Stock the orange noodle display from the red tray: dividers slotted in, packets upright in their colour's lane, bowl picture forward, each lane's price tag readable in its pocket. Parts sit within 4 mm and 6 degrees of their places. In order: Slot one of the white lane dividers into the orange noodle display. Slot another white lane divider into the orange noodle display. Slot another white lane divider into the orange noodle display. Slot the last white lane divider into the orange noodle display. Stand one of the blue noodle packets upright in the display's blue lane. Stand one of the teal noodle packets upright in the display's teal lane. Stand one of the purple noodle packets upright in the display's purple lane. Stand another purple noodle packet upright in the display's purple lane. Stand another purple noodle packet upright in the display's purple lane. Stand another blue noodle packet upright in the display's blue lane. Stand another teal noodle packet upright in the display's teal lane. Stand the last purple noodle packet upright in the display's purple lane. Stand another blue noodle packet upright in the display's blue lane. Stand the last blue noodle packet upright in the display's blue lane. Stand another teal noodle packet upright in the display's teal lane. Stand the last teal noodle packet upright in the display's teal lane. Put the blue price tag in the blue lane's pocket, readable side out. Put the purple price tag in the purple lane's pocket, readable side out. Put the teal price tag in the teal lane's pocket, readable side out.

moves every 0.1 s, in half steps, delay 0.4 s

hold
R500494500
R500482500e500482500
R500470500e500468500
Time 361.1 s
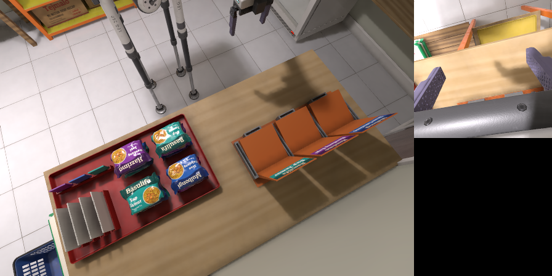C574 R534636391500600499590500544110e516610474

R500470500e501466502
R500482500
hold
R500500500
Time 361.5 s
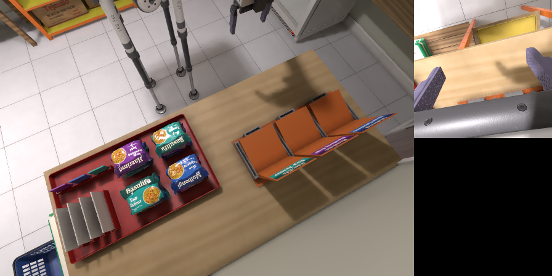C574 R534634391500600499590500544110e516609474

hold
hold
B501500500
B509500501
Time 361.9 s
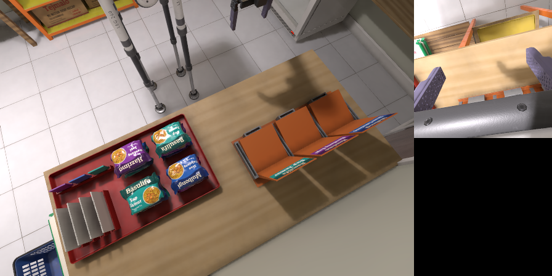C574 R534631391500600499590500544110e516605474

B522501502
B538501503
B550501504
B558502505
B562502506
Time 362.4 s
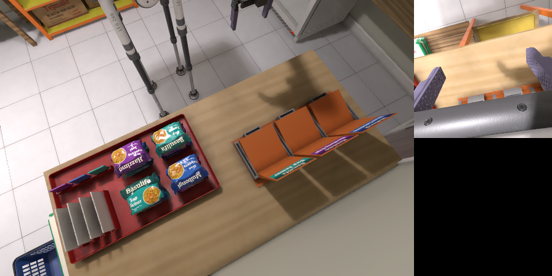C574 R535630390500600499590500544110e516605473

B561502506
B555501505
B546501504
B533501503
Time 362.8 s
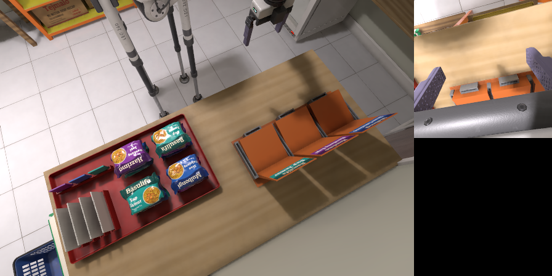C574 R546630372500600499589500545110e525605458

B518501502
hold
hold
hold
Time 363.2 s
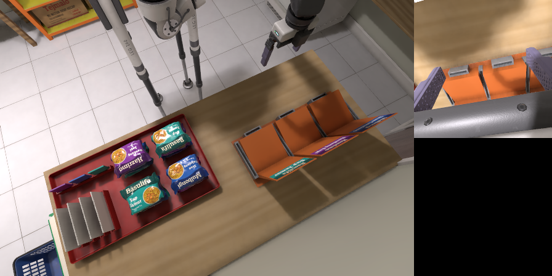C574 R559631354500600499588500547110e537605439

hold
hold
hold
hold
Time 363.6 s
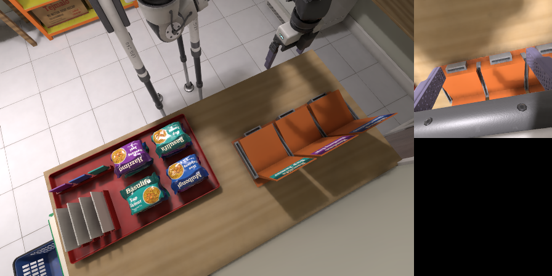C574 R560630353500600499588500547110e539605435

R486498498503500500460e490476503
R465494495505498503460e483456501
R431484491511496507460e484448490
R400478487516494510500e491452479
R373474481520494515500e506466462
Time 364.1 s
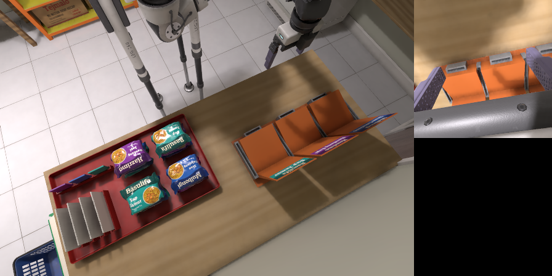C574 R560630353500600499588500547110e539605435

R356470479522492518460e521482445
R347468478523492520460e531496430
R346466479523490520460e530494422
R347466478521490519473e522484419
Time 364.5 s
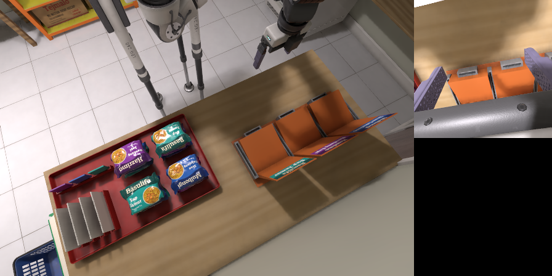C574 R547628351496600506587500549099e536595433

R346464476521490519500e514476415
R346464476522490521500e510476406
R346462474522488521500e514494389
R346462474520488522500e519516370
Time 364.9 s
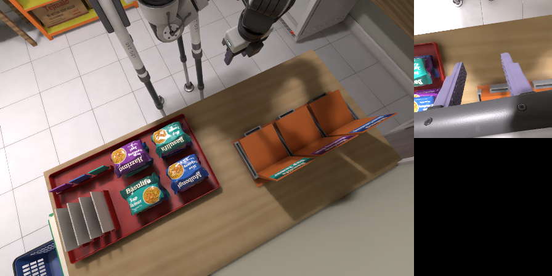C574 R517622347483596521584503555041e541592420

R346460474520488522500e515528355
R347458471522486521500e502530348
R348456470522486521500e485530346
R348454470523486523500e470534346
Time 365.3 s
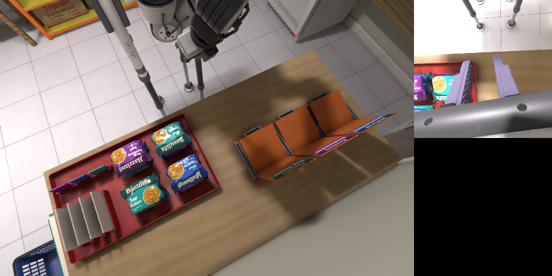C574 R481613342467588535578504562029e544589394

R349450467523486525500e457526358
R350448465525486526500e444522368
R351444463525486526500
R354440460528486526500
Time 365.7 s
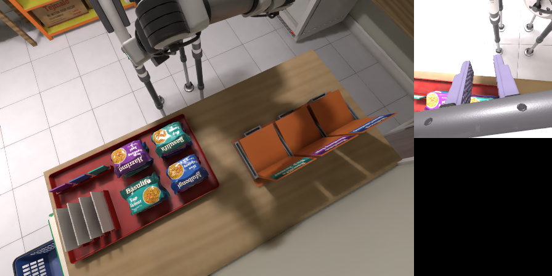C574 R454606338454578543573505569029e543592370

R356434456531486529500e425494414
R360428452535486531500e420502418
R367422447538488531500e415512419
R374412441544490534500e410526418
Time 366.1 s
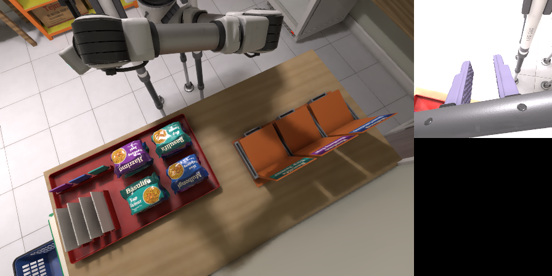C574 R423595331439561551566503575029e531595343

R387398434551492539500e407540421
R409384427559494545500e408562425
R435370418567498549500e405574432
R475362410573504554500e414584443
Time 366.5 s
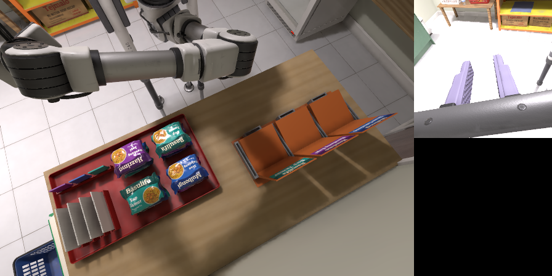C574 R395581323425534557559495580029e514595326

R512358406577510556500
R550362405579514558500
R577370404577518559500
R600384403575520563500
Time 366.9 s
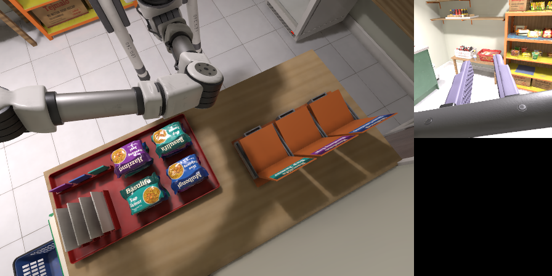C574 R376558309421488560561480577029e495605311

R615402404572522565500e416596487
R625426403569526571500e398594497
R629450405563526573500e368590507
R622486409556526573500e351578518
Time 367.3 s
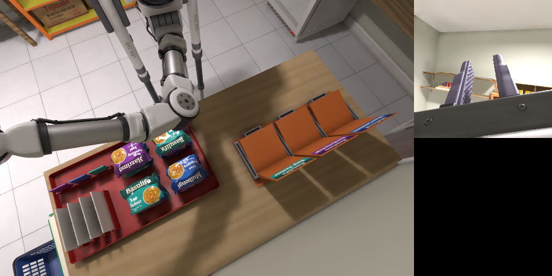C574 R386526288447426541580471552029e476627303

R611520415548524574500e351562531
R594552423538522574500
R581576431530518573500
R564596439521514572500
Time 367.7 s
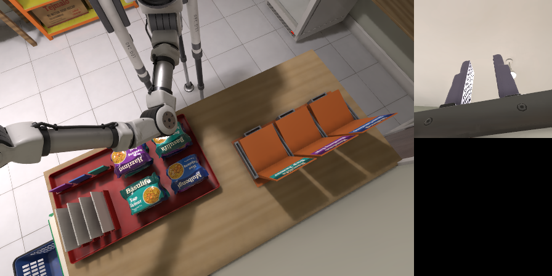C574 R408513272488401509595491529029e460640303

R553606448517510570500
R541612455512508567500
R533616461505506565500
R525616467501504563500e461486518
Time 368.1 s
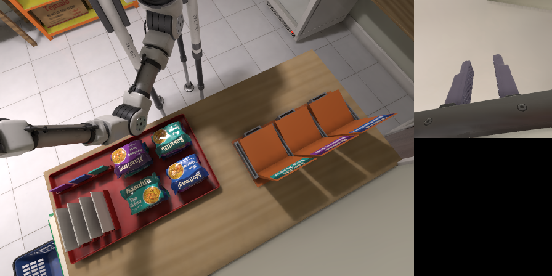C574 R428520256536409481593533516029e434650309

R519612472498504562500e470480514
R513610474494502561500
R508610478490500559500
R501608482489498557500
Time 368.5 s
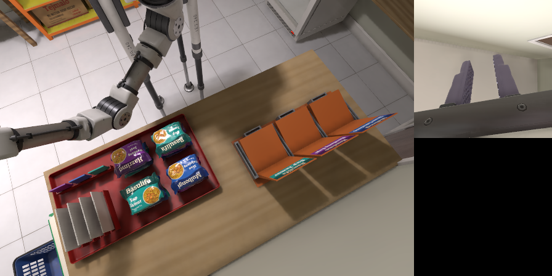C574 R437542247571437470569571515029e420650315

R496608485488496558500
R490606487485494558500
R486608488482494558500
R481608489482492558500
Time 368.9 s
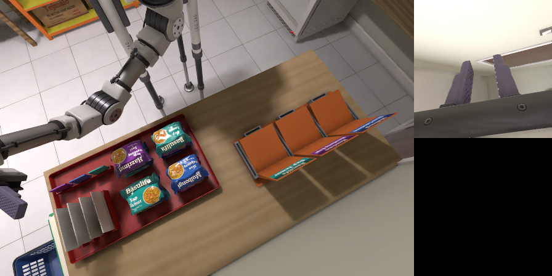C574 R440566242591471470534594510029e415645318

R477608493480490559500
R471608495479490560500
R468610495479488560500e472480522
R462612494477488561500e459482532
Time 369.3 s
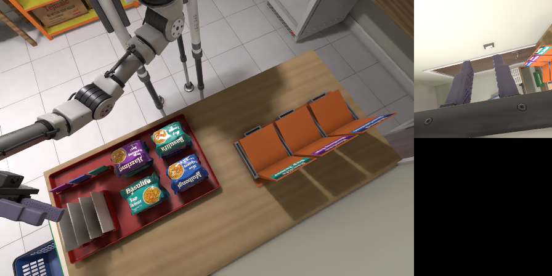C574 R438588239597507475493600500029e410638320

R455612495476488563500e457490536
R451614496476488563500e467510529
R448612495477488564500
R446614497475488565500
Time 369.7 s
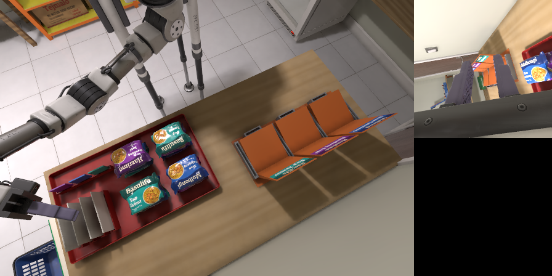C574 R433611238587543478453587485029e406634322

R443612496475488565500
R446602497479490560500
R452586497483494552500
R465560497486496537500
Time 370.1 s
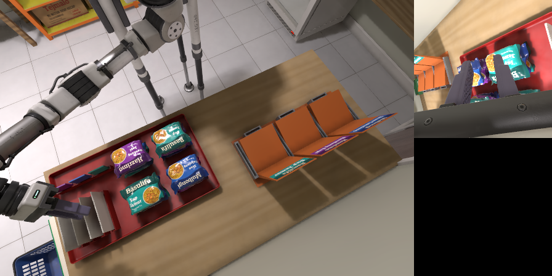C574 R423634237562574475423554467029e399635329

R476538499490498523500
R489518499496500511500
R497506500
hold
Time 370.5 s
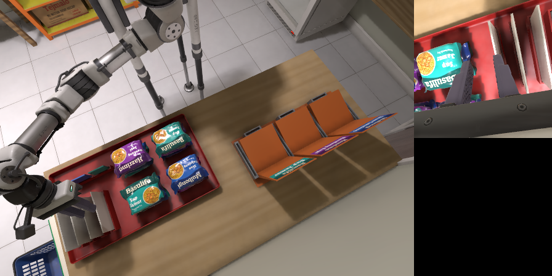C574 R412656236529590466411512456029e393643337

R501500502500500500500
hold
R500500500
R502502499
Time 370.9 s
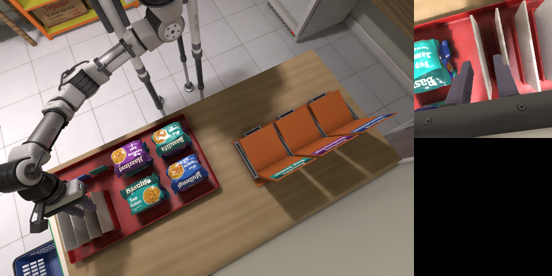C574 R409661236519591462411500455029e391645340

R508512491
R514530486500498500500
R514556486
R510572490
R505568496
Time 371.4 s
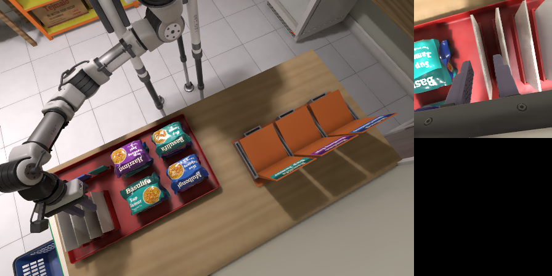C574 R409661236519591462411500455029e391645340

R502548499500500500471
R500526500
R500510500
hold
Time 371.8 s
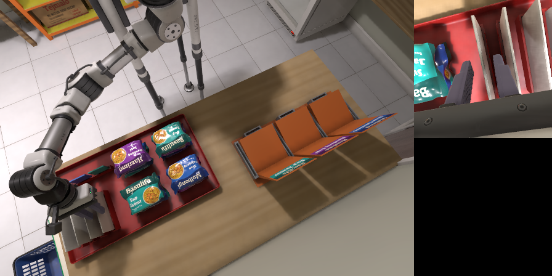C574 R412671234519591463411500454029e393650339

hold
hold
hold
hold
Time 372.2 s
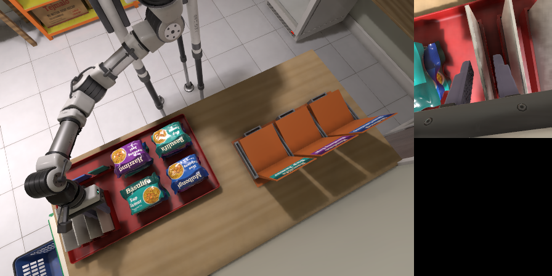C574 R412678234519591463411500454029e393654340

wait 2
R500482500
R500460500
R500422500e502464483
R501394502
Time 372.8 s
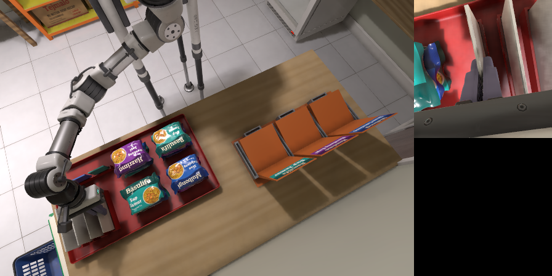C574 R412678234519591463411500454003e393654340

R517382509
R541390519
R576424534
R604460548
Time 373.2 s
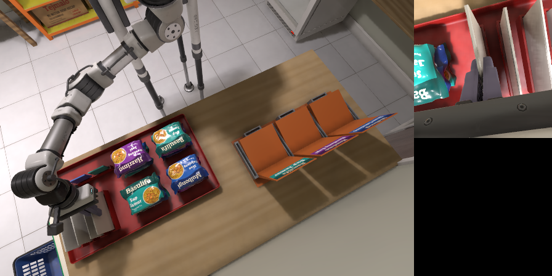C574 R412667233520591463411500454003e393650339

R622490557
R628502559
R630506561e505506496
R631506562e508490488
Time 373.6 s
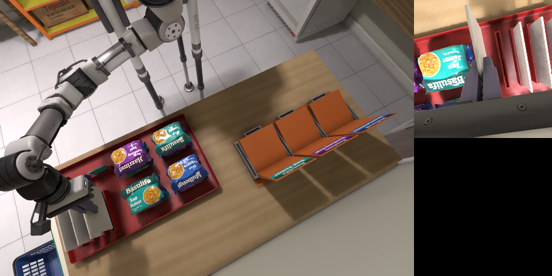C574 R423648239519591462411500454003e393640336

R631506562
R632508561
R632506561
R632506561499498498500
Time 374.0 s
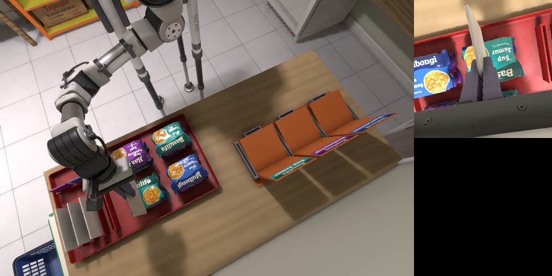C574 R449647250519591462411500454003e394642336

R632506561e542468456
R630506561e548454454
R630504561
R631504562
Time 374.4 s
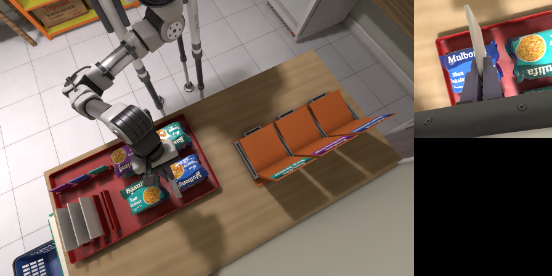C574 R476648263519591462411500454003e399640330

R631506562
R630506561
R630504561
R630504561
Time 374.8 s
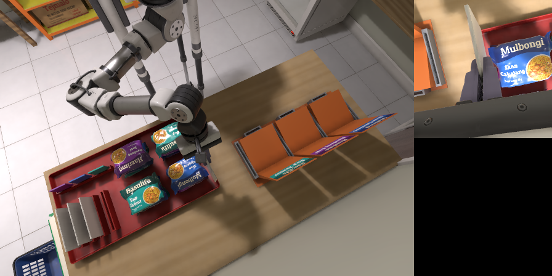C574 R504650275520590462411500454003e410632320

R630504561e628484465
R630504561
R630506561
R630504561
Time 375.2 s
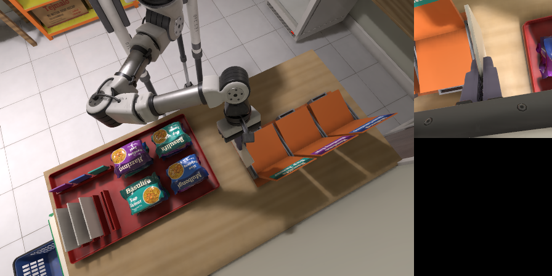C574 R531651288519591462411500454003e431626308

R630504561
R630504561
R630506561
R630506561
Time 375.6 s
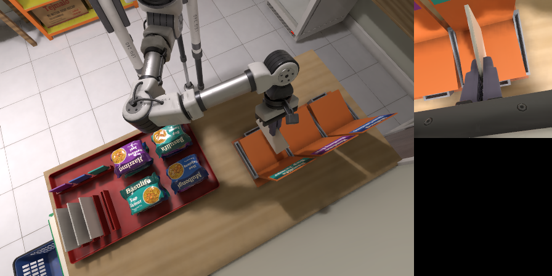C574 R558652300519591462411500454003e458622302

R630504561e628502549
R630504561e620502558
R630506561e620500571
R628504559499498498500
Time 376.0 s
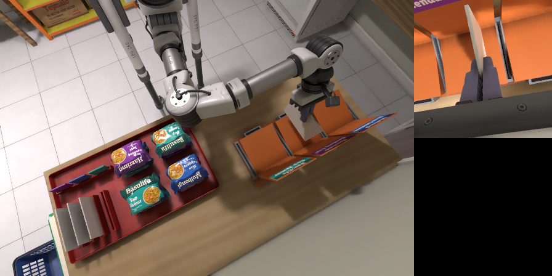C574 R585653312519591462411499454003e487618306

R630508558
R629514556
R622520554
R608522550
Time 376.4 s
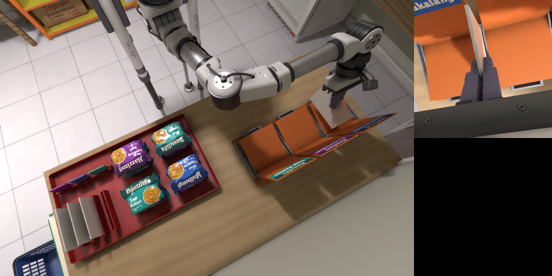C574 R612654325519591462411499454003e513617318

R580520536
R552516520
R525508506
hold
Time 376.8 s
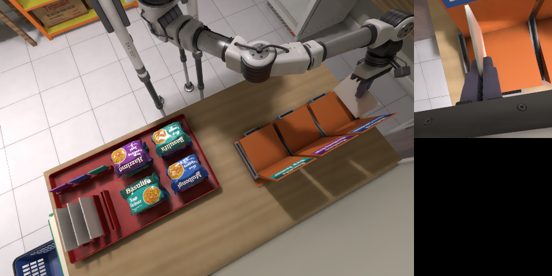C574 R638658336519591462412499453003e536617340

hold
hold
R501518494
R501536492
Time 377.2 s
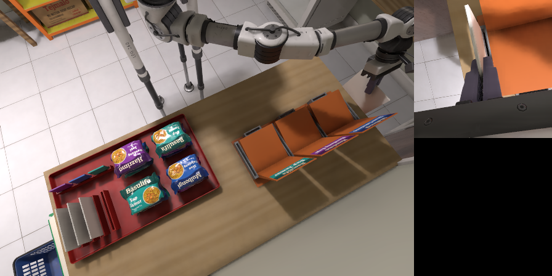C574 R647660341520590462412500453003e546619358

R503548490501500502500
R499548493
R500546497
R500542497
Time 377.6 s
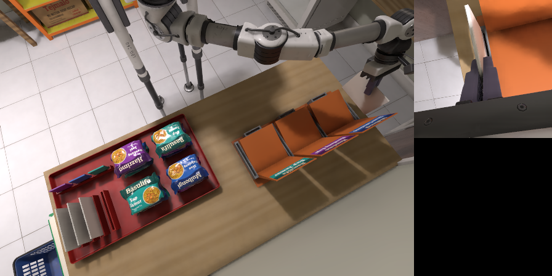C574 R647662340520590462412500453003e546619357

R500538500
R500534500
R500518500
hold
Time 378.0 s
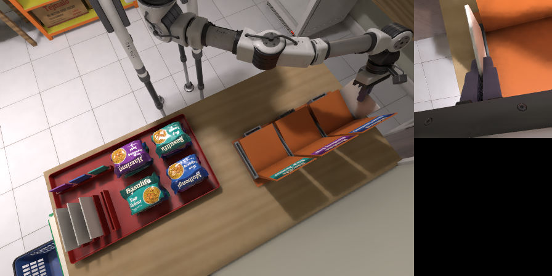C574 R648672339520591462412499453003e546624356

hold
hold
R500502500500500500525
hold
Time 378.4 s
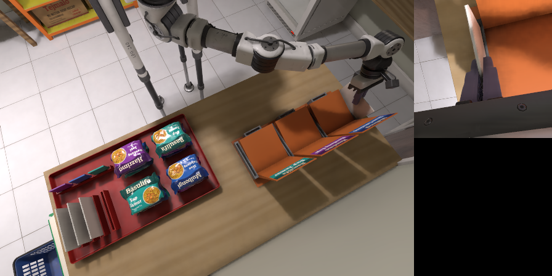C574 R648677339520591462412500453003e546627356

hold
hold
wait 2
R500496500
R500482500
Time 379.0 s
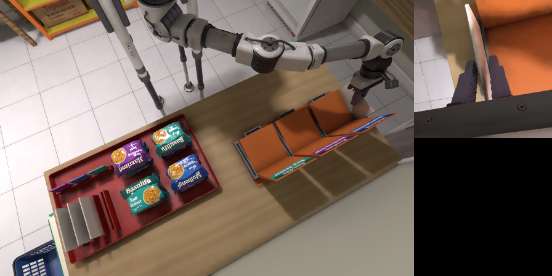C574 R648678339520591463412500453025e546627355

R500462500
R496432498
R487412493
R457424481
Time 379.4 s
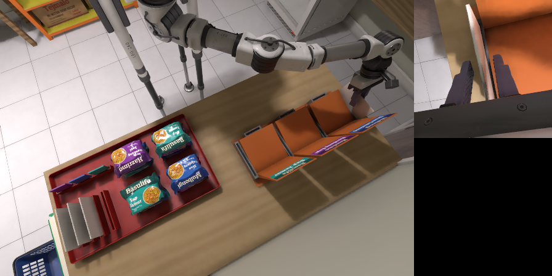C574 R648677339520591462412500453028e546627355

R424454466
R393482449
R376496443e396506368
R368502439e387512380
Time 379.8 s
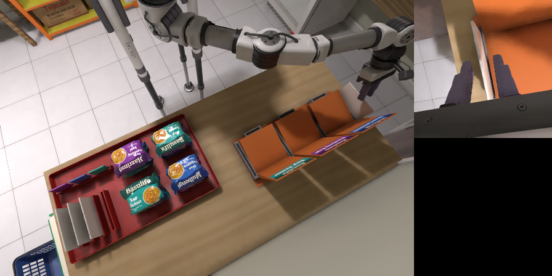C574 R646663338520591462412500453028e545621355

R366504437
R365502439
R366504440
R366504440
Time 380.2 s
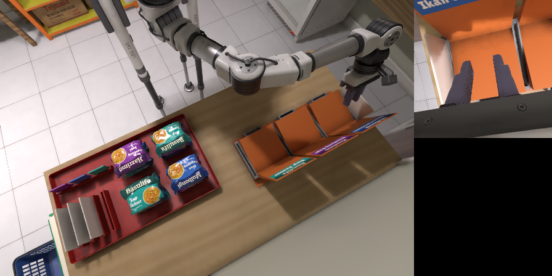C574 R623659328520590462412500453028e528618330

R366504440
R366502440
R368502439e361520470
R368504439
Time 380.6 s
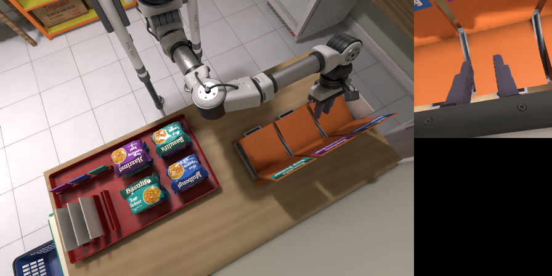C574 R596659316520590462412500453028e503620312

R366504437501502502500
R365502439
R366500440
R369502441
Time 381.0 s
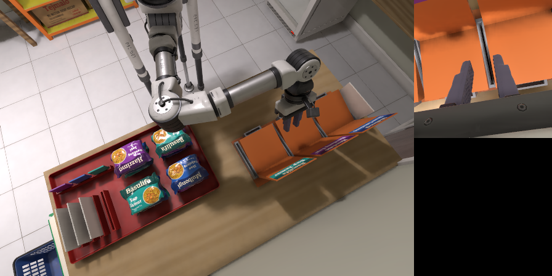C574 R569659304520590463412500453028e475622303

R369502441
R369502441e374528547
R368502439e381528556
R369502441e395528560
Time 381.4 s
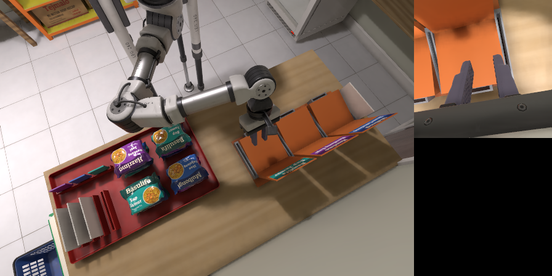C574 R537659291520591463412500453028e438627305

R369500441
R369502441
R368502439
R369502441
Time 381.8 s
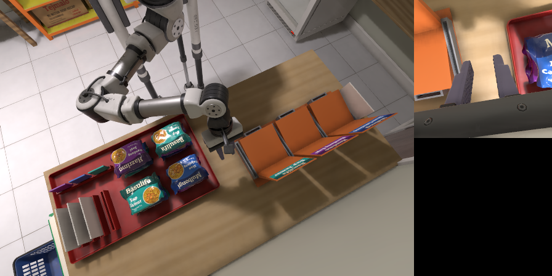C574 R513660280520591463412500453028e419631313

R369502441500502500500
R369502441
R369502441
R369502441e476510534
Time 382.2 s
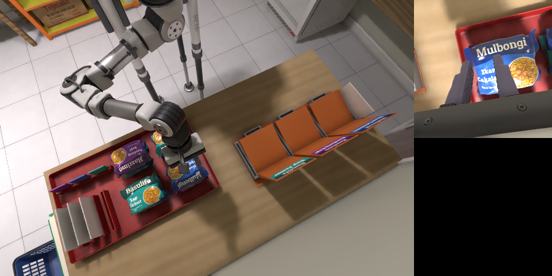C574 R483660267520591463412500453028e397637331

R369502441e481506528
R370502442e486504521
R369500441
R370500439
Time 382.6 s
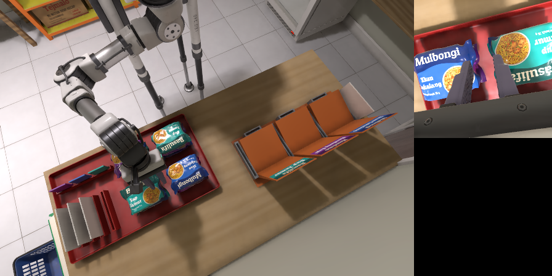C574 R459660256520591463411501454028e391638339

R370502439
R377502444
R388500449
R418500461
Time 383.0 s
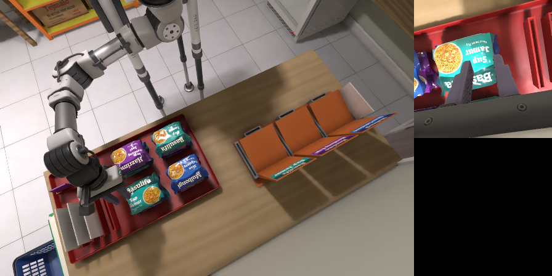C574 R431661244520591463411501454028e388639344

R449500474
R477500487
hold
hold
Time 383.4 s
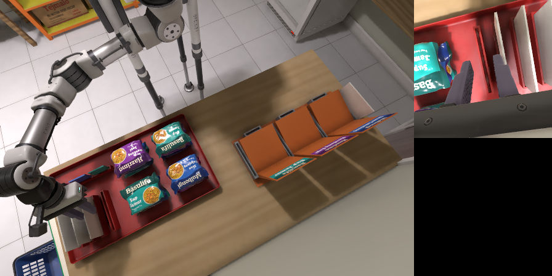C574 R406661233520591463411501454028e389636341

hold
R503516498
R503534495
R504558492
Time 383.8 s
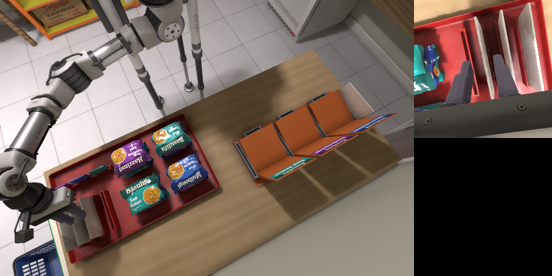C574 R401661231520591462411500454028e390634339

R505570491
R507564492
R503546495501500502472
R502524499
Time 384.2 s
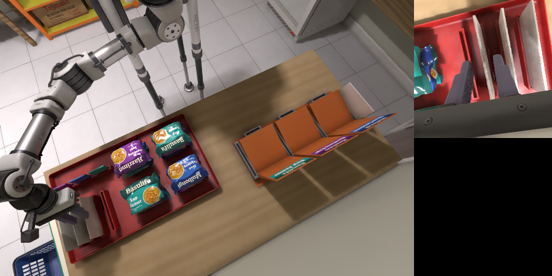C574 R402666230519591462411500454028e390636339

hold
R500500500
hold
hold
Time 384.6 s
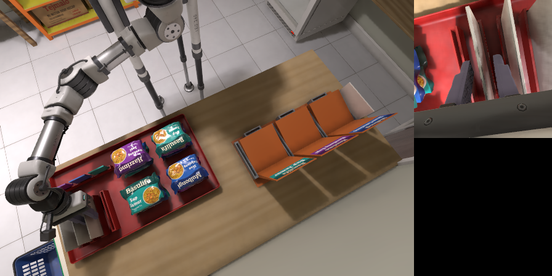C574 R403677229519591463411500454028e391642339

hold
hold
R500482500
R500460500
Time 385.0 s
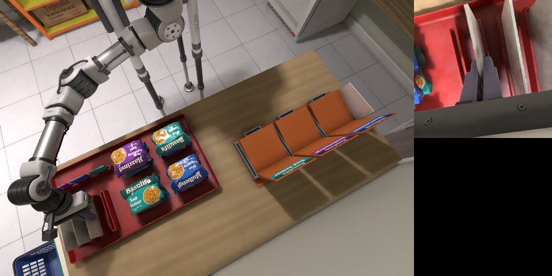C574 R403678229519591463411500454003e391642339

R500424500
R504398502
R524392511e502454493
R551410523e498470501
R585444537e492488512
R611474550
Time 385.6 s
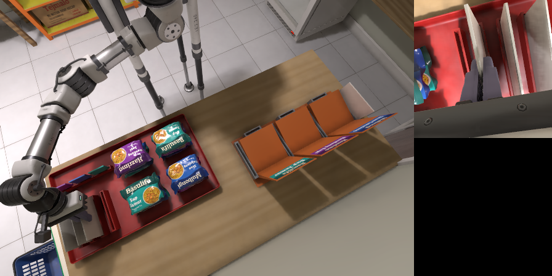C574 R403670229519591463411500454003e391638338

R626494556
R630500558
R633500558
R633500558
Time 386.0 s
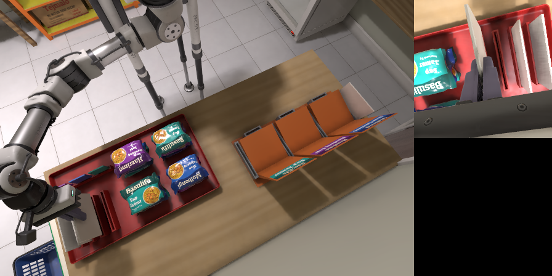C574 R413652233519591463411499454003e391631338

R633502558
R631502559
R631500559499498498500
R630498558
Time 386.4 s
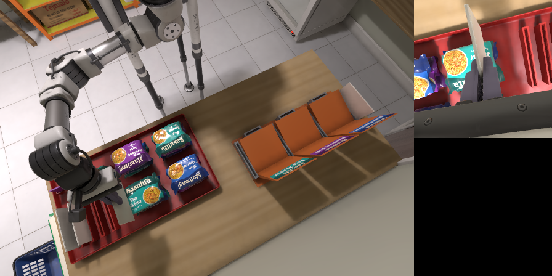C574 R439651245518591463411499454003e390632340

R630500558e544492450
R630500558
R630500558
R630498558
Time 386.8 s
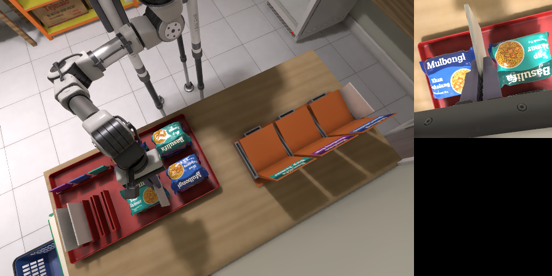C574 R466651257519591462411500454003e394631335

R630498558
R630498558
R631500559
R630500561
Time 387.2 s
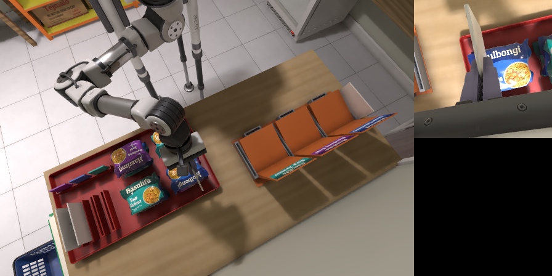C574 R493650268519591462411500454003e404627324

R630498558e616480457
R629498556e625482465
R630500558e630482474
R630498558
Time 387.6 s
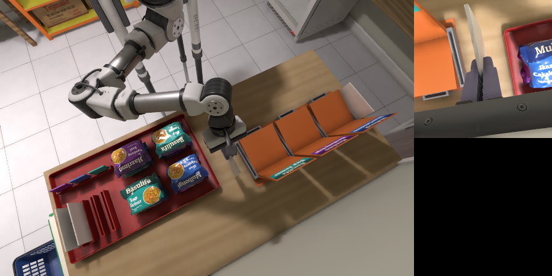C574 R521650280519591463411500454003e423621312

R628498559
R628500559
R630500558499498498500
R630500558
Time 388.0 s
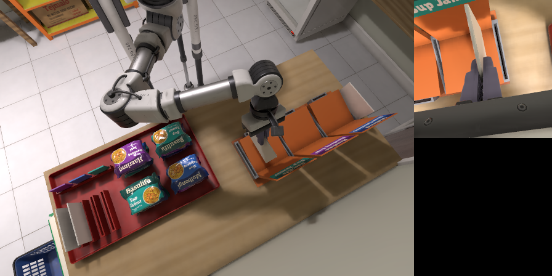C574 R548650292519591463411499454003e449616304

R627506557
R626514556
R618530552e613518546
R602544545e596528544
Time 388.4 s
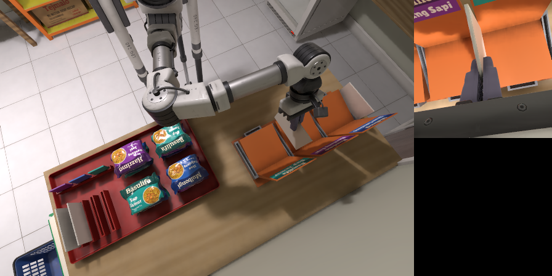C574 R575650304519591463412499453003e477612305

R572544533
R542530518
R518516506
hold
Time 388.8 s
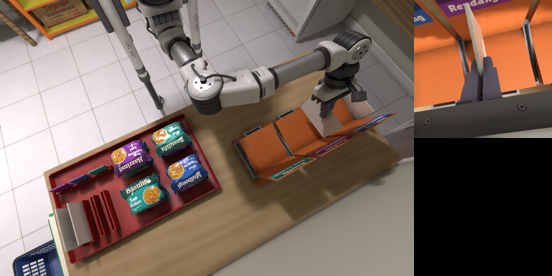C574 R601653315519591462412499453003e504612313

hold
hold
hold
R500516500
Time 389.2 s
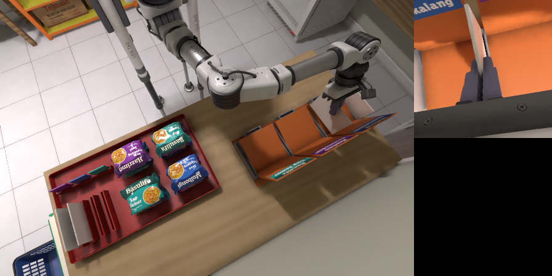C574 R611660320519590462412499453003e514616318

R500534500
R499546498
R499546498
R500546500
R501542502
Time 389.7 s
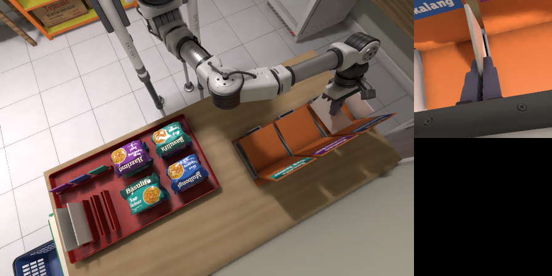C574 R612661320520590462412500453003e514617318

R500540500
R500538497
R500518497
hold
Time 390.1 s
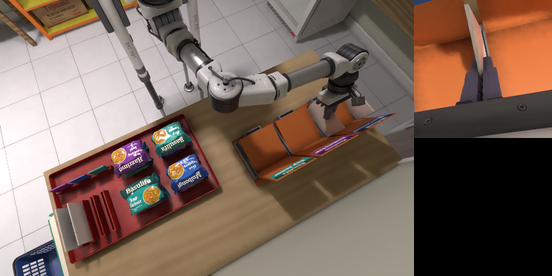C574 R611671320520590462412500453003e513621317

hold
R500500497499500498525
hold
hold
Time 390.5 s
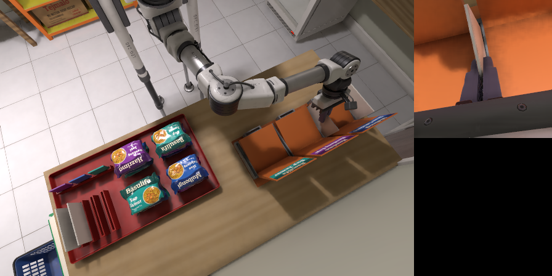C574 R611677320519591463412499453003e513624317

hold
hold
hold
R501490502
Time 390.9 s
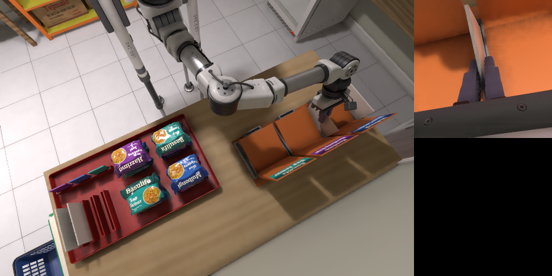C574 R611677320520591463412500453015e513625317

R501474502
R497448500
R492418496
R472414487
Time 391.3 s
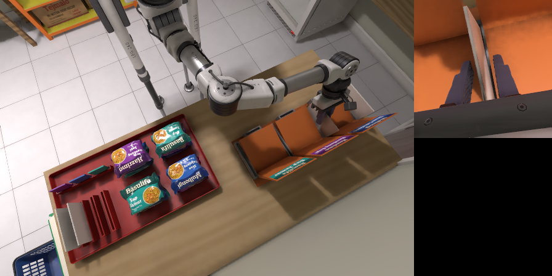C574 R611677320520590462412500453028e513624317

R442438475
R408470458
R385490448
R373500443
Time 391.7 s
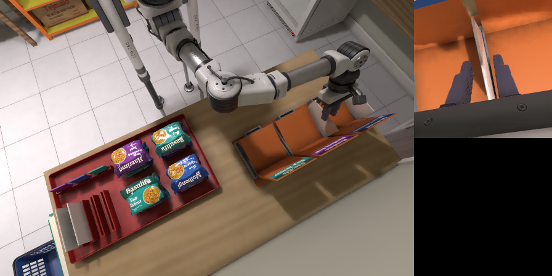C574 R609663319520590462412500453028e511617316

R367502442e365512459
R367504442
R367504442
R367502442
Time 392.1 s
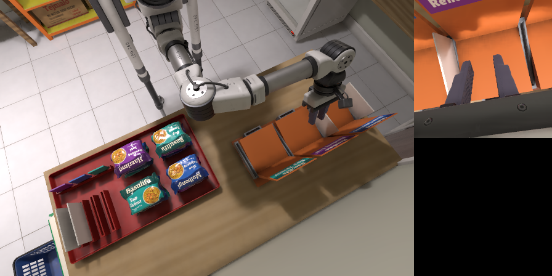C574 R590659311520590462412500453028e496615309

R367502442
R369502441501502502500
R369502441
R367502442e371526536
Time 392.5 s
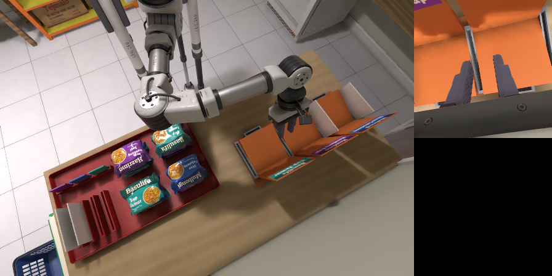C574 R563659299521590462412500453028e467617303

R367502442
R369502441
R370502442
R368502443
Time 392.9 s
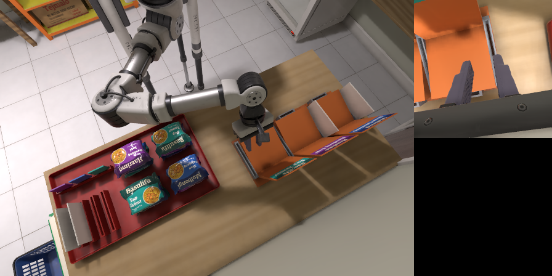C574 R532659286520590463412501453028e431621308

R369502441
R369502441
R367502442
R367500442
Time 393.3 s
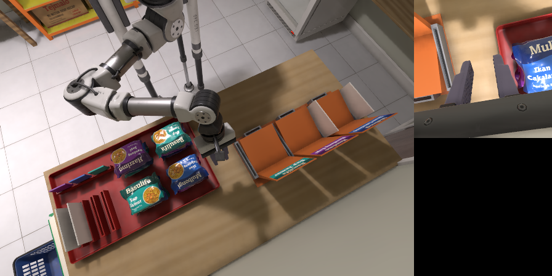C574 R508660276520591463412501453028e413625317

R368502443e455522553
R370502442e465522546
R369502441
R369500441
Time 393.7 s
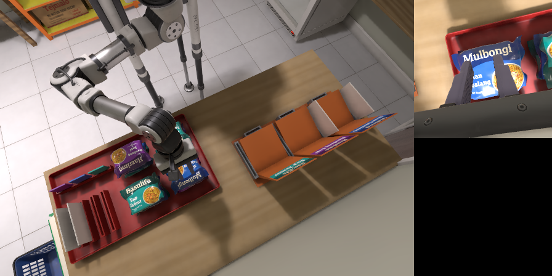C574 R480660264520590462412501453028e397630331

R368502443
R368502443500502503500
R370502442
R369500441
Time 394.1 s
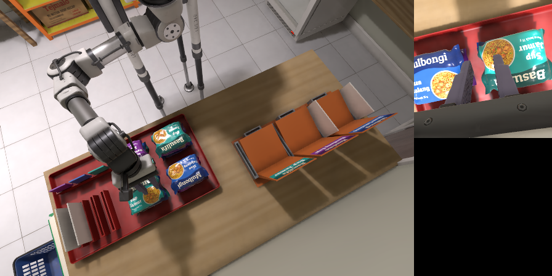C574 R450660251520590463412501453028e388634343

R369502441500500500500
R373502443
R381502446
R402500457
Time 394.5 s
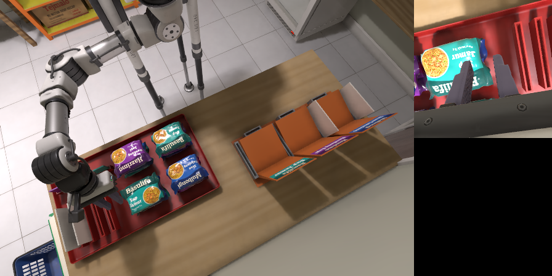C574 R426661240519591463411500454028e387634344

R432498469
R465498482
R488500492
hold
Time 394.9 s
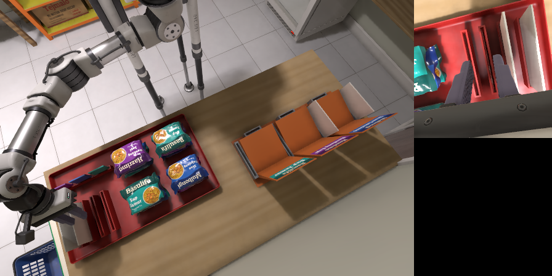C574 R399661230520591463411501454028e390631339

hold
hold
R502516496
R503534495
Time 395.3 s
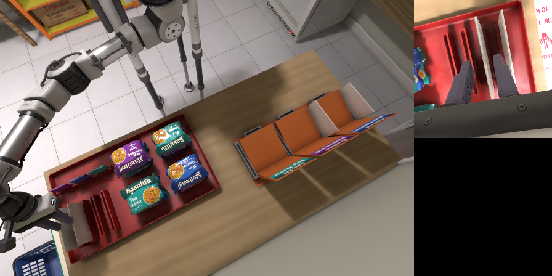C574 R392661227519591463411500454028e393629335

R504558492
R505570491
R505564491
R505546493500500500472
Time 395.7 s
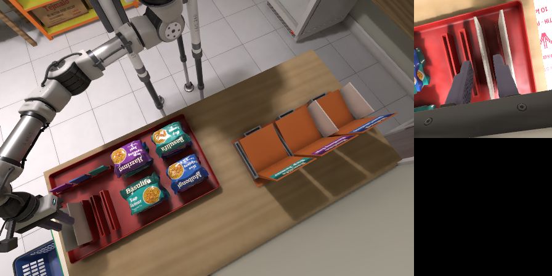C574 R393663226519591462411500454028e393629335

R500522497
R500508500
hold
hold
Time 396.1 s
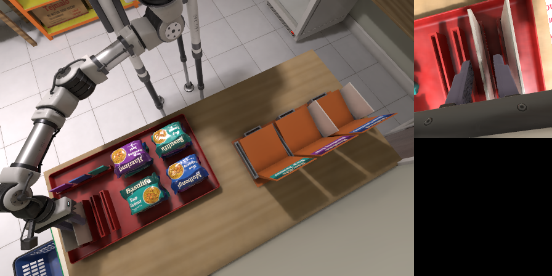C574 R394676224519591463411500454028e394636335

hold
hold
hold
hold
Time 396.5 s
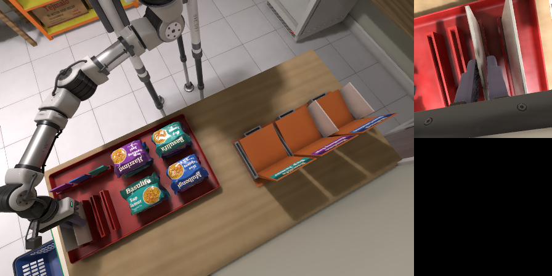C574 R394678224519591463411500454006e394637335

hold
R500484500
R500462500
R500424500
R504398502
R526392510
R550408521e493470511
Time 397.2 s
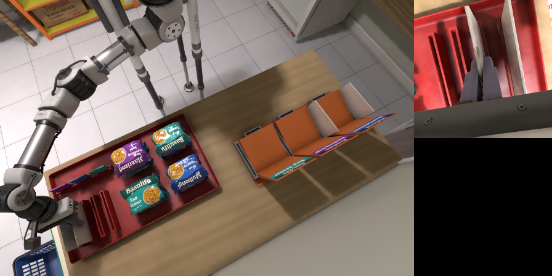C574 R394676224519591463411500454003e394637335

R584442535e482494522
R610474548e475506530
R626492556
R630502558
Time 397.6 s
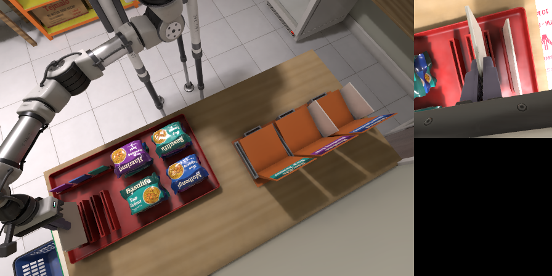C574 R397656225519591462411500454003e394627334

R632502557
R632502557
R632500557
R633500555
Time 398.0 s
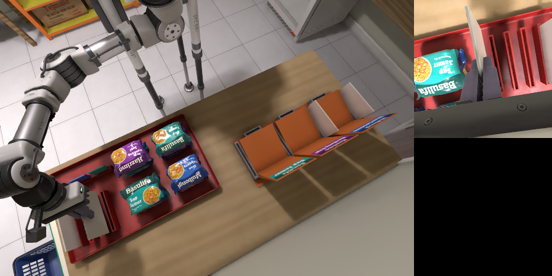C574 R420650235519591462411499454003e390627339

R633500555
R632500557e527494466
R629500556
R630500555
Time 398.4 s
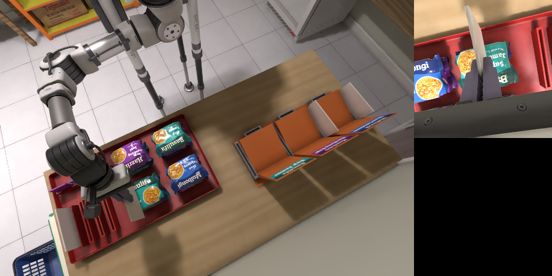C574 R447650247519591462411500454003e389627340

R630500555500498500500
R630500558
R629498556
R629498556
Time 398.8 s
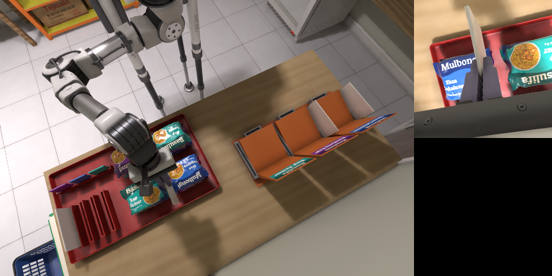C574 R474650258519591463411500454003e395625334

R630498555
R630500558e596480444
R630498558
R629498556
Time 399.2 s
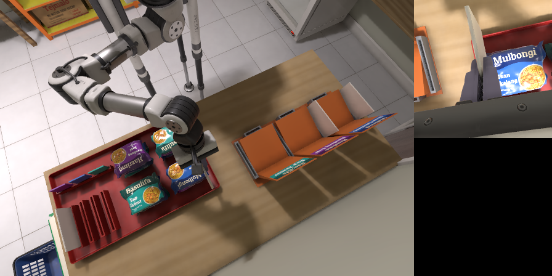C574 R501650269519591463411500453003e406620323

R630498555
R630500555
R629506556499498498500
R626516556
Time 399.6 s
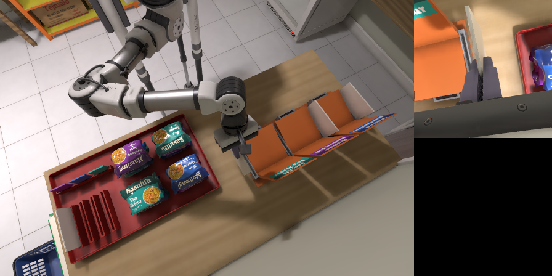C574 R528650281519591463412500453003e426614311

R615532552
R602542545e603520498
R572540530
R543530519
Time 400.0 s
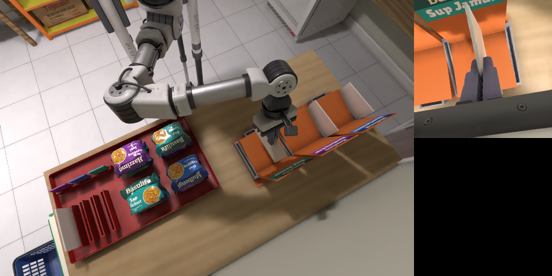C574 R555651292519591463412499453003e452609305

R516516508
R505504503
hold
hold
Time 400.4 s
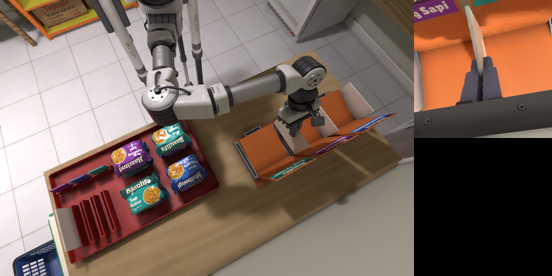C574 R574659300519591462412499453003e473612304

R497518500
R497536500
R498546501
R500546500502500499500
R500544500
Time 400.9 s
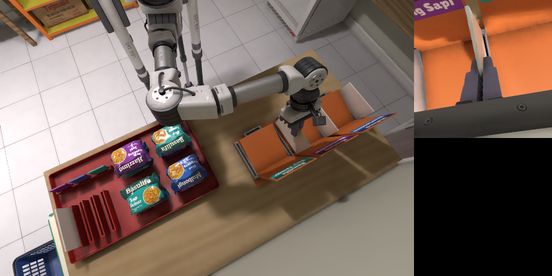C574 R575660300520591463412500453003e476613304

R500542500
R500538500
R500532500
R500518500
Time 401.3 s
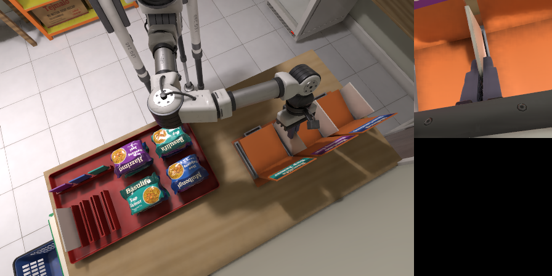C574 R575668301520591463412500453003e475617304

hold
hold
hold
R498500501500500500525
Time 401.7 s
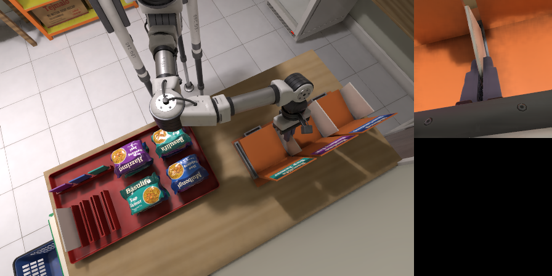C574 R575676301520591463412501453003e475621303

hold
R500500500
hold
hold
hold
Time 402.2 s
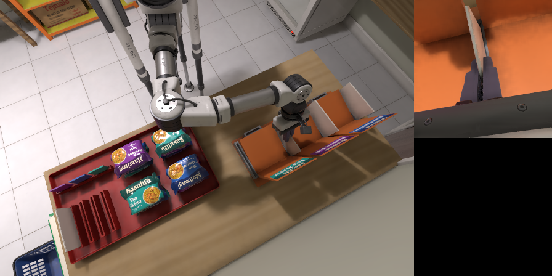C574 R575677301520591463412500453003e475621303

R500492500
R500474500
R497448500
R493418498
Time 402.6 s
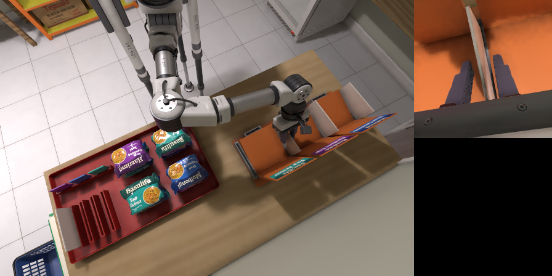C574 R575677301520591463412500453028e475621303

R473416488
R442438475
R409470460
R386488450
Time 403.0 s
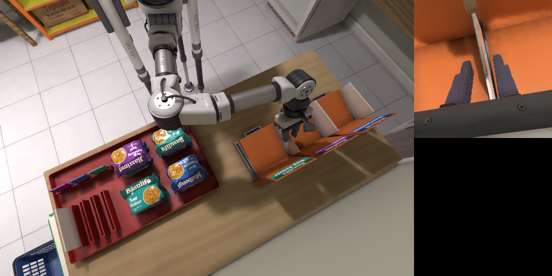C574 R575670301520591463412500453028e475618303

R373500445
R368502443
R367502445
R367502445e375526538
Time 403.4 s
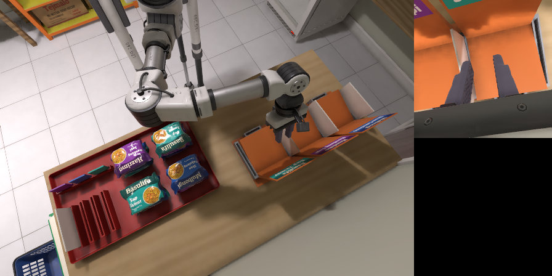C574 R561659295520591463412501453028e463612304

R368502443
R368502443
R368502443
R368502443
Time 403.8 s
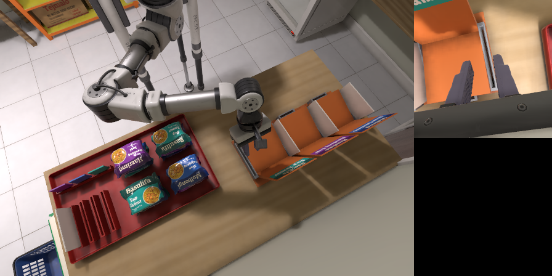C574 R534659284521591463412501453028e435615308

R368502443
R368502443498502501500
R368502443
R368502443
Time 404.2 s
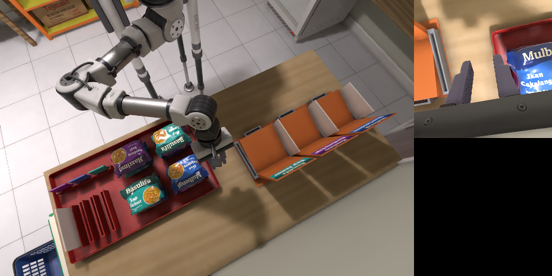C574 R503659271521591463412501453028e407621322

R368502443
R368502443
R367502445
R367502445
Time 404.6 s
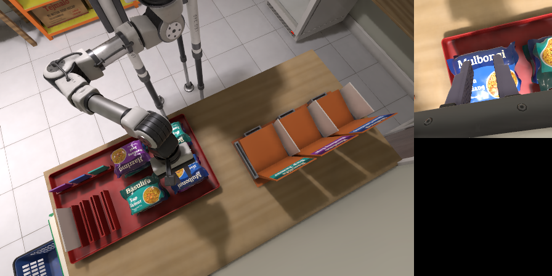C574 R479659261520590462412501453028e396625332

R370502445
R370502445501502502500e495510507
R368502443
R368502443
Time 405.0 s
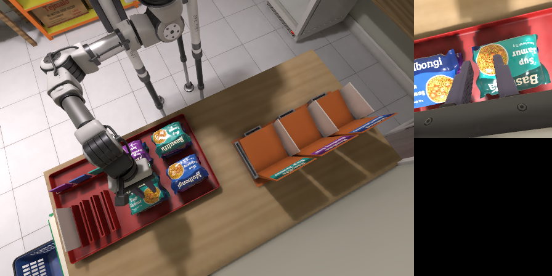C574 R451660249520590462412501453028e389628342

R368502443
R370500445
R373500445
R379500448
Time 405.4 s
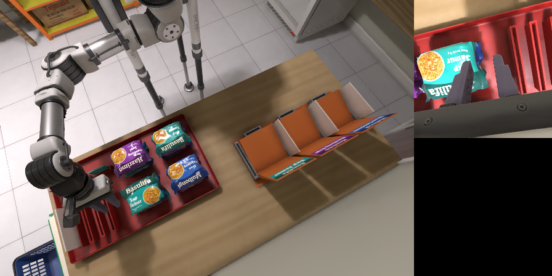C574 R423660238520591463411501454028e387630344

R402502457
R434500468
R465498482
R488498492
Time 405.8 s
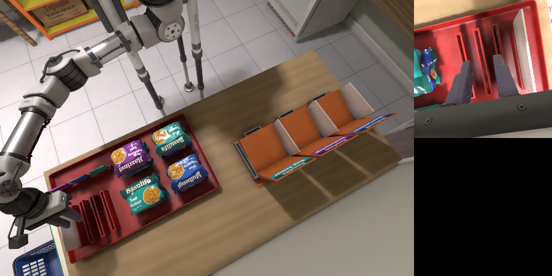C574 R393661226520591463411501454028e393627335

R498500497
hold
hold
R503516498
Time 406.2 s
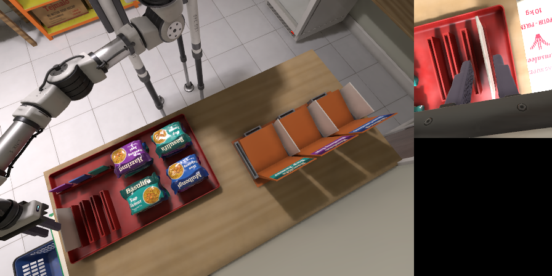C574 R383661222520591463411500454028e399624329

R503534495
R504558492
R505568491
R505564491
R504546492500500500472
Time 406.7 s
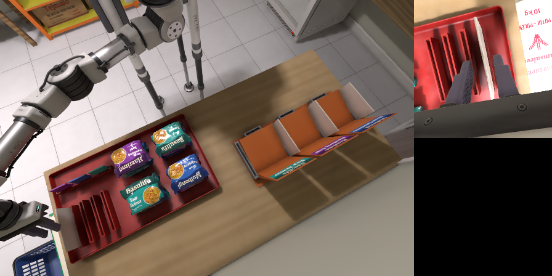C574 R383662222519591462411500454028e400625328

R503524498
R502508499
hold
R500500500
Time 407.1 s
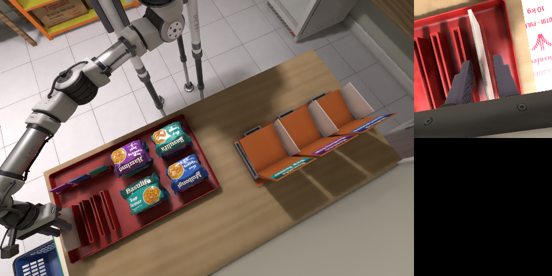C574 R384674220519591463411500454028e400631328

hold
hold
hold
R500484500
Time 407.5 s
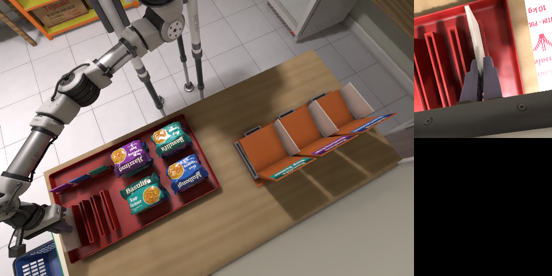C574 R385678220519591463411500454004e401632327

R500462500
R500424500
R504398502
R523392510
R548408518
R579442532
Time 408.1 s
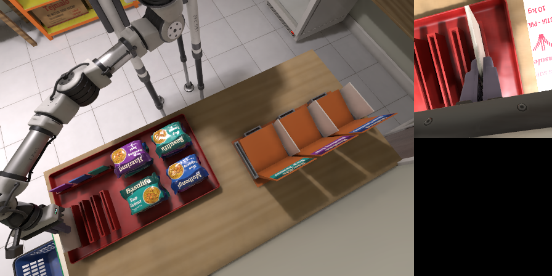C574 R385674220519591463411500454003e401631327

R606474544500498500500
R622494551e456520550
R629498553e468520540
R632500554
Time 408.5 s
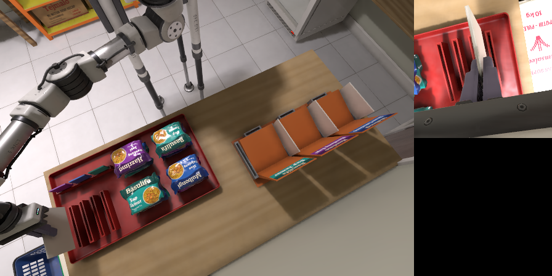C574 R389654221519591462411500454003e400621329

R632500554
R632500554
R632500554
R632500554
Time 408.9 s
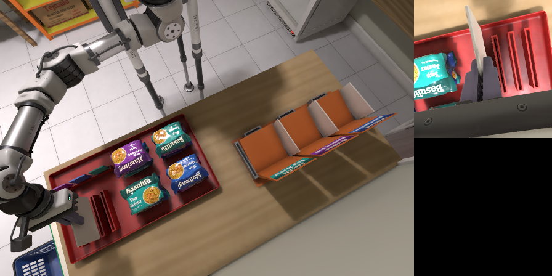C574 R413650231519591462411499454003e391623339

R632498554
R632500554
R632500554
R632500554e536490459
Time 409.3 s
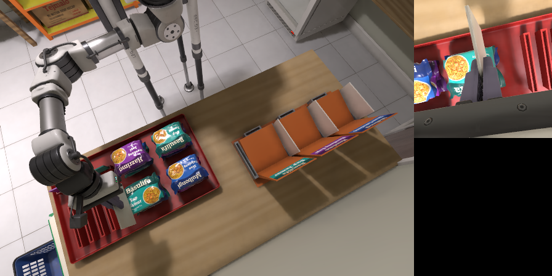C574 R440650242519591462411499454003e390623340

R631498552499498498500e545486454
R631498552e553480451
R629498553e563474448
R629498553
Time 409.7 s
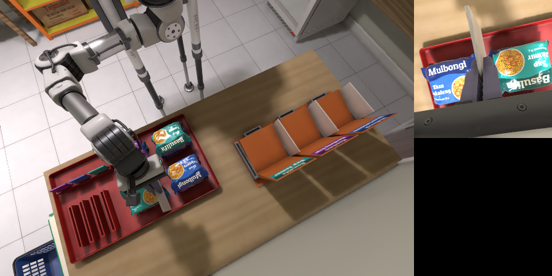C574 R468650253519591463411500454003e394619335

R629502553
R629506553
R626514553
R618528549
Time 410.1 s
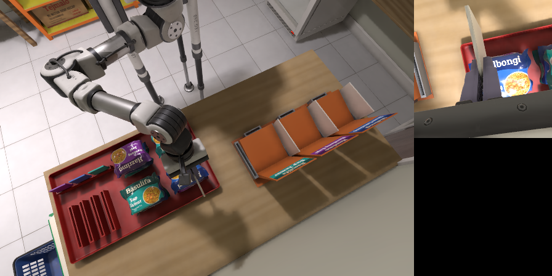C574 R495650263520590462412500453003e405615325

R603542543
R573542531
R545530518
R520514509
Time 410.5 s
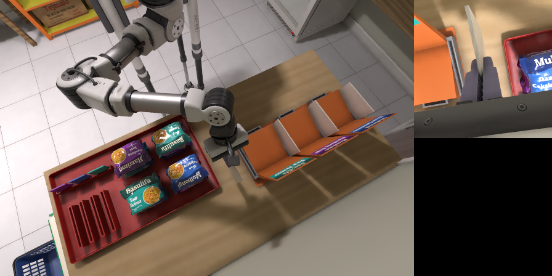C574 R522651274520591462412500453003e423610314

hold
R500500500
hold
R500502500
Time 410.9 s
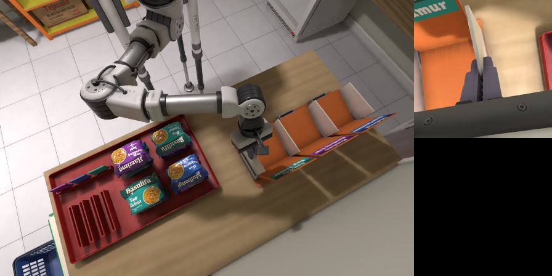C574 R538659281520591462412500453003e437611308

R500516500
R500532500
R500544500
R498548501
R501546502
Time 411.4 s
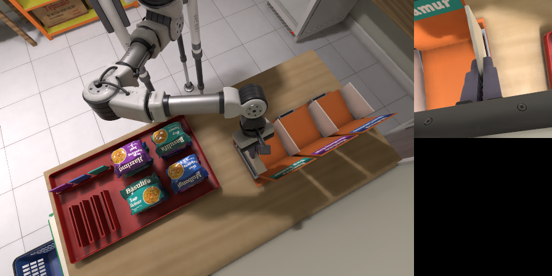C574 R539660281520591463412500453003e437611308

R500542500
R500538500
R500534500
R500520500
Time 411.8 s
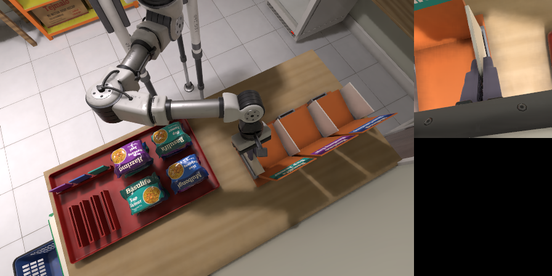C574 R539668281520591463412500453003e437615307

hold
hold
R500500500500500500525
hold
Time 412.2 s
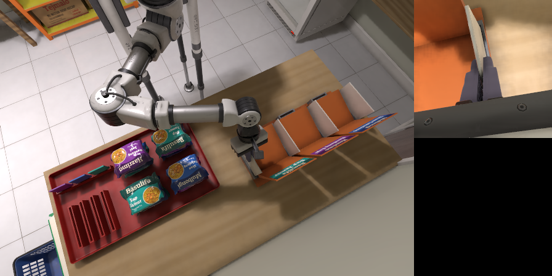C574 R539676281520591463412500453003e437619306

hold
hold
hold
hold
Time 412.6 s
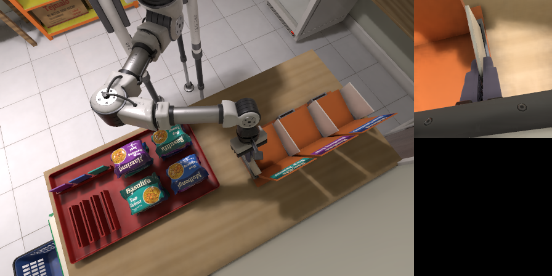C574 R539677281520591463412500453006e437620306

R500492500
R500476500
R497450500500498500500
R494420499501496502500
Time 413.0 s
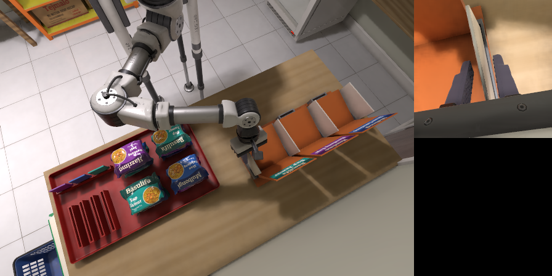C574 R539677281520591463412500453028e437620306

R482416496501486507540e487466510
R460442491502470516540
R434478484504452525540
R410502477505432532540
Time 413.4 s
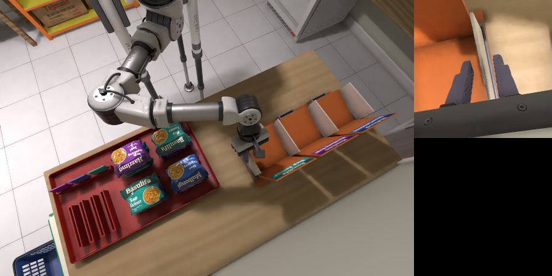C574 R539670281520591463412500452028e437617307

R392514476507418535540
R385518477510410535540
R383518475513406533539
R385518474515404529500
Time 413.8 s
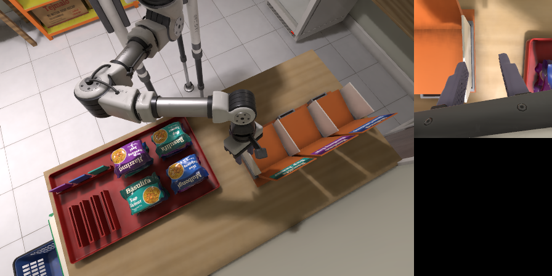C574 R529660279517594470428491431050e432612310

R389516476516408523500
R403514480515418519500
R424510484513436513500
R449506490509456508500
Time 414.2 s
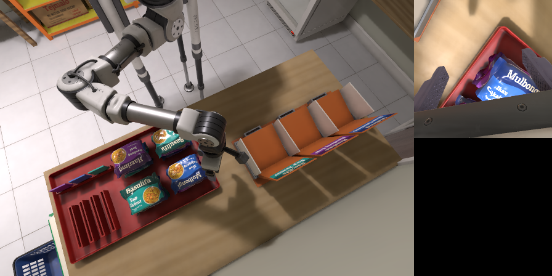C574 R505663274509599486487487402107e418614316

R469504494505474506500
hold
hold
hold
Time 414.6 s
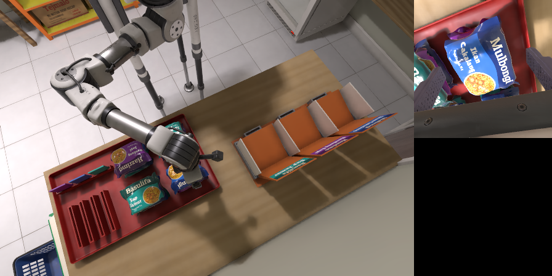C574 R486666271502600499539498408110e411617320

R500500500
R497506500
R494516499500498500500
R492532499500494500500
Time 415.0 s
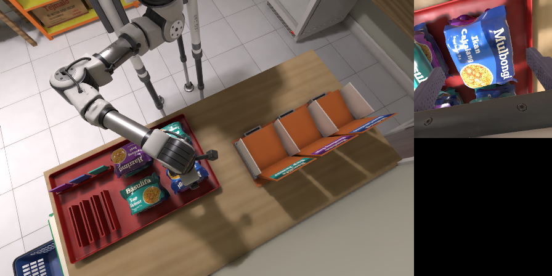C574 R484666270500600500546500411110e410617321

R489548496
R488554494500496500500
R489544496
R492530496500500500477e494524502
hold
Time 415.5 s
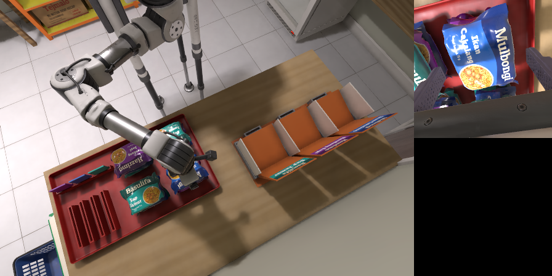C574 R483671270500600500548500412110e409620321

hold
R500500500
hold
hold
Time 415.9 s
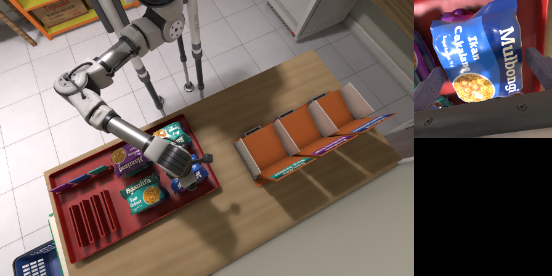C574 R481679269500600500549500413110e408624321

hold
hold
hold
hold
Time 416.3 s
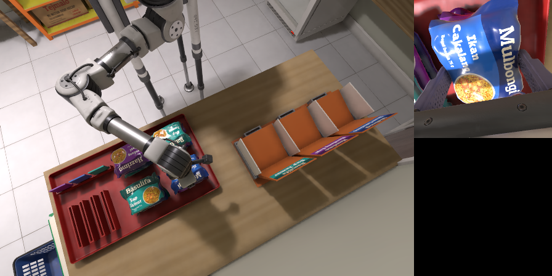C574 R481679269500600500549500413088e408624321

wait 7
R500484500
R503464500
R512436506499500498500
R527420515495500497500
R559432532489500493500
R590456549484500492500
R611474560481500489500
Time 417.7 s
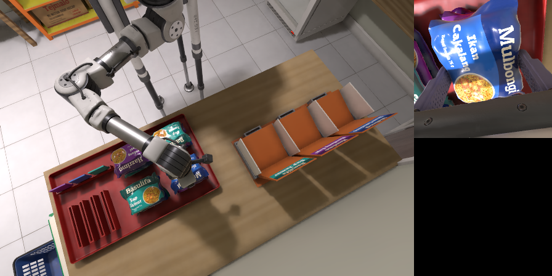C574 R481676269500600500549500413088e408623321

R619480564477500487500
R622484564477500487500
R624486563479500486500
R627486560479500486500e580484462
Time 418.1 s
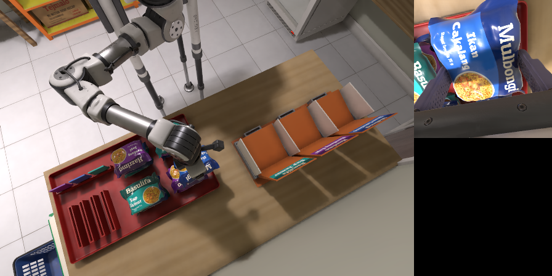C574 R492663275504600493549492413088e411616320

R626484559479500486500
R627482557477500487500
R627484555477500487500
R631484552479500486500
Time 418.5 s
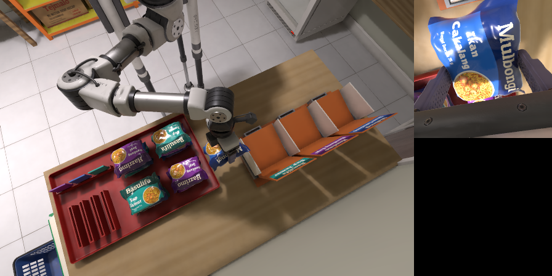C574 R517659288512597477547474416088e422611314

R630484548479500486500
R631482547479500486500e634482498
R630482545477500487500e637486509
R633482543477500487500
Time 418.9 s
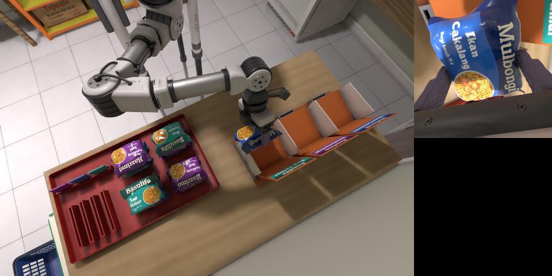C574 R544656299520590462544457421088e443606307

R633480540477500487500
R632482538479500486500
R634482537479500486500
R634488537477500487500
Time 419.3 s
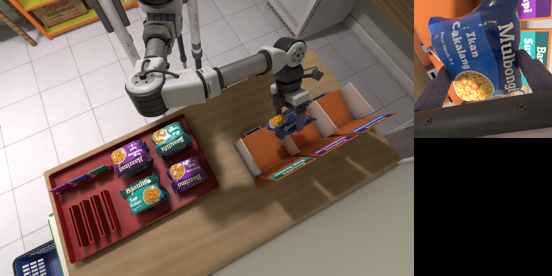C574 R571653309528581449539442429088e471602307

R631496539479500489500
R622508541483500491500
R607514538487500493500
R576516529491500495500
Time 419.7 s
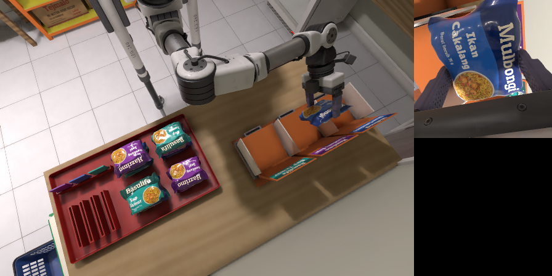C574 R599649317534570437533428439088e498600314

R546514517495500497500
R521506504
R507502499499500498500
hold
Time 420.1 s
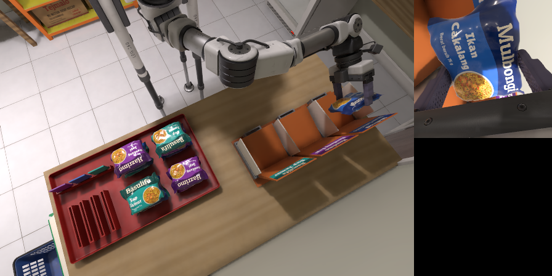C574 R625650325538559429528419448088e522604328

hold
hold
hold
hold
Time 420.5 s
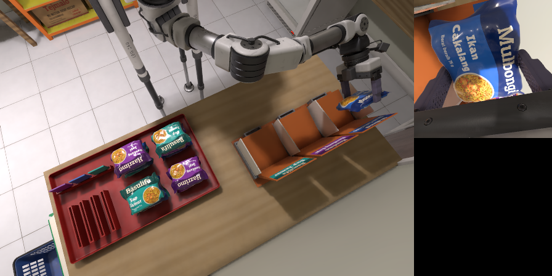C574 R631651327539556427527417450088e527606333

hold
hold
hold
hold
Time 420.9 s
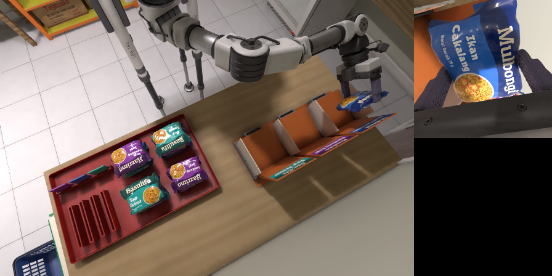C574 R631652327539556427526417451088e527606333

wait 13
R500514497497500500500
R502530493495500497500
R507550489492500496500
R509562485491500495500
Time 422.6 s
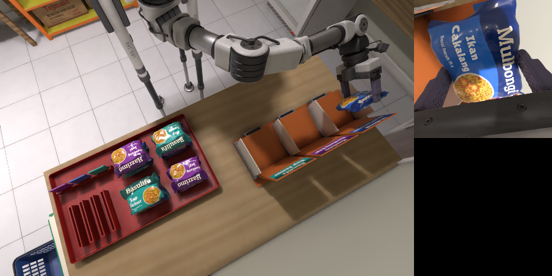C574 R631652327539556427527417451088e527606333

R509568485488500494500
R507566487488498494500
R507554489491498495500
R504538489493500495514
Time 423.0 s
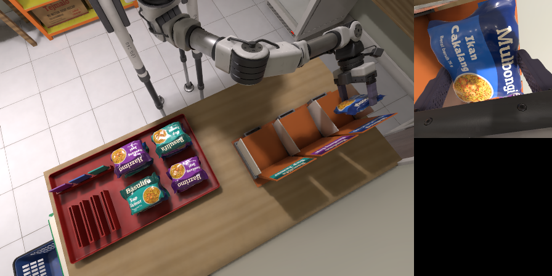C574 R632657326540553425525415453088e528609332

R501522494
hold
hold
R500498500
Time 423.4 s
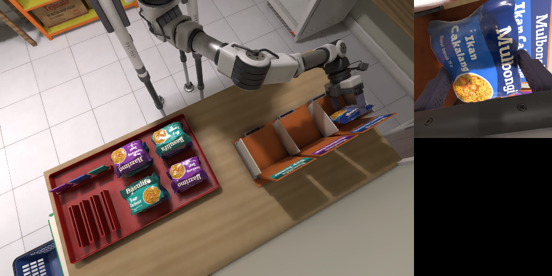C574 R633670323542546422522411460088e530617333

hold
R500500500500500500460
R500500500500500500460
R500500500500500500460
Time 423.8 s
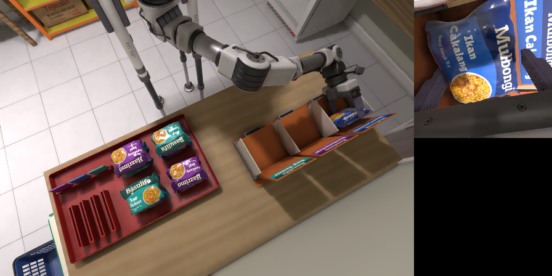C574 R633673323543544421521410461102e531618333

hold
R500500500500500500460
R500500500500500500468
hold
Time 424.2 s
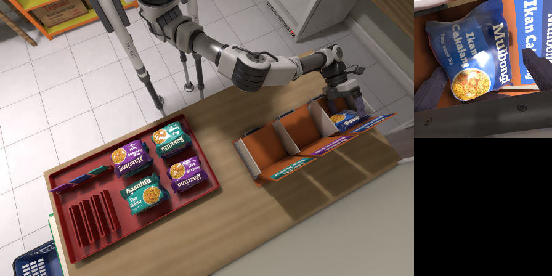C574 R633673323543544421521410461102e531618333

hold
R500500500501500502500
R502510499519500511500
R502522499536500520500
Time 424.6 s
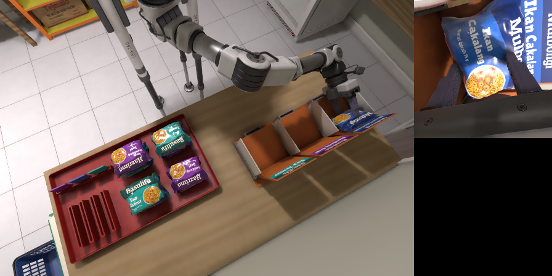C574 R633673323543544421521410461053e531618333

R499526498540500522500
R498526501536500520500
R498522501535500518500
R498520504535500518500
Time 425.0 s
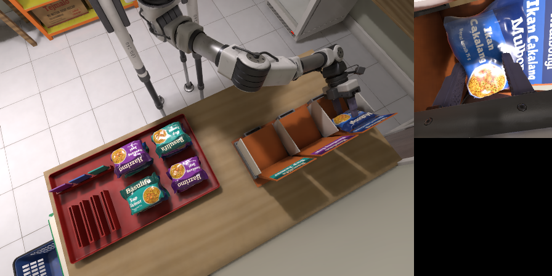C574 R634674323540553425525415454050e530619332

R495512507526500513500
R493504511509500505500
R493494511481500492500
R495484509461500480500
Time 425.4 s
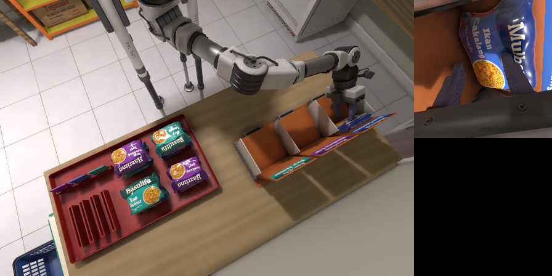C574 R633679323532573440535432436050e530620331

R498486507468500482500
R500492503
hold
R500500500500500500500
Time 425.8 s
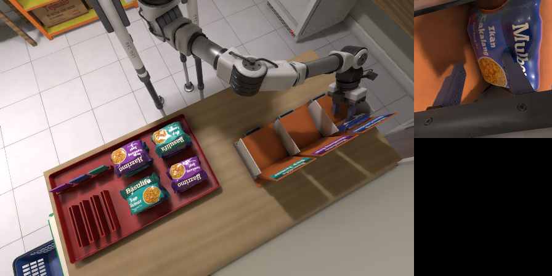C574 R632679325530577444537437432050e529620331

hold
hold
hold
hold
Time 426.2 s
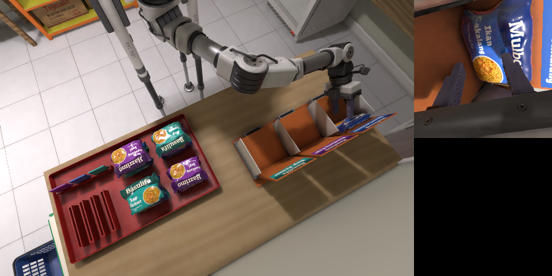C574 R632677326536566434531425442050e529619331

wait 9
R498484504
R493462511
R481428518
R462406520504500502540
R430404512508500504540e447444465
R399422501512500508540
R375454487516500510540
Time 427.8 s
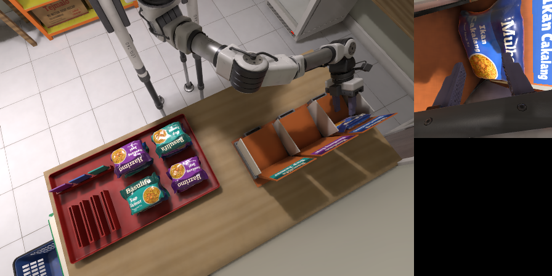C574 R631672327536566434531425442050e529617331

R363482478519502511538
R355500472521502511500
R356506469520502512500
R356506469520500512500
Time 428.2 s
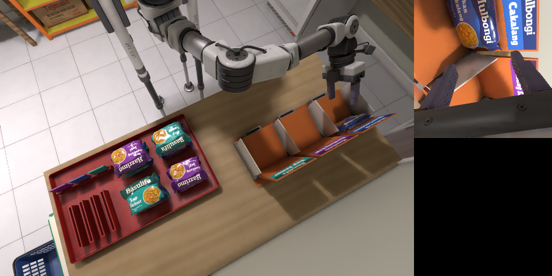C574 R615654329534571438534430438080e519606325

R355508472520500512500e365512459
R354508470523502513500
R356508469523502513500
R357506471520502512500
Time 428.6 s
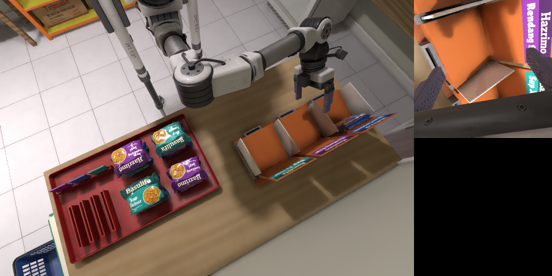C574 R586654324528581449538441428110e494601312

R355504472520500512500
R355504472520500512500e353532517
R355506472521502511500e354540529
R355506472521502511500e361542541
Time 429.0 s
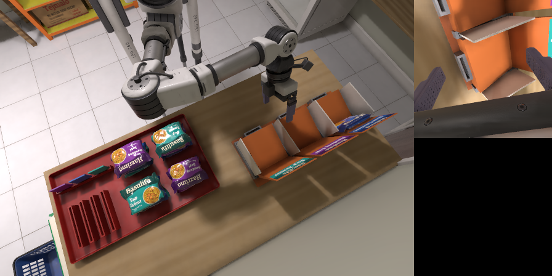C574 R552655318521590463542457420110e457605306

R354504470520500512500
R354504470520500512500
R355506472523500513500
R357510471521502511500e395502586
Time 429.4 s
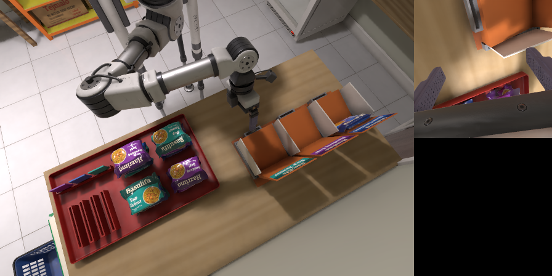C574 R527655313515595474544470415110e434610309

R360518471519502511500e406496590
R369532473516500510500e420488589
R387546477513500507500e438498577
R418542483508500507500
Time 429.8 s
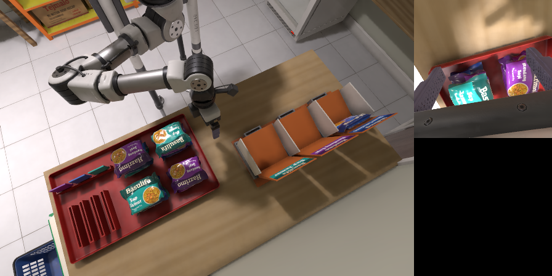C574 R497656308507599488546486412110e408618322

R451532490505500503500
R479516496
hold
hold
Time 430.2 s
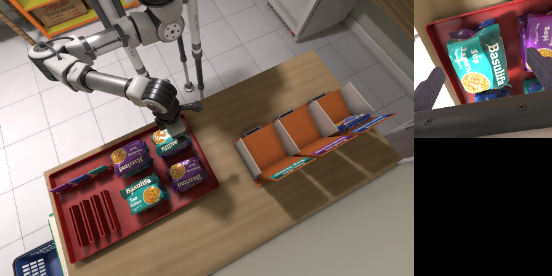C574 R472663303502600499546498411110e391616340

hold
R496512498498498501500
R492526499498496501500
R488544497500496500500
R486554496500496500500
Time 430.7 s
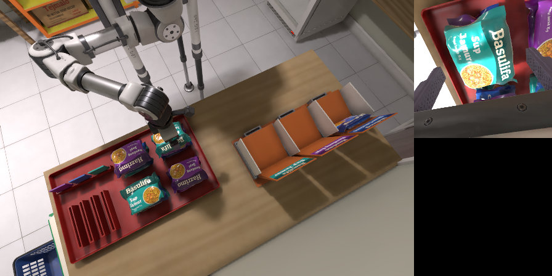C574 R467666302501600500546500411110e388619344

R489548496
R492534496500498500477
R496518498
R497508500
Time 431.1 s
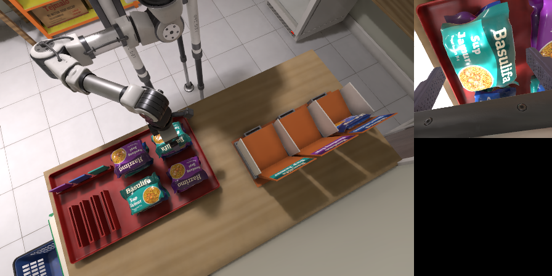C574 R466671302500600500548500412110e387621345

hold
R500500500
hold
hold
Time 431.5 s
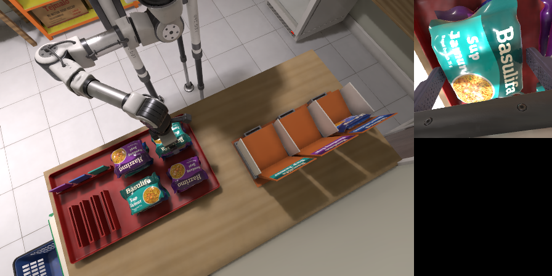C574 R464679301500600500549500413109e386625346

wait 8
R500484500
R503464498499500498500
R520442497495500497500
R545430495487500493500
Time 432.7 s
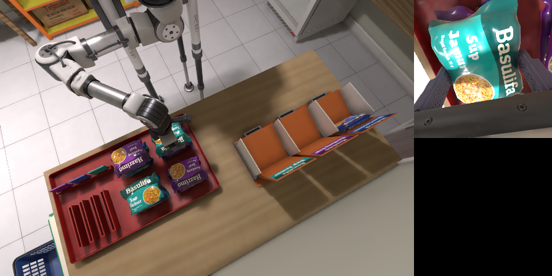C574 R464679301500600500549500413088e386625346

R584438490477500487500
R617454484468502482500
R636464482463502479500
R642464482459500477500
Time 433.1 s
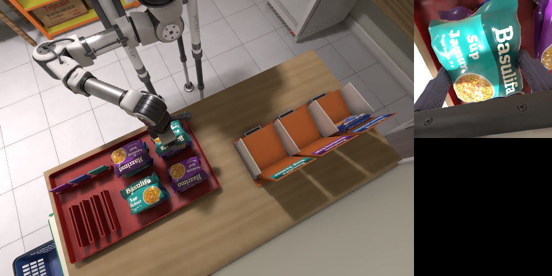C574 R466672301501600498549498413088e386622345

R644462483459500477500e574484426
R644462483460500475500
R644462483460500475500
R644462483459500477500
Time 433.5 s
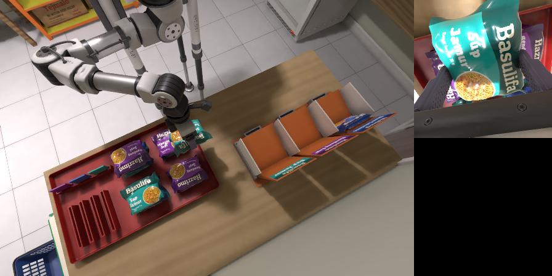C574 R487662298512597478547475415088e394617335

R646466484460502475500
R643476484463502479500
R634494486468500482500e627504451
R620506487475500484500
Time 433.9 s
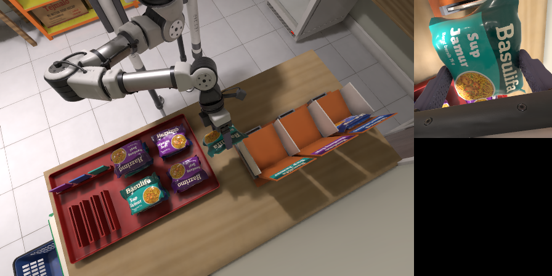C574 R520653293528581449539442429088e417611317

R588512492483500488500
R555510495489500493500
R523506497
R508502497497500500500
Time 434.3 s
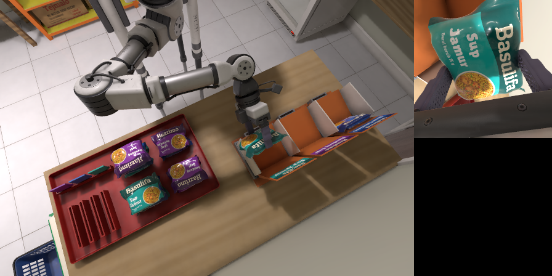C574 R545649290536564432531423444088e437609308

hold
R500500500
hold
hold
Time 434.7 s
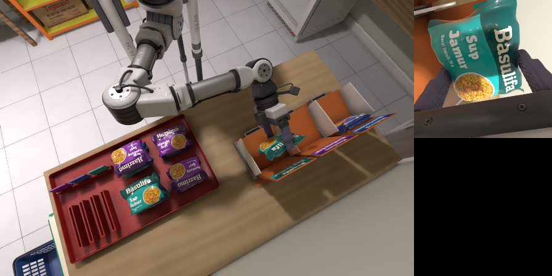C574 R559651289539556427526417450088e450612305

hold
hold
hold
hold
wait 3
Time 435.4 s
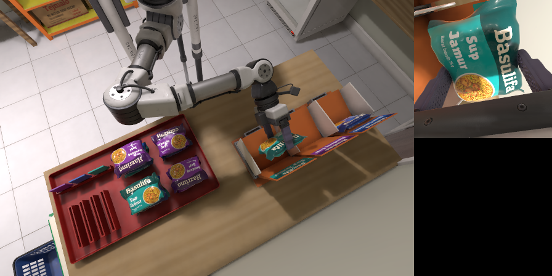C574 R559651289539556427527417451088e450612305

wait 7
R500514497499500498500
R502530493495500497500
R506550488492500496500
R509562485491500495500
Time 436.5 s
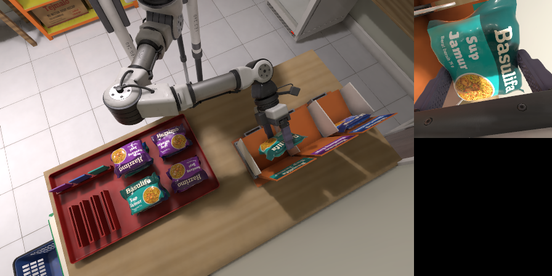C574 R559651289539556427527417451088e450612305

R509568485489500493500
R507566487489500493500
R507554489491500495500
R505540491493500498514
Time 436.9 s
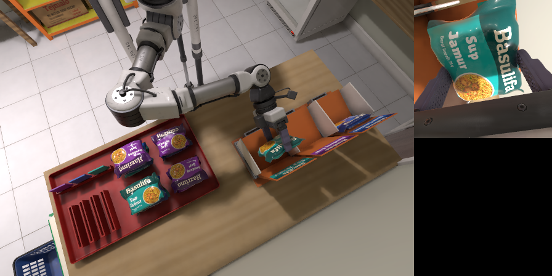C574 R559657288540553425525415453088e451615304

R503522495
hold
hold
hold
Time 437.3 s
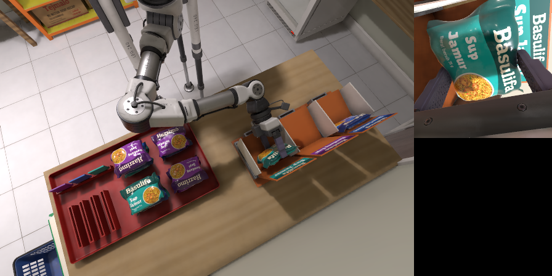C574 R561670285542546422521411460088e453624303

hold
R500500500499500498460
R500500500499500498460
R498500501500500500460
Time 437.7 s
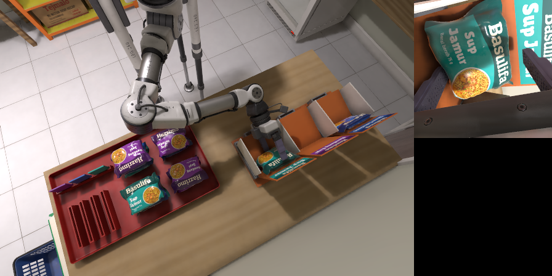C574 R561673284542545421521410461102e453626302

R500498500500500500460
R500498500500500500466
hold
hold
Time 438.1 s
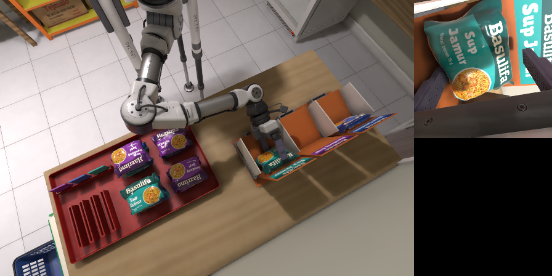C574 R561673284543544421521410461099e453626302

hold
R500500500500500500497
hold
R499502498504500502500
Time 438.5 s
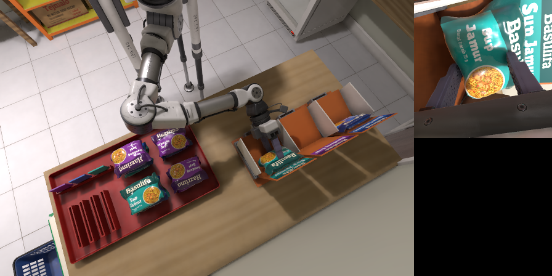C574 R561673284543544421521410461062e453626302

R500512497519500511500
R500522497535500521500
R502526499540500522500
R500524500536500520503
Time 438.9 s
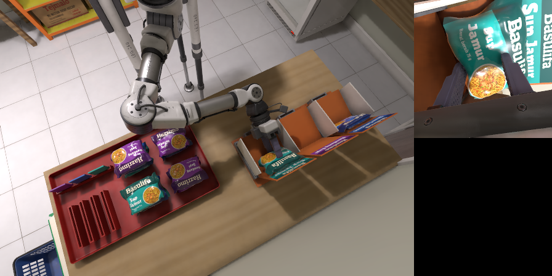C574 R561673284543544421521410461048e453626302

R498522504535500518500
R497518505535500518500
R496512508526500513500
R495504509509500505500
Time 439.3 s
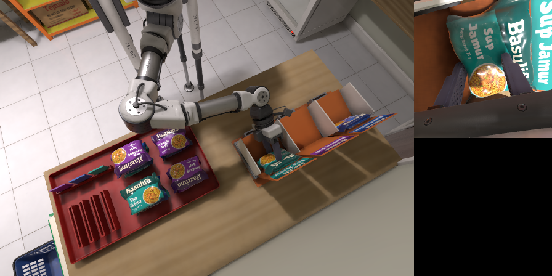C574 R561676284537563431530422445048e454623303

R493494511483500491500
R495484509461500480500
R496486508468500482500
hold
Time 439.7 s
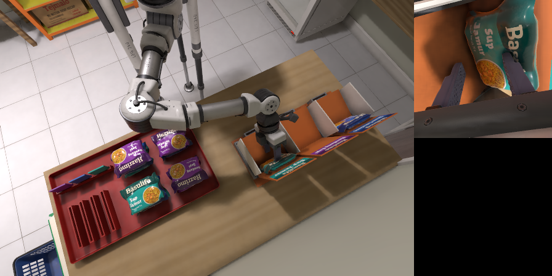C574 R560679285529580447538440429051e455622303

hold
hold
hold
hold
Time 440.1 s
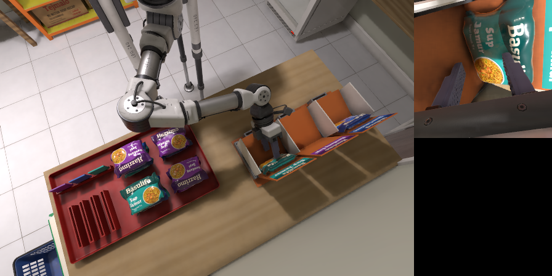C574 R559677288535567435532426441051e453622303

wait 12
R498484504
R495464509
R484434515
R471412518504500502540
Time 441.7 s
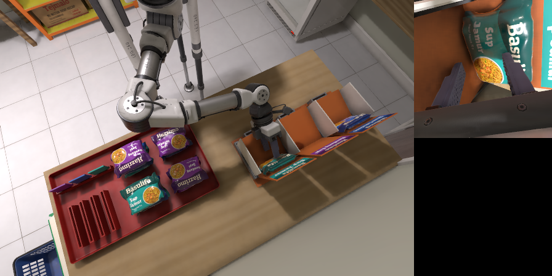C574 R559677287536566434531425441051e453622303

R443408509513500507540
R418422496523500513540
R393454478532500518540
R379482466539500523540
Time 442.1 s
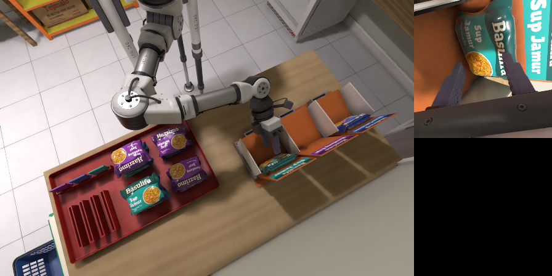C574 R557668290535566434531425441051e451618303

R370502458541502523540
R368508456543502522533e418516535
R367510455544502524500e436522528
R370514455543500522500e455516523
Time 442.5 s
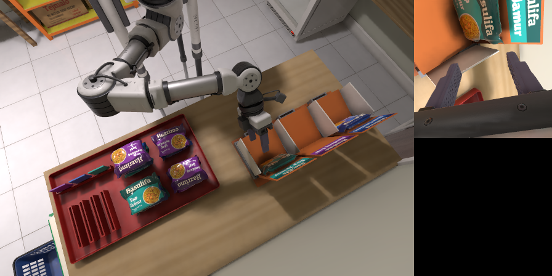C574 R539654288529580447538440429070e436608309

R375530458539500523500e462514520
R382548461533500520500
R401566466525502516500
R422576472519502511500
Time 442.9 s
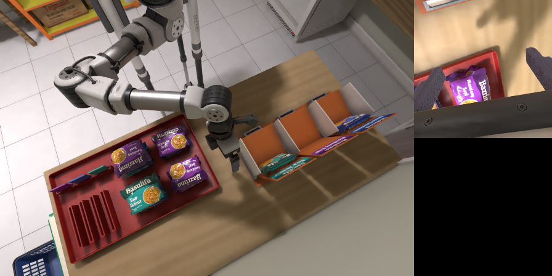C574 R512655279514596474544471415110e419611316

R449564481511500507500
R470542488504500505500
R488518494
R496506498
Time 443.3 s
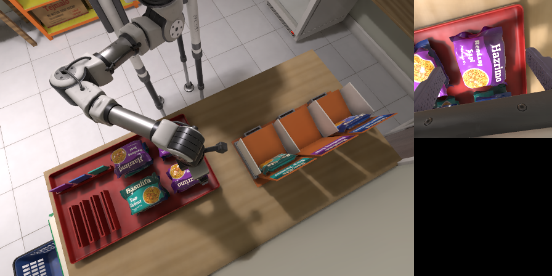C574 R490666272503600496546495411110e411615320

R500500500500500500500
hold
R500502500
R497510500500504500500
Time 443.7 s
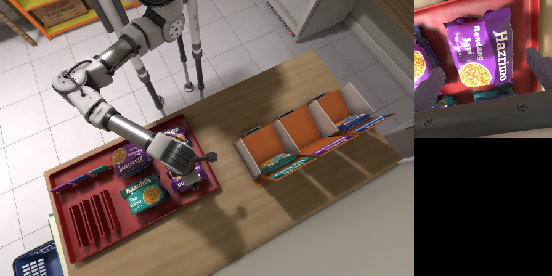C574 R484674270500600500546500411110e409620321

R493524498500508500500
R489542496500510500500
R486554496500508500500
R489550496500506500500
R492536496500502500477
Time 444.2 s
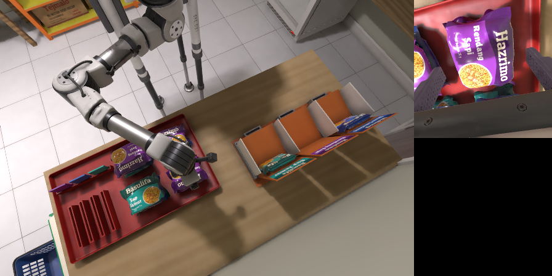C574 R483675270500600500545500410110e409620321

R496520498
hold
hold
hold
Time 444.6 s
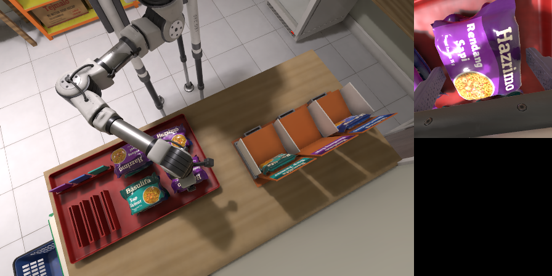C574 R481685269500600500540500408110e408624321

hold
hold
hold
hold
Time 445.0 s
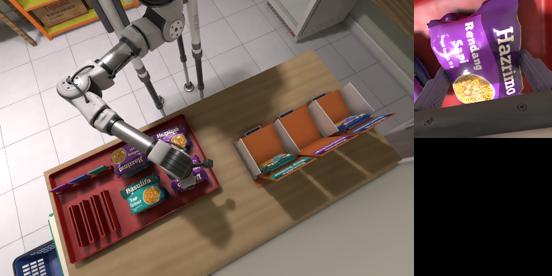C574 R481687269500600500540500408088e407626321

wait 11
R500482500
R501458502
R504422502499500498500
R515394506496500498500
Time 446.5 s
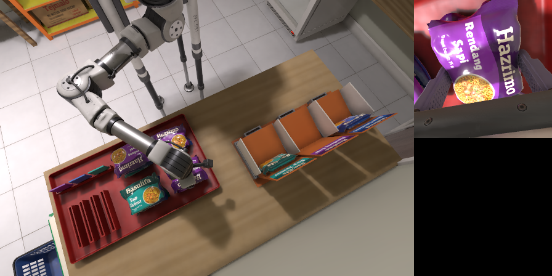C574 R481686269500600500540500408087e407626321

R545394515488500494500
R582414529483498491500
R612446539476496486500
R632468544470498485500e539488475
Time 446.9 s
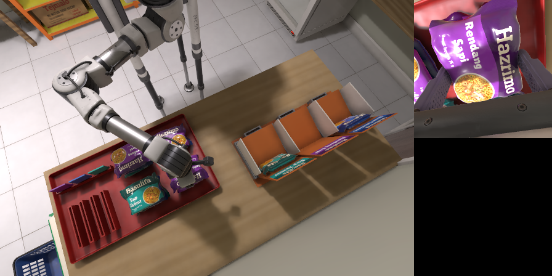C574 R481675269501600499540499408087e407622322

R638478546468498482500
R640478548468496482500
R638478549468496482500
R639478550468496482500
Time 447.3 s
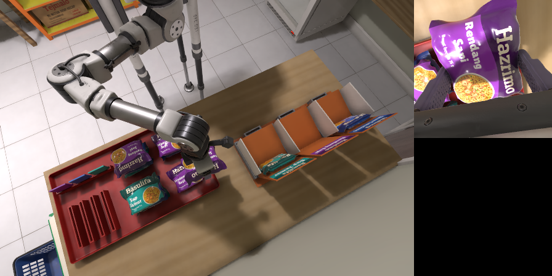C574 R503659276509598482540480411087e414612319

R639478550468498482500
R638478549466498483500e617476471
R638476549466498483500
R638476549466496483500
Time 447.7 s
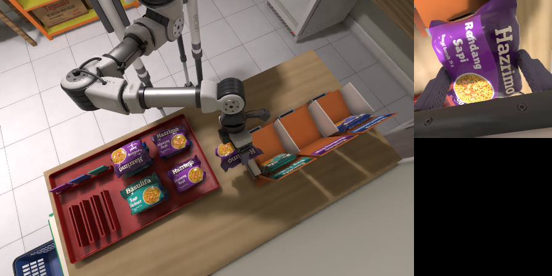C574 R528655285520591463539458418087e425609313

R638480552469496484500
R635488551470498485500
R628502549474498487500
R616510543479498489500
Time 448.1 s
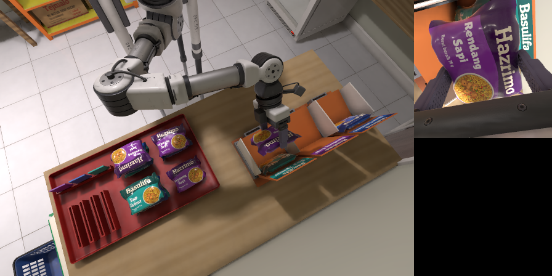C574 R557651295530577443534436431087e449603307

R583514531487500493500
R551512519492500496500
R523508507
hold
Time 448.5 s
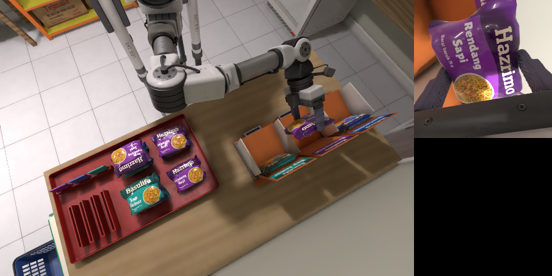C574 R585649305538561430529421446087e478600308

hold
hold
hold
hold
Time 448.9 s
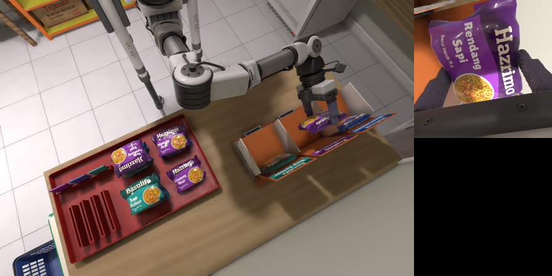C574 R595651309539556427527417450087e493602311

hold
hold
hold
hold
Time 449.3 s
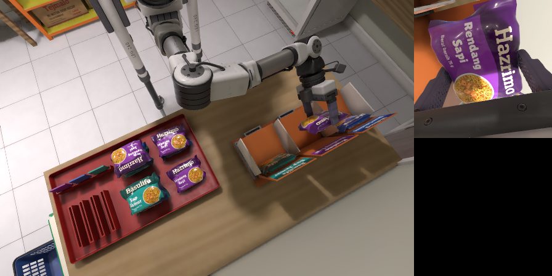C574 R595651308539556427527417450087e493602311

hold
hold
hold
hold
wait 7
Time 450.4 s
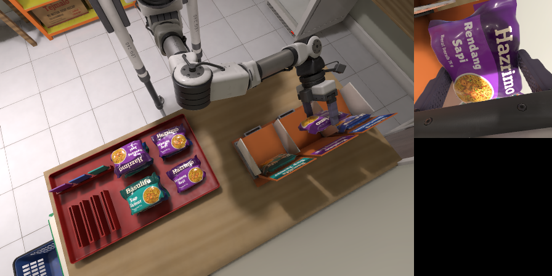C574 R595651308539556427527417450087e493602311

hold
R502514496496500498500
R504530492495500497500
R507550489492500496500
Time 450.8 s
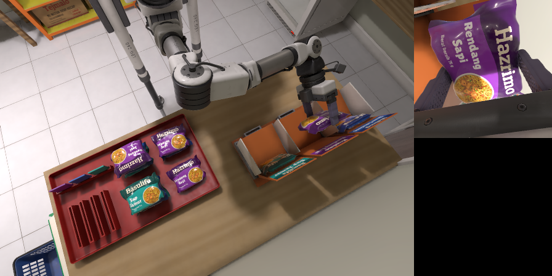C574 R595651308539556427527417450087e493602311

R507560487491500495500
R509566485488500494500
R509566485488500494500
R506554488491500495500
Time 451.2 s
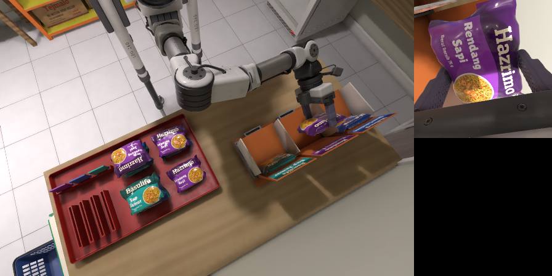C574 R595655307540554426525416452087e493604311

R503540490495500497514
R502522496
hold
hold
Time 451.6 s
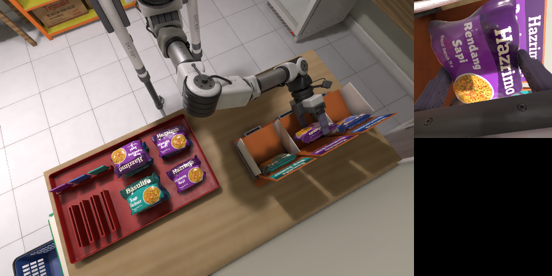C574 R597669304542546422522411460087e497611310

R500498500499500498460
R500498500499500498460
R500500500500500500460
hold
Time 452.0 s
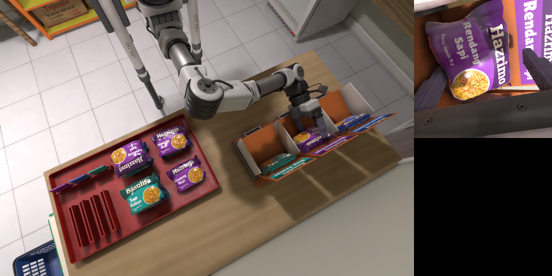C574 R597673303542544421521410461101e498615310

R499500498500500500460
R499500498500500500466
hold
hold
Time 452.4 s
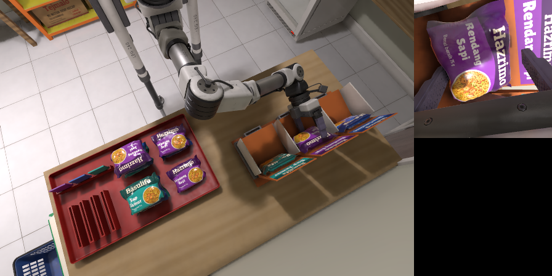C574 R597673303543544421521410461092e498615310

R500498500500500500497
hold
R500502500502500503500
R502512499519500511500
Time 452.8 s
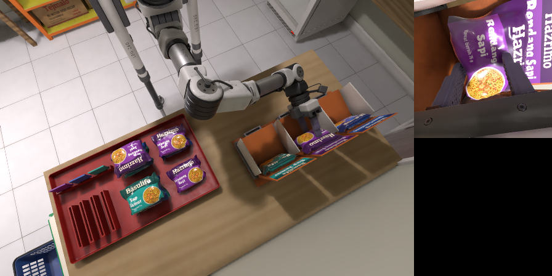C574 R597673303543544421521410461051e498615310

R502522499535500518500
R500526500540500522500
R498526501537500521503
R498524501536500520500
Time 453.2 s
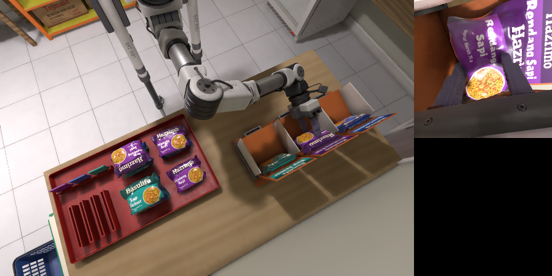C574 R597673303542546422523411459048e498615310

R498520504534500517500
R495512507526500513500
R495504509509500505500
R492494509483500491500
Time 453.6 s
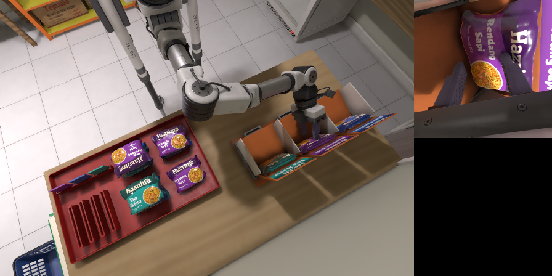C574 R597678304533571438534429438048e496616309

R493486508461500480500
R496486508468500482500
hold
R500498500
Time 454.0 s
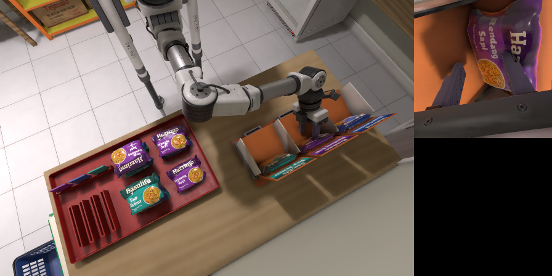C574 R596679305529580447538439430051e495617309

hold
hold
hold
hold
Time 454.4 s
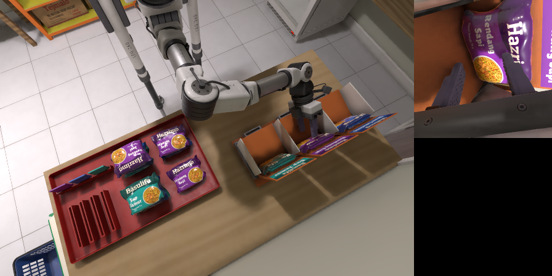C574 R596677307536566434531425442051e496615309

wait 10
R497486505
R490468510502502499540
R471448515507510492540
R448442521514518486540
R416458523527534476540
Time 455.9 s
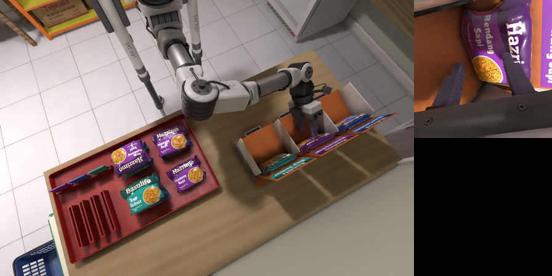C574 R596677307536566434531425442051e496614309

R389480521540548466540
R371498518547560463535
R364504518549566462500e383560475
R361508518548570464500
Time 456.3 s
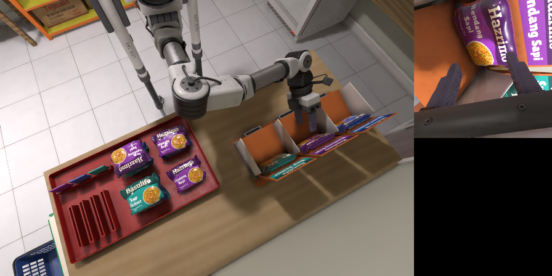C574 R588667310535568436520428434068e490610308

R362508512547574466500
R366508504546576468500e372538509
R369508499543578471500e368526520
R371506492541580475500e368518533
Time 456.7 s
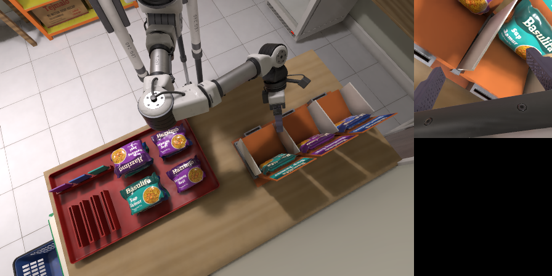C574 R562666315530579446471454416110e469617303

R375506487541582478500e367508544
R378506482541584481500e373514552
R382504476538586483500
R386506468536586487500e393506564
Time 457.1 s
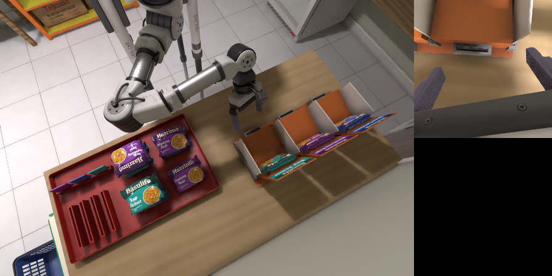C574 R534667316523588458423490437110e443627304

R389506463535586490500e404488569
R391504459532588495500
R392504458529588498500
R388508459526586500500
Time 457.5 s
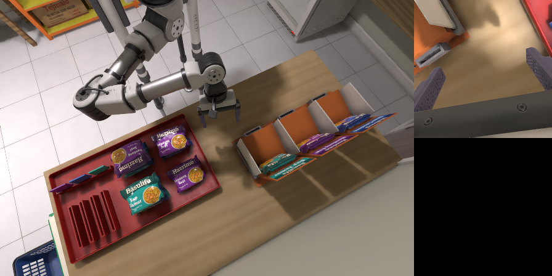C574 R510667313515595472401514492110e417631315

R382514463524582501500e434468575
R388520474518566504500e443464573
R401520484512550506500e459482561
R431518491508532504500
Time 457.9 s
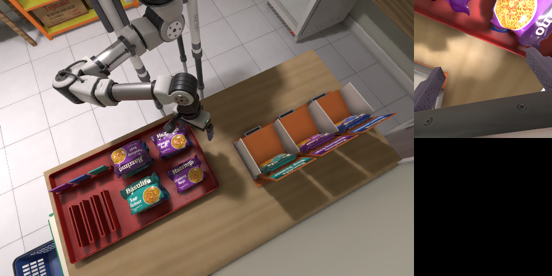C574 R484669303506599490422511561110e396630332

R457510494505518503500
R478506497502508503500
hold
hold
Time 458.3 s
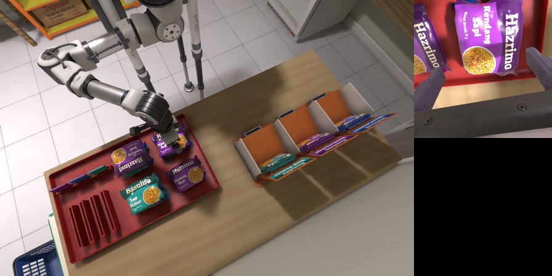C574 R465672300502600498449502586110e387626343

hold
R502512503500504500500
R505524506500508500500
R507542509500510500500
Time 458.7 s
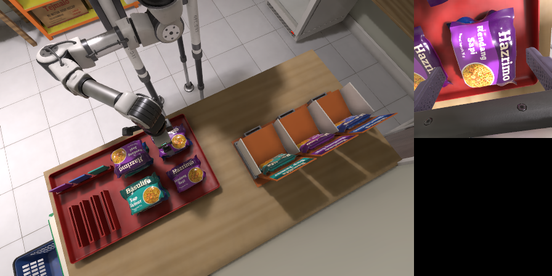C574 R461673299500600500454500589110e385627347

R510554510500508500500
R511550507
R508536504499502498477
R504520502
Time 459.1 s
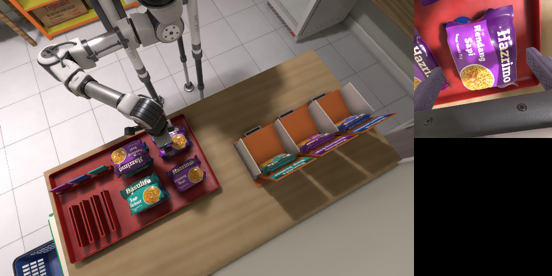C574 R462677300500600500457500590110e385628347

R500508500500500500500
hold
R500500500
hold
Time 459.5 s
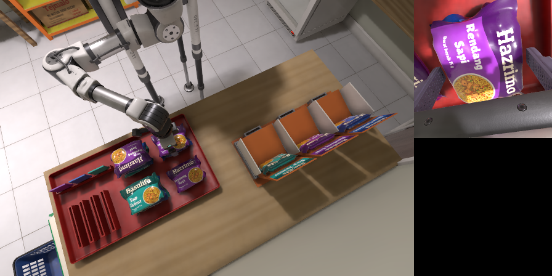C574 R464686301501600500460501592110e385632346

hold
hold
hold
hold
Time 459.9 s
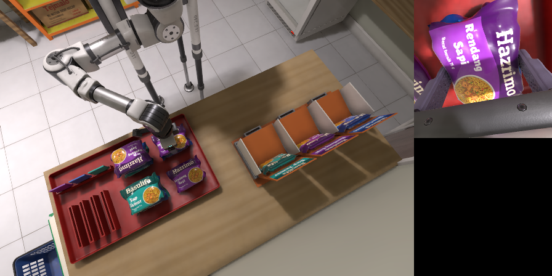C574 R464686301500600500460500592088e386633346

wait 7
R500482500
R503464500500498500500
R514444502496490498500
R532434502493476498500e512478480
R564442503486454496500
R591462505481434495500
R610474507475418497500
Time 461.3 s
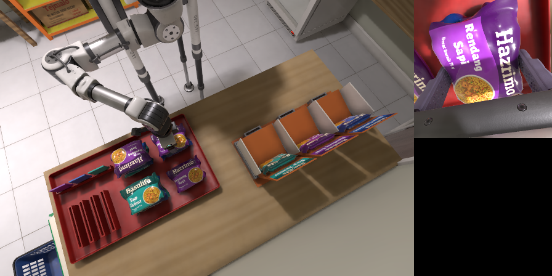C574 R464683301500600500460500592088e386631346

R619472505472412500500
R622472506468410502500
R623470507465412505500
R623470507462414510500
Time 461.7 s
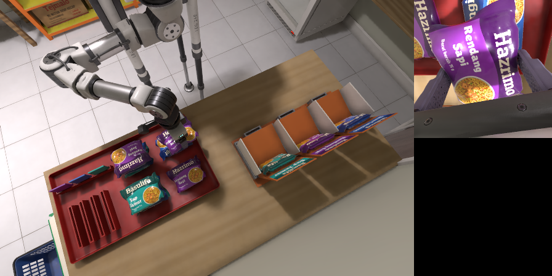C574 R476672302504600491435509575088e390627339

R623470507460414514500
R621470508459416519500
R621470508458418521500
R623470507456420525500
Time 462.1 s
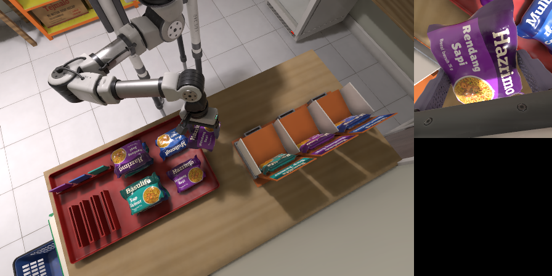C574 R500666303513596475403518518088e404623325

R623468507453422527500
R621468508451424531500
R621468508450428534500e618454488
R620466507449430538500e623478492
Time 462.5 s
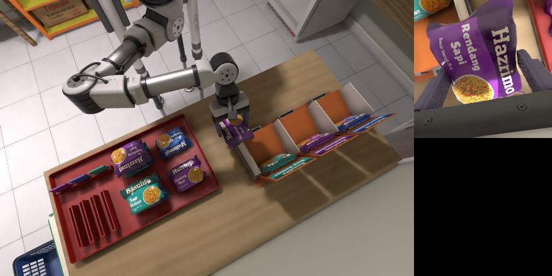C574 R526660304522588458410501456088e425613312

R621468508445434541500e622498493
R626476508445438543500e625500500
R629486508447444542500e626510508
R620500510455454536500e616510515
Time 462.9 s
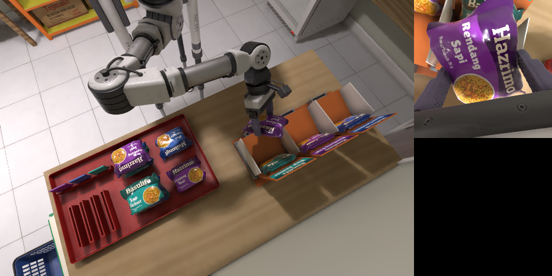C574 R551654306530577444450463422088e449601308

R603512508464468529500e599504521
R572514504475480520500
R544512501486488511500
R520506499494494505500
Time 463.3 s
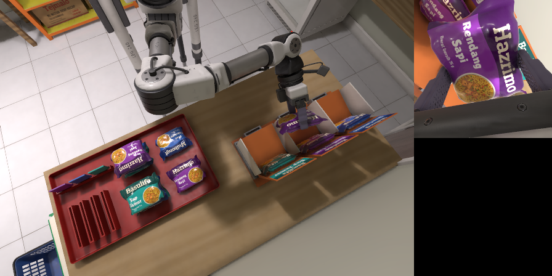C574 R577649307536564432502426432088e476601307

hold
hold
hold
hold
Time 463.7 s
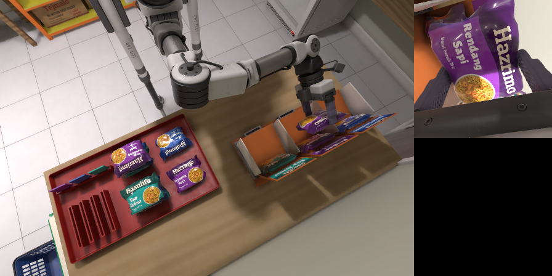C574 R594651308539556427526417450088e492601311

hold
hold
hold
hold
hold
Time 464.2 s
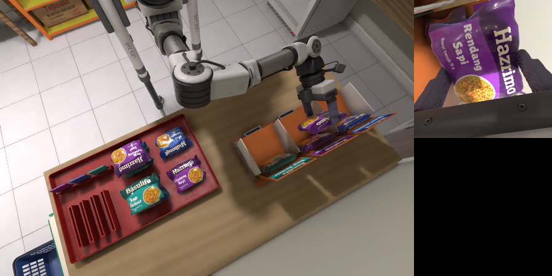C574 R595651308539556427527417451088e493601312

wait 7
R500500500
hold
hold
hold
R500512500499500498500
R500526500496500498500
R500546503492500496500
R501556504489500493500
R499564506489500493500
R501562504488500494500
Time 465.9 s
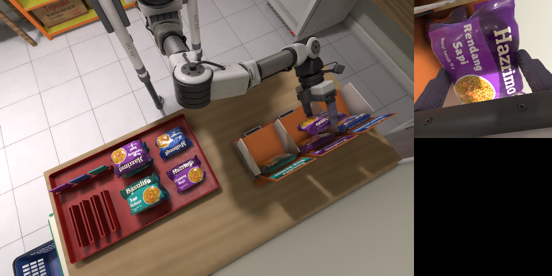C574 R595653308540555427526417452088e493602311

R500550503491500495500
R500536503495500497513
R498518501
R500506500
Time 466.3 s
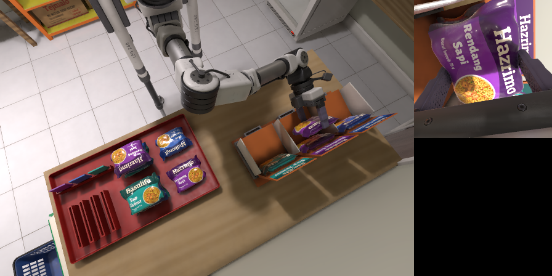C574 R595666309542547422522412459088e497609311

hold
hold
hold
R500500500500500500460
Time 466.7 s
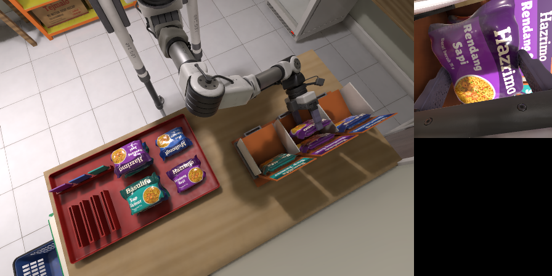C574 R595671309543544421521410461088e499612311

R500500500499500498460
R500500500499500498460
hold
hold
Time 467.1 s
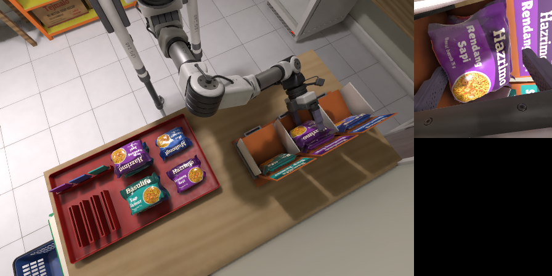C574 R595671309543544421521410461101e499612311

R500498500500500500465
hold
hold
hold
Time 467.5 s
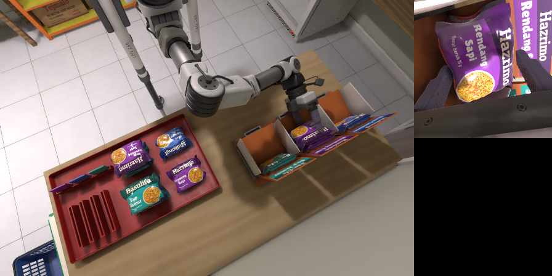C574 R595671309543544421520410461078e499613311

R500500500
R500502500502500503500
R500512497518500514500
R500522497535500521500
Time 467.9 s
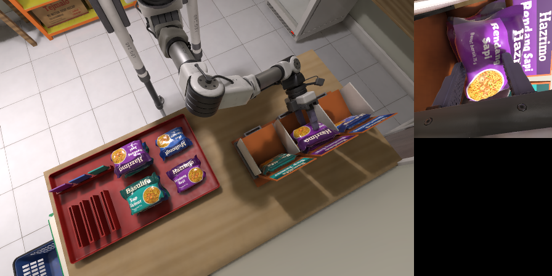C574 R595671310543544421521410461050e499612311

R499526498540500522500
R498524501538500519500
R500522503535500518500
R498518504532500518500
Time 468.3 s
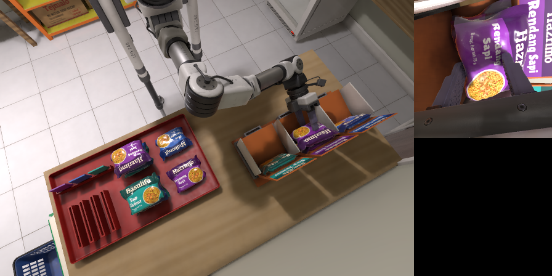C574 R595673309540553425526415454050e498612311

R496512508524500514500
R493504511509500505500
R493494511483500491500
R495484509463500479500
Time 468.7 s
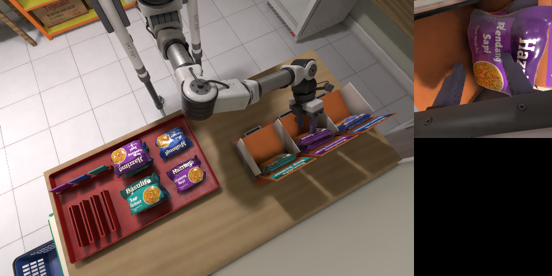C574 R595677310531575442536434434050e495614309

R496484508468500482500
R498492504485500491500
hold
hold
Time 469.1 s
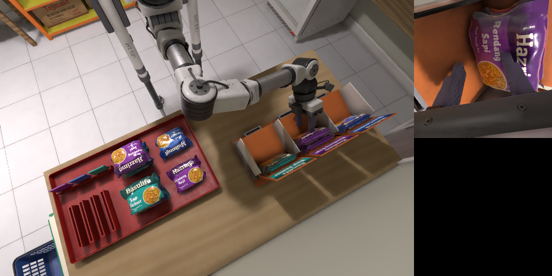C574 R593677312532574441536433435050e495614309

R500500500
hold
hold
hold
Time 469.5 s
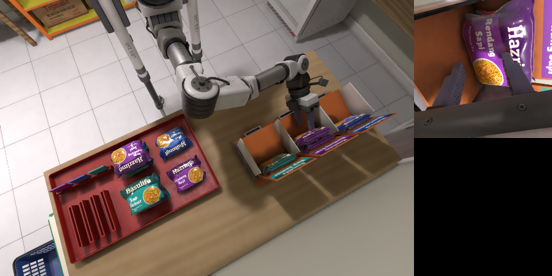C574 R593675313536566434531425442050e496612310

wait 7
R497484502500502500500
R491468507502504499540
R472448512509510493540
R450440511518520484540
R420454499530536474540
R397480492541550465540
R381496485549562462540
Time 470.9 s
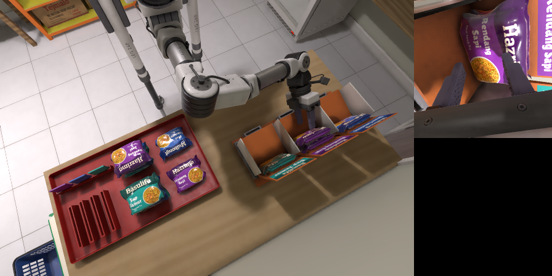C574 R592672313535566434530425441050e495611310

R377502483550568460527
R377502477549574462500
R379504473547576466500
R380504468545578470500
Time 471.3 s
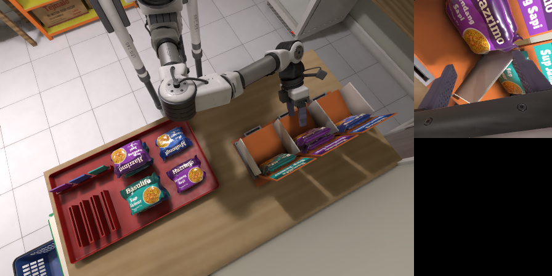C574 R577663314533572439502435424083e480611306

R383504462544580472500
R388502456544582475500e392546524
R392502450541582478500e392516532
R394502444538584483500e408510535
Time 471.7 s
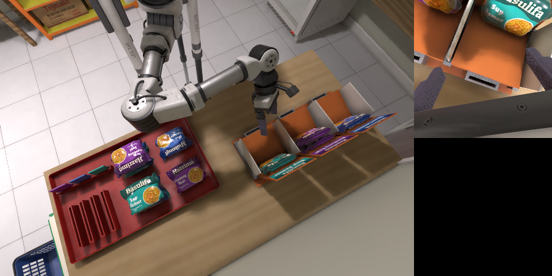C574 R552663310527583451447470420110e455622303

R399502437536586484500e415494537
R404504430534588488500
R405500425532588492500e444486529
R406498424531588494500
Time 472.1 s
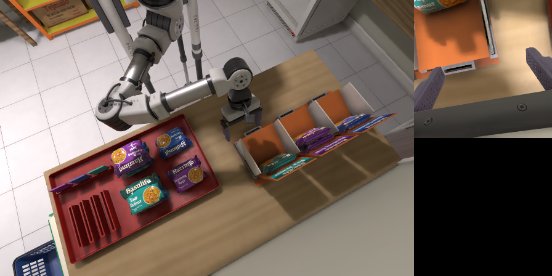C574 R529664302519592465409504459110e431631308

R408502422529588498500
R409522424524584501500e469464522
R409542430521578504500e472474520
R415562445515562506500
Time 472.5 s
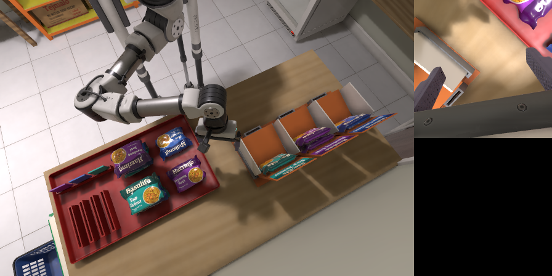C574 R508664288511597480404515523110e417630315

R433574461511542504500
R456566476505524503500
R472542487502512503500
R488520494501506502500
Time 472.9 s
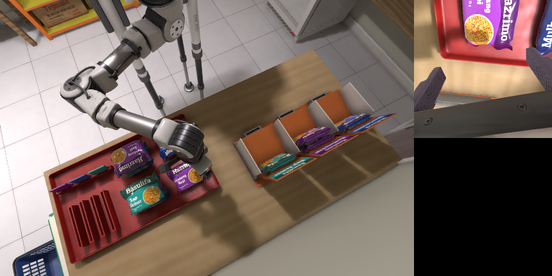C574 R489668273503600494435506576110e410626319

hold
hold
hold
hold
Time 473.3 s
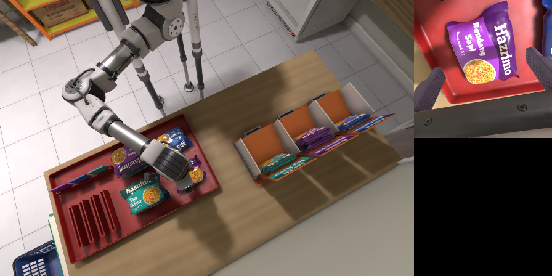C574 R478680267500600500453500589110e407631322

hold
R502510503500496500500
R505524506500492500500
R509544508500492500500
R512554508500494500500
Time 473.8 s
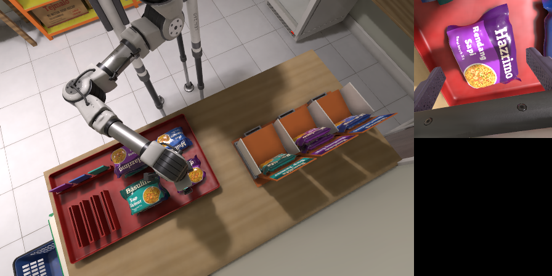C574 R478681267500600500454500589110e407631322

R512550508500496500500
R508536507500498500477
R504520505
R501508502
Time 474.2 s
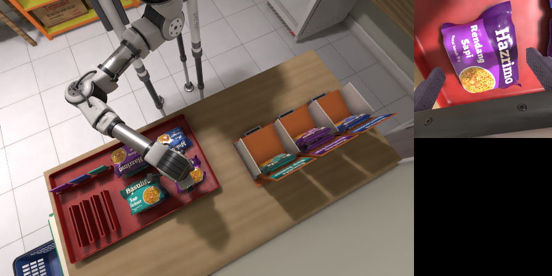C574 R479687268500600500450500587110e407634322

hold
hold
hold
hold
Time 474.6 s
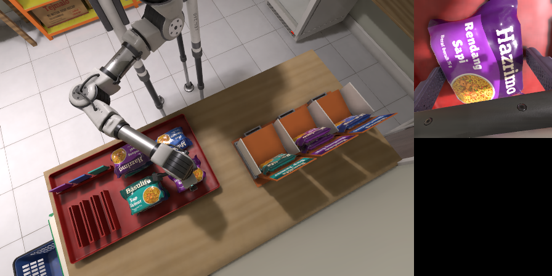C574 R481694269500600500449500586110e408638322

hold
hold
hold
hold
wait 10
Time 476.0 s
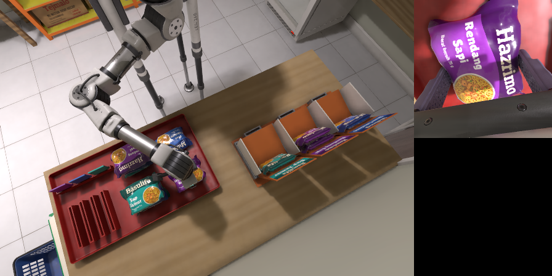C574 R481694269500600500449500586088e408638322

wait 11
R500484500
R500464500
R500428500
R504400502499496498500
R515384509496486498500
R528388519492474496500e505454496
R550414531486454496500
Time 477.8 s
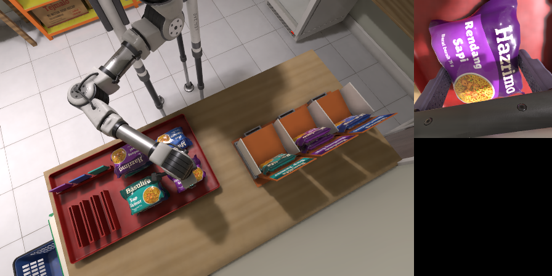C574 R481689269500600500449500586088e408636322

R569444542481436495500
R584468551475422497500
R592478555472416500500
R596484557467414503500
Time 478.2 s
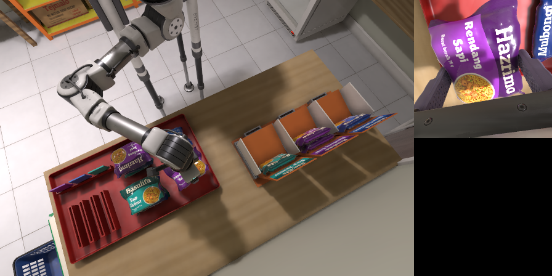C574 R485666272503600496438505579088e408625321

R596484554467416506500
R598484550465416510500
R600482546462418513500
R602482545460420517500e568470469
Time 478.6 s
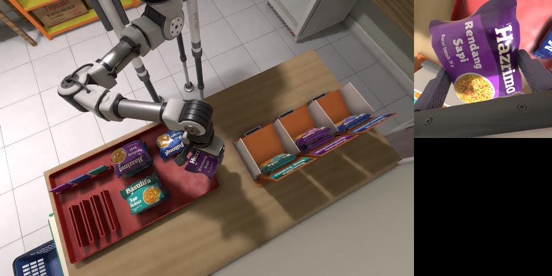C574 R502660282510598481406516532088e411622319

R602482542458422521500e576464470
R604482538457424524500e589460473
R605480536456426528500e595452478
R607480532452428530500e601444486
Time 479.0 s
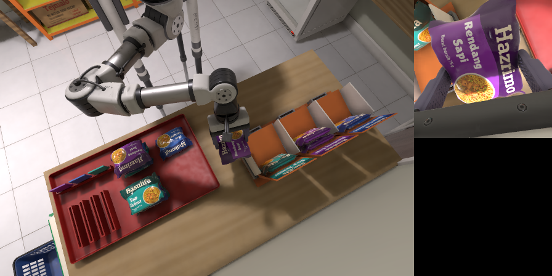C574 R523656292519591463405508469088e421618313

R609480531451430531500
R609480528449434535500
R609480528447436539500e616472502
R613488530448440541500e625498503
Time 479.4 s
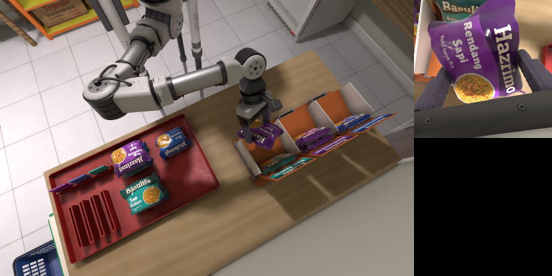C574 R545652300527582449436475427088e439609307

R615498536450446540500e629512508
R607508538456458535500e622502518
R588514537466470527500
R562514527478480517500
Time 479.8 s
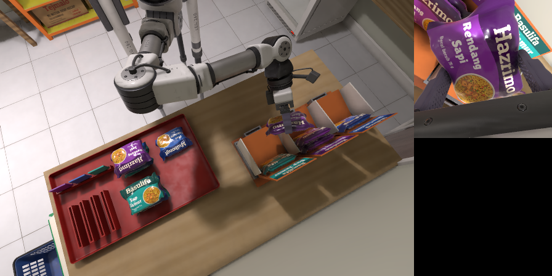C574 R568649305534568436486436425088e463598307

R538510516487488510500
R516504508
R505502503
hold
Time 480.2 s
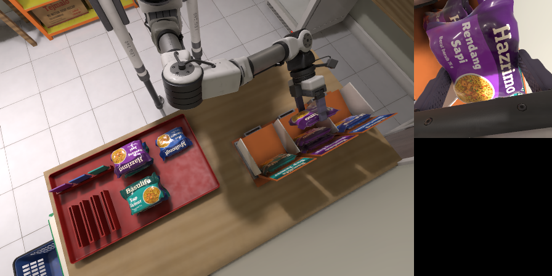C574 R588650313538557428522418447088e487599310

R499500498500500500500
hold
hold
hold
hold
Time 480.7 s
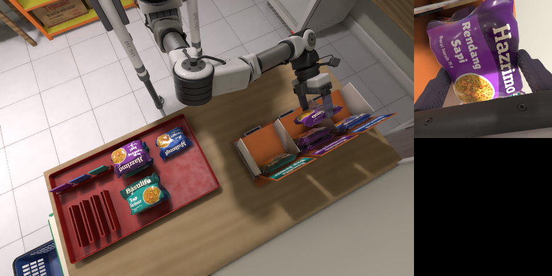C574 R592651314539556427527417451088e493599312

hold
hold
hold
hold
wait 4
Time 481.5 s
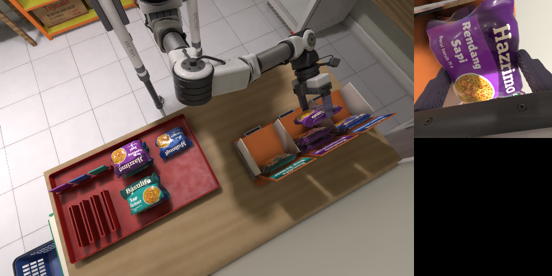C574 R592651314539556427527417451087e493599312

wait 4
R500510503497500500500
R500524503495500497500
R500540503492500496500
R498552501491500495500
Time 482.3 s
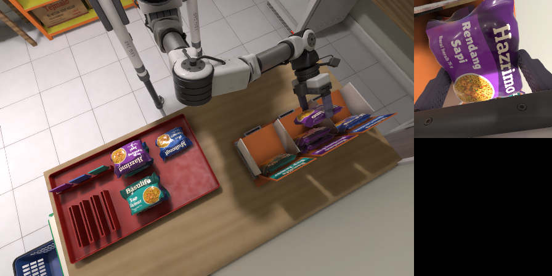C574 R592651314539556427527417451087e493599312

R498558504489500493500
R498558504489500493500
R498546504491500495500
R498532504492500496514
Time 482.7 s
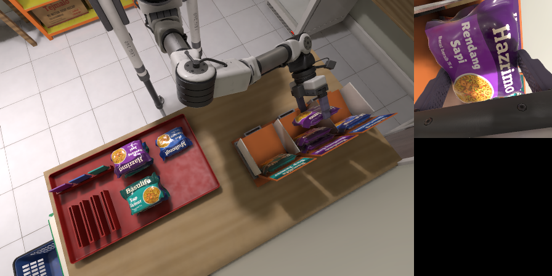C574 R592657314540552425525415454087e496602312

R498516501
hold
hold
hold
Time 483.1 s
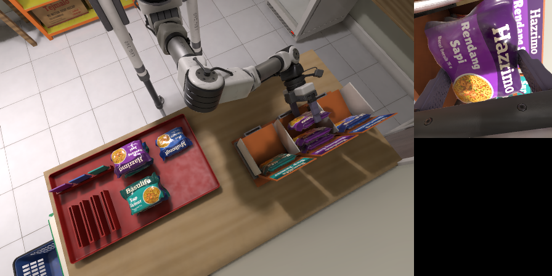C574 R591667315542546422521411460087e499607312

hold
R500500500500500500460
R500500500500500500460
R500500500500500500460
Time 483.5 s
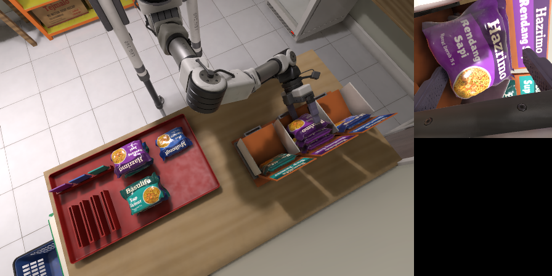C574 R591669315542544421521410462102e500609312

hold
R500500500500500500464
hold
hold
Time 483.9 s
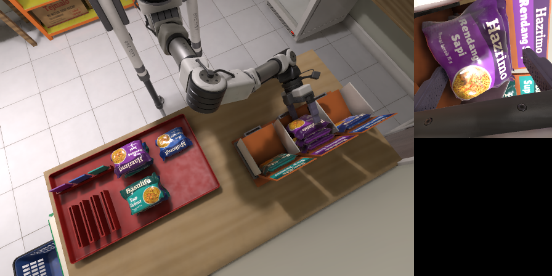C574 R591669315542544421521410461093e500609312

hold
hold
hold
R500502500504500502500
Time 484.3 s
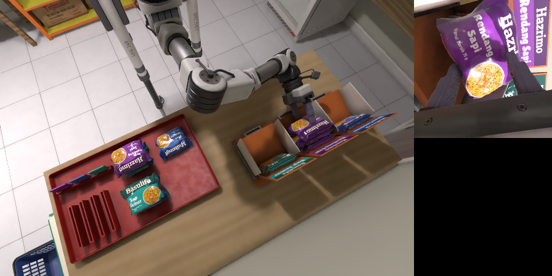C574 R591669315542544421521410461062e500609312

R500512497519500511500
R500522497536500520500
R500524497540500522500
R500524500536500520500
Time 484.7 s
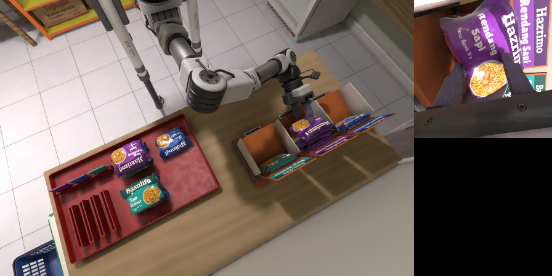C574 R591670315542544421521410461050e500609312

R498522504535500518500
R497518505534500517500
R496510508524500514500
R493504511509500505500
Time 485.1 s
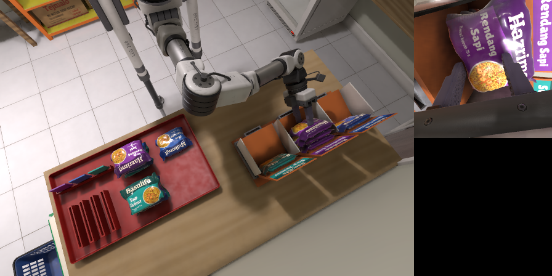C574 R591673315537563432530422444050e496609310

R493494511483500491500
R495484509461500480500
R499484508468498482500
R499492506485500491500
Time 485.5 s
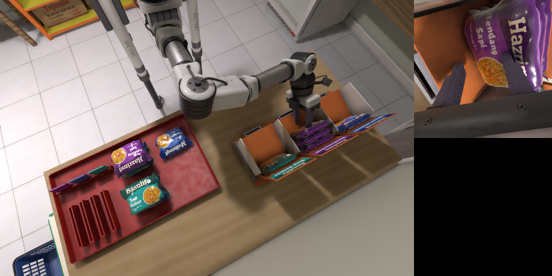C574 R590676316528580447538440429050e494611309

hold
R500500500500500500500
R500500500
hold
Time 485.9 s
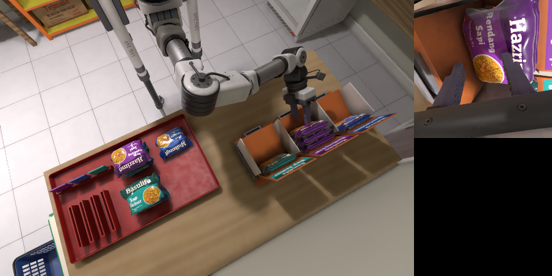C574 R590674319535567435532426441050e496609310

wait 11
R494488502
R484474505501500502540
R452466507507500505540
R419470508513500507540
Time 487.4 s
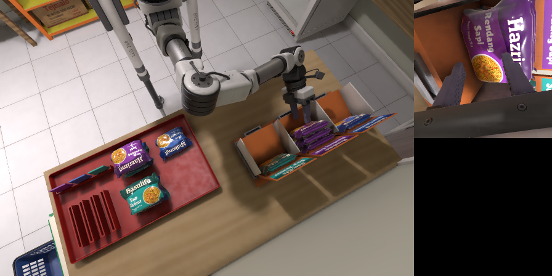C574 R589673318536566434531425442050e496609310

R389484501520500509540
R369498496523502513539
R363506491524502514500
R362508490524500514500
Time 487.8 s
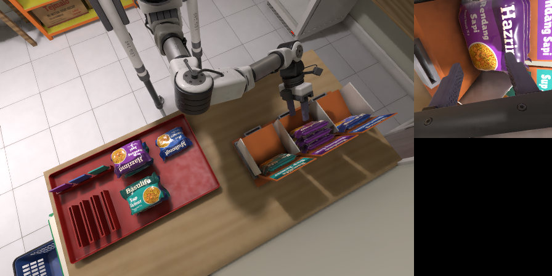C574 R583668320534569436533427440064e492606309

R362508487527500515500
R361508485527502515500
R363508481527502515500
R363508478527500515500e343522550
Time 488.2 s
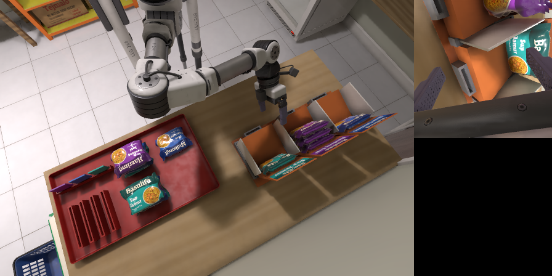C574 R557668319528580448538440429110e468602306

R364508473527500515500e350526562
R364508470527502515500e363526572
R364506467525502516500e383522577
R366506466525500516500
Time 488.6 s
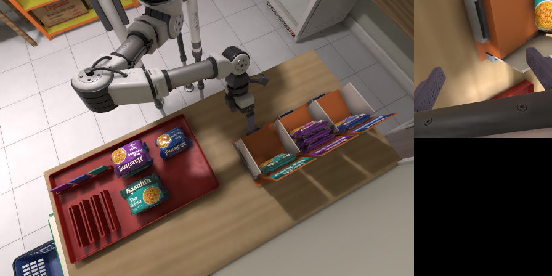C574 R528669316520591463542458419110e435604310

R368512462525500516500
R372522461524502514500
R384536469520502512500
R400546477515500509500
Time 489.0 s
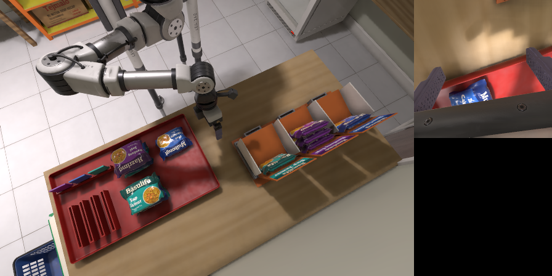C574 R500670311511598481545478413110e407609324

R429542485509500505500
R457530491505500503500
R482514496
hold
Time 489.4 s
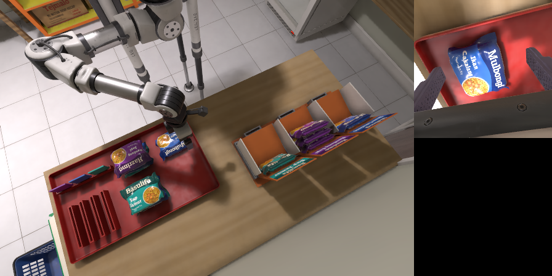C574 R473677304502600497546497411110e390615342

R500500500
hold
R500502500
R497512500500498500500
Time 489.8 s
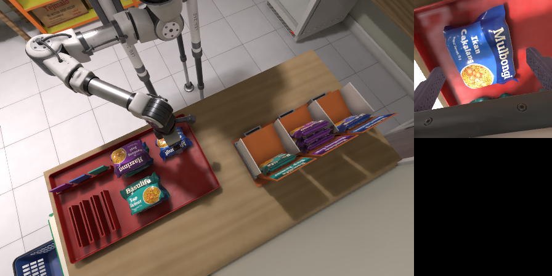C574 R467681302501600500546500411110e387616345

R494524499500494500500
R490542497500492500500
R486554496500494500500
R488548494500496500500
R492534496500498500477
R496518498
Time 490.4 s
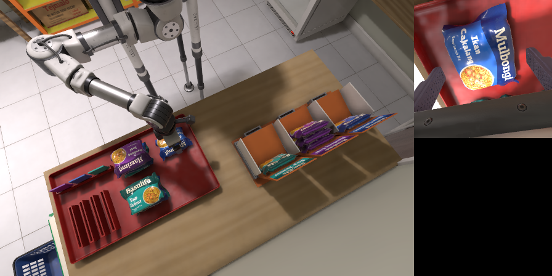C574 R467683302501600500548500412110e387618345

R497508500
hold
hold
hold
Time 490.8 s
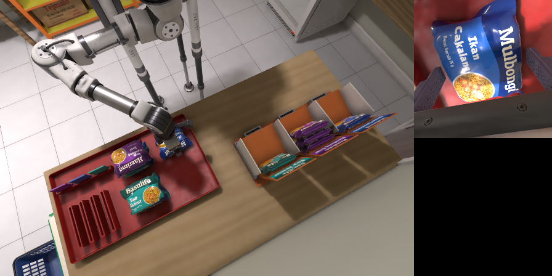C574 R464693302501600500551500414110e386623346

hold
hold
hold
hold
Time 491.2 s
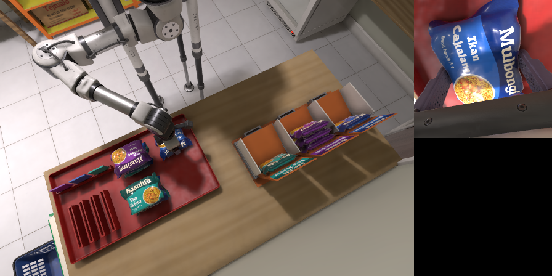C574 R464694302501600500551500414088e386623346

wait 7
R500484500
R503462500
R514434504497500500500
R534416511495500497500
R570424524488500494500
R603446533483502491500e538480452
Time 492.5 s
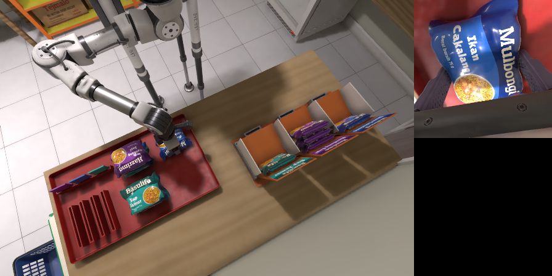C574 R464693301501600500551500414088e386622346

R626464540480500488500
R635470541479500486500
R638470542479500486500
R636470540479502486500
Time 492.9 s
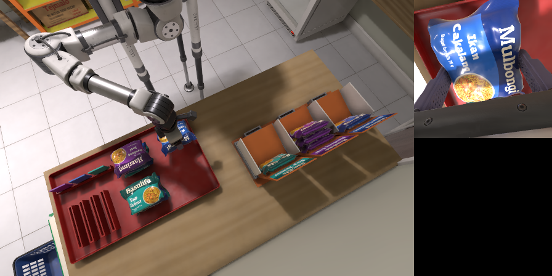C574 R471678304503600495550495414088e388615344

R638470539479502486500
R638470536477500487500
R639470533477500487500e653466435
R637470532478500485500
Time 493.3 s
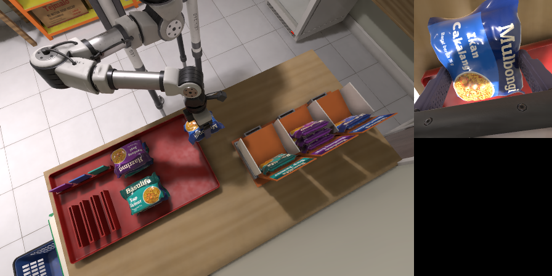C574 R498671312510598480549478416088e402610328

R640470529478502485500
R641468526479502486500e664498475
R642468525479500486500e660512486
R640470522479500486500e652502505
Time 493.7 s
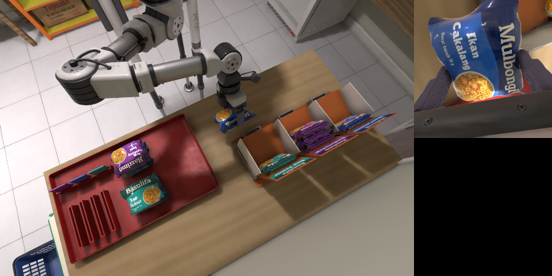C574 R531664320519591463545459421088e439600310

R640468519477500487500
R642468518477500487500
R642468515479500486500
R641470514479500486500
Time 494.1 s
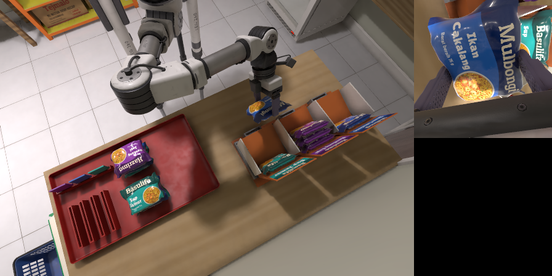C574 R556659324526583451541445427088e464600306

R641476514480500488500
R640484516480500488500
R633498520483500491500
R619510521485500491500
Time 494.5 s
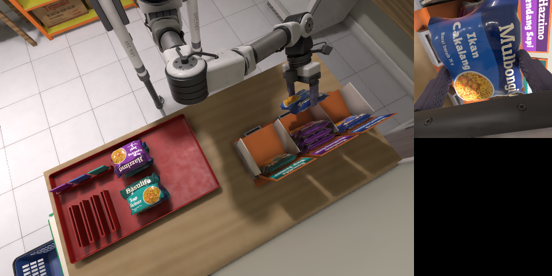C574 R586652328533572439535431437088e493596313

R586514516491500495500
R555512508493498498500
R524508499496498498500
R506504498
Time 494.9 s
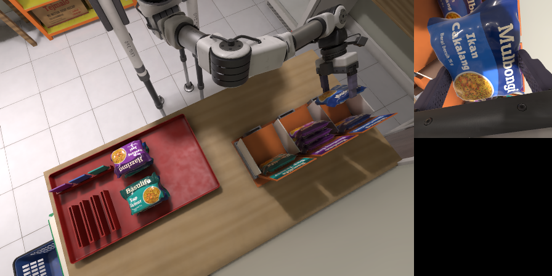C574 R614649332537561430529421446088e517598326

hold
hold
hold
hold
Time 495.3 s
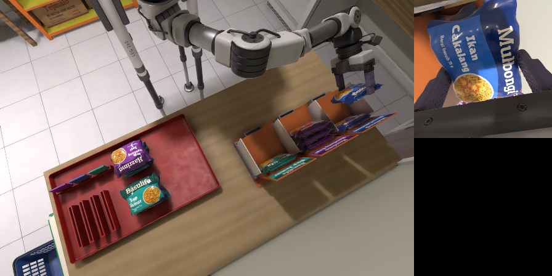C574 R628651334539556427527417451088e527603333

hold
hold
hold
hold
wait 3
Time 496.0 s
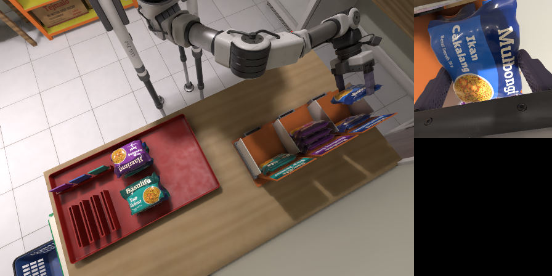C574 R627652334539556427527417451088e527603333

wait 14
R502512496497500500500
R505526493496500498500
R508544488493500495500
R509556485489500493500
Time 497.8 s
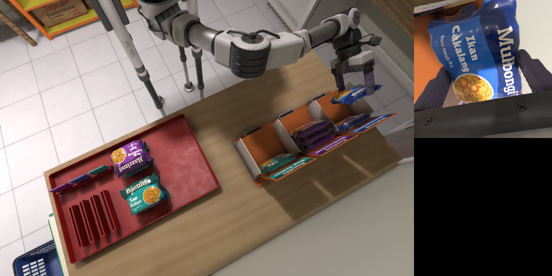C574 R627652334539556427527417451088e527603333

R509564483488500494500
R510562484488500494500
R507550487491500495500
R504536492495500497514
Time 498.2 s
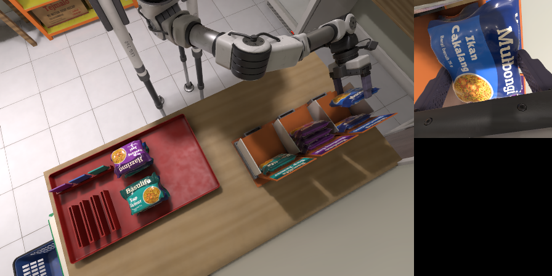C574 R628656332540553425525415453088e528605333

R502516496498500497500
R502506499
hold
hold
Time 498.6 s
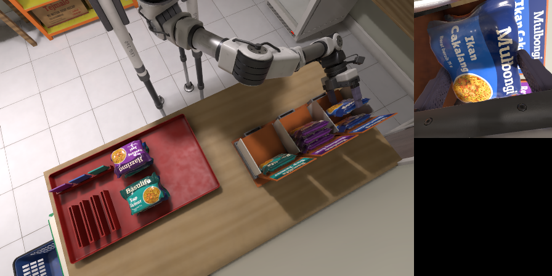C574 R630669329542545421522411460088e531613334

hold
R500500500500500500460
R500500500500500500460
R500500500500500500460
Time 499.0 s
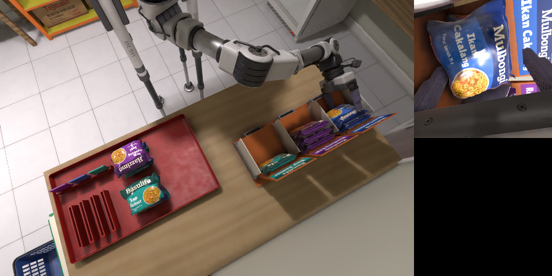C574 R630671328543544421521410461102e531614334

hold
R500498500498500501460
hold
R500500500500500500500
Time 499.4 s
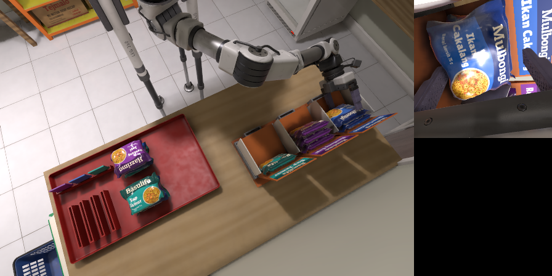C574 R631671328543544421521410461102e531614334

hold
R499502498504500502500
R500510497519500511500
R500520497535500518500
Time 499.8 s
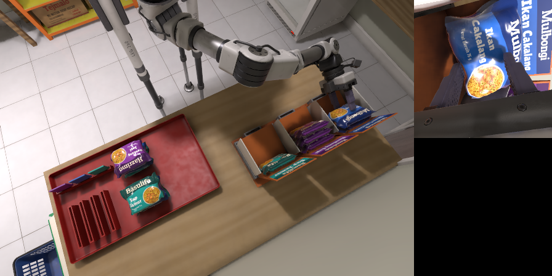C574 R631671328542544421521410462051e532614334

R500526500540500522500
R500524500536500520500
R500522503535500518500
R497520502532500518500
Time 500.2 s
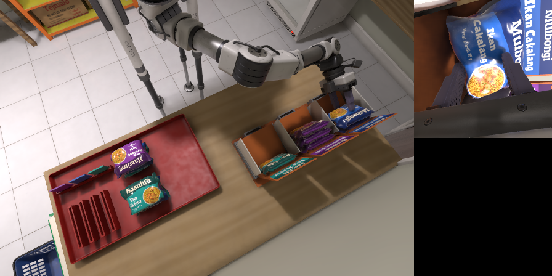C574 R630672328541549423524413457051e531614333

R493514508524500514500
R492504509509500505500
R493492511483500491500
R493484508461500480500
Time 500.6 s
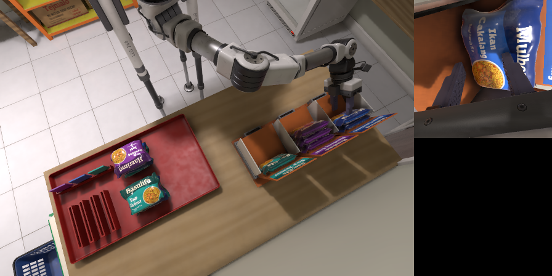C574 R630677329532573440534432436050e529616331

R498486507468500482500
R500492503
hold
hold
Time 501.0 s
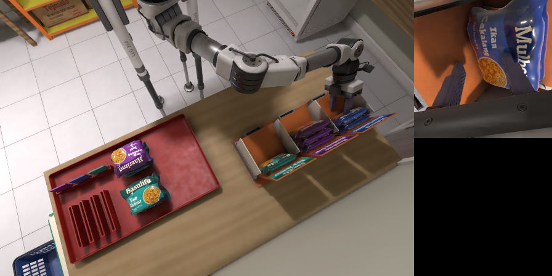C574 R629677331530577444536436432050e529616331

hold
hold
hold
hold
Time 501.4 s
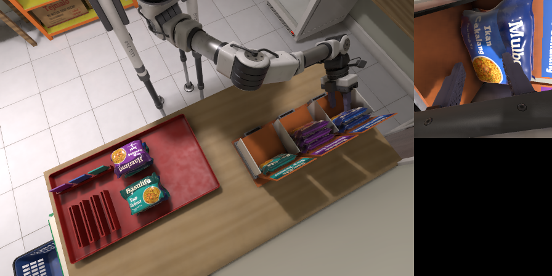C574 R629675331536566434531425442050e529615332

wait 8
R498498501
R498484504
R493464508
R483430514502502499500
R467404516505506496540
R441404503513514487540
R416426485521524481540e431468448
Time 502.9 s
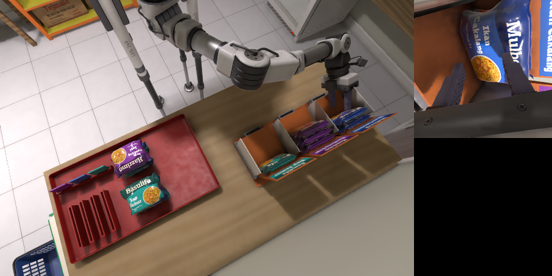C574 R628673332536566434531425442050e529614332

R392462458529536475540
R378492443534544473540
R371508434536548471500
R370514432536548471500
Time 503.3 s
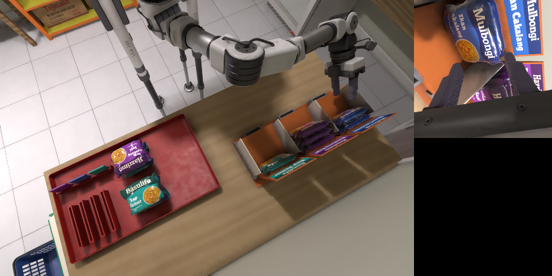C574 R620655334535568435522427436063e524604329

R370516432534550473500
R371516434536552474500
R371514434535554477500
R370514432534554478500
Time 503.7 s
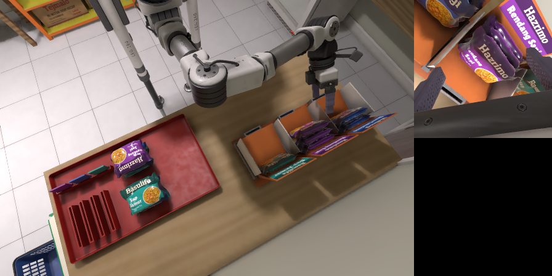C574 R595653323531575442487443419110e502604314

R368514433532554480500e359552489
R369514435531556481500e363554501
R371514434529558482500e367550513
R371514434529558482500e376548524
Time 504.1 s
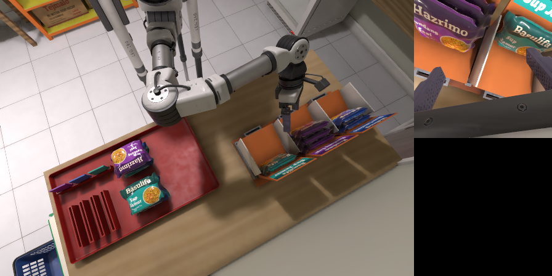C574 R565656308526584452444473422110e466614303

R371512434529558485500e384546531
R372512435527558486500
R372514435527558489500
R371512434525560490500
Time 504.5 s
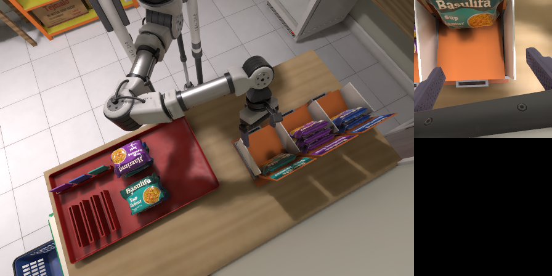C574 R541658297521589460418495443110e445622304

R371510437524560491500
R371510437523560494500e429502546
R372510435522560495500e438480544
R372510435522562498500
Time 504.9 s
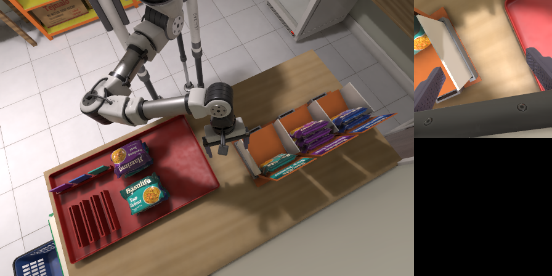C574 R515660284516594471402512482110e422631312

R372510435520562499500
R372512435520562499500
R372510435518562501500
R374510437518562504500
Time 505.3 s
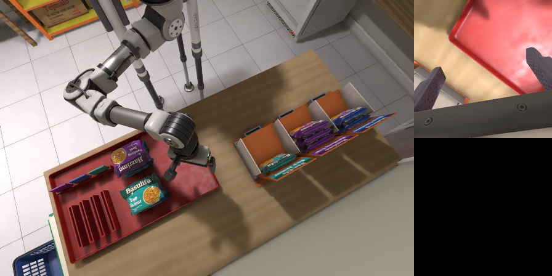C574 R484663269510598482407515533110e405631324

R386508443515558506500
R403506452511548507500
R431504465507534505500
R457504478504520502500
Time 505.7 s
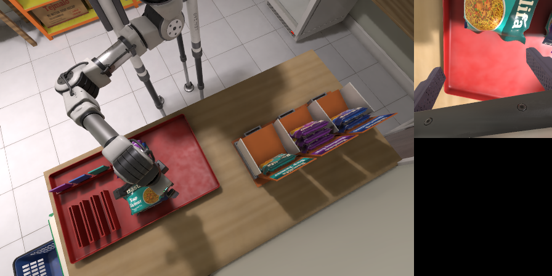C574 R461665257505600492427509568110e401630327

R481502489501510502500
hold
Re498472501
Re498476501
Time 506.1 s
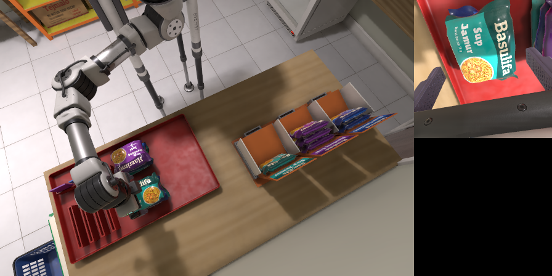C574 R442666249501600499452501588110e401628327

hold
hold
R504512502500498500500
R507526505500494500500
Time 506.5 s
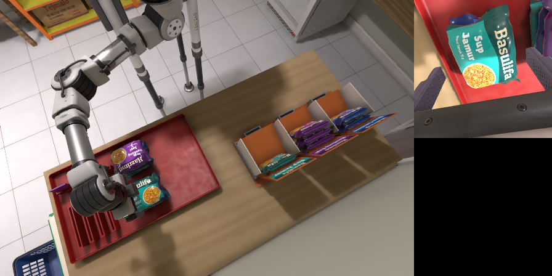C574 R441667248500600500454500589110e401627327

R509544508500494500500
R511552507500496500500
R511550507500498500500
R507536505500498500477
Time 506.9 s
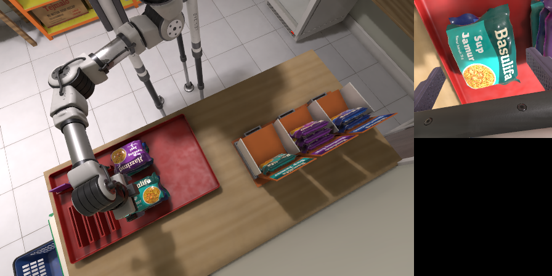C574 R442669248500600500453500588110e401626327

R502518503
R501506502
hold
hold
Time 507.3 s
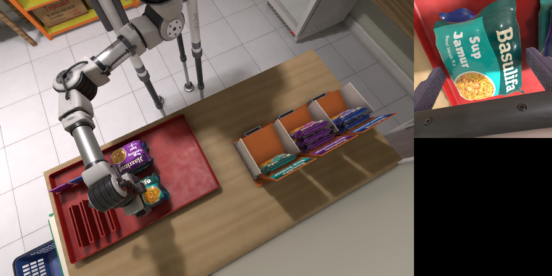C574 R444678250500600500451500587110e400630328

hold
hold
hold
hold
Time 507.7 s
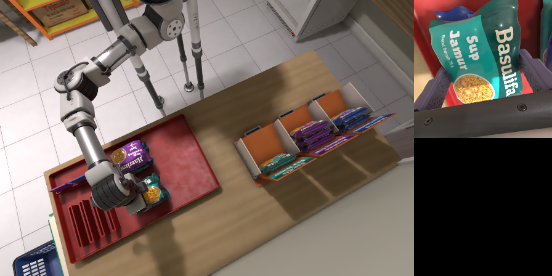C574 R444679250500600500451500587088e400631328

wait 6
R500484500
R503466500
R512444503497490500500
R526436510493478498500
R550446521486456496500
R573468531481436495500
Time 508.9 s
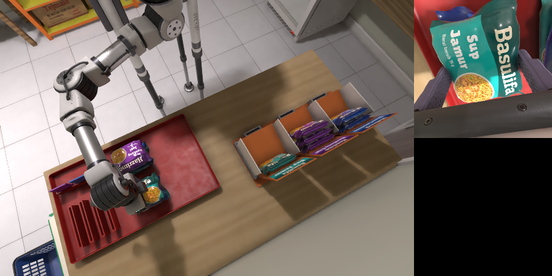C574 R444677250500600500451500587088e400630328

R593478536476422496500
R601480540473416498500
R603480541468414502500e497514502
R603480543465414505500e500514497
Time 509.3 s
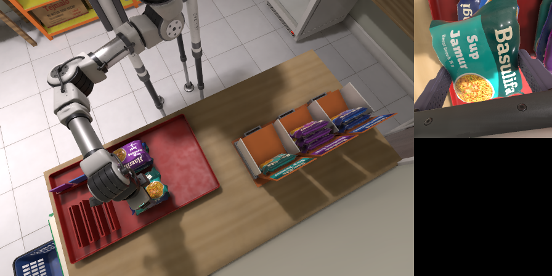C574 R451666253503600493433507574088e399625329

R605478542463416509500
R605476542462416513500
R605478542461418518500
R602478542459420519500
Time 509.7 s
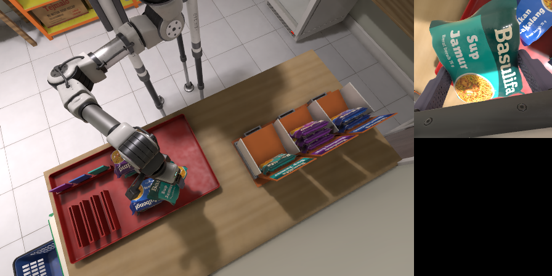C574 R472662261512596476403516520088e398627330

R602478542457422524500
R603476543454424526500
R604476545452426530500
R603476543450430534500
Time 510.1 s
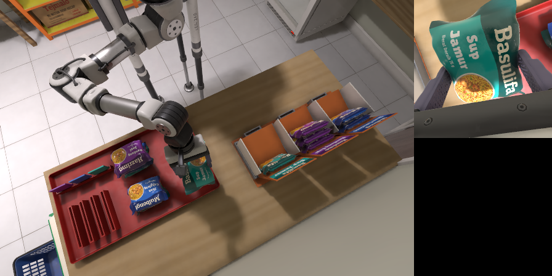C574 R494657269520589460409502458088e400626328

R602476542449434538500
R603476543447436539500
R607484548448440541500
R611492550450444540500
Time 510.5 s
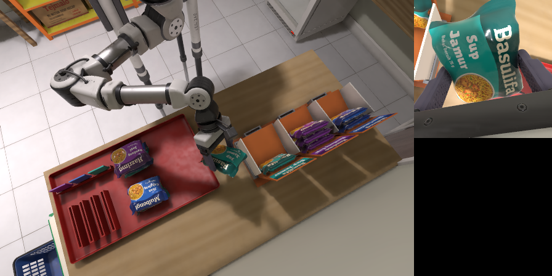C574 R515653278529579446446466423088e408619321

R604504548456456535500
R589514542466468527500
R564514529478480517500
R539510517487488510500
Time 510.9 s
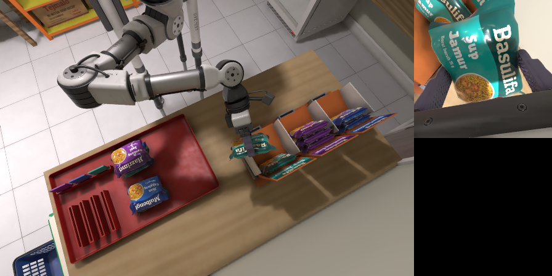C574 R537649287535565433497429430088e425606313

R516504508494494505500
R505500503
hold
R500500500
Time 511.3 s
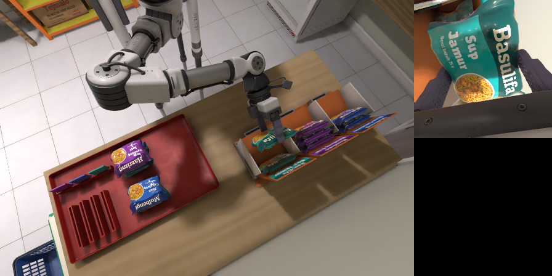C574 R554651295539556427524417449088e447598309

hold
hold
hold
hold
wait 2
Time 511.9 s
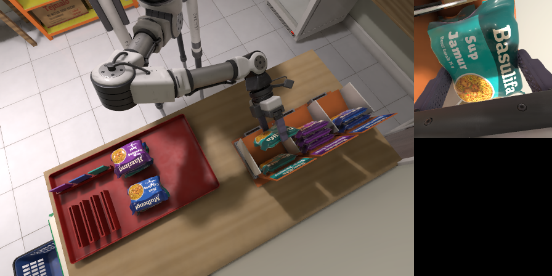C574 R555651295539556427527417451088e450598308

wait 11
R502512496499500498500
R505526493496500498500
R507546489492500496500
R509556485489500493500
R509562483489500493500
R508560484488500494500
R507550487491500495500
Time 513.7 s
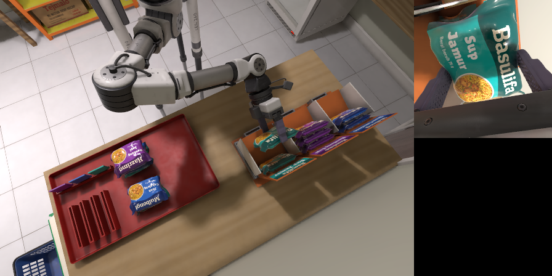C574 R556654295540555426526416452088e450599307

R505536491495500497513
R502518496496500498500
hold
R500500500500500500500
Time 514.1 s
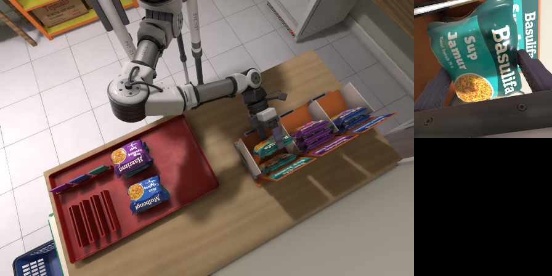C574 R557666291542547422522412459088e454608304

hold
hold
R500500500500500500460
R500500500500500500460
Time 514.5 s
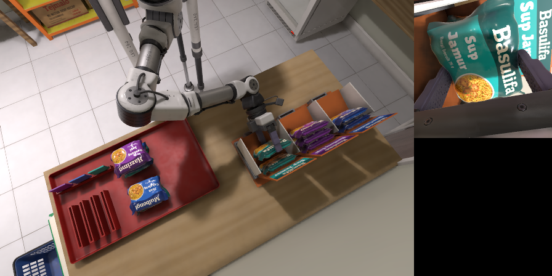C574 R558671290543544421521410462090e456612303

R500500500500500500460
hold
R500498500500500500461
hold
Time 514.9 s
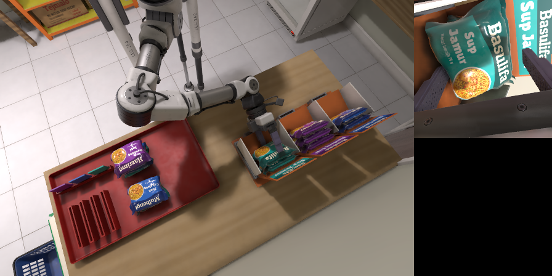C574 R558671290543544421521410461101e456612304

hold
hold
R500502500501500502500
R500512497519500511500
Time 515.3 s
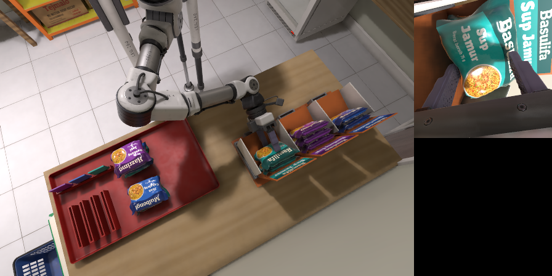C574 R558671290543544421521410461061e456612304

R500522497536500520500
R499526498540500522500
R500526503536500520500
R500522503535500518500
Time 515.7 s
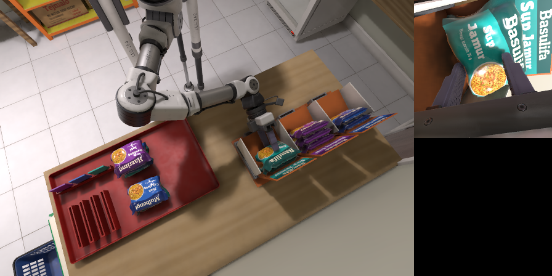C574 R558671290542545421521411461051e456612304

R499518506535500518500
R495512509526500513500
R493504511509500505500
R492494509481500492500
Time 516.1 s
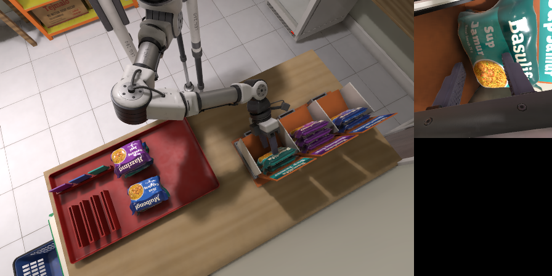C574 R558676290535568435532427440050e455609304

R493484508461500480500
R496484508468500482500
hold
hold
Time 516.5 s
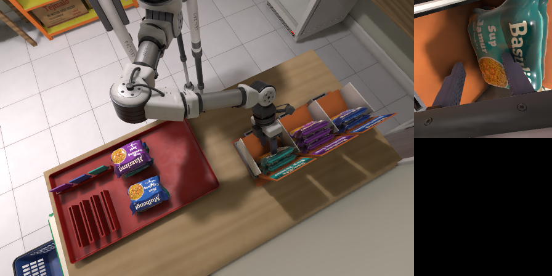C574 R557678292529580448538441429050e455608304

hold
hold
hold
hold
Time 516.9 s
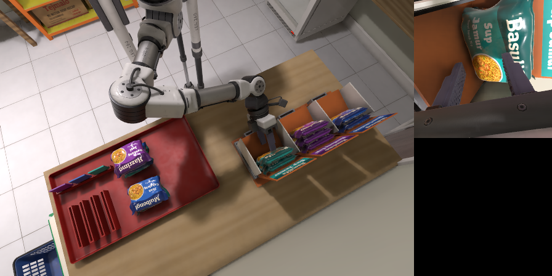C574 R556675293536566434531425442050e454608304

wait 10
R497486505
R487468510500500500540
R462448517504500502540
R433442522509500505540
R399458521515500509540e388482530
R374480518519500511538e361506541
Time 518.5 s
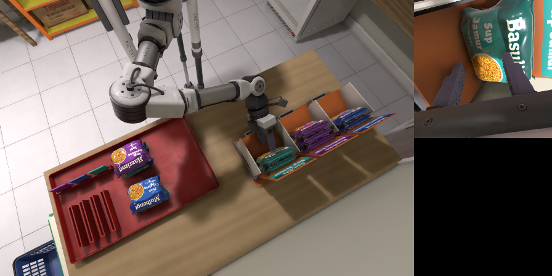C574 R556674294535566434531425442050e454608305

R357498513521500511500e348512559
R355504510523500513500
R357506506524502514500
R356508502526502513500
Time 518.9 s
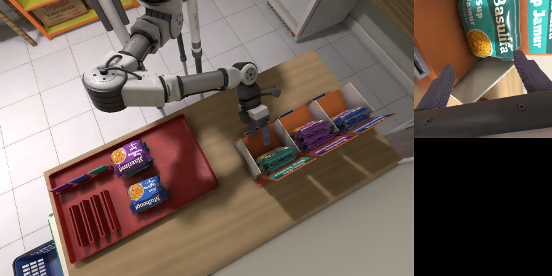C574 R543664298533571438533429438086e440601309

R355508495526500513500
R356506489526500513500
R357504483524500514500
R357504478525502516500
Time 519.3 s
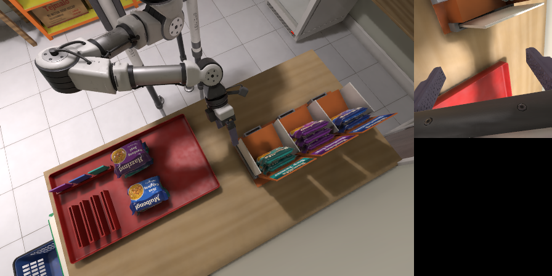C574 R514664300527582450538443428110e410602324

R360506471527502515500e457514575
R361504467527500515500e471514556
R362504461525500516500
R367504457525500516500
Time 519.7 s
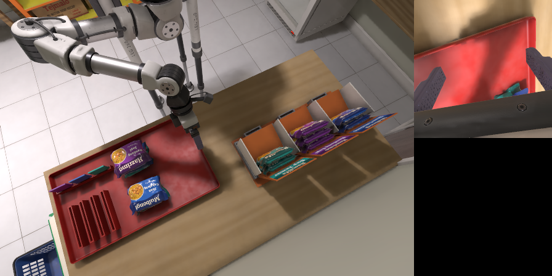C574 R485665299519592465543460419110e388604348

R376502456524502514500
R390502457521502514500
R420502466516500510500
R450502479509500508500
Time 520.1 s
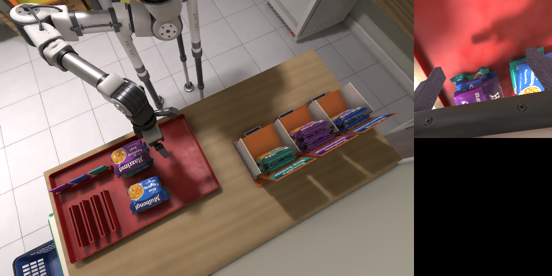C574 R456666293510598482545480413110e381606361

R479500489504500505500
R493500495
R499500498501500502500
R500500500
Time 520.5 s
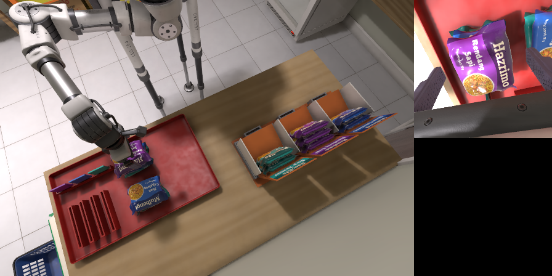C574 R433666285503600498546497411110e382605361

hold
hold
hold
R497512500500498500500
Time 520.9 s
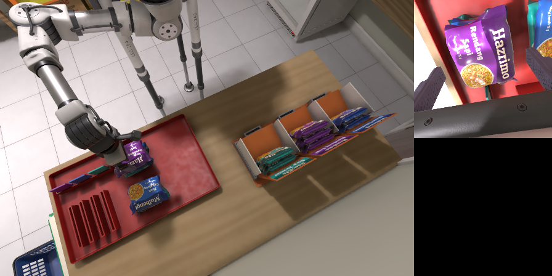C574 R430666283500600500546500411110e382605360

R493526498500496500500
R489544496500494500500
R488554494
R491550495
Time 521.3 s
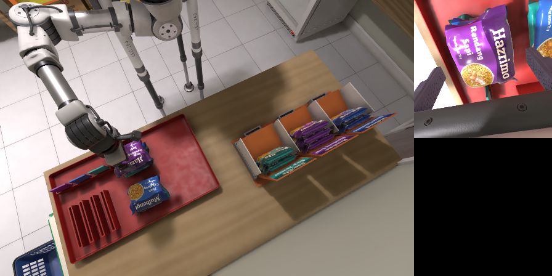C574 R430666283500600500546500411110e382605360

R493536495500500500477
R496518498
hold
hold
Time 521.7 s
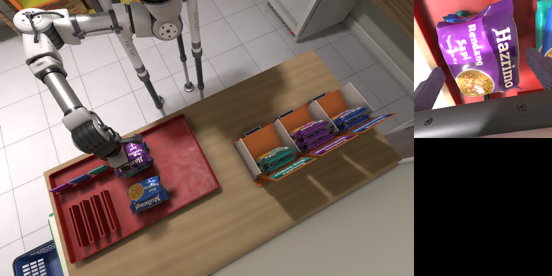C574 R428677283500600500549500413110e381610359

R500500500
hold
hold
hold
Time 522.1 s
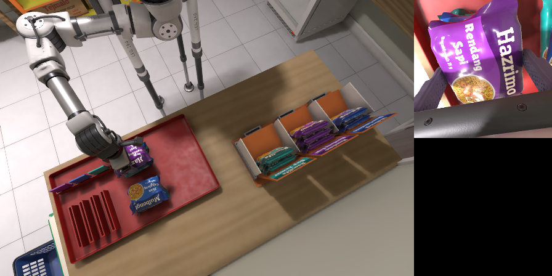C574 R428679282500600500549500413092e381612359

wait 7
R500498500
R500484500
R503466500
R519446505496500498500
R543434509492500496500
R579446519487500493500
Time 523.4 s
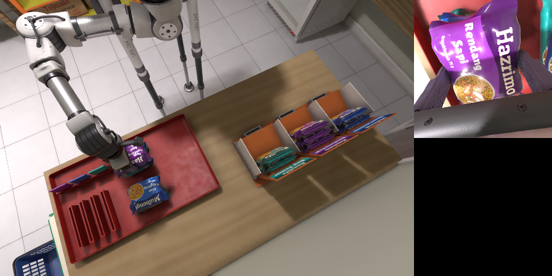C574 R428679282500600500549500413087e381612359

R610466526483500491500
R629480531480500488500
R636482533479500486500
R639482533479500486500
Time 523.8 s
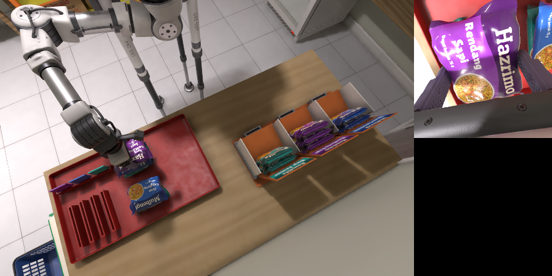C574 R434668284502600496549496413087e382607360

R639482533477500487500
R637482532477500487500
R636480533479500486500
R636480533479500486500
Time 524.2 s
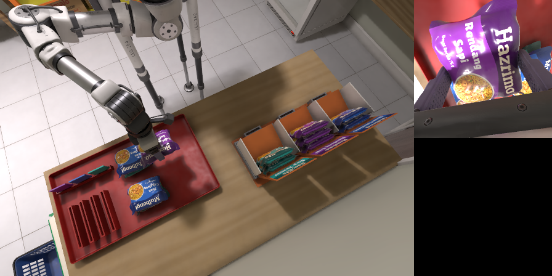C574 R460663290510598482547479414087e383604357

R636480533479500486500e570502409
R637480534479500486500e590506401
R636480533479500486500e605496404
R636480533477500487500e625502403
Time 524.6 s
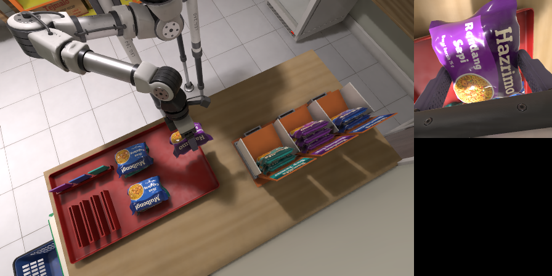C574 R488659296518593467545462419087e391600346

R636480533477500487500e638500414
R636480533479500486500e651500426
R635478536479500486500e658508439
R635478536479500486500e662504456
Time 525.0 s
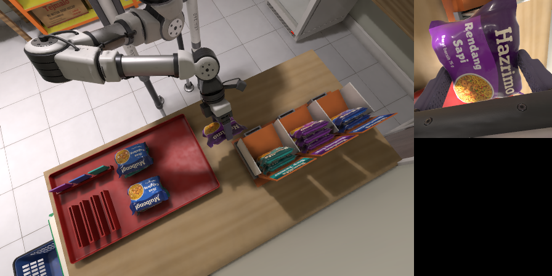C574 R517655303525585453541447426087e409598327

R635480536479500486500e662490479
R635484536479500489500e663486496
R634492537480500488500e658492510
R624504534484500490500e643502519
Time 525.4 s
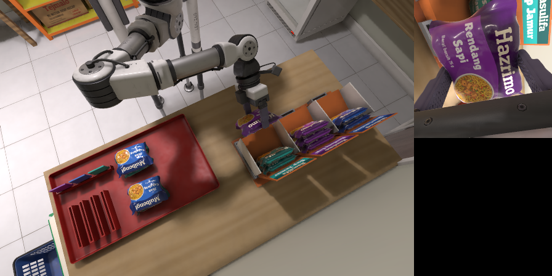C574 R545651310532574441535433435087e440599310

R610512530487500493500e623510523
R581514522491500495500
R551512513495498497500
R522508505
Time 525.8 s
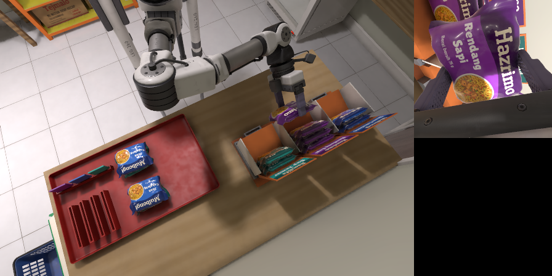C574 R573649316537562430529421446087e473597308

hold
R500500500500500500500
hold
hold
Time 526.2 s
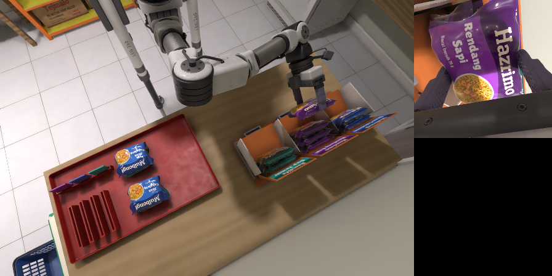C574 R588651320539556427527417451087e493599312

hold
hold
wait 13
R498516501496500498500
R498534501492500496500
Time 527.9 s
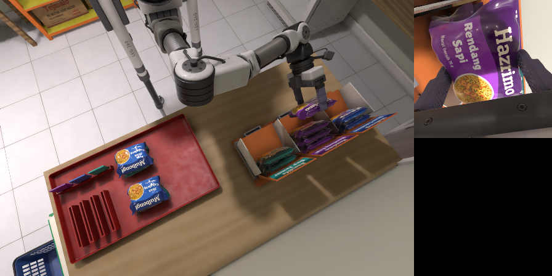C574 R588652320539556427527417451087e494599312

R500554503487500493500
R500564503485500491500
R500560503487500493500
R500546503491500495514
R498524501
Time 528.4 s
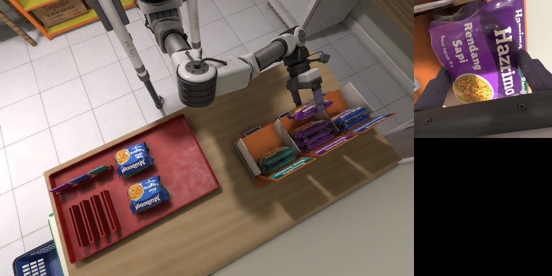C574 R588658320540551424524414455087e496602312

R498508501
hold
hold
hold
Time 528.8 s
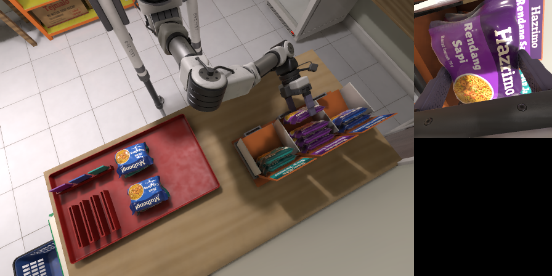C574 R588667321542544421521410461087e500607312

R500500500500500500460
R500500500500500500460
R500500500500500500460
hold
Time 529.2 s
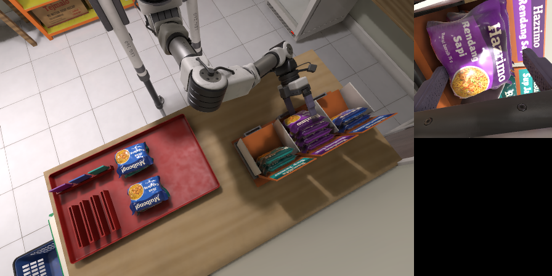C574 R588668321542544421521410461101e500608312

R500500500499500498463
hold
hold
hold
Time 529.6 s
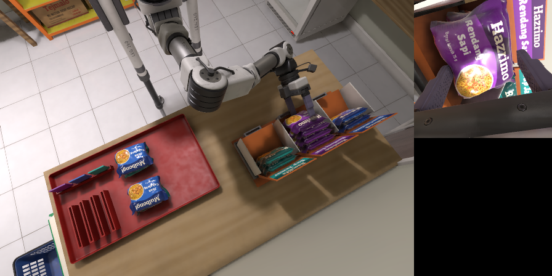C574 R588668321542544421521410461073e500608312

R502502499502500503500
R500512497520500512500
R500522497536500520500
R499524498540500522500
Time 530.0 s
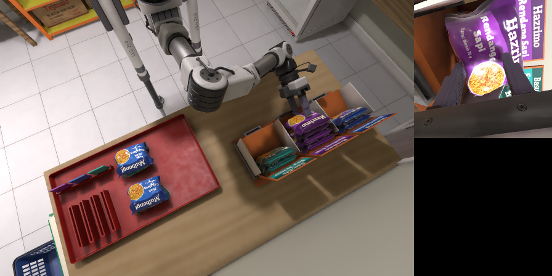C574 R588668321543544421520410461050e501608312

R500524500536500520500
R498522504535500518500
R497520505534500517500
R495512509526500513500
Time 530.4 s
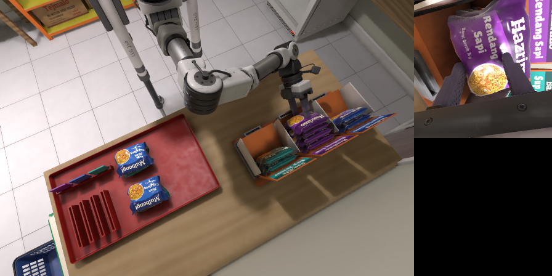C574 R588671321536563431530422445050e497609310

R493502511509500505500
R493492511483500491500
R495484509461500480500
R496486508468500482500
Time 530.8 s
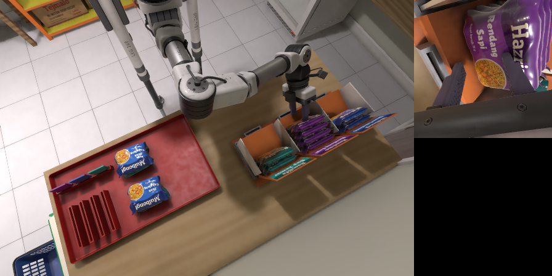C574 R588674322529579446537439430050e494611309

R499492506485500491500
hold
hold
hold
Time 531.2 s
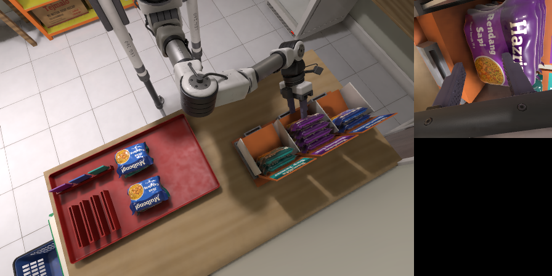C574 R586672324535568436532427440050e495609310

hold
hold
hold
hold
hold
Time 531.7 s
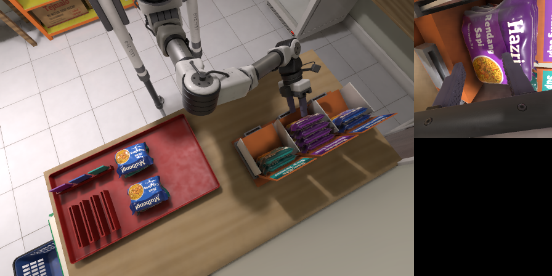C574 R586672324536566434531425442050e497609310

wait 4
R489490499501500502500
R473480498502500503540
R440480489508500504540
R407488479513500507540
R380498468517500509540
R369502463519500511540
R367502460520500512537
R367502457520500512500
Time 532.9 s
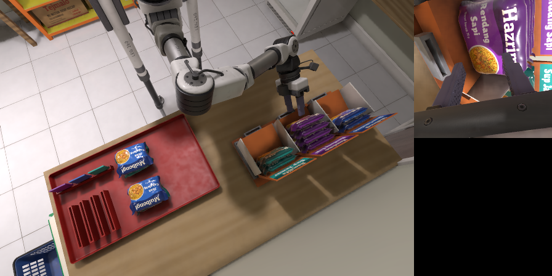C574 R580669324535568435532427440050e491606309

R367502452521502511500
R368502446521502511500e333510540
R372502441520502512500e344514552
R375502438520500512500
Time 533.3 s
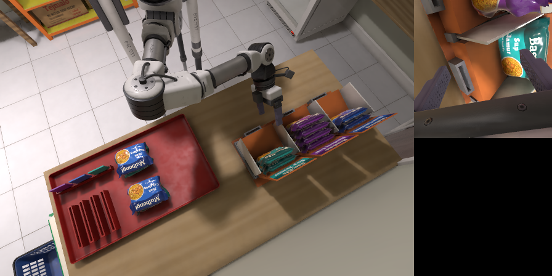C574 R551668316529579447537439430109e452603306

R378502433520500512500
R380500429519500511500
R384500424519502511500
R387500421520502512500
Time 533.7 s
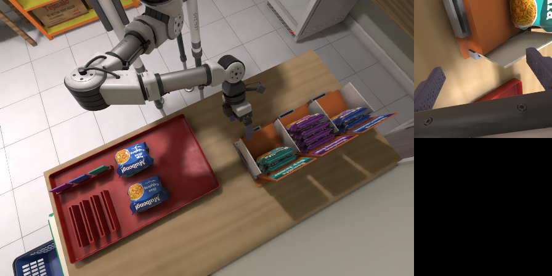C574 R527669307523587457541451423110e426605313

R391502418520500512500
R393500414520500512500
R395500410519500511500e487512510
R397500408519500511500e499512498
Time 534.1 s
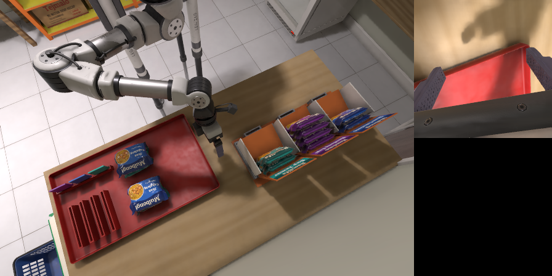C574 R499669290516595472543467416110e402608329

R396506411517500512500e505512491
R396510417516500510500
R398516425513500510500
R406520436512500508500
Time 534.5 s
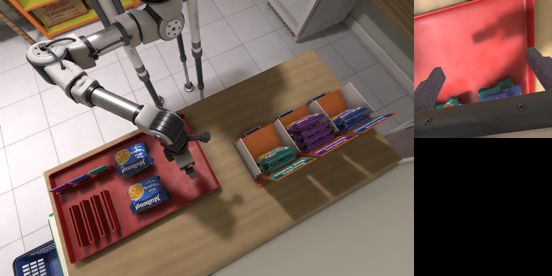C574 R477669272509599486545483412110e398610332

R431518455
R456514474502500503500
R479508486
R493502495
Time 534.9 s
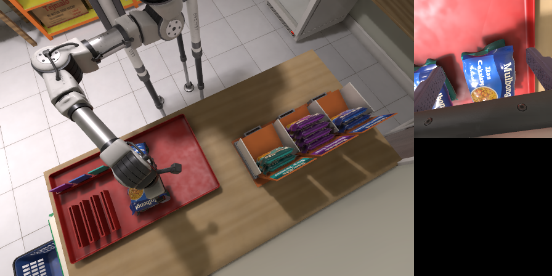C574 R458671258503600496546495411110e400612330

hold
hold
hold
R497512500501504502500
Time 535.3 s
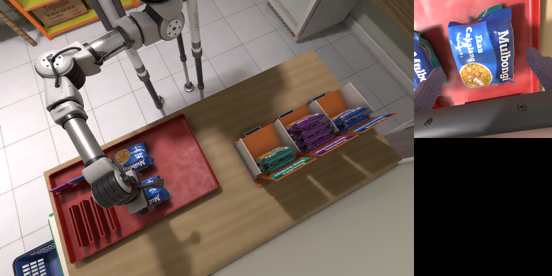C574 R447674251501600500546500411110e400614329

R495526497501508502500
R491544495500510500500
R488554494500510500500
R488550497
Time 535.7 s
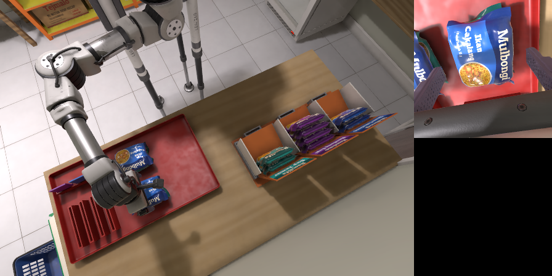C574 R447674251500600499546499411110e400614329

R493536498500502500477
R496518498
R499508498
R500502500
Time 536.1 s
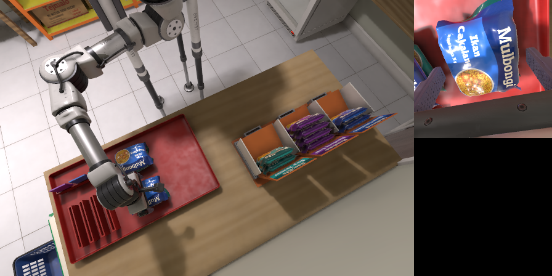C574 R445683250500600500540500408110e400618328

hold
hold
hold
hold
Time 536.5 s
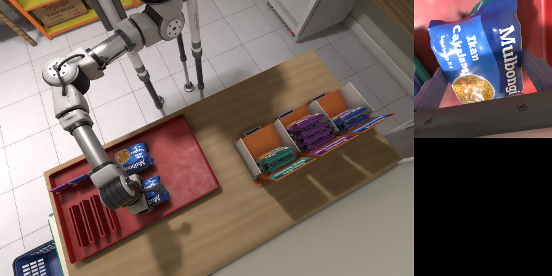C574 R444687250500600500540500408089e400620328

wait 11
R500484500
R501464502
R507432505497500500500
R517410512496500498500
R546414530493498495500
R576436547489498493500
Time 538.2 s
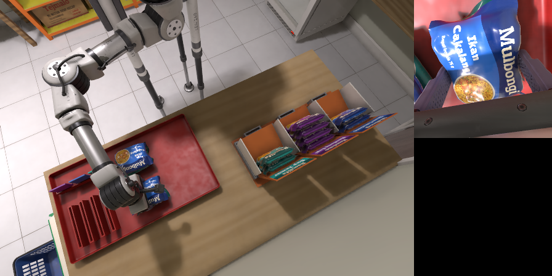C574 R444686250500600500540500408088e400620328

R600462561487498493500
R610478568484498492500
R617486573483498491500
R618488575483498488500
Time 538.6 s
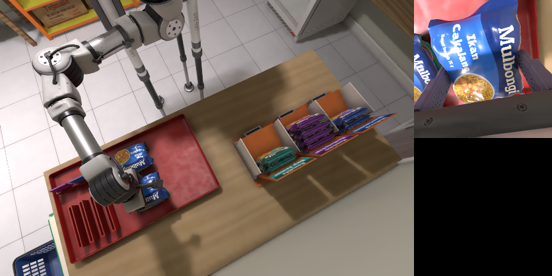C574 R448670253502600497540497408088e399612331

R618486575483498488500
R618486572484498490500
R620484571483498491500
R621486570483498491500
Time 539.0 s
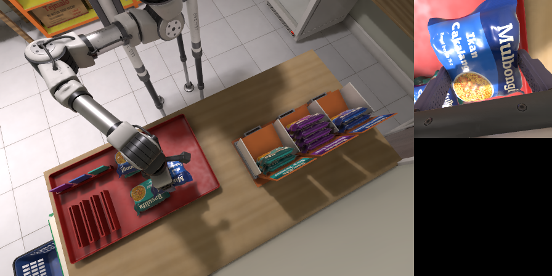C574 R471664266507599486541484410088e398608333

R621486570484498490500e562480456
R622484567483498488500e577480452
R622484564481498489500e590478449
R622484564483498491500e608498440
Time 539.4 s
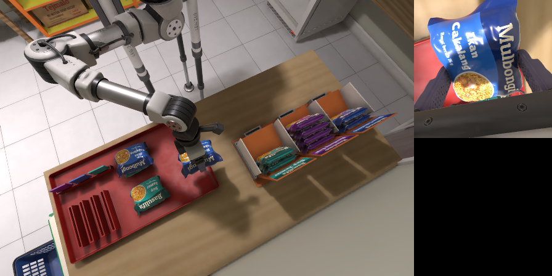C574 R495661281514595473540470413088e403603329

R624484563483498491500e621508440
R625484562483498491500e631494453
R626484559481500489500e641504459
R627482557481500489500e649512469
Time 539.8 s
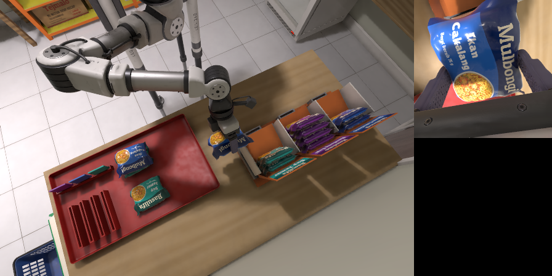C574 R521658295520590462539457419088e419598319

R627484555483498491500e652502486
R629484553483498491500e650486506
R629482553483498491500e646484520
R629482553483498491500e643488532
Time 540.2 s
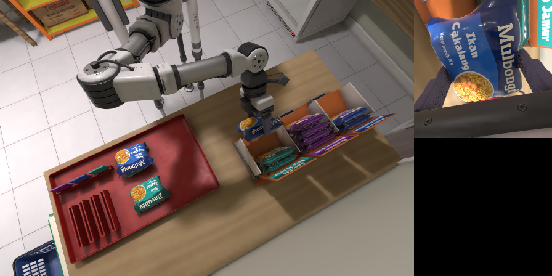C574 R547655307526583451536444425088e446599308

R628482552481498489500e638494542
R626484553480498491500
R627488555483498491500
R626496556484498492500
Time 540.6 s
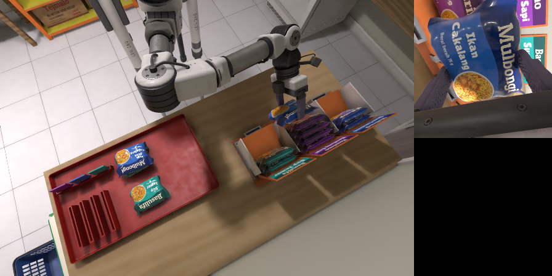C574 R574652318531574441533433433088e478598308

R616508553487498493500
R603516549488498494500
R575516537
R547512524496498498500
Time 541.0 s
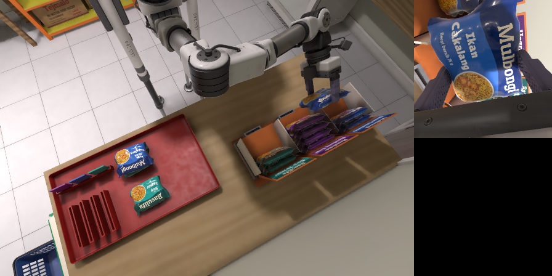C574 R604648330536563431529422444088e512598322

R520506509
hold
hold
hold
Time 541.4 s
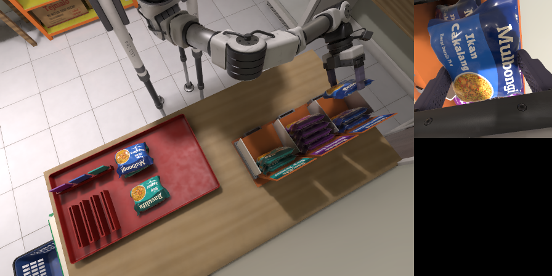C574 R622651339539557427527418450088e525602332

hold
hold
hold
hold
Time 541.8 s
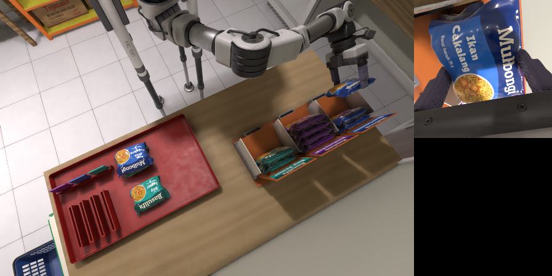C574 R624652340539556427527417451088e527603334

hold
hold
hold
hold
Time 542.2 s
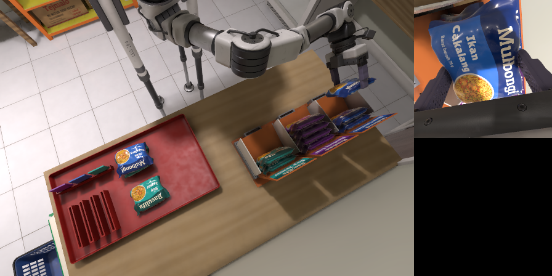C574 R624652340539556427527417451088e527603333

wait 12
R502510496496500498500
R504524492493500498500
R507542487492500496500
R510552484491500495500
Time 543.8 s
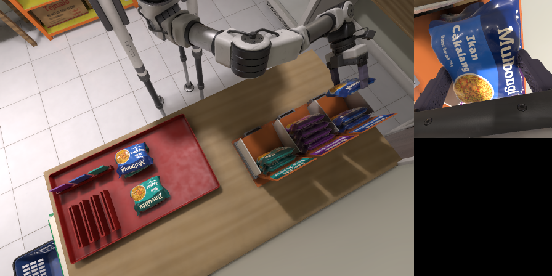C574 R624652340539556427527417451088e527603333

R511558481489500493500
R509556483489500493500
R507546487491500495500
R505532491492500496514
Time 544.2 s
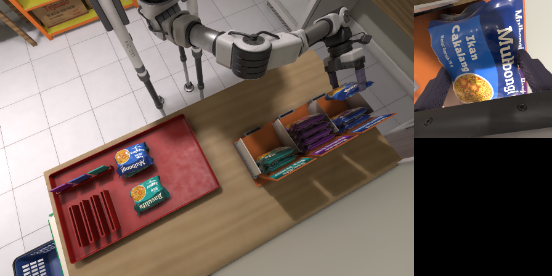C574 R625658338540552425525414454088e529607334

R503516495
hold
hold
hold
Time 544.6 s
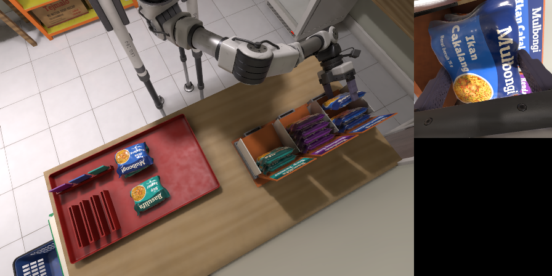C574 R627667335542545421521411460088e531611334

R500500500
R500500500500500500460
R500500500500500500460
R500500500500500500460
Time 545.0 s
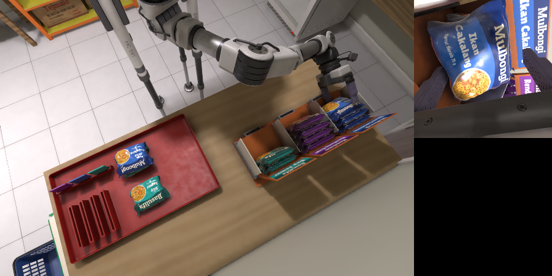C574 R627669334542543421521410462102e531613335

hold
R500500500500500500460
R500500500500500500468
hold
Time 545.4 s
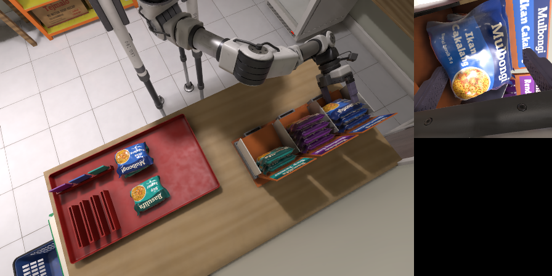C574 R627670334542544421521410462102e531613335

hold
R500498500
hold
R500500500504500502500
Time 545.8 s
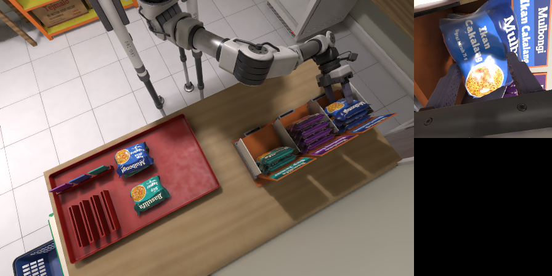C574 R627670334542544421521410462062e531613335

R502512499519500511500
R500522497536500520500
R499526498540500522500
R498526501536500520500
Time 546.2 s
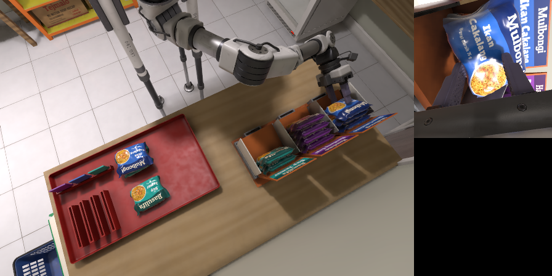C574 R627669334542544421521410462050e531613335

R498524504535500518500
R498520504534500517500
R495512507524500514500
R493504511509500505500
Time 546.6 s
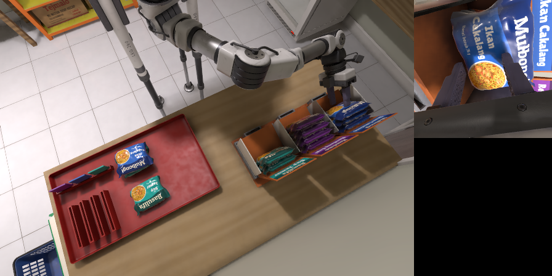C574 R627673334537563431530422445050e529614332

R493492511483500491500
R495484509461500480500
R496486508468500482500
R498492504485500491500
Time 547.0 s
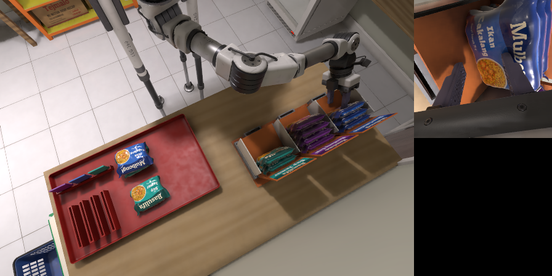C574 R627676335528580447538440429050e529616330

R499498498
hold
hold
hold
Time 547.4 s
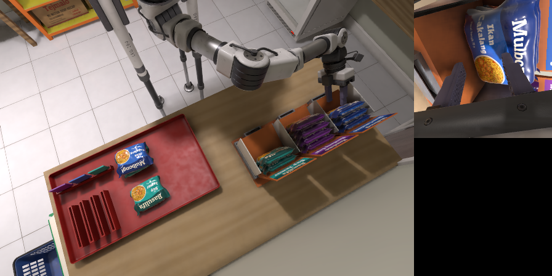C574 R626674338535567434532426441050e529614332

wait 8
R500498500
R498484504
R492464509
R472436512501500502500
R446420512505500503540
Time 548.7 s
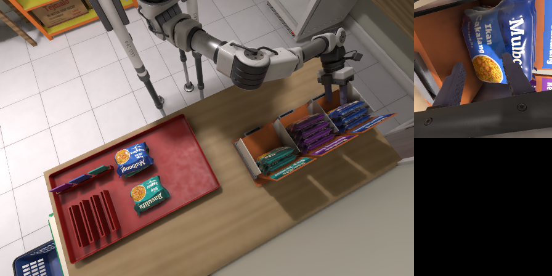C574 R625674337536566433531425442050e529614332

R410432500509500505540
R381462485512500506540
R364492473513502507540e394482428
R357508468515502509540
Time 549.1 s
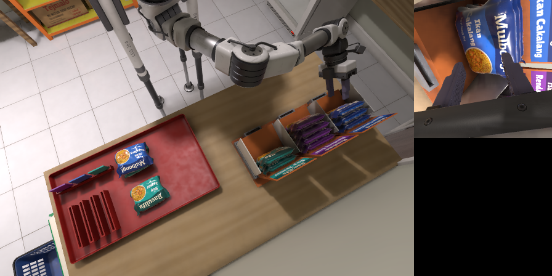C574 R622664339535566434531425442050e528609331

R356516466516502510532
R356516466516500510500
R356516466516500510500
R356516466517502509500
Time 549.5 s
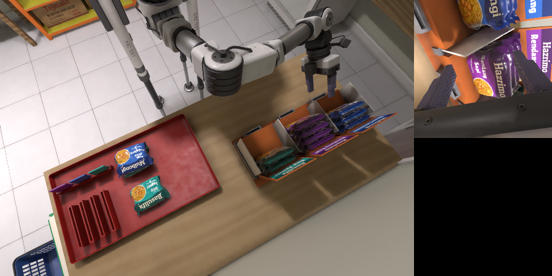C574 R597657337533573440534432436086e510601320

R356516463517502509500e346518476
R358516462516502510500e336524487
R358516459516500510500
R358516459517500509500
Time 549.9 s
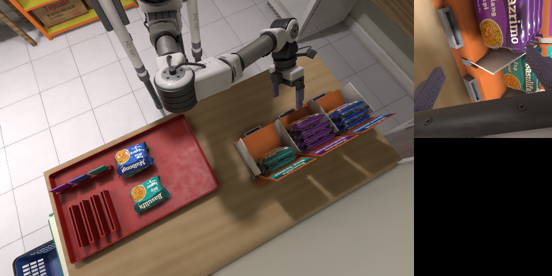C574 R568660330528581449538441429110e483601308

R357516458517502509500
R358516456516502510500
R362514454516500510500
R363514453516500510500
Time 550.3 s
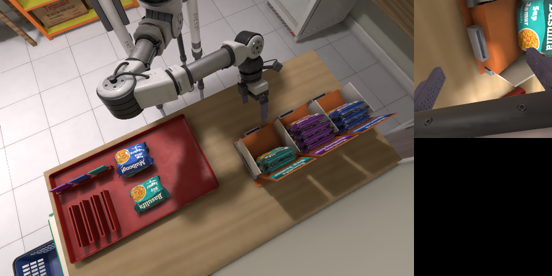C574 R539663323523588458541452422110e450605306

R362514451515502509500
R363514450515502509500e390538603
R364514447516500510500e412532598
R365514446516500510500e433526589
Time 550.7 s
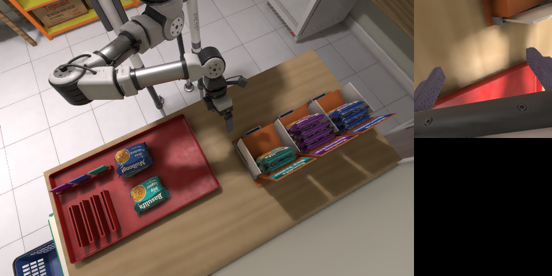C574 R510666314518593469544464417110e414612318

R366512443516500510500
R367512445516500510500
R365512446516502510500
R367514445516502510500
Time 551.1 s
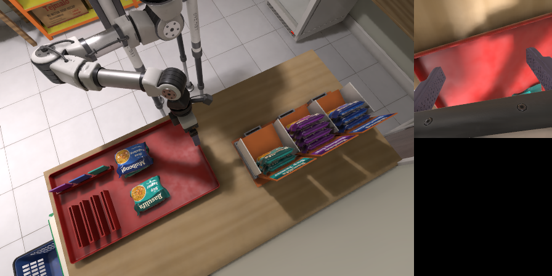C574 R481669304512597479545476414110e390619340

R374512447515500509500
R386510453512500508500
R416506465508500507500
R446504477507500505500
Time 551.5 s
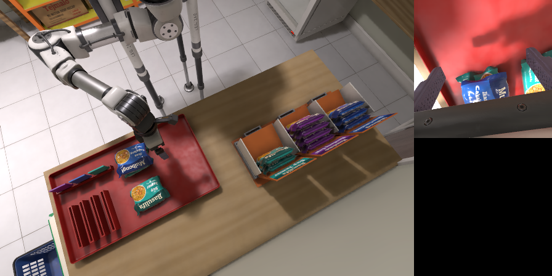C574 R454671293506599491545489412110e382622354

R476502489
hold
hold
hold
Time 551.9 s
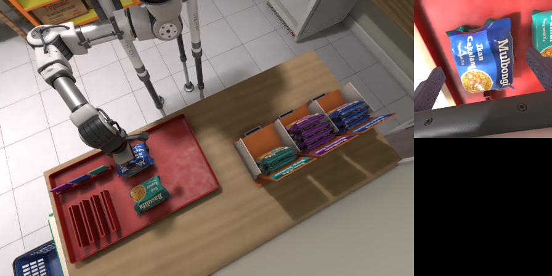C574 R432673284502600499546498411110e380621358

hold
R498512497500504500500
R495526497500508500500
R489544496500510500500
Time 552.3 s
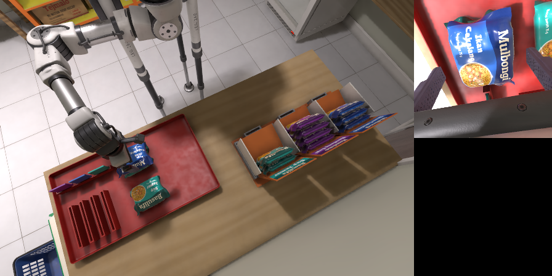C574 R430674284501600500546500411110e380621358

R488554494498508501500
R488548494
R492536496500502500477
R496520498
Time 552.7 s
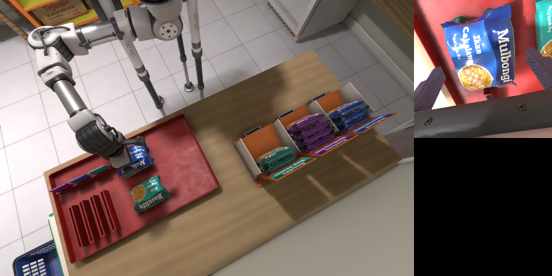C574 R430677283501600500543500410110e380622358

hold
hold
hold
hold
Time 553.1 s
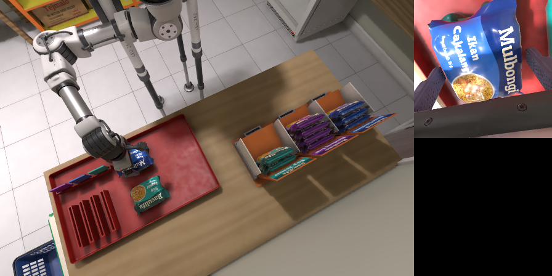C574 R428686282500600500540500408110e380627359

hold
hold
hold
hold
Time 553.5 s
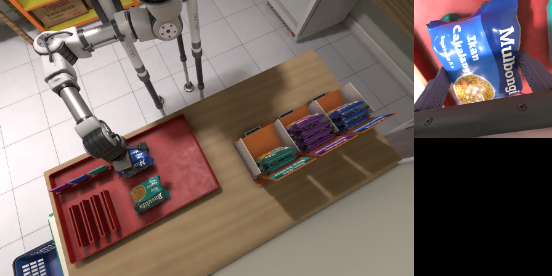C574 R428687282500600500540500408088e380627358

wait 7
R500482500
R504462502e500490500
R523442507496500498500
R551436516495500497500
R588446527488498494500
R620466535484498492500
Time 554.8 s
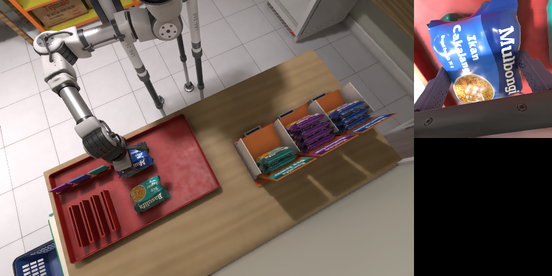C574 R428685282500600500540500408088e380626359

R636478540483498491500
R640480542483498488500
R640480542483498488500
R640480542481498489500
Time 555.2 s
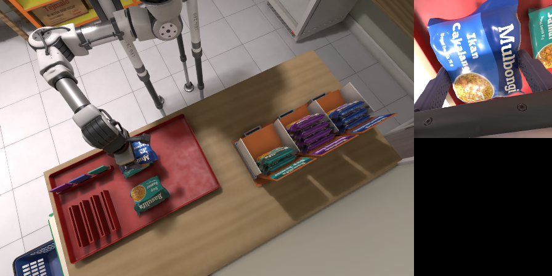C574 R438674285502600495540494408088e380622358

R642480541481498489500e550488422
R642478544481498489500e566484412
R640478542481498489500
R640478542481498489500
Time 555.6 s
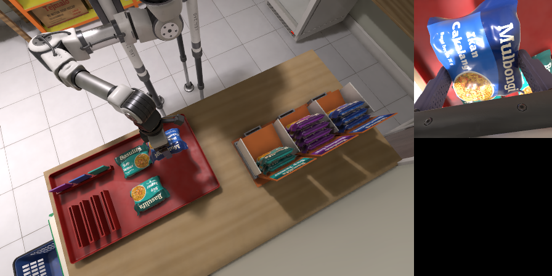C574 R470668294510598481540478411088e386620346

R640478542483498488500
R642478544483498488500
R640478542481498489500
R639478543481498489500e658464436
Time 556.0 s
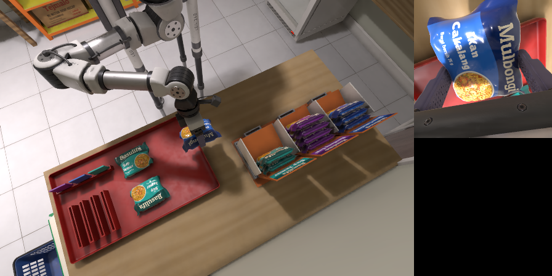C574 R495665302516594469540466415088e397616332

R639476543481498489500e666468452
R640476545481498489500e669470468
R640478545483498491500
R639476543483498491500
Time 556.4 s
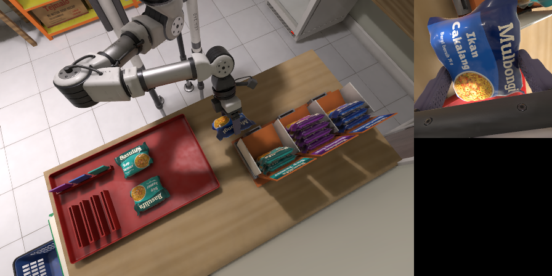C574 R525660310522588458538452421088e424608314

R639476543481498489500
R639476543480498491500
R640476545480498491500
R639476543480498491500
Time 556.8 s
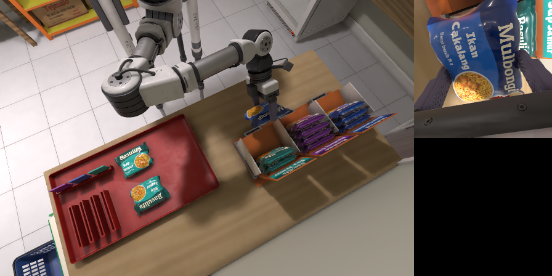C574 R553656319528580447535440428088e459601306

R639482543483498491500
R639490543483498491500
R632502541484498492500e613526569
R618512537488498494500
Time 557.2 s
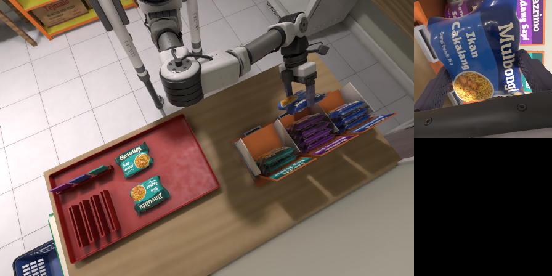C574 R582651327533570437532429437088e491597312

R587516526492498496500
R554512516495498497500
R525508506
hold
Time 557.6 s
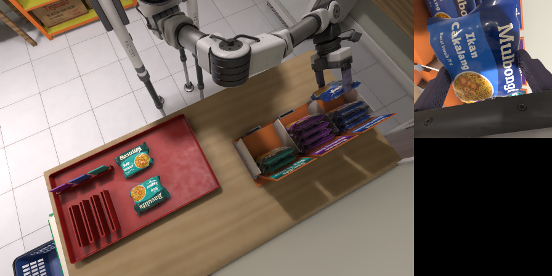C574 R611649336537560429528420447088e517599326

hold
hold
hold
hold
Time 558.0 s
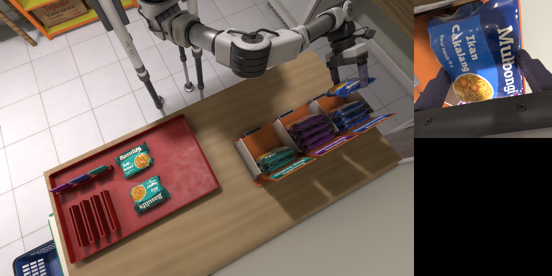C574 R624651340539556427526417451088e528603334

hold
hold
hold
hold
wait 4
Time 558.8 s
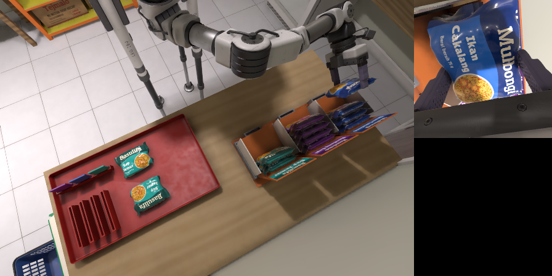C574 R624652340539556427526417451088e527603333

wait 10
R500516500496500498500
R500534500492500496500
R500556503488500494500
R500566503487500493500
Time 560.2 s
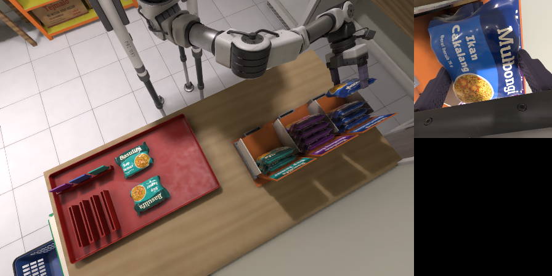C574 R624652340539556427526417451088e527603333

R500560503487500493500
R499544498489500493514
R500524500
hold
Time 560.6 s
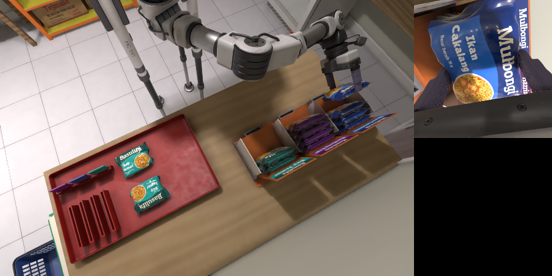C574 R624660340541550424524413456088e529606334

hold
hold
hold
R500500500498500501460
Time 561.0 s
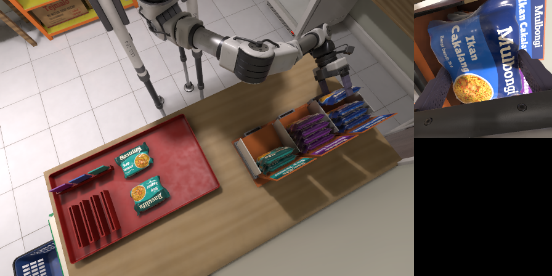C574 R624668340543544421520410461092e532611335

R500500500498500501460
R500500500500500500460
R499500498500500500460
R499500498500500500471
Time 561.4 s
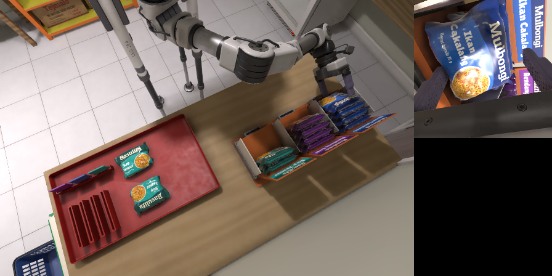C574 R624668340543544421521410461102e532611335

hold
hold
hold
R500502500504500502500
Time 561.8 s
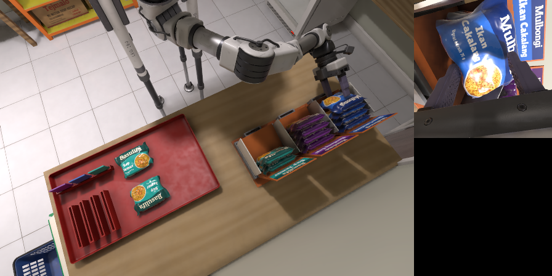C574 R624668340542544421521410462062e532611335

R502512499519500511500
R502522499535500518500
R500524500540500522500
R498524501538500519500
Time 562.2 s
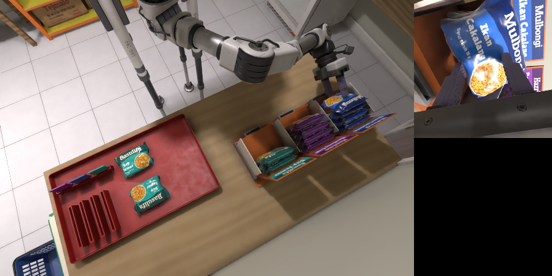C574 R624668340542544421521410462050e532611335

R500522503535500518500
R498520504533500520500
R495510507524500514500
R493502511509500505500
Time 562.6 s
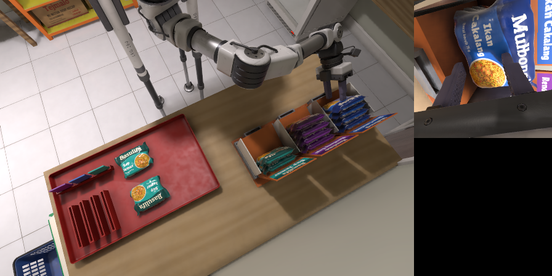C574 R624672340536566433531424442050e529613332

R493492513483500491500
R494484512460500478500
R496486508467500480500
hold
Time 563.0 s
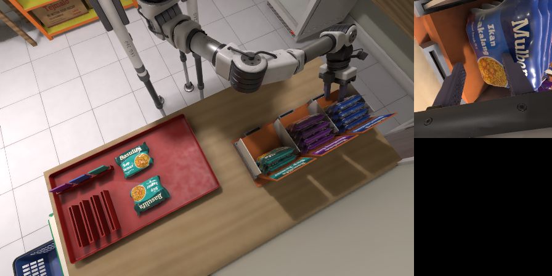C574 R623674342528581448538441429050e528615330

hold
hold
hold
R494486502
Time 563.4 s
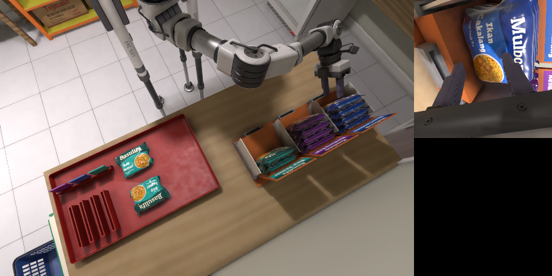C574 R622672343536566434531425442050e529613332

R482472504501500502540
R449464494505500503540
R415470480509500505540
R386484465513500507540
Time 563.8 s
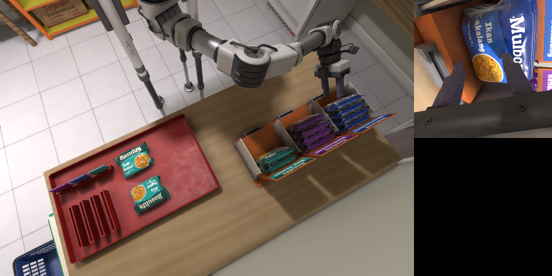C574 R622672343536566434531425442050e529612332

R372498458515500509540e394488424
R367506455515500509539
R366508453516500510500
R363508453516502510500
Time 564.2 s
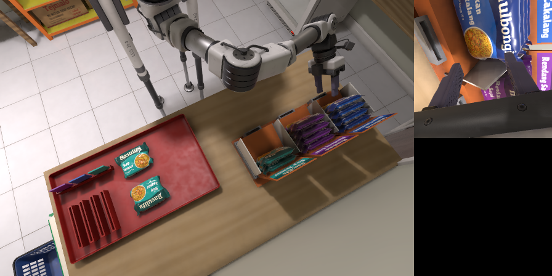C574 R610665342534569437532428439064e522607327

R365506452516502510500
R366508450516500510500
R368508446517500509500
R368506443517502509500
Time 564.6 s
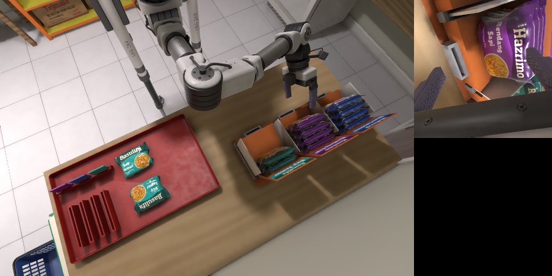C574 R583666333530578445537437431110e498605312

R370506439516502510500
R374506437516500510500e338520521
R375506433515500509500e342526536
R379506430515502509500
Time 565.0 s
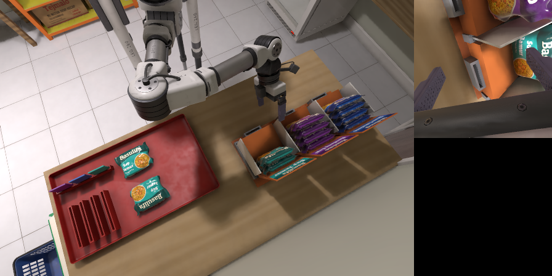C574 R555667323525585454540448425110e468605305

R379506428516502510500
R384504424517500509500
R385504420516500508500
R389506417515500509500
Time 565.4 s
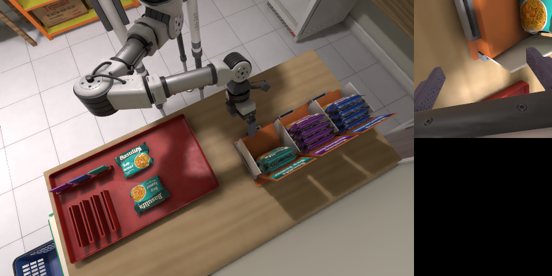C574 R529668310520591464543459419110e434608309

R389506414513500510500
R390504413516500510500
R392504412515502509500e471512525
R394504411515502509500e481514515
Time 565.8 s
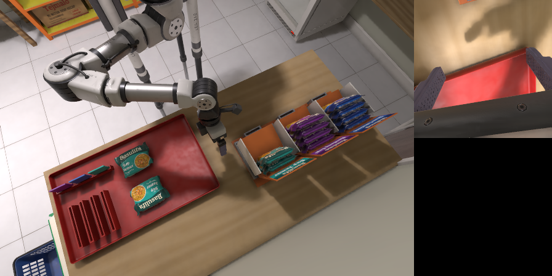C574 R505669294515596475544471415110e409612322

R392506412513500510500
R392510415513500510500
R393520416513500510500
R400534426512500508500
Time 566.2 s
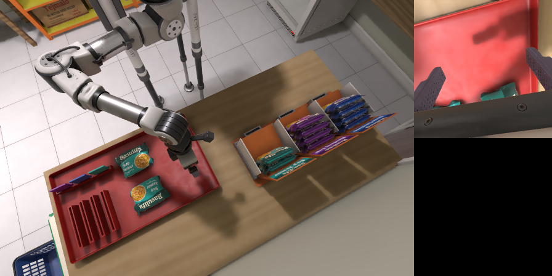C574 R482670276509599486545483412110e400615330

R413546439509500505500
R438542457505500503500
R463530476
R484516490500500503500
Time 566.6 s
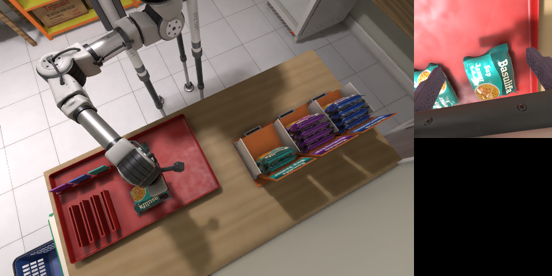C574 R459673259503600496546495411110e399617330

hold
hold
hold
R496510498500496500500
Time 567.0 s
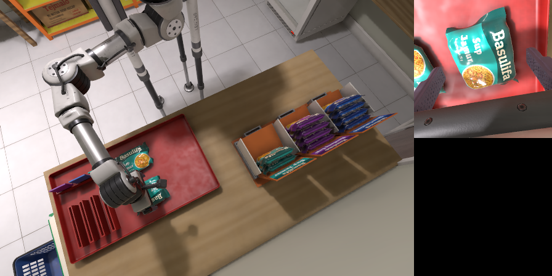C574 R447681252501600500546500411110e400621328

R493524498500494500500
R489544496500492500500
R488554494500494500500
R488550494500496500500
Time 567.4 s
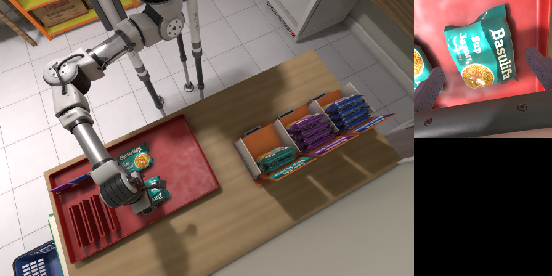C574 R447681251500600500546500411110e400621328

R493536495500498500477
R496520498
hold
hold
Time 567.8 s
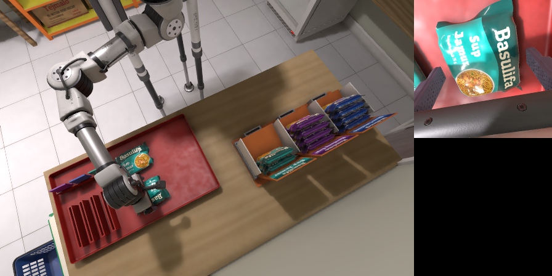C574 R445690250500600500550500413110e400625328

hold
hold
hold
hold
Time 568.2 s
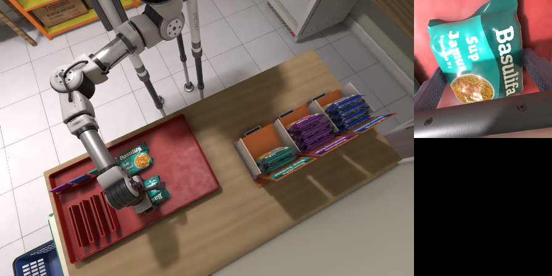C574 R444694250500600500551500414088e400627328

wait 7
R500498500
R500484500
R502464503497500500500
R517440512495500497500
R537426527491500495500
R567430546483502491500
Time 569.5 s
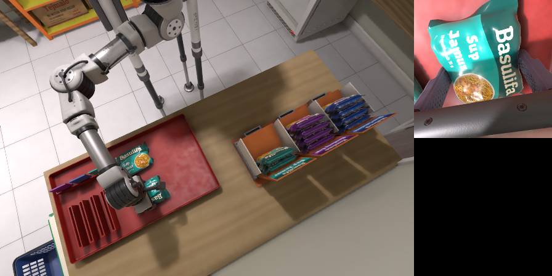C574 R444694250500600500551500414088e400627328

R594446564476502486500e470492534
R610456571472500484500
R614456570471500482500
R616454569471502482500
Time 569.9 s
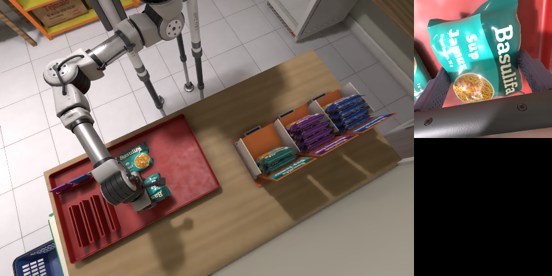C574 R448683252502600496551496414088e398622330

R619454567471502482500
R621454562471500482500
R623454558472500481500
R626452556472500481500e547490453
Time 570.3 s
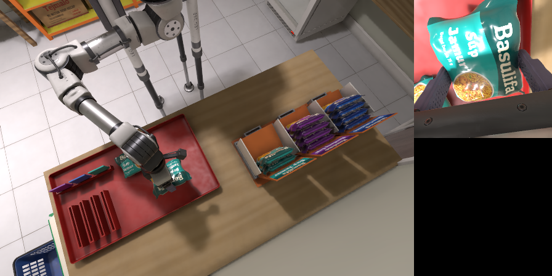C574 R469672266512597477548474416088e393620337

R626452553471500482500e561486442
R628452549471502482500e579478432
R628452546471502482500e598474427
R631460547472500481500
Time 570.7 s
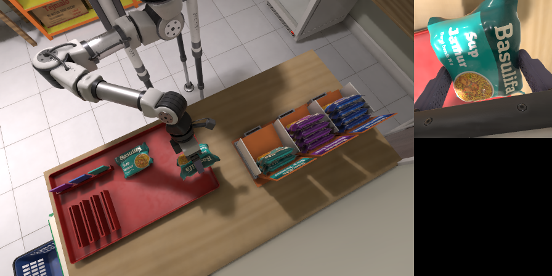C574 R494663279523588457543452424088e396617333

R631470547474500483500
R621490550477500487500
R607504548481500489500
R578512538488500492500
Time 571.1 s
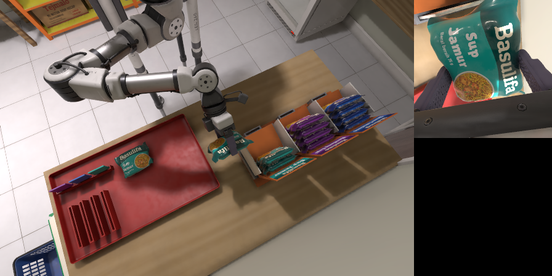C574 R520653289532574440535432436088e412612320

R548510526493500495500
R520506512
R505502503499500498500
hold
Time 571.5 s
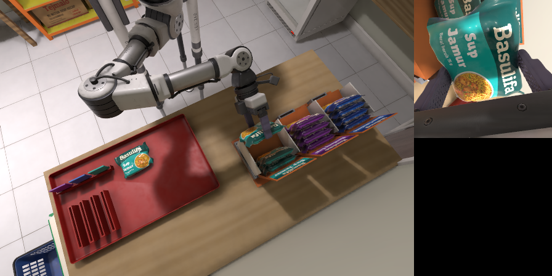C574 R545650298538559429528419448088e439609307

hold
hold
hold
hold
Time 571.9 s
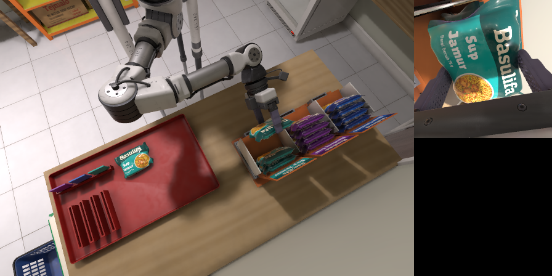C574 R552651302539556427526417450088e448609305

hold
hold
hold
hold
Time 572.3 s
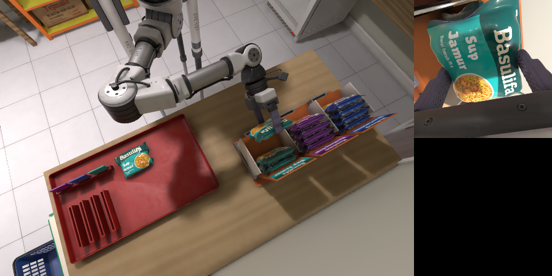C574 R552651302539556427526417451088e448609305

hold
hold
hold
hold
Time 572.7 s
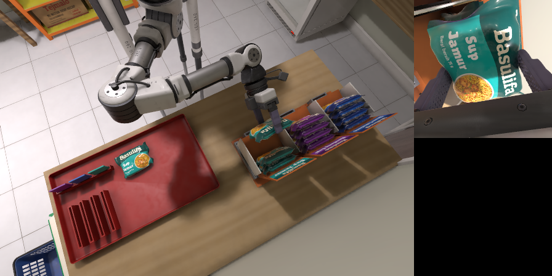C574 R552651302539556427526417451088e448609305

hold
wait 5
R503510498497500500500
R505522493496500498500
R507540487492500496500
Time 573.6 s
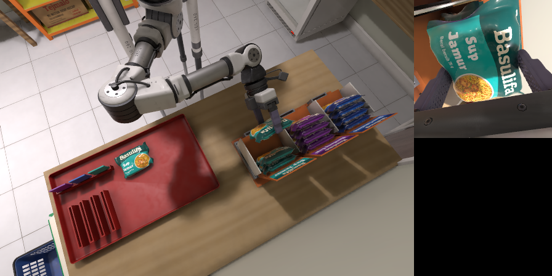C574 R552651302539556427526417451088e448609305

R509552483489500493500
R511558481489500493500
R509556483489500493500
R507546487491500495500
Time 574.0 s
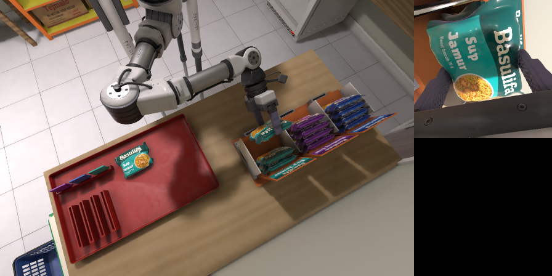C574 R552654301540554426526416452088e449610305

R505534491493500498513
hold
R500506500
hold
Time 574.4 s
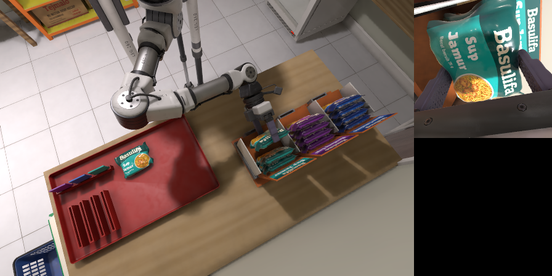C574 R554666297542546422522411459088e451617303

hold
hold
R499498498499500498460
R499498498499500498460
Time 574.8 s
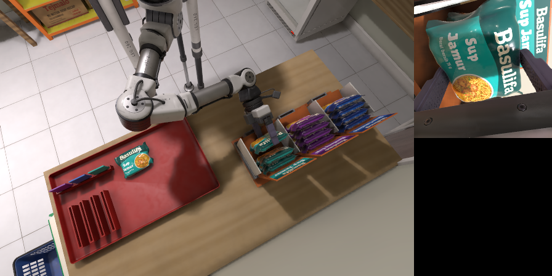C574 R555669296542544421521410461100e453620303

R500500500500500500460
hold
R500500500500500500460
hold
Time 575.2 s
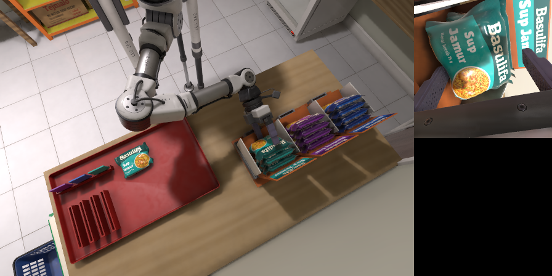C574 R555669296542544421521410461101e453620303

hold
hold
R502502499504500502500
R500512497519500511500
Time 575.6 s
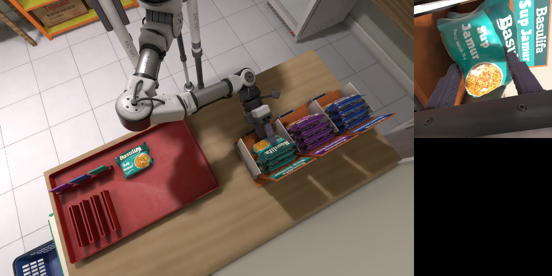C574 R555669296542544421521410461051e452620303

R500522497535500521500
R500524500540500522500
R500524503538500519497
R498522504535500518500
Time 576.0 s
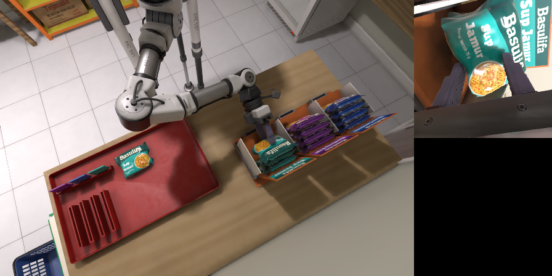C574 R555670296542546422522411459051e452620303

R497518505532500518500
R496510508524500514500
R494502512509500505500
R493494511483500491500
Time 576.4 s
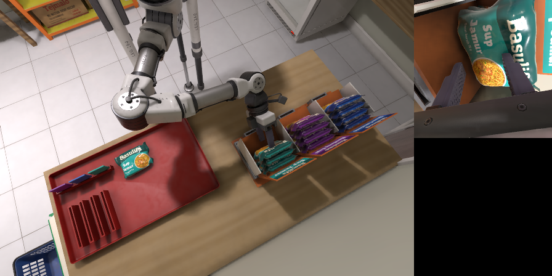C574 R555675296533571438533429437051e451619303

R495486509463500479500
R498486507468498482503
R499492506485500491500
R500498500
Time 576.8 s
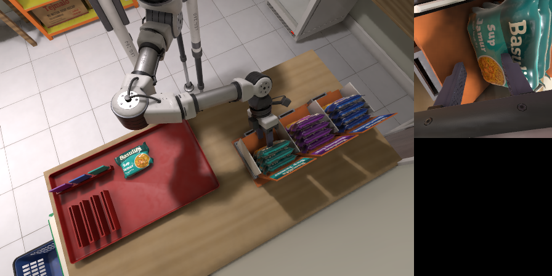C574 R554675298528580447537439430048e452618303

R500502500500500500500
R500500500
hold
hold
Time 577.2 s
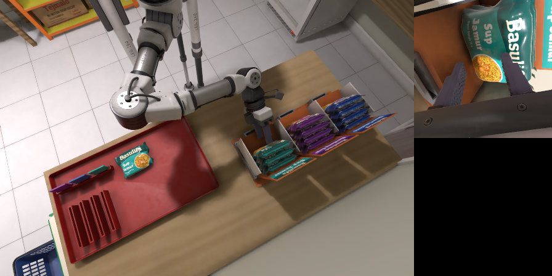C574 R553673299536566434531425442048e451618303

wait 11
R495486504502502499500
R485472507505504496540
R458468508513516487540
R428474503525530477540
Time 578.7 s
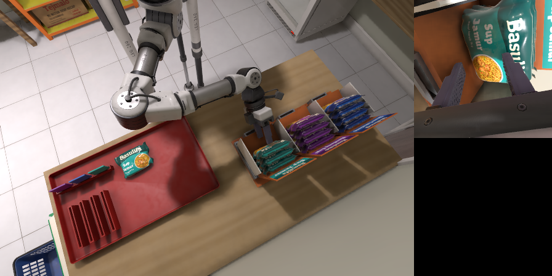C574 R553673299536566434531425442051e451618303

R399492498538546467540
R377508493546558461540
R366516492550568460535
R363518491549572462500
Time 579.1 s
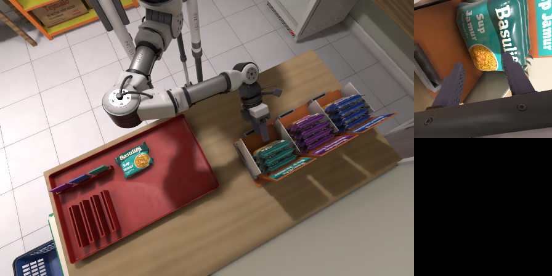C574 R547668301535568435522427435053e447617304

R363518491548576464500
R363518488546578468500
R365516484545580470500
R367516480543582474500
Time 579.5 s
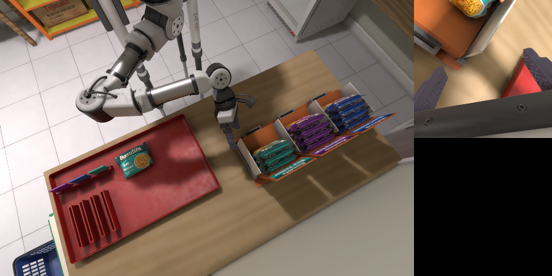C574 R522669300529579446472453416110e420629313

R367518477541582478500
R369518476539584482500
R371516472538586483500
R374514470536588487500e469496555
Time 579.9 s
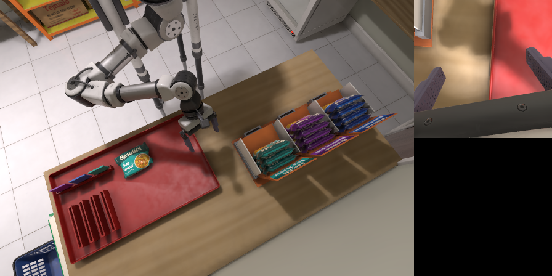C574 R494673297523588459422491438110e397644333

R376514466534590491500e471468541
R377514464532590495500e475458530
R377514464530590499500e477444523
R382514463527588502500e484450515
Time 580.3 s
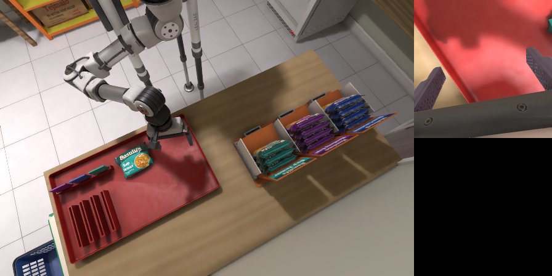C574 R467676293515595473401515495110e387651350

R396510468521578504500e491444505
R415510473517564505500e496450498
R439506482512546506500e498460497
R463504489507528505500e502486493
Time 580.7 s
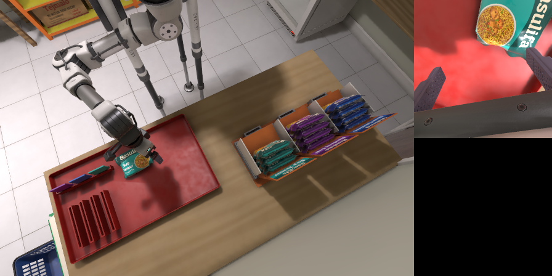C574 R442679285506599489420512559110e381643358

R483502495502514503500e502498496
Re500500500
hold
hold
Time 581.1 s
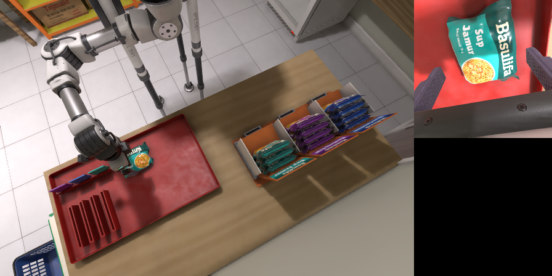C574 R426681281501600499451501587110e380634358

R503510500500496500500
R505524503500492500500
R511544507500490500500
R512554508500492500500
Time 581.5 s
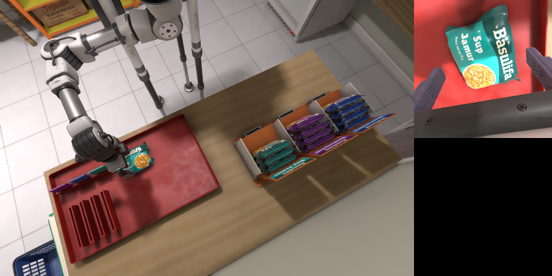C574 R424681280500600500455500589110e380633358

R511550507
R507536505500498500477
R504518502
R501508502
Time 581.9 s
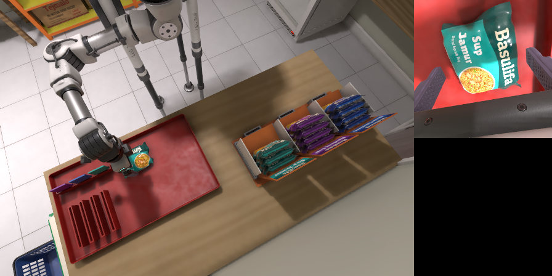C574 R426687281500600500450500587110e380635358

hold
hold
hold
hold
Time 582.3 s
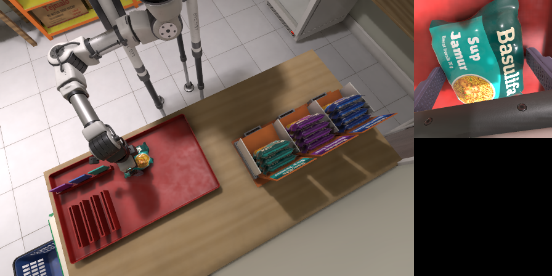C574 R427694282500600500449500586103e380639359

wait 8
R500484500
R503466500
R514442502496490498500
R529430505493478498500
R556438509486456496500
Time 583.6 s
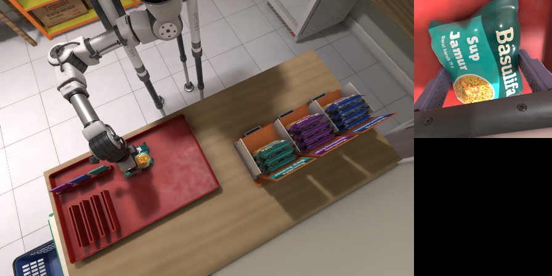C574 R427694282500600500449500586088e380639359

R584456513482438494500
R604466515476422496500
R613464517472416500500e508508481
R617464519468414502500
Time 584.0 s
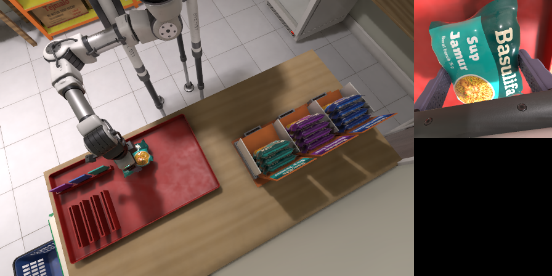C574 R430683283501600497443503582088e380635359

R617462519465414505500
R618462517463414509500
R616462518462416513500
R616462518460420517500
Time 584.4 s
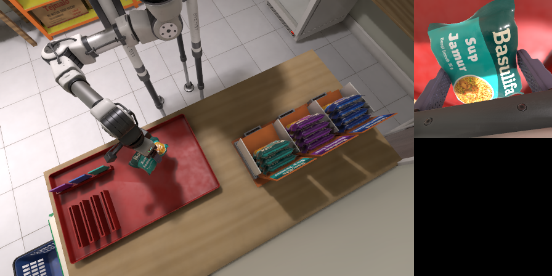C574 R453674286509598481407515534088e382634355

R617462519459422519500
R617462519457422524500
R617460519454424526500
R615460519451428528500
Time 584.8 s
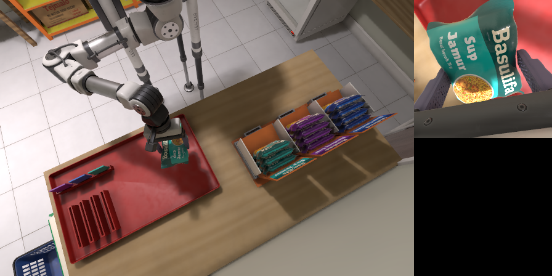C574 R474667289518592466403510478088e385632348

R616460521449430533500
R616460521449432535500
R617460519447436539500
R621470521448440541500
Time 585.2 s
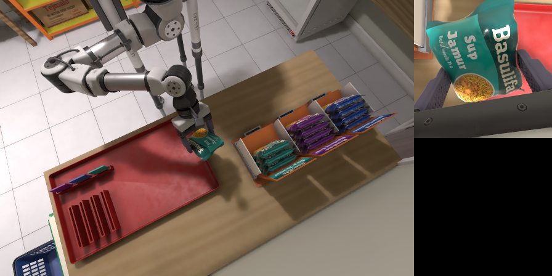C574 R499659293526583451431481431088e395623333

R624482524450446540500
R614498522456458535500e636468453
R596508518466470527500e620504458
R570514514478480517500
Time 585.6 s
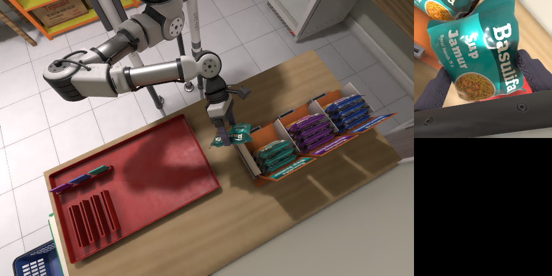C574 R523651296533570437479440422088e414608319

R543510509487488510500
R519504505
hold
hold
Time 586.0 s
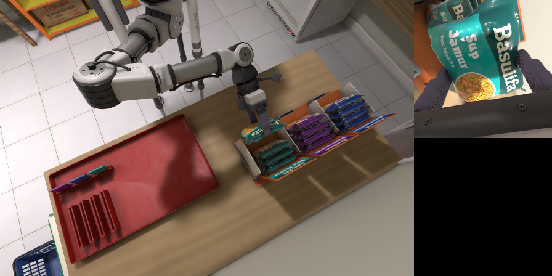C574 R546650301538558428520419445088e442600309

hold
hold
hold
hold
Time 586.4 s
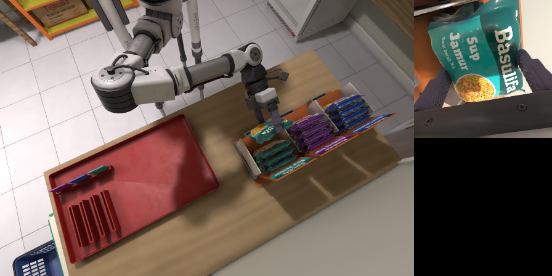C574 R552651302539556427526417450088e449600308

R498500501
hold
hold
hold
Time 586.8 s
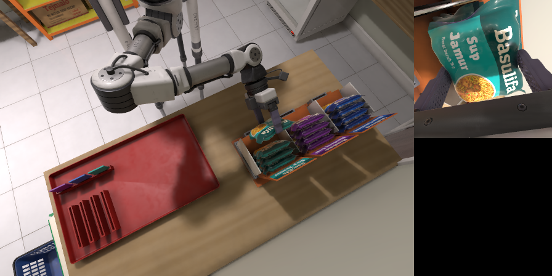C574 R552651302539556427526417450088e449600308

hold
hold
hold
hold
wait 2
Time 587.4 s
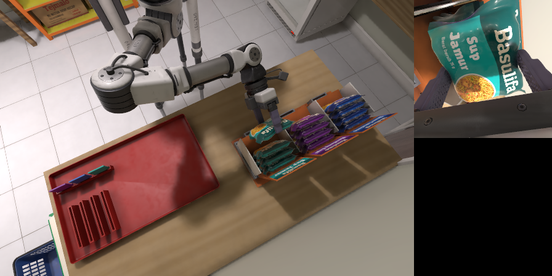C574 R552651302539556427526417450088e449600308

hold
hold
hold
hold
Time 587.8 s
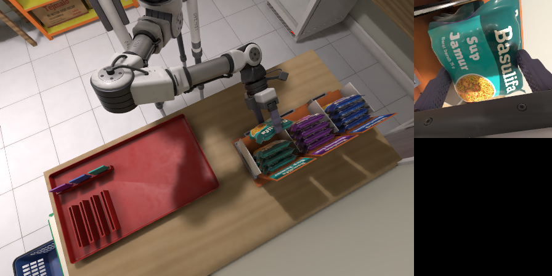C574 R552651302539556427526417450088e449600308

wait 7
R500514500496500498500
R500534500492500496500
R500556500488500494500
R500566500485500491500
R500560500487500493500
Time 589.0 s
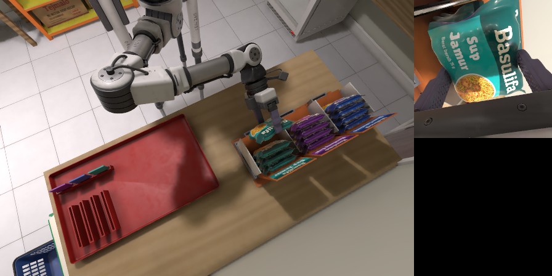C574 R552651302539556427526417450088e449600308

R501544502491498495514
R498524501495500497500
hold
hold
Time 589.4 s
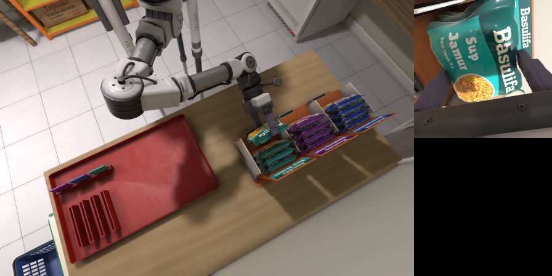C574 R552661302541549423523413457088e452606305

R500498500500500500460
R500500500500500500460
R500500500500500500460
hold
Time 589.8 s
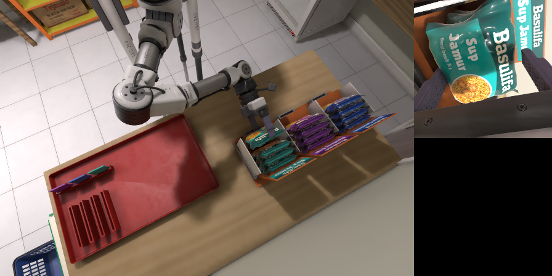C574 R552668302543544421520410461102e455610304

R502498499500500500464
hold
R500500500
hold
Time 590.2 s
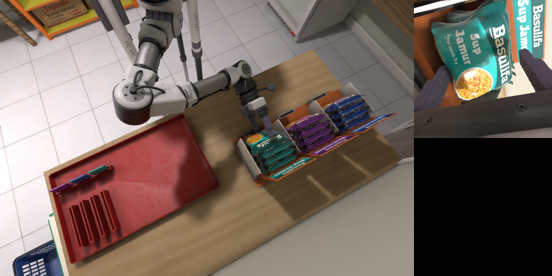C574 R552668302543544421520410461086e455610304

R500502500502500503500
R500512497517500512500
R502522496535500521500
R500526497540500522500
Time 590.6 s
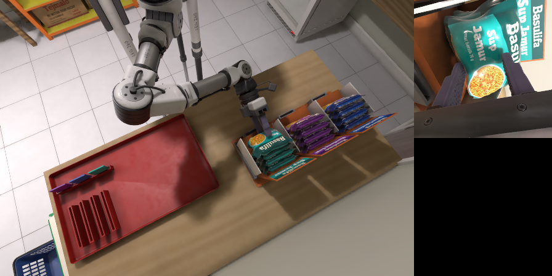C574 R552667302543544421520410461050e455610304

R498524501538500519500
R498522504535500518500
R497518505534500517500
R495510509526500513500
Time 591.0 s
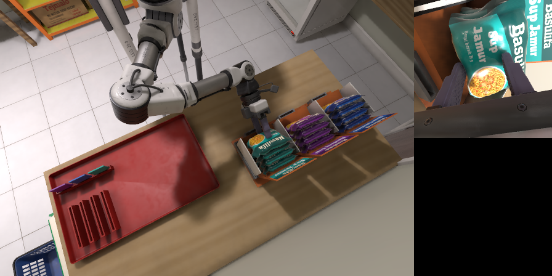C574 R552670302539556427527417450050e453609304

R493502511509500505500
R493492511481500492500
R495486509461500480500
R496486508468500482500
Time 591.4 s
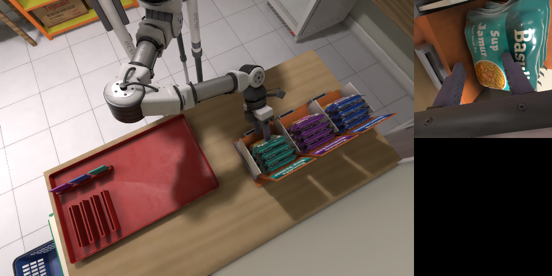C574 R551674303530577444536437432050e451609305

hold
R500498500
R500500500500500500500
R500500500
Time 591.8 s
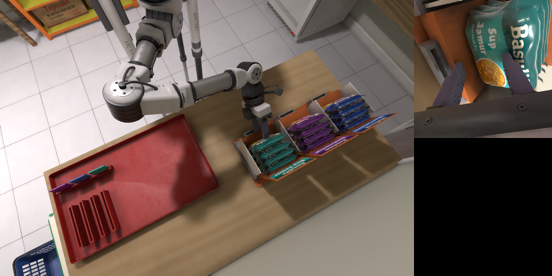C574 R550673305533571438534430437050e451608305

hold
hold
hold
hold
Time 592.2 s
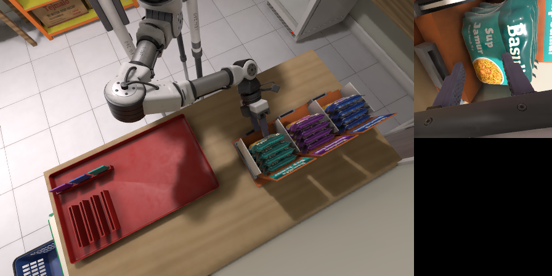C574 R550672305536566434531425442050e452608305

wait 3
R498486504
R495472509503504498540
R490464516513514490540
R488468520524526481540
R485484520533540471540
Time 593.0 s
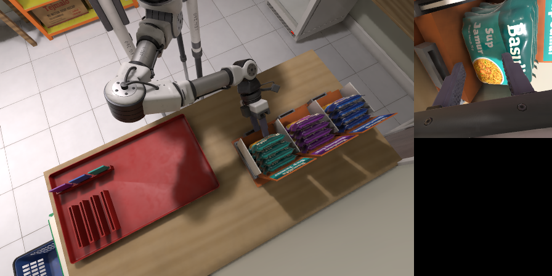C574 R550671305536566434531425442050e452607305

R488498517543554464540
R490506510549564462530
R494506502548568464500
R499506493545570467500
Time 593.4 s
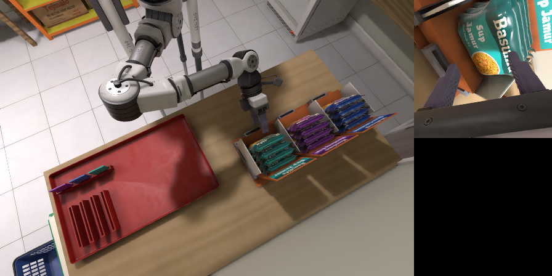C574 R548665309534570437516430430073e449607305

R503506488545570470500
R506506482540568473500
R508504481534562478500
R508502484524548486500
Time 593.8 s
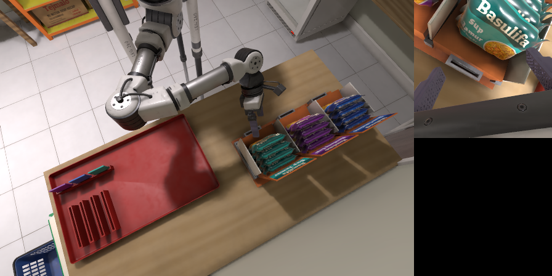C574 R546666310527581448464459416110e448620304

R503504488515530490500
R504512486506514495500
R505522483
R508528478
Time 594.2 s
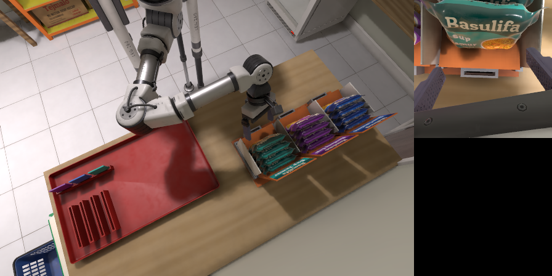C574 R547667307521589460423490436110e450630303

R509528475
R511522481
R513512487
R514504499
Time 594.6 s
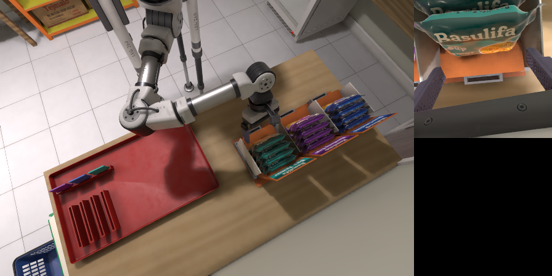C574 R548670304520591463417495444110e451633303

R512500506
R501496514497500500500
R489490519492500496500
R483482526477500487500
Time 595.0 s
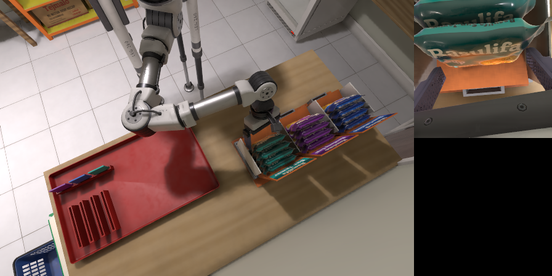C574 R551674300520590463418495444110e452635303

R482478529465500482500
R487478526467500480500
R491484517476500486500
R495492509
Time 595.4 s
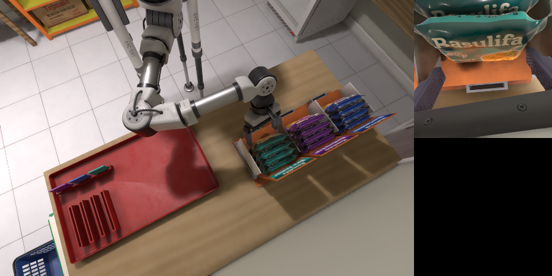C574 R550672303522588459417494444110e453634303

R500498503496500498500
hold
hold
hold
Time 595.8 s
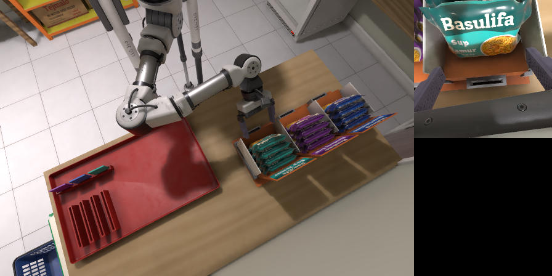C574 R548668308531575442417492445110e449632303

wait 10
R497484505
R488466507500498503460
R464450506501494507460
R435446498502490512460
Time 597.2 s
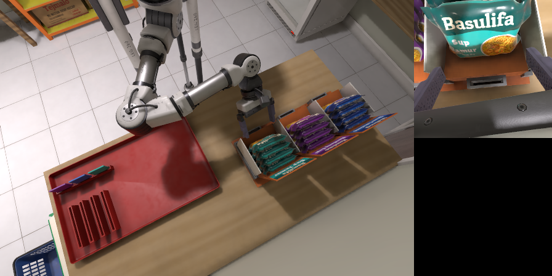C574 R548668308532574441417492445110e449632303

R401464481504482518460
R377488467506476523460
R365506459505474526460
R364512457505472526460
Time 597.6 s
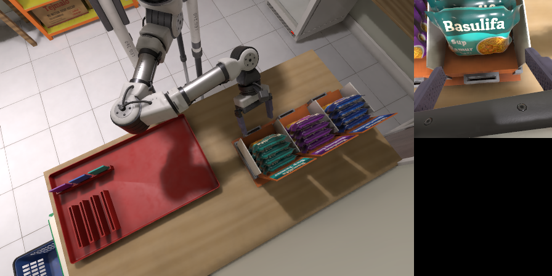C574 R543661309531576442418490443100e446629303

R364514457505472526465
R362514458507472525500e381524604
R362514458507470525500
R364514457509470524500
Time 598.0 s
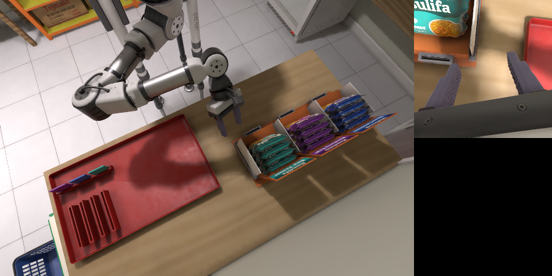C574 R518658303528582450432480430056e419627314

R364512457509470524500
R364512457507468522500
R362512458509468521500
R362514458509468521500e470506562
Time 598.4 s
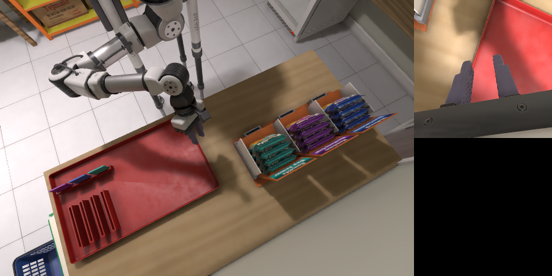C574 R489661294522588459452474416028e393632335

R364514457511466520500e479500547
R365514459511466520500e486496534
R365512459511466517500e492490522
R362512458511466517500e496490511
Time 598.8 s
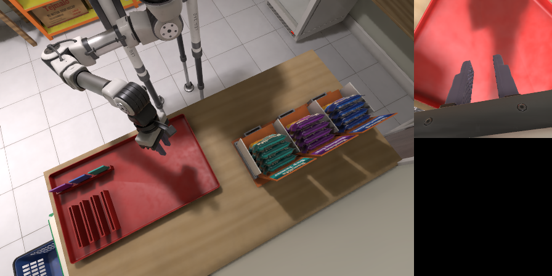C574 R461664286517594469475474407028e382633354

R362510458511466517500
R365512459512466516500
R365510459512466516500
R367510457513466513500
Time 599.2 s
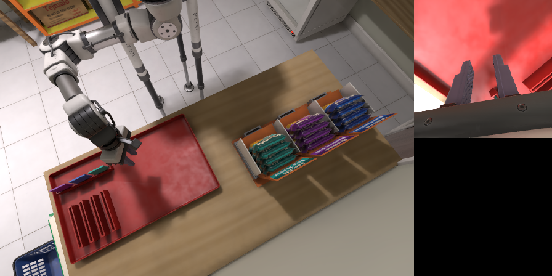C574 R433666278512597480502480402028e378633362

R374510460511468511500
R390510464511470511500
R418506473509478508500
R449502481505486506500
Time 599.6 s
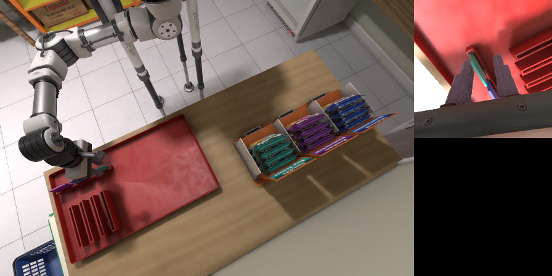C574 R404669270505599491527490404028e379629361

R477500490
hold
hold
hold
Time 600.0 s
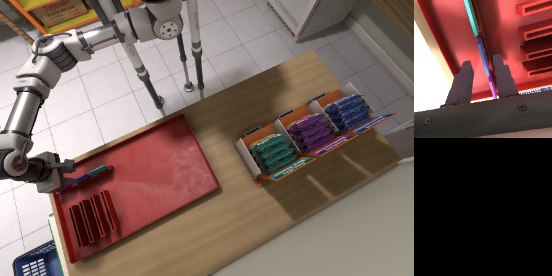C574 R383671264502600500544499410028e382625354

hold
hold
R502500499
hold
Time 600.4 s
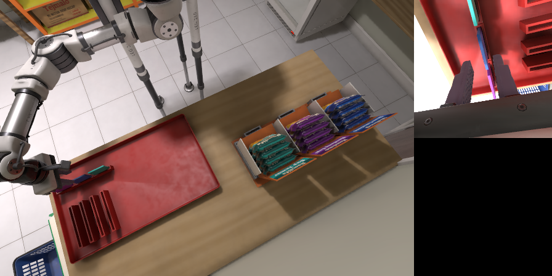C574 R381671263500600500545500411028e382624352

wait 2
R502520499
R502540499
R503552500
R501546502500500500472
R501530502
R500512500
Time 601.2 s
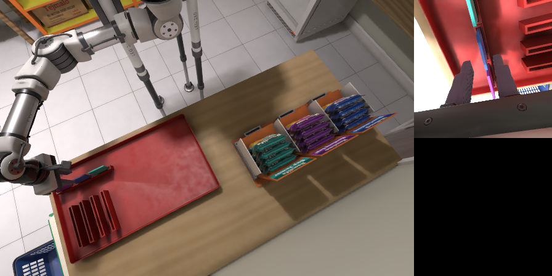C574 R382672263500600500545500411028e382625352

hold
hold
hold
hold
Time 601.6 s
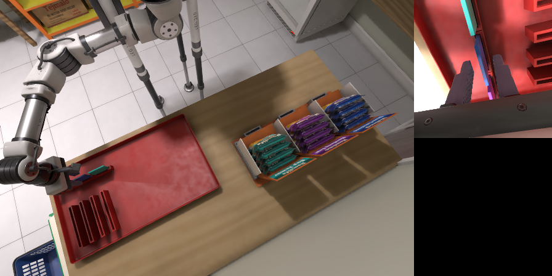C574 R382681263500600500545500411028e382629353

hold
R500482500e500498497
R500460500
R500424500
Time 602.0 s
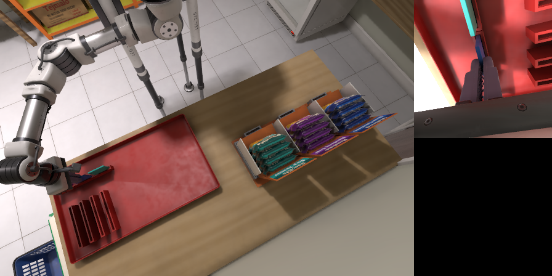C574 R382681263500600500545500411004e382629353

R503394500
R512374506e508422497
R527372512e511400507
R557394527e508404519
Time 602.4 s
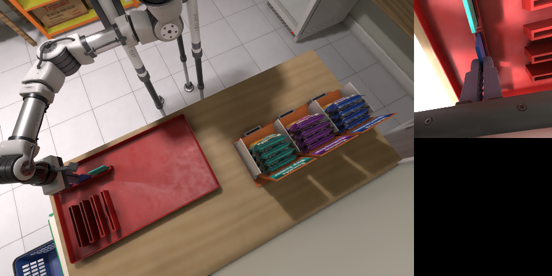C574 R382676263500600500545500411004e382629353

R586428541e501436530
R612468551
R624496557
R630514561
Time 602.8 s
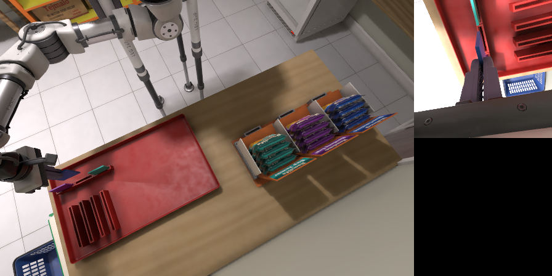C574 R386651264499600499545500411004e384613352

R630516561
R630516561
R630516561
R630516561
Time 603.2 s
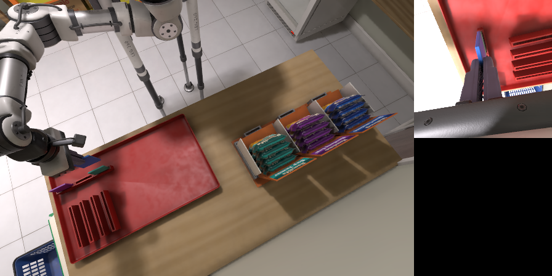C574 R409645275499600499545500411004e383604359

R631518559500498497500
R631516559
R631516559e531496445
R633516558
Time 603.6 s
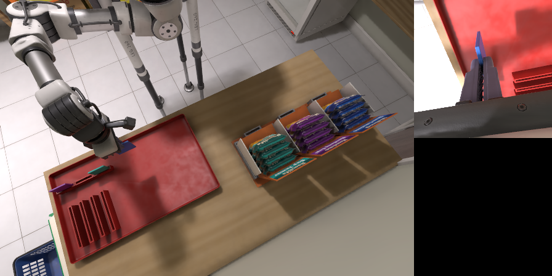C574 R436648287499600500545500411004e383603359

R633516555
R633516555
R635516554
R633516553e592506404
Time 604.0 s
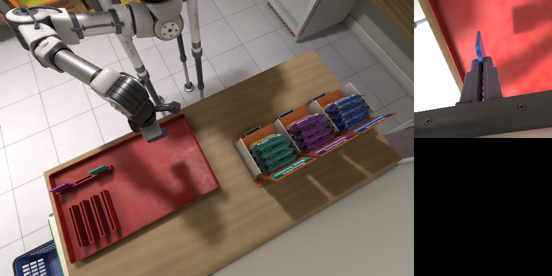C574 R463651299500600500546500411004e388600351

R634514550e604510405
R635516548e616508411
R635514548e627500422
R635514548e636500433
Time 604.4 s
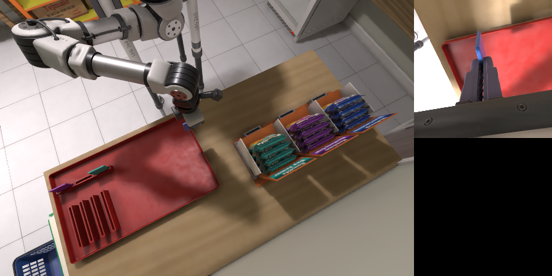C574 R490654310499600500546500411004e401596335

R636514546e645522439
R636514543e648526452
R636516543e647516470
R636514543
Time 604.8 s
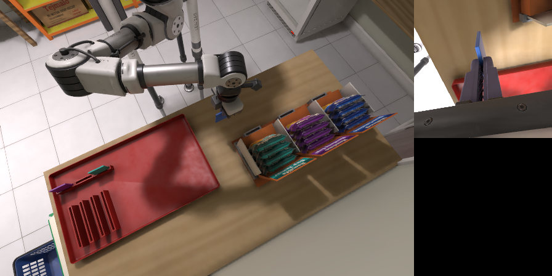C574 R518657320500600500546500411004e424597317

R638514542
R636514540
R636516540
R636516540
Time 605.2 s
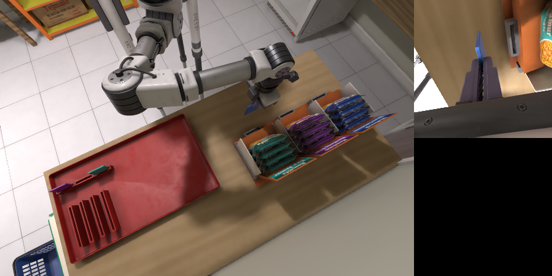C574 R546660329499600500546501411004e455600307

R636514540
R635514538
R635514538
R630514535499498498500
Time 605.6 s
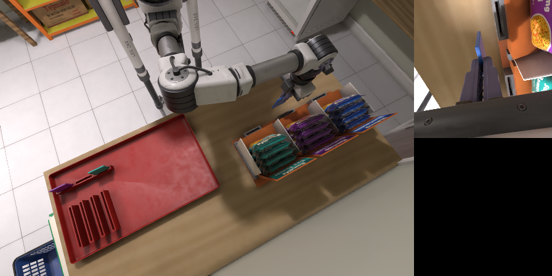C574 R574664338499600500546501411004e485601309

R617512532
R587510523
R556504512
R526502500
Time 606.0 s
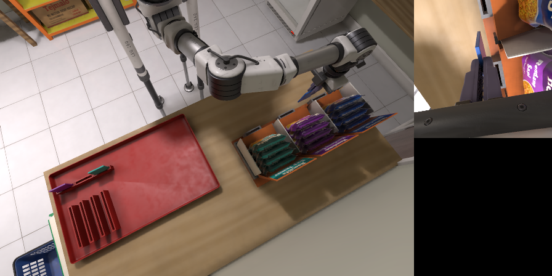C574 R602667346499600500546501411004e513606320

R509500498
hold
hold
hold
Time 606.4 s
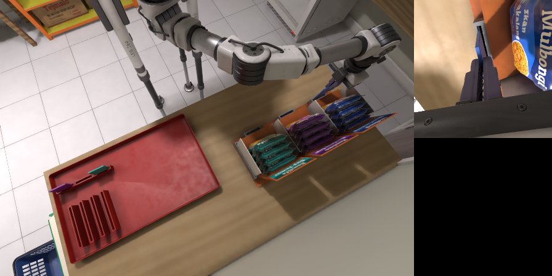C574 R618668350499600500547500412004e529610333

R499510498
R499520498
R500530500
R500532500
R500536500
R500536497
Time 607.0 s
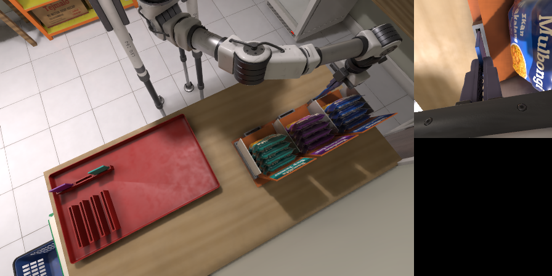C574 R618669350500600499547500412004e530610333

R502532499
R502526499
hold
hold
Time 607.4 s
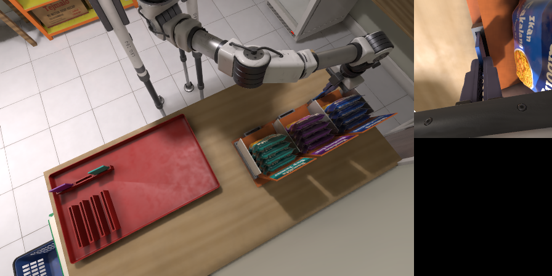C574 R618676350500600500547500412004e530614333

hold
R500502497499500498514
hold
hold
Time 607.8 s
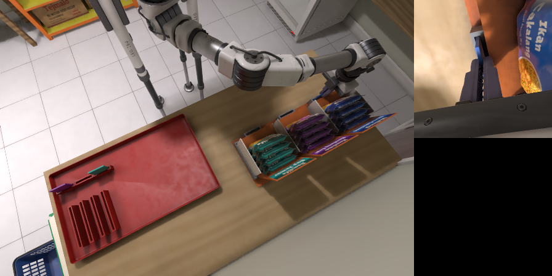C574 R618681350500600500547500412004e530616333

hold
hold
R500500503
R500490503
R501474502
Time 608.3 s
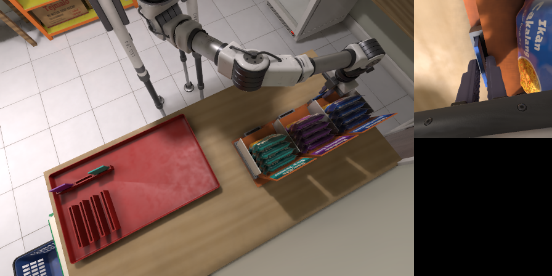C574 R618681350500600500547500412017e530616332

R496446498
R486418496
R462414484500500500510
R426438472
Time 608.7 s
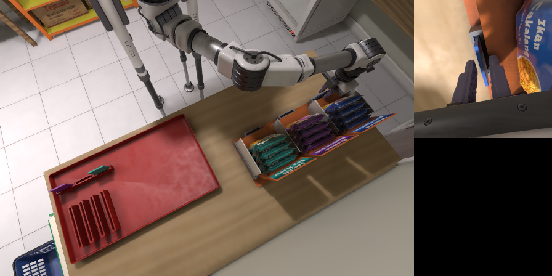C574 R618680350500600499547499412018e530616332

R397468457
R376490450
R367502447
R364506447
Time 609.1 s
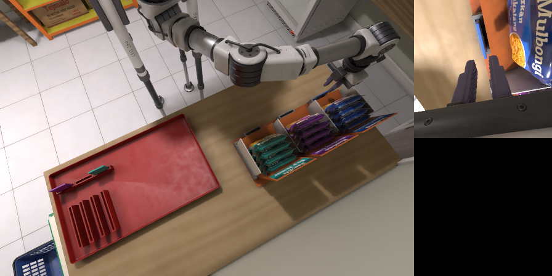C574 R611664347501600499547499412018e522606327

R364506447
R364506447501502502500
R365506446
R365506446
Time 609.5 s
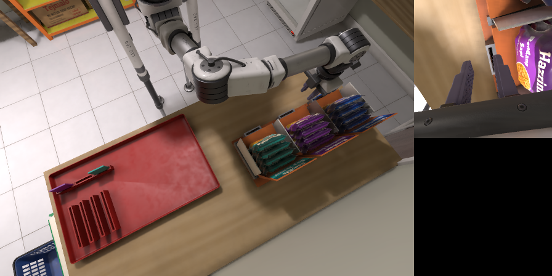C574 R588662338501600499547499412028e504603315

R364508447
R364508447
R364506447
R364506447
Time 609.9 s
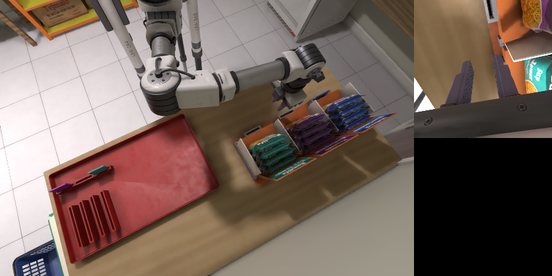C574 R560663328501600499546499411028e476601307

R365506446
R365506446
R365506446e377526557
R367506447
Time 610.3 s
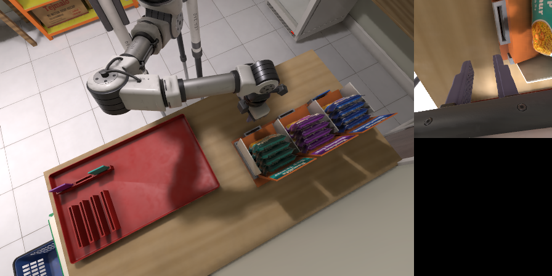C574 R532664317501600500546499411028e446602307

R367506447
R367506447
R367504447
R367504447
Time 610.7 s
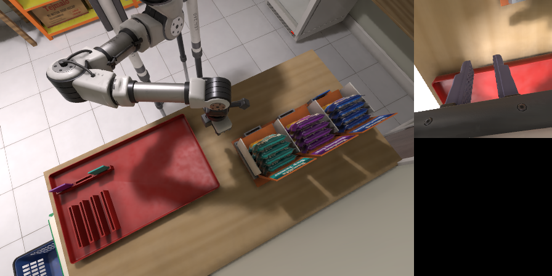C574 R504665307501600500546499411028e417606318

R367504447
R367506447
R365506446
R367506447
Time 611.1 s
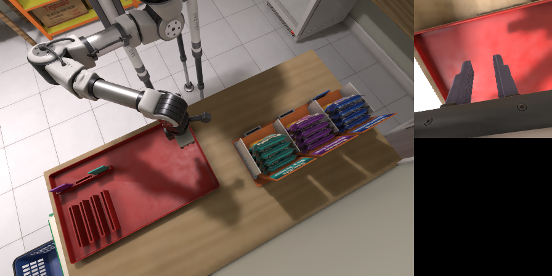C574 R476666296501600500546499411028e397611334

R367504447
R367504447
R367506447
R367506447500502503500
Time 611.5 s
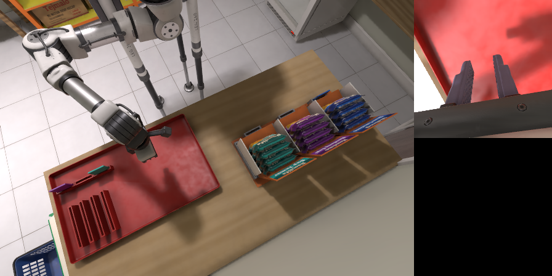C574 R448668285501600500546499411028e385615348

R368504446
R368504446
R367506445
R367506445
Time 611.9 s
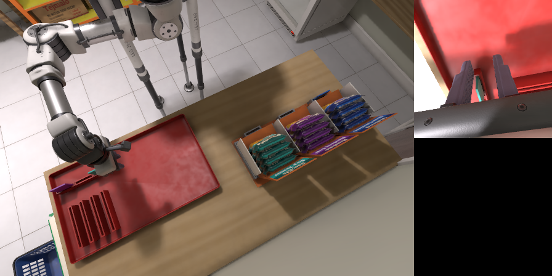C574 R417669274501600500546500411028e381618356

R374504447
R379504450
R401504459
R432502469
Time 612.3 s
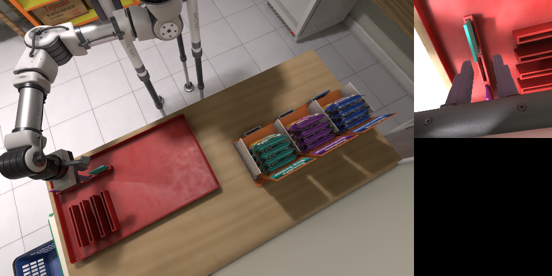C574 R392670265501600500546500411028e382619355

R464500480
hold
hold
hold
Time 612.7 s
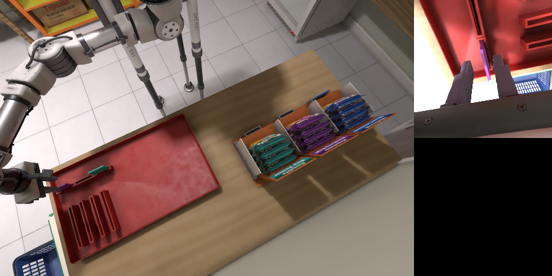C574 R368671256500600500546500411028e387619345

R502500499500500500500
hold
hold
R500520500
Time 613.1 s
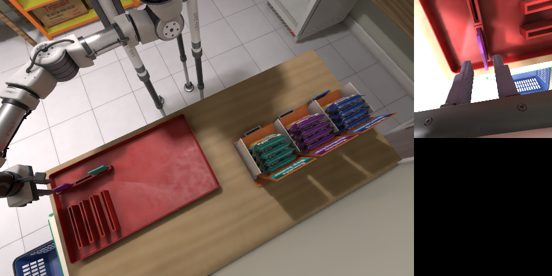C574 R366671255500600500546500411028e389619342

R500540500
R500550500
R500544500500500500472
R500530500
hold
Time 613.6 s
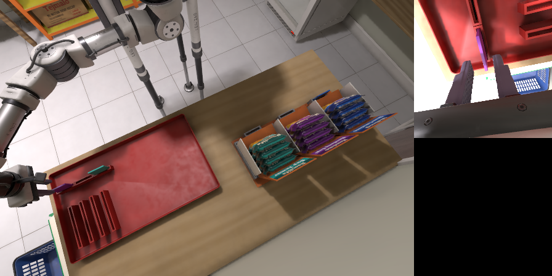C574 R366672254500600500546500411028e389620341

hold
hold
hold
hold
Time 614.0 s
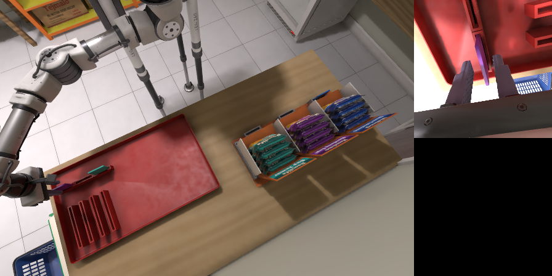C574 R366681255500600500546500411027e388624342

hold
R500484500
R503462500
R506428501
R514406504
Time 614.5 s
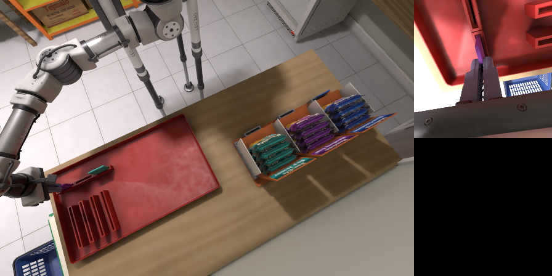C574 R366681255500600500546500411004e388624342

R541410516
R572434527
R602464539
R623486546e475496545
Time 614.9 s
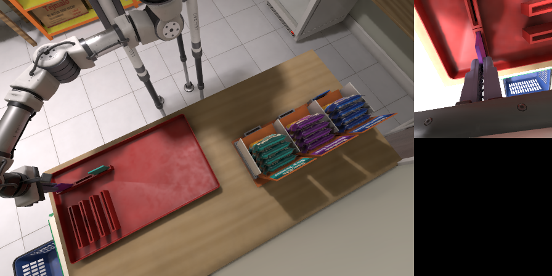C574 R366674255500600500546500411004e389621342

R633500548e480502536
R635502548e487504523
R634500550
R634502550
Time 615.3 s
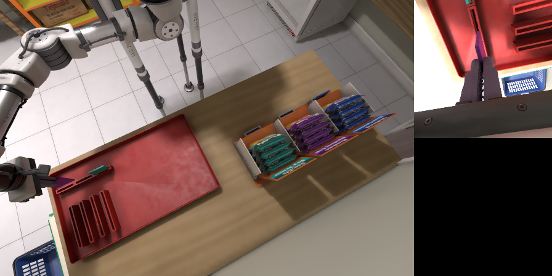C574 R379659259499600499546500411004e386613349

R635502548
R635502548
R635500548
R635500548
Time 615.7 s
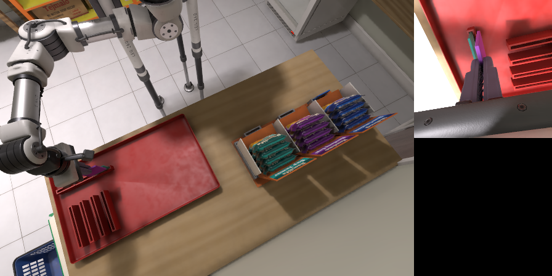C574 R407659269499600499546500411004e383613355

R635500548
R635500548
R634500547
R634500550
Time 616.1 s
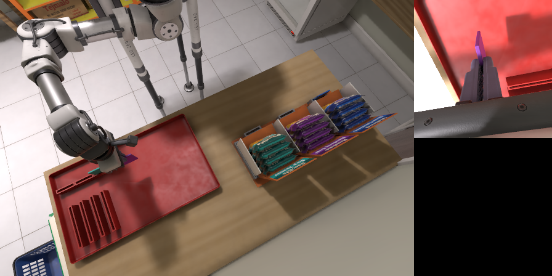C574 R434659279500600500546500411004e384611353

R633500548499498498500
R633500548
R633500548
R633500548502500499500
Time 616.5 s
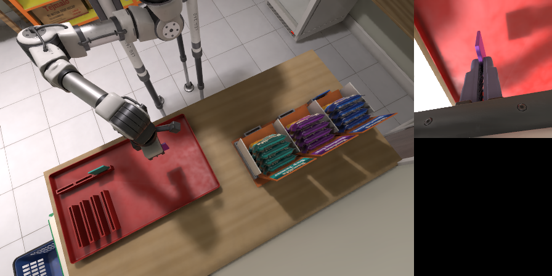C574 R462658288500600500546500411004e391608342

R634500550
R633498548
R633498548
R633498548
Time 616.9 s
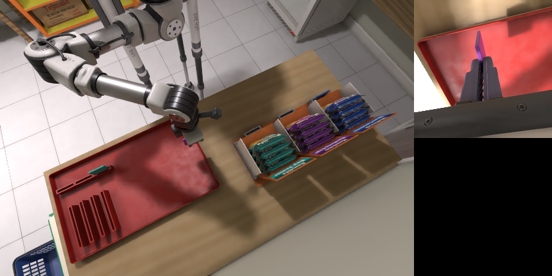C574 R490658298500600499546499411004e405603328

R631500549
R633500548
R633500548e634524470
R633500548e636532479
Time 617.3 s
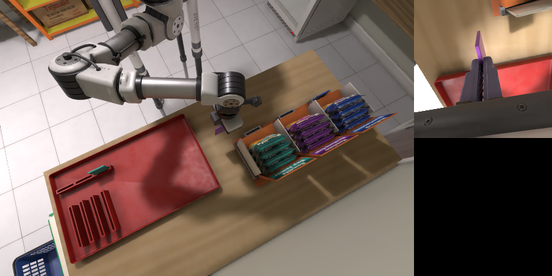C574 R517658308500600500546500411004e428599315

R630508548
R628516546499498498500
R618532542
R603542536
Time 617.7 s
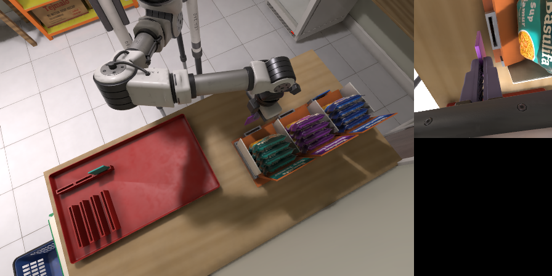C574 R545658318500600500546500411004e456598307

R571540525
R542530515
R518516504
R506506501
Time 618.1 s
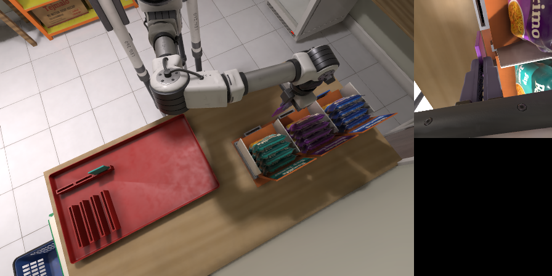C574 R571662327500600500547500412004e483602308

hold
hold
hold
R500510500
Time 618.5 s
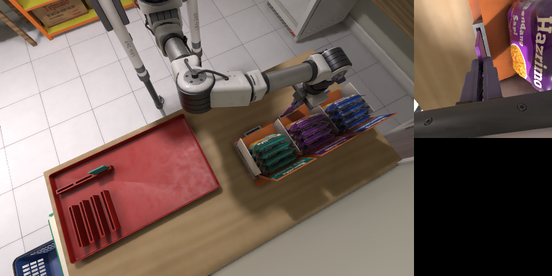C574 R582668331500600500547500412004e494606310

R500522500
R500530500
R500532500
R500534500
R502536499
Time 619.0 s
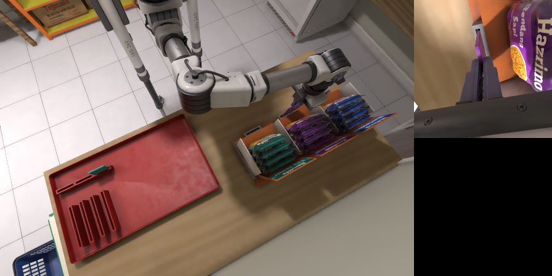C574 R582670331500600500547500412004e494606310

R502532499
R502524499
R502516499
hold
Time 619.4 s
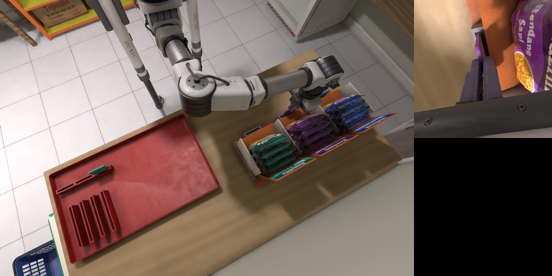C574 R582676331500600500547500412004e495609309

hold
R502500499500500500514
hold
hold
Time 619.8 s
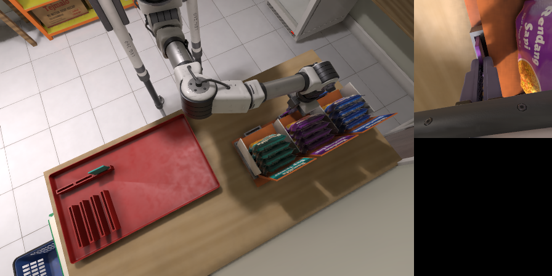C574 R582681331500600500547500412004e495612309

hold
hold
hold
R498498501
R500484500
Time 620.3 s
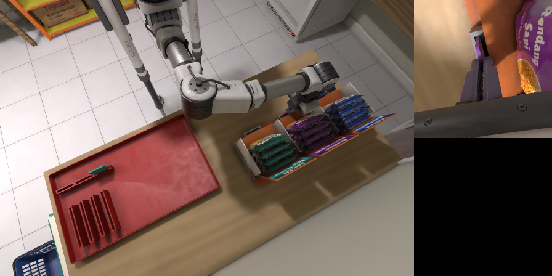C574 R582681331500600501547501412004e495612309

R499462498
R492432496
R477412493500500500510
R445424482
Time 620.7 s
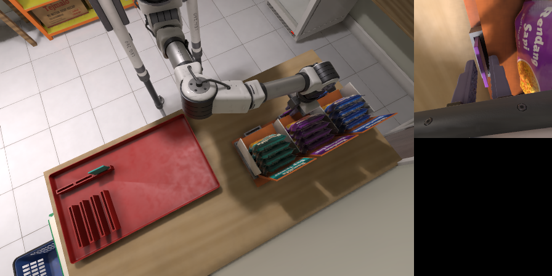C574 R582681331500600500547500412018e495612309

R411452468
R384482459500502500500
R370500455
R364508454
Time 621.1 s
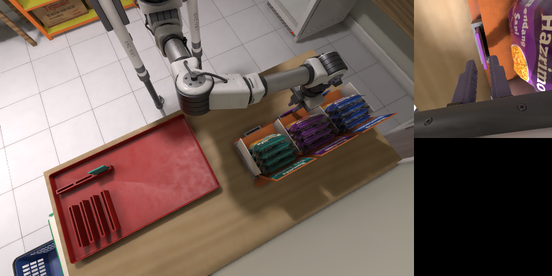C574 R580668330500600500547500412018e492606310

R364508454
R364508454
R364508454
R364508454
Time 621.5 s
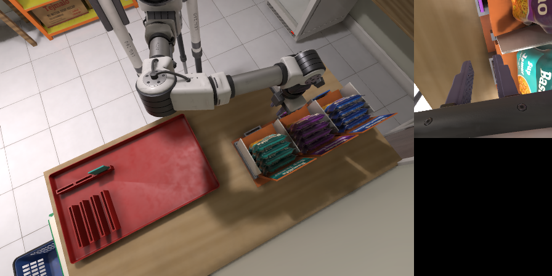C574 R558662323501600500546499411028e469602306

R364508454
R363508453
R363508453
R364508454e391528571
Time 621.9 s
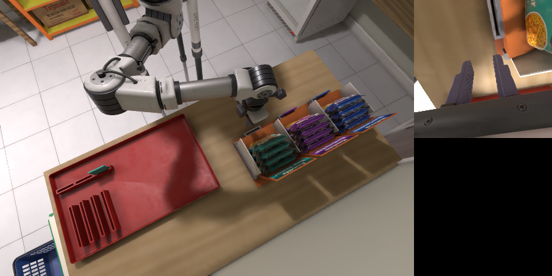C574 R530664314501600500546499411028e440603309

R366508456
R364508454
R366506453
R366506453
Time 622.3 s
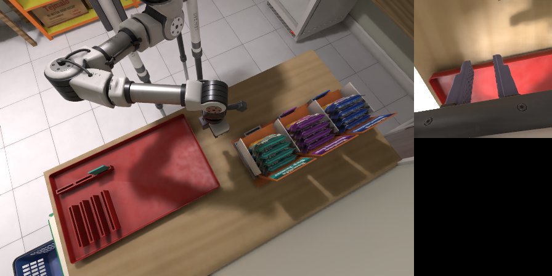C574 R498665304501600500546499411028e407609324

R364508454
R364508454
R364508454
R366506453
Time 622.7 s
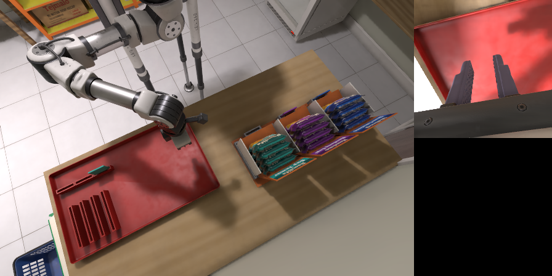C574 R474667296501600500547499411028e393613337

R364506454500502503500
R364506454
R367508455
R374508457
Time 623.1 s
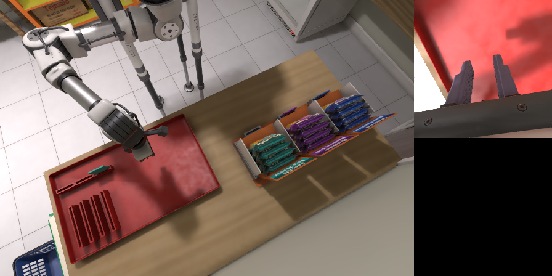C574 R446668286501600500546499411028e383616352

R387506460
R415504470
R448502480
R477502490
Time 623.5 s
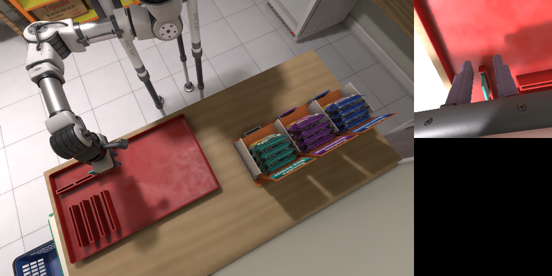C574 R417670277501600500546500411028e380618359

R493500495
hold
hold
R502520499
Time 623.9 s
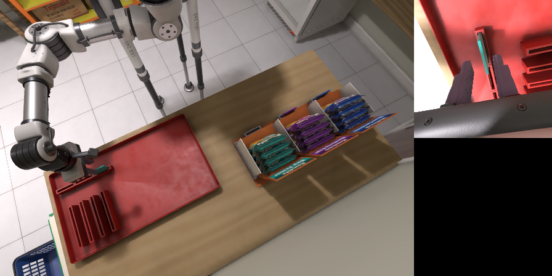C574 R399671272500600500546500411028e380619359

R502540499
R501550502
R501544502500500500472
R500528500
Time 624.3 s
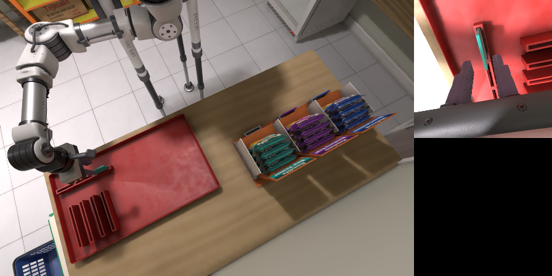C574 R398671271500600500546500411028e380619359

R500512500
hold
hold
hold
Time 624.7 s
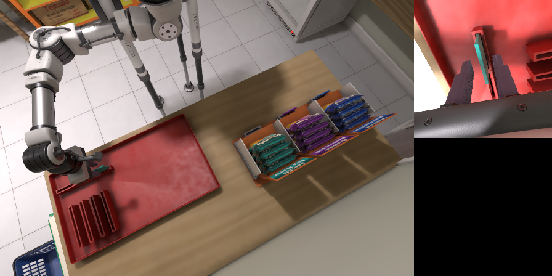C574 R398680271500600500546500411028e379624359

hold
hold
hold
hold
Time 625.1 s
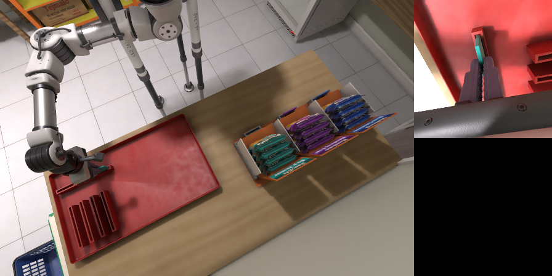C574 R398681271500600500546500411004e379624359

R500484500
R500464500
R503430500
R512408503
R537414511
R566436519
R599468529
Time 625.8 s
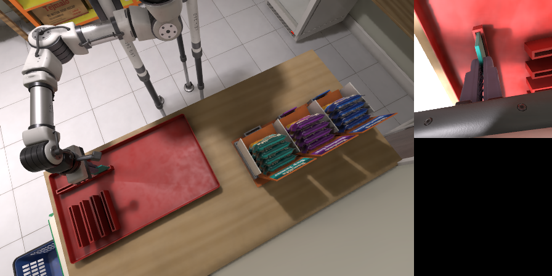C574 R398676271500600500546500411004e379623359

R621492534
R631506537e508504478
R632510538e514502469
R634510537e517498464
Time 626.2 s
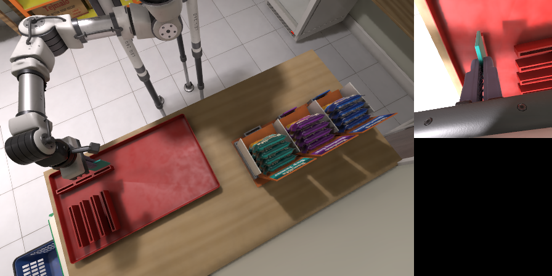C574 R408660274500600499546500411004e381614359

R634508537
R634508537
R632508538
R632508538
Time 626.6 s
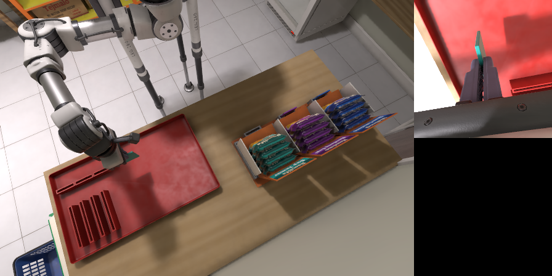C574 R434661281500600500546500411004e382613355

R632508538500498497500
R632510538
R631508537
R631508537
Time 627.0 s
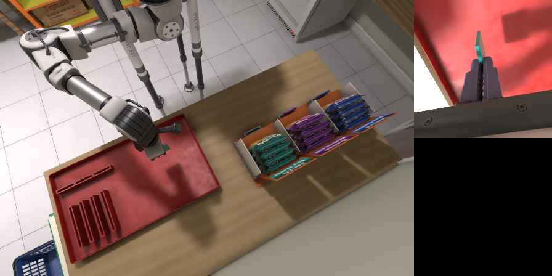C574 R462663289500600500546500411004e389611344

R632508538
R632508538
R632508538
R631508537
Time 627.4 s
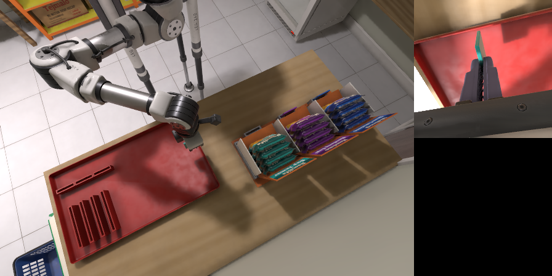C574 R490664296500600500546500411004e403608329

R629508538
R623506536
R610506533
R580504524
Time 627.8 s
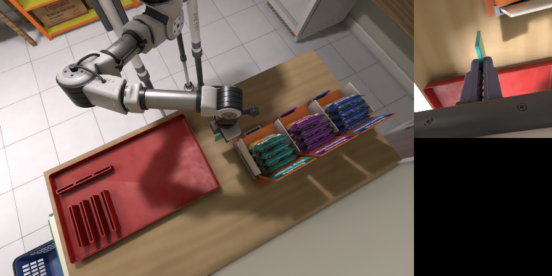C574 R517666304500600500546500411004e424605314

R550502514
R522500505
hold
R500500500
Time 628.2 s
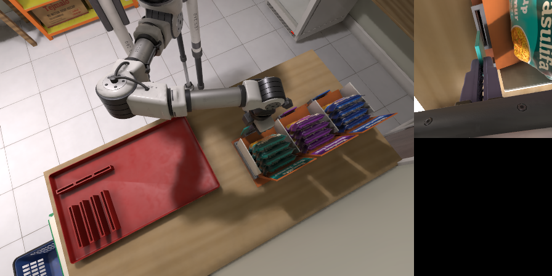C574 R542668311500600500546500411004e449605306

R500500500
R500502500
R500510500
R500522500
R500530500
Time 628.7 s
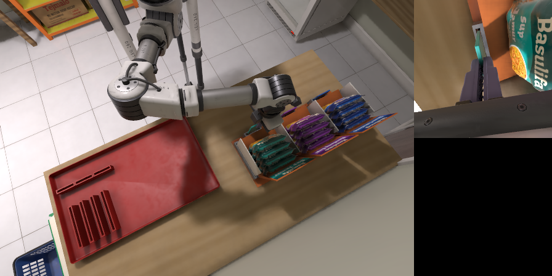C574 R546668312501600500546500411004e456605305

R500532500
R500534500
R500534500
R500532500
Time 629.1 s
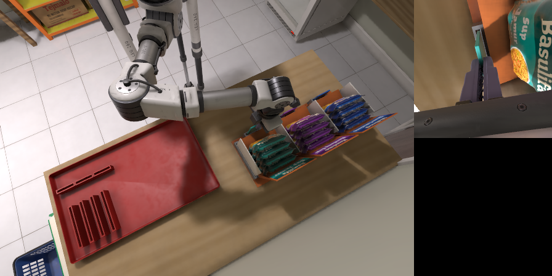C574 R546671312500600500546500411004e456606305

R500528497
hold
R502504499
hold
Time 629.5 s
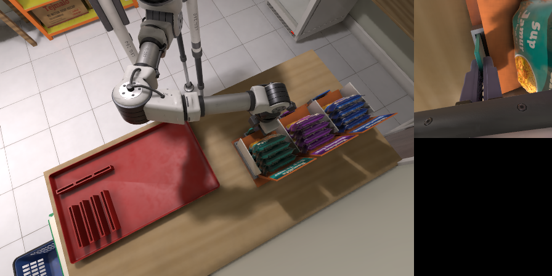C574 R546678312500600501546500411004e457609304

hold
hold
R500500497498500501514
hold
hold
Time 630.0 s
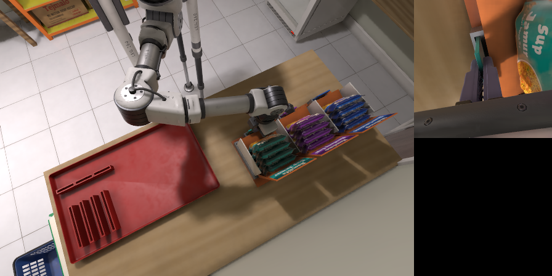C574 R546681312500600501547500412004e457611304

R499500498499500498500
hold
R500500500
R501496502
R501480502
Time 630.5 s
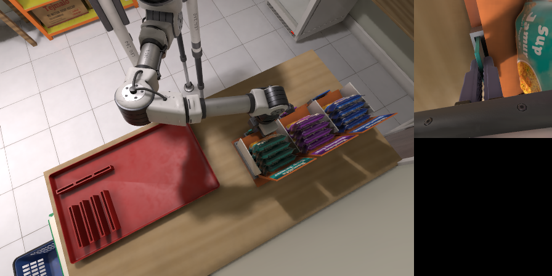C574 R546681312500600500547500412012e457611304

R498458504500500500540
R486426521500500500540
R473404547500500500540
R460402572500500500540e468452518
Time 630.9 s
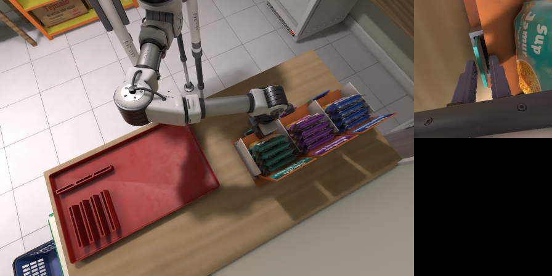C574 R546679312500600500547500412018e457610304

R453418586500500500540
R460444572501500502540
R473464547501500502540
R487484523501500502540
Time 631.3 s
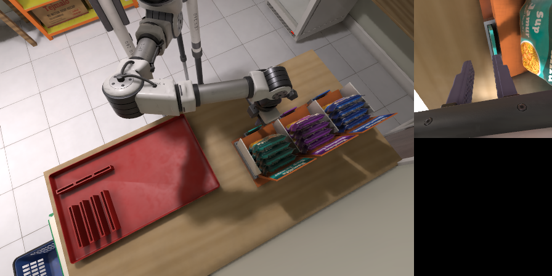C574 R543664318501600500547499412033e454603306

hold
hold
hold
hold
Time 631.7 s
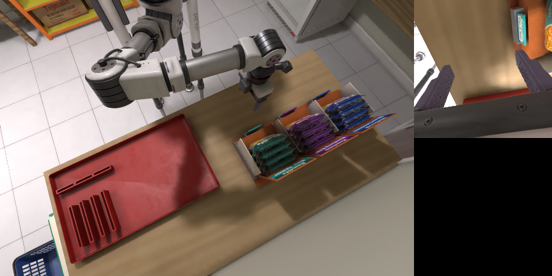C574 R536653331501600500547499412091e448596309

hold
hold
hold
hold
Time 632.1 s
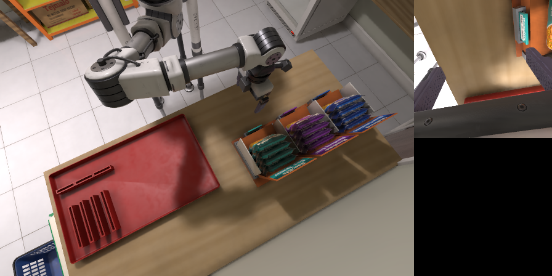C574 R535653332500600500547500412109e448596309

hold
hold
hold
hold
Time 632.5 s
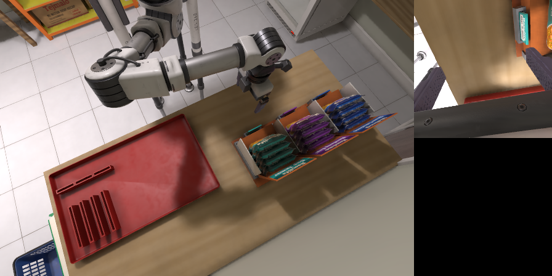C574 R535653332500600500547500412109e448596309

hold
hold
hold
hold
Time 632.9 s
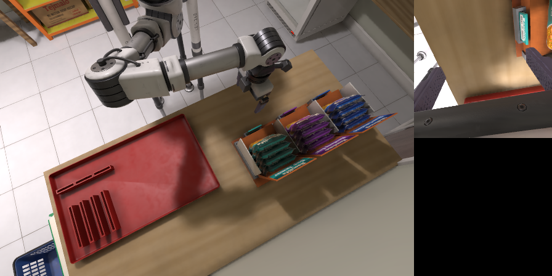C574 R535653332500600500547500412109e448596309

hold
hold
hold
hold
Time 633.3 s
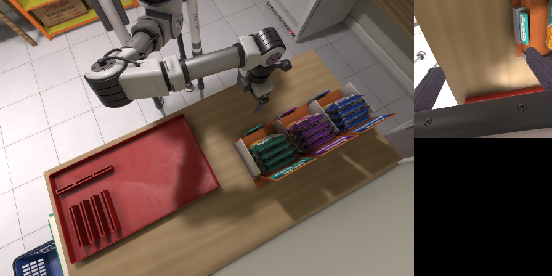C574 R535653332500600500547500412109e448596309

done
